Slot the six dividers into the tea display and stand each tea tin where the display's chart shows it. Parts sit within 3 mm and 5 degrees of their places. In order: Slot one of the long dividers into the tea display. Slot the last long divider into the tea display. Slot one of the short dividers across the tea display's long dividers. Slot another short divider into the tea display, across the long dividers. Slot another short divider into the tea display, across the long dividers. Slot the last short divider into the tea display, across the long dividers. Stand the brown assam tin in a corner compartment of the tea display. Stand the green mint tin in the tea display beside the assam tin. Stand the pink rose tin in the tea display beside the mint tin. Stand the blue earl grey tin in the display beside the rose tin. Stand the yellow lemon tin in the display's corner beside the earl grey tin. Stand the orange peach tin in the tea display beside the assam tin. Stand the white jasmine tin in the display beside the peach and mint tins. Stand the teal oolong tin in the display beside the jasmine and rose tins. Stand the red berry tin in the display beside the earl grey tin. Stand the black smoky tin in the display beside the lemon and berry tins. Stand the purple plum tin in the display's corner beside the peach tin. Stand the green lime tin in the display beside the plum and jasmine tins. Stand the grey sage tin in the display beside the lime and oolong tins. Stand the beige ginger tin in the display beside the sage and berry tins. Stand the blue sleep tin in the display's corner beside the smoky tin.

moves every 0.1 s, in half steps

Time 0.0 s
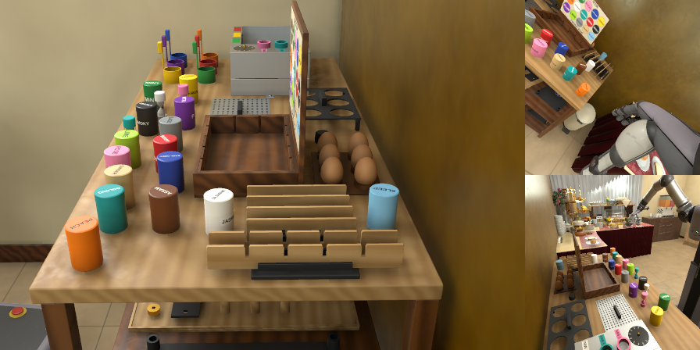C526 R369558417500600500599500488081t513490603i518589604m503590605r489590602e344478482

R500498502
B504499502
B515497507
B530493513
B544490518
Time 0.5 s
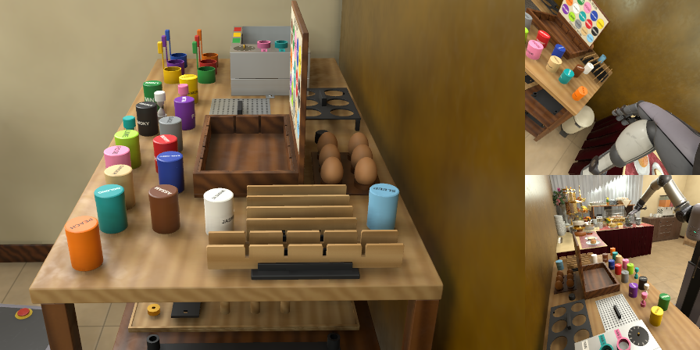C526 R379557416501600500600499490081t513490603i518589604m503590605r489590602e352478480

B554488522
B558488524
B558488525
B552489523
B543491519
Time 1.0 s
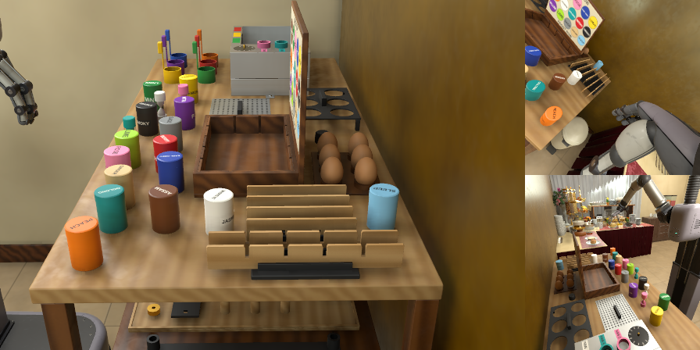C526 R422558414500600500600500499081t513490603i518589604m503590605r489590602e386478476

B531494513
B517497507
hold
hold
hold
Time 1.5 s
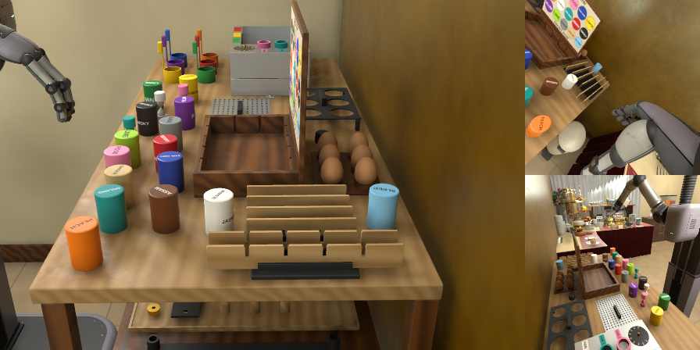C526 R429557414500600500600500501081t513490603i518589604m503590605r489590602e396478476

hold
hold
hold
hold
hold
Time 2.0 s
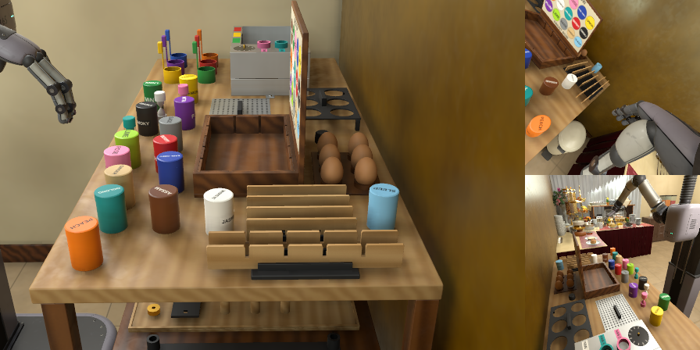C526 R430558414500600500600500501081t513490603i518589604m503590605r489590602e396478475

R498498502
R500506502e500508498
R500518502e500520498
R500534502e500536498
R500548502e502548498
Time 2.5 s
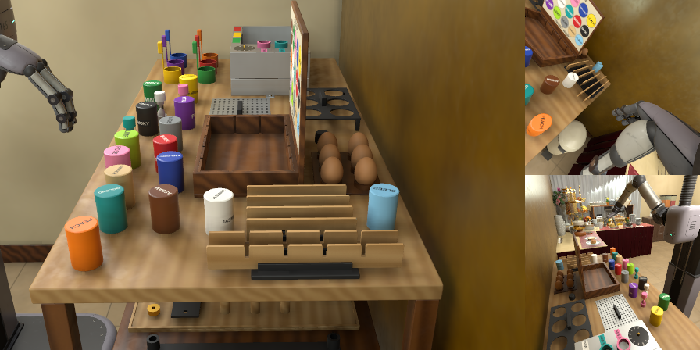C526 R429562414500600500600500501081t513490603i518589604m503590605r489590602e396481475

R500560502e502556494
R500562502e502556496
R498558502e500554496
R498552502e500552498
R498546504e500552500
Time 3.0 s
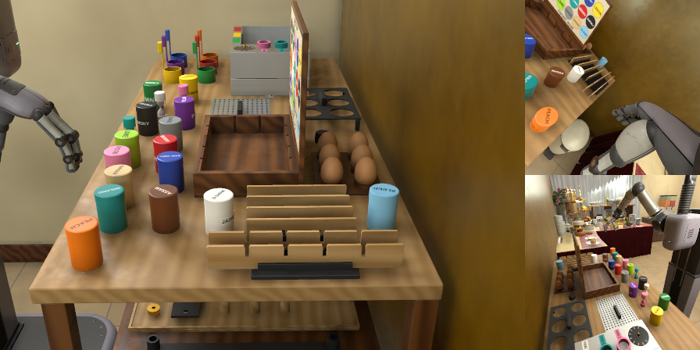C526 R429574414500600500600500501081t513490603i518589604m503590605r489590602e397493475

R500550502e500554500
R500550502e500554500
R500552502e500554498
R500548502e500552500
R500548502e500552500
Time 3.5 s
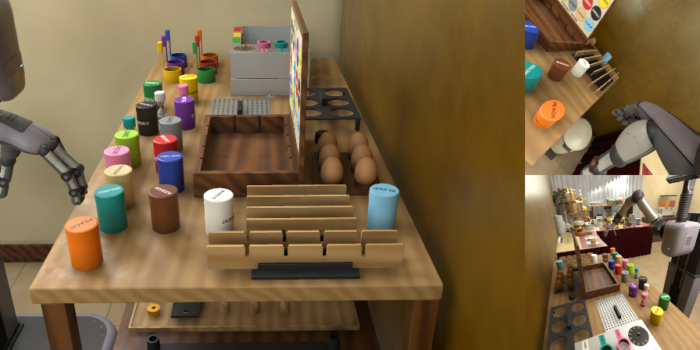C526 R430586414500600500600500501081t513490603i518589604m503590605r489590602e397504475

R500550502e500552500
R500550502e500552498
R498548502e500552500
R498538502e498550504
R498524502e498536504
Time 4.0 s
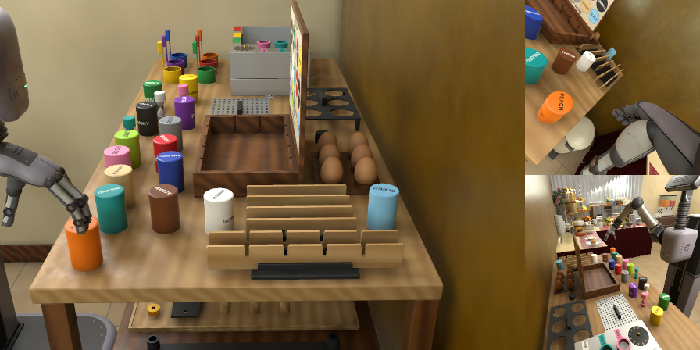C526 R429596414500600500600500501081t513490603i518589604m503590605r489590602e397515475

hold
R500502502
hold
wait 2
Rr500495501
Ri501500500m501500500r500472498
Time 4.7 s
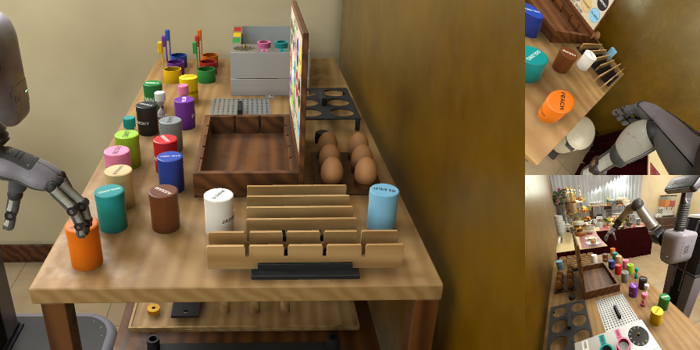C526 R429596414500600500600500501081t513490603i518589604m503590605r489587603e396517475

Ri502500500m502500500r501448478
Rr502453460
Rr501474458
Rr500493476
Rr501499492
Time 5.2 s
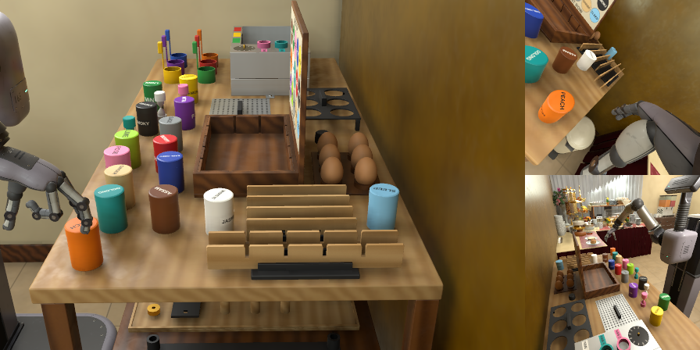C526 R429597414500600500600500501081t513489603i520589604m505590605r491534559e396517475

Rr500500496
hold
R508500501498500500500r500500497
R524504500496500500500
R544510497492498501500e510508495
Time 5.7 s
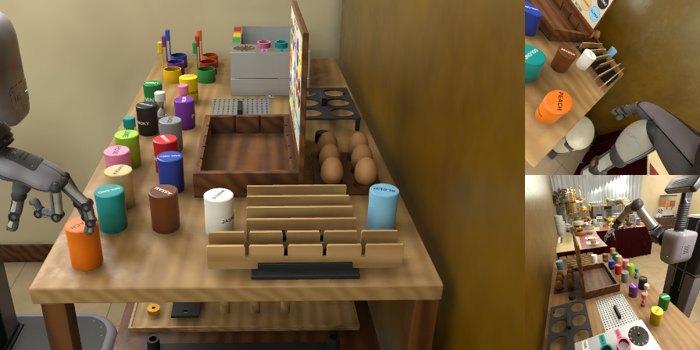C526 R432597414500600499600500501081t513489603i520589604m505590605r491534555e397518475

R568516495490498499500e511512491
R590522496486500497500e515516489
R612524500483502493500e521522490
R635522508481502489500e526524492
R654518519481504485500e528528492
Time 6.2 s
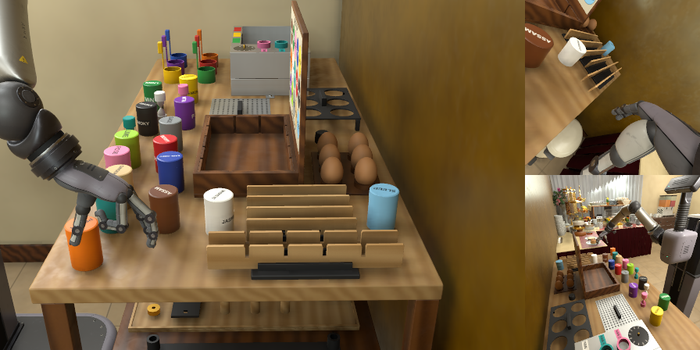C526 R454602413503599488600497501081t513489603i520589604m505590605r491534555e401521474

R671512530482508479500e529532490
R682504543484514473500e531536490
R686492555488520467500e531538490
R685476565493526462500e531540490
R676462572501532458500e529542488
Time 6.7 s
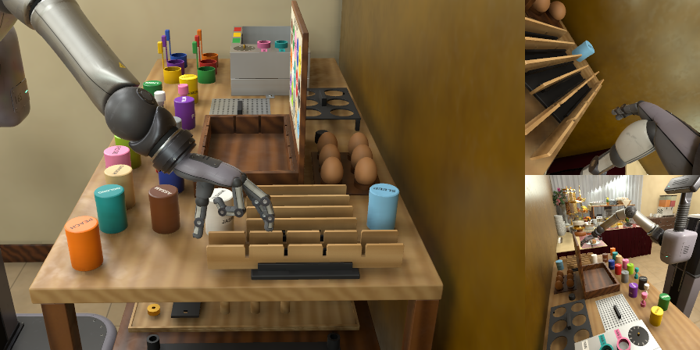C526 R493602423521595477597476489081t513489603i520589604m505590605r491534555e408529473

R662446573509538455500e527542488
R641434566517546453500e525542486
R616424556525552452500e523542484
R589424542533558458500e521544484
R564426526539562461500e519544489
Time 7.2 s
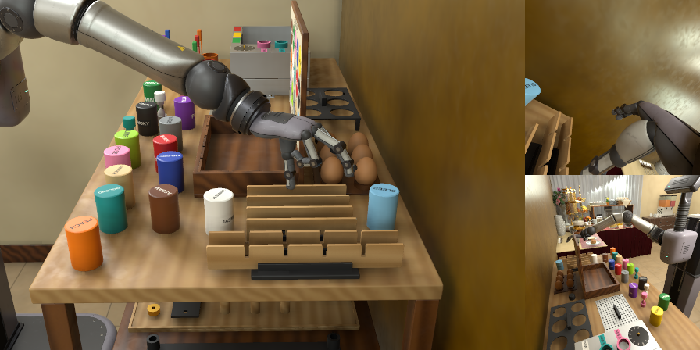C526 R521588435543588480574453452081t513489603i520589604m505590605r491534555e414538471

R539434511546564467500e520540493
R516444499548564473500e516536495
R495456488551564478500e514532493
R481470483551560484500e512528493
R472482480549556488500e510526493
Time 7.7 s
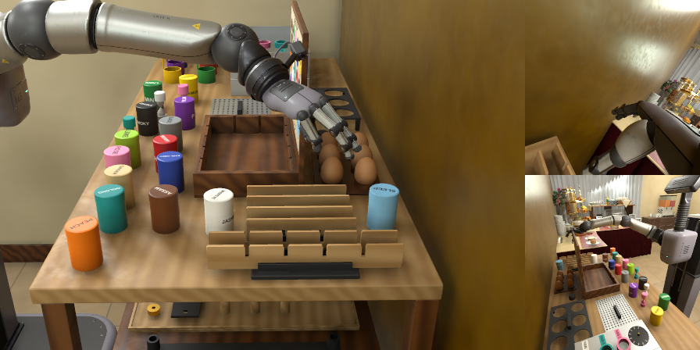C526 R523578434551586489533469411081t513489603i520589604m505590605r491534555e417545469

R467492480546550493500e508522493
R465500480542544497500e506520496
R465504484536536499500e504514494
R471504488530528502500e502514500
R477504494522520500500e504510496
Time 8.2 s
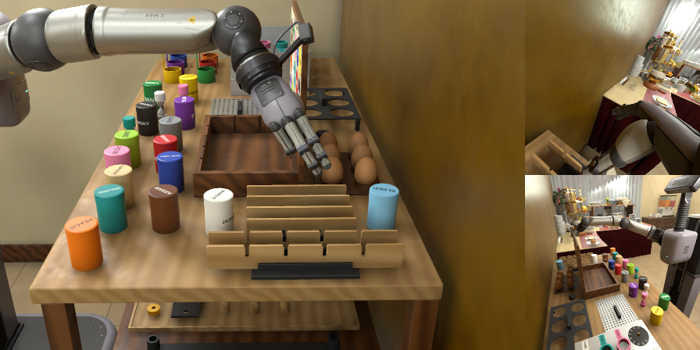C526 R517579430550586499505496400081t513489603i520589604m505590605r491534555e418549468

R486502497512512501500
hold
hold
hold
R496498502500500500500
Rt500501500i500499500m500499500
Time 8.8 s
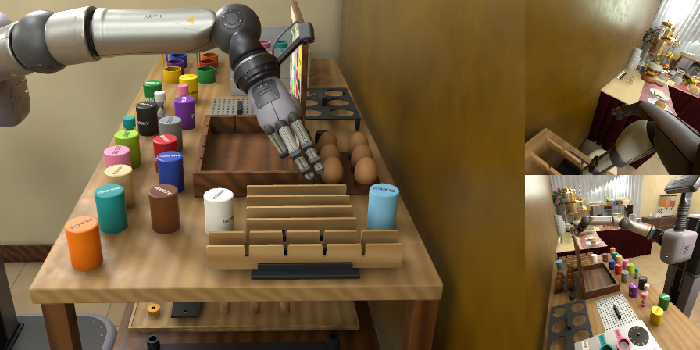C526 R516579430550587501501500400081t513489603i520589604m505590605r491534555e418550468

R496506502t500509501i500488501m500491500
R498518502t500511501i500485501m500488500
R498530502t500515501i500487500m500488500
R498538502t500513500i500489500m500488500
R498540504t500512500i500488500m500488500
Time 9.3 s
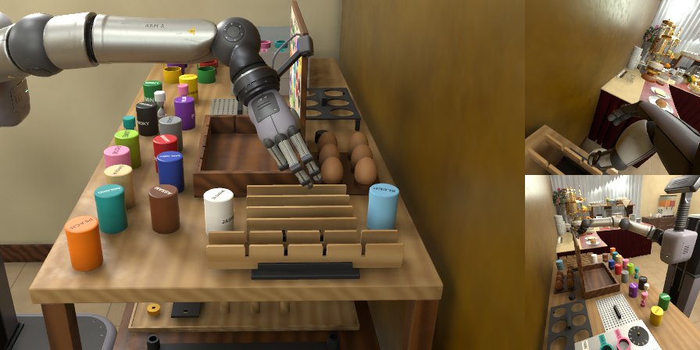C526 R515585430550587501501500400052t513507605i520570605m505573605r491534555e418551466

R496540504t500513500i500488500m500488500
R496538502t500512500i500493500m500488500
R496538502t500505500i500495500m500495500
R498538502t500503500i500497500m500495500
R498538502t500502500
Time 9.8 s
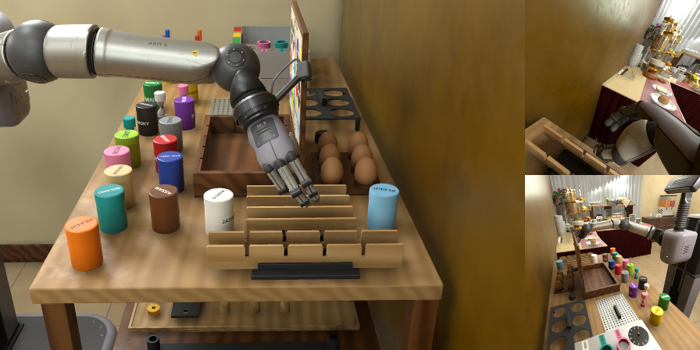C526 R515594430550587500501500400029t513518605i520559605m505561605r491534555e417553464

R498538502t501512497i500494499m500493498r500500498
R496540502t500505499i500497499m500497499r500501500
R496540502t500499500i500501500m500501500r500500501
R498540502m500502501r500500501
R498538502
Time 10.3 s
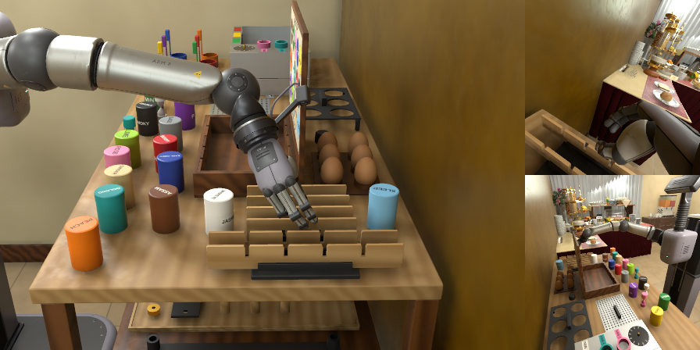C526 R515603430550587500501500400025t513521604i520558605m505558605r491534555e418555463

R498538502
R498538502e502522496
R498538502
R498532502
hold
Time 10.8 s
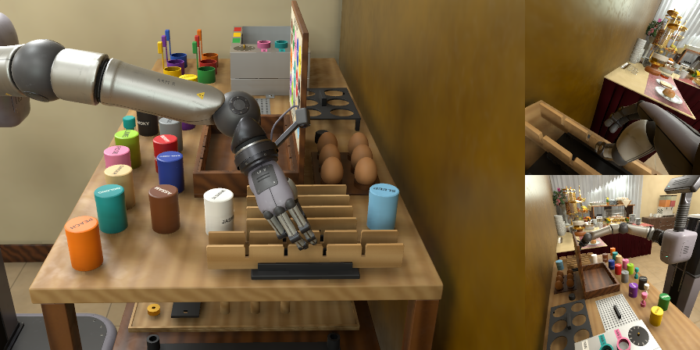C526 R515611430550587501501500400026t513520604i520559605m505558605r491534555e418559463

hold
hold
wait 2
R496496502
R496494504
hold
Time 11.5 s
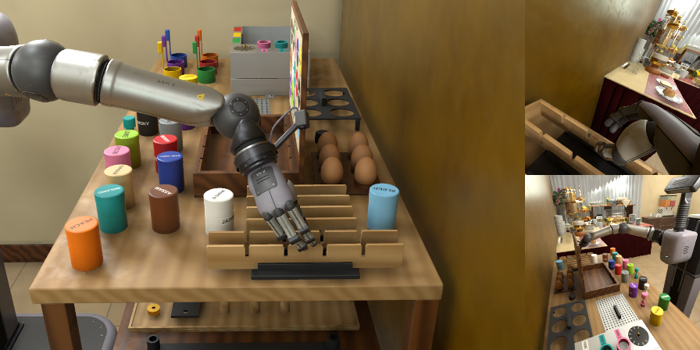C526 R515611431550587501501500400026t513520604i520559605m505558605r491534555e418559463

hold
hold
R498514502t500504500i500497500m500496500
R498532500t500505500i500496500m500495500
R498540500i500496500m500495500
R498536500t500504500i500496500m500495500
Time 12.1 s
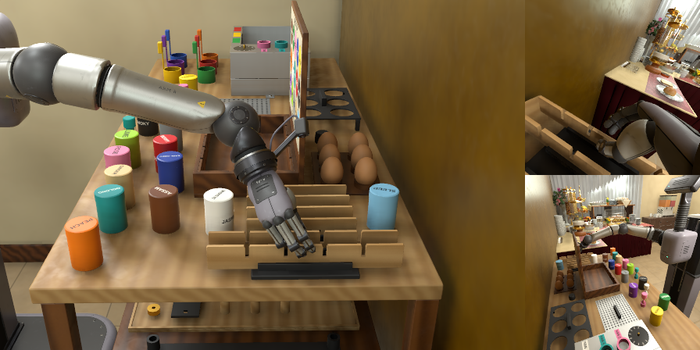C526 R515615431550587500501500400018t513524604i520555605m505554605r491534555e419561463

R498522502t500503500i500496500m500495500
Rt500503500i500495500m500495500
Rt500503500i500495500m500495500
Rt500503500i500495500m500495500
Rt500504500i500495500m500495500
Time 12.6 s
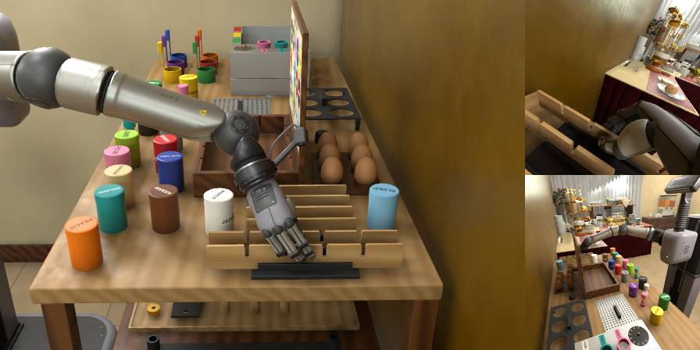C526 R515618431550587500501500400006t513529604i520549605m505547605r491534555e419562463

Ri500495500m500495500
Rt500504500i500495500m500500499
Rt500503499i500499499m500498498
Rt500507497i499498498m500496497r500500499
Rt501511496i499496498m499493497r500500498
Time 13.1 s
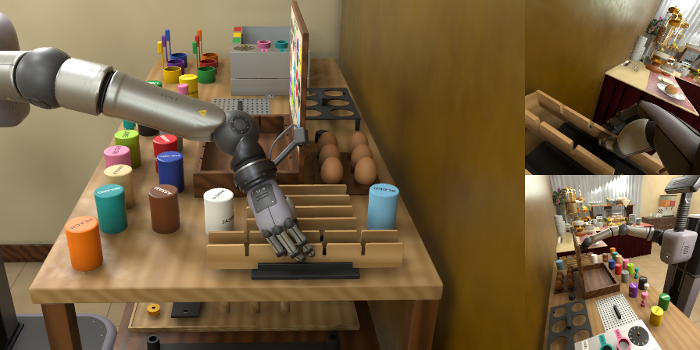C526 R515618431550587500501500400002t513530604i520545605m506545605r491534555e419562463

Ri499496498r500500498
Rr500500498
Rt500507498i499498499m500496498r500500498
Rr500500498
Rr500499499
Rr500498499
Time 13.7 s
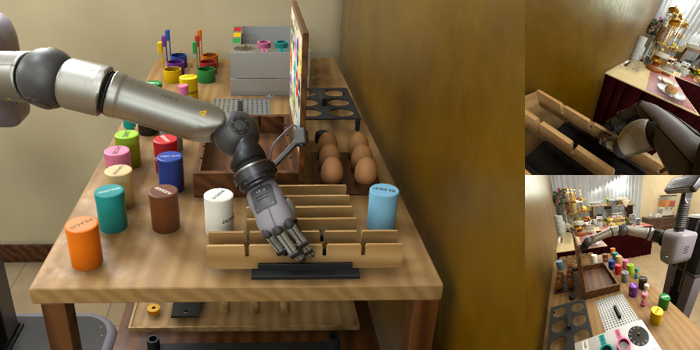C526 R515618431550587500501500400001t513531604i519545605m505545605r491533551e419563463

hold
Rr500499499
Rr500499499
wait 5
R498482502
R498464502
R494438502500494500500
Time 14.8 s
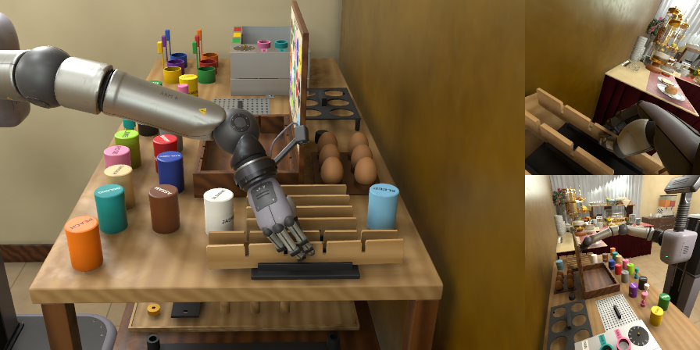C526 R515616431550587501501500400001t513531604i519545605m505545605r491531550e419561463

R486418507500486500500
R469404518500476502500e440440450
R448402532498466502500
R423418548498458502500
R406440561498454500500
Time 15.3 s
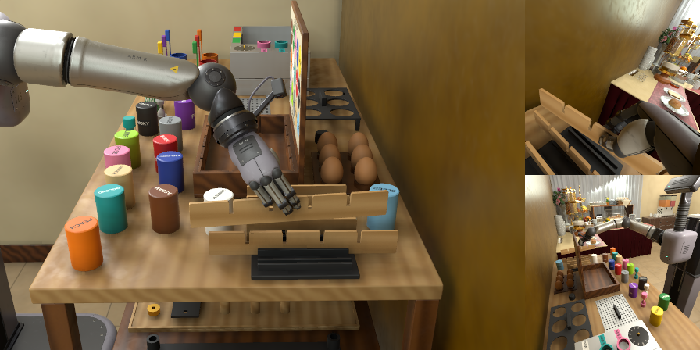C526 R508598435548587509519499402001t513531604i519545605m505545605r491531550e406549453

R401468571500452502500
R403486579498452502500
R418496590498452502500e416528446
R435498599498452502500
R456498607498452502500
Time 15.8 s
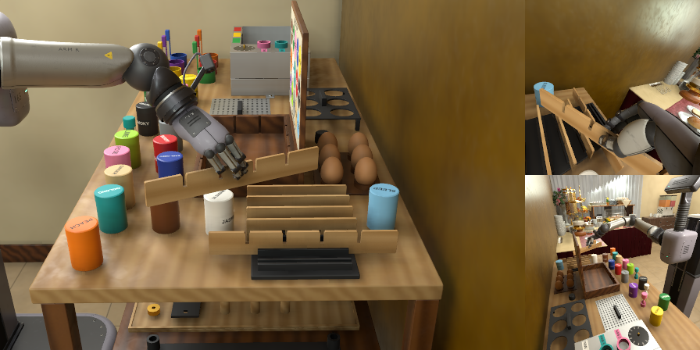C526 R489594452542588524552498414001t513531604i519545605m505545605r491531550e386550439

R472498612498452502500
R488500615498452502500
R500498616500452502500
R510500616500452502500
R518498615498452502500
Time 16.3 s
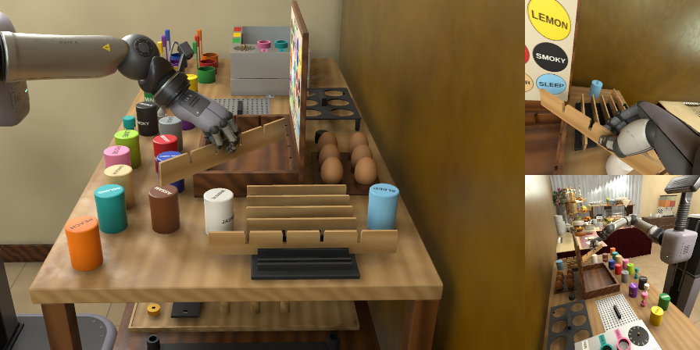C526 R486594476530589535578498438001t513531604i519545605m505545605r491531550e387548441

R526500616498452502500e553478536
R530498618498452502500
R533498622498452502500
R535498624498452502500
R537502626500452500500
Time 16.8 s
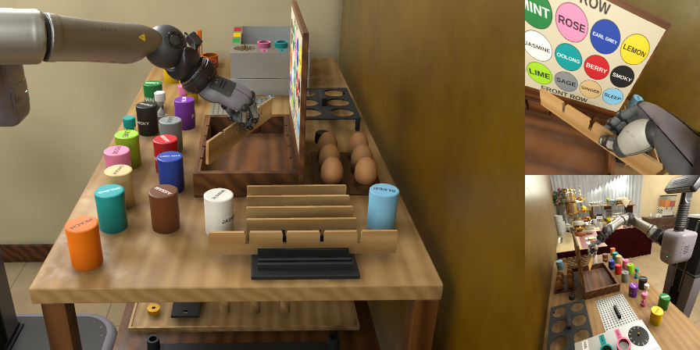C526 R492594502514590542595499469001t513531604i519545605m505545605r491531550e400543451

R537508624500456500500e571508561
R532516612500462500500e566520557
R527524594498468500500
R517532567500476500500
R511534541500484500500
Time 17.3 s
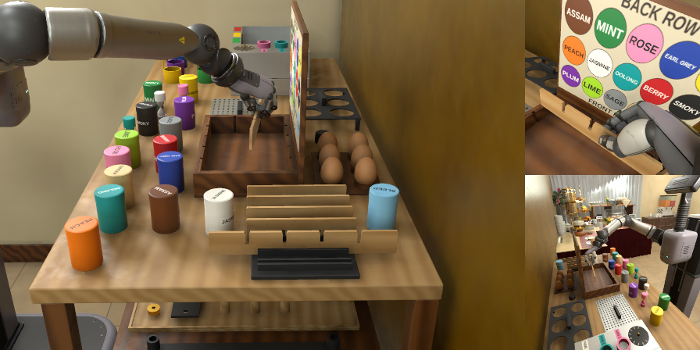C526 R498599524501590543600500497001t513531604i519545605m505545605r491531550e413546463

R503526520
R501512510500496500500
hold
hold
hold
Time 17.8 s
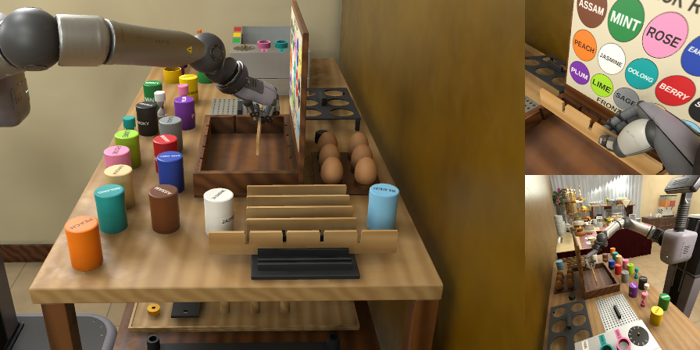C526 R499602527499590544600500501001t513531604i519545605m505545605r491531550e415548464

R494498500500496494500
R490498501499492490500
R490502501499492490500
R494508502
R498516502
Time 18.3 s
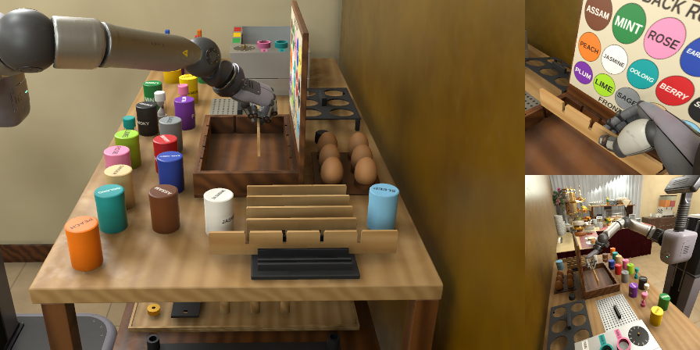C526 R498603527502590544600495505001t513531604i519545605m505545605r491531550e414548463

R500518502
R500514502
R502506502498504500500
R504502502
R504500504500506500500
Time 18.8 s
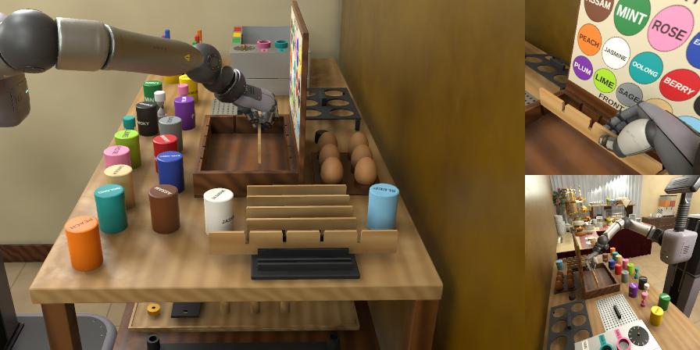C526 R499606526503590543600496503001t513531604i519545605m505545605r491531550e415549463

R500506504500502500500
R496510504504498500500
R494514504508496499500
R496514502512498499500
R500510502510498501500
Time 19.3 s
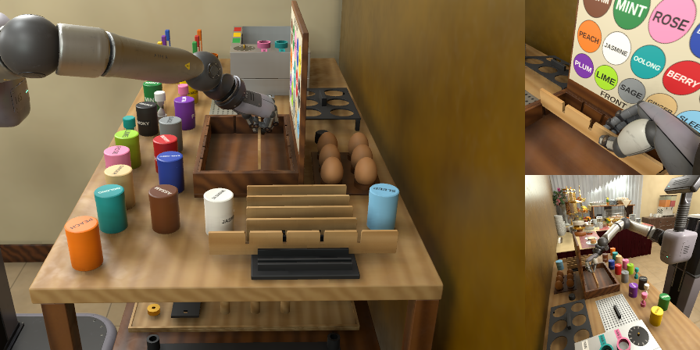C526 R498608527502588547600495503001t513531604i519545605m505545605r491531550e415550463

R502504502506496500500
R504502502502494500500
R504502502
R502502500
R496502496502502500500
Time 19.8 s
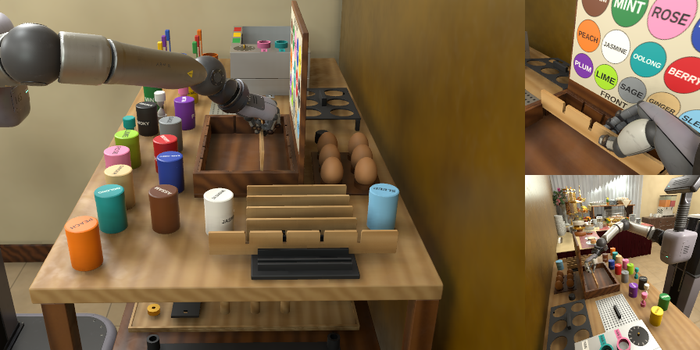C526 R499609527501587549600496506001t513531604i519546605m505544605r491531550e416553462

R494506496
R496506498
R498506500500502500500
hold
hold
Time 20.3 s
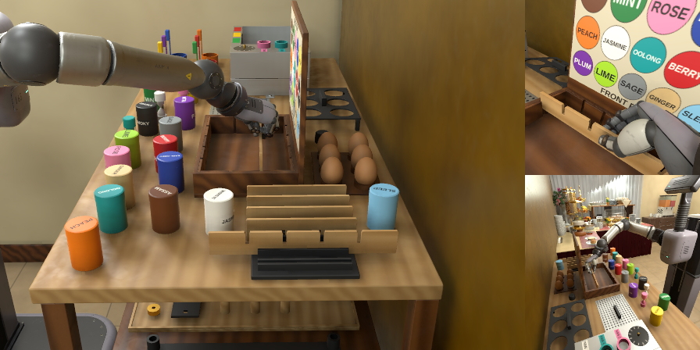C526 R499610526502587550600496505001t513531604i519545605m505545605r491531550e416553462

Rr500501499
hold
Rr501501499
R498492500
R498484500
R498472500
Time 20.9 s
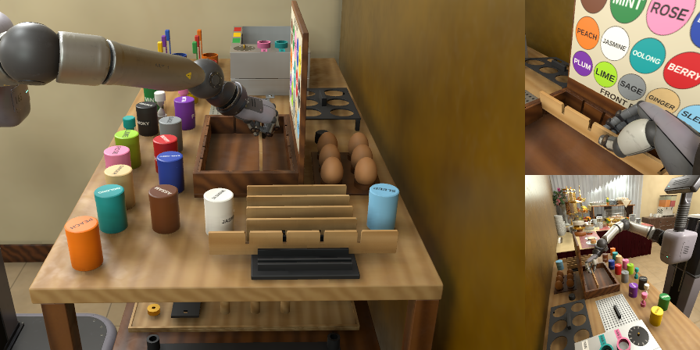C526 R499610526502587550600496504001t513531604i519546605m505545605r492532548e415553462

R498462500e494492494
R496456500498498500500e494492494
R494460502496498500500e494490496
R494470502e496492498
hold
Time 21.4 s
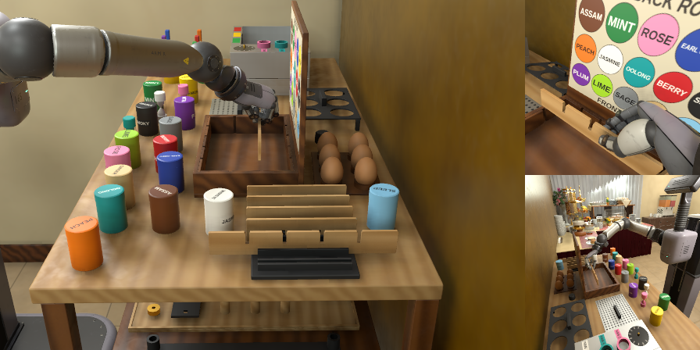C526 R498602526501587548600496505001t513531604i519546605m505544605r492532548e414551461

hold
hold
hold
R496504506496498498500
R495512508494496494500
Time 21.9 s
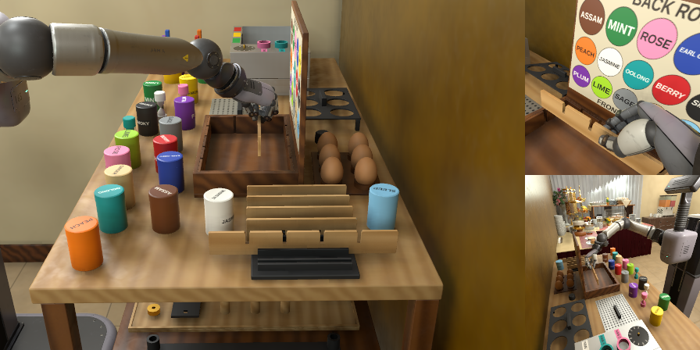C526 R498602526501588548600496505001t513531604i519546605m505544605r492532548e414551461

R495518508494496494500
R496520504496498496500
R500514502498502498500
R504508502498506500500
R506502504
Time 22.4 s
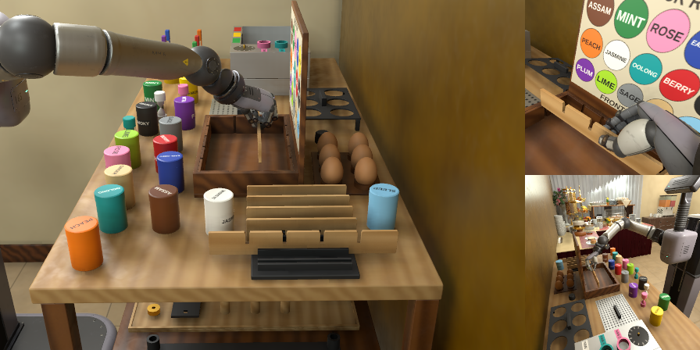C526 R498605527503589545600494506001t513531604i519545605m505545605r492532548e415550462

R506502504500506500500
R500506504
R496510504504500500500
R494512504508496499500
R496514502512496499500
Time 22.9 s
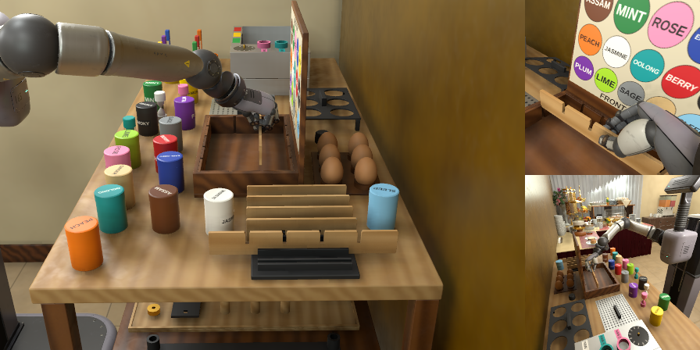C526 R498607527504588547600494504001t513531604i519545605m505544605r492532548e415551462

R500510502510496499500
R504506504506494500500
R506502504502494500500
R506502504502494500500
R500500500502498500500
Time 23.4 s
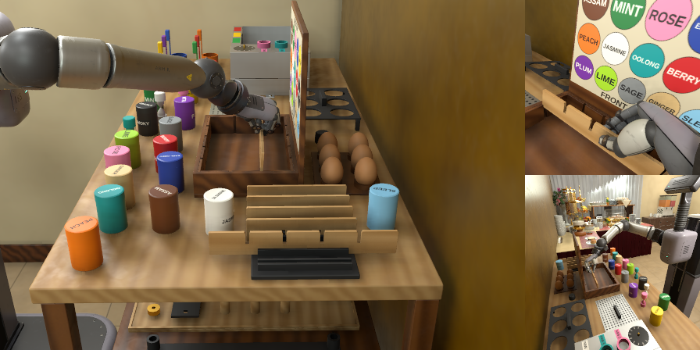C526 R499609527502586551599493508001t513531604i519546605m505544605r492532548e416555461

R494502498502502500500
R494506498500504500500
R496508498
R498506500
hold
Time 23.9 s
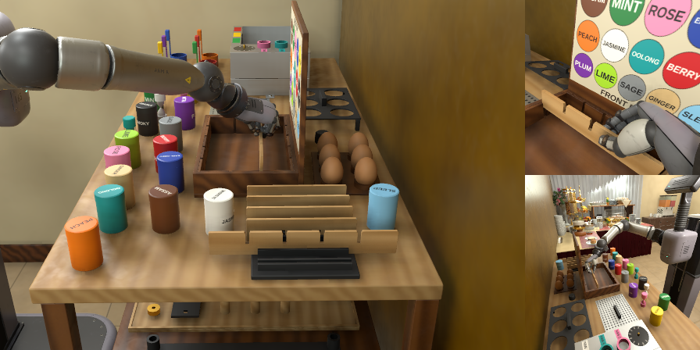C526 R499610526502586552600493506001t513531604i519546605m505544605r492532548e415555460

hold
hold
R498506502
R498512502
R498514502
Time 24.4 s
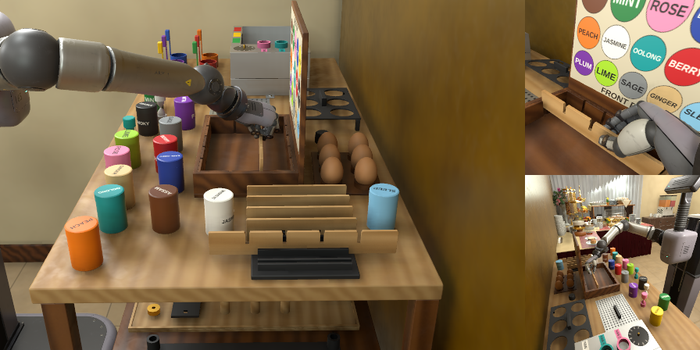C526 R499612526502586552600493506001t513531604i519546605m505544605r492532548e416555461

R498514502
R498512502
R498512500
R498514500
R498518500
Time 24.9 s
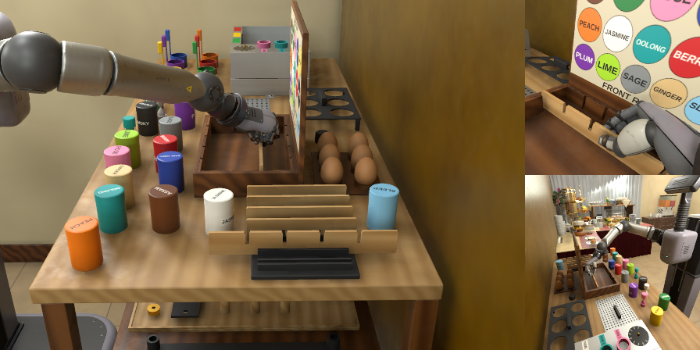C526 R499615526502586552600493506001t513531604i519546605m505544605r492532548e416556461

R498520502
R498518502
hold
R498504502
hold
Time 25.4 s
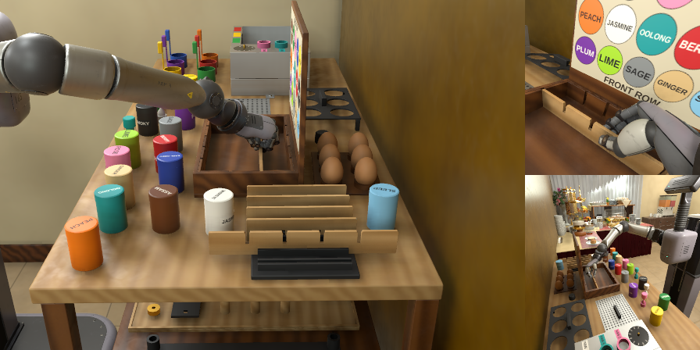C526 R499618526502586552600493506001t513531604i519546605m505544605r492533548e417557462

hold
hold
hold
R500500502
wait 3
Rt500504499i500498499m500498499
Rt500501500i500500501m500499500
R498498502t500498500i500502500m500502500
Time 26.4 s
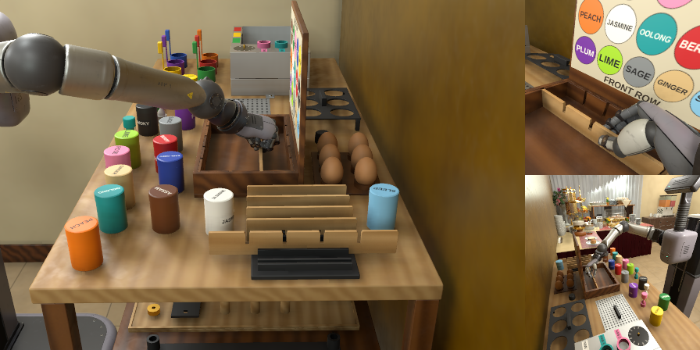C526 R499618526502586552600493506003t513530604i520546606m505545605r492533548e417557462

R498494502t500497500i500503500m500503500
R498476502t500496500i500505500m500504500
R498456498500502500500t500492500i500509500m500510500r500500502e489490489
R497434480500512500500t500492500i500510500m500511500r500500504
R497424458500526502500m500509500
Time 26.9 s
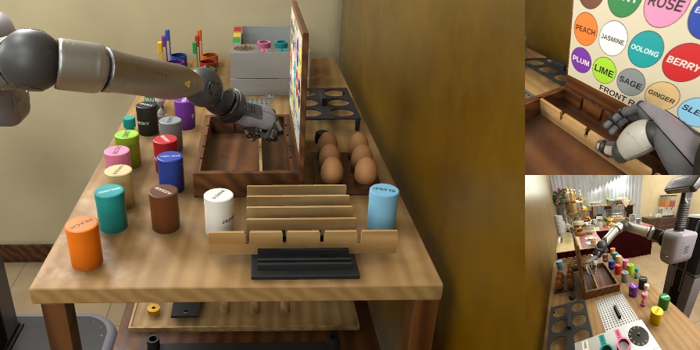C526 R499610524504586552600494503021t513522604i520556605m505556605r492532551e415555460

R495432436500538502500r499501504
R496448422498544504500r499501503
R496468412498544504500r499501503e460470473
R496480410498544504500e462484471
R496490410498546504500
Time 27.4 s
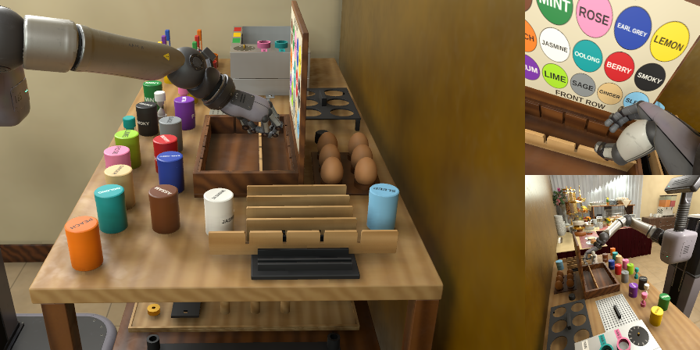C526 R499602507517586548596496472026t513520604i520559605m505558605r491534555e407546455

R496492414498546504500
R498496418498546504500
R500498418498546504500
R502498418498546504500
R504498419498544504500
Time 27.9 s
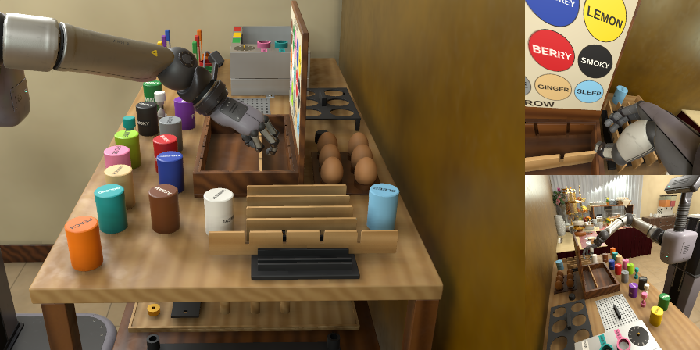C526 R499601488530587539581499441026t513520604i520559605m505559605r491534555e402544452

R506498421498544502500
R508498421498546502500e500504498
R512498421498546504500
R516498421500546504500
R521498422498544504500
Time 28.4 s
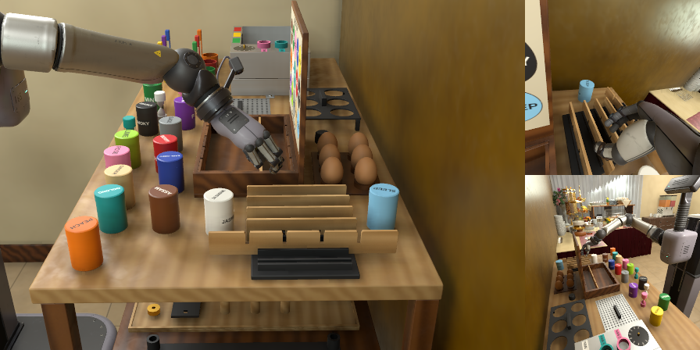C526 R502601470538588527557500418026t513520604i520559605m505559605r491534555e402544452

R523498424498546504500
R527498424498546504500
R532500421498546504500
R536504419498544504500
R538510419498544502500
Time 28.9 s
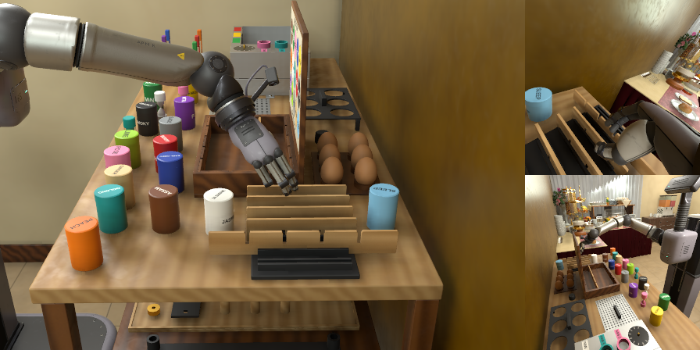C526 R509602452542590512526501404026t513520604i520559605m505559605r491534555e410546458

R537522425498542502500
R531536434498538502500
R523544454498530502500
R512544473498522500500
R505530490498512500500
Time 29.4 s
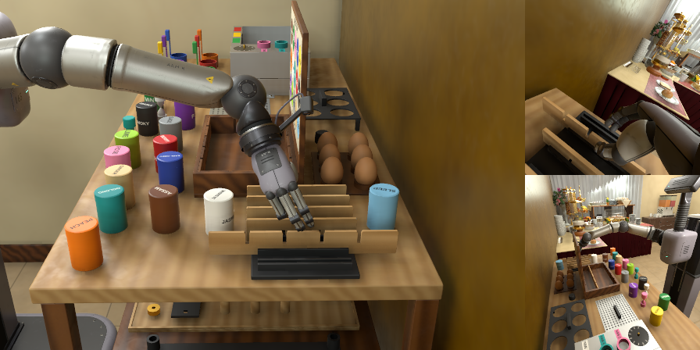C526 R515610441542591502503501400026t513520604i520559605m505559605r491534555e420556467

hold
R498502500
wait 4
R498496500
hold
hold
R498496502
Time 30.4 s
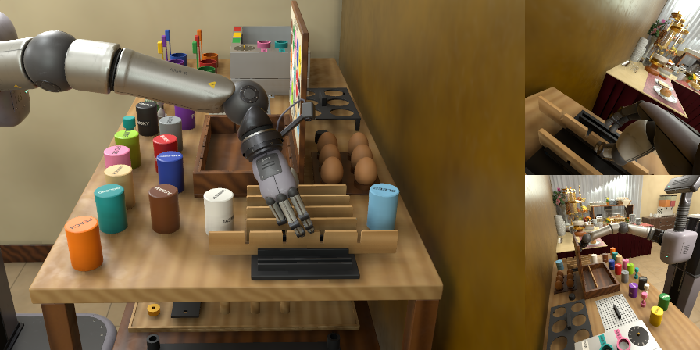C526 R515611440542591501502500400026t513520604i520559605m505559605r491534555e421557468

hold
hold
R498514502t500505500i500495500m500495500
R496530502e502516496
R496538502500502500500i500495500m500495500e504522498
R498534502t500504500i500495500m500495500e500520500
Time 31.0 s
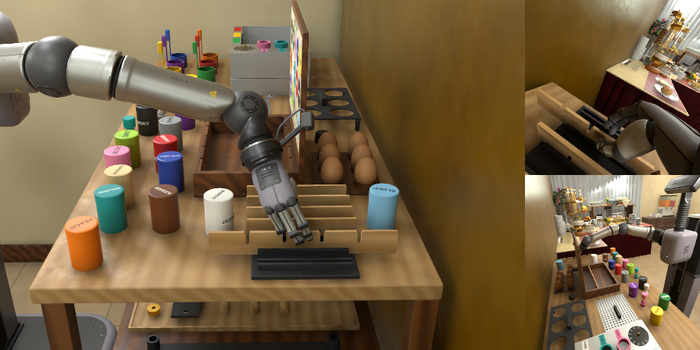C526 R515616440542591501501500400016t513525604i520554605m505553605r491534555e421559468

R498520502t500504500i500495500m500495500e502514500
R498510504i500495500m500495500
Rt499504500i500494500m500495500
R498498502t499504500i500494500m500495500
Rt500504500i500494500m500495500
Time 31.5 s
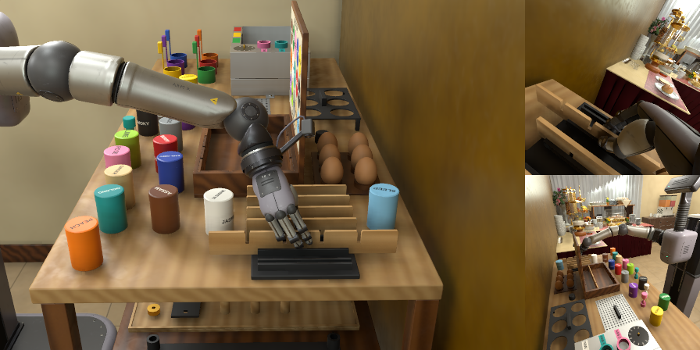C526 R515618440542591501501500400004t512530605i520546606m505546606r491534555e422561468

Rt500505500m500495500
Rt501504499i499497499m500499499
Rt501508497i499496498m499497498r500500498
Rt501512495i498495497m499496496
Rr500500497
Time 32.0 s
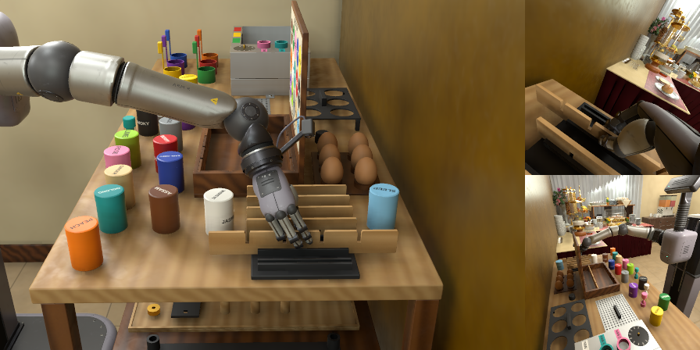C526 R515618440542591501501500400001t512531604i520545606m505545605r491534554e422561468

Rt501512496i499493497m500494497
Rr500500498
Rr500500498
hold
Rr500498499
hold
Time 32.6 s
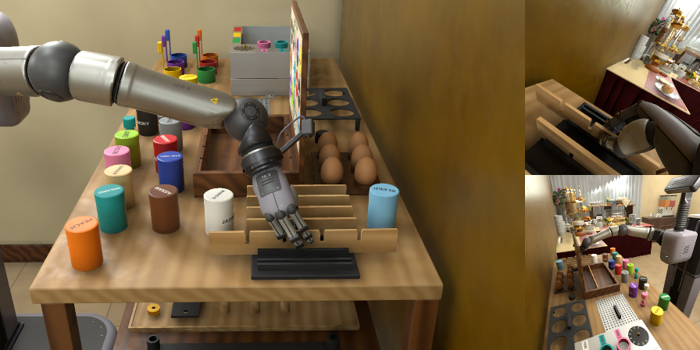C526 R515618440542591501501500400000t513531604i521544605m506545605r491532551e422561468

Rr500498499
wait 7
R498480502
R496462502500498498500
R494438504500492498500
R486420507498486500500
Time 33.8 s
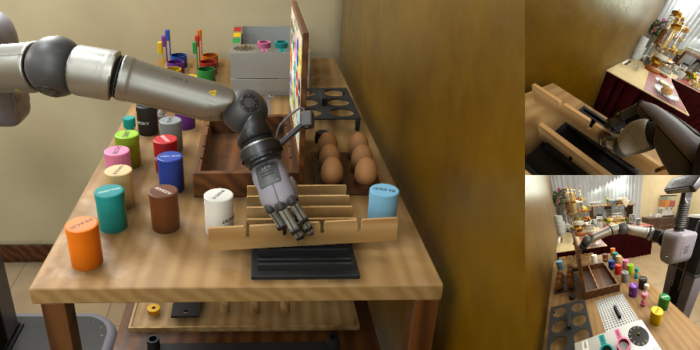C526 R515614440543591501502500400000t512531604i521544605m506545605r491531550e421558467

R471406514498474502500
R450402524498466502500
R426414535498458502500e404434421
R409436547498454502500e392456414
R400462555498452502500
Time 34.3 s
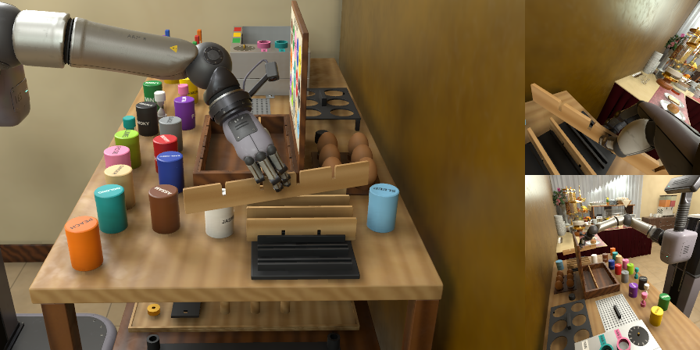C526 R504596445540591510526499404000t512531604i521544605m506545605r491531550e405544454

R400480561498452502500
R407492569500452502500
R415496576500452502500
R430498587498452502500
R445500594498452502500
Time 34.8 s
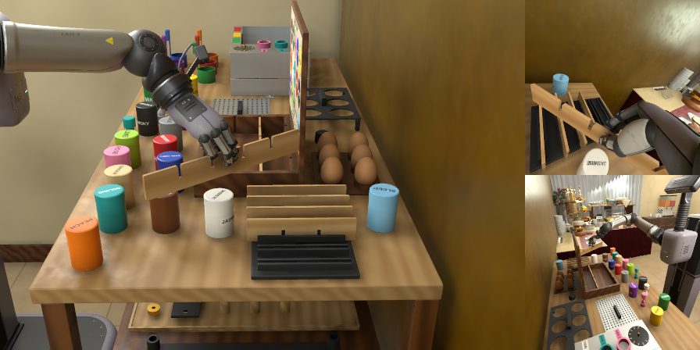C526 R484593460533592522558498419000t512531604i521544605m506545605r491531550e386546441

R461500601498452502500
R473500606498452504500e498502498
R486498609498452502500
R494498611498452502500
R504498612498454502500
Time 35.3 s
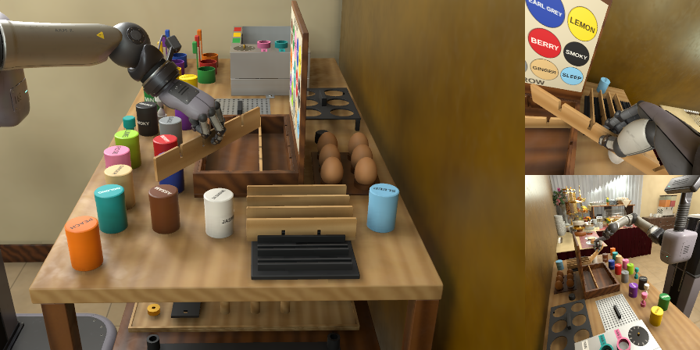C526 R478593483523593530583498444000t512531604i521544605m506545605r491531550e385545441

R510498614498454502500
R514498617498452502500
R517500619500452502500
R519502621500454502500e560484550
R519508621500456502500e564492552
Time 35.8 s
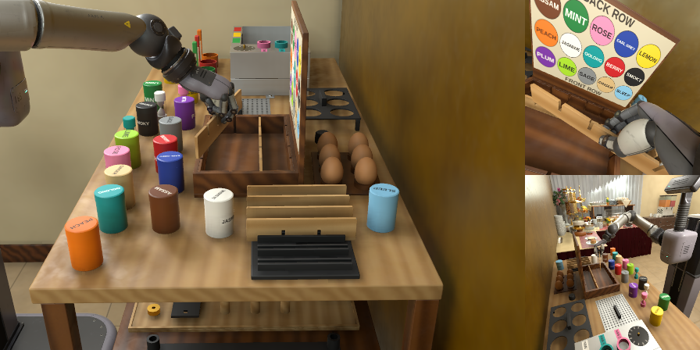C526 R481593507509593535597499476000t512531604i521544605m506545605r491531550e396539451

R516518611500460500500e562500550
R513526595500466500500e553504546
R509534568500476500500e541510535
R505534544500484500500e530514522
R502526522
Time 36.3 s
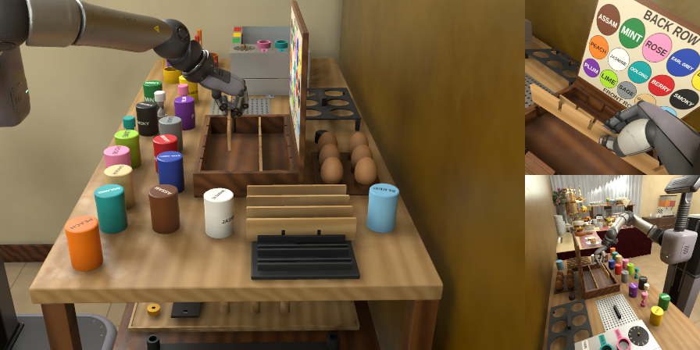C526 R484599526500593535600500499000t512531604i521544605m506545605r491531550e407540460

R501512510500496500500
hold
hold
hold
R496504500496506500500
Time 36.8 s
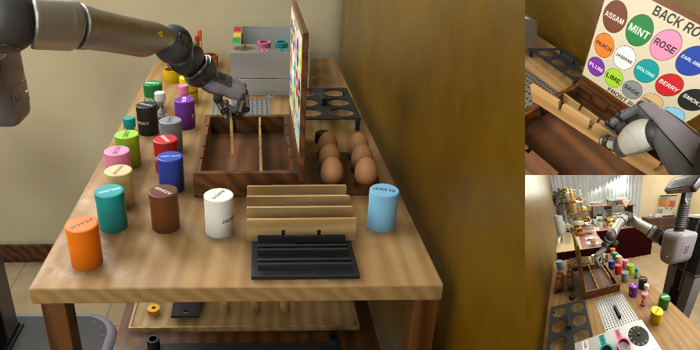C526 R484601527499593536600500501000t512531604i521544605m506545605r491531550e408540460

R496508498494510500500
R496512498
R498512500496506500500
R498516502498502500500
R498518502
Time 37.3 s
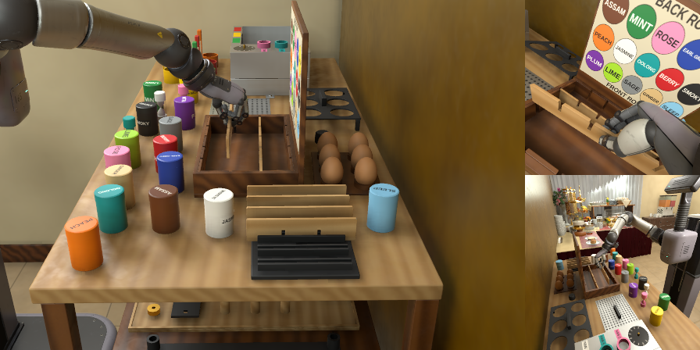C526 R484604526501595533600501496000t512531604i521544605m506545605r491531550e409539462

R500514502500502500500
R502508502
R504502502500504500500
R504502504500504500500
R502506504
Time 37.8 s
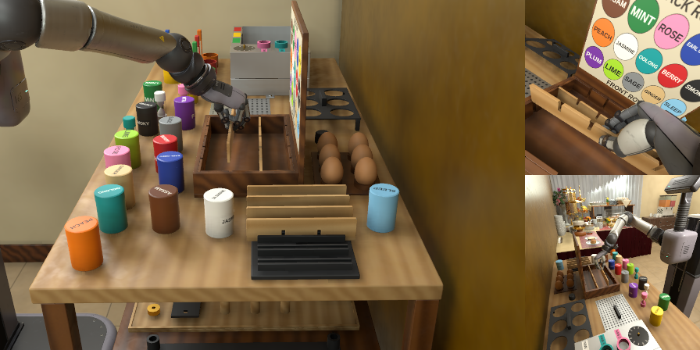C526 R484606526501594533600501494000t512531604i521544605m506545605r491531550e410540463

R498510504502500500500
R496512504508498499500
R496514502512498499500
R498510502510496499500
R502506502506496500500
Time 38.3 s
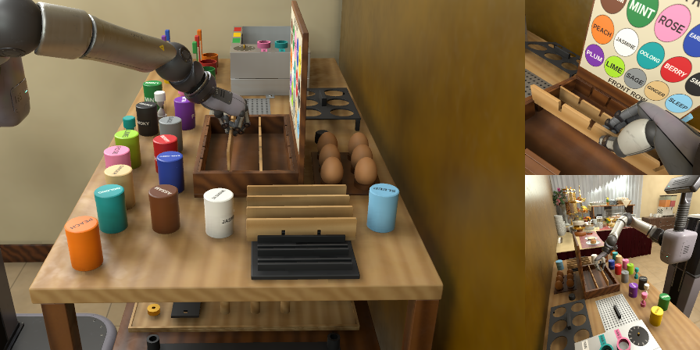C526 R484609527501592538600501495000t512531604i521544605m506545605r491531550e410542461

R504502504502494500500
R506500504
R502502500502498500500
R496502498502502500500
R494506496
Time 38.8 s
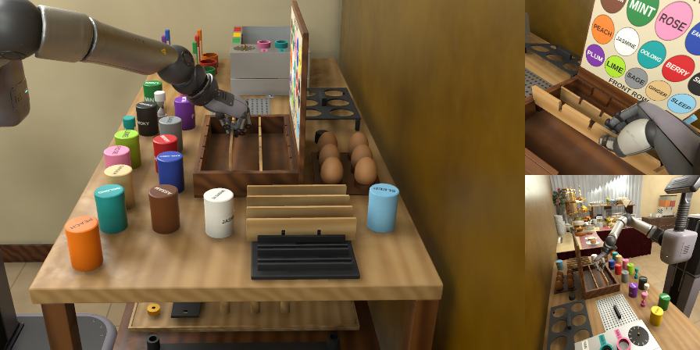C526 R485609526500592539600501497000t512531604i521544605m506544605r491531550e410543461

R496508498
R498506498
hold
hold
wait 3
R498500500
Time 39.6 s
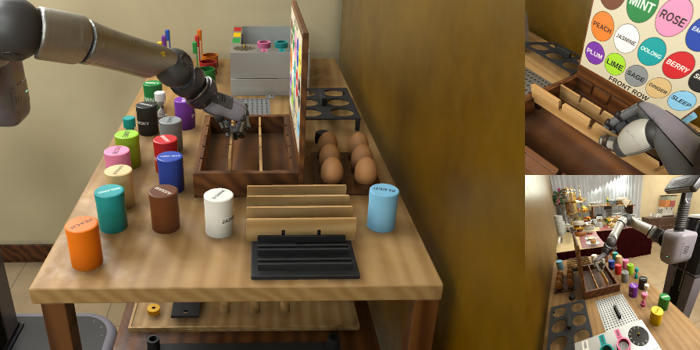C526 R485610526501592540600501496000t513531604i521544605m506545605r491531550e410543460

hold
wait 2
R500506500
R500512502
R498516502
R498514502
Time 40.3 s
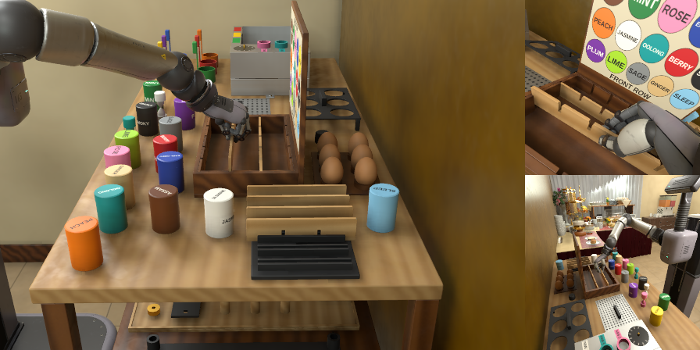C526 R485612526501592540600501496000t513531604i521544605m506545605r491531550e411544461

R498514500
R498514498
R500518498
R500520500
R500522500
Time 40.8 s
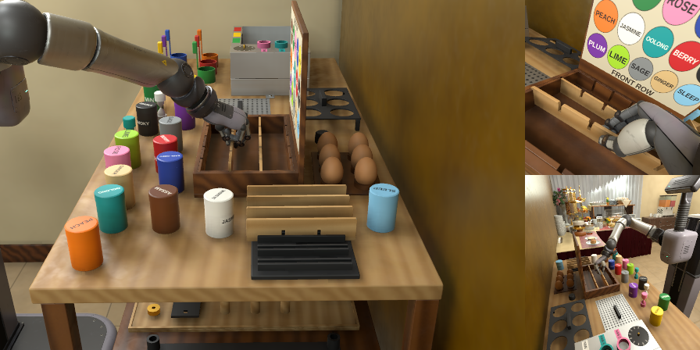C526 R485616526501592540600501496000t513531604i521544605m506545605r491531550e412545461

R498520500
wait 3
Rt500509497i498495498m499496498
Rt500503499i499498499m500498499
R500498502t500499500i500501500m500501500
R500494500t500498500i500502500m500502500
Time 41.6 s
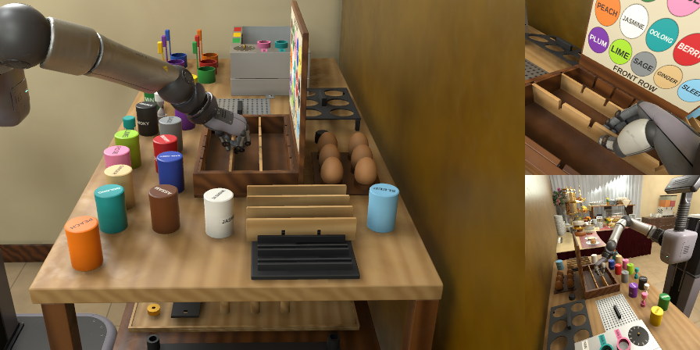C526 R485618526501592540600501496002t513530604i521545605m506546605r491531550e412546461

R500476500t500497500i500503500m500503500
R500454496500502500500t500496500i500504500m500504500
R505434482500514500500t500490500i500512500m500512500r500501503
R513426461500528500500t500492500r500501504e473476484
R522436440500538498500r500502504
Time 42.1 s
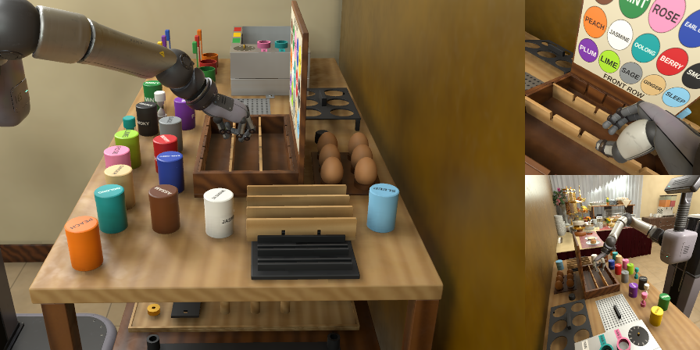C526 R486609523503592539599501490021t513522605i521555605m506556605r491532552e409542460

R527450426500544498500i499504500r500502503
R528468418500546498500
R530478418500546500500
R530486420500546500500
R529490422500546500500r500500501
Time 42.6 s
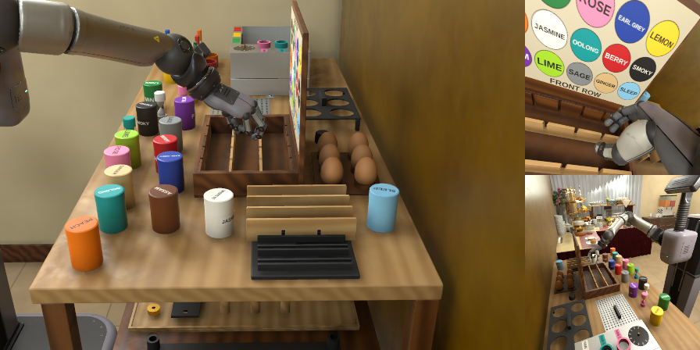C526 R492602506516592536591501458026t513520604i520559605m505559605r491534555e405540457

R529494424500546498500
R527496424500546498500e504504502
R527498426500546498500e506506504
R527500426500548498500e511506507
R527500426500546498500e515504511
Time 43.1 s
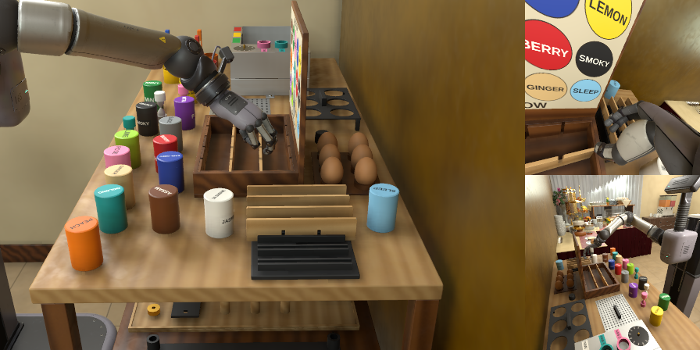C526 R499601489529591529571500429027t513520604i520559605m505559605r491534556e406540457

R527500426500546500500e517504515
R529498424500546500500e521508517
R529498424500546500500
R529500424500546498500
R530500422498546498500
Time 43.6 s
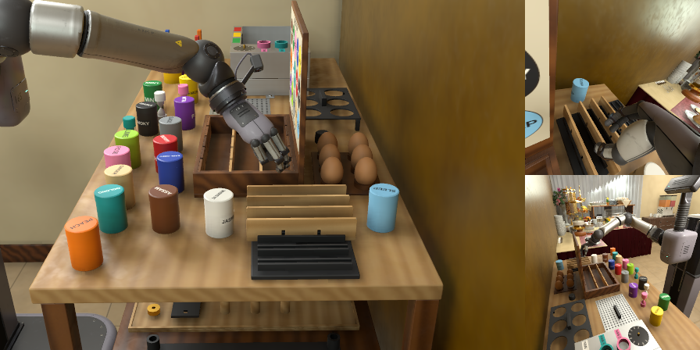C526 R506601472537591518543501410027t513520604i520559605m505559605r491534556e410542461

R530506420498546498500
R532510417500546498500
R530520422500544498500
R527530430500540498500
R518538449500530500500
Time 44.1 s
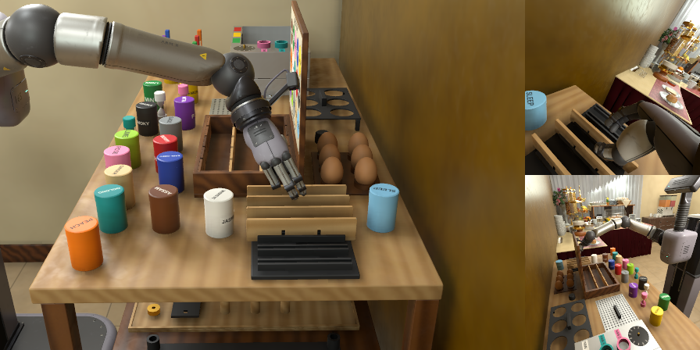C526 R513605454542591505511500401027t513520604i520559605m505559605r491534556e418548468

R512540467500522500500
R505528486
R502514496498506498500
hold
hold
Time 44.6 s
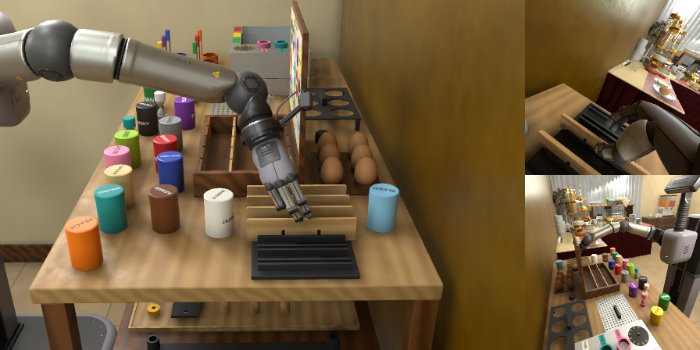C526 R515611449542591500501500400027t513520604i520559605m505559605r491534556e422554471

R496498502500500500500
hold
hold
R498514502t500505500i500495500m500495500
R498532502e504522496
R498542502t500505500i500495500m500495500
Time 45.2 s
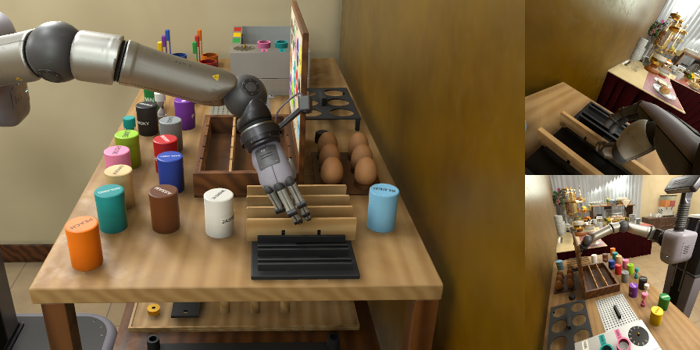C526 R514613449542591500501500400020t513523605i520556605m505556605r491534556e422555471

R498536502t500504500i500495500m500495500
R498522502t500504500i500495500m500495500
Rt500504500i500495500m500495500
Rt500504500i500494500m500494500
Rt500505500i500494500m500494500
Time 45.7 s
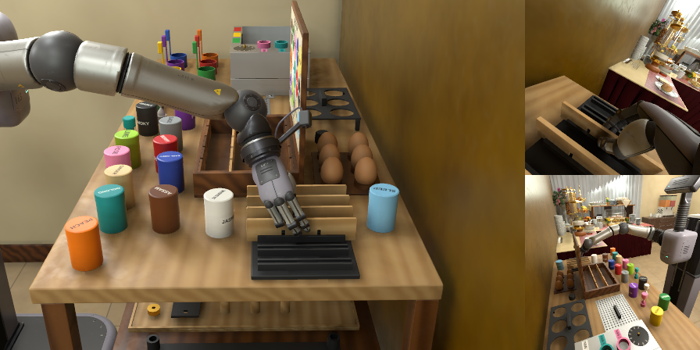C526 R514618449542591500501500400007t513529605i520548606m505548606r491534556e422558471

Rt500505500i500494500m500494500
Rt500503500i500495500
Rt500507497i499496498m499497498r500500499
Rt501515494i498494497m499494496r500500497
Rt502521490i497492495m499491494
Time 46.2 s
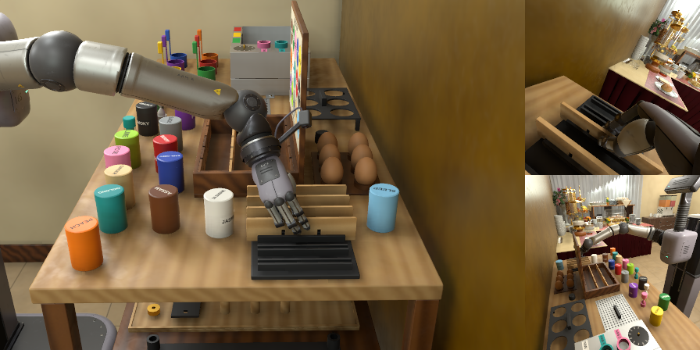C526 R514618449542591500501500400001t513530605i520543606m505544605r491534555e422558471

Ri498493496m499492495
Rt503522491i498490495m499490495r500500498
Rt502520492r500500498
Rr500500498
Rr500500498
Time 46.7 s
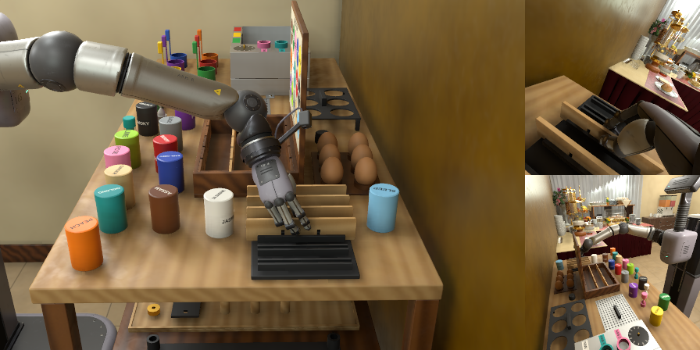C526 R514618449542591500501500400000t513532604i521544605m503544605r491534551e422558471

hold
Rr500501498
hold
R498496504
Ri496489496r500501498
hold
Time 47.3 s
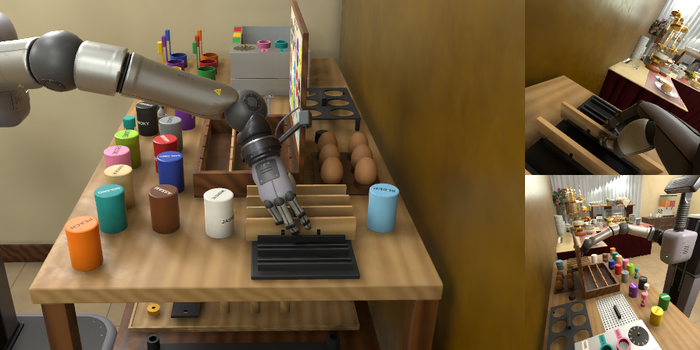C526 R514618449542591500501500400000t512531604i522543606m503544605r491535548e422558471

hold
Ri496491496r500498501
Rr500498501
Rr500498501
Rr500498501
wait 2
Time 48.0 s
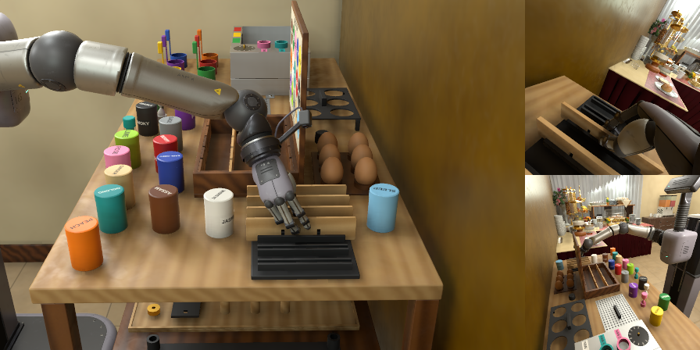C526 R514618450542591500501500400000t512531604i521543606m503544605r491532549e422558471

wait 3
R498480502
R498462502
R494436504
R485418509
R464406523
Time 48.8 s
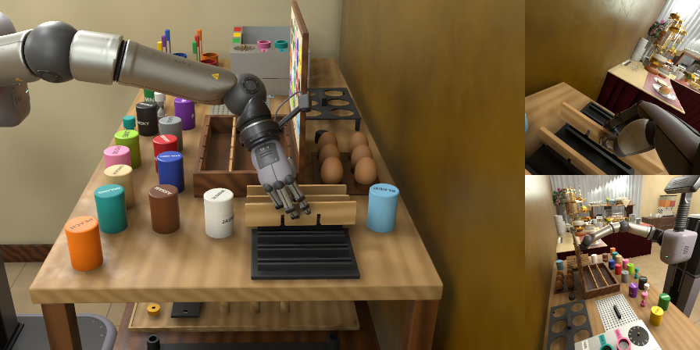C526 R514610450542591500501500400000t512531604i521543606m503544605r491532549e421553470

R442404536500500502500e450426468
R416422554e437424458
R399444567e431432457
R389470580500500502500e435442465
R392486590500500504500e446454478
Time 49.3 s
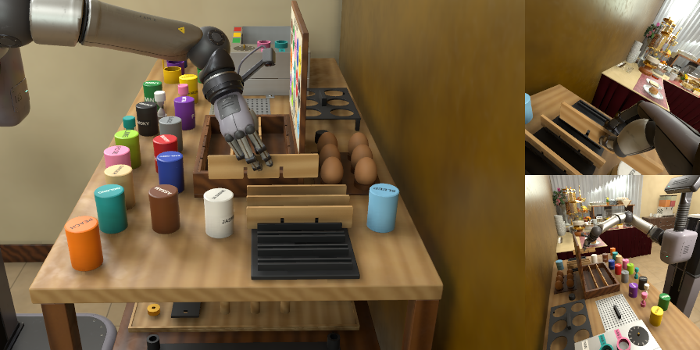C526 R497595461542591501501500400000t512531604i521543606m503544605r491532549e408538462

R405496605e468462498
R424498618500500504500e489468521
R447500630e513472545
R468500639500500504500e531478566
R484500643e542484581
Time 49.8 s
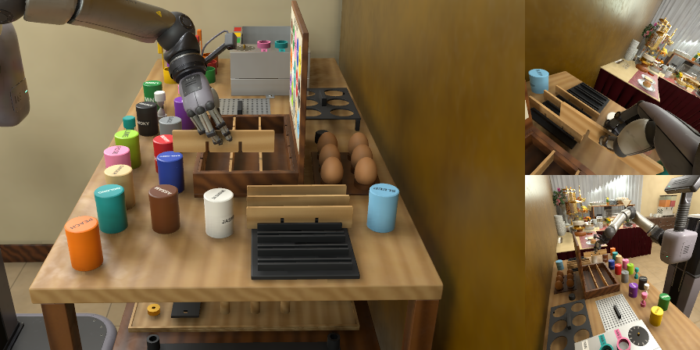C526 R482594485540592500502500400000t512531604i521543606m503544605r491532549e406531467

R498500644500500504500e547492593
R508500644e549502601
R516500643e548510607
R522498641500498502500e544518611
R524500641500498502500e538526614
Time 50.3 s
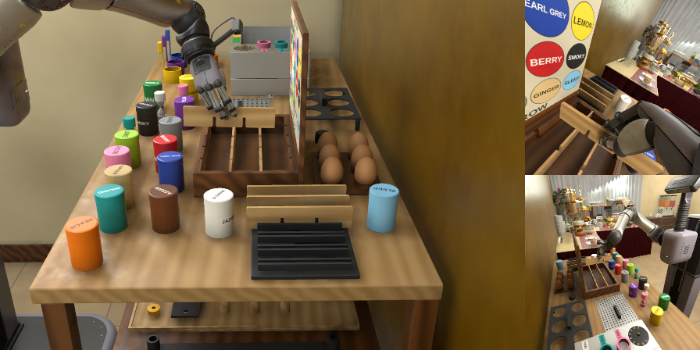C526 R484594516538592500501500400000t512531604i521543606m503544605r491532549e416531489

R524502639e534536616
R524508635500500502500
R521516619
R517526599
R511534569
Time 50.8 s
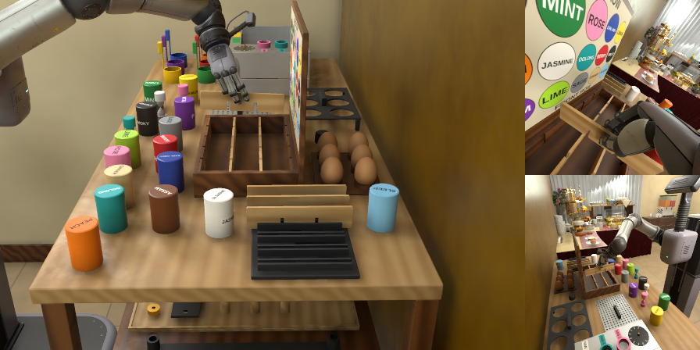C526 R489597543536593500502499400000t512531604i521543606m503544605r491532549e422540513

R507536542
R501526520
hold
hold
hold
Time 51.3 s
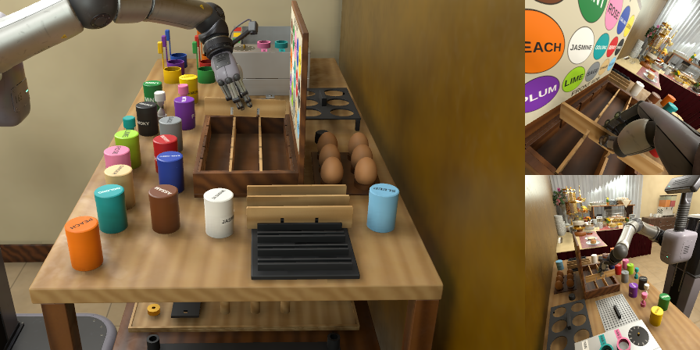C526 R490602548537593500502500400000t512531604i521543606m503544605r491532549e423545519

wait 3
R500498498
hold
hold
R498500500
hold
hold
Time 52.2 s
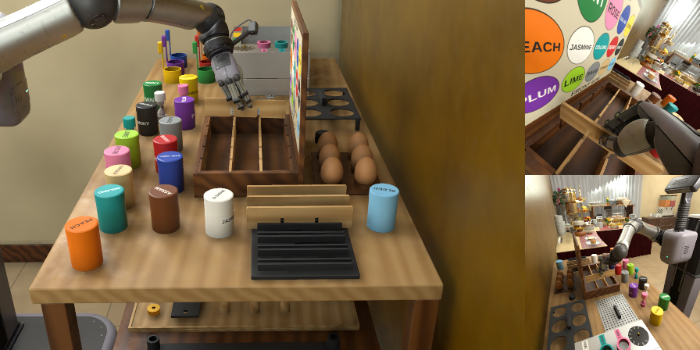C526 R490602548537593500502500400000t512531604i521543606m503544605r491532549e423545519

R500508500
R502516500498500502500
R502520502
R502518502498502504500
R500512500500504502500
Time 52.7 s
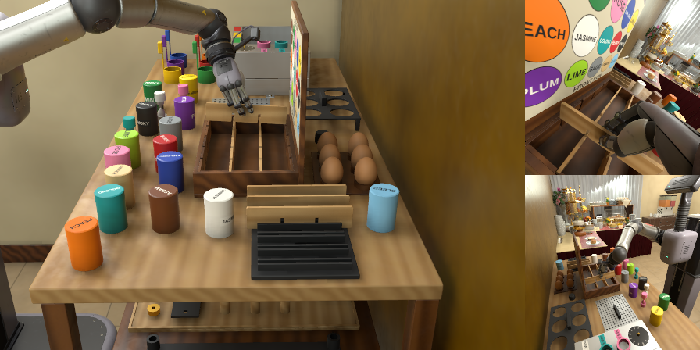C526 R491606548535594499501499400000t512531604i521543606m503544605r491532549e424547520

R500506496500506502500
R498502496500506502500
R498500496
R498502500
R498506502500498500500e504506498
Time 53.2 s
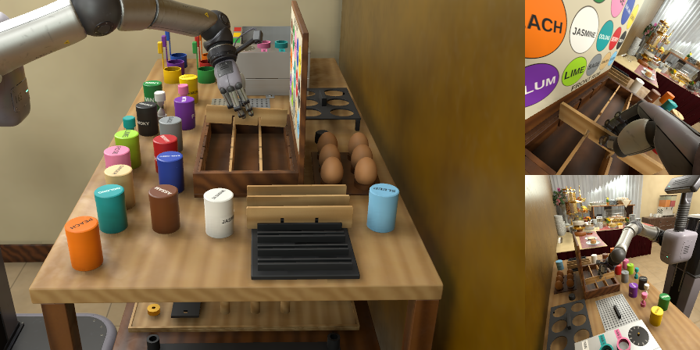C526 R491607547534594498498499400000t512531604i521543606m503544605r491532549e424548521

R502506504500496498500e506510496
R504506504500498496500e504510496
R502506502499500492500e502504498
R498506502499500490500e498494498
R498504498499496490500
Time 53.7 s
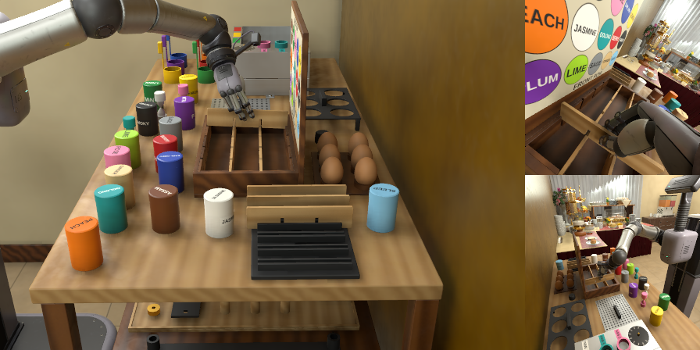C526 R491608548538592499499499400000t512531604i521543606m503544605r491532549e425549520

R498502496500494494500
R500502494500494498500
R500500496500496498500
R498502500500500496500
R496504502500504496500
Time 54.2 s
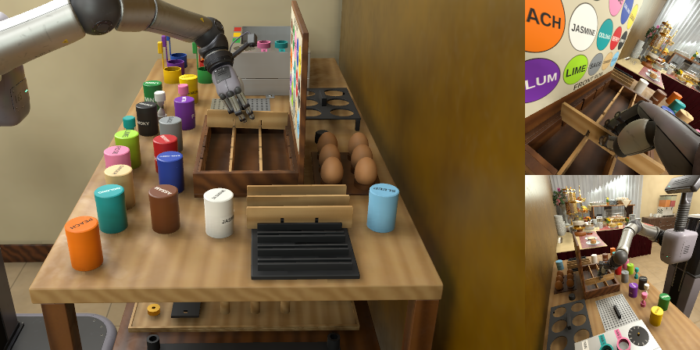C526 R491609547541591500502499400000t512531604i521543606m503543605r491532549e424547518

R494506504500504496500
R494508502
hold
R496502500
hold
hold
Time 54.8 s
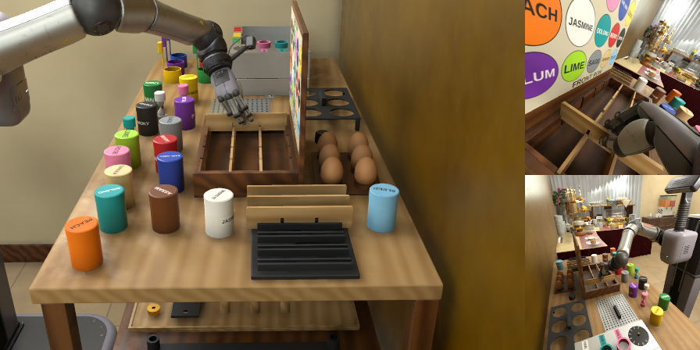C526 R491610547542591499501498400000t512531604i521543606m503543605r491532549e424548519

hold
R498504500
R498510500
R498514500
R498514502
R496514502
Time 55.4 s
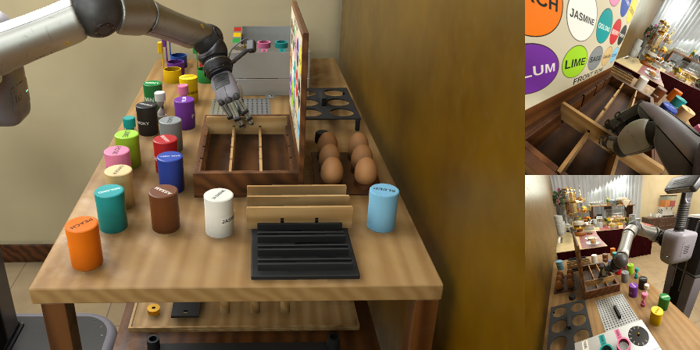C526 R491612547542591499501498400000t512531604i521543606m503543605r491532549e425549519

R496514500
R496516500
R496520500
R496518500
R496516500
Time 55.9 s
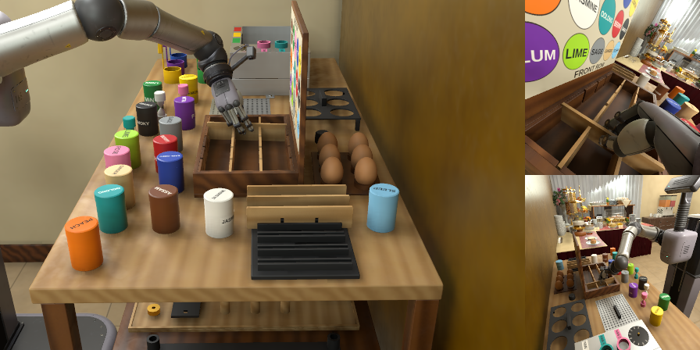C526 R491616547542591499501498400000t513531604i521543606m503543605r491532549e425550520

R496510500
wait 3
Rt501511496i498495498m500495497
R498498500t499500500i500499500m500499500
R498496500t500498500i500502500m500501500
R498492500t500497500i500504500m500503500
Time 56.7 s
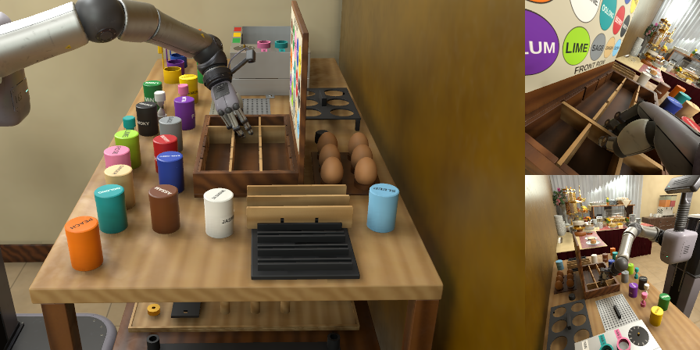C526 R490618547542591499501498400003t512529605i521544606m503544606r491532549e425551520

R498476500t500497500m500504500
R500456496t500493500i500512501m500509500r500500502e497482486
R500434474t500492500i500512500m501512500r500501504
R502424446
R506432413i499504499m502506500r500501504
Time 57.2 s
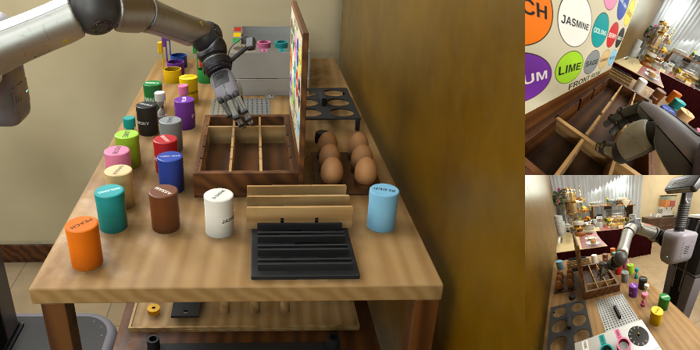C526 R491608544542591499501498400023t512521605i521557606m504556606r491533552e424545515

R506448391502500500500
R507468377e487460401
R507480371r500501501e485470399
R507490371e483480401
R507494371e479486407
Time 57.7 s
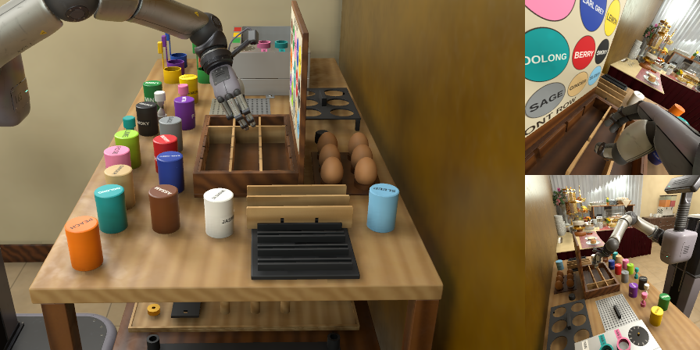C526 R493601518542591500501499400026t512520605i520558605m505559606r491534555e421537495

R507498371e476492412
R507498369e472494414
R507498369500500500500e472498418
R507496369e470502422
R507498371e469508426
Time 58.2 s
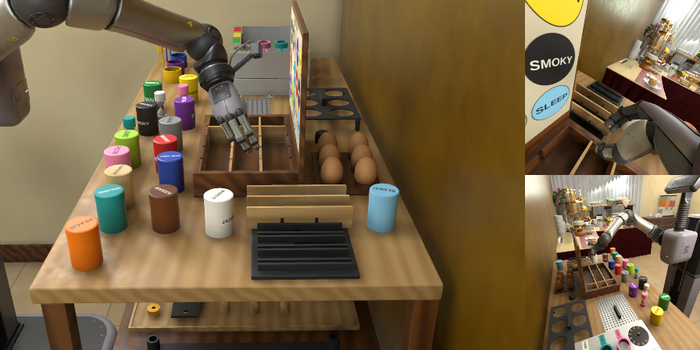C526 R495601490542591500501500400026t512520605i520558605m505559606r491534555e416535477

R509498371e469512432
R515498373500500500500e474516440
R525498376e482522451
R546502392
R568506413
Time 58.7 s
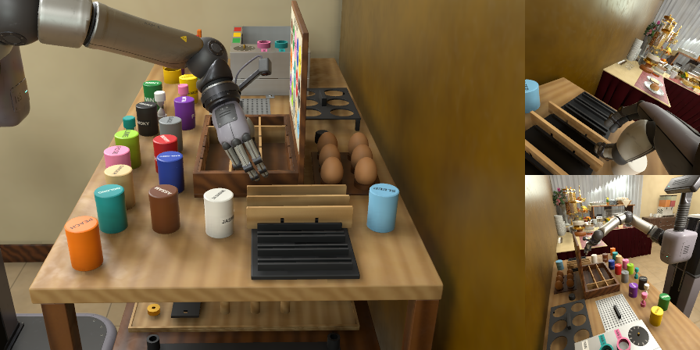C526 R499601463542591501501500400026t512520605i520558605m505559606r491534555e411540465

R583518452
R581532488
R561544514
R535546520500498498500
R513532515
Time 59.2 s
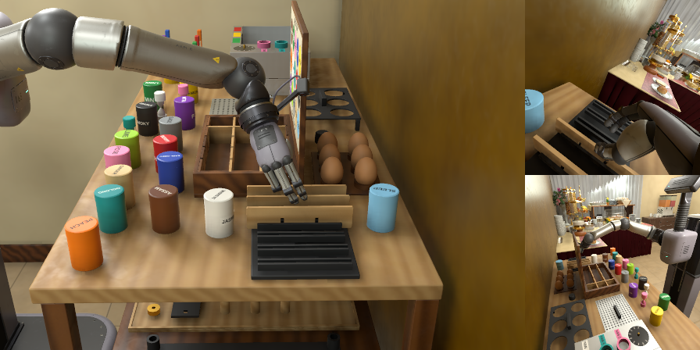C526 R514608458541591501501500400026t512520605i520558605m505559606r491534555e422551473

hold
hold
R498500504
hold
hold
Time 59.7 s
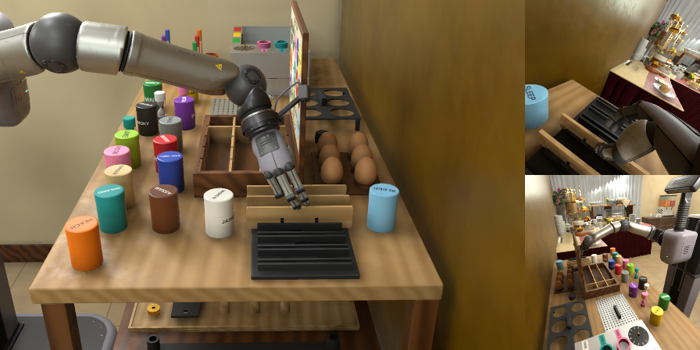C526 R514611459542591501502500400026t512520605i520558605m505559606r491534555e422552474

hold
hold
R498496504
hold
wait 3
R496516502t500506500i500495500m500494500
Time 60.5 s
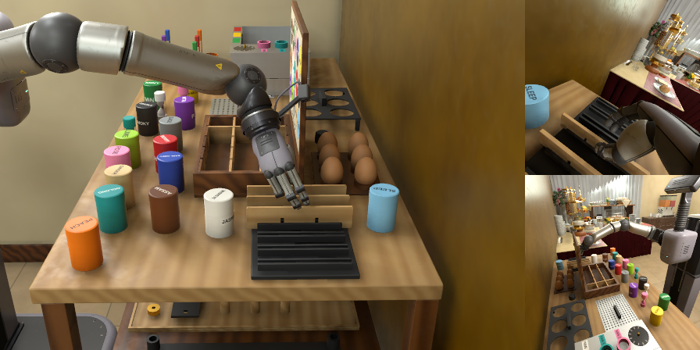C526 R515610459542591501502500400026t512520605i520558605m505559606r491534555e422552474

R496534504
R496544504498502500500t500506500i500495500m500494500
R498538502t500505500i500494500m500494500
R498524502t500505500i500495500m500494500
Rt500505500i500494500m500494500e500512494
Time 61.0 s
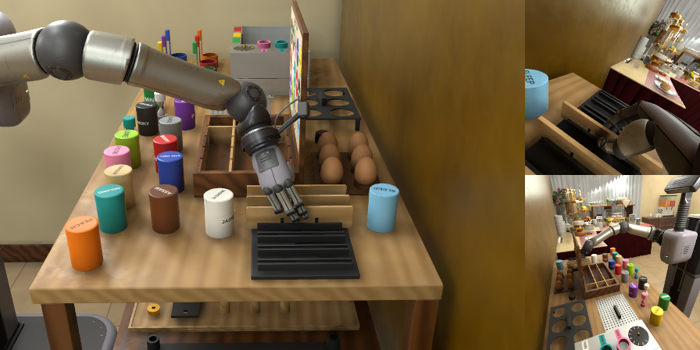C526 R514618459542591500501500400008t513528605i520550606m505549606r491534555e424555475

Rt500505500i500494500m500494500
R498498500t500505500i500494500m500494500
Ri500494500m500499499
Rt501508497i499497498m500496497
Rt502516493i498494496m499493495r500500497
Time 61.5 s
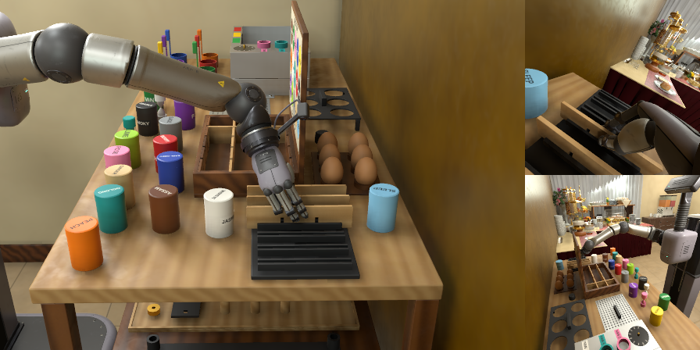C526 R514618459542591500501500400001t513531605i520545606m506545605r491534555e424556474

Rt502521490i497491495m499490494
Rt502520491m499490495
Rt502519492r500500498
Rr500500498
Rr500500498
hold
Rr500501498
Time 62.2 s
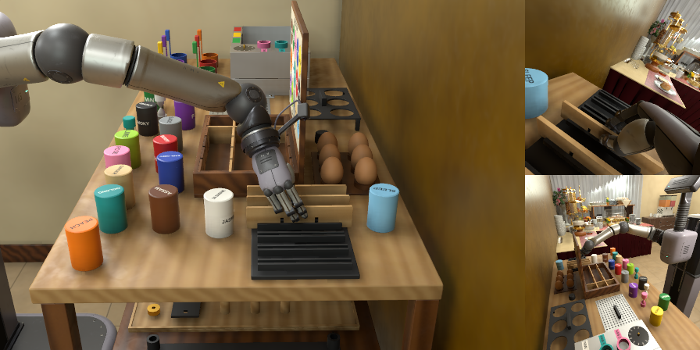C526 R514618459542591500501500400000t513533604i520545605m505545605r491535549e424556474

Rr500498499
hold
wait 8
R498480502
R498462502
R498438500
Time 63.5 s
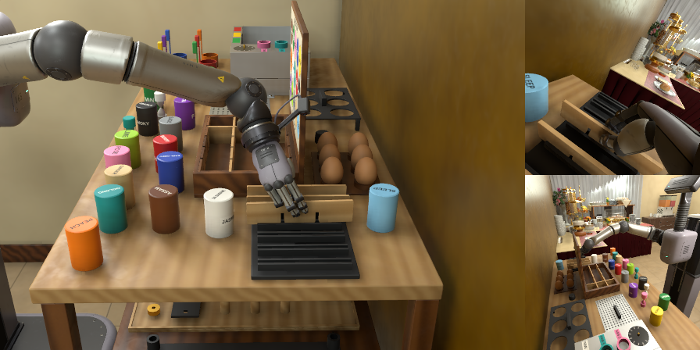C526 R514615459542591500501499400000t513533604i520545605m505545605r491532549e423555474

R496420496
R485402491
R467396490
R431414493500500502500e440432448
R400442503e421434433
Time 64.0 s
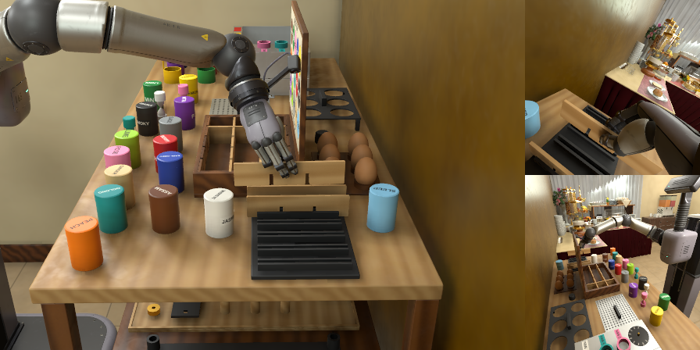C526 R507596457541591500501500400000t513533604i520545605m505545605r491532549e417544470

R388470534e424442443
R397486570500500502500e444452470
R423494604500500504500e474462504
R449498626e502470532
R470502637500500504500e522478555
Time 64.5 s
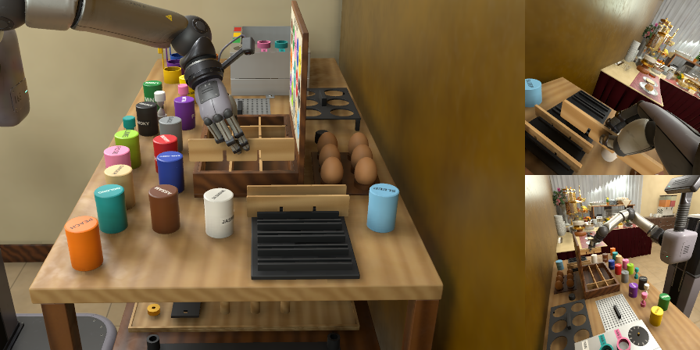C526 R490594475540592500501500400000t513533604i520545605m505545605r491532549e407533465

R484502639500500504500e533484570
R490502639e538490580
R496502641500500504500e540496585
R496502641e538502589
R498504640500498504500e537508594
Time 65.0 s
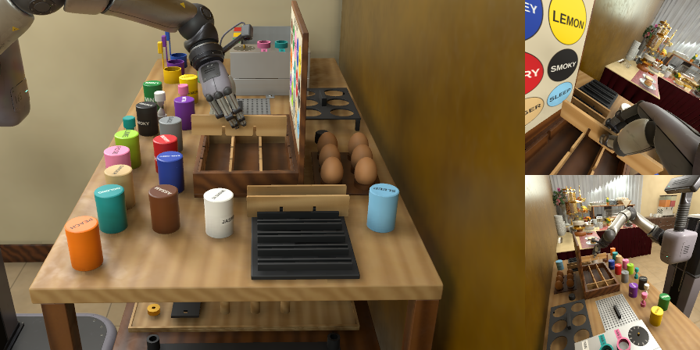C526 R488594504538592500501499400000t513533604i520545605m505545605r491532549e414531482

R498508637e535514596
R501514632e531522596
R502524616500500502500e529530590
R505530598e524534579
R505532572
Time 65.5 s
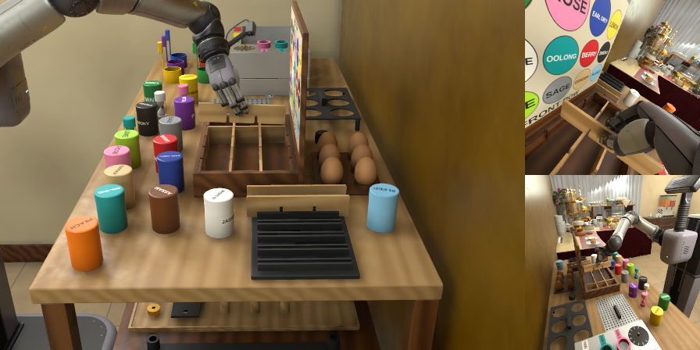C526 R489599529536593500501499400000t513533604i520545605m505545605r491532549e421536501

R506530550
R504520528
hold
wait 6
R498500500
hold
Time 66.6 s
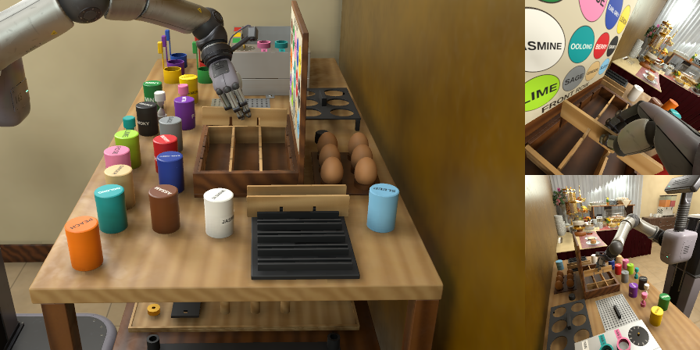C526 R490602534536593500502500400000t513533604i520545605m505545605r491532549e423540507

hold
R502508500494500502500
R506516502488498505500
R506520502488498507500
R504518502
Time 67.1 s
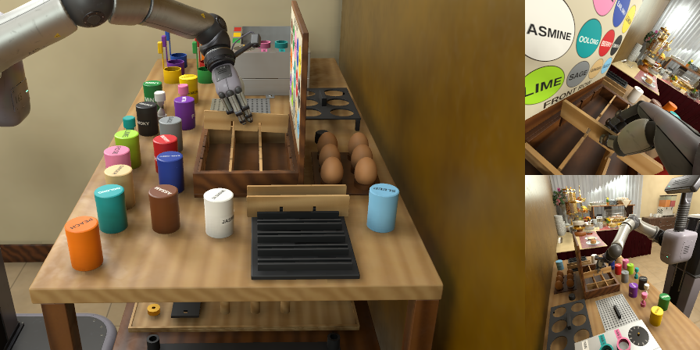C526 R491605534534594496503494400000t513533604i520545605m505545605r491532549e424542510

R502512500498502502500
R500506496500506502500
R498502496500508502500
R498502496
R498504500500500500500
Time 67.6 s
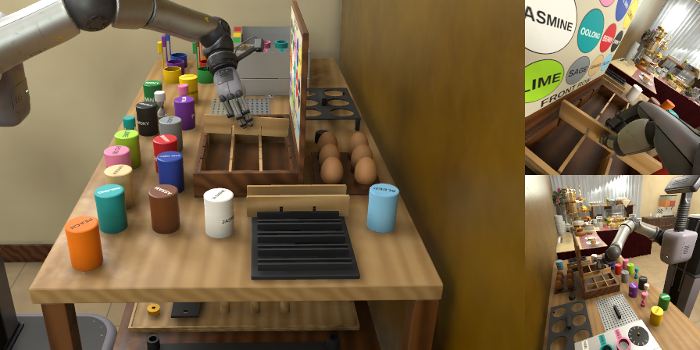C526 R491607533532595494499494400000t513533604i520545605m505545605r491532549e424544511

R500504504500496500500
R502506504500496498500
R502506504500498496500
R500506502499500492500
R498506502499500490500
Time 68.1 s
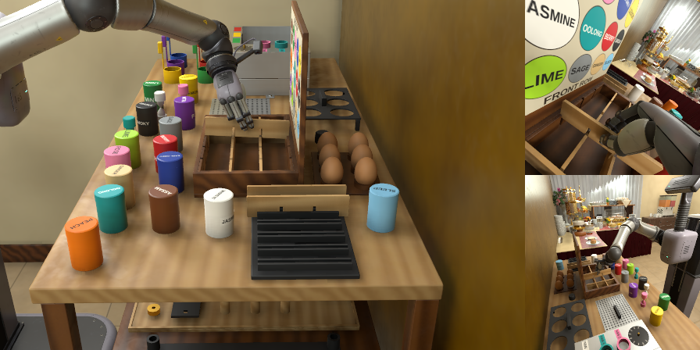C526 R491608534535594495501494400000t512533604i520545605m505545605r491532549e425544511

R500504500499498492500
R500502498502496494500
R502500496502494496500
R502500496
R500502498500498496500
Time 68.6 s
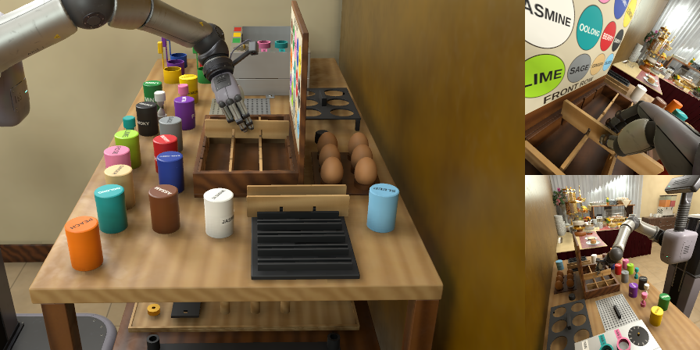C526 R491609533538592496503495400000t512533604i520545605m505545605r491532549e424543510

R498504502500504496500
R496508502500504496500e504508500
R496510502
R496506500
hold
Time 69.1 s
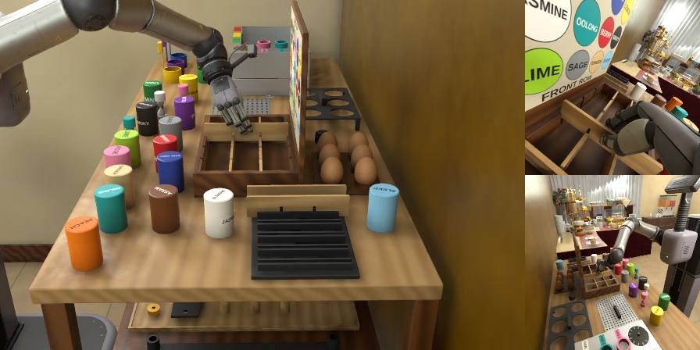C526 R491611533540592495501494400000t513533604i520545605m505545605r491532549e424544510

hold
hold
R498504500
R498510500
R498514502
R498514502
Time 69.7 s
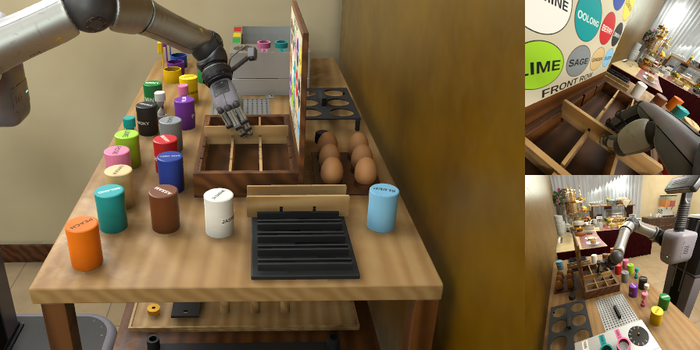C526 R491612533540592495501494400000t513533604i520545605m505545605r491532549e425544510

R498514500
R496514500
R496516500
R498518500
R498520500
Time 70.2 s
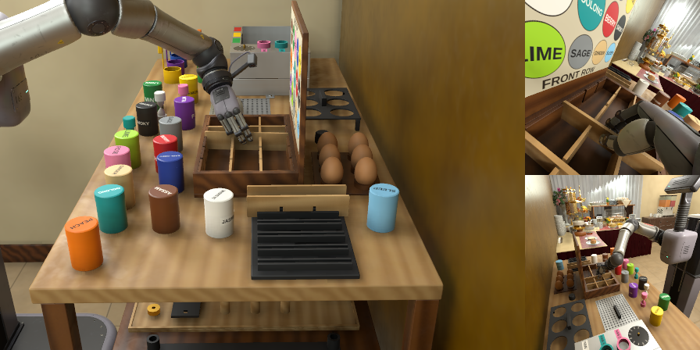C526 R491616533540592495501494400000t513533604i520545605m505545605r491532549e425546510

R498516500
R498510500
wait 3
Rt501514494i498493497m499493496
R498498500t500505498i499498499m500497499
Rt500499500i500501500m500501500
R498494500t500498500i500502500m500502500
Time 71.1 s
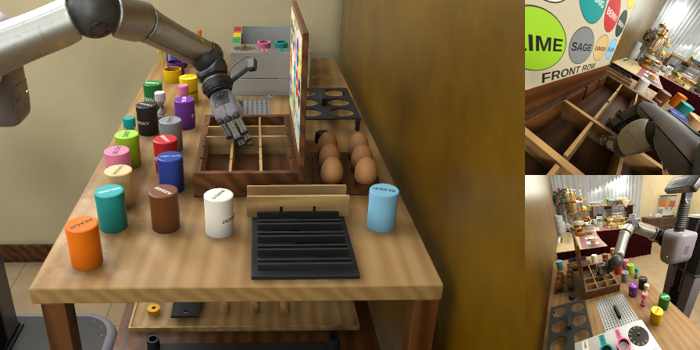C526 R491618533540592495501494400002t513531604i519546605m505545606r491532549e426547511

R500474500t500497500i500503500m500503500
R502452494t500496500i500504500m500504500
R506428470t500489500i500511500m500512500r500501503e488462467
R512420439502500498500t500491500r500501504e484456443
R521430406t500494500e483458425
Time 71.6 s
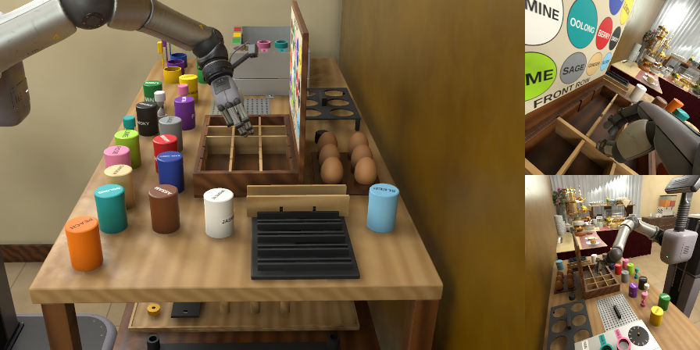C526 R492608529540591496501495400021t513522604i519556605m505556605r491533552e424541506

R526450384504500496500r500501503e482466415
R529470372e484480411
R529482368504500496500r500500502e484490411
R530490365e484498417
R531496365504500496500e482504421
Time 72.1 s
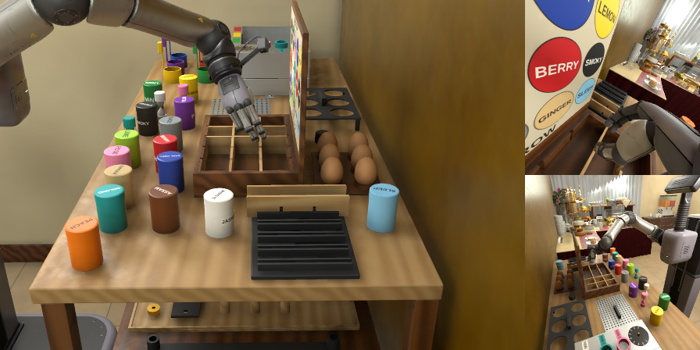C526 R498601502542591498501497400026t513520604i519558605m505559606r491533555e420537488

R531502365e485512427
R529508368504500496500e485518433
R527520378e490524443
R524530392502500496500e495530452
R516540421
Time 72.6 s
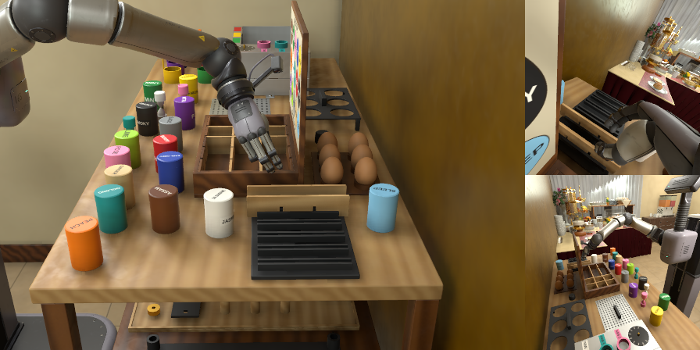C526 R505604475544590501502500400026t513520604i519558605m505559606r491533555e418541474

R511544451
R504532478
hold
hold
hold
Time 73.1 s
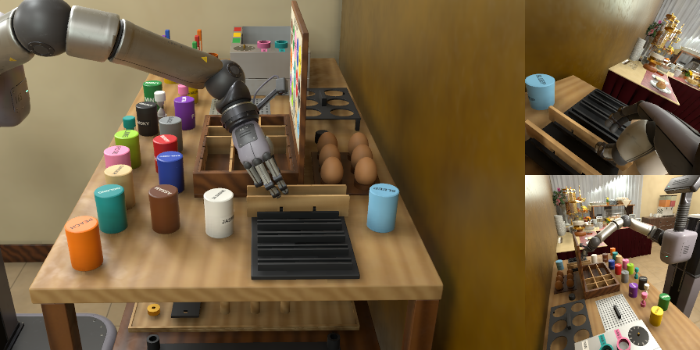C526 R506610468545589500501500400026t513520604i519558605m505559606r491533555e418545472

hold
hold
R498498504
hold
R498498504
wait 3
R498516502t500505500i500495500m500494500
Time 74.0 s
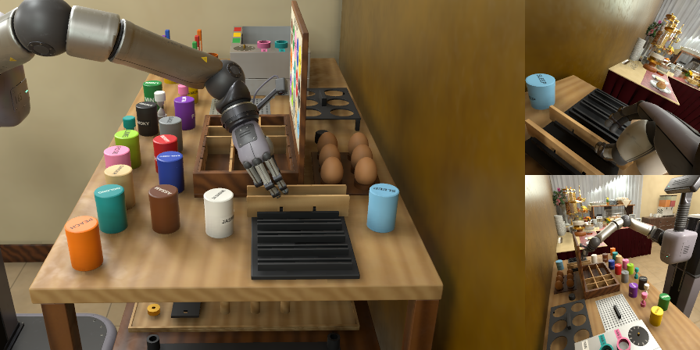C526 R506610469545589500501500400026t513520604i519558605m505559606r491533555e419545472

R498534500
R498544500500498500500t500505500i500495500m500494500
R498538500t500504500i500495500m500494500
R498524502t500504500i500495500m500494500
Rt500504500i500495500m500494500
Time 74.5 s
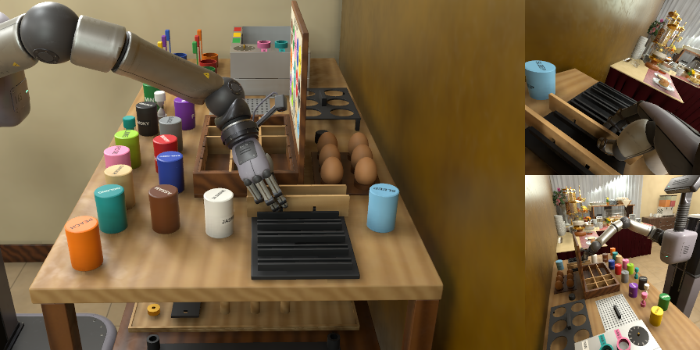C526 R506618469545589501502500400010t513527604i520550605m505549606r491533555e420548473

Rt500504500i500495500m500494499
Rt500504500i500495500m500494499
Rt500504500i500494500
Rt500503499i500498499m500498499
Rt501511496i499496497m500495497r500501498
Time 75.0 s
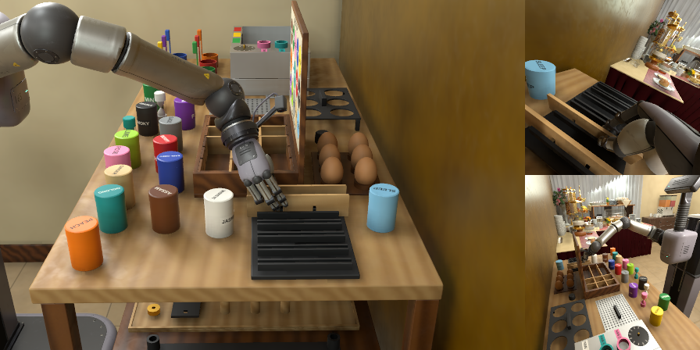C526 R506618468545589501502500400002t513530605i520544606m505545606r491533555e420548473

R498498502t502518493i498494496m499492495r500500497
Rt502519492i498492496m499491495
Rm499490495r500500498
Rr500500498
Rr500500498
Ri498491497r500500498
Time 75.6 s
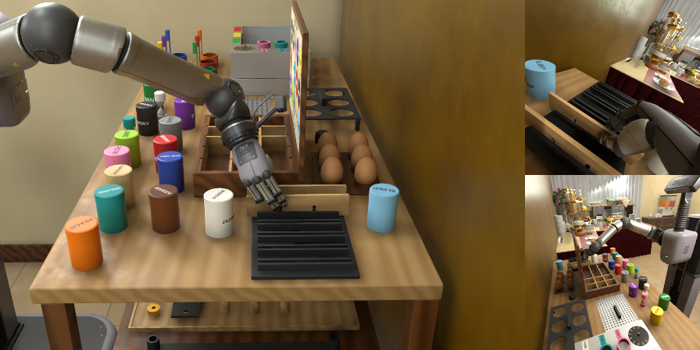C526 R506618468545589501502500400000t513532604i519545605m506545605r491533551e420548473

hold
R494498502r500501498
R486498501
R476496502
R466496502i499491496m498489494r500501498
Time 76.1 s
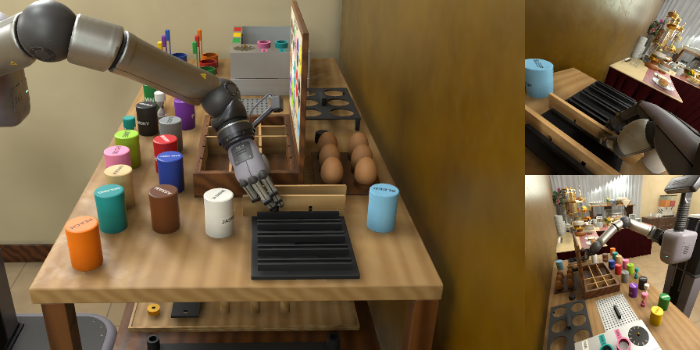C526 R504618468545589501502500400000t513532604i519545605m506545605r491534549e419547472

R462498503e480486475
R466498502
R474498502
hold
hold
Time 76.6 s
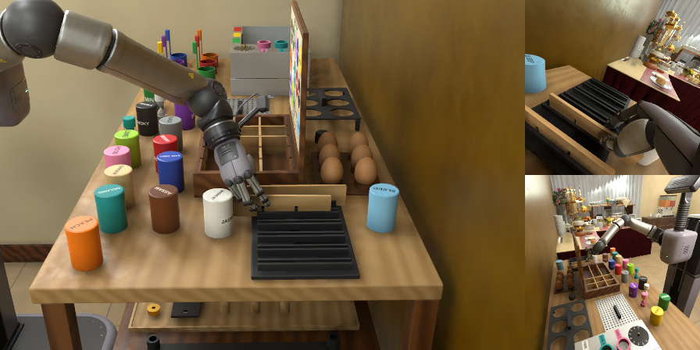C526 R499618468545589501502500400000t513532604i520544605m501544605r491535547e416544468

hold
hold
Rt501509497i499496499m502494497
Rt500501500i500500501m500499500
R498496502t500499500i500501500m499501500
Rt500497500i500503500m499503500
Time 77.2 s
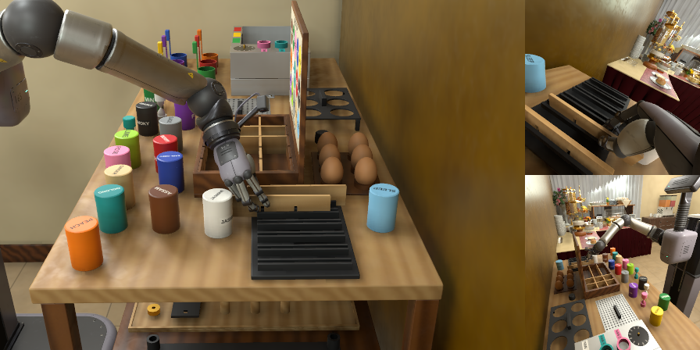C526 R499618468545589501502500400003t512530604i520546606m500546606r491535547e416544468

Rt500497499i500506500m499503499
Rt500492500i500511500m499509500r500499502
Rt500494500i500508499m501509500r500499504
Rm503507500r500498505
R498498502i500502500m504503500r500499505
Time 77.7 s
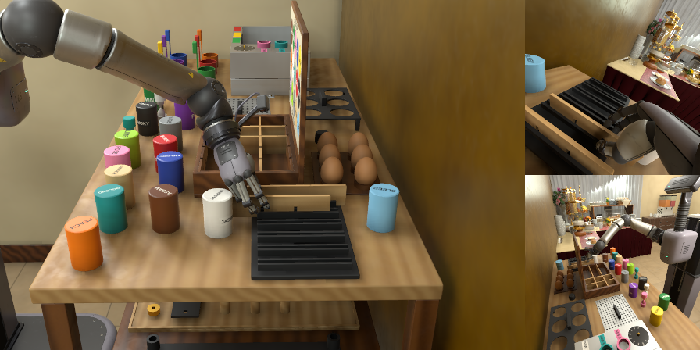C526 R499618468545589501502500400020t512523604i520555605m502555605r491534551e416544468

Rr500500504
Rm502501500r500500503
Rm502500500
R502496502
R510496501m501500500
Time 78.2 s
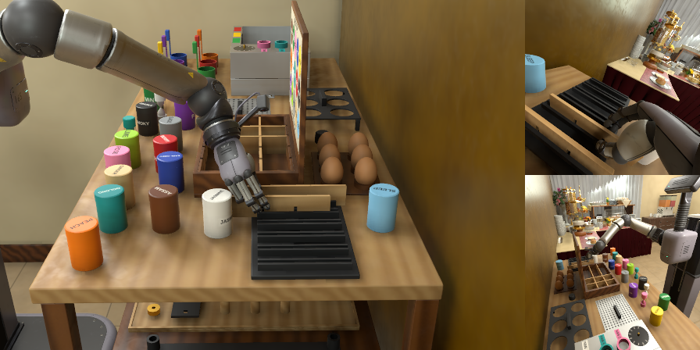C526 R499618468545589501502500400021t512523604i520556605m505556605r491533555e416544468

R520496503
R530498502
R534498504
R530500504
R522500502
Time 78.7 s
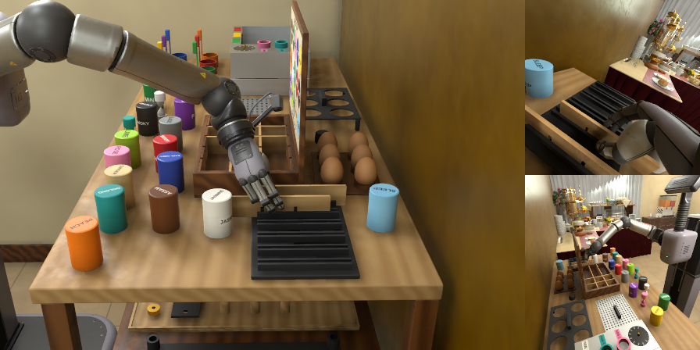C526 R505618468545589501502500400021t512523604i520556605m505556605r491533555e419547471

hold
R504498502
R500498502500500498500
R498498502
hold
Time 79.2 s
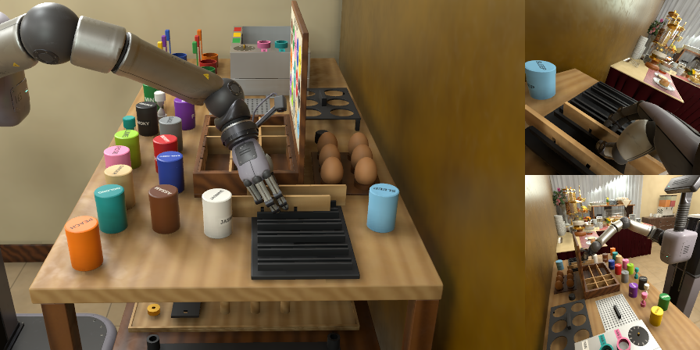C526 R506618469546589501502500400021t512523604i520556605m505556605r491533555e420548472

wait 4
R498496500
hold
hold
hold
R498500502500502500500t500503500i500495500m500496500
Rt500504500m500495500
Ri500494500m500495500
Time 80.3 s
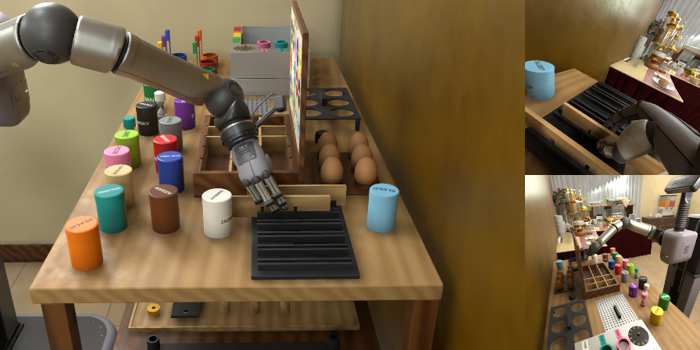C526 R506618468546589501501500400016t512525604i520553606m505553605r491533555e420548472

R498498502500502500500t500503500i500494500m500495500
Rt500503500i500494500m500495500
Rt500503501i500494500m500495500
Rt500503501i500494500m500495500
Rt500504500m500495500
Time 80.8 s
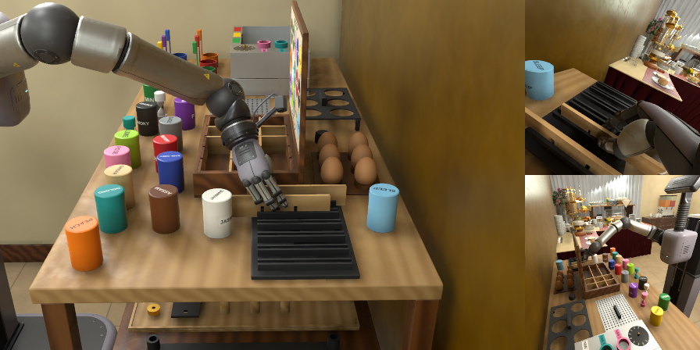C526 R506618468545589500501500400004t513529605i521545606m505546605r491533555e420548473

Rt500506500m500496500
Rt501508497i498495498m500497498
Rt502516494i497492497m499494496r500501498
Rt502521490i497489495m499491494r500500497
Rt502520491
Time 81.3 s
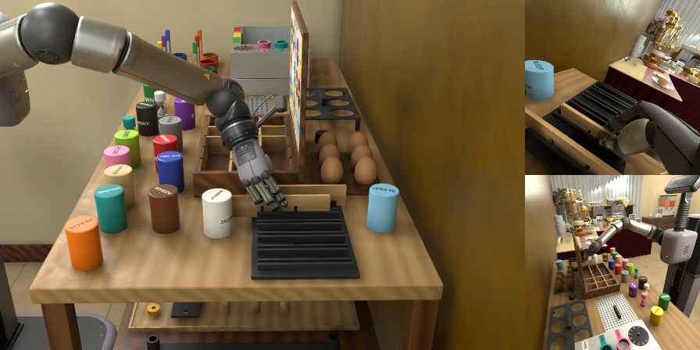C526 R506618468545589500501500400000t513531604i521543606m505544605r491534553e420548473

Rt502520492i496488495m499490495r500500498
Ri496491497r500498497
hold
hold
hold
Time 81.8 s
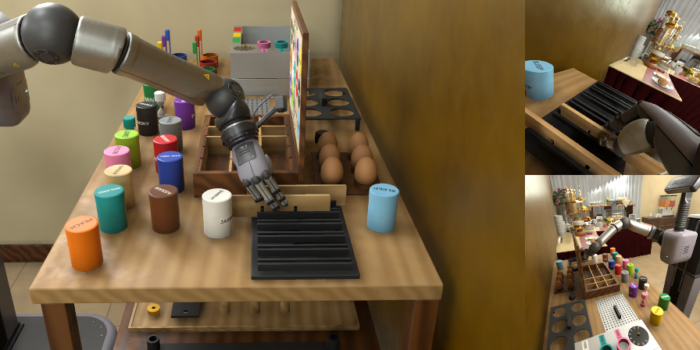C526 R506618468545589500501500400000t513531605i521543606m506544605r491532550e420548473

hold
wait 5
R498482504
R496462504
R494438506
R489420511500500502500e479466491
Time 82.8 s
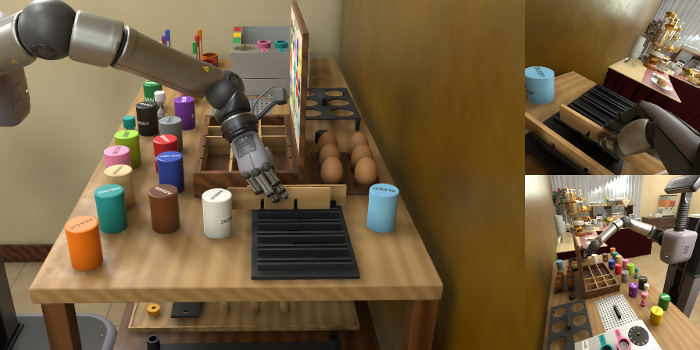C526 R506614469545589500501500400000t512531605i521542606m506544605r491532549e419545472

R474408526
R457404543
R435420567500498504500
R420442584
R411468597e471454510
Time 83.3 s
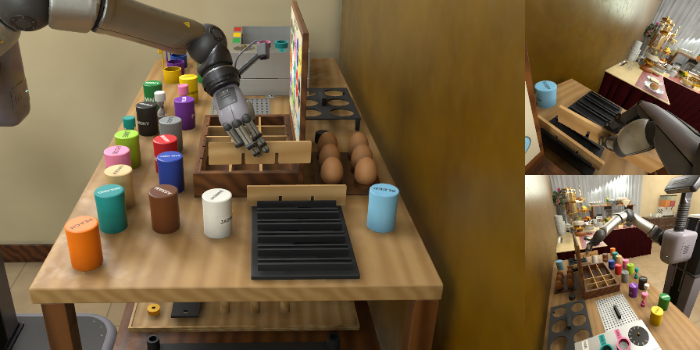C526 R496596479544590501501500400000t512531605i521542606m506544605r491532549e412534472

R413486604498500504500e481464519
R426496614498500506500e497474536
R445500622e512482555
R483500628500500506500e529496576
R517504623e544514589
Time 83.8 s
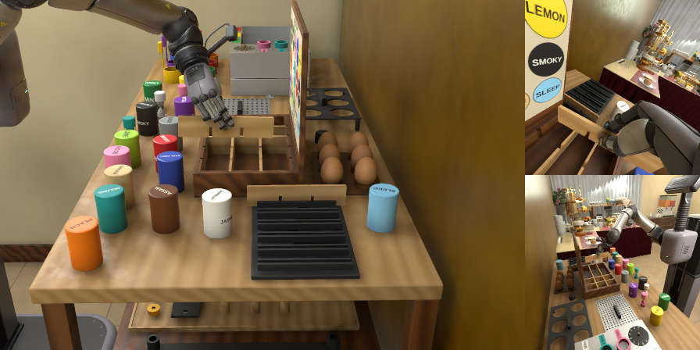C526 R483595502541591500501500400000t512531605i521542606m506544605r491532549e411528480

R540516605500500504500
R542528583
R532538554
R518538531500498500500
R507528514
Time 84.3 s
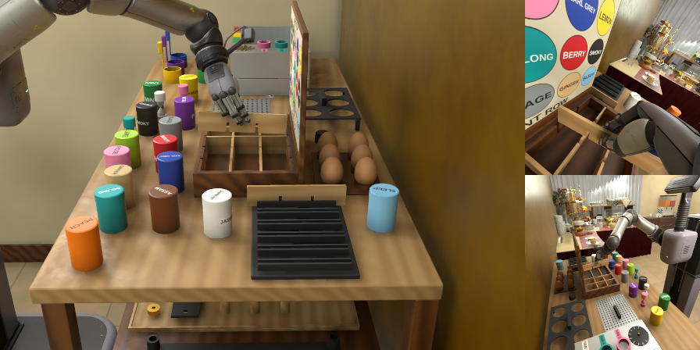C526 R490601519539592500501500400000t512531605i521542606m506544605r491532549e420534495

hold
R498504502
hold
hold
hold
R502502502502508498500
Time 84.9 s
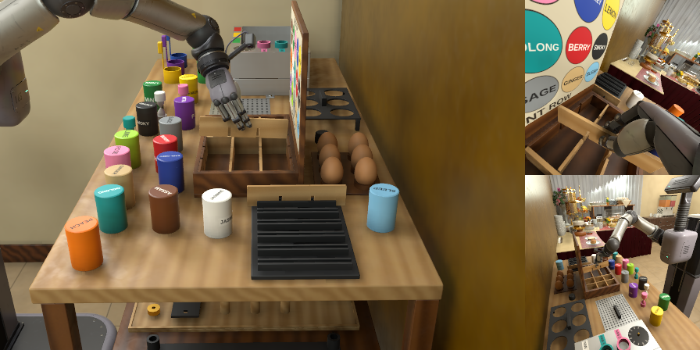C526 R490603519539592500502500400000t512531605i521542606m506544605r491532549e420535496

R504506502502516498500
R504510502
R502512500500508498500
R500514500500504500500
R500514500500502502500
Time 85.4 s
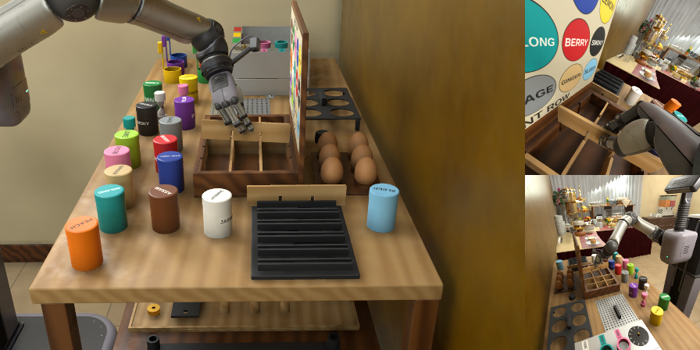C526 R491605519540591498495500400000t512531605i521542606m506544605r491532549e422537498

R500510500500504502500
R500504498500506502500
R498502496
R498502496500504502500
R498504500
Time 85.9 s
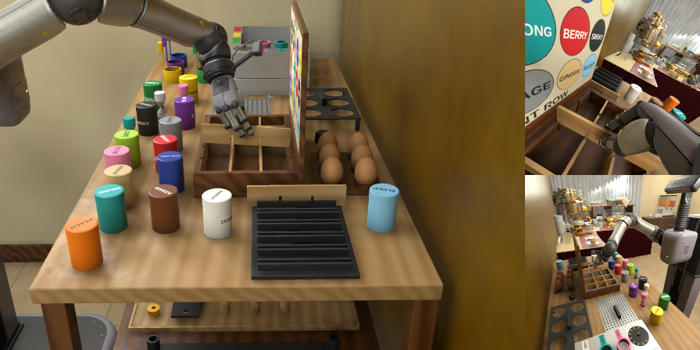C526 R491607519539592497491501400000t512531605i521542606m506544605r491532549e423539499

R500504504500498500500e504508496
R502506506500496498500
R502504504500498496500
R500504502499500492500
R498504502499500490500
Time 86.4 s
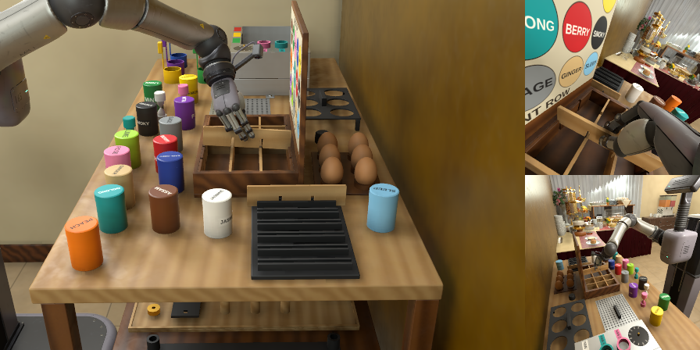C526 R492608519540591497492501400000t512531605i521542606m506544605r491532549e423540499

R500504500499496492500
R500504498500494494500
R500502496500494496500
hold
R500502500500500496500
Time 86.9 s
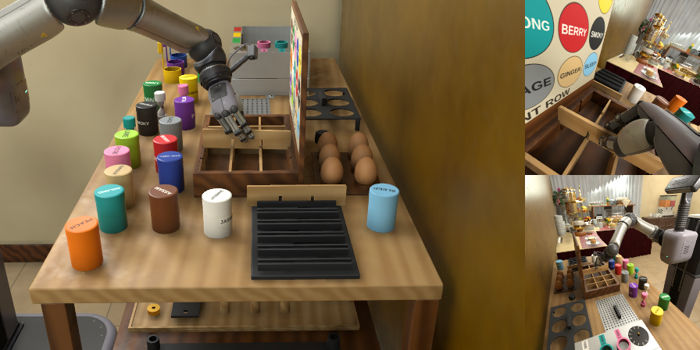C526 R492609519544590499495501400000t512531605i521542606m506543605r491532549e423539498

R498506502500502496500
R496508502
R496510502500502498500
hold
R496504502
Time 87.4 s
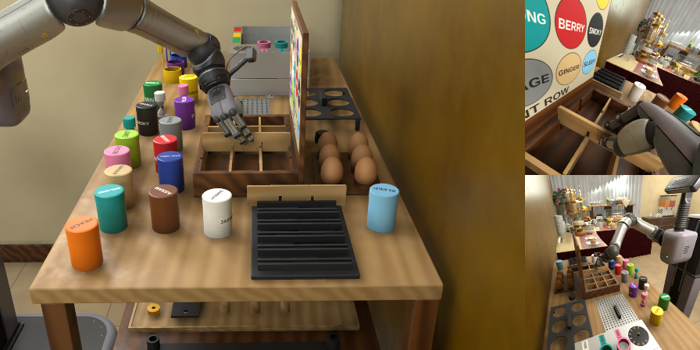C526 R491610519546589498494501400000t512531605i521542606m506543605r491532549e423539498

hold
hold
R498498500
hold
R498500500
R498506500
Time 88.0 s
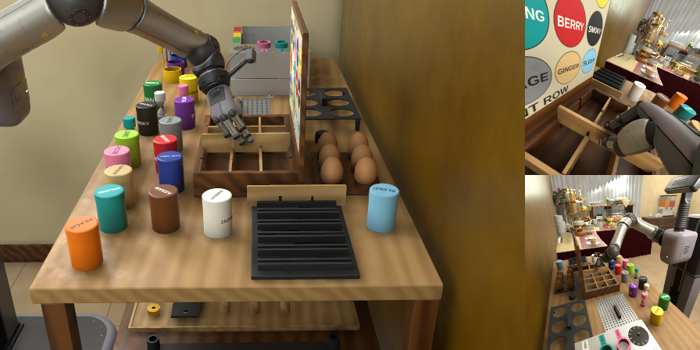C526 R491611519546589498494501400000t512531605i521542606m506544605r491532549e423539498

R498512502
R498514502
R498514502
R498512500
R496514500
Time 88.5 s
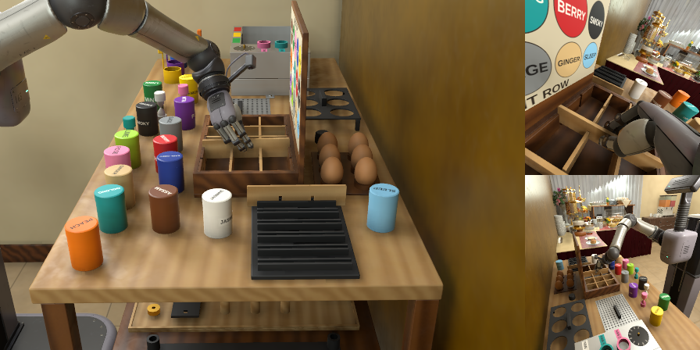C526 R491614519546589498494501400000t512531605i521542606m506544605r491532549e423540499

R498516500
R498520500
R498520500
R498514502
hold
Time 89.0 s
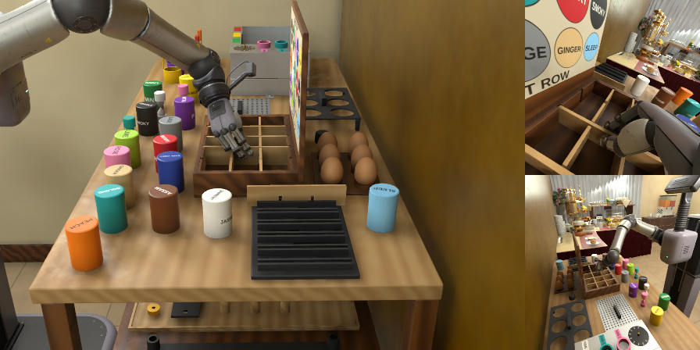C526 R491618519546589498494501400000t512531605i521542606m506544605r491532549e424542499

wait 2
R498498500t501511497i499496499m499495498
R498496500t500499500i500501500m500499500
Rt500499500m500501500
R498492500t500498499i501505501m500503499
R498474500t500498499i501506501m500504499e495492490
R500450496t500493500i500512500m500509500r500500502e489480485
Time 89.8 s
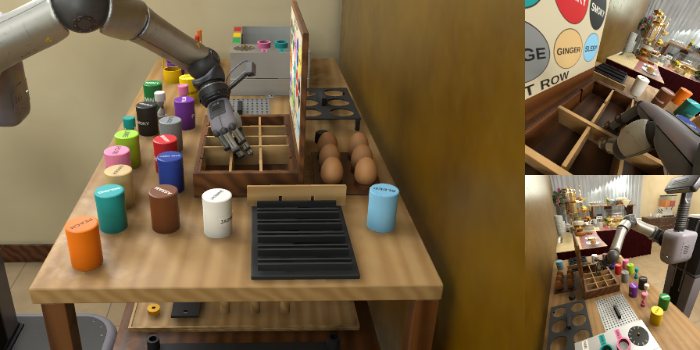C526 R491617519546589498494501400005t512527604i521544606m506546605r491532549e424542499

R508426473500498502500t501488500i500517500m500513501r500501504e482468469
R518416445500496502500t501493500i500513499m500510500e477464454
R530426412500494502500t500498500i499507499r500502503e475472438
R536450387498494502500r500501502e479486431
R541476373498494504500r500501502e485502429
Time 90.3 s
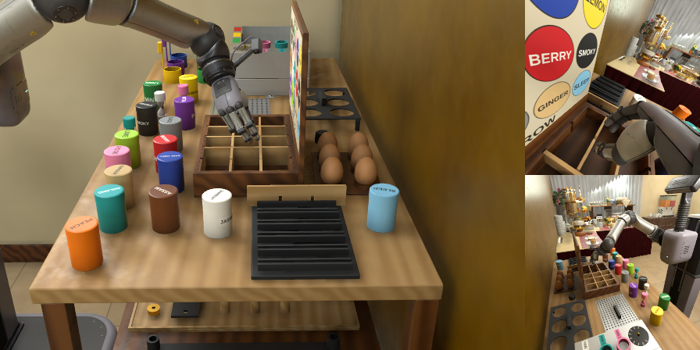C526 R495602506545589499497501400027t512519605i520559605m506558605r491533554e420536489

R543494369498494504500e489514433
R541514377500494504500
R536530391498494502500
R524542420498496502500
R515546451
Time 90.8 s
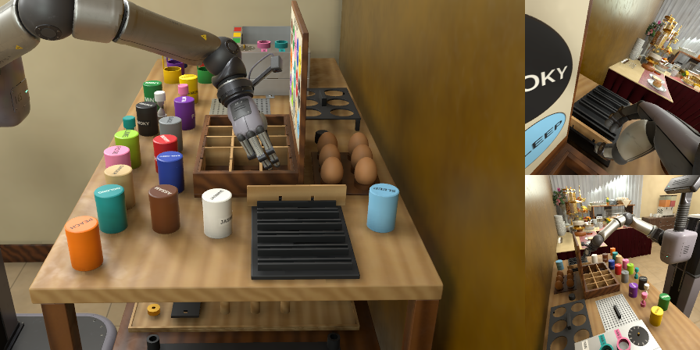C526 R504606481542591501501500400026t512520605i520559605m506558605r491534555e419541478

R507534479
hold
hold
hold
R498516502t500505500i500496500m499496500
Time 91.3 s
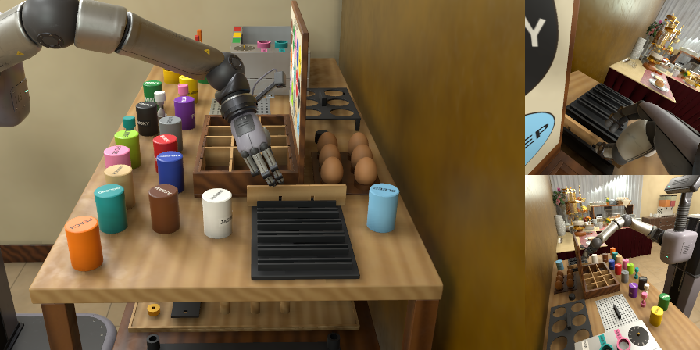C526 R505610478542591501501500400026t512520605i520559605m506558605r491534555e420543477

R498534502t500506500i500495500
R498544502500498500500t500506500i500495500m500496500e510522497
R498540502t500505500i500495500m500496500e508520497
R498526502t500505500i500495500m500496500e506514498
Rt500505500i500495500m500496500e502508500
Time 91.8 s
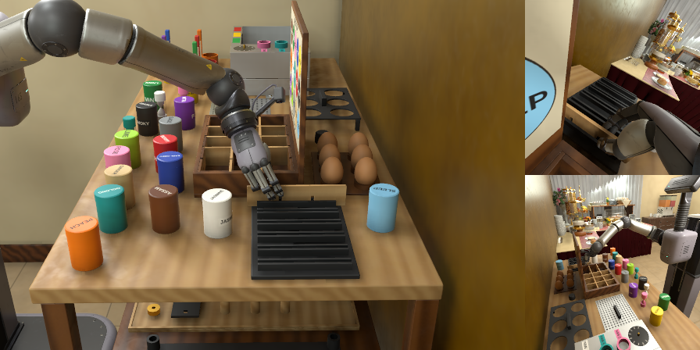C526 R505618478542591501502500400012t512528605i520551605m505552605r491534555e422546477

Rt500505500i500494500m500495500
Rt500505500i500494500m500496500
Rt500506500i500494500m500495500
Rt500501499i500499499m500495500
Rm500495500
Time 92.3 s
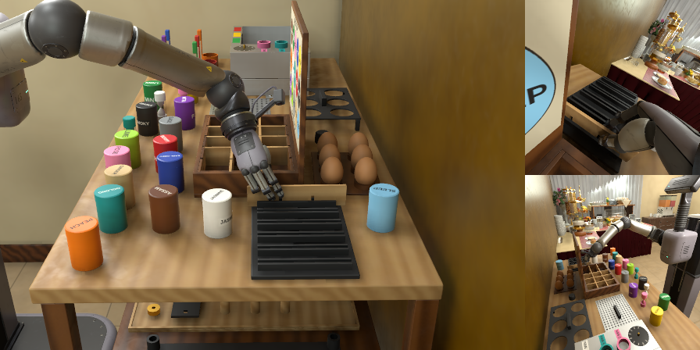C526 R505618478542591501502500400002t512531606i520546606m505546606r491534555e422547477

Rt501511497i499493498m500498499
Rt502520493i498490497m500496496r500500498
Rt503525490i497488496m499493495
Rt502523490m499491495r500500497
Ri497487495
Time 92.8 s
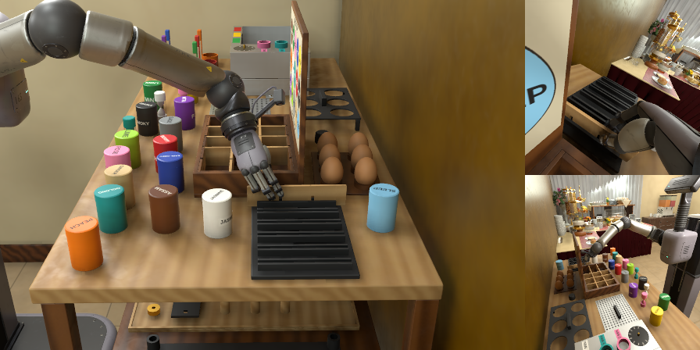C526 R505618478542591501502500400000t513533605i520545606m505546605r491534553e422547477

Rr500500498
Rr500500498
R494498502
R484496503m499492496r500500498
R472496502
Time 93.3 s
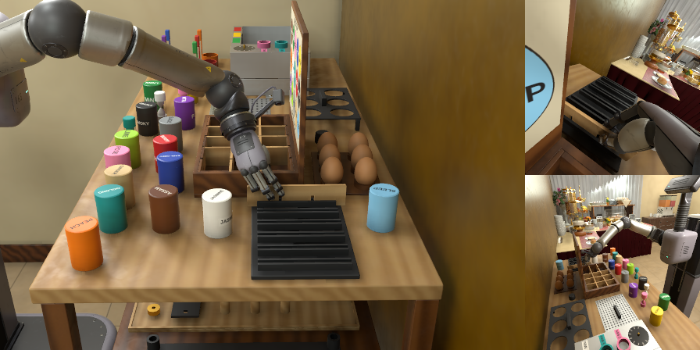C526 R504618478542591501502500400000t513533605i523544606m505545605r491534550e421546477

R460496501r500501498
R456498501
R458498501
R468498502t502523490i494488494r500501499
R482498503500500500500
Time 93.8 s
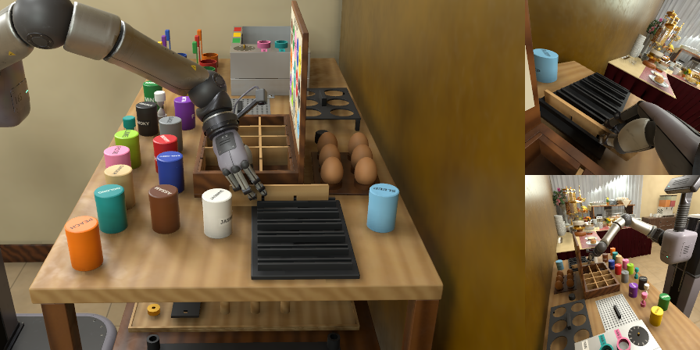C526 R496618478542591501502500400000t513533605i522544606m505545605r491535548e418542473

R492498503
hold
hold
hold
Rt501512496i498493498m500496498
R498496502t501500500i500499500m500499500
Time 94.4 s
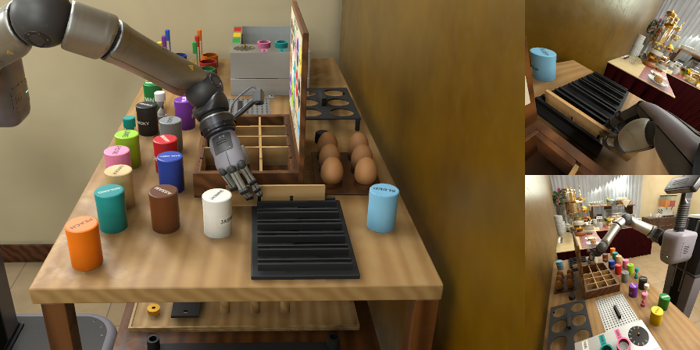C526 R495618478542591501502500400000t513533605i521545606m505546605r491535548e417542473

Rt500498500i500501500m500501500
Rt500498500i500503500m500503500
Rt500497500i500505500m500504500
Rt500493499i500509499m500508500r500499502
Rt500492499i500509499m500508500r500499504
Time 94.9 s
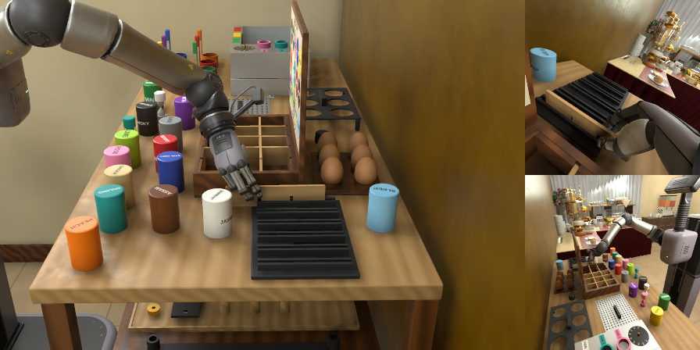C526 R495618478542591501502500400013t513526605i521552606m505552605r491535549e417541473

Ri499506499r500499505
Rt500497500r500499505
Rm501501500
Rr500500502
Rr500500501
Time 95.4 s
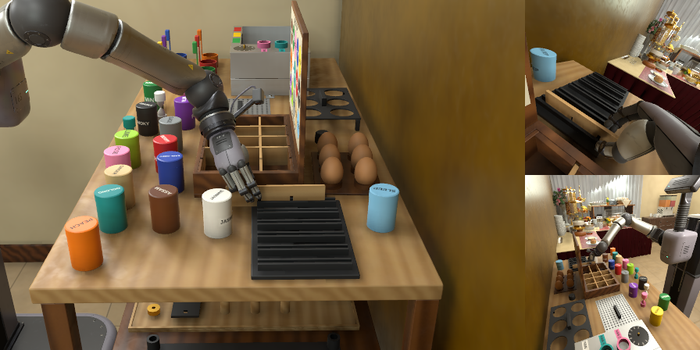C526 R495618478542591501502500400022t513522605i520556605m505556605r491534555e417541473

R504496502
R512496503r500500501
R524496502
R536498503
R540498503e521526515
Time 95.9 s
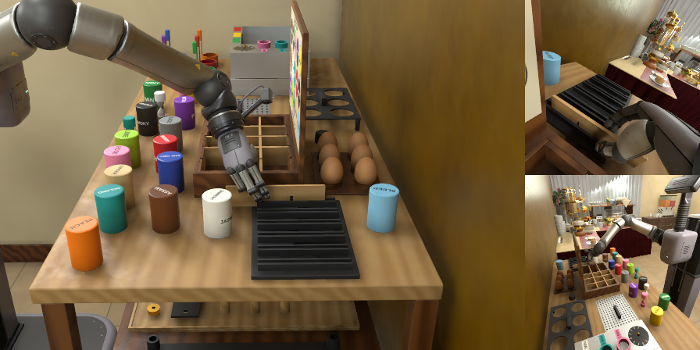C526 R500618478542591501502500400022t513522605i520556605m506556605r491534555e419543475

R538500503
R526500502
R514500501
hold
hold
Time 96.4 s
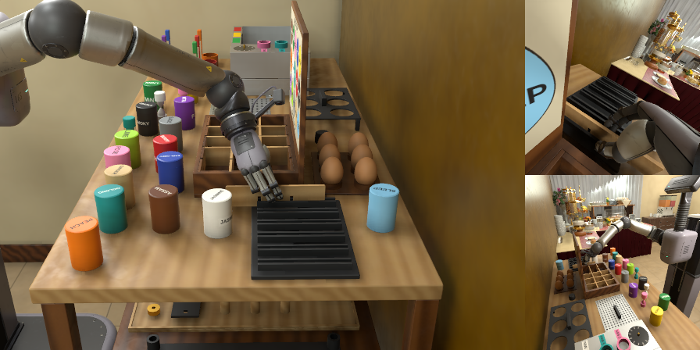C526 R505618478542591501502500400022t513522605i520556605m506556605r491534556e422547477

hold
R500498502t500506499i500496500m500495500
hold
Rt500505500m500495500
Rt500503500i500496500m500495500
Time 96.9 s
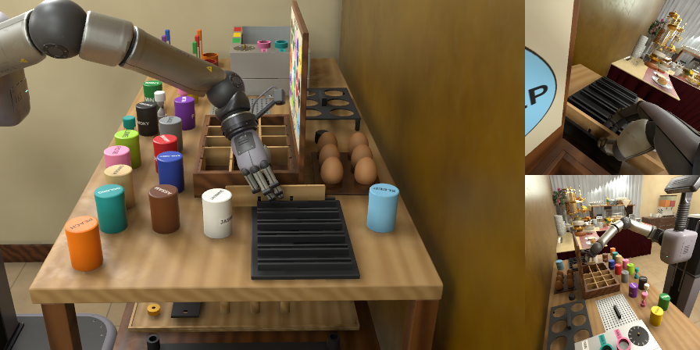C526 R505618478542591501502500400012t513527604i520552605m506551605r491534556e422547477

Rt500503500i500496500m500495500
Rt500504500i500496500m500495500
Rt500504500i500496500m500495500
Rt500504500i500496500m500495500
Rt500499500i500496500m500499500
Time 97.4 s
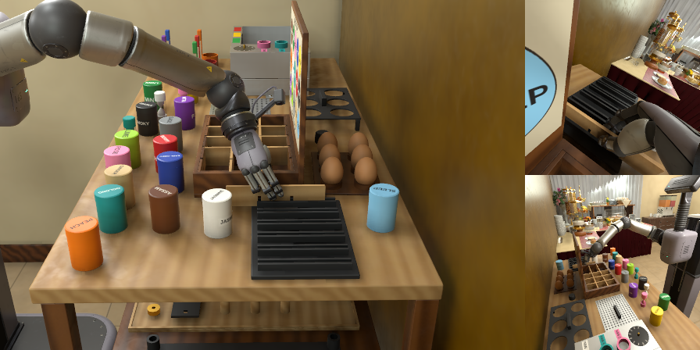C526 R505618478542591501502500400003t513531605i520546605m506545606r491534556e422547477

Ri500495500
Rt500505498i500499499m499496498
Rt501514496i499497498m499493497r500500498
Rt502521492i498494496m499490495
Rt502521492i498492497m499489495r500500497
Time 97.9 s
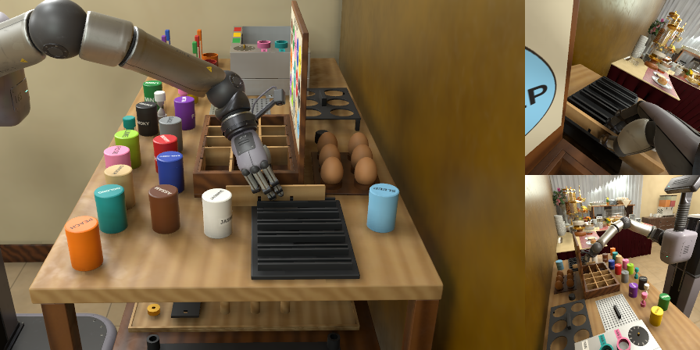C526 R505618478542591501502500400000t513532604i520545605m506545606r491534554e422547477

Rt502519492m499489494r500499497
hold
Rr500498498
Ri498492496m497491495r500498498
hold
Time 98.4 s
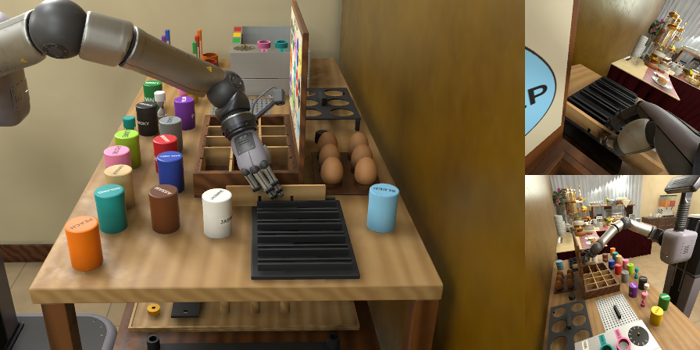C526 R505618478542591501502500400000t513533604i520545605m506545606r491532550e422547477

hold
hold
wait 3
R498482504
R498466504
R496444504
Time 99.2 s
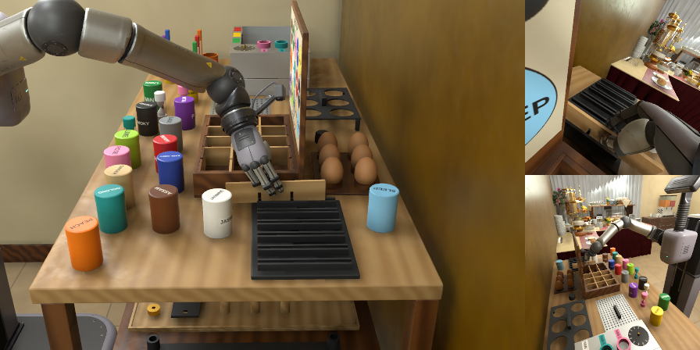C526 R505615478542591501502500400000t513533604i520545605m505545606r491531550e421546477

R492428505
R480410505498500502500
R465402511e465450484
R437414519498500504500e452446475
R414436530500500504500e446446472
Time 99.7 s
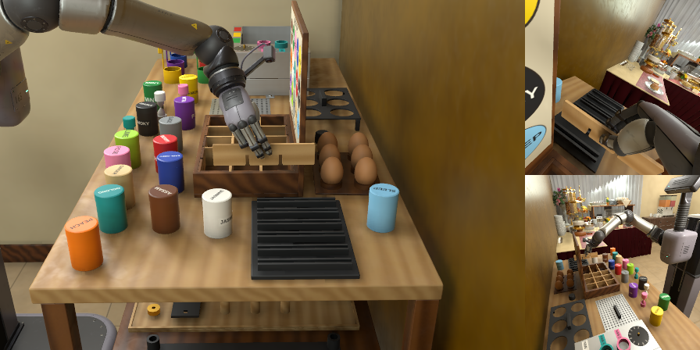C526 R498598480541591500502500400000t513533604i520545605m505545606r491531550e415536475

R406462553500500504500e455452485
R417482574500500504500e474462506
R457496595498500506500e505480538
R495504603e531498564
R521518595498500506500e543516571
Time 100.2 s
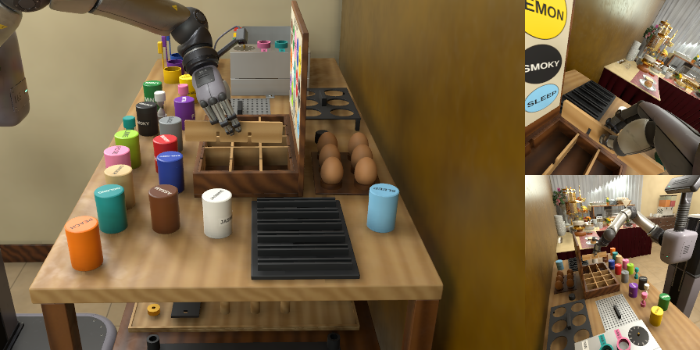C526 R487595497538592500502499400000t513533604i520545605m505545606r491531550e411529478

R526530578500500504500
R520538551
R510538529
R503526514
hold
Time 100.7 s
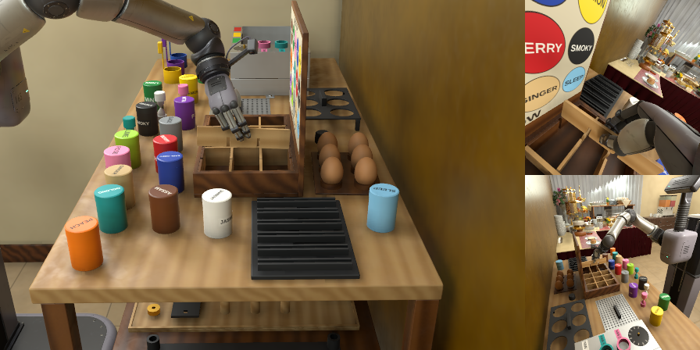C526 R491602505537593500502499400000t513533604i520545605m505545606r491531550e418534487

hold
hold
R504508502494498502500
R508518503488498505500
R508522503488498505500
R504518504492498505500
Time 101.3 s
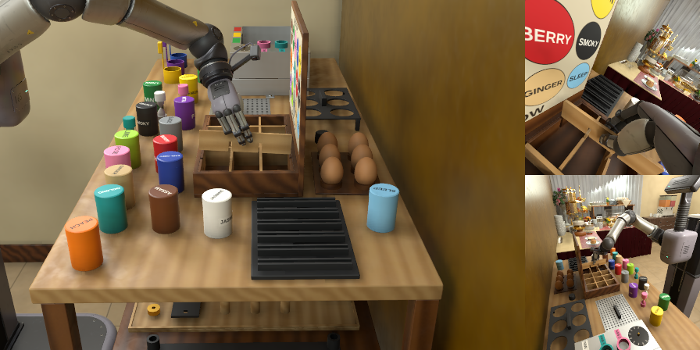C526 R492605506535594496503495400000t513533604i520545605m505545606r491531550e420536490

R500512500496502502500
R498506496498506502500
hold
R500500498500504500500
R500502502500500500500
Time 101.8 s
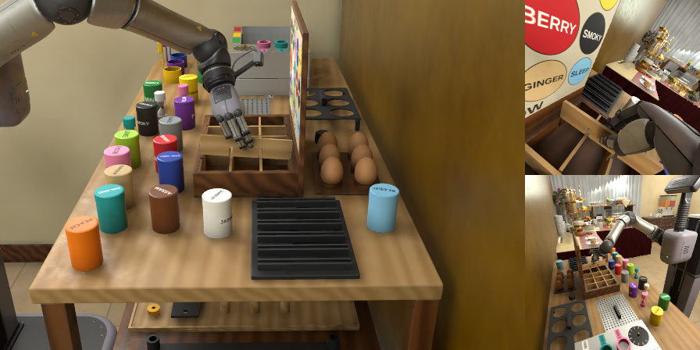C526 R492607505533594494501493400000t513533604i520545605m505545606r491531550e421537491

R500504504500498500500
R500506504
R502506504500498496500
R502506504501500492500
R500506502501500490500
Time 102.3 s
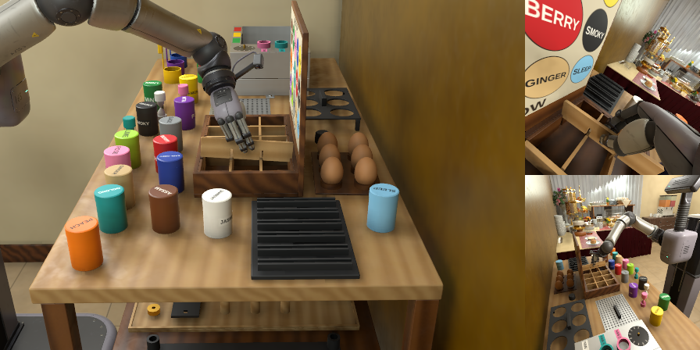C526 R492608505535594494502493400000t512533604i520545605m505545606r491531550e421537492

R500504500501498492500
R500502496500494494500
R500502496500494496500
Re499502488
R500502500500500496500
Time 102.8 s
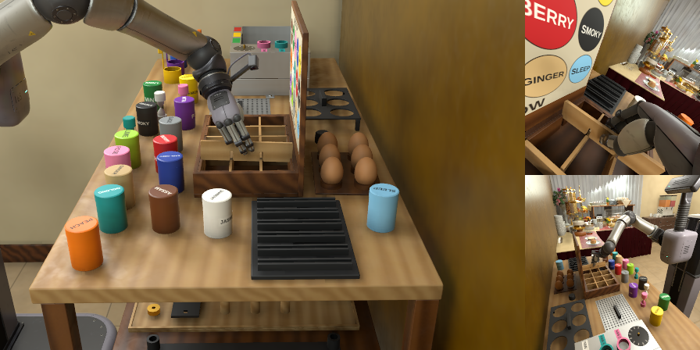C526 R492609505539592496504494400000t513533604i520546605m505545606r491531550e420537490

R498504502500502496500
R496508504500504496500
R496508502
R496506502
hold
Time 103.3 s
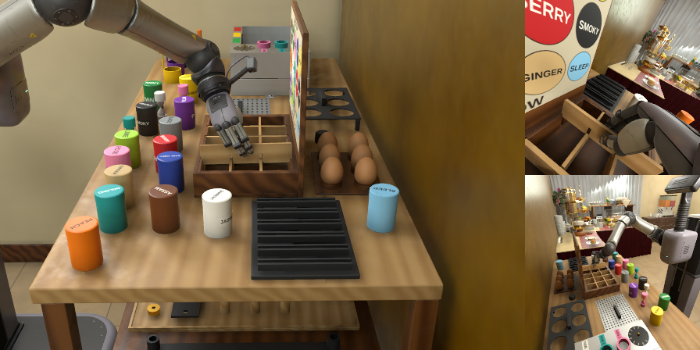C526 R492610505541591495502494400000t513533604i520546605m505545606r491531550e421537490

hold
hold
R498504502
R498510502
R498514500
R500514500
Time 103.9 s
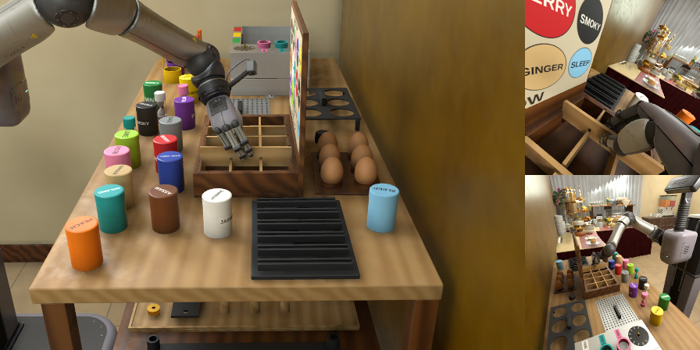C526 R492612505541591495502494400000t513533604i520546605m505545606r491531550e421538490

R498514502
R496512502
R496516502
R498518500
R498518500
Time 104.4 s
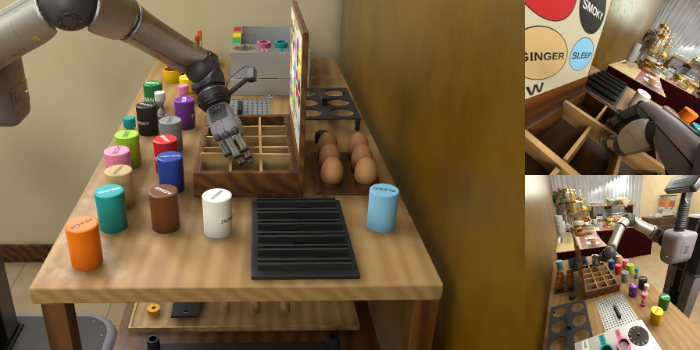C526 R491616505541591495502494400000t513533604i520546605m505545606r491531550e422540491

R498516502
R498510502
hold
hold
Re501506492
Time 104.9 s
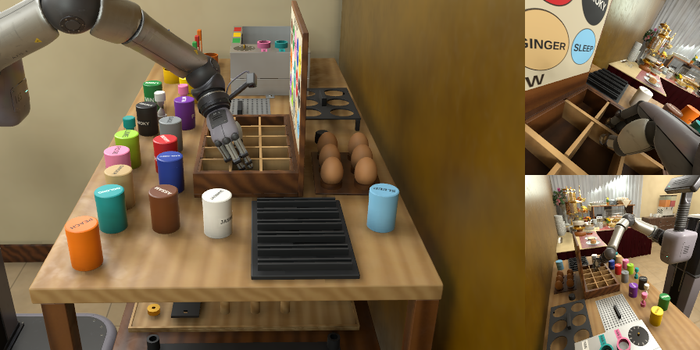C526 R491618505541591495502494400000t513533604i520546605m505545606r491531550e423541491

Re506522473
Re509542453
Re510556443
Re510566443
Re508570449
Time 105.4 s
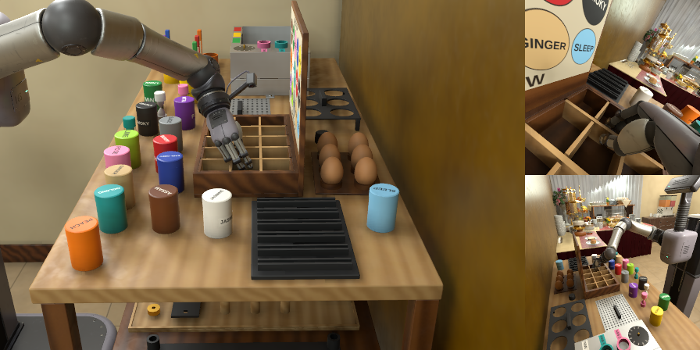C526 R491618505540591495502494400000t513533604i520546605m505545606r491531550e425549483

Re507574455
Re503572462
Re502574468
Re502572478
hold
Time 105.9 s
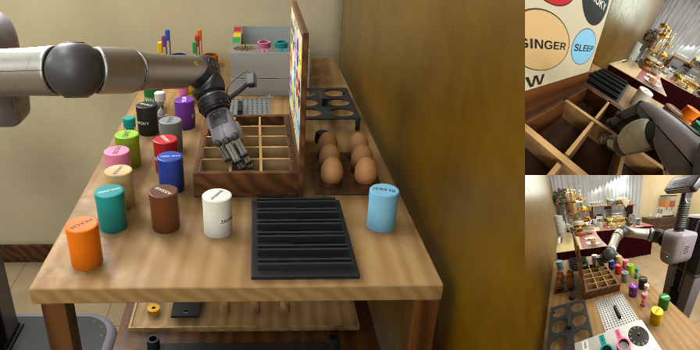C526 R491618505540591495502494400000t513533604i520546605m505545606r491531550e426564475

hold
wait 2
R498498500t502516494i498493497m499492496
Rt501507498i499497499m500497499
R498496500t500499500i500501500m500501500
R498494500t500498500i501502500m500502500
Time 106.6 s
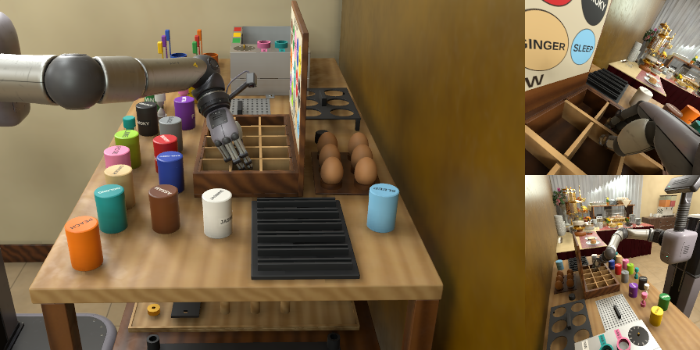C526 R491618505540591495502494400003t513531605i519547605m505546606r491531550e426567474

R498478500t500497500i500503500m500503500e498496496
R498458498t500497500i500504500m500504500e495488492
R491440491500496500500t500490499i500511500m500512499r500501502e489476481
R482434479500494502500t500483500i500518500m500515499r500501504e482472467
R471440466500490502500t500476500i500523501m500519500r500502505
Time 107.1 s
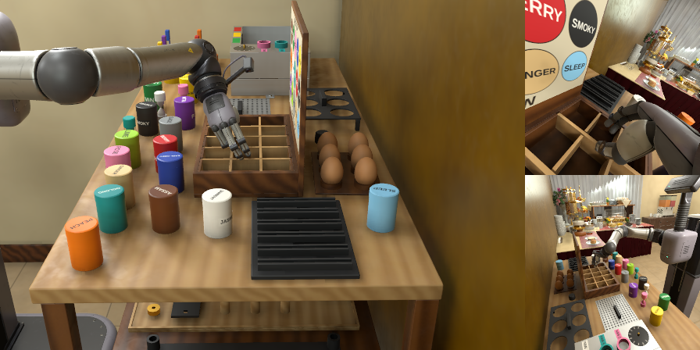C526 R490608503540592496505494400030t513518604i520561605m505560605r491532552e424564471

R463450455502488502500t500479500i500520500m500520500e462468441
R456464447502486502500i500513500m500516500e451468431
R452474443502486504500e445474430
R452482441502486504500
R450488439502486504500
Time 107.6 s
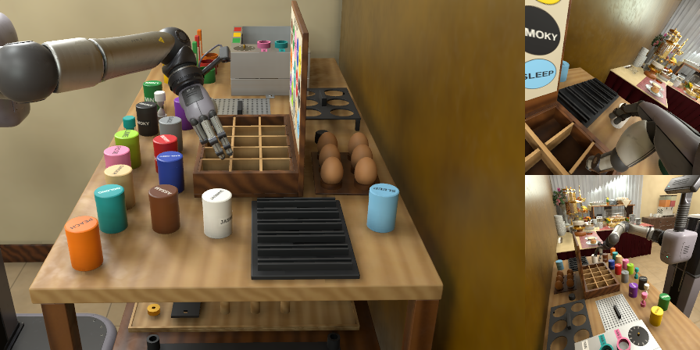C526 R481602491538592502515496401065t513501604i520578605m505578605r491533555e414558457

R451492437502486504500r500500501
R449496437500486504500
R452498439500486504500
R452498439502486504500
R452500439502486504500
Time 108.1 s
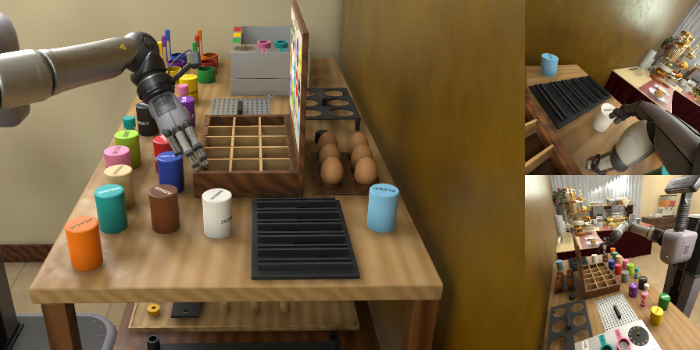C526 R470601477536593507526498403065t513500604i520578605m505578605r491533556e399560443

R451502437502486504500
R452506439500488504500
R454510441500488504500
R460518451500490502500
R469524462502492502500
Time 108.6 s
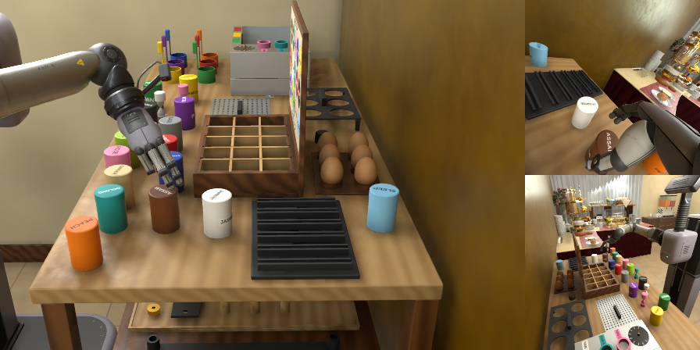C526 R461604465532594511534499406065t513500604i520578605m505578605r491533556e381566434

R480520479
hold
hold
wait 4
R502500502
hold
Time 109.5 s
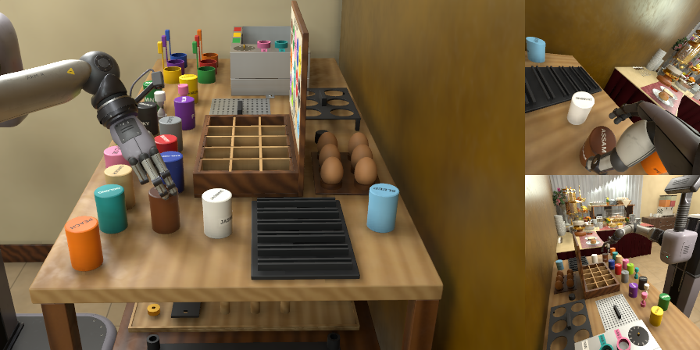C526 R459606463532594512535500406065t513500604i520578605m505578605r491533556e377568433

hold
hold
hold
R498516500t500506500i500496500m500495500
R496530498
R496538498t500506500i500496500m500495500
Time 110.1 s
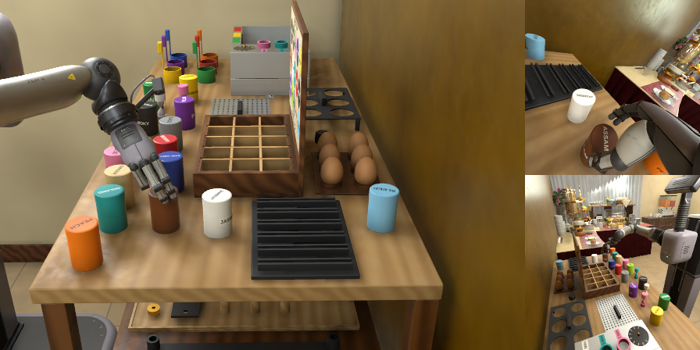C526 R459609463532594512535500406057t513505604i520575605m505574605r491533556e376569433

R496534500t500506500i500496500m500495500
R498522502t500505500i500496500m500495500
Rt500505500i500496500m500495500
Rt500505500i500495500m500495500
R500500502i500495500m500495500
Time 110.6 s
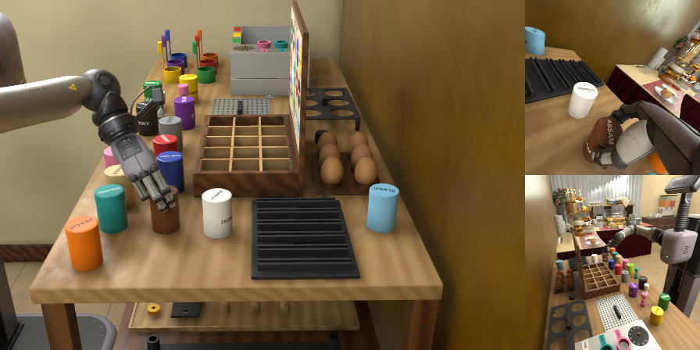C526 R458613462532594512535500406045t513511604i520569605m505568605r491533556e376569433

Rt500499500i500495500m501500500
Rt500501500i500500499m500499500
Rt500507500i500498500m500497500r500500499
Rt501513499i500496500m500494499r500500497
Rt501516498i499494500m500493498
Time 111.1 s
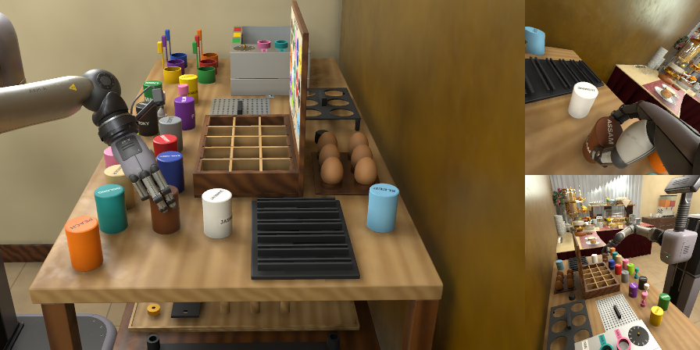C526 R459613463532594512535500406043t513512605i520567606m505567606r491533554e376569433

Rt500514498i499493499
Rt500515498i499492499m500491498r500500498
Rr500500498
Rr500500498
Rr500500498
R500490502
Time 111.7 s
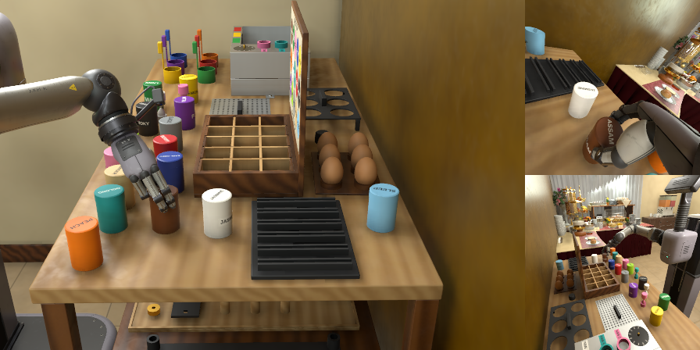C526 R459613463532594512535500406042t513512605i520566605m505567605r491533550e376569433

R500474502r500501498
R500450502
R500428504
R507412520r500501498
R521404545498498500500
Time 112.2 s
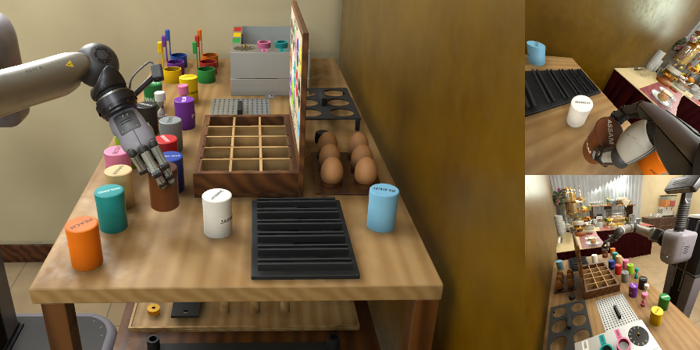C526 R459600464532594513535500406042t513512605i520566605m505567605r491535548e377567433

R535414574498496500500e574452529
R549432601500494500500e595452543
R556456616500494500500
R561474626500492500500
R561486628500492500500
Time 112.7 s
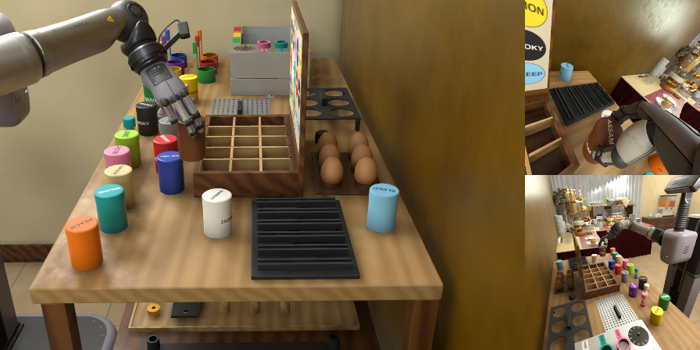C526 R470589486531594513539500408042t513512605i520566605m505567605r491535547e396557443

R561494630500492498500
R561498628500492498500e591478592
R561498628500492498500
R561498628500492500500
R561498628502492500500
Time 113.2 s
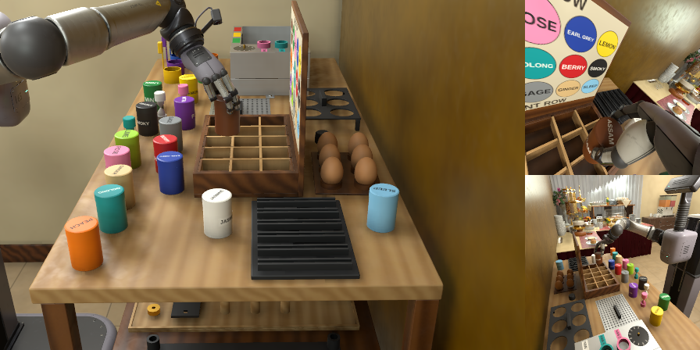C526 R484589513530594515545500410042t513512605i520566605m505567605r491535547e416551463

R561498628e561496618
R561498628500494498500e553504623
R561498628500492498500e545508629
R559498626500492498500e533510632
R555500618500494498500e521512631
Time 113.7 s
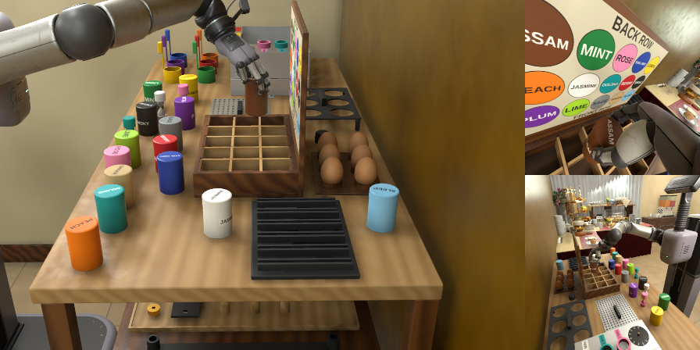C526 R498589540529594516549500413042t513512605i520566605m505567605r491535547e427551490

R550502605500494498500e511516624
R540506583e504520606
R530512562
R517514539500498498500
R507510520
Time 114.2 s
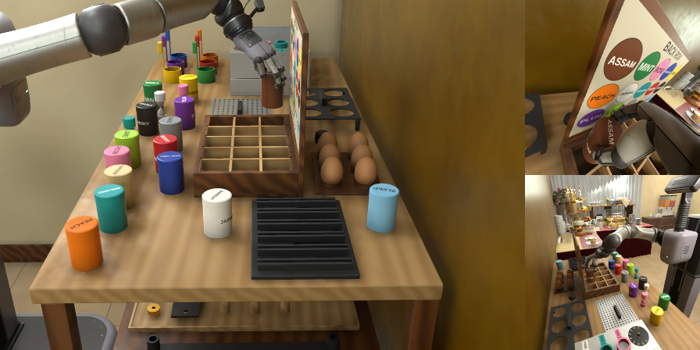C526 R505591555529594517551500414042t513512605i520566605m505567605r491535547e428555512

hold
hold
hold
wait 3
R496496498
hold
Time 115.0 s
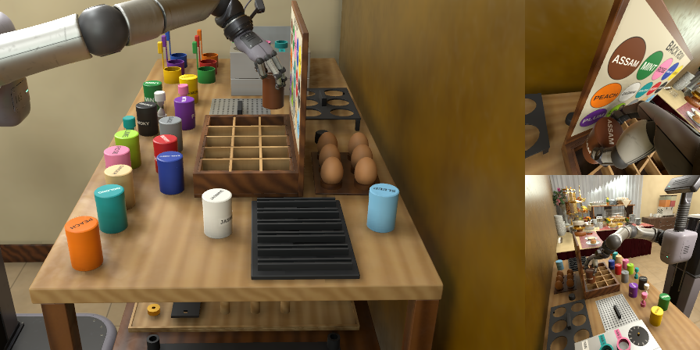C526 R505592556530594517551499414042t513512605i520566605m505567605r491535547e428555513

hold
hold
hold
R500510502
R500522502
R500538502t502515497r500501500
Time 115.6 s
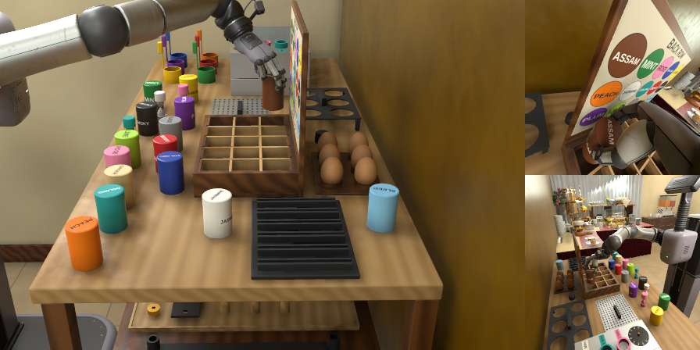C526 R505593555530594517551499414042t513512605i520566605m505567605r491535547e428556512

R498544500
R498552500
R498554500
R498556500
R498550500e504528494
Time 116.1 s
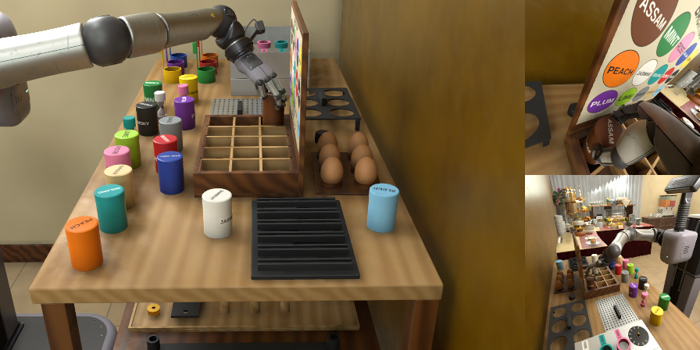C526 R505604555530594517551499414041t514512604i520566605m505566605r491536547e429560512

R496540500
R496528500
hold
R498506500t500515498m500493499
hold
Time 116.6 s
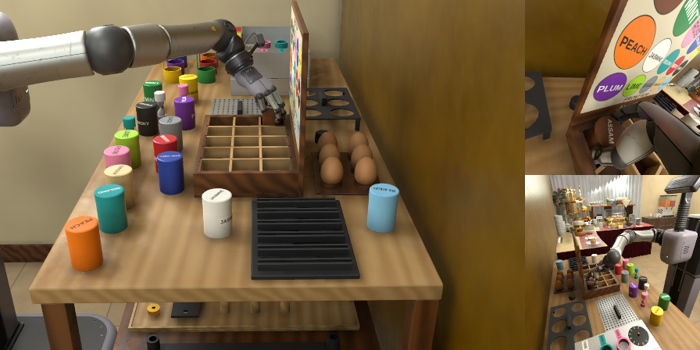C526 R505611555530594517551499414041t514512604i520566605m505566605r491536547e430564511

hold
R498498502t500511499i500495500m500494499
R498496502t500504500i500498500m500498500
Rt500499500i500501500m500501500
R498492502t500498500i500502500m500502500
R496476502t500497500i500503500m500503500
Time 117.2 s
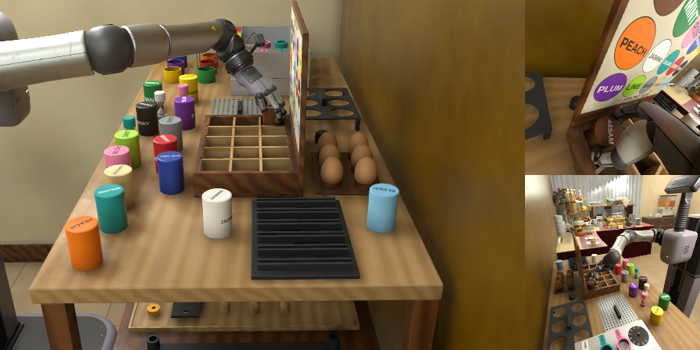C526 R505610555530594517551499414046t513510605i520568606m505568606r491536547e430564511

R488458507500498500500t500496500i500504500m500504500
R464448525500488500500t500490500i500510500m500510500r500499504
R435454547500476500500t500492500i500508500r500498505e498468474
R412466564500464500500r500498506e498472466
R403480571500458500500r500499504e498478470
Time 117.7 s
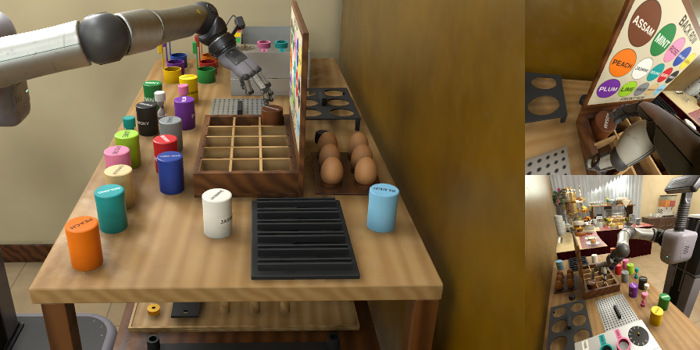C526 R494601564527594521563499422064t513501605i520578606m505578606r491534553e429558508

R401492571500454500500r500500503e498482476
R403496571500454500500e499488486
R407498569500454502500
R411498567500454502500r500500501
R413500566500452502500
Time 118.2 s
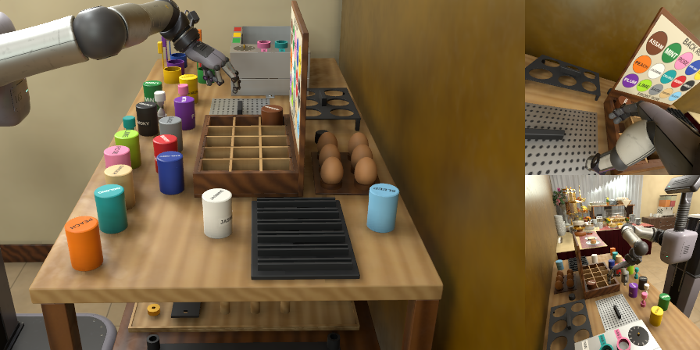C526 R474601579518594529586500448065t513501605i520578606m505579606r491534555e429555504

R413500566500452500500
R413498566500454500500e499498508
R413498566500454500500e499502514
R413500566500454502500e499504518
R411500567500454502500e498498522
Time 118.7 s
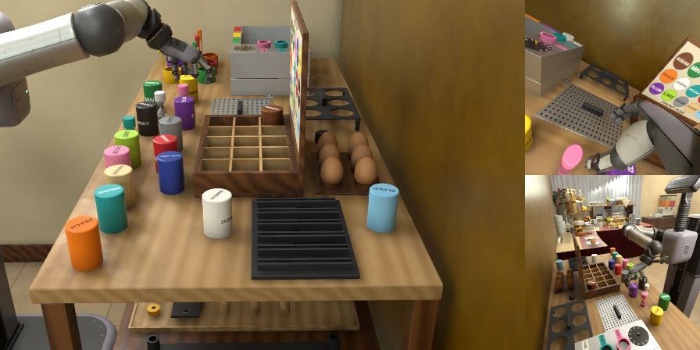C526 R455601593507594533598500480065t513501605i520578606m505579606r491534555e428554506

R407500571500454502500e498502528
R405500573500454500500
R407504571500458500500
R413510566500462500500
R429520551502470500500
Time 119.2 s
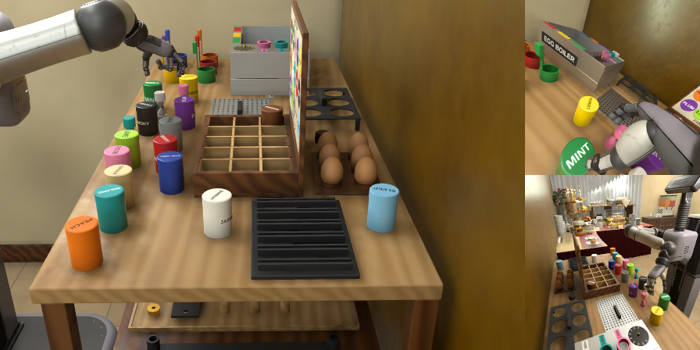C526 R436602608496594533599500512065t513501605i520578606m505579606r491534555e427554514

R451526538502480500500
R473522520500488500500e501518516
Re502514506
hold
hold
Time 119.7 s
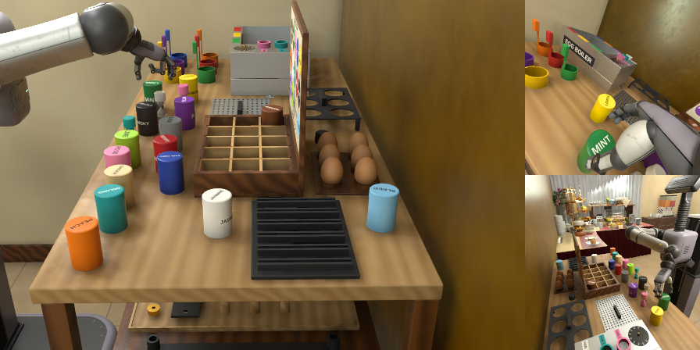C526 R431605611494594533598500519065t513501605i520578606m505579606r491534555e427556518

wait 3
R500500500
hold
hold
R494518496t500505500i500496500m500495500
R489534493
R489542493i500496500
R492536497t499505500i500496500m500495500
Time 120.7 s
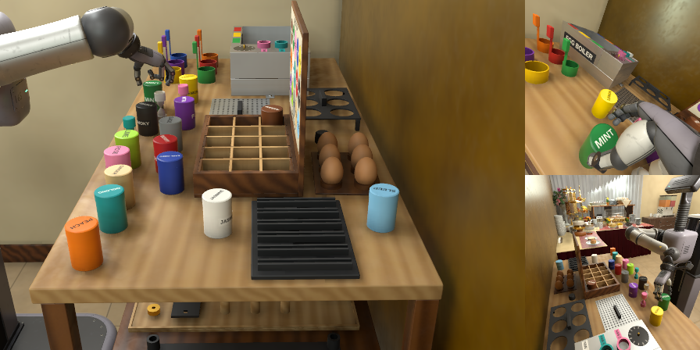C526 R430610610494594533598500519057t513505605i520574606m505574606r491534555e428558518

R496524500i500496500m500495500
R498512500t500504500i500496500m500495500
Rt500504500i500496500m500495500
Rt500504500i500495500m500494500
Rt500504500i500495500m500494500
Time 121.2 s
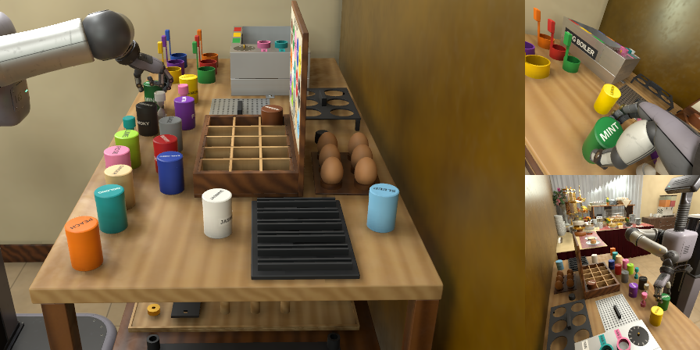C526 R430613610494594533598500519045t513510605i520568606m505567606r491534555e428559518

Rt500499500i500495500m500499500
Rt500501500i500499500m500498499
Rt500507500i499498500m500496499r500500499
Rt501514498i499496499m500494498r500500497
Rt501517498i499494499m500493498
Rt501515498m500492498
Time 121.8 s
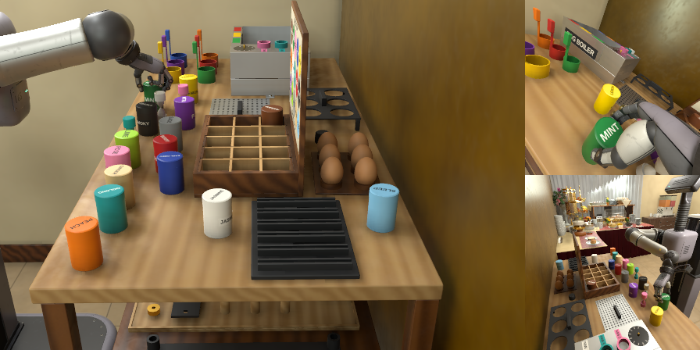C526 R430613610494594533598500519042t513511604i520566605m505565605r491534553e428559518

Rt501515498i500492499m500491498r500500498
Rr500500498
Rt500515498r500500498
R498490500
R498474500r500501498
R498450500
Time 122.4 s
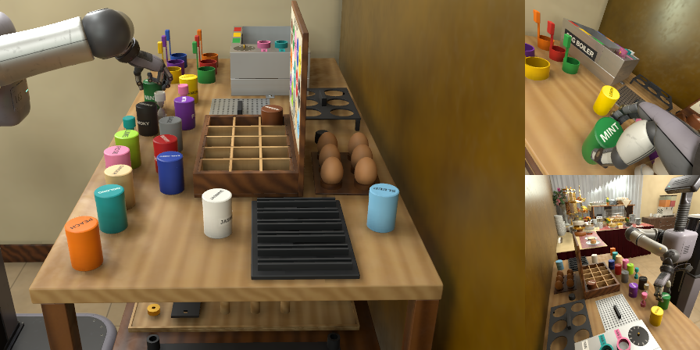C526 R430611610494594533598500519041t512511605i520565605m506565605r491535550e428558518

R500430500e495472490
R511414489500506500500t501515498r500501498e495468484
R532406470500516500500
R556414446502526500500
R577432426502532500500
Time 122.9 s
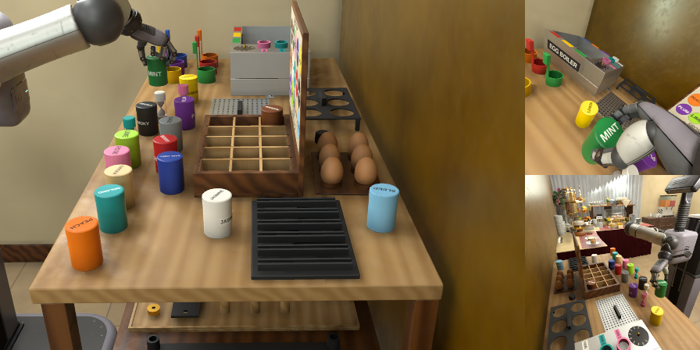C526 R436593604497594534600500509041t512511605i520565605m506565605r491536547e427551513

R590454415500536500500e503484434
R596472409500540500500e503494436
R600486407500542500500e504502440
R599494405500544500500e502506444
R600498407500544500500
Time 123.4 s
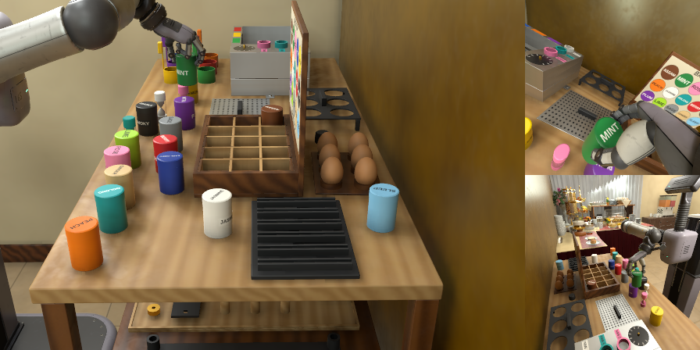C526 R457589585507594534598500479041t512511605i520565605m506565605r491536547e427549500

R600498407500544500500
R600500407500544500500
R600498407500544500500
R600498407498544500500e500510476
R600498407498544500500t502515498
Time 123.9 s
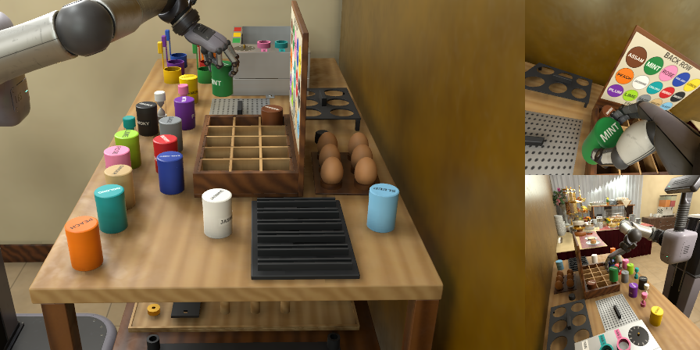C526 R479589564517594530586501449041t512511605i520565605m506565605r491536547e427550492

R600500407498542498500
R598500409500540498500
R590500415500534498500
R581502424500530500500e504516504
R564508439500522500500
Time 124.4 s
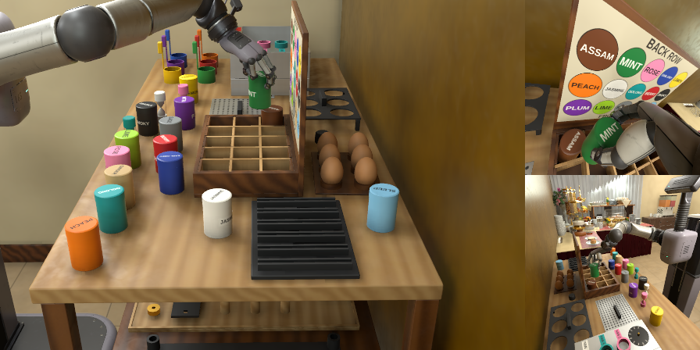C526 R500589546524594524569501428041t513511605i520565605m506565605r491536547e427552491

R547514457500516500500
R530514472
R513508487500504498500
R504502496
hold
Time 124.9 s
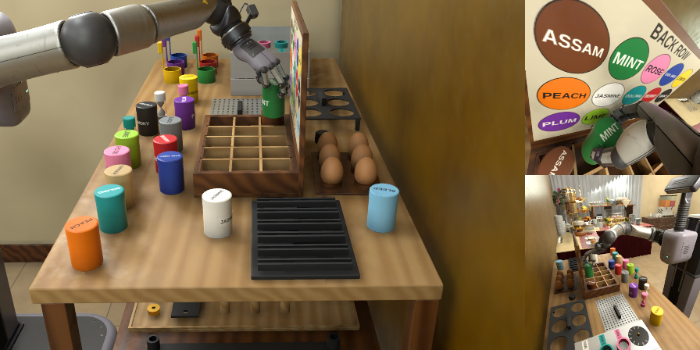C526 R505592541526594523565501424041t513511605i520565605m506565605r491536547e428554491

hold
hold
hold
R496496502
R496496504
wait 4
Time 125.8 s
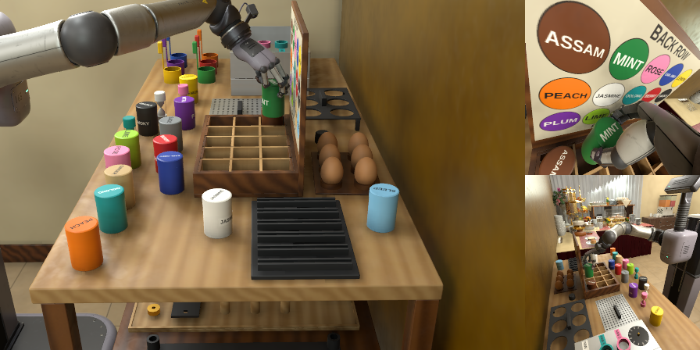C526 R505592541526594523565501424041t513511605i520565605m506565605r491536547e428554491

R498510500496500500500
R498524500494500498500
R498538500
R498546502
R498552500
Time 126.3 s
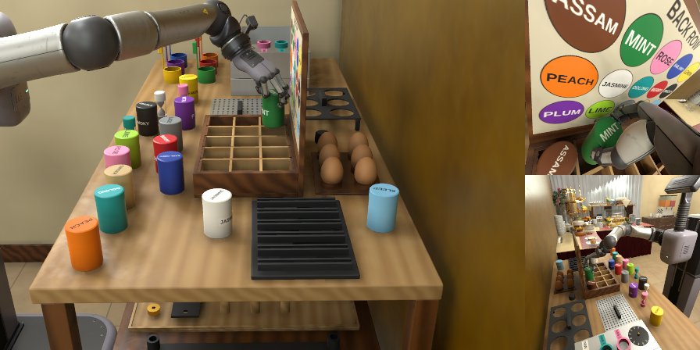C526 R505598541527594521565498424041t513511605i520565605m506565605r491536547e429556491

R498556500e508530499
R498556500e506530498
R498550502e506530500
R498540502
R496528500
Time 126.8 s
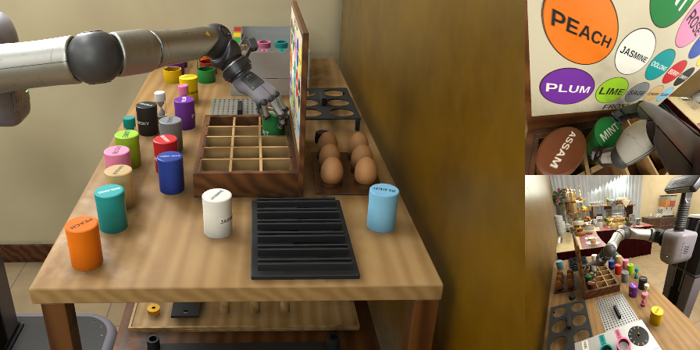C526 R505609541526594521565498424041t513511605i520565605m506565605r491536547e430562491

R496514500
hold
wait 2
Rt500508499i499496499m500496499
R498496502t499500500i500499500m500499500
Rt500499500i500502500m500502500
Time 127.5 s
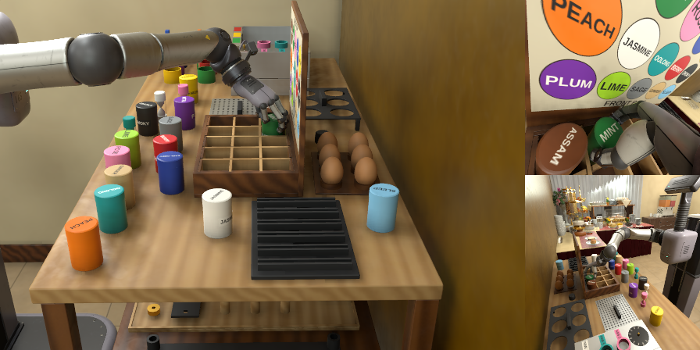C526 R505611541526594521565498424043t513509605i520565605m506565605r491536547e430563491

R498492502t500498500i500503500m500503500
R496476500t500497500i500504500m500504500
R490456497500498500500t500492500i500509500m500508500r500499502
R465448482502486500500t500491500i500510500m500510500r500499504
R438450468504472500500t500494500r500498505
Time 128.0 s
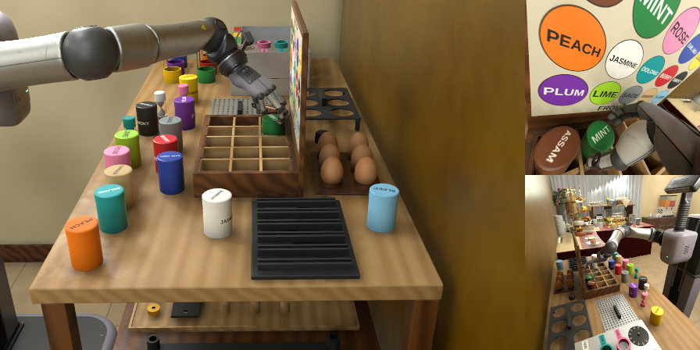C526 R502604539526594522569498427062t513501605i520576606m506576606r491535550e429559488

R419466458506462500500r500499505e457484377
R411478454508456499500r500499504e449498373
R411490456508454499500e441510378
R413496458508452499500
R415498460508452499500r500500501
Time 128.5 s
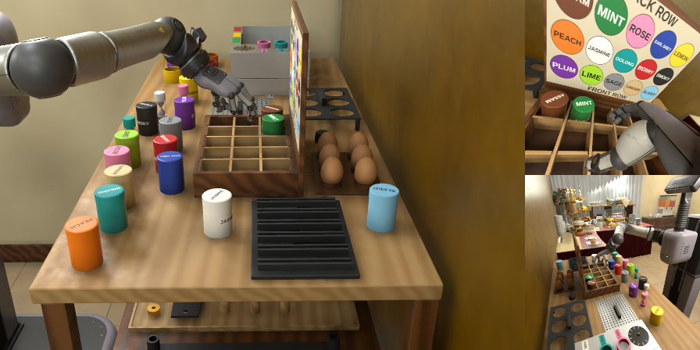C526 R484601530517592534588501453065t513500605i520578605m506578605r491534555e418558463

R419498460508454499500
R421498462506454502500
R423500461506454502500
R423500463508454499500
R423500463508454499500
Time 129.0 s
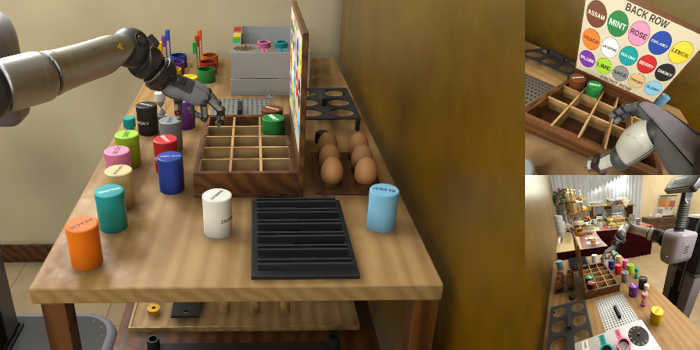C526 R467601522504590543599503486065t513500605i520578605m506578605r491534555e401562444

R425500463508454499500
R425500463508454499500
R423500463508452499500
R421498462508452499500
R419500460506454500500
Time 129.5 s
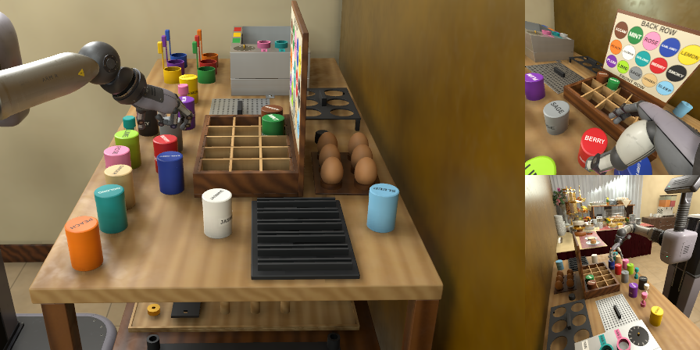C526 R450601513488587547598502520065t513500605i520578605m506578605r491534555e381567434

R417502460506454500500
R419506460506456500500
R421512464506458500500
R436522471506468500500
R454528479504476500500
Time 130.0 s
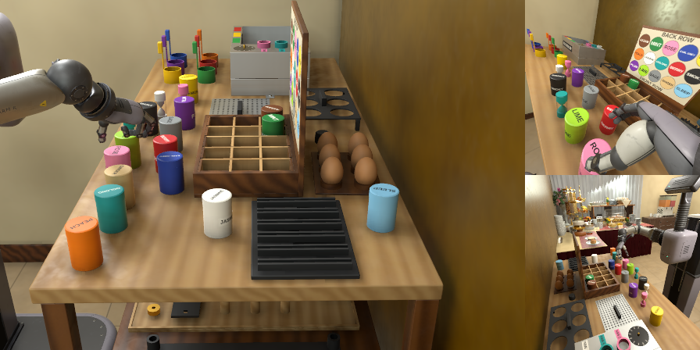C526 R433603505476585547588499547065t513500605i520578605m506578605r491534555e364573431

R475524490
hold
hold
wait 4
R502500502
hold
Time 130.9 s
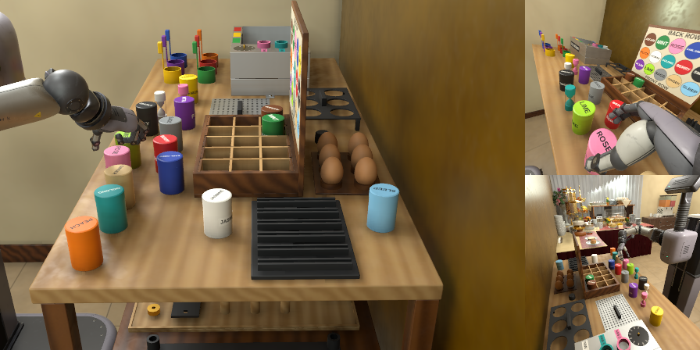C526 R431606504474585546586499551065t513500605i520578605m506578605r491534555e361574431

hold
hold
R498516502t500504500i499496500m499496500
R496532502i499495500m499495500
R494540502t500504500i500495500m500495500
R496536502t500504500i500495500m500495500
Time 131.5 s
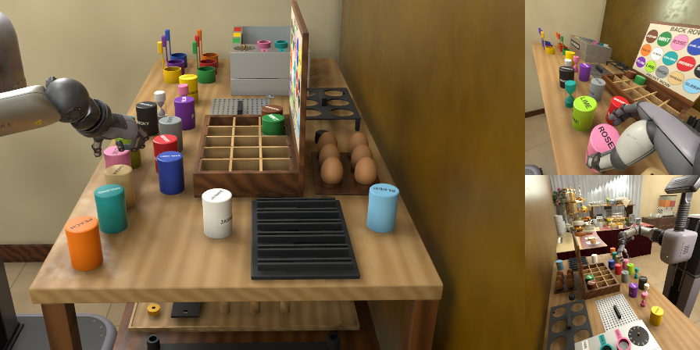C526 R431610504474585546586499551057t513503605i520573605m505574605r491534555e360574431

R498524502t500504500i500495500m500495500
Rt500504500i500495500m500495500
Rt500504500i500495500m500495500
Rt500504500i500495500m500495500
Rt500504500i500495500m500495500
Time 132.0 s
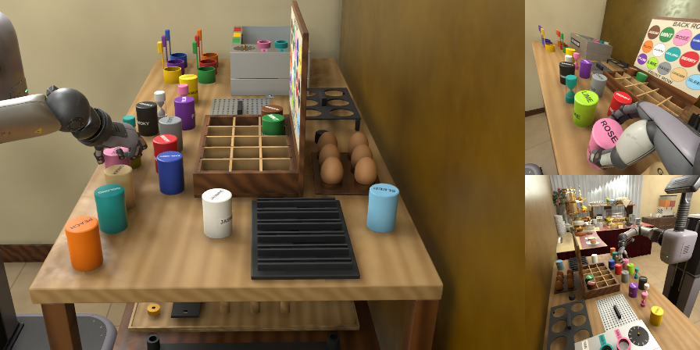C526 R430613504474585546586499551045t513508605i520566605m505567606r491534555e360575431

Rt500499500i500495500m500499500
Rt500505500i500499500m500498499
Rt500512499i500497499m500496498r500500498
Rt501517498i499495499m500494498
Rr500500497
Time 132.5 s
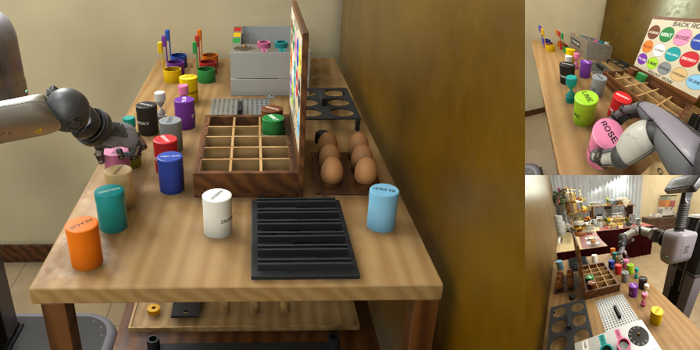C526 R430613504474585546586499551042t513510605i520565605m505565605r491534554e360575431

Rt501515498i499492499m500491499
Rr500500498
Rr500500498
Rm500492498r500500498
R500490502
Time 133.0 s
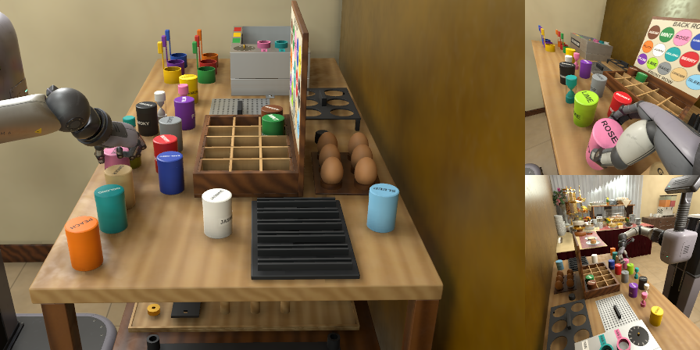C526 R430613504474585546586499551042t513510604i520564605m505565606r491534551e360575431

R500476502t500515498r500501498
R502456502500502500500
R506436504500508500500
R517422507500520500500r500501498
R531412512500530500500
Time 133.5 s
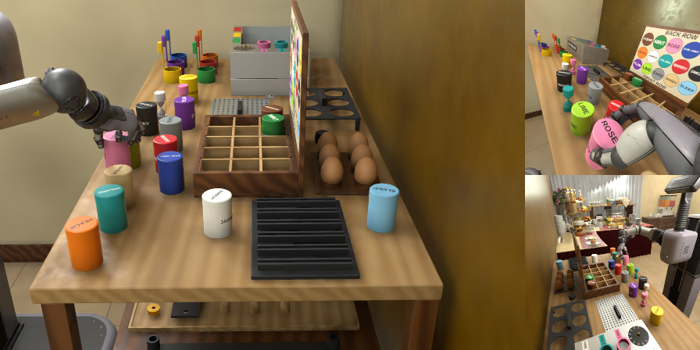C526 R432603504476585547588499547042t513510604i520564605m505565605r491535549e360574431

R547416515500538500500
R564424520500542500500
R574440525500546500500
R582454528500546500500
R584466528502546500500
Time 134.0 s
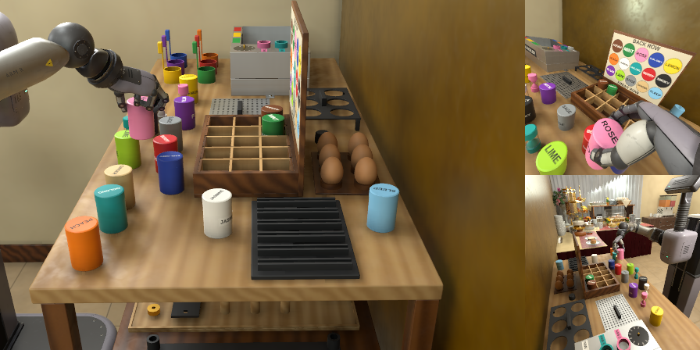C526 R445589508491585551598500518042t513510604i520564605m505565605r491535547e372569432

R584474528502546500500e578472521
R584482528502546500500e578476525
R584488528500546500500e583476532
R584492530500546500500e581478534
R584496530500548498500
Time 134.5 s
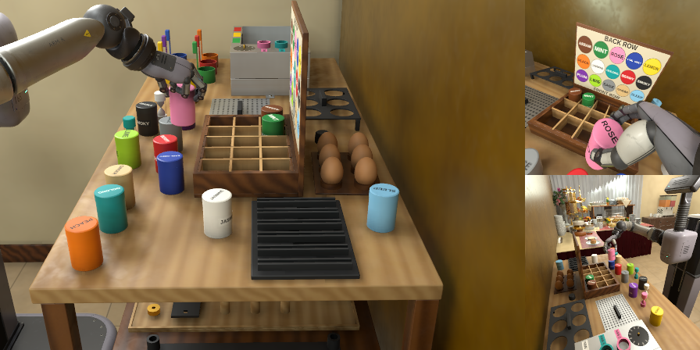C526 R464585514508585552599501484042t513510604i520564605m505565605r491535547e389563438

R584498530500548498500
R586498530500546498500
R586498530500546500500
R588498532500546500500
R590500532500546500500
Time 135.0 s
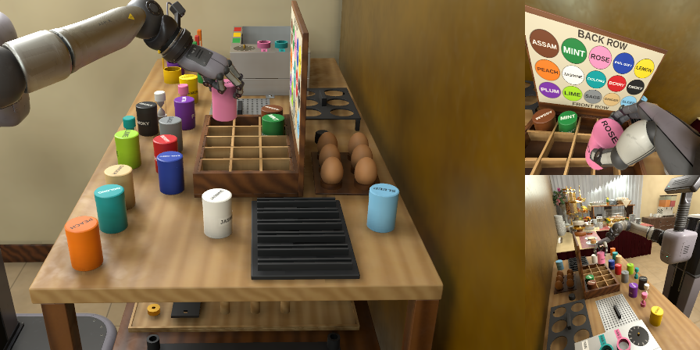C526 R484585520525585546588501452042t513510604i520564605m505565605r491535547e407557450

R592502531500544498500e574490585
R588510530500542498500
R580518528500536498500
R562526524500530500500
R543530517500522500500
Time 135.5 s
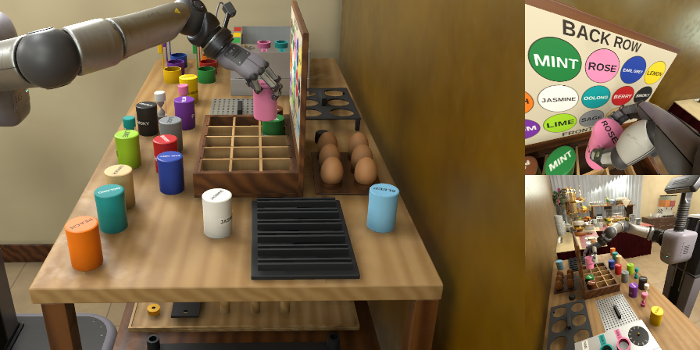C526 R502588525537585537570500429042t513510604i520564605m505565605r491535547e420556468

R523526510
R510516505500506498500
hold
R498500502
hold
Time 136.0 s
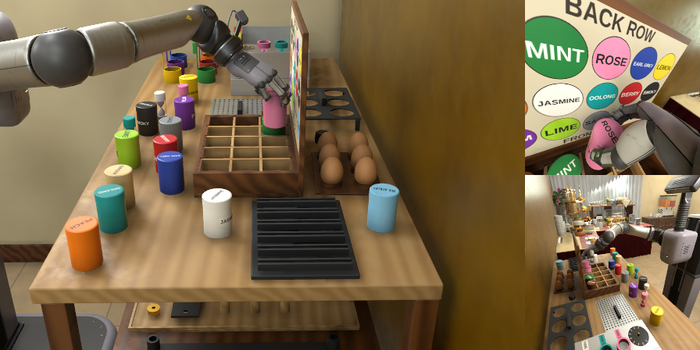C526 R506592526540585535566500425042t513510604i520564605m505565605r491535547e423557472

hold
hold
hold
R496496502
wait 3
R496510502494500500500
R496524504490500501500
R498538504490500501500
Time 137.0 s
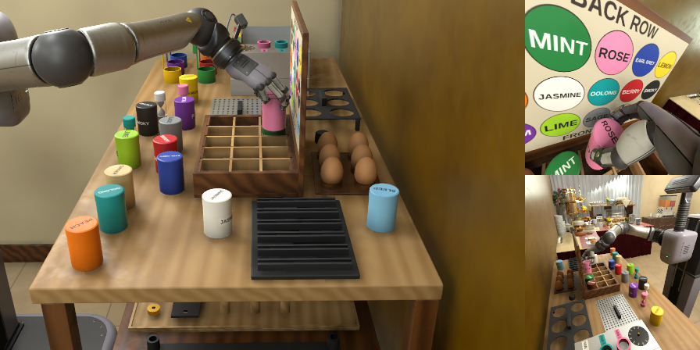C526 R505594526540586532566498425042t513510604i520564605m505565605r491535547e423557472

R498546504
R498552502
R498554500e506528500
R498554500e506532500
R498552500
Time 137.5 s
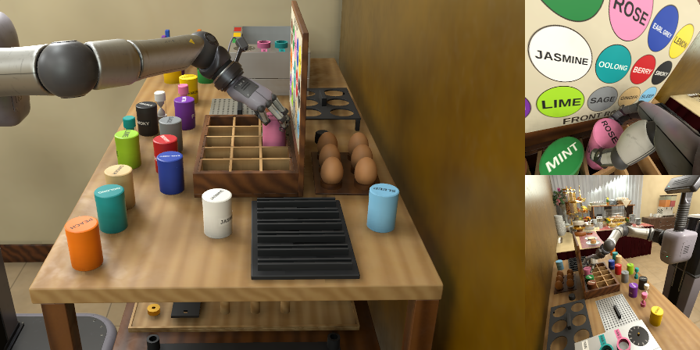C526 R506606526539587531566497425042t513510604i520564605m505565605r491535547e424562473

R498540502
R498528502
hold
R496506502
hold
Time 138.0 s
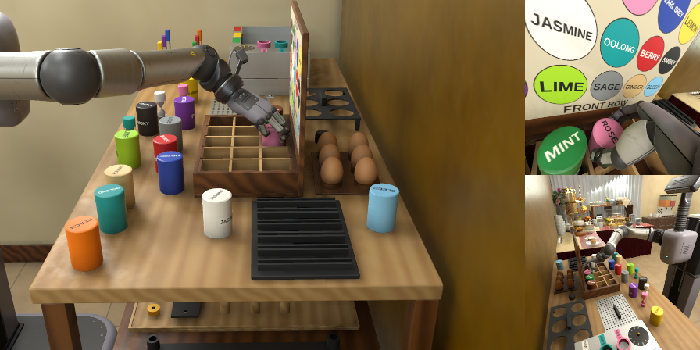C526 R506611526540587531566497425042t513510604i520564605m505565605r491535547e425564473

hold
hold
Rt500511499i500495500m500494499r500501500
R500496502t500504500i500498500m500498500r500501500
Rt500499500i500501500m500501500r500499500
R498492502t500498500i500502500m500502500r500499500
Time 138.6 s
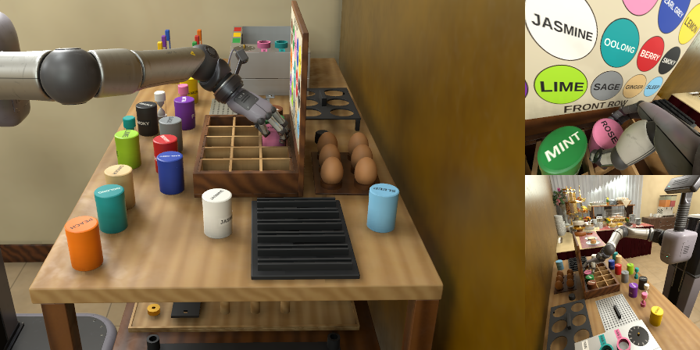C526 R506611526539587531566497425045t513509605i520565606m505566606r491535547e425564473

R496476500t500497500i500503500m500503500
R488456495498502500500t500496500i500504500m500504500
R463448481498506502500t500491500i500512500m500511500r500499504
R431452463498512506500t500494500
R406466447497518508500r500499505e462480439
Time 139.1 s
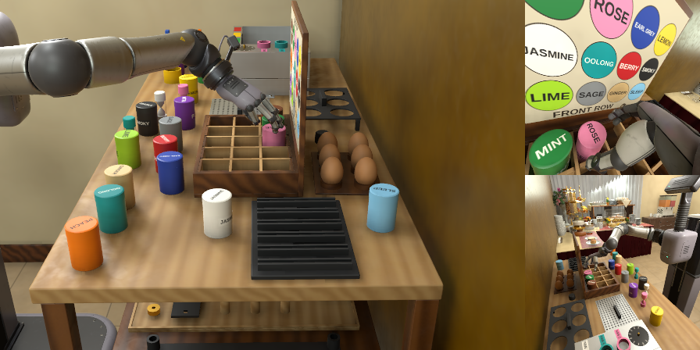C526 R499602522539588528562497422064t513501605i520577606m505577606r491534551e422560469

R393480439497522510500r500500505
R387490436495526512500
R385496436495526514500
R385498436495526514500
R385502436495526514500e450502443
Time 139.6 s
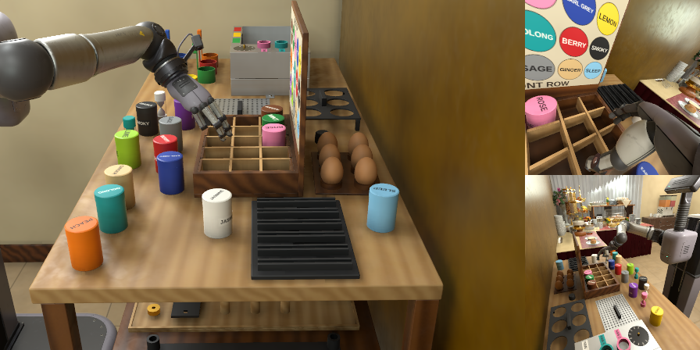C526 R475601508536591519548499412065t513500605i520578606m505578606r491534555e412557456

R391506440497524512500e452510451
R402512445497522510500
R425520457497516508500
R448528472498510506500
R471522486498506504500
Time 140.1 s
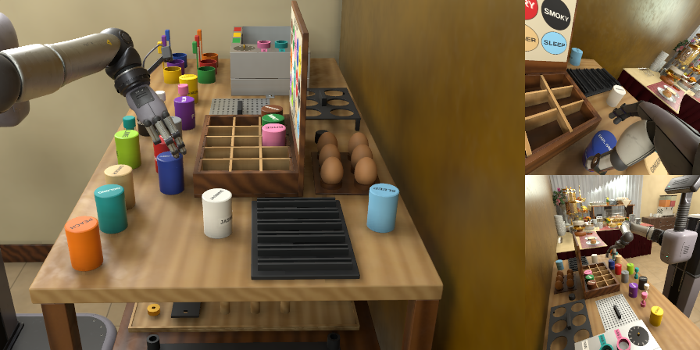C526 R458605498532594513536500407065t513500605i520578606m505578606r491534555e403559447

hold
hold
R498500502
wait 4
R502500502
hold
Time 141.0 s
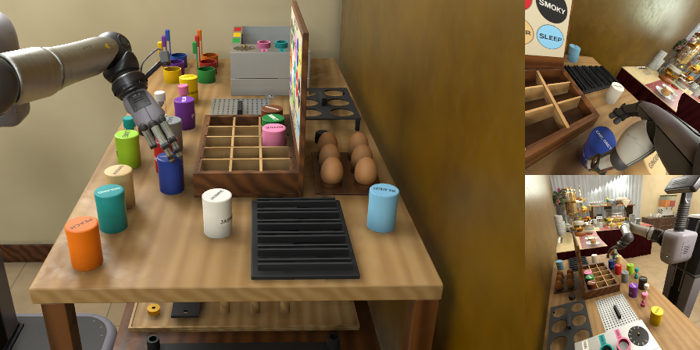C526 R457606497532594512535500406065t513500605i520578606m505578606r491534555e403560446

hold
hold
hold
R496516500t500505500i500496500m500496500
R494532500
R494540500i500496500m500496500
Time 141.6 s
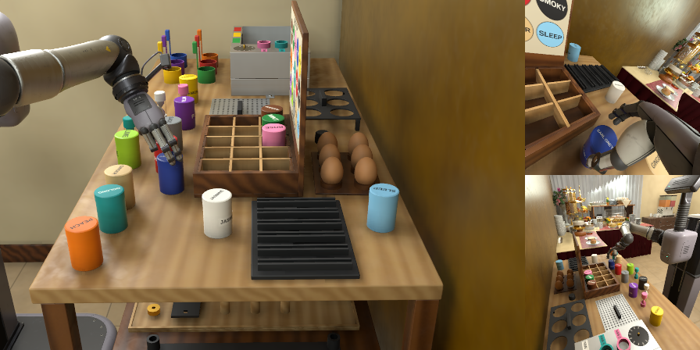C526 R457608497532594512535500406059t513504605i520575606m505575606r491534555e403561446

R496536500t500504500i500496500m500495500
R498522502t500504500i500496500m500495500
Rt500504500i500496500m500495500
Rt500504500i500496500m500494500
Rt500504500i500495500m500494500
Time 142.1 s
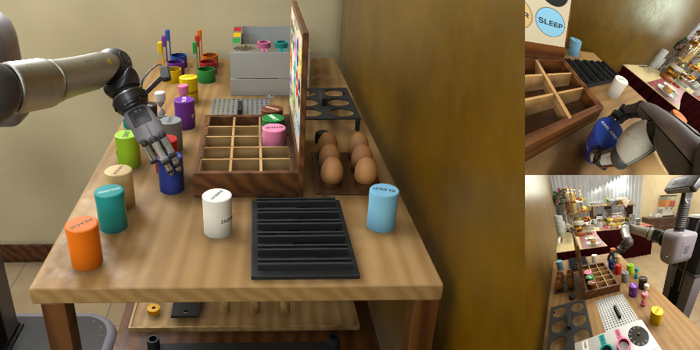C526 R456613497532594512535500406048t513509605i520570606m505568606r491534555e403562446

Rt499504500m500494500
Rt499499500i500495500m500499499
Ri500495500
Ri500494500
Rt501506499i500498499m500496499
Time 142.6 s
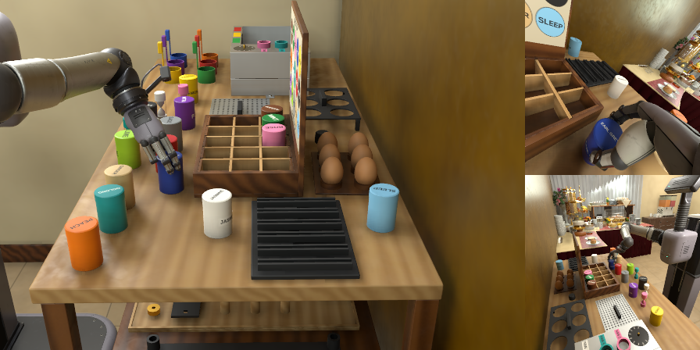C526 R456613497532594512535500406045t512508605i520564606m505566605r491534555e403562446

Rt501513499i499497499m500494499r500500498
Rt501517498i499495499m500492499
Ri499494499r500500498
Rt501515498i499492499m500491498r500500498
Rr500500498
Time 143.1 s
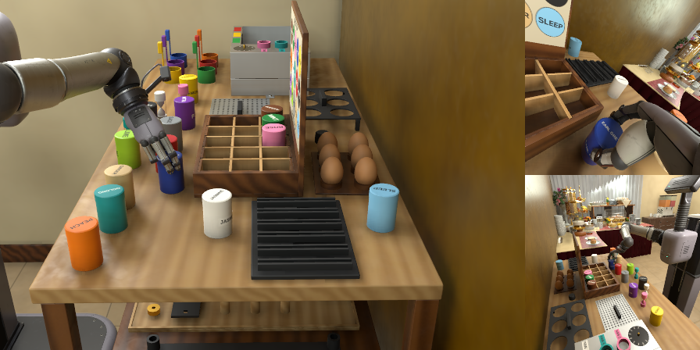C526 R456613497532594512535500406041t513510604i520564605m505565605r491534553e403562446

R500490500r500500498
R500476500
R500452502r500500498
R500430502e492480497
R513414507500496500500e496474502
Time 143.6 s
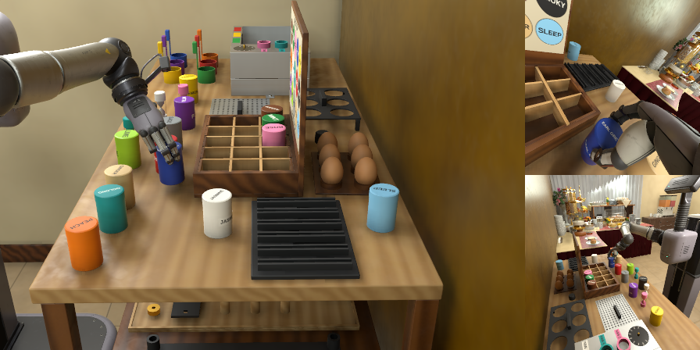C526 R456606497532594512535500406041t513510604i520564605m505564605r491534550e403560446

R533404512500490500500r500501498
R564410522500484500500e514452525
R592428531500478500500
R615452536500476498500
R627474539498474498500t500515498r500501499
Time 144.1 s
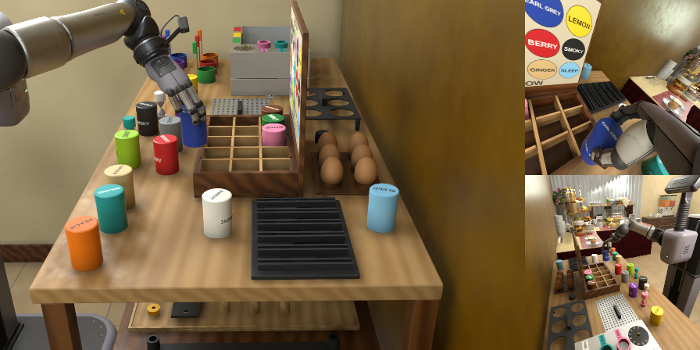C526 R471590501530594516546501411041t513510604i520564605m505564605r491535548e406552452

R629488539498472498500
R629496539500472498500e552504560
R619500536500476498500e550512561
R607504532500480498500
R584508528500484498500
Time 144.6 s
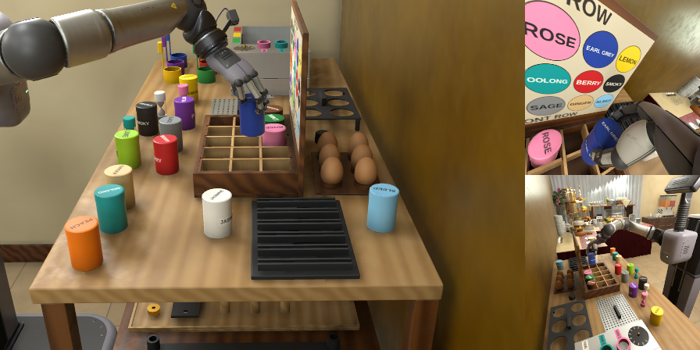C526 R497589509526594521561501421041t513510604i520564605m505564605r491536547e417552465

R564514522
R539516515500494498500
hold
R506504504
hold
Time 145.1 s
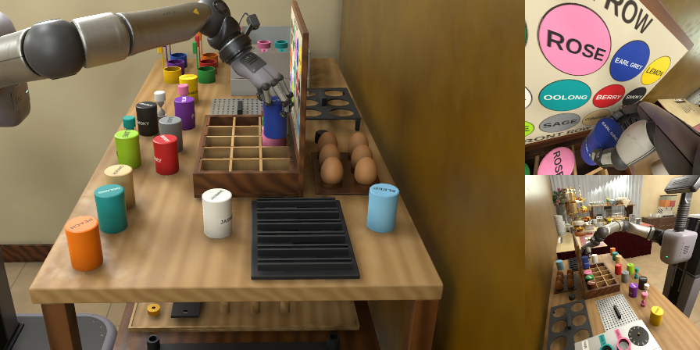C526 R506591512526594522565500424041t513510604i520564605m505564605r491536547e421553471

hold
hold
R498510504496500500500
R498524504494500502500
R498538504494500502500
R498546504
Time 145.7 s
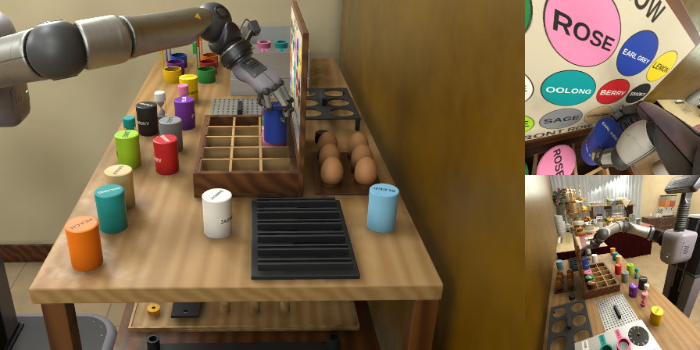C526 R506595512525595520565499424041t513510604i520564605m505564605r491536547e422554471

R498552502e506526498
R498556502e506526498
R498554500e506526498
R498550502e504524498
R496540502
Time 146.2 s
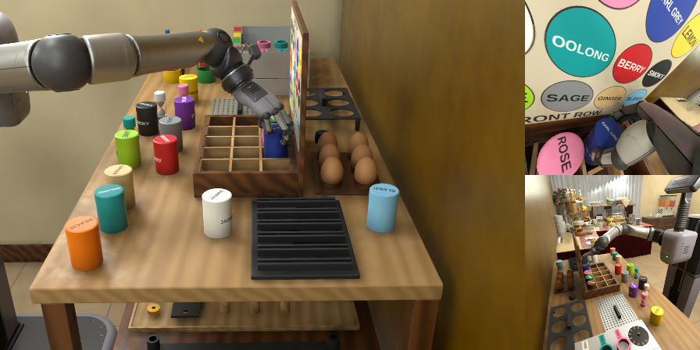C526 R506607512525595520565499424041t513510604i520564605m505564605r491536547e423559471

R496528502
hold
R498506502
hold
hold
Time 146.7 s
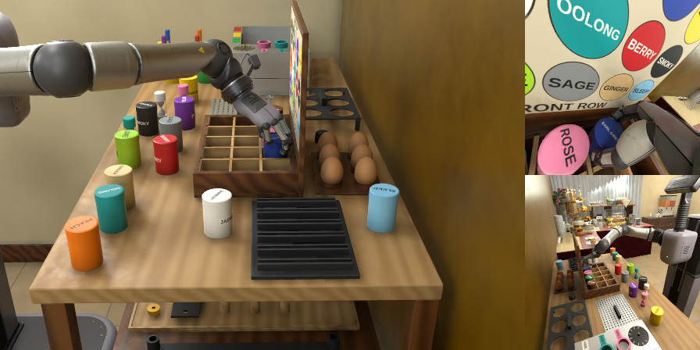C526 R506611512525595520565499424041t513510604i520564605m505564605r491536547e423561471

hold
R498496500t500508500i500497500m500495499
Rt499500500i500499500m500499500
Rt500499500i500501500m500502500
R498492502t500498500i500503500m500503500
R496476504t500497500i500504500m500504500
R495458512500498500500t500493500i500510500m500509500r500499502
R481448539502490500500t500492500i500512500m500511500r500498505
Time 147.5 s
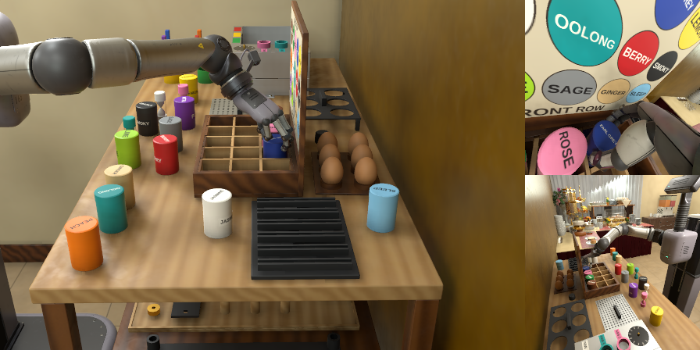C526 R506608513525595520565499424052t512505605i520569606m506570605r491536547e423559471

R465452571504482500500t500495500i500509500r500498506
R453464598504474500500r500499505e501484510
R446480612506470498500r500500504e505490516
R442492618506466498500e509500519
R442496620508464497500
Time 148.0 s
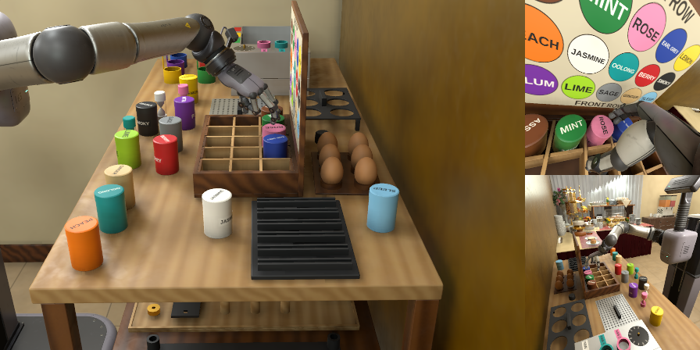C526 R497601532521594527578500437065t512500604i520578606m506578605r491534555e423556474

R442498618508462499500
R442498620508460499500
R442498620508460499500e512504533
R442498620508460499500e515508539
R442500618510458499500
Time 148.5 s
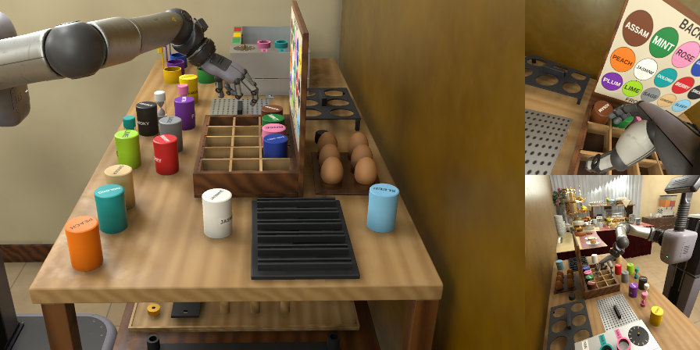C526 R484601558513592537593503462065t512500604i520578606m506578605r491534555e426556481

R444500618510458497500
R442500618510458497500
R442498620510458497500e514510555
R442498620508460499500e512512559
R444500618508460499500e510514561
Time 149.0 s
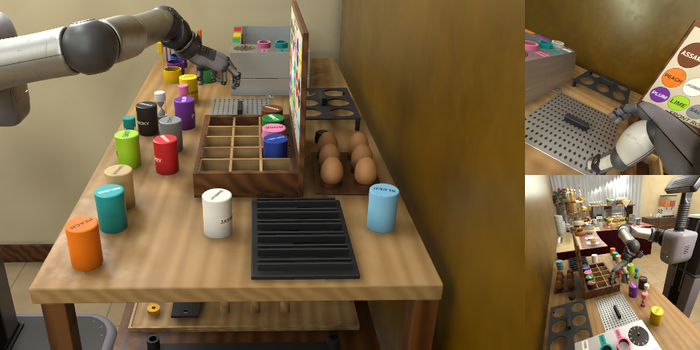C526 R472601583501589546600503493065t512500604i520578606m506578605r491534555e429558491

R444500618508460497500e509516568
R444500620510462497500e505514570
R444500620508464497500e501516574
R444502618508466499500e498516578
R446506612508468499500e496522579
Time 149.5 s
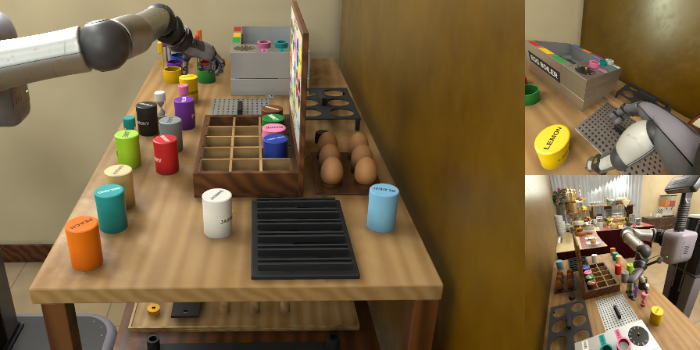C526 R460601609488586549598502521065t512500605i520578606m506578605r491534555e430561507

R451512600506472498500e491520573
R463522577506478498500e492524557
R474528552504486498500e493522541
R486522527
hold
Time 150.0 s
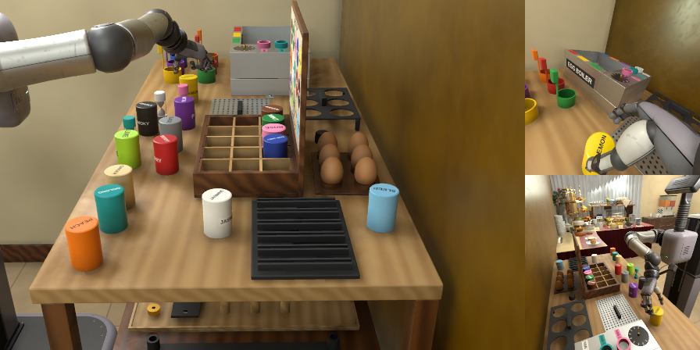C526 R452605625482585550594500535065t512500605i520578606m506578605r491534555e428565519

hold
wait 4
R498498498
hold
R498498498500498500500
hold
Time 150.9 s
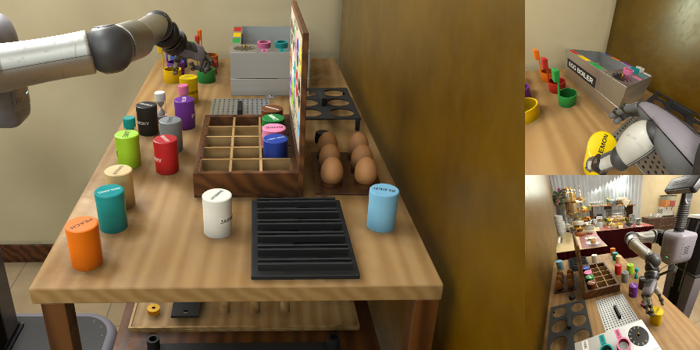C526 R452606625481585550593500536065t512500605i520578606m506578605r491534555e428565519

hold
hold
R492516499t500504500i500497500m500496500
R488532497t500505500m500495500
R488542497i500496500m500495500
R494536496t500505500i500496500m500495500
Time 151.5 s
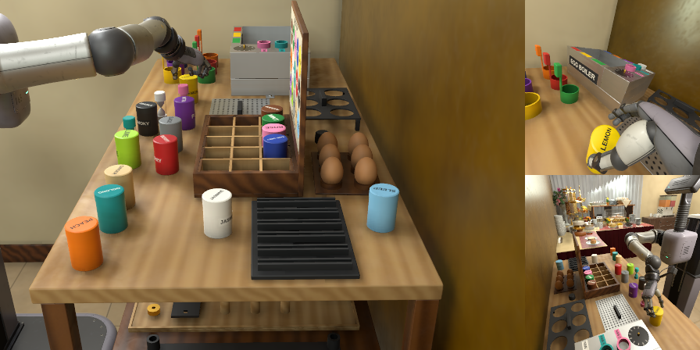C526 R451610624481585550593500536058t512504605i520575606m506574605r491534555e429567519

R496524498t500505500m500495500
Ri500496500m500495500
Rt500504500i500496500m500495500
Rt500504500i500496500m500495500
Rt500504500i500496500m500495500
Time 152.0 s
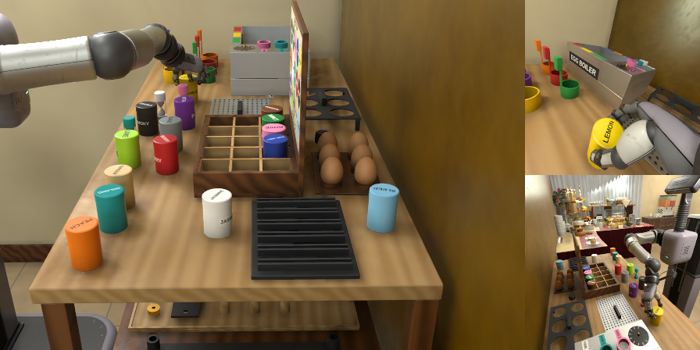C526 R451613624481585550593500536046t512510605i520569606m505567606r491534555e429568518

Rt500499500i500495500m500500499
Ri500495500
Ri500495500
Rt500503500i500499500m500499500
Rt501510499i499497499m500496500r500500499
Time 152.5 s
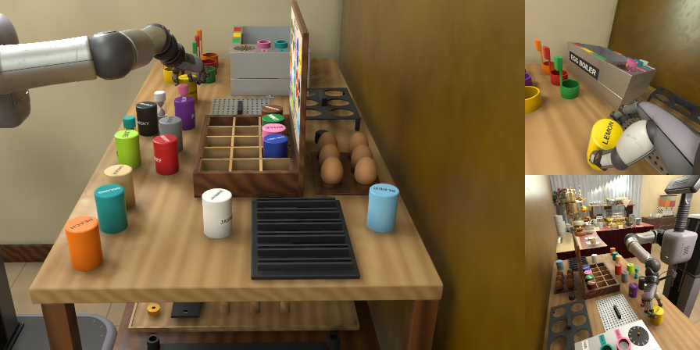C526 R451613624481585550593500536045t512508605i520565606m506566605r491534555e429568519

Rt501516498i499495498m500493499r500500497
Rt501515498i499493499
Rt501515498i499491499m500492499
Rr500500498
R500490500r500500498
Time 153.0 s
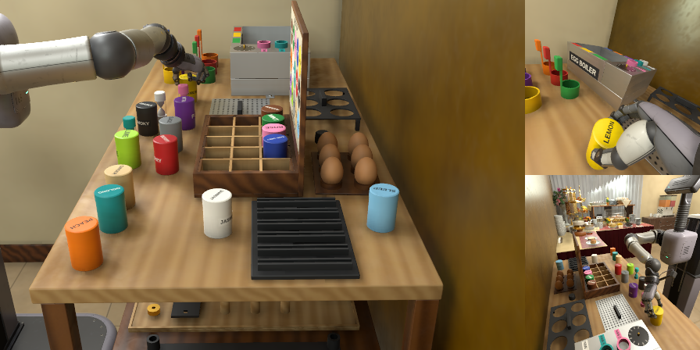C526 R451613624481585550593500536041t513511604i520564605m506565605r491534552e429568519

R500474500r500500498
R502452496500504500500e500478494
R501430490500508500500r500501498e499468490
R508414473500514500500e500458478
R519406451500518500500e501450460
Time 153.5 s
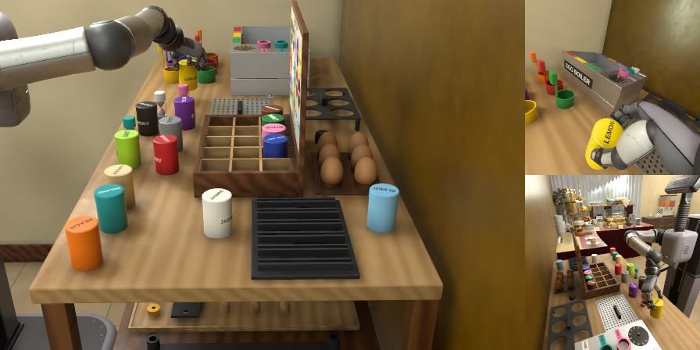C526 R452601622484585551595500531041t513511604i520564605m506565605r491535549e429563517

R531410424500524500500m499493498r500501498e502450440
R539422403500528500500e502460422
R546440386500532500500
R550456380500532500500
R551472376500534500500
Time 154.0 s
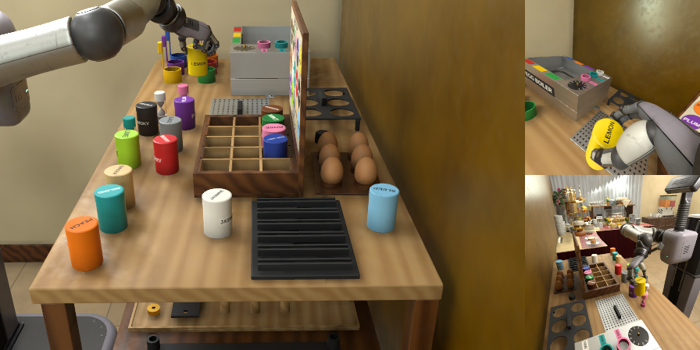C526 R462587600495584553600500510041t513511604i520564605m505565605r491536547e429554501

R551482374500534500500e487488407
R551488372500536500500e486498413
R551492372498536500500e482502415
R551496374498536500500e478500421
R551498374498536502500e477502425
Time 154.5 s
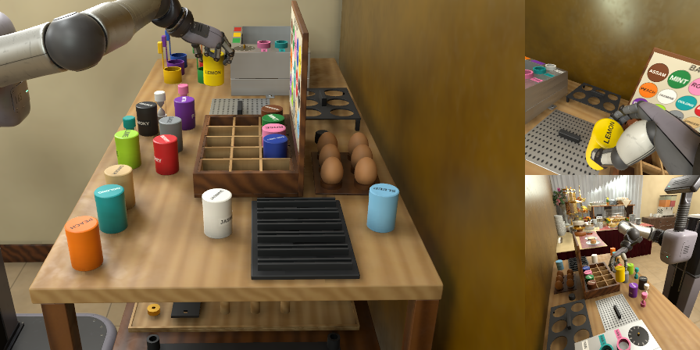C526 R474585572509585553599500483041t513511604i520564605m505565605r491536547e426553482

R553498374500538502500t500515498i500492499e475504430
R553498374500538500500e473506434
R553500374500538500500e472506440
R553500374498536500500e472506446
R551498374498536500500e472506450
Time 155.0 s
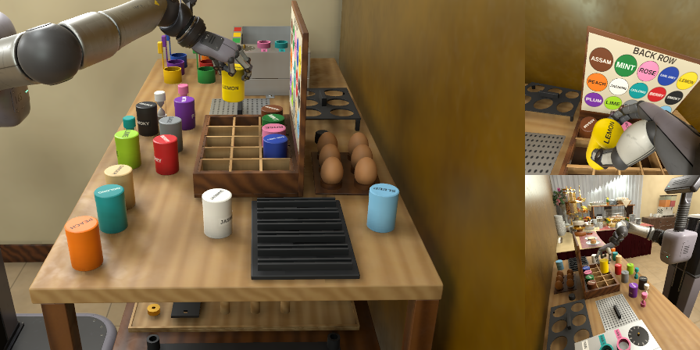C526 R486585544523585548590500457041t512511604i520564605m505565605r491536547e420554467

R551498376498536500500e473506454
R553498376500536500500e475508460
R553498376500534500500e477508466
R553498376500532500500e478510468
R551502378498530500500e482508475
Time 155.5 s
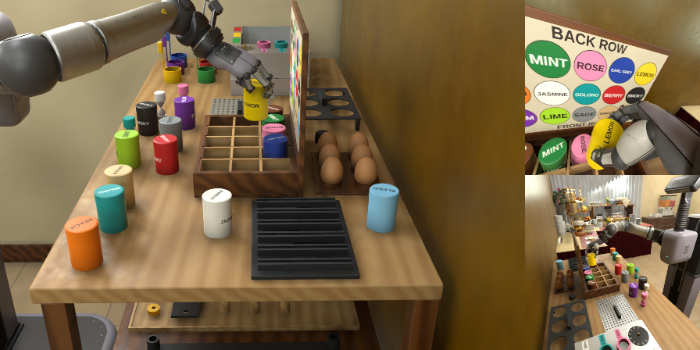C526 R498585517534585541577501436041t512511604i520564605m505565605r491536547e414556459

R548508386498528500500e487510481
R541516401498524498500e489512483
R531524426500518498500e495516488
R520530448500514500500
R512528471500508500500
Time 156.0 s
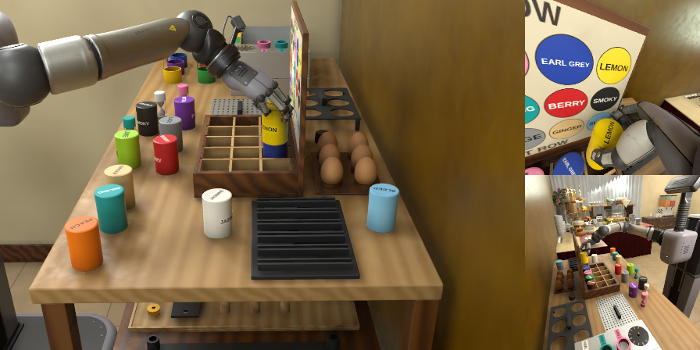C526 R506590499539585535566501425041t512511604i520564605m505565605r491536547e412559455

hold
R500506498
hold
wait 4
R498496504
hold
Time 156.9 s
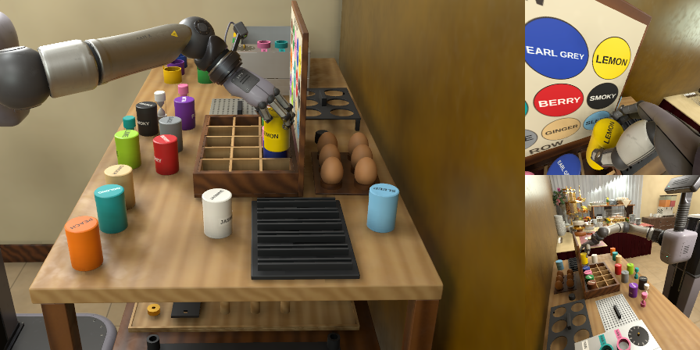C526 R506591498540585535565500424041t512511604i520564605m505565605r491536547e412560455

hold
Ri499492499m501492498
hold
hold
R496510504494500500500
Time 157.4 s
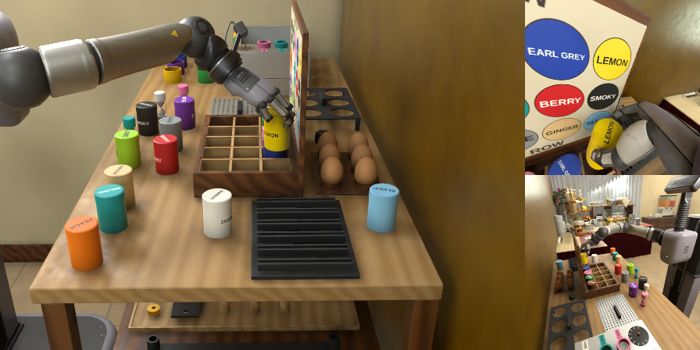C526 R506591498540585535565500424041t512511604i520564606m506565605r491536547e412560455

R496524506490500499500
R496540506
R498548504
R498552502
R498554502
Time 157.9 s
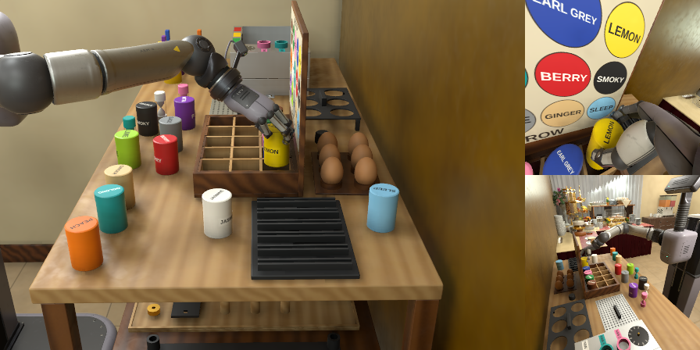C526 R506601498540586531565497424041t512511604i520564606m506565605r491536547e413562455

R498556502
R498550502
R498540502
R498528502
R498514502
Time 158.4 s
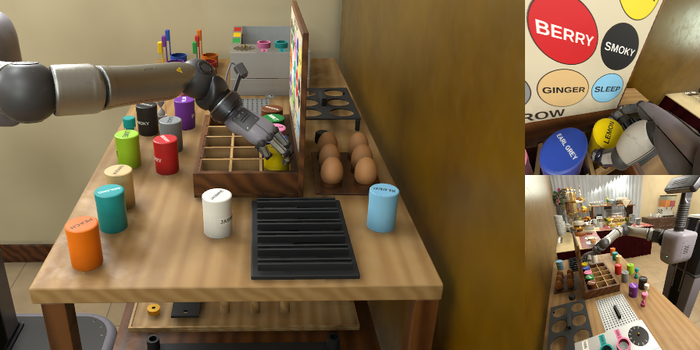C526 R506610498540586531565497424041t512511604i520564606m506565605r491536547e414565455

hold
hold
hold
Rt502515498m499492497
Rt501511499i499494499m499494498
R498498502t500504500i500498500m500498500
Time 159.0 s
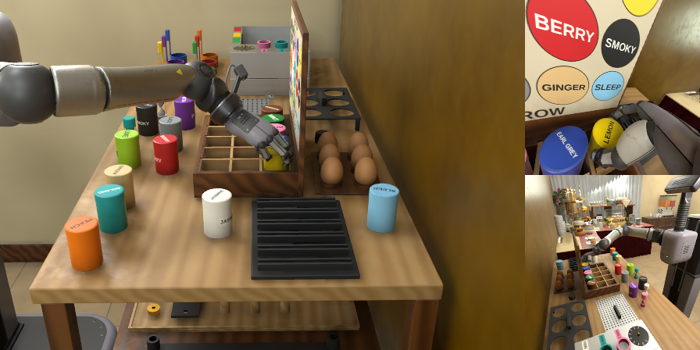C526 R506611498540586531565497424041t513511604i520564606m505565605r491536547e414565455

R498496502t499499500i500501500m501501501
Rt499498500i500502500m501502500
R498492502t500497500i500503500m500503500e500508498
R496476500t500496500i500504500m500504500e496496496
R489456493t500490500i500512500m500511500r500499504e491492491
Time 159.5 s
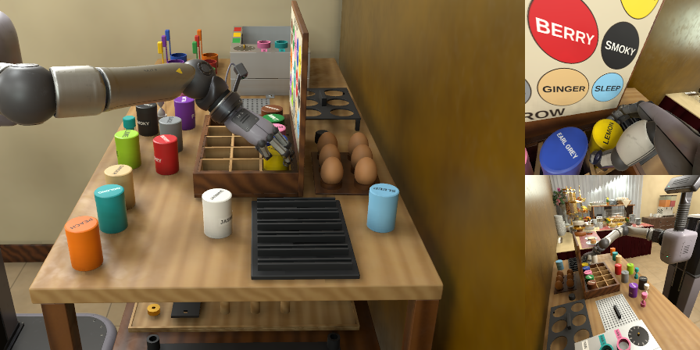C526 R506610498540586531565497424048t512507604i520568606m506568605r491536547e414566455

R464448472498498502500t500493500m500510500r500498505
R434452449496498504500m499507500r500498506
R409466428496496504500t501499500r500499504
R398480417496494504500r500500503
R394492413496492506500
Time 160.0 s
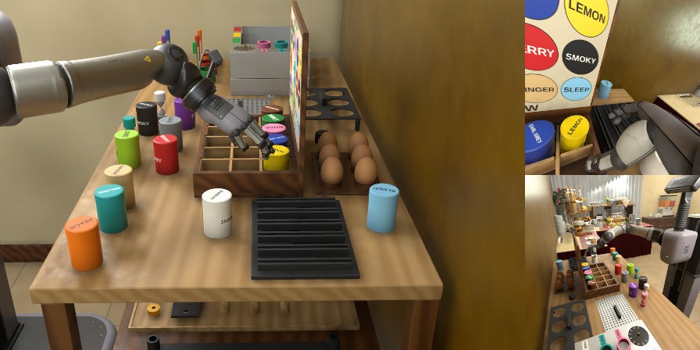C526 R493601487538587530567497426066t513500605i520578606m505578605r491534554e401564444

R394496415495492508500
R394498415495492508500
R394498415495492508500
R394500413494492506500r500500501
R394500413495492508500
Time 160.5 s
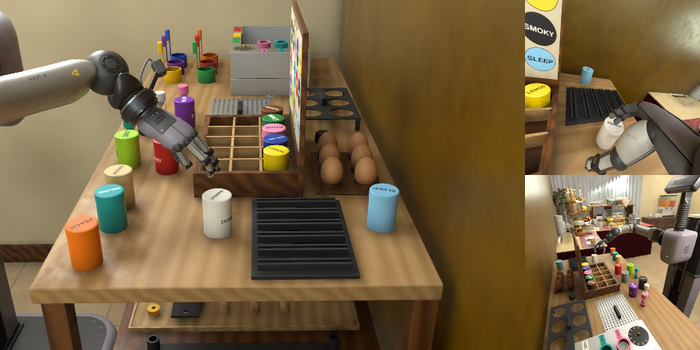C526 R470601468532590529572498430066t513500605i520578606m505578605r491534555e374569432

R394498413495492508500
R394498413495492508500
R394500413494494506500
R396500415494494506500e381542523
R402504419496494506500e394538530
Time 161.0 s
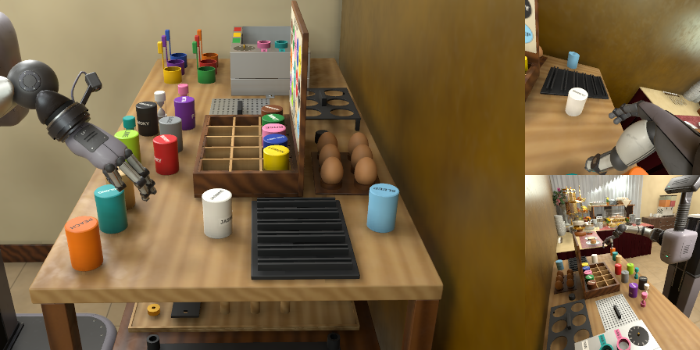C526 R447601449526593527575499434066t513500605i520578606m505578605r491534556e347579433

R411510426496494506500e408530533
R430522443e426524531
R451528461496496504500
R474522480498498502500
R489512493
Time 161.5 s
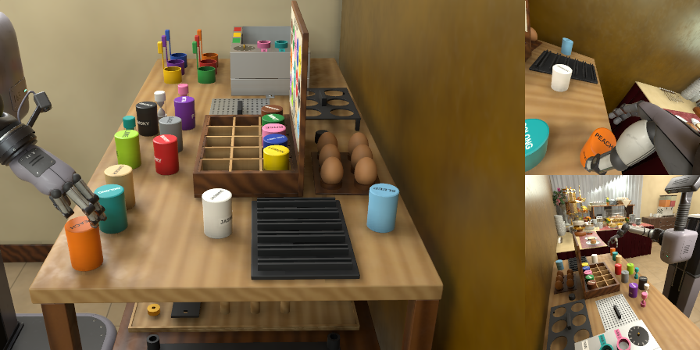C526 R432605437522594527578500437066t513500605i520578606m505578605r491534556e331584439

hold
hold
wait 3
R504500502
hold
hold
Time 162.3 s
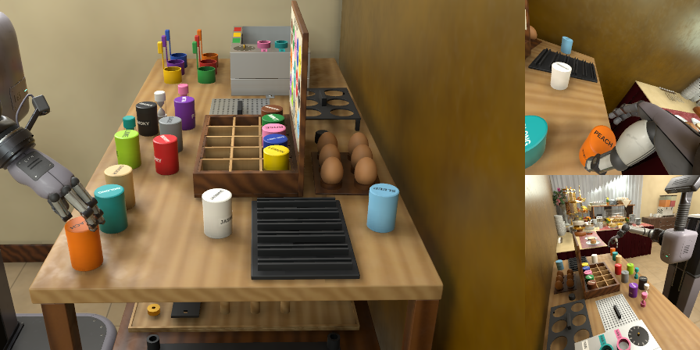C526 R432606437522594527577500437066t513500605i520578606m505578605r491534556e331584439

hold
hold
R502516500t500505500i500497500m500495500
R502530500
R502538500t500505500i500497500m500495500
R500534500t500505500i500497500m500495500
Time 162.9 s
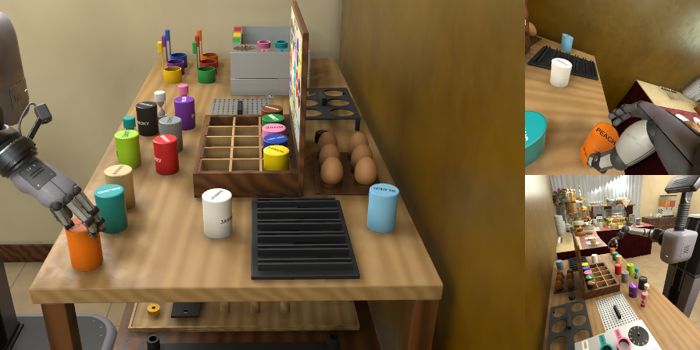C526 R433610437522594527577500437058t513504605i520575606m505573606r491534556e330585439

R500522502t500505500i500497500m500495500
R500512502i500497500m500495500
Rt500504500i500496500m500495500
Rt500504500m500495500
Rt500504500i500496500m500494500
Rt500499500i500496500m500500499
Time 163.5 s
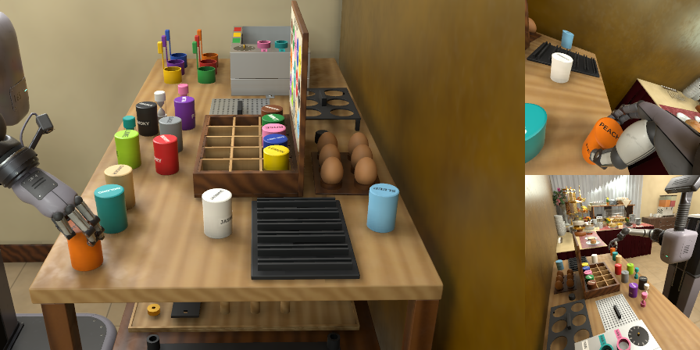C526 R432613436522594527577500437045t513509605i520569606m505566606r491534556e330585440

Ri500496500
Ri500495500
Ri500494500
Rt500503500i500499499
Rt500509499i499498499m500497500r500500499
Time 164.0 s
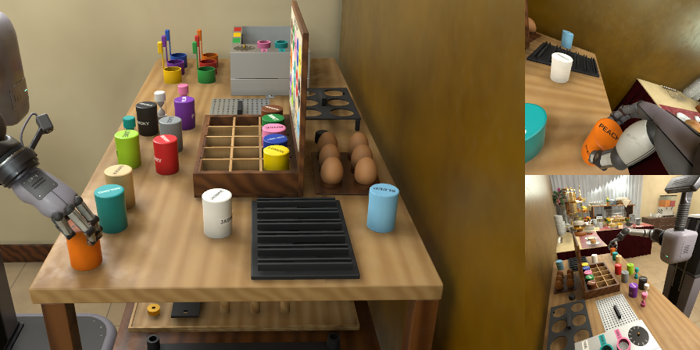C526 R432613436522594527577500437045t513508605i520565605m505567605r491534556e330585440

Rt500515498i499496499m500494499r500500497
Rt501515498i499493499m500494499
Rt501515499i499491499m500492499
R500490502i499490499r500500498
R500474502r500500498
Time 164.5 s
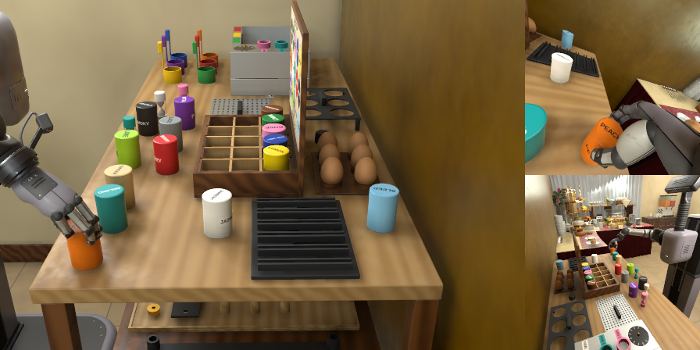C526 R432612436522594527577500437042t513511605i520565605m505565605r491534552e330585440

R502452502t501515498r500500498
R502432502i499492499r500500498
R507418516
R517408537500502500500r500501498
R533414566
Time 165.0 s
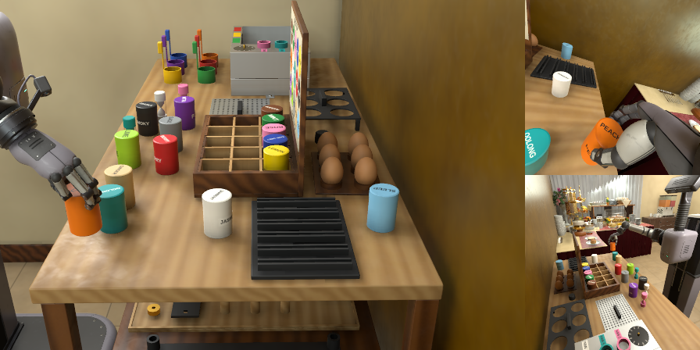C526 R434597440522594526577500436042t513511605i520565605m505565605r491535549e334583437

R545432591500504500500
R554454608500504500500m500493498r500501498
R559470618500504500500
R561482622500504500500
R561492624500504500500
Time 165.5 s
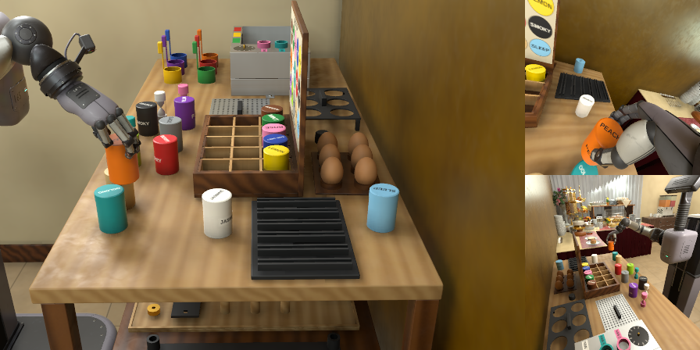C526 R446589463523594526575500434042t513511605i520565605m505565605r491536547e353575431

R561496624500506500500
R559498624
R559498624500506500500
R559500624e637456542
R559500624500506500500e636462554
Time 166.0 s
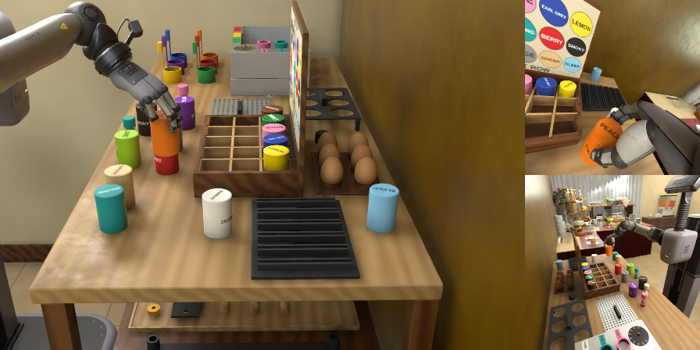C526 R459589489523594524572500431042t513511605i520565605m505565605r491536547e382564435

R559498624502506500500e631466569
R559498624502506498500e622466580
R559498624500504498500e613470588
R557498624500504498500e605474601
R557498624500504500500e594478604
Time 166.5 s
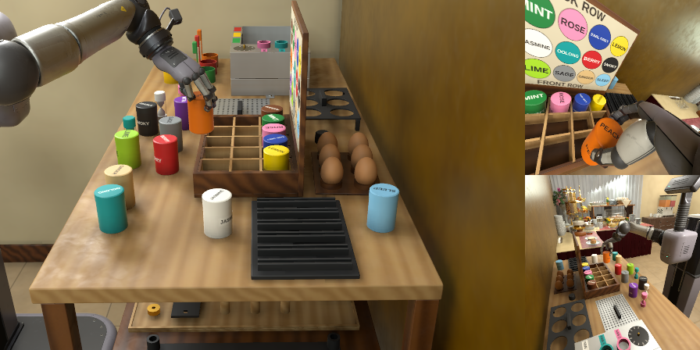C526 R472589515524594523569500428042t513511605i520565605m505565605r491536547e408557452

R557498624500506500500e584480612
R559498624e575486619
R557498622500504498500e563490620
R555498620500504498500e553494625
R550500611e540498617
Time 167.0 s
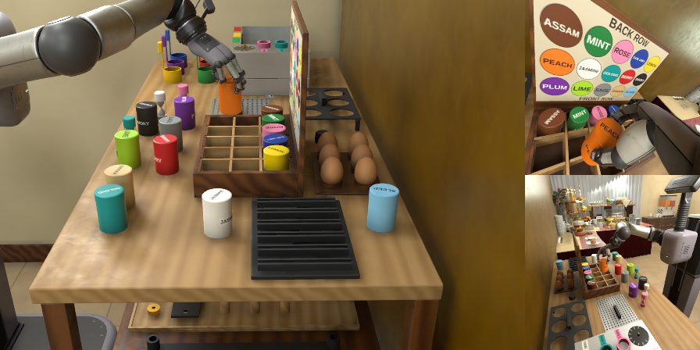C526 R484588540525594522567500425042t513511605i520565605m505565605r491536547e424554477

R545504599500504500500e528500606
R536508578t502515498i500492499e518506585
R526514558
R517514537
hold
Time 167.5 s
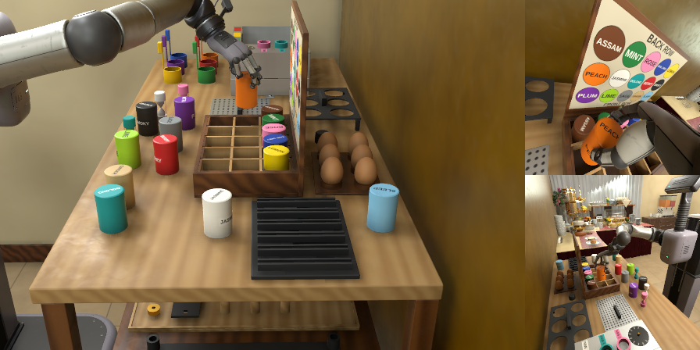C526 R491591555525594522565500424042t513511605i521565605m505565605r491536547e429555495

R501502508502500498500
hold
hold
R498498500
hold
hold
R496498500
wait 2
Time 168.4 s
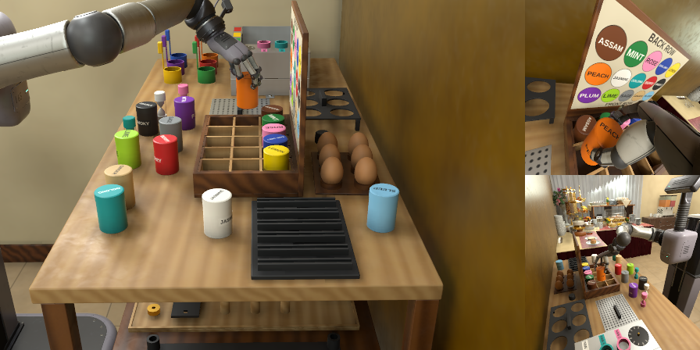C526 R491592555526594523565500424042t513511605i521565605m505565605r491536547e429555496

R496498500
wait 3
R498510502494500498500
R498522502490500499500
R498536502
R498544500
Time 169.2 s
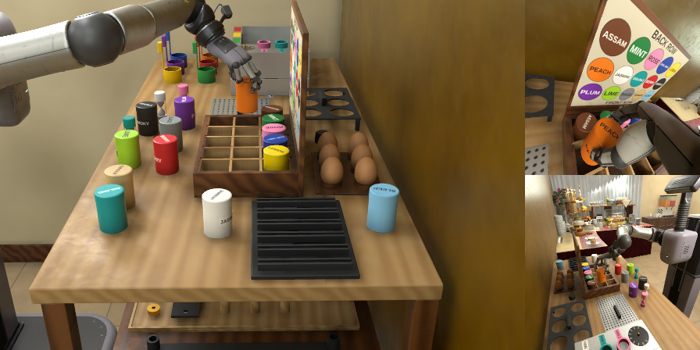C526 R491595555526595519566497425042t513511605i521565605m505565605r491536547e429556497

R498552500
R496556500e506532498
R498556500
R498552500
R498540500
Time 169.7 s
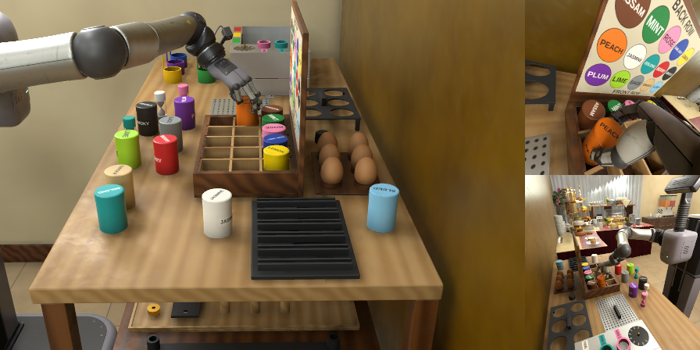C526 R491607555526595518566497425042t513511605i521565605m505565605r491536547e430562497

R498528500
hold
R498506502
hold
hold
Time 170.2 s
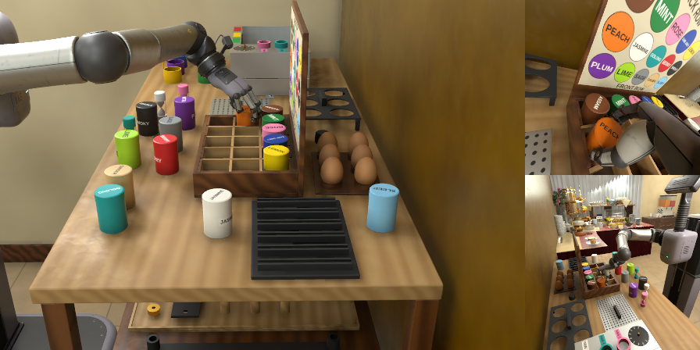C526 R491611555526595518565497424041t513511605i521565606m505565605r491536547e430563497

hold
R498498500t501508499i499496499m500496499
R498496500t499500500i500499500m500499500
Rt500499500i500502500m500502500
R498492500t500498500i500503500m500503500
R498474498t500497500i500504500m500504500
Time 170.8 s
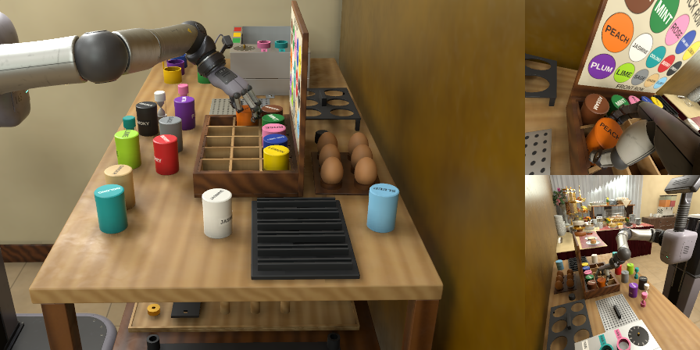C526 R491610555526595518565497425047t513508605i520567605m505567605r491536547e430563497

R495456488t500493500i500509500m500508500r500499502
R493448454t500491500i500511500m500510500r500499504e490478451
R490454416t500494500r500498505e484482417
R488468385i499504500r500499505e476488393
R487482371502500500500r500499504e465494380
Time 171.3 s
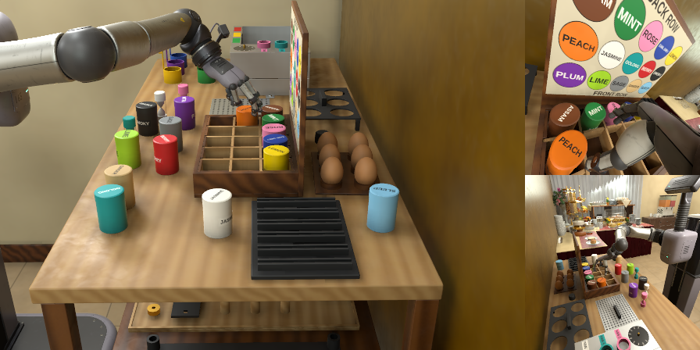C526 R490601540526595519566497425066t513500605i520579606m505577605r491534553e428559485

R484492365m500501500r500500503e455500379
R484496363t500501500e445502382
R484498363e440508390
R484498363502500502500e432512397
R486498365e427516403
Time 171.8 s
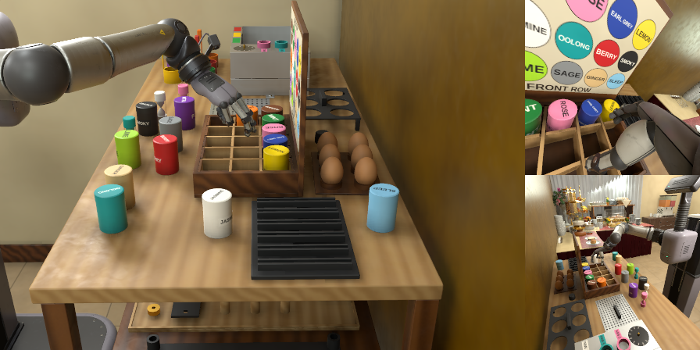C526 R487601511526594520566498425065t513501605i520579606m505578605r491534555e416560460

R486500365
R486498365
R484498365500502500500
R484498365
R484500365502500500500
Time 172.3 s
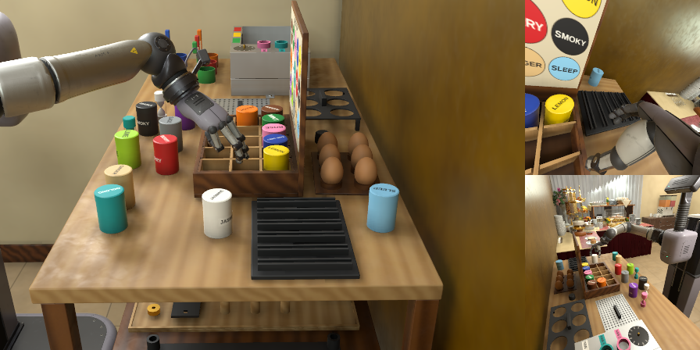C526 R484601481526594521565499424065t513501605i520579606m505578605r491534555e399563443

R487504373
R488510385
R490522411
R493528436
R496522466
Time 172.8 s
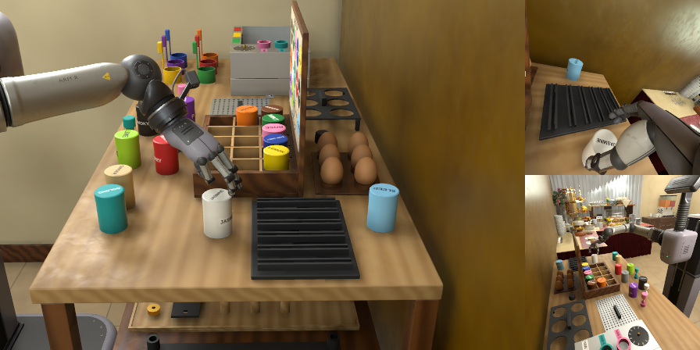C526 R482605460526594522566500425065t513501605i520579606m505578605r491534555e386566436

hold
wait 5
R500498504
hold
hold
R500498502
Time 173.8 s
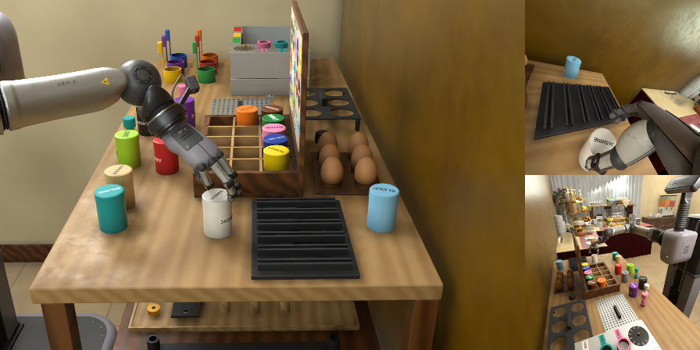C526 R482606459526594522566499424065t513501605i520579606m505578605r491534555e386567436

hold
hold
R496516500t500504500i500496500m500495500
R492532501
R492540501m500495500
R494534500t499504500i500496500m500495500
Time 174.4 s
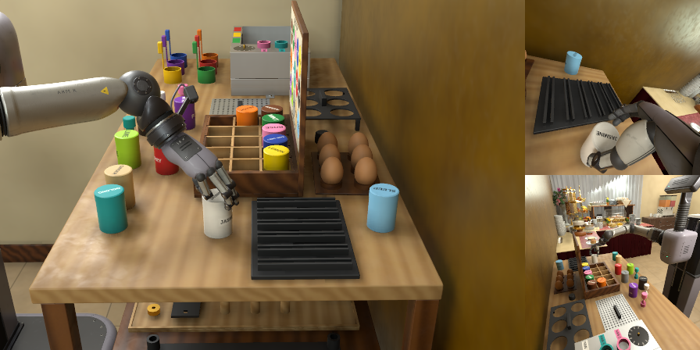C526 R481610459526594522566499424057t513504605i520575606m505573605r491534555e385568435

R498522502t499504500m500495500
R498512502i500497500m500495500
Rt500503500i500496500m500495500
Rt500504500i500496500m500495500
Ri500496500m500495500
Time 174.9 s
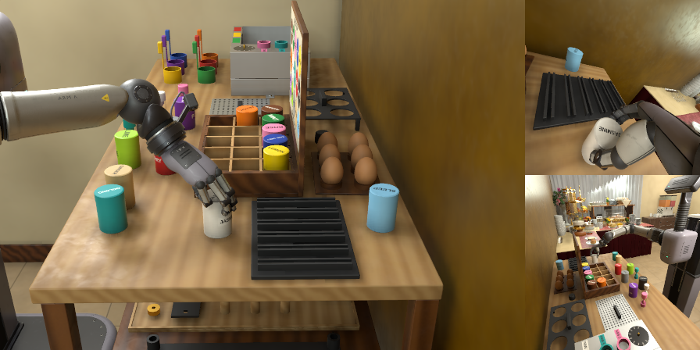C526 R481613459526594522566499424046t512509605i520568606m505566606r491534555e385568435

Rt500499500i500496500m500499500
Ri500495500
Ri500495500m500501500
Ri500494500
Rt500504500i500498500m500497500
Rt501511499i500497499m500494499r500500499
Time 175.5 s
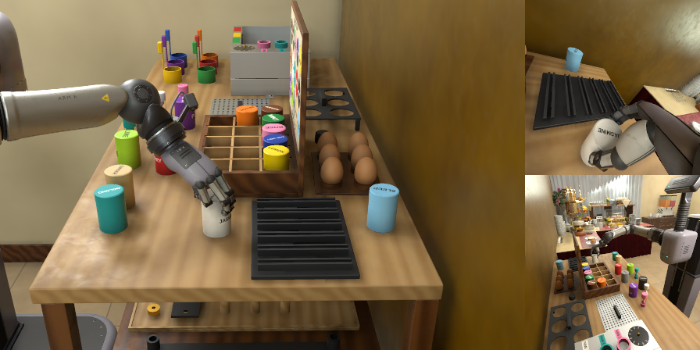C526 R481613459526594522566500424045t512507605i520563606m505566606r491534555e385568435

Rt501517498i500495498m500492498r500500497
hold
Rt501516498i499491499m500492498
R500488502t501515498r500500498
R500474502r500500498
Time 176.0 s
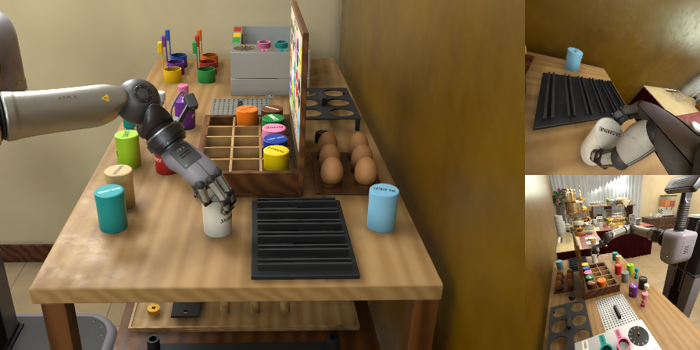C526 R481613459526594522566500424042t513510604i520564605m506564605r491534552e385568435

R500454502r500500498e500496500
R498436502r500501498e500496500
R499422514
R502410534r500501498
R509412564500500500500
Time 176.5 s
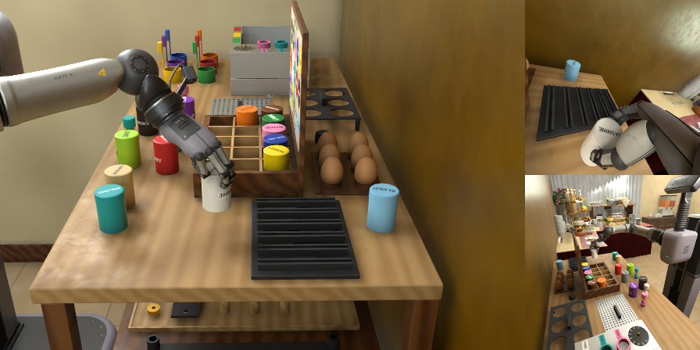C526 R481600461526594522566499424042t513509604i520564606m506564605r491535549e386566436

R513428593
R514450615r500501499
R515468625
R515480629
R515490631e574476559
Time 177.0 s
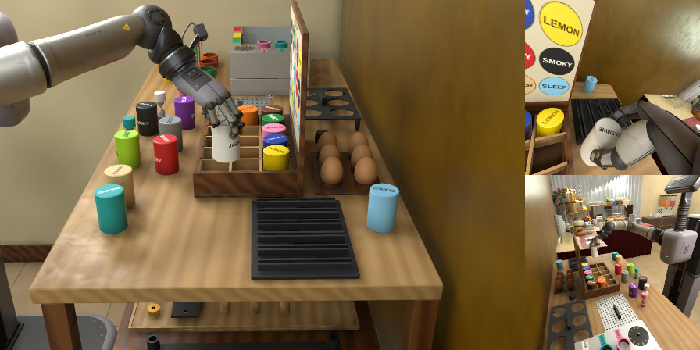C526 R484589484526594522565500424042t513509604i520564606m506564605r491536547e399559444

R516494633e577484567
R516498633502500500500
R516498633
R513498631
R513498629e561486590
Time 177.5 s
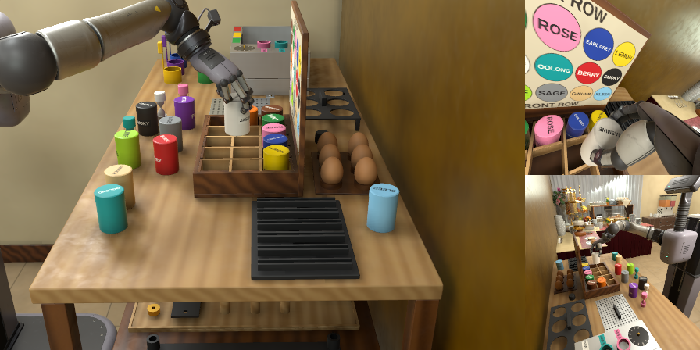C526 R488588512526594522565500424042t513509604i520564606m506564605r491536547e415555460

R513498627e557490596
R512500617e549494595
R512504605e538496587
R508508584e527498570
R506514562e520504553
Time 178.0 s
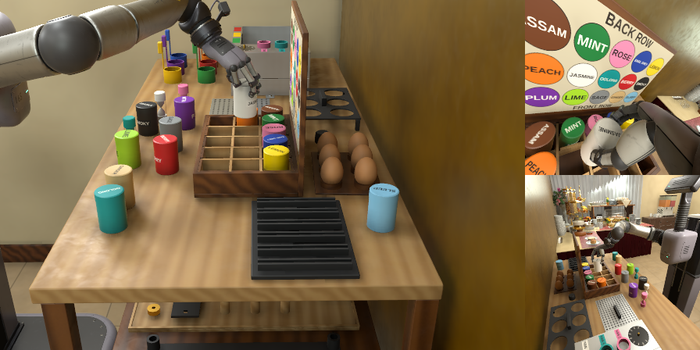C526 R491589535526594522565500424042t513509604i520564606m506564605r491536547e425553479

R503514540e512506533
hold
hold
R498498502
hold
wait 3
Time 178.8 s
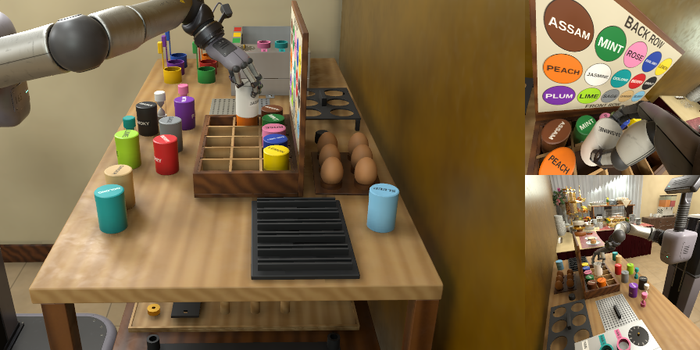C526 R492591540526594523565500424042t513509604i520564606m506564605r491536547e426554483

R496498500
hold
hold
R498498500
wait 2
R498510502496500500500
R496524502494500498500
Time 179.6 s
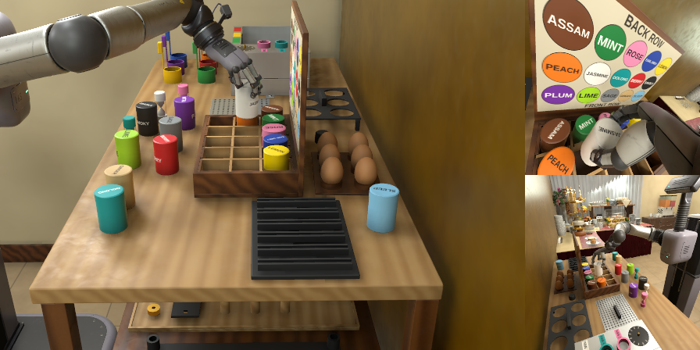C526 R492592540526594522565499424042t513509604i520564606m506564605r491536547e426554483

R496540502
R496546502
R498552502
R498556500e508530501
R498556502
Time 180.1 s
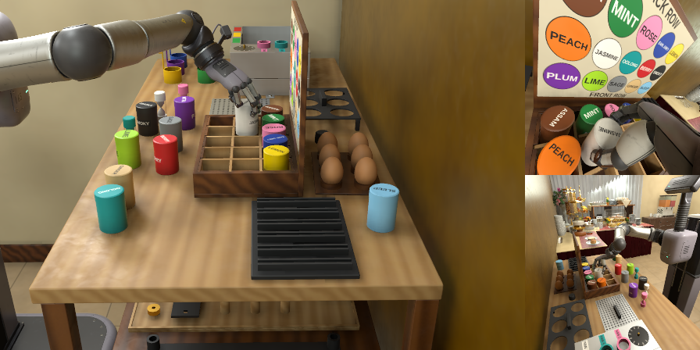C526 R491603540526594520565498424042t513509604i520564606m506564605r491536547e427558483

R498552500
R498540500
R498528502
R498514502
hold
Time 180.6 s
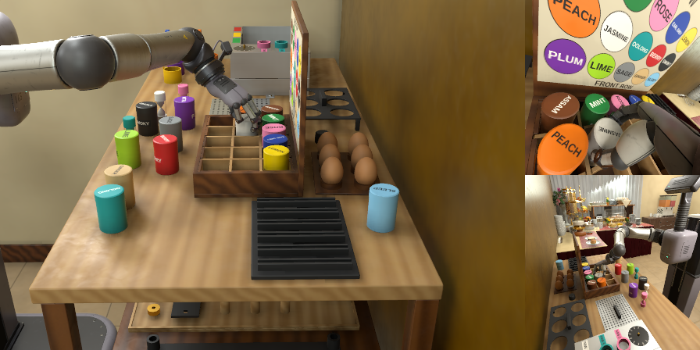C526 R491611540526594520565498424042t513509604i520564606m506564605r491536547e428562483

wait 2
Rt501508499i499496499m500496499
R498496500t500501500i500500501m500499500
Rt500499500i500502500m500502500
R498492500t500498500i500503500m500503500
R496476498t500497500i500504499m500504500
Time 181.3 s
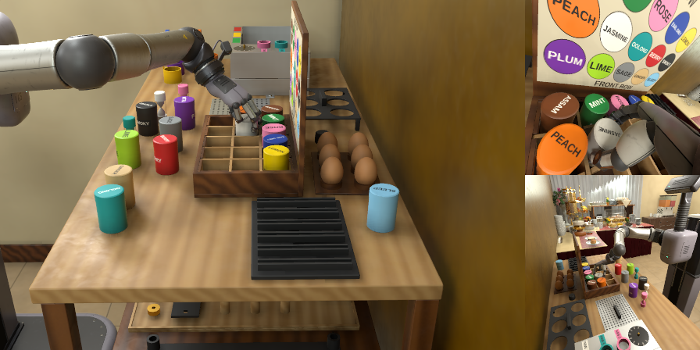C526 R491610540526594520565498424047t513507604i520566606m506566605r491536547e428562483

R491458493t500493500i500510500m500509500r500499502
R471448466500492500500t500491500i500512500m500512500r500499504e480480451
R451454435500482500500t500495500i500509500m500509500r500499504e461484409
R433466407500472500500t500499500r500499505e439492372
R424482393500468500500r500499504e420500361
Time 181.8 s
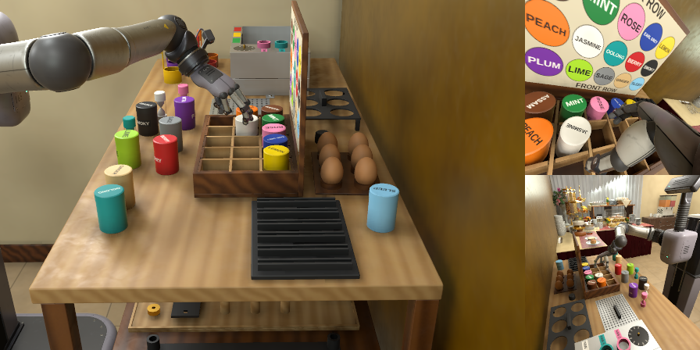C526 R483601529524594523573498432066t513500604i520578606m506578606r491534553e422558470

R422490389500466500500e402510361
R420496389500464502500r500500502e386522368
R420498389500462502500
R420500389500460502500
R420500389500460502500
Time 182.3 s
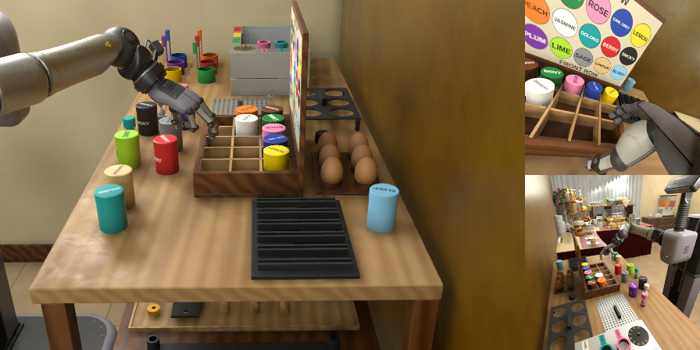C526 R466601505516594529589498455065t513500604i520578606m506578606r491534555e397562442

R420500389500460502500
R422498389500460502500
R422498389500460502500
R424498389500462502500
R424500389500464500500
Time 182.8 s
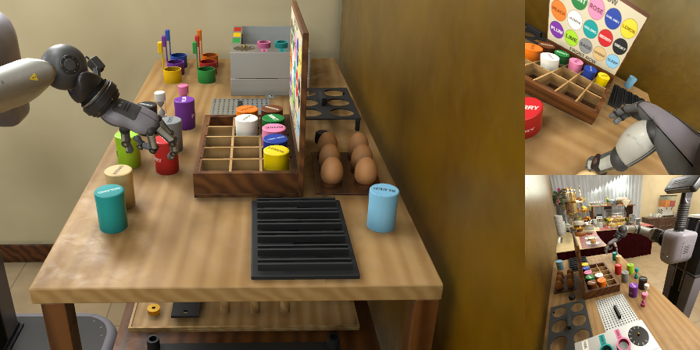C526 R449601481506594533598500482065t513500604i520578606m506578606r491534555e363573431

R428506395500466500500
R433512407500470500500
R449522427498478502500
R464528450498484502500
R482524473
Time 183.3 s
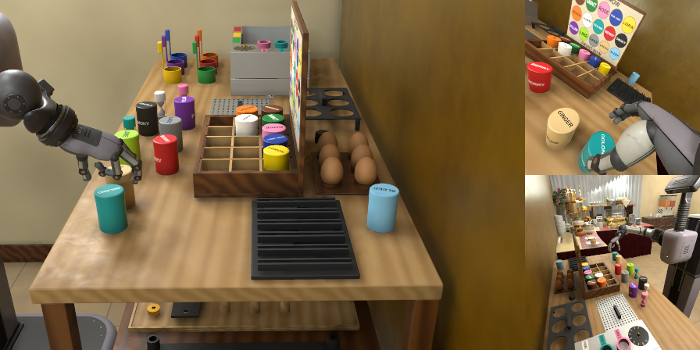C526 R437605464500594534600500500065t513500604i520578606m506578606r491534555e343581434

hold
R498504498
hold
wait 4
R504500504
hold
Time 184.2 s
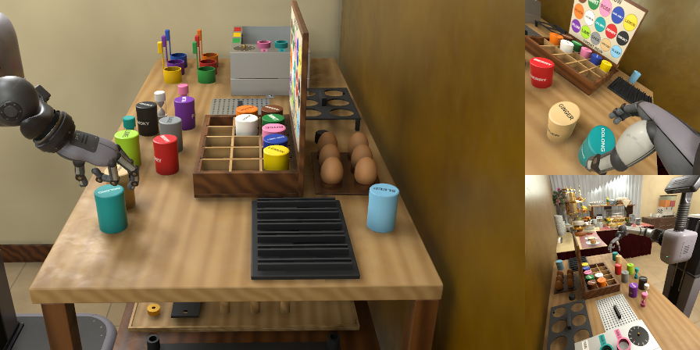C526 R436606463499594534600500501065t513500604i520578606m506578606r491534555e342581434

hold
hold
hold
R498514500t500506500i500496500m500495500
R498530500
R498538500i500496500m500495500
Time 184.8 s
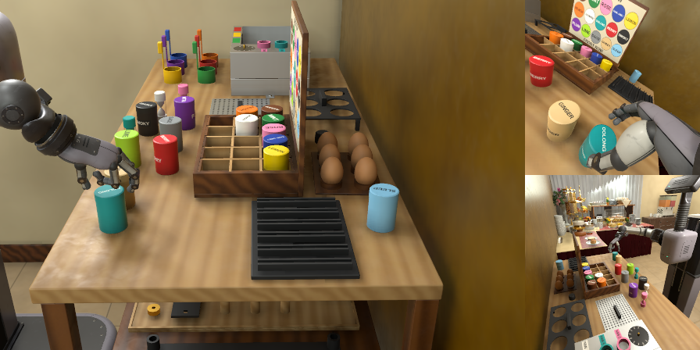C526 R437608463499594534600500501058t513504604i520576606m506574606r491534555e342581434

R498534502t500505500i500496500m500495500
R500522502t500505500i500496500m500495500
Rt500505500i500496500m500495500
Rt500505500i500496500m500495500
Rt500504500i500496500m500495500
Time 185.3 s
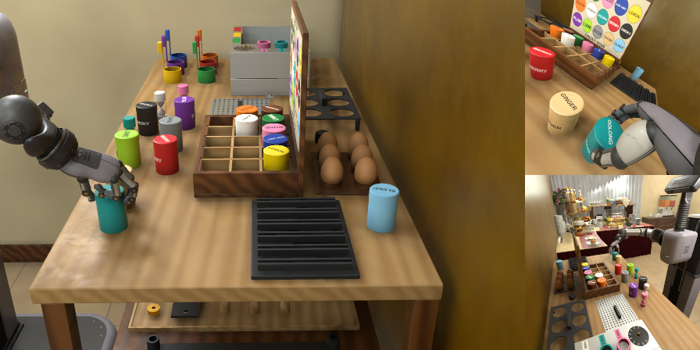C526 R436613463499594534600500501046t513510604i520570606m506568606r491534555e341582435

R500500502t500499500i500495500m500499500
Ri500495500
Ri500495500
Rt500506500i500499500m500497499
Rt501513499i499497499m500494498r500500498
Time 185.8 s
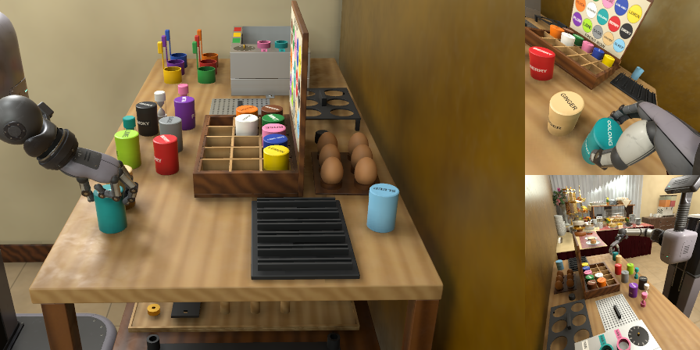C526 R436613463499594534600500501044t513510605i520566606m506566605r491534555e341582435

Rt501517498i499495499m500492498
Ri499494499r500500498
Ri500493499m499492498r500500498
Rr500500498
Rr500500498
R500490502
R500476502t500515498r500500498
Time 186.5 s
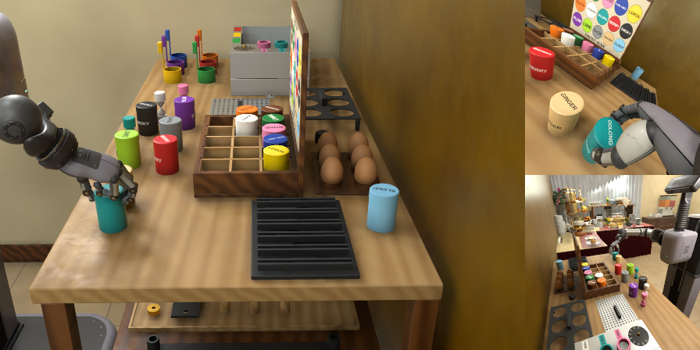C526 R436612463499594534600500501042t513511604i520566605m505566605r491534551e341582435

R502454502
R502434502
R509418513500504500500m500492499r500501498
R522408530500512500500
R542414553500522500500
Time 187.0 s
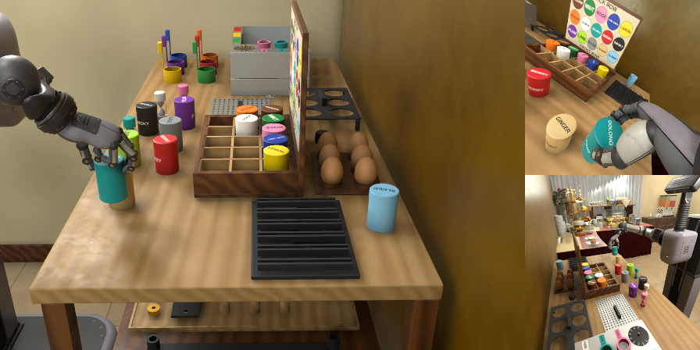C526 R439597465501594534600500497042t513511604i520566605m505566605r491535548e345580433

R561430574500530500500i499493499r500501498
R575452589500536500500
R583470600502538498500
R586482604502540498500
R586490604502542498500
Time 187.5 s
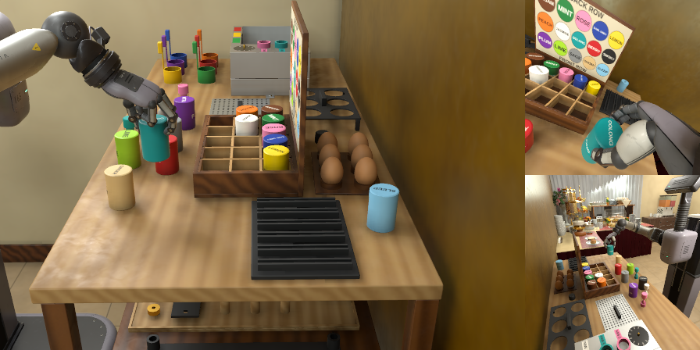C526 R455589484509594532596501471042t513511605i520566605m505566606r491536547e368570431

R586494604500542498500
R584498604500544498500e646452556
R584500606500542498500e646458574
R584498606502542498500
R584498604502540498500
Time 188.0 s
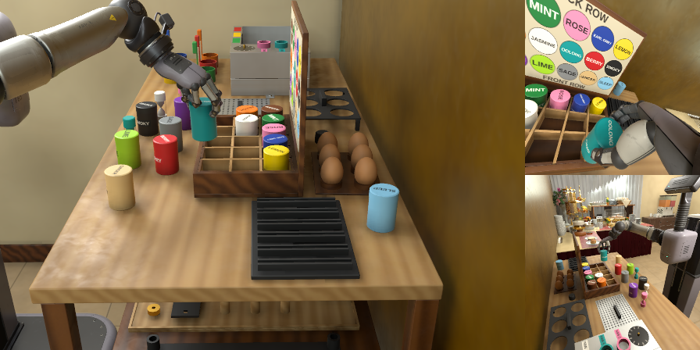C526 R474588506519594528582500443042t513511605i520566605m505566606r491536547e399559444

R582498602502538500500
R575500595500534500500
R566502583500528498500
R551508569500522498500e558498588
R538514549500514498500
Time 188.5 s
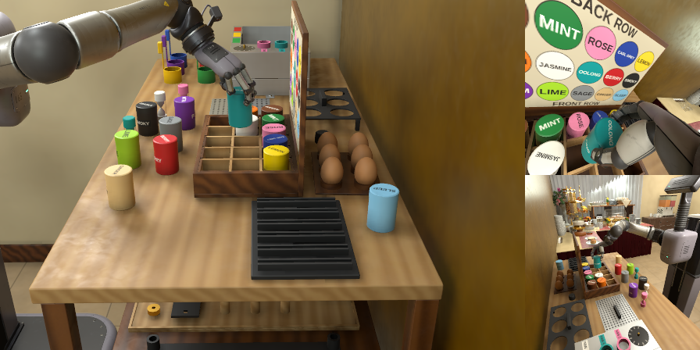C526 R489590524525594523567500426042t513511605i520565605m505566606r491536547e419554466

R524514532500508498500
hold
R503502508
R498498502500500500500
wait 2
R498498502
hold
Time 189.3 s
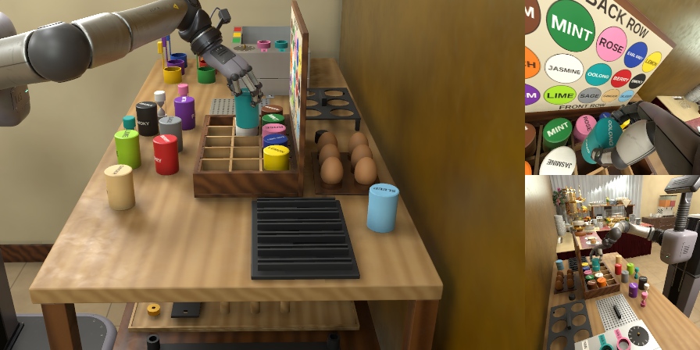C526 R492591526526594522566500424042t513511605i520565605m505566606r491536547e422555472

R496498502
R494498502
hold
hold
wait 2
R500510502498500502500
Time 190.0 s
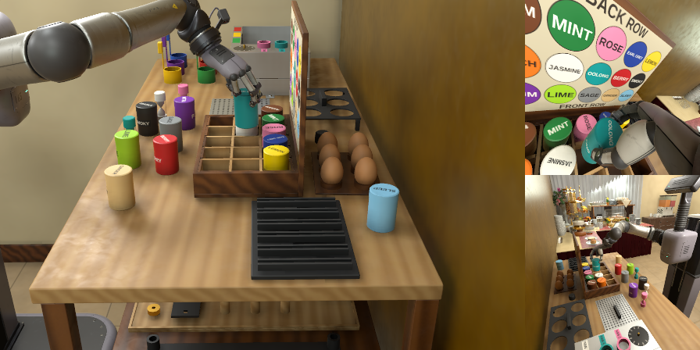C526 R491591527526594522566500424042t513511605i520565605m505566606r491536547e422555471

R500522502496500504500
R500538502496500504500
R500546502
R498552502
R498554502e506528500
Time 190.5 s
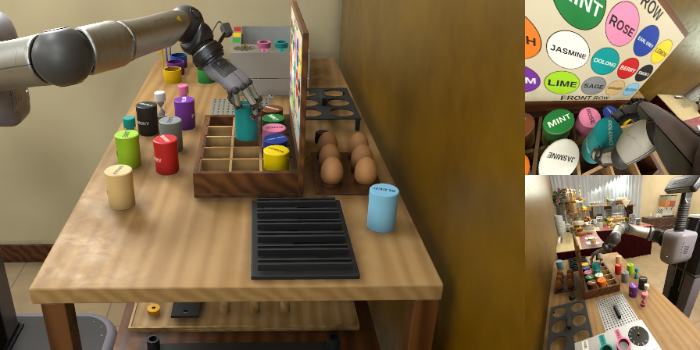C526 R491599526524595521565500424042t513511605i520565605m505566606r491536547e423557472

R498554502
R498552500
R498542500
R498528502
R498514502
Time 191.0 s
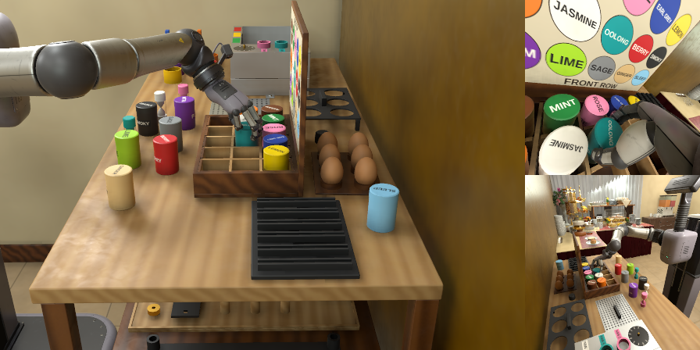C526 R491609526524595521565500424042t513511605i520565605m505566606r491536547e424562472

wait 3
Rt500508499i499497500m500496499
R498496502t499500500i500499500m500499500
Rt500498500i500501500m500502500
R498494502t500497500i500503500m500503500
R496478500t500497500i500504500m500504500
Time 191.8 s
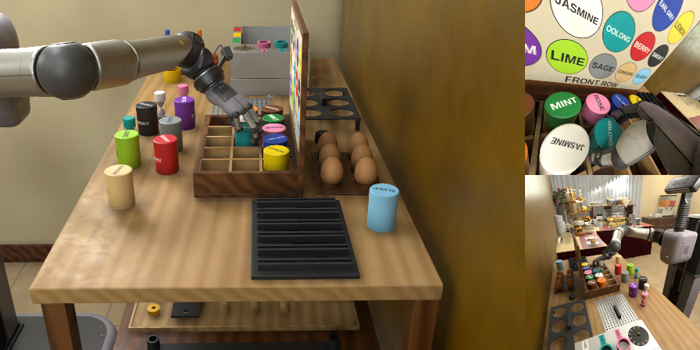C526 R491610526524595521565500424046t512509605i520567605m505568606r491536547e424562472

R490462501498500500500t500493500i500508500m500508500r500499502
R464452495496500502500t500492500i500510500m500510500r500499504e489480485
R435454489494500506500m500507500r500500505e482480471
R407466483493500509500i500504500r500499505e475482462
R390478480491500511500r500499504e473484460
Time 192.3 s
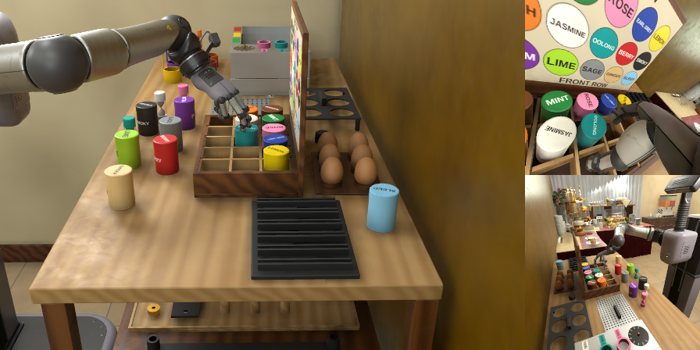C526 R483602525521596518566500424065t512501605i520578605m505578606r491535552e421558468

R382490478489500513500r500499503e471482462
R382496480489500513500e470466468
R390504480491500513500r500500501e468456478
R403512483491502511500e472460480
R425522487493502511500
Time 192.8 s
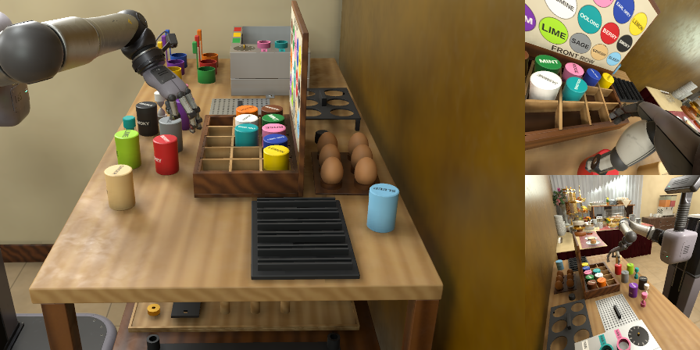C526 R459602520514598511566500425066t512500604i520578605m505578606r491534555e414551461

R449526492
R472520496r500500501
hold
hold
hold
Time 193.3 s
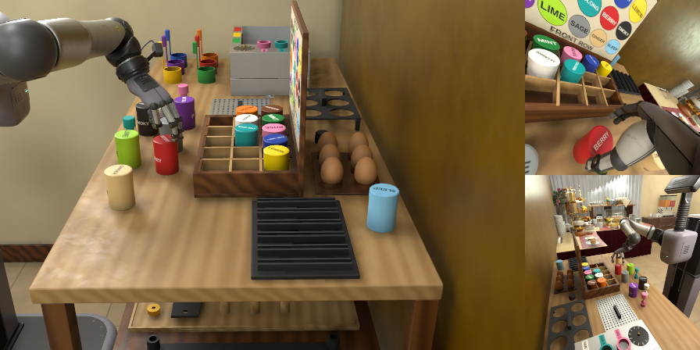C526 R452605518511599509565500424066t512500604i520578605m505578606r491534556e413551460

R500500502
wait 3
R500500502
hold
hold
R496516500t500505500i500495500m500495500
R492532497
R492540497t500505500
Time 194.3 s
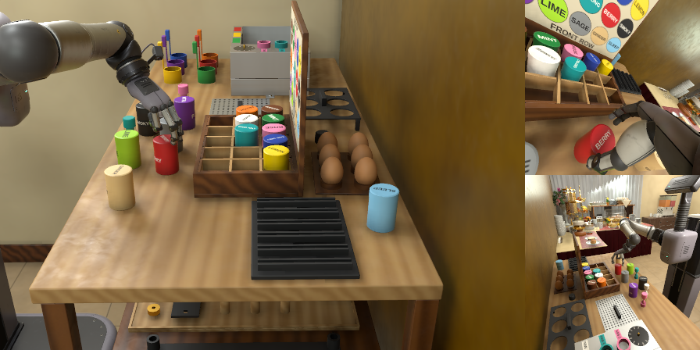C526 R452608518511599509565500424059t512503605i520575605m505574606r491534556e414552460

R496536498t500505500i500495500m500495500
R498522502t500505500i500495500m500495500
R498512502i500495500m500495500
Rt500504500i500495500m500495500
Rt500504500i500495500m500494500
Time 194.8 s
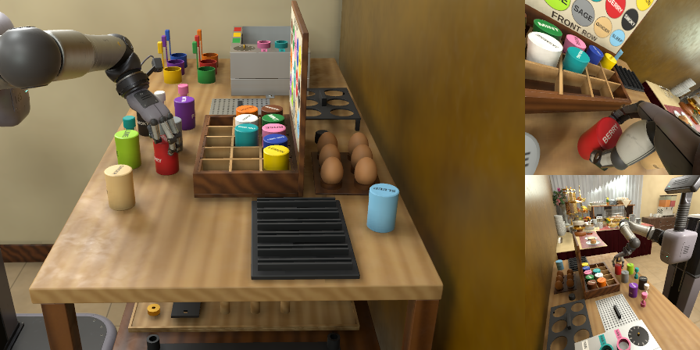C526 R451613518511599509565500424046t512509604i520568605m505568606r491534556e414554460

Rt500504500i500495500m500494500
Rt500501500i500499500m500499499
Rt500507500i500498500m500498499r500500499
Rt501513498i500496499m500496498r500500497
Rt501516498i499494499m500493498
Rt501514498
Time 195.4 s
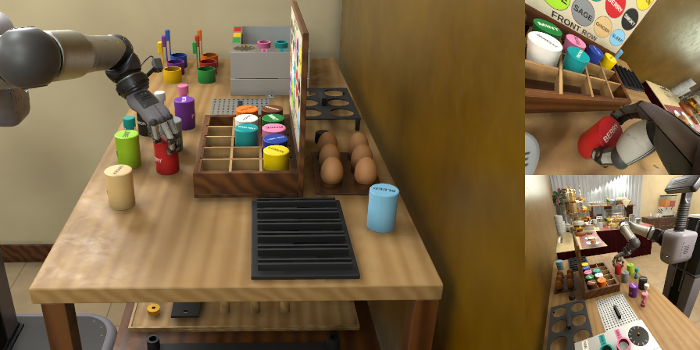C526 R451613517511599509565500424041t513512604i520566605m505565605r491534553e414554460

Rt501515498i499491499m500491498r500500498
Rr500500498
Rr500500498
Ri499492499r500500498
R500490502
R500474502r500501498
R502452502
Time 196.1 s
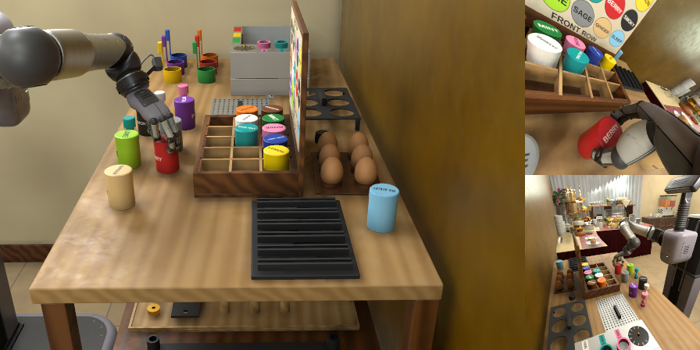C526 R451612517511599509565500424041t513511604i520565605m505565605r491534550e414553460

R504430502
R518414499r500501498e480454501
R540402497
R568408493
R595426489
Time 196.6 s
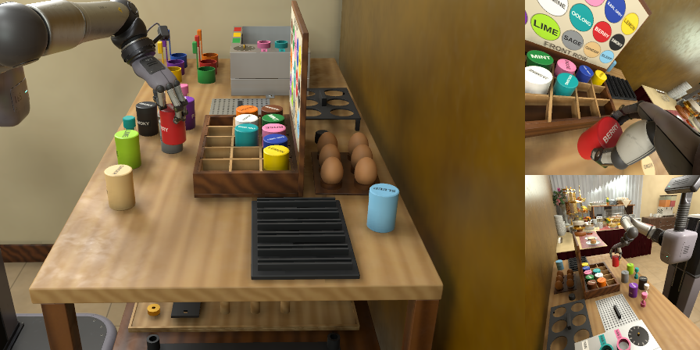C526 R457595517511599509565500424041t513511604i520565605m505565605r491536547e411545460

R615452486
R625474485e526504532
R621492485498498498500e533514536
R609502486
R589510490
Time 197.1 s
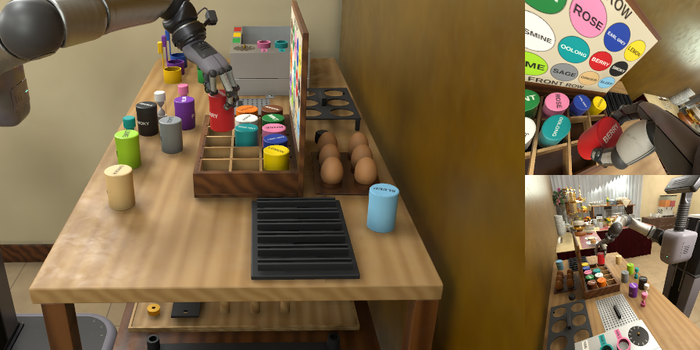C526 R482589513510599509566500424041t513511604i520565605m505565605r491536547e416545467

R566516493
R542516497
hold
hold
hold
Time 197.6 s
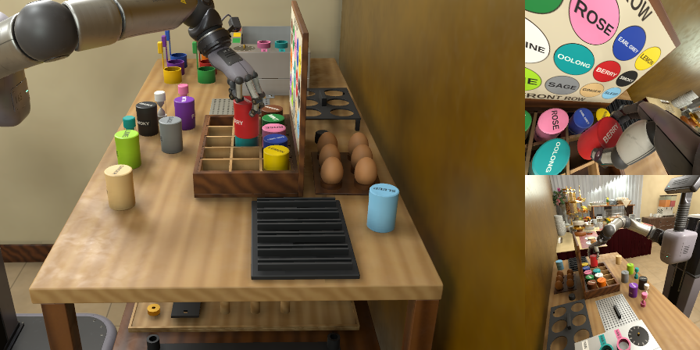C526 R492591512510599509566500425041t513511604i520565605m505565605r491536547e419547471

R498498502
hold
R498500502
R498512500
R496524500
R496538500
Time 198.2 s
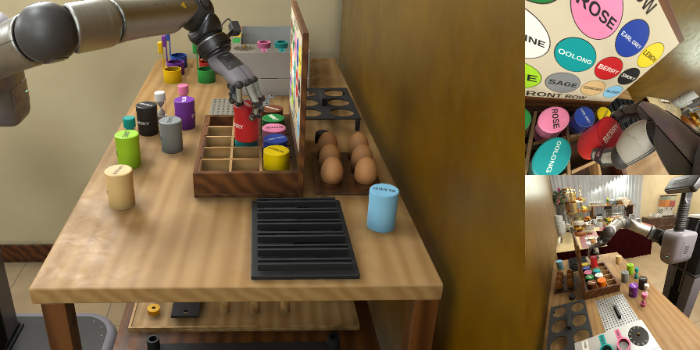C526 R492594512511599509566500425041t513511604i520565605m505565605r491536547e419547471

R496546502e506524494
R498552502
R498556502
R498556500
R498552502
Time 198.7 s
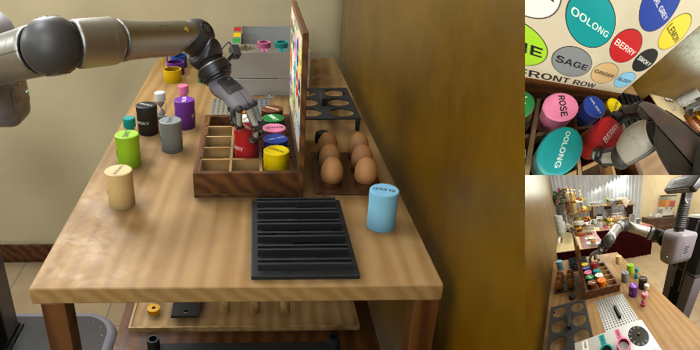C526 R492606512511599509566500425041t513511604i520565605m505565605r491536547e420552470

R498540502
R498526502t500515498m500493499
R498514502
hold
hold
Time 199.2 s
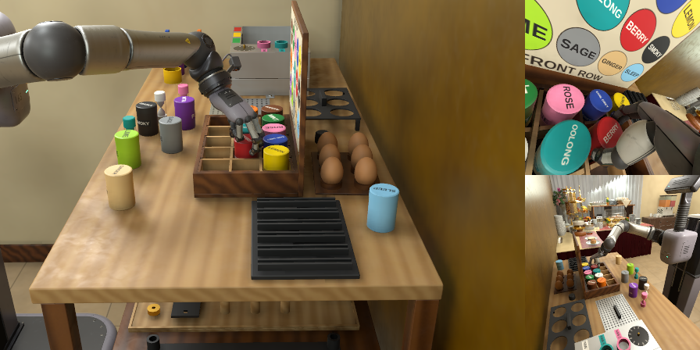C526 R492611512511599509566500425041t512511604i520565605m505565605r491536547e421554470

hold
Rt500508499i500496499m500496499
Rt501500500i500499500m500499500
R498496502t500498500i500502500m500502500
R498492502t500498500i500503500m500503500
R496476504t500497500i500504500m500504500
R489458511t500493500i500508500m500508500r500499502
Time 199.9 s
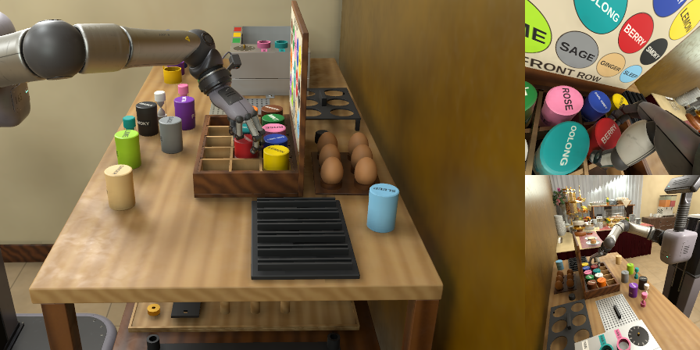C526 R491609512511599509566500425049t512508604i520569605m505569606r491536547e421553470

R466450532500498500500t500491500i500510500m500510500r500499504e494480500
R442454558500496500500t500494500r500498505e496478506
R419468580500494500500r500499505e501480516
R410482591500492500500r500499504e504478526
R405490595500492500500r500500503e508482533
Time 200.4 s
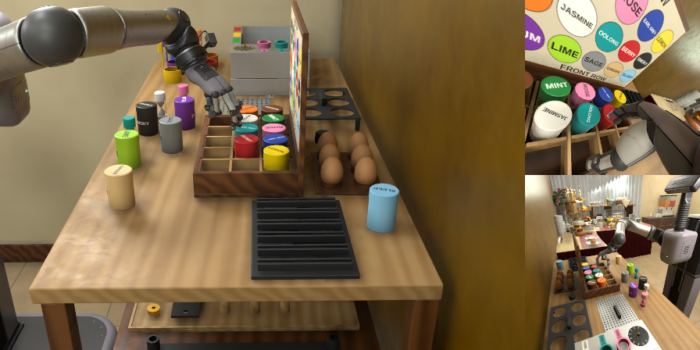C526 R478601526511599509568499427065t512501604i520578605m505578606r491534554e420549472

R403496597500492502500
R403498597500492502500
R405500597500492502500
R405500597500490500500
R405500597500490500500e505470576
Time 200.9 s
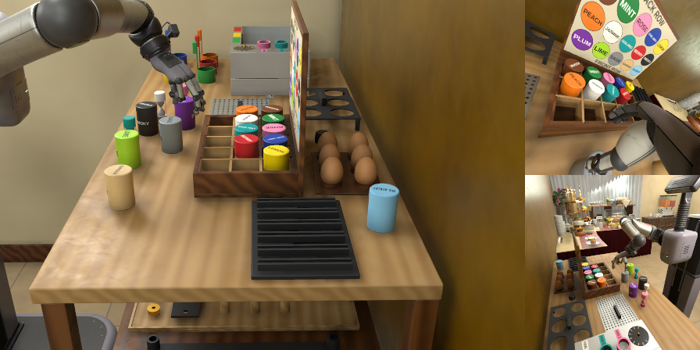C526 R457601546510599510573500432065t512500604i520578605m505578606r491534555e423544483

R403500595500490500500e502470584
R405500595500492500500e498472590
R408504591500492502500e491468593
R418510582e488472587
R436520563500496502500
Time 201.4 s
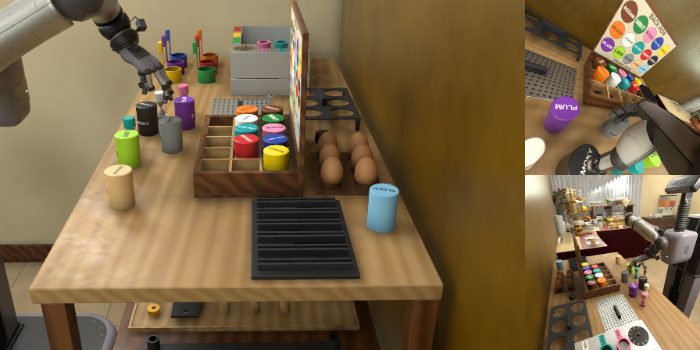C526 R438602565509599510577500436065t512500604i520578605m505578606r491534555e422538503

R455526543
R476520524502498500500
hold
hold
hold
hold
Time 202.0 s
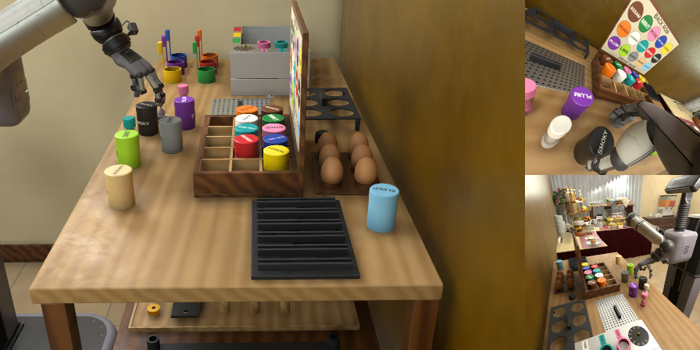C526 R434605570509599511577500437065t512500604i520578605m505578606r491534555e422538509

hold
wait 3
R494516494t500505500i500495500m500495500
R489532491
R489542491t500505500i500495500m500495500
R494538494t500505500i500495500m500495500
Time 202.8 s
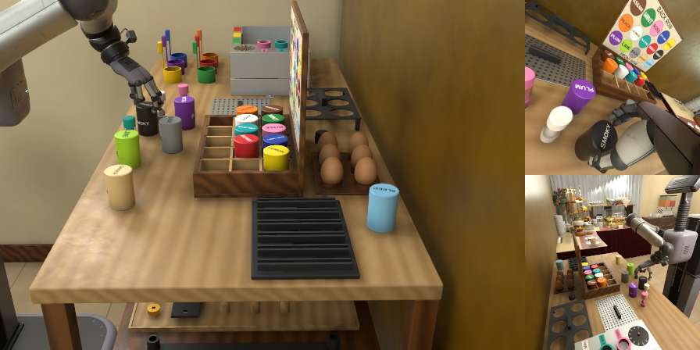C526 R433611568509599511577500437055t513505604i520573605m505573606r491534555e422539510

R498524500t500505500i500495500m500495500
Ri500495500m500495500
Rt500504500i500495500m500495500
R500500500t500504500i500495500m500495500
Rt500499500i499500500m500494500
Rt500501500i500499500m500499499
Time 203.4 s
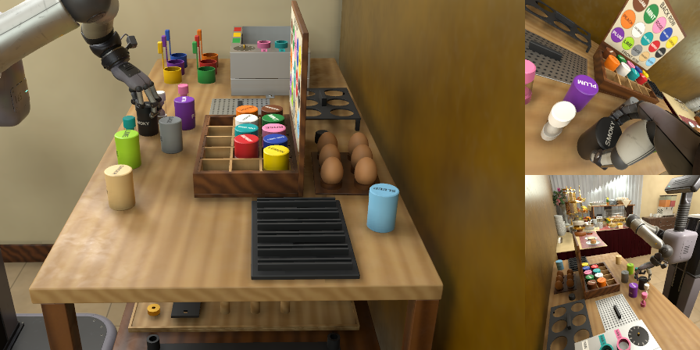C526 R433613568509599511577500437045t512509605i520567605m505565606r491534555e423540511

Rt500507500i499497500m500498499
Rt501514498i500494499m500496498r500500497
Rt501516498i499493499m500494498
hold
Rt501515498i499492499m500492498r500500498
Rr500500498
Rm500492499r500500498
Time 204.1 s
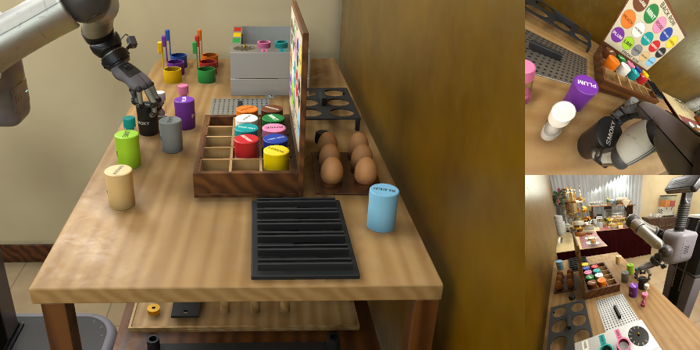C526 R433613568509599511577500437041t513511604i520566605m505565605r491534551e423540511

hold
R498490500r500501498
R498474500e497494492
R502450498e495484482
R505428492t500515498r500501498e488474473
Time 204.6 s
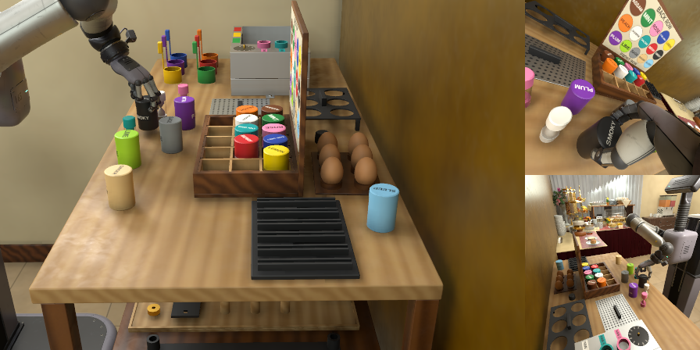C526 R433608568509599511577500437041t513511604i520566605m505564605r491535549e422539509

R518412477500502500500e475452460
R533404458498504500500e466442442
R554408436500506500500
R568422419500508500500
R579442404500508500500
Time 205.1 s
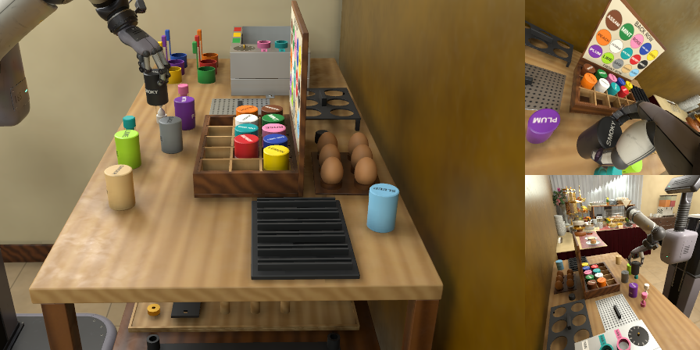C526 R443590556509599511575500434041t512511604i520566605m505564605r491536547e417530496

R585458398498508500500e485506405
R589472393498506500500e487518409
R589484393498508500500e488524417
R590492391500508500500e487524425
R590494391500508498500e487526433
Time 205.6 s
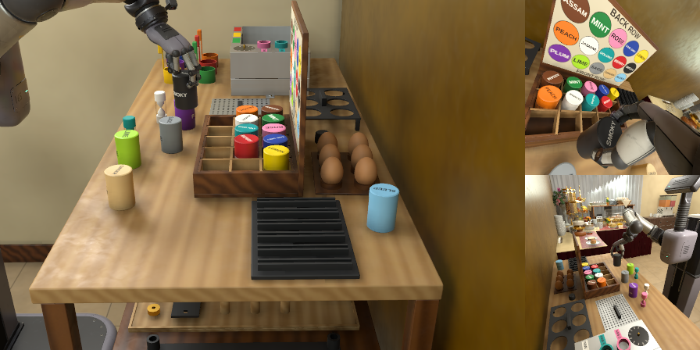C526 R462585533509599510571501430041t512511604i520566605m505564605r491536547e414533477

R590496391500508498500e488526441
R588498391498508498500e490528451
R589500393498506500500
R589502395498506500500
R581508402500506498500
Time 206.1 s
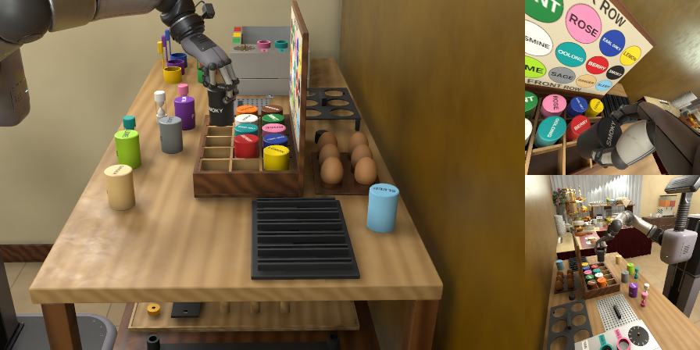C526 R482585510509599509568501426041t512511604i520566605m505564605r491536547e412538466

R572516413500506498500
R555524434
R537530455e509526491
R520528476
hold
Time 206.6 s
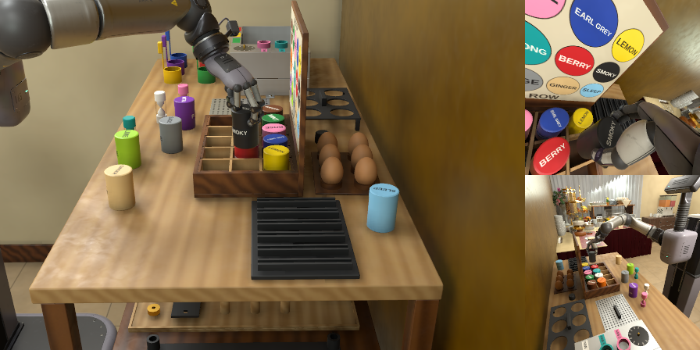C526 R492591498510599509566500425041t512511604i520566605m505564605r491536547e412543463

hold
hold
R498498502500502500500
R498498502
hold
R498500502
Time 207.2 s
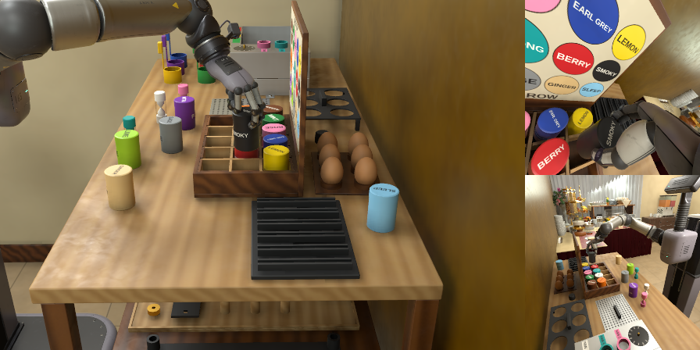C526 R492591498510599509565500424041t512511604i520566605m505564605r491536547e413544463

R498510502498500500500
R496524502496500502500
R496536504
R498544504
R498552504
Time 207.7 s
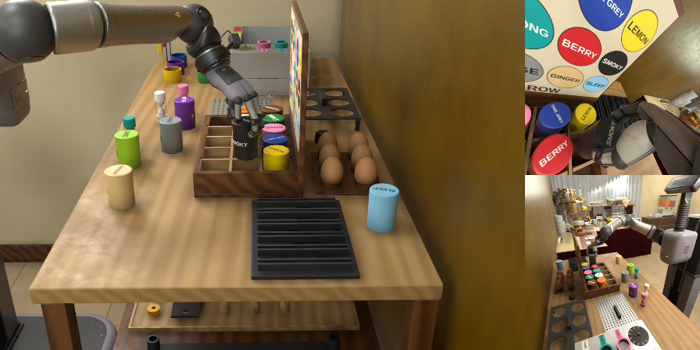C526 R492597498509599508565500424041t512511604i520566605m505564605r491536547e414545464

R498556502
R498554502e510524497
R498550502e510526497
R498540502
R498528502
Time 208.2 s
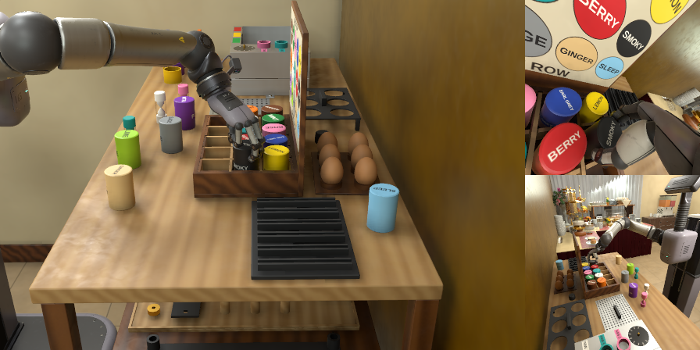C526 R492608498509599508565500424041t512511604i520566605m505564605r491536547e416550463

R498514502
hold
hold
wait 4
R496498502
hold
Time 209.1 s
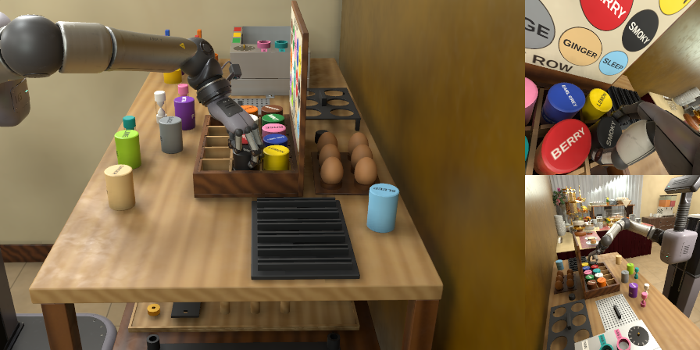C526 R491611498509599508565500424041t512511604i520566605m505564605r491536547e416551463

Rt502515498r500501500
hold
hold
R498496502t500508499i500496499m500496499
Rt499500500i500499500m500501500r500499500
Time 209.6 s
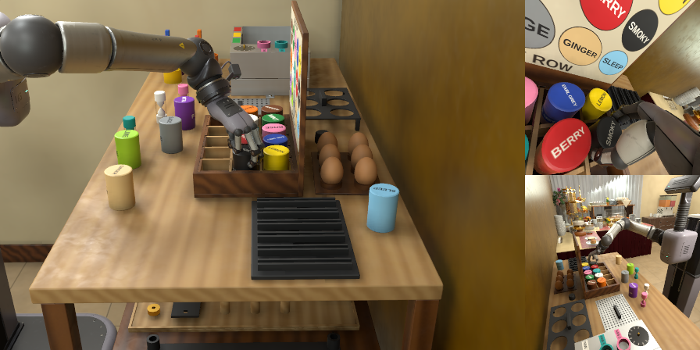C526 R491610498509599508565500424042t513511604i520566605m505564605r491537547e416550463

R498494502t499499500i500502500m500502500
R498492502t500498500i500503500m500503500
R498476504t500497500i500504500m500504500
R495460512t500492500i500508500m500509500r500499502
R481450539t500491500i500509500m500511500r500499504
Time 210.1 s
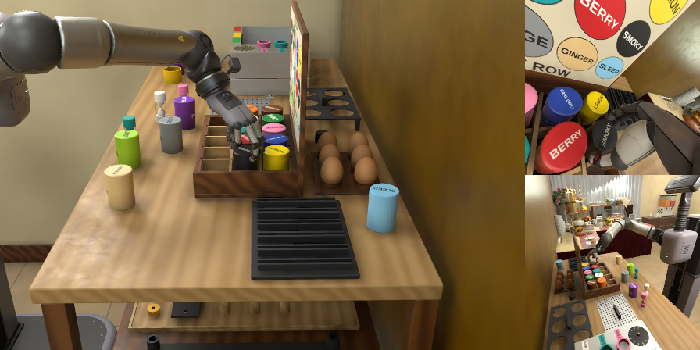C526 R491606499509599508565500424055t512505605i520573605m505572606r491535548e415549463

R467452571502500498500t500494500r500499504
R453466598504500496500r500499505e508478529
R448480612506500494500r500499505e515482537
R444492618507500491500e519486545
R444496620507500491500e522486555
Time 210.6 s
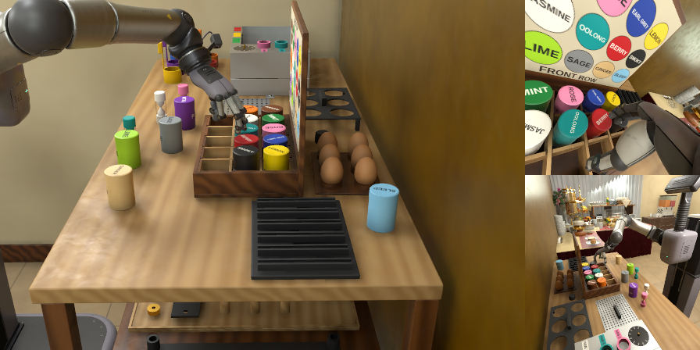C526 R481601520513598511565500424065t512500604i520578605m505578606r491533555e417544470

R442498620507500491500e522488561
R442500620508500493500e523488569
R442500620508500493500e521488575
R442500620508500493500e520490581
R442500620507500491500e516494585
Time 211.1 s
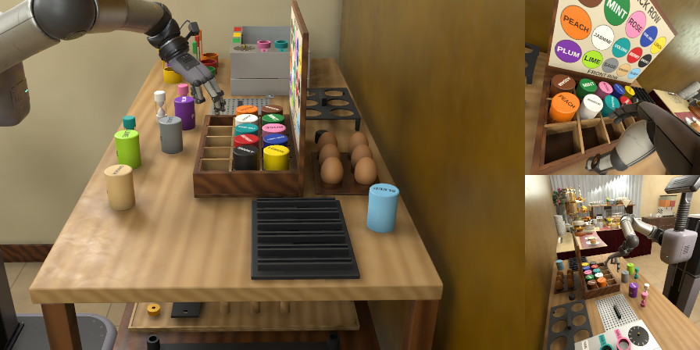C526 R470601545519597516565500424065t512500604i520578605m505578606r491534555e422541485

R442500620507500491500e512496589
R444500618505500492500e509498596
R444500618506500494500e505502598
R448506610506500494500e501506594
R453512600506500494500e498510586
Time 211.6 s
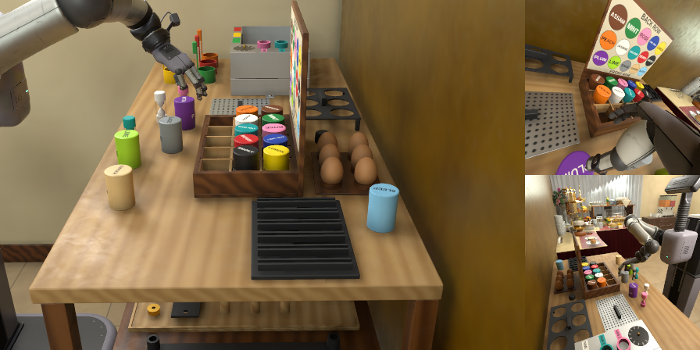C526 R458601570524595520565499424065t512500604i520578605m505578606r491534555e424541505

R463522575
R474528552504498498500
R486522527
hold
hold
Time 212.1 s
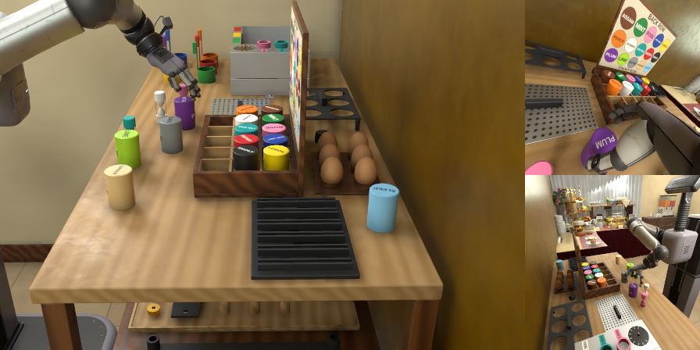C526 R454606579526594522565500424065t512500604i520578605m505579606r491534555e424544515

R498500500
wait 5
R500500500
hold
hold
R496516494t500505500i500494500m500495500
R491532491
R491540491t500505500i500494500
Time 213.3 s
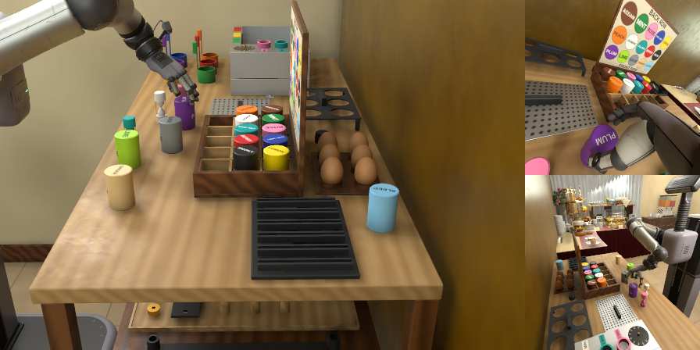C526 R454609578526594522565500424057t512504605i520572605m505574606r491534555e424544515

R496536496t500505500i500494500m500495500
R498522500t500505500i500495500m500495500
Ri500495500m500495500
Rt500504500i500495500m501495500
Rt500504500i500495500m501495500
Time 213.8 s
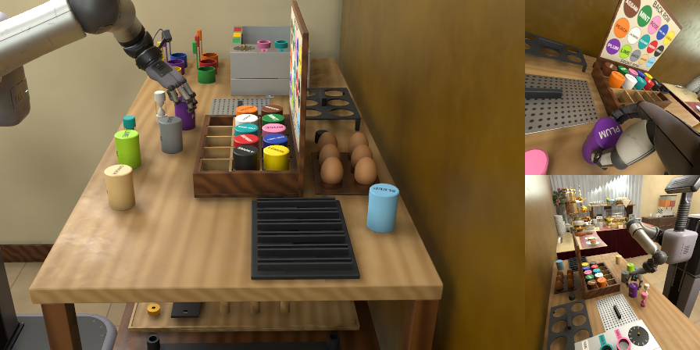C526 R453613578526594522566500424045t512509605i520566605m505567606r491534555e425546516

Rt500499500i499500500m500495500
Rm500497500
Rt500506500i499498500m500498499
Rt501513499i500494500m500496499r500500498
Rt501517498i500492499m500494498
Rr500500497
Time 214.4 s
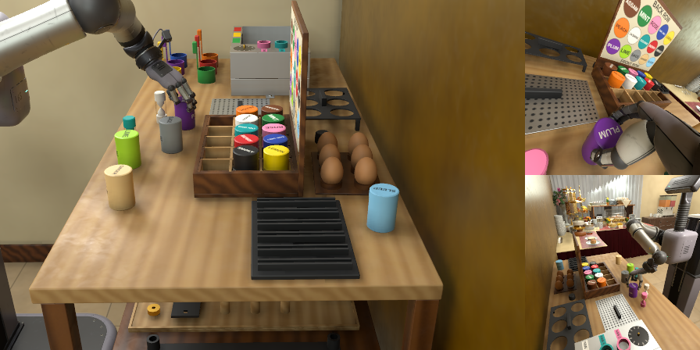C526 R453613578526594522565500424042t513510605i520565606m505565605r491534554e425546516

Rt501516498i499491499m500492498
Rr500500498
Rr500500498
hold
R498492500r500500498e502502498
R498478500e500496494
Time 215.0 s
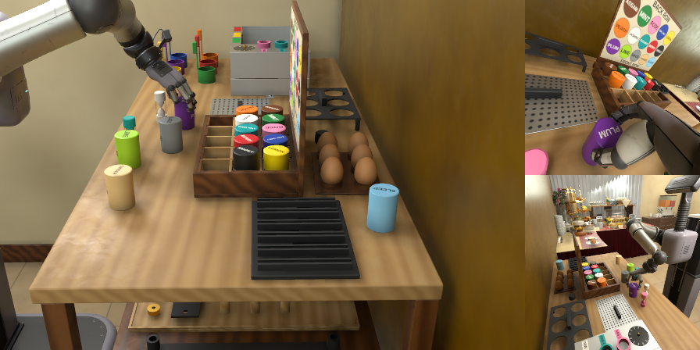C526 R453613578526594522566500424042t513511605i520564606m506565605r491534550e425546516

R500458498r500501498e495486490
R502440498e491476489
R507422491e489466481
R517408483r500501499e488462471
R532408466e489464457
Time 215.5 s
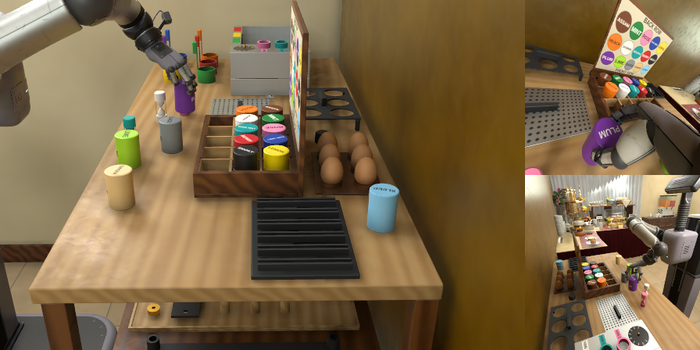C526 R455600577526594522565500424042t513511605i520564606m506565605r491535548e423541512

R550420448e492472442
R567442431r500501499e495484434
R577466422500502498500e499496432
R575488424
R565502433
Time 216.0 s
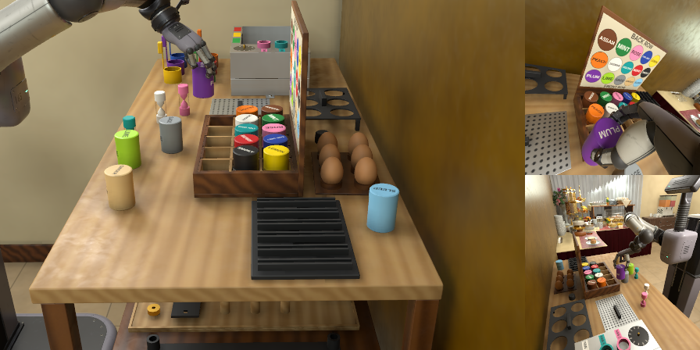C526 R468589563526594522565500424042t513511605i520564606m506565605r491536547e422538499

R552510446
R539514459
R524514474
R513508487
hold
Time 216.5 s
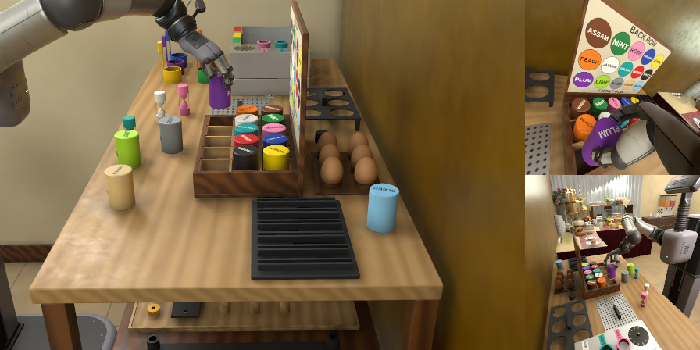C526 R477591554526594522565500424042t513511605i520564606m506565605r491536547e423540493

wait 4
R496498502
hold
hold
R498498502
R498498502
hold
hold
R498512502500500498500
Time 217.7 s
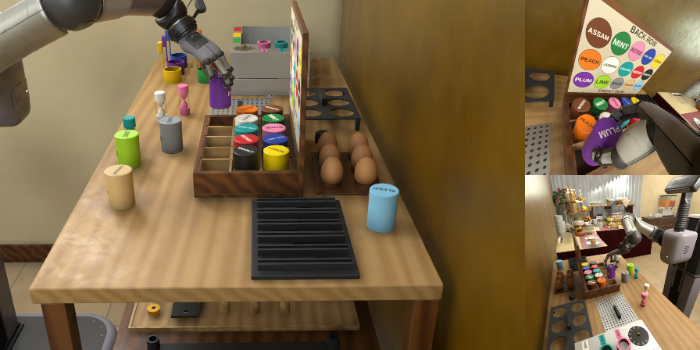C526 R477591554526594522565500424042t513511605i520564606m506565605r491536547e423540493

R498526502500500494500e508514497
R496540502
R498546500
R498552500
R498556500
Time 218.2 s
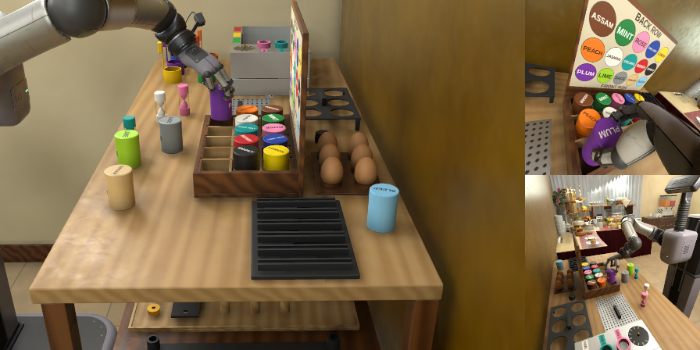C526 R477599554529593522565498424042t513511605i520564606m506565605r491536547e424543493

R498556502
R498552500
R498540500e508522501
R498528500e506518498
R498516500
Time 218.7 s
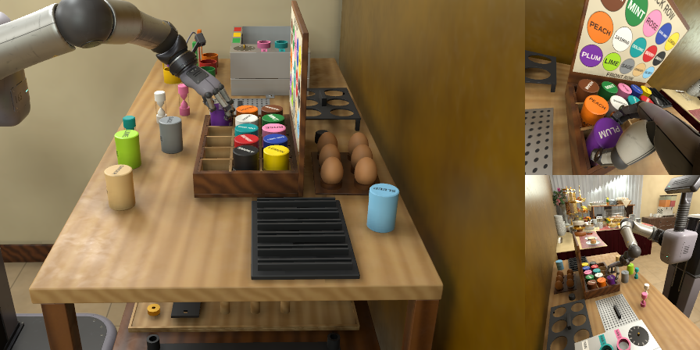C526 R477610554529593522565498424042t513511605i520564606m506565605r491536547e426548494

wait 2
R498498502t501512499i499493499m500495499
Rt500504500i500498500m500498500
Rt500499500i500501500m500501500
R498494500t500498500i500502500m500502500
R498478498t500497500i500503500m500504500
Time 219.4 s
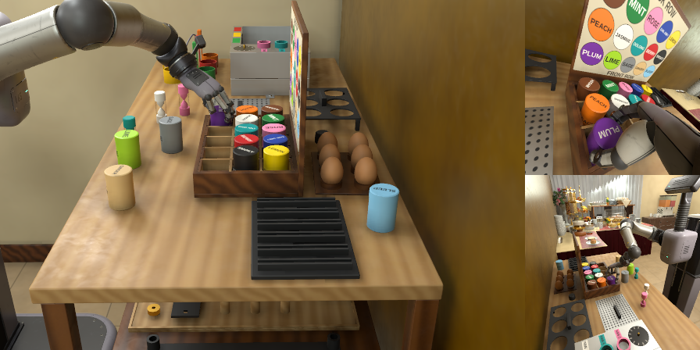C526 R477610554529593522565498424046t513508605i520566606m506567605r491536547e426548495

R492460495t500496500i500504500m500504500
R467450480496502506500t500490500i500512500m500511500r500499504
R439452464491504513500t500493500e481468465
R416466448487508519500t500496500r500499504e479470459
R403478439484510525500r500499504e479476457
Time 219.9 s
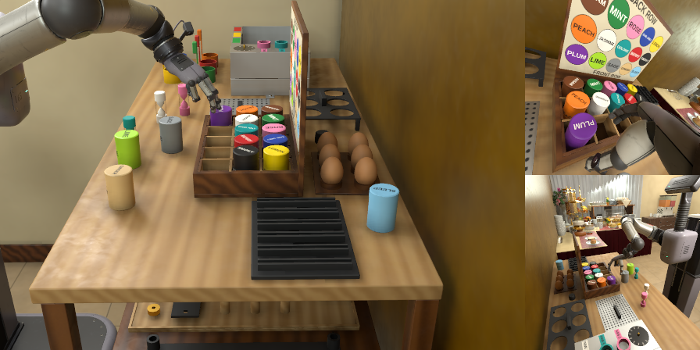C526 R466602548522596517563499422065t513500605i520578606m506578605r491535551e423542489

R397490435482512527500r500499504e477476462
R395496433480512529500e472464470
R393500433480514529500r500500502e464450476
R395502435480514529500e455436485
R401506439482512527500e455442489
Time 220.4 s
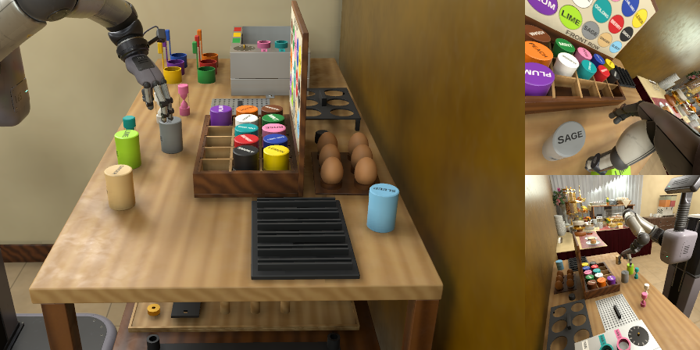C526 R444601533503600502556500417066t513500605i520579606m506578605r491534555e417534483

R412512444486510523500
R431520457489508519500
R454526469493506513500
R475520484
R488512495
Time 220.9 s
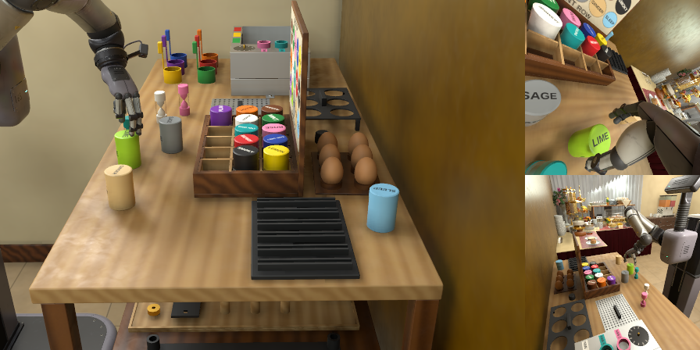C526 R432605525493600496552500414066t513500605i520579606m506578605r491534555e412529480

hold
hold
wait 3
R502500502
hold
hold
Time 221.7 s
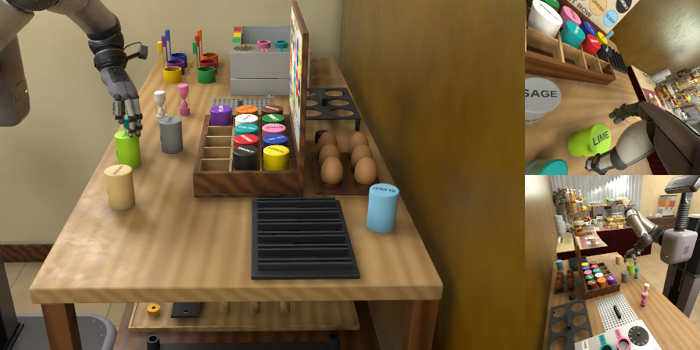C526 R432606525493600496552500414066t513500605i520579606m506578605r491534555e413529480

hold
hold
R494514496t500504500i500497500m500495500
R489530493
R491538493m500495500
R494534496t500504500i500497500m500495500
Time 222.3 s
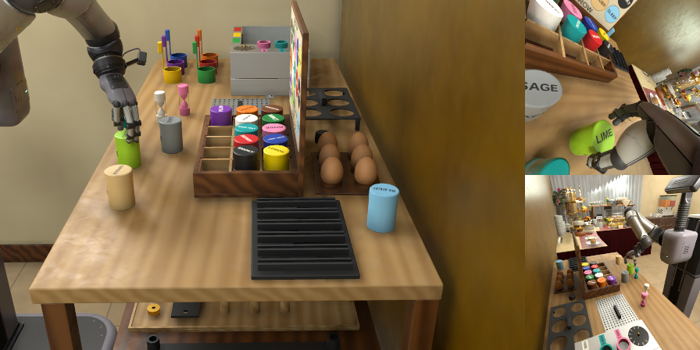C526 R431610524493600496552500414059t513503605i520576606m506574605r491534555e414530481

R498522500m500495500
Rt500503500i500497500m500495500
Rt500503500i500497500m500495500
Rt500503500i500497500m500495500
Rt500504500i500497500m500495500
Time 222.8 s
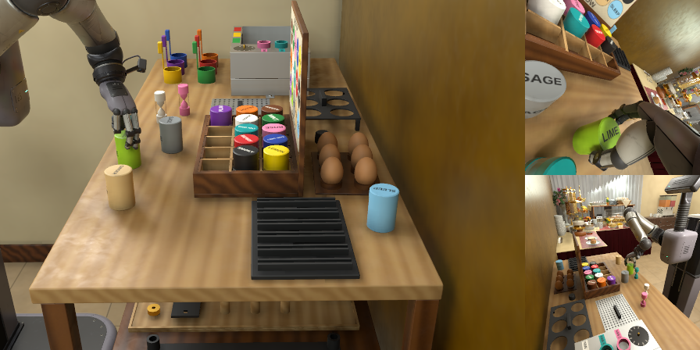C526 R431612524493600496552500414048t513508605i520572606m506566606r491534555e415531481

Ri500496500m500494500
Rt500499500m500499500
Ri500496500
Ri500495500
Ri500495500
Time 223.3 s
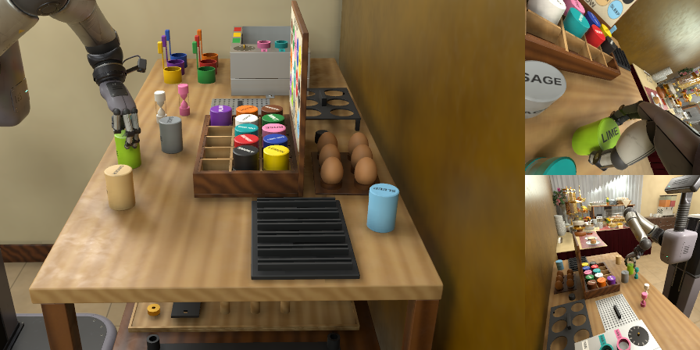C526 R431612524493600496552500414045t513507605i520565606m506565606r491534555e415531481

Ri500494500
Rt500503499i500498499m500498499
Rt500509500i500497499m499495499r500500499
Rt501515499i499495499m499493498r500500497
R500492502t501515499i499493499e500502496
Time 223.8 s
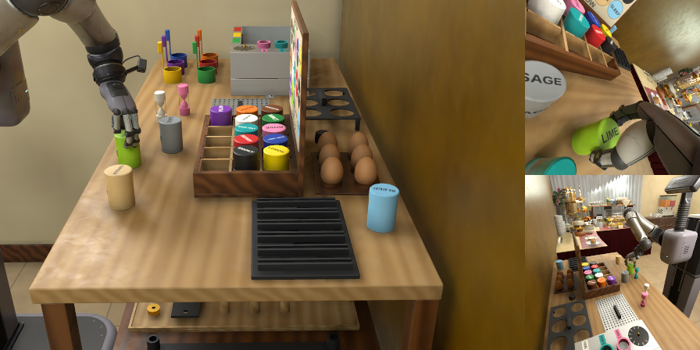C526 R431612524493600496552500414042t513509605i520564605m505563605r491534553e415531481

R500476502t501516498i499491499m500492498e493496490
R500456502r500500498e485488487
R504436504500498500500r500500498e473474486
R517420507500496500500r500500498e460456495
R535408514498494500500
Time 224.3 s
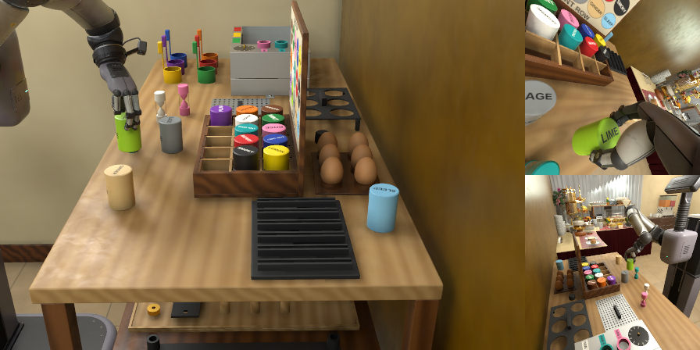C526 R432601524493600496553500415041t513509605i520563606m505562605r491534550e411528479

R562412524498492500500r500501498
R587426534498488500500
R607448538500488500500e519506537
R617470542500488500500r500501498e533518546
R619486542500488498500e540528553
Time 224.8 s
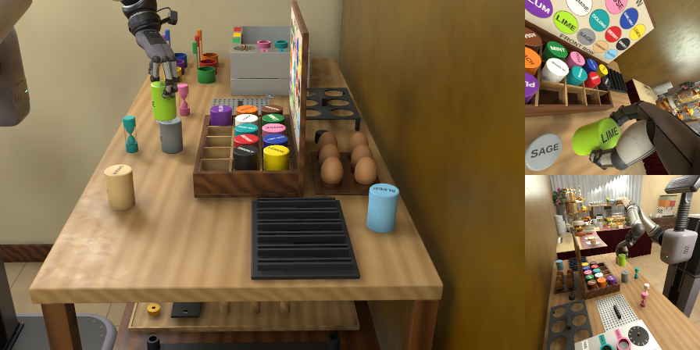C526 R452588531492600495559501419041t513509605i520563606m505562605r491536548e410525485

R619496542500488498500e540530559
R611500540500488498500e538534559
R599504535500490498500e534534556
R578510528e529532546
R558516522500496498500
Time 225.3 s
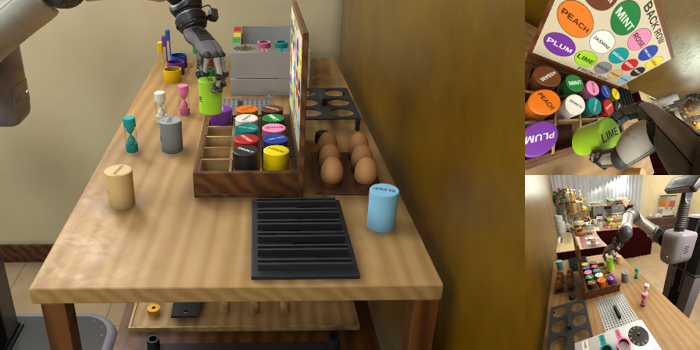C526 R474589539493600494565500424041t513509605i520563606m505562605r491536547e418532497

R537516513
R519510507500498498500
hold
hold
hold
hold
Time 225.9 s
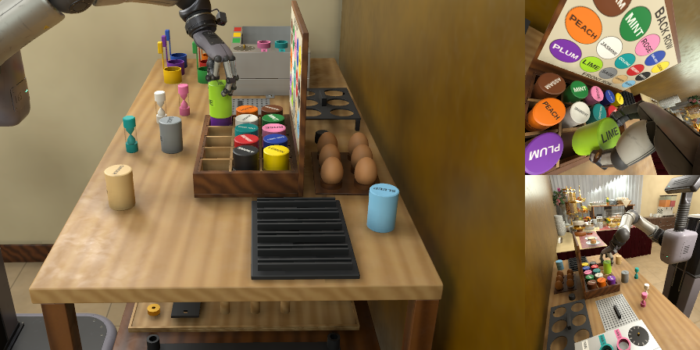C526 R478591540493600494565500424041t513509605i520563606m505562605r491536547e420534500

R498498502
hold
R496498502
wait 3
R496510498502500500500
R496524498504500500500
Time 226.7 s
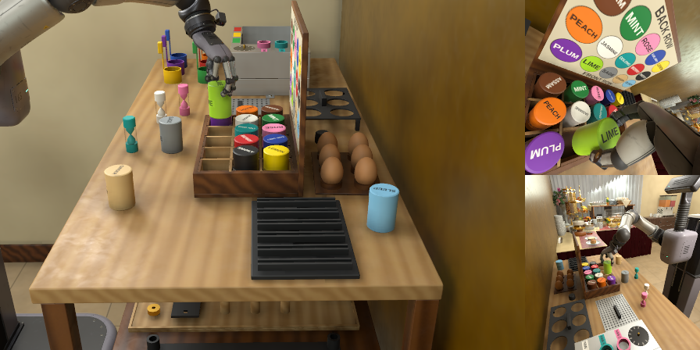C526 R477592540493600494565500424041t513509605i520563606m505562605r491536547e420534500

R496538496
R498546498t500515498
R498552500
R498556502e514526501
R498556502
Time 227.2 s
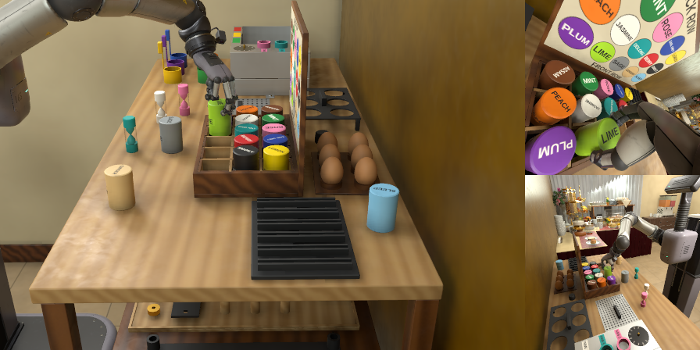C526 R477603540493600496565501424041t512509604i520563606m505562605r491536547e422537499

R498552500
R498540500
R498528500
R498514502
hold
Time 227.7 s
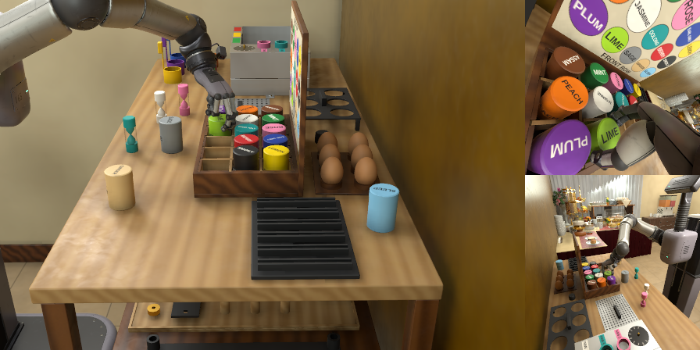C526 R477610540493600496565501424041t512509604i520563606m505562605r491536547e424541500

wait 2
Rt500508499i499496499m500496499
Rt500500501i500499500m500499500
R498496500t500499500i500502500m500502500
R498492500t500498500i500503500m500503500
R494476500t500497500i500504500m500504500
R488456503502500498500t500493500i500510500m500510500r500499502
R462448507509498489500t500492500i500512500m500513500r500499504e478464468
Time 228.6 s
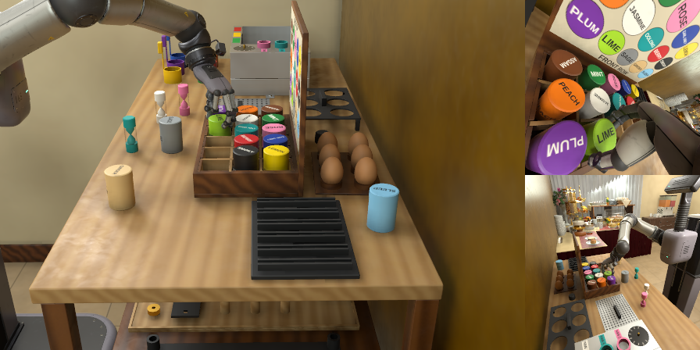C526 R477607540494600496565501424052t512503605i520568606m505567605r491536548e423539499

R433454511519494479500t501497500r500499504e468454446
R411470512526492470500r500499505e463454432
R403484515530490468500r500499504e461460435
R405500515530492470500r500499504e466470446
R413510514528492472500e473480462
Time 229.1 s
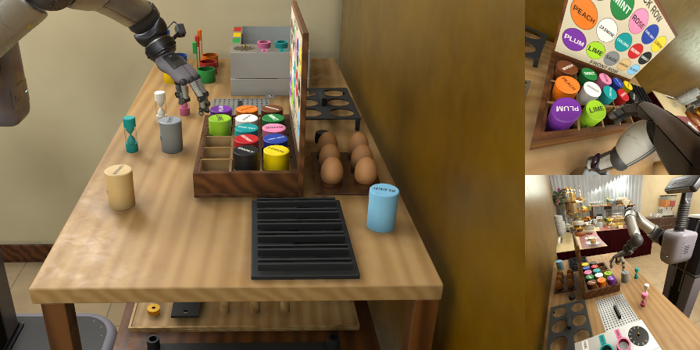C526 R461601543513598513569500428065t513500605i520578606m505578605r491534554e415530487

R431522511523494478500e486490477
R449530510515496485500e497500490
R470524506507498491500
hold
R496504502
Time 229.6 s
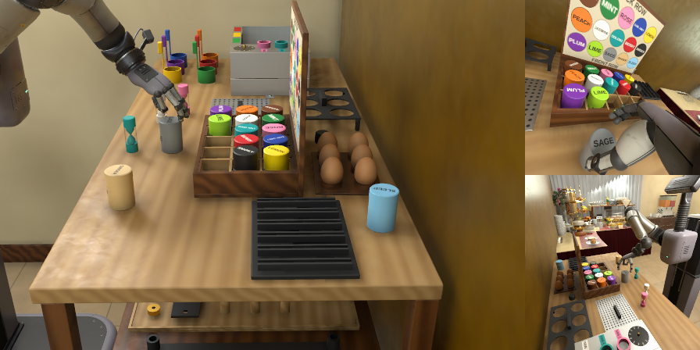C526 R451605545524594524572500430065t513500605i520578606m505578605r491534556e414529485

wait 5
R500500500
hold
hold
R496516498t500505500i500496500m500495500
R492532497
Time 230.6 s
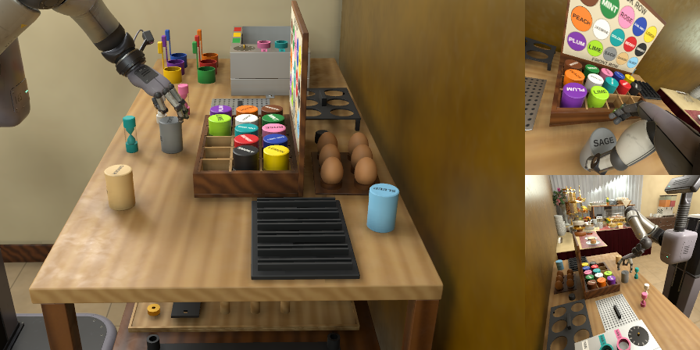C526 R451606544524594524572500430063t513501605i520577606m505577605r491534556e414530485

R492540497i500496500m500495500
R494536498t500504500i500496500m500495500
R496522500t500504500i500496500m500495500
Rt500504500i500496500m500495500
Rt500504500i500496500m500495500
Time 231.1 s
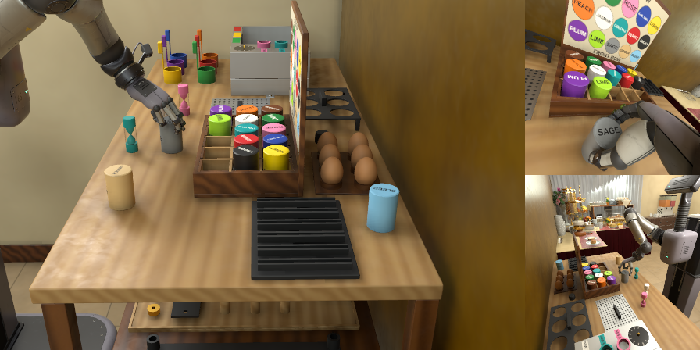C526 R450613544524594524572500430049t513508605i520570606m505569605r491534556e416532487

R500500500t500504500i500495500m500495500
Rt500504500i500495500m500495500
Rt500499500i500495500m500501500
Rt500502500i500499500m500499500
Rt500509499i500498499m500497499r500500499
Rt500515498i499495499m500493498r500500497
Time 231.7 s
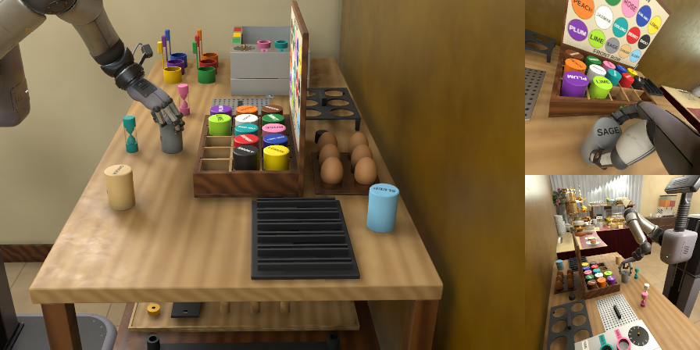C526 R450613544524594524572500430044t513509605i520566605m505566605r491534555e416532487

Rt501516498i499494499m500493498
Rt501515498i499492499m500492498
Rr500500498
Rr500500498
Rr500500498
R498490502r500500498
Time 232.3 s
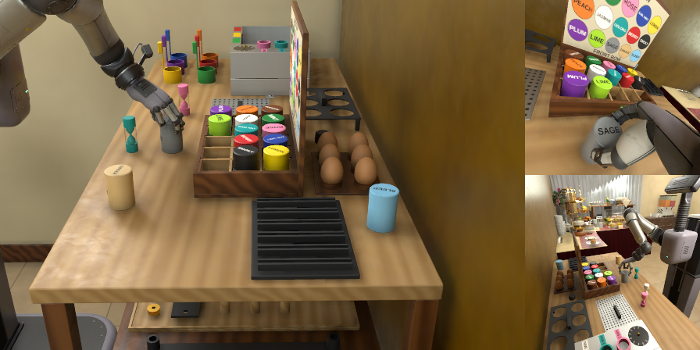C526 R450613544524594524572500430042t513511604i520566605m505565605r491534551e416532487

R498478502
R500458500r500501498
R500442498
R508422495500502500500e472476470
R517410489500504500500r500501498e469478464
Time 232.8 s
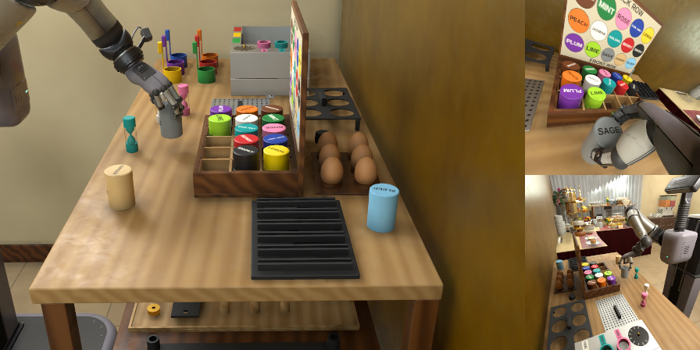C526 R451602543524594524571500430042t513511604i520566605m505565605r491535549e413528484

R538408477500506500500
R561418462500508500500
R579442450500508500500
R588466444500508500500
R586488444500506500500e506524472
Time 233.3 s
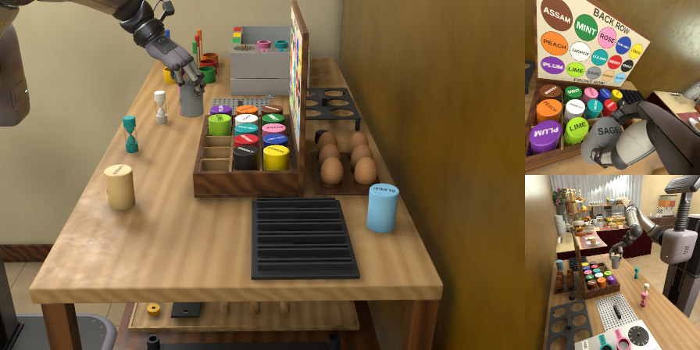C526 R465589534525594523567500426042t513511604i520566605m505565605r491535547e408527476

R579500450500506500500e510526477
R563508459e513524483
R546514471
R529514482
hold
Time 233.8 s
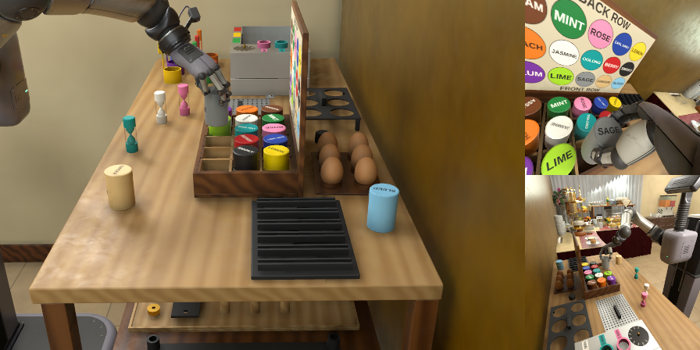C526 R477591526525594523566501425042t513511604i520566605m505565605r491535547e410531472

hold
R500498502
R500498502
hold
R498500502500500498500
R496512502498500496500
R496526500496500494500
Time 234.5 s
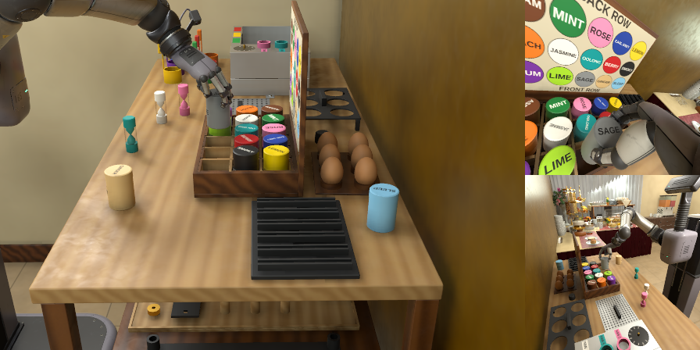C526 R477592526527594522566499425042t513511604i520566605m505565605r491535547e410532472

R496540500
R498548502
R498552502
R498556502
R498554502e518526505
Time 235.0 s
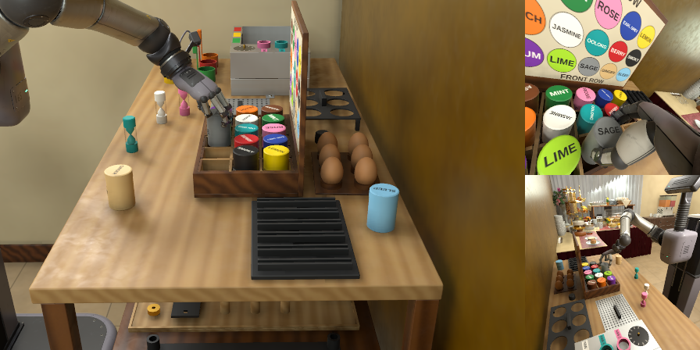C526 R477603526528594521566497425042t513511604i520566605m505565605r491535547e413534474

R498552502
R498542500
R498530500
hold
hold
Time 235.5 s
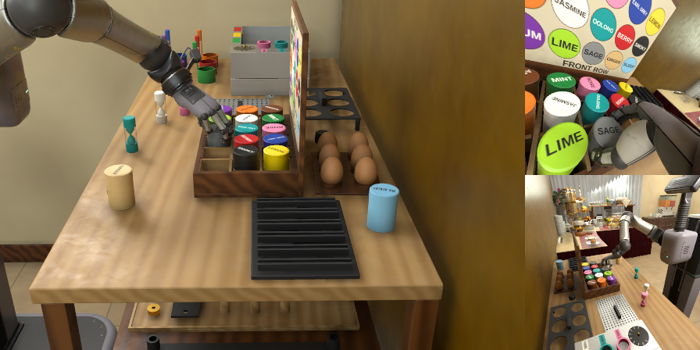C526 R477611526528594521566497425042t513511604i520566605m505565605r491535547e416538475

R498500502
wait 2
Re505514492
Re512540477
Re516564465
Re515576463
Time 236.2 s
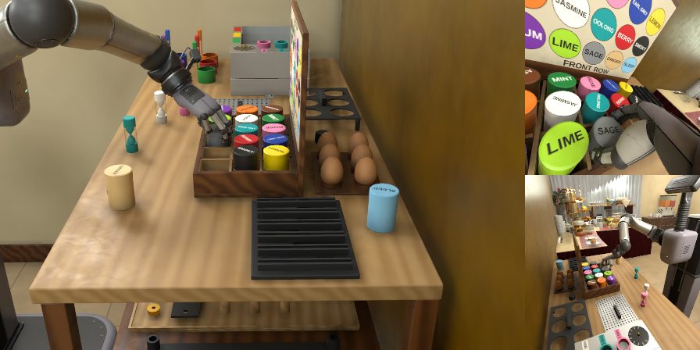C526 R477611526528594521566497425042t513511604i520566605m505565605r491535547e418543472

Re514580467
Re512582471
Re510582477
Re507566483
R500500500
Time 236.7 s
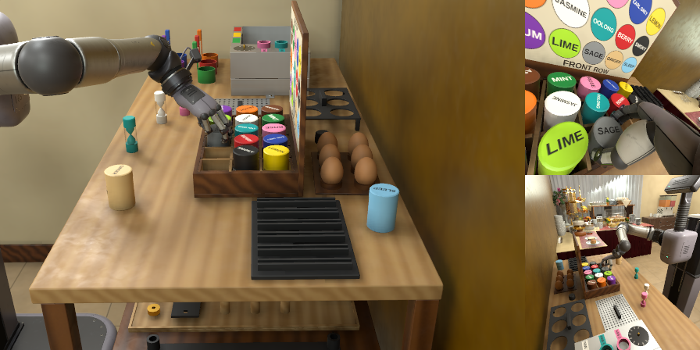C526 R477611526528594521566498425042t513511604i520566605m505565605r491535547e420560465

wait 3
Rt500509499i500495499m500495499
R498498502t500502500i500499500m500499500
R498496502t500499500i500501500m500501500
R498492502t500498500i500503500m500503500
R498476500t500497500i500504500m500504500
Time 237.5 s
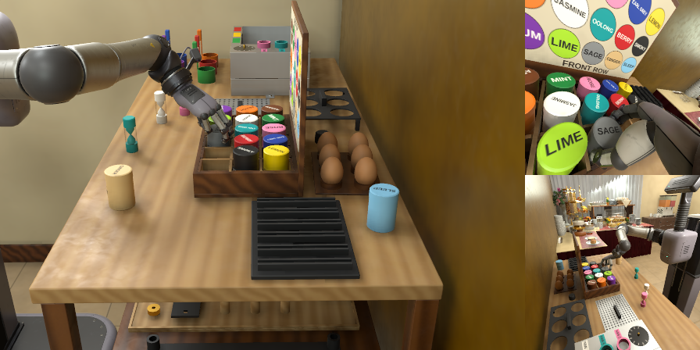C526 R477610526528594521566498425046t513509604i520568605m505567605r491535547e420561465

R494458494t500494500i500506500m500507500r500500501
R478452479500488500500t500491500i500509500m500510500r500499504
R463456463500474500500t499493500r500499506
R452468449500462500500i500505500m500505500r500498505e432504417
R448478444500458500500r500499504
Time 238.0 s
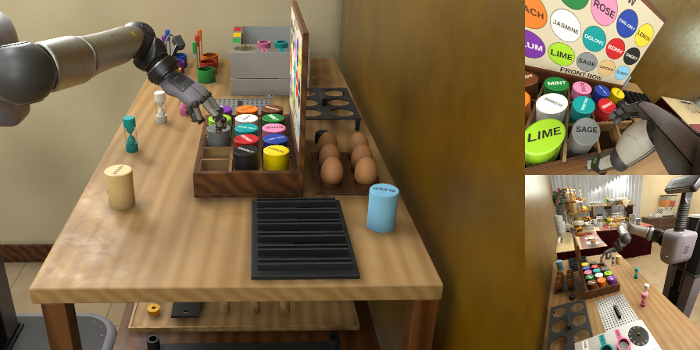C526 R471602519524594525576498435065t513500604i520578605m505577605r491534553e413558456

R446488444498456502500m500501500r500500503
R448494446498454502500t500501500
R450498449500454502500
R452498449500454500500
R454498451500456500500
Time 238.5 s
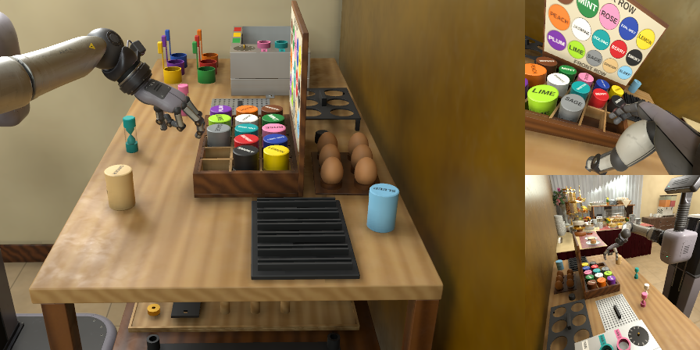C526 R460601508514594531593498465065t513500604i520578605m505578605r491534555e393563439

R454498451500456502500
R454500451500456502500
R454500451500454502500
R454500449500454500500
R452498449500454500500
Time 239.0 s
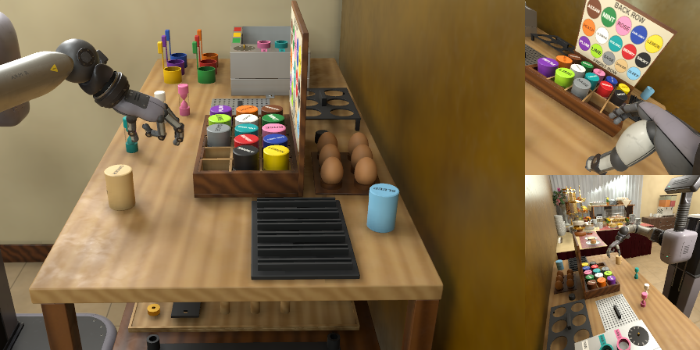C526 R450601497502594535600499497065t513501604i520578605m505578605r491534555e372570432

R452500449500454500500
R452502447498454500500
R452508449498458500500
R454514451498462500500
R463520463500470500500
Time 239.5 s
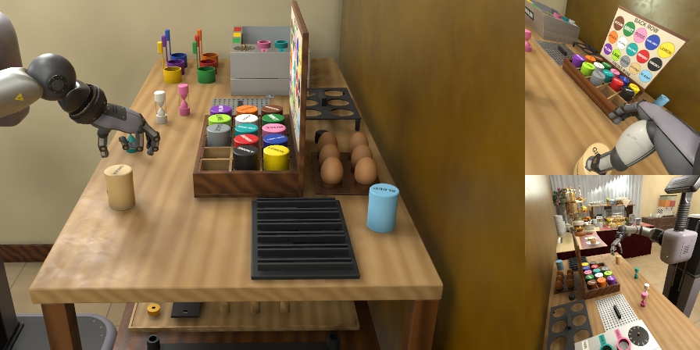C526 R439603485491594533596499528065t513501604i520578605m505578605r491534555e356575431

R474524472500476500500
R485520485
hold
hold
hold
R500516502t500505500i500495500m500496500
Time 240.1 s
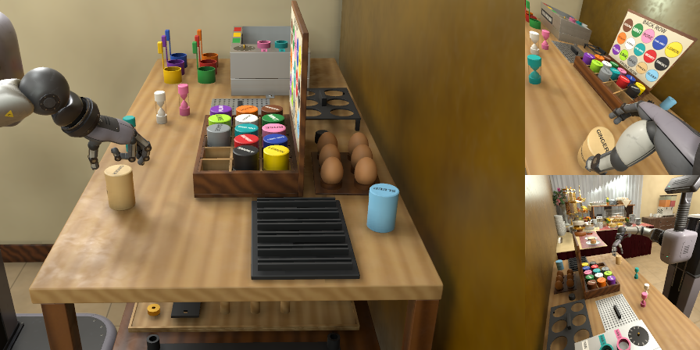C526 R436606483489594533594499535065t513501604i520578605m505578605r491534555e352577432

R498532502m500495500
R498540502t500505500i500495500m500495500
R498536502t500505500i500495500m500495500
R498524502t500505500i500495500m500495500
R500512502t500505500i500495500m500495500
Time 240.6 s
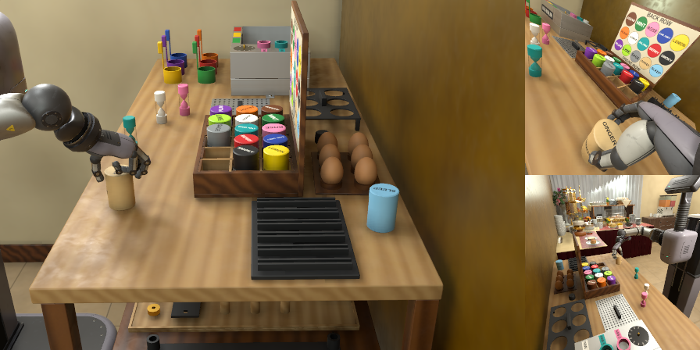C526 R436612483488594533594499535050t513508604i520570605m505571605r491534555e351578432

Rt500505500i500495500m500495500
Rt500505500i500495500m500495500
Rt500499500i500495500m501500500
Rt500503500i500499500m500499500
Rt500510499i499497500m500497499r500500498
Rt501516498i499495499m500493498
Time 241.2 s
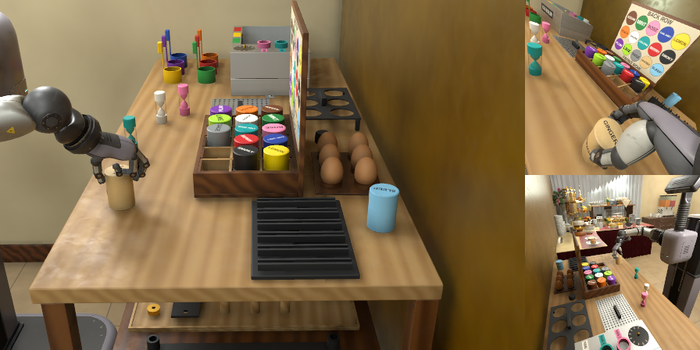C526 R436613483488594533594499535044t513510604i520566605m505567605r491534555e351578432

Ri499494499r500500498
Rt501515498i499492499m500492499r500500498
Rr500500498
Rr500500498
Rr500500498
hold
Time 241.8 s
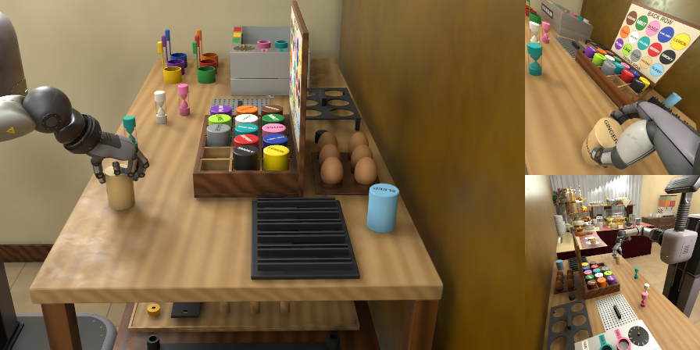C526 R436613483489594533594499535042t513512604i520565605m505566605r491534551e351578432

R500490500r500501498
R500474502
R502454502500504500500
R504438506500512500500r500501498
R511428509500524502500
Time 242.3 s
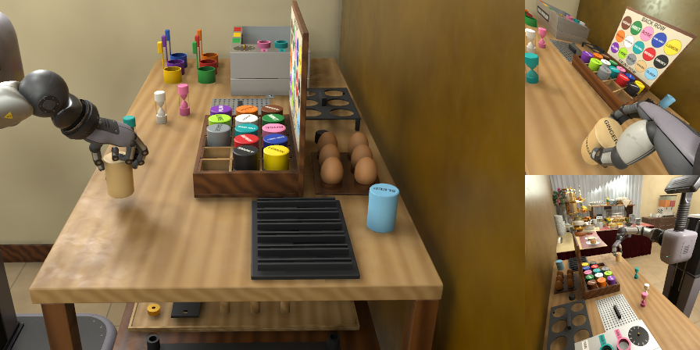C526 R436605483490594533595499531042t513512604i520565605m505566605r491535548e351577432

R519424517500534502500
R530428524500542500500
R538436531500546500500
R547448537500548500500
R553460540500550500500
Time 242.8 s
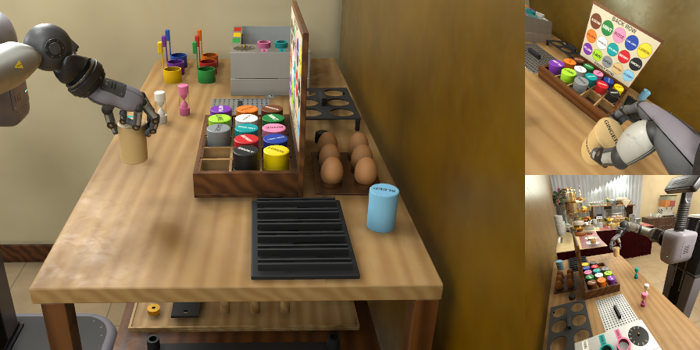C526 R444592488500594534600500500042t513512604i520565605m505566605r491536547e360573431

R557472544500550500500
R557482546500550500500
R557488546500548500500
R557492546500548500500
R559496546502550500500e599470533
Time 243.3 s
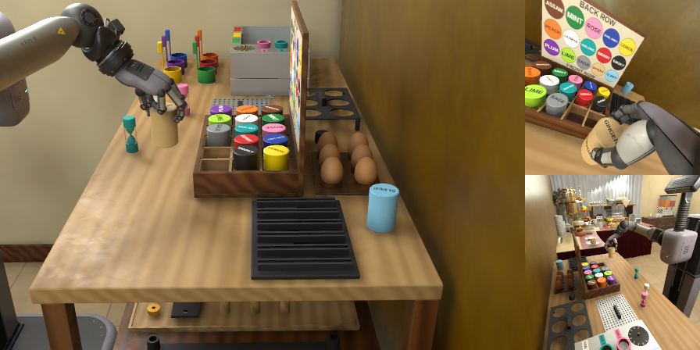C526 R457589497511594532594501465042t513512604i520565605m505566605r491536547e379564434

R560498548500550498500e601470543
R562500548500550498500
R564498550500548500500
R562500548500544500500
R557502546500540500500
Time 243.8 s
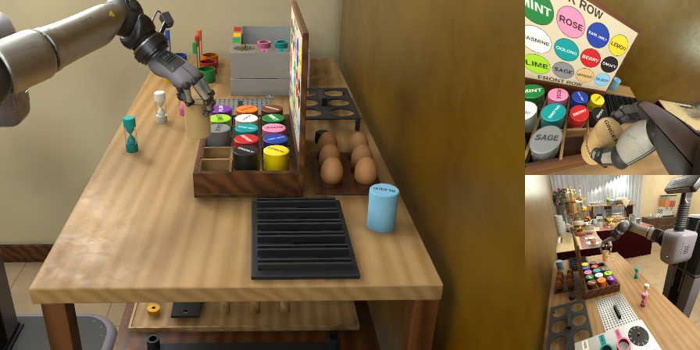C526 R471589507521594526576501435042t513512604i520565605m505566605r491536547e401557446

R547508539500532498500
R538512531500524498500
R526514520500516500500
R513510511500508500500
hold
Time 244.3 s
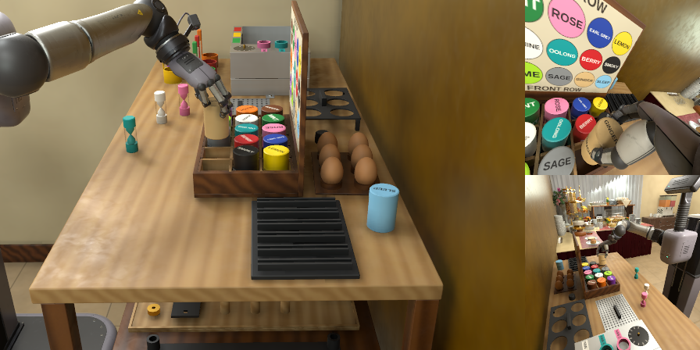C526 R478591512525594523565501424042t513512604i520565605m505566605r491536547e411555455

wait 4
R498496504
hold
hold
hold
R496510504494500498500
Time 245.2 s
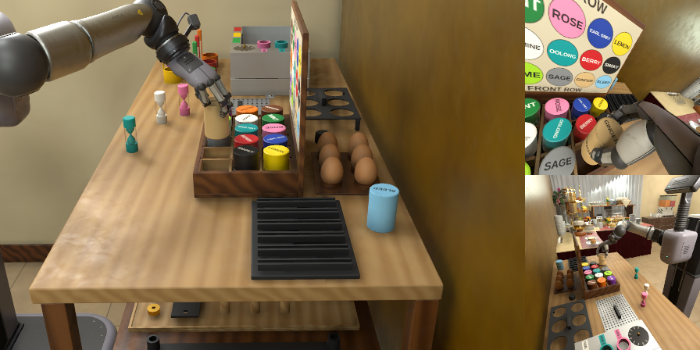C526 R478591512526594523565501424042t513512604i520565605m505566605r491536547e411555455

R496526506490500499500
R496540506e510516505
R498548504e508522501
R498552502498500500500e506526498
R498556500
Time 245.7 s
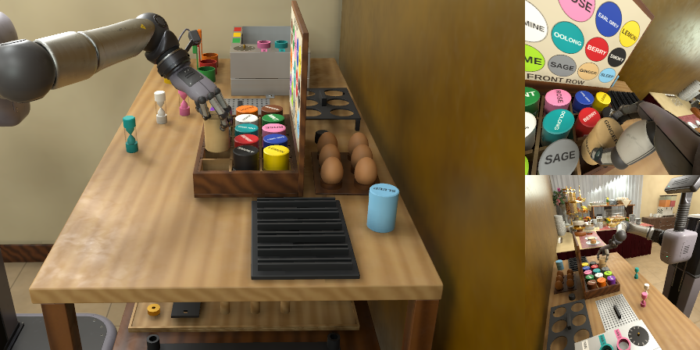C526 R477599512526595518565497424042t513512604i520565605m505566605r491536547e413558456

R496556502
R498552502
R498540502
R498528502
R498514502
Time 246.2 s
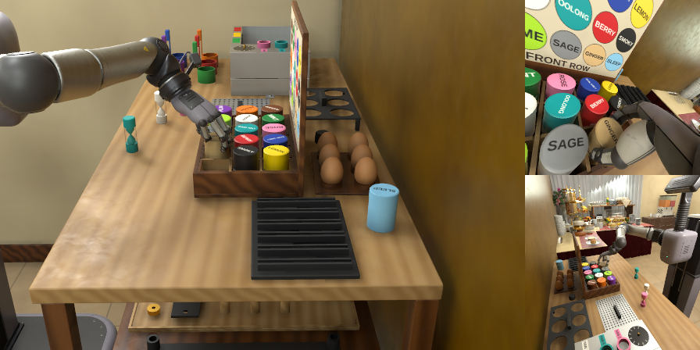C526 R477610512526595518565497424042t513512604i520565605m505566605r491536547e414562456

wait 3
Rt500508499i500496499m500496499
Rt500499500i500499500m500499500
R498496502t500498500i500502500m500502500
R498492502t500498500i500503500m500503500
R498478502t500497500i500504500m500504500
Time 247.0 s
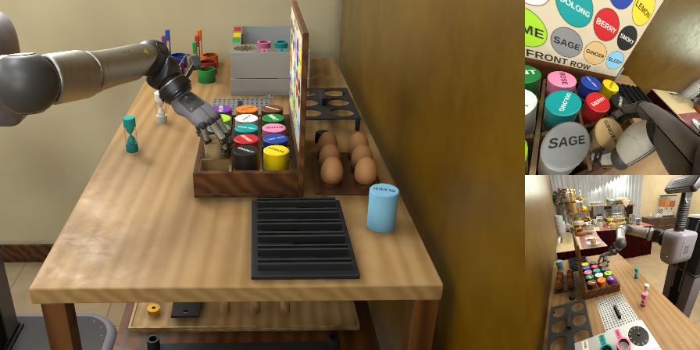C526 R477610512526595518565497424046t513509604i520567605m505568606r491536547e414562456

R498460502t500493500i500508500m500508500r500499502
R496434502t500492500i500510500m500509500r500499504
R492414503r500498505e492472499
R482408501r500499505
R472414502r500499504
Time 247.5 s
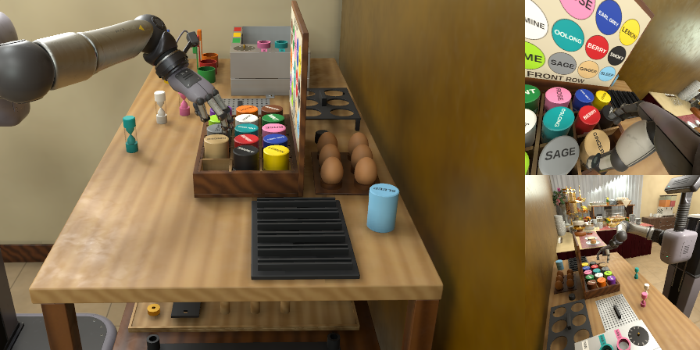C526 R476597512526595518565497424064t513501604i520578605m505578606r491534552e412557456

R464436503
R460458503
R470480502r500500501
hold
hold
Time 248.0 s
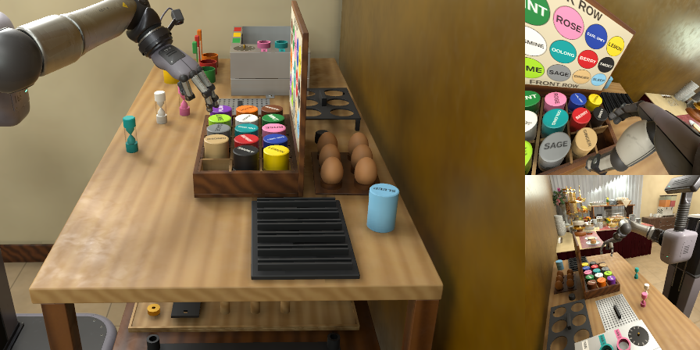C526 R470588512526595518565497424065t513501604i520578605m505578605r491533555e409553454

hold
hold
hold
B501496500
B503485500
B506470500
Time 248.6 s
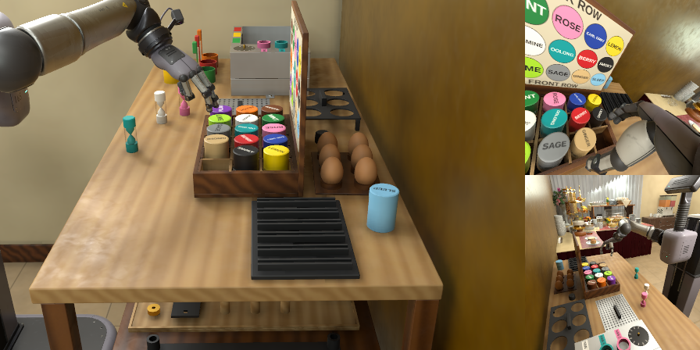C526 R470588511526595518565496424065t513501604i520578605m505578605r491533555e410553452

B509457501
B511448501
B512444500
B512445500
B510453500
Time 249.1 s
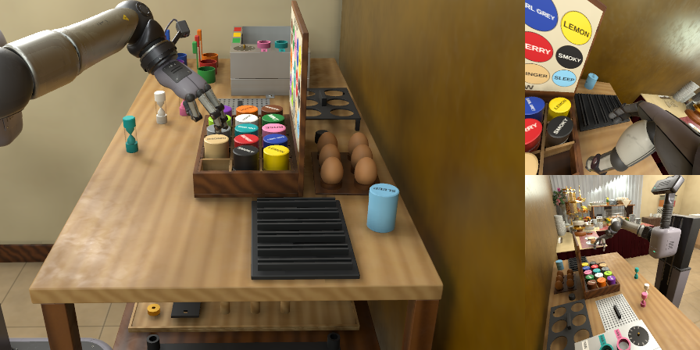C526 R476588483526595518565497424065t513501604i520578605m505578605r491533555e416553425

B508465501
B504480500
hold
hold
R496496504
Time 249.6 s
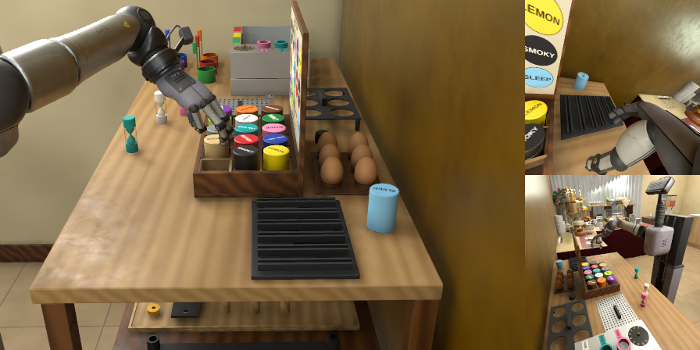C526 R478588474526595518565497424065t513501604i520578605m505578605r491533555e418553416

hold
hold
hold
hold
hold
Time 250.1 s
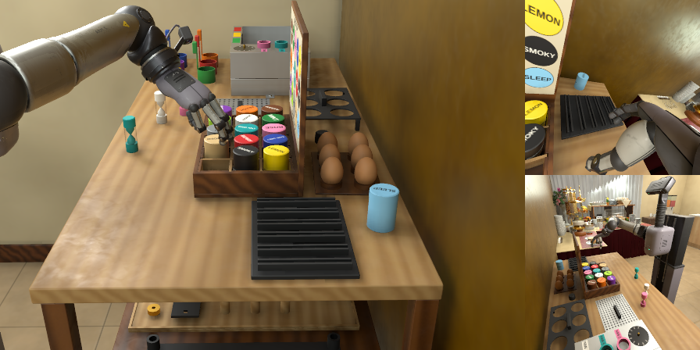C526 R478588474526595518565497424065t513501604i520578605m505578605r491533555e418553416

hold
hold
R520502499502500498500
R544506495504500496500
R575512489507500491500
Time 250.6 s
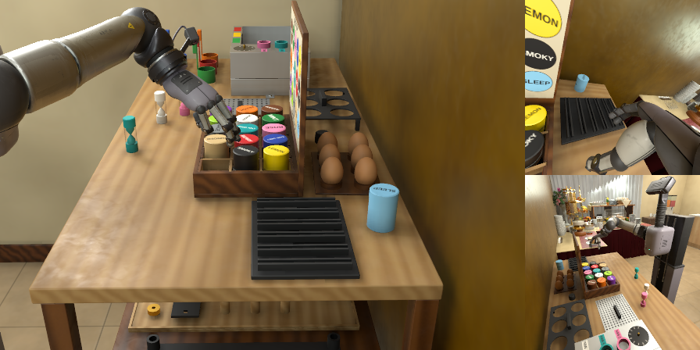C526 R483589473527594520565497424065t513501604i520578605m505578605r491533555e418554416

R597518485511500487500
R613520482515500485500e519528511
R621522482517500483500e523530516
R625520481517498481500e525532520
R625522481517500481500e528530526
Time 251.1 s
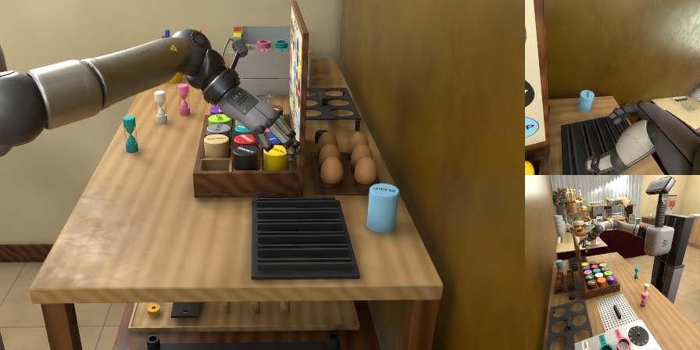C526 R508593469537588530565498424065t513501604i520578605m505578605r491533555e423559419

R625522481519500481500e530532532
R625522479519500481500e535534540
R625522479517500481500
R623522481517500481500
R615524484515500483500
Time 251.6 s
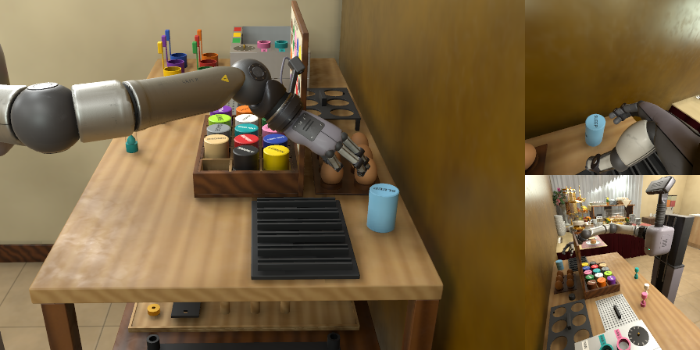C526 R535598465547578541565500424065t513501604i520578605m505578605r491533555e430565428

R603526485513500483500
R579528488509500487500
R556528492507500489500
R532520496
hold
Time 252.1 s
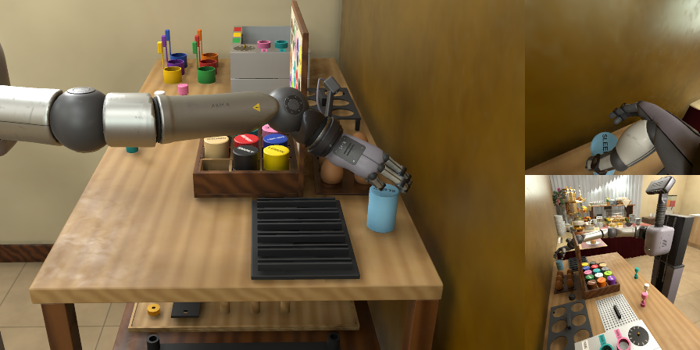C526 R549604463552572546566500425065t513501604i520578605m505578605r491533555e437571443

hold
R498498502
hold
hold
R496518506t500506500i500495500m500495500
R497538508
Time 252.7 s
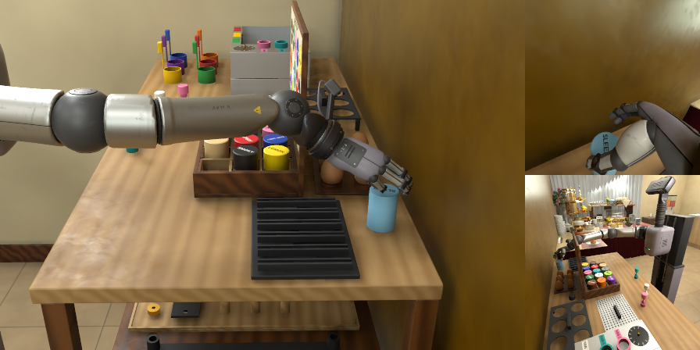C526 R550606463553572546565500424060t513503604i520576605m505576606r491533555e437572444

R497548508i500495500m500495500
R498544506t500505500i500495500m500495500
R498526504t500505500i500495500m500495500
R498512502t500505500i500495500m500495500
Rt500505500i500495500m500495500
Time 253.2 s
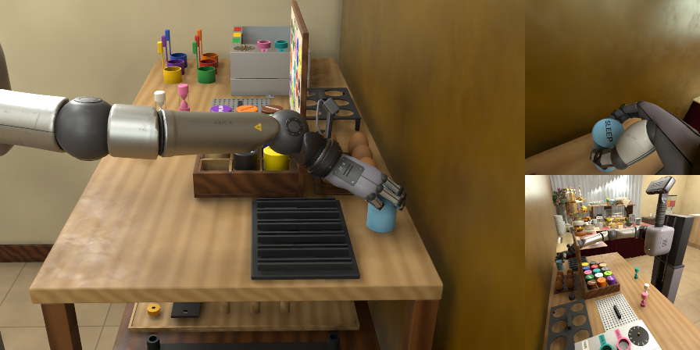C526 R550613464553572546565500424045t513510604i520568605m505568606r491533555e437575445

Rt500504500i500495500m500495500
Rt500499500i500495500m500500499
Rt500501500i500499500m500499499
Rt500507500i499498500m500497499r500500499
Rt501514498i499496499m500494499r500500497
Rt501516498i499494499m500492499
hold
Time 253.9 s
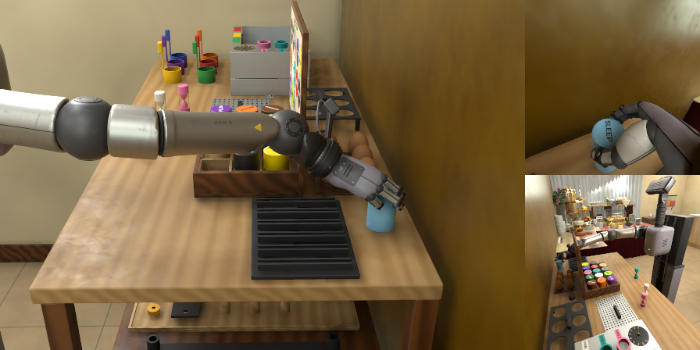C526 R550613464553572546565500424042t513512604i520566605m506567605r491534553e437575445

Ri500492499m500491498r500500498
Rr500500498
Rt500515498r500500498
Ri499493499r500500498
R498490502
R498474500r500501498
R496454502e499486492
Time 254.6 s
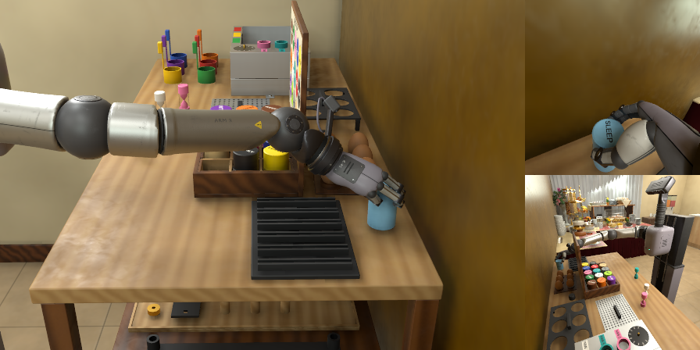C526 R550611464553572546565500424041t513512605i520565605m506566605r491534549e437575445

R492436503e497480484
R482420505r500501499
R466404508
R441406514
R413420520r500501499
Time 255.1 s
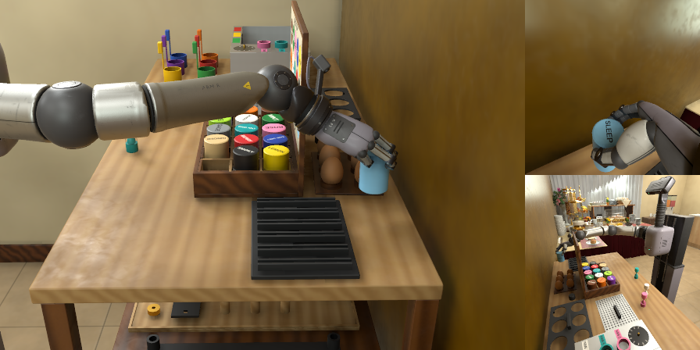C526 R543594465553572545565500424041t513512605i520565605m506566605r491535548e435567437

R392446526
R380470528e450482415
R374488535e451494425
R375496541
R375498549
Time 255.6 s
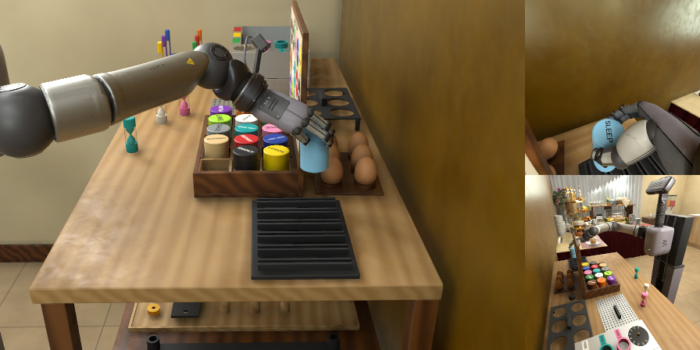C526 R518588472553572545565499424041t513512605i520565605m506566605r491536547e424563420

R378498557
R382500564
R387500570
R391500574500500502500e505494508
R395502575
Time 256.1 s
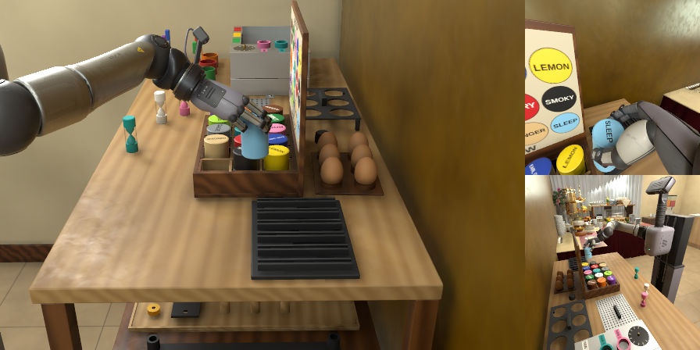C526 R494588485553572545565500424041t513512605i520565605m506566605r491536547e421560416

R405502573
R416504564
R434508553
R451514540
R468516526
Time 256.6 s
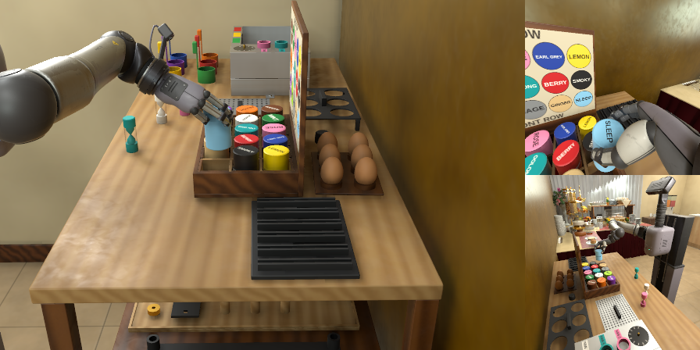C526 R479590496553572545565500424041t513512605i520565605m506566605r491536547e424559421

hold
R492504507
Rt502515498
hold
hold
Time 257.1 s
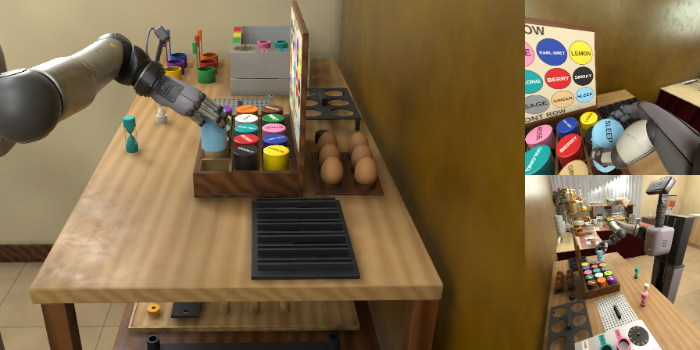C526 R477591497553572545565500424041t513512605i520565605m506566605r491536547e425559422

R500512504498500502500
R502526506498500504500
R502540506
R500546504e506526500
R498552502e506532500
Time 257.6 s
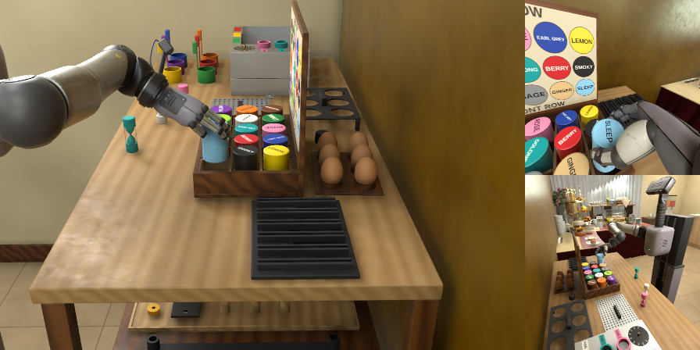C526 R478598498551573545565501424041t513512605i520565605m506566605r491536547e426561423

R498556500
R498556500
R498552502
R498542502
R498530502
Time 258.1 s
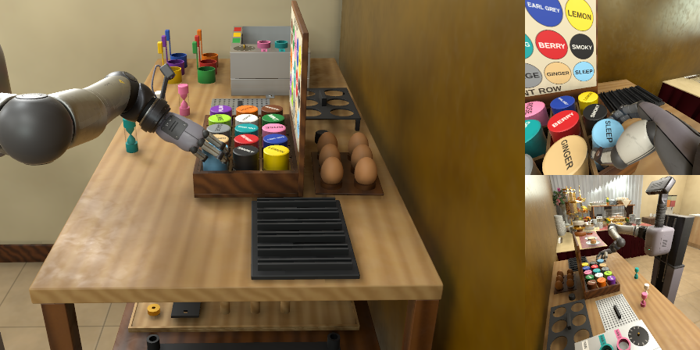C526 R478609498551573545565501424041t513512605i520565605m506566605r491536547e427567423

hold
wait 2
Rt500512499i500495500m499494499
R500498502t500504500i500498500m500498500
Rt500499500i500501500m500501500
R500494502t500498500i500502500m500502500
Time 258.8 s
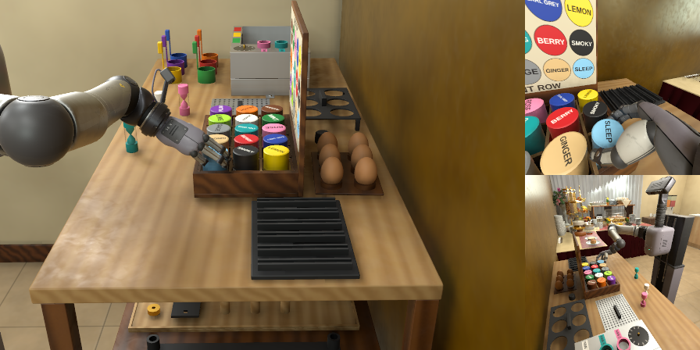C526 R478610498551573545565501424044t513510605i520566605m506567605r491536547e428568424

R498476502t500497500i500504500m500503500
R498450500t500496500i500504500m500504500
R490418495496500504500t500491500i500511500m500510500r500499504
R479396487491500509500r500498505e485450491
R458388475487500513500r500498506
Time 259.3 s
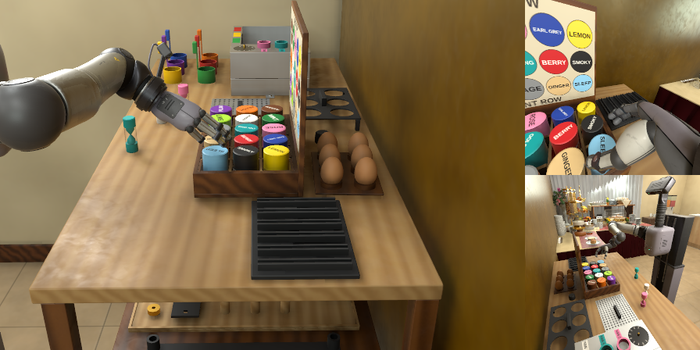C526 R476596496549576543565500424063t513501605i520577605m506577605r491534551e426562422

R439396462485500515500t499498500r500499504
R422422451485500515500r500500503
R416446448487500515500r500500502
R424470451491500511500
R439486460493500509500
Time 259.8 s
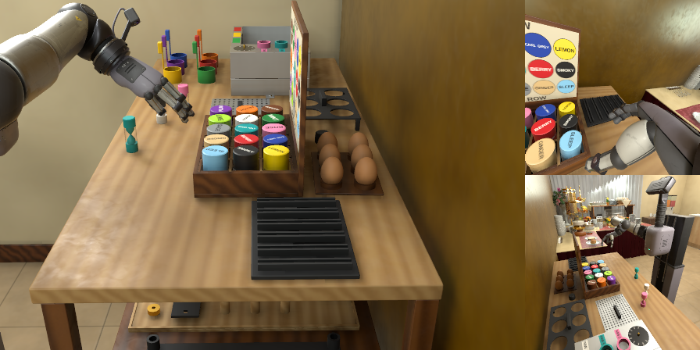C526 R460583486541584536565500424066t512500605i520578605m506578605r491534555e417553415

R462496477
hold
hold
hold
hold
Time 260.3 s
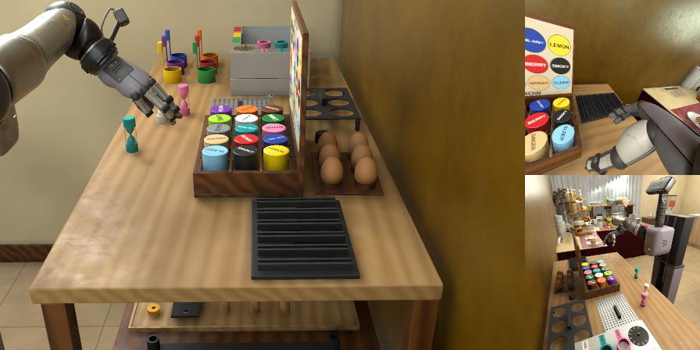C526 R457583483540585534565500424066t512500605i520578605m506578605r491534555e414552412

hold
hold
hold
hold
hold
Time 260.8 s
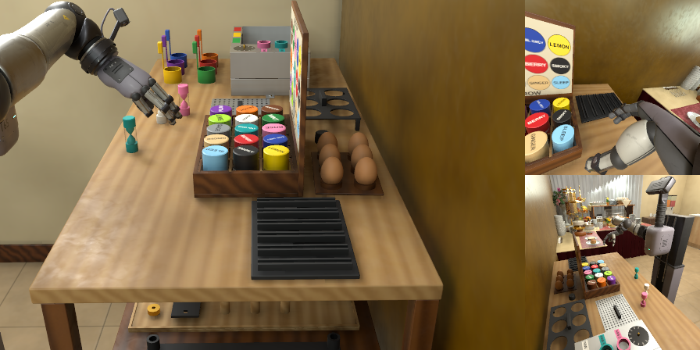C526 R457583483540585534565500424066t512500605i520578605m506578605r491534555e414552412

done
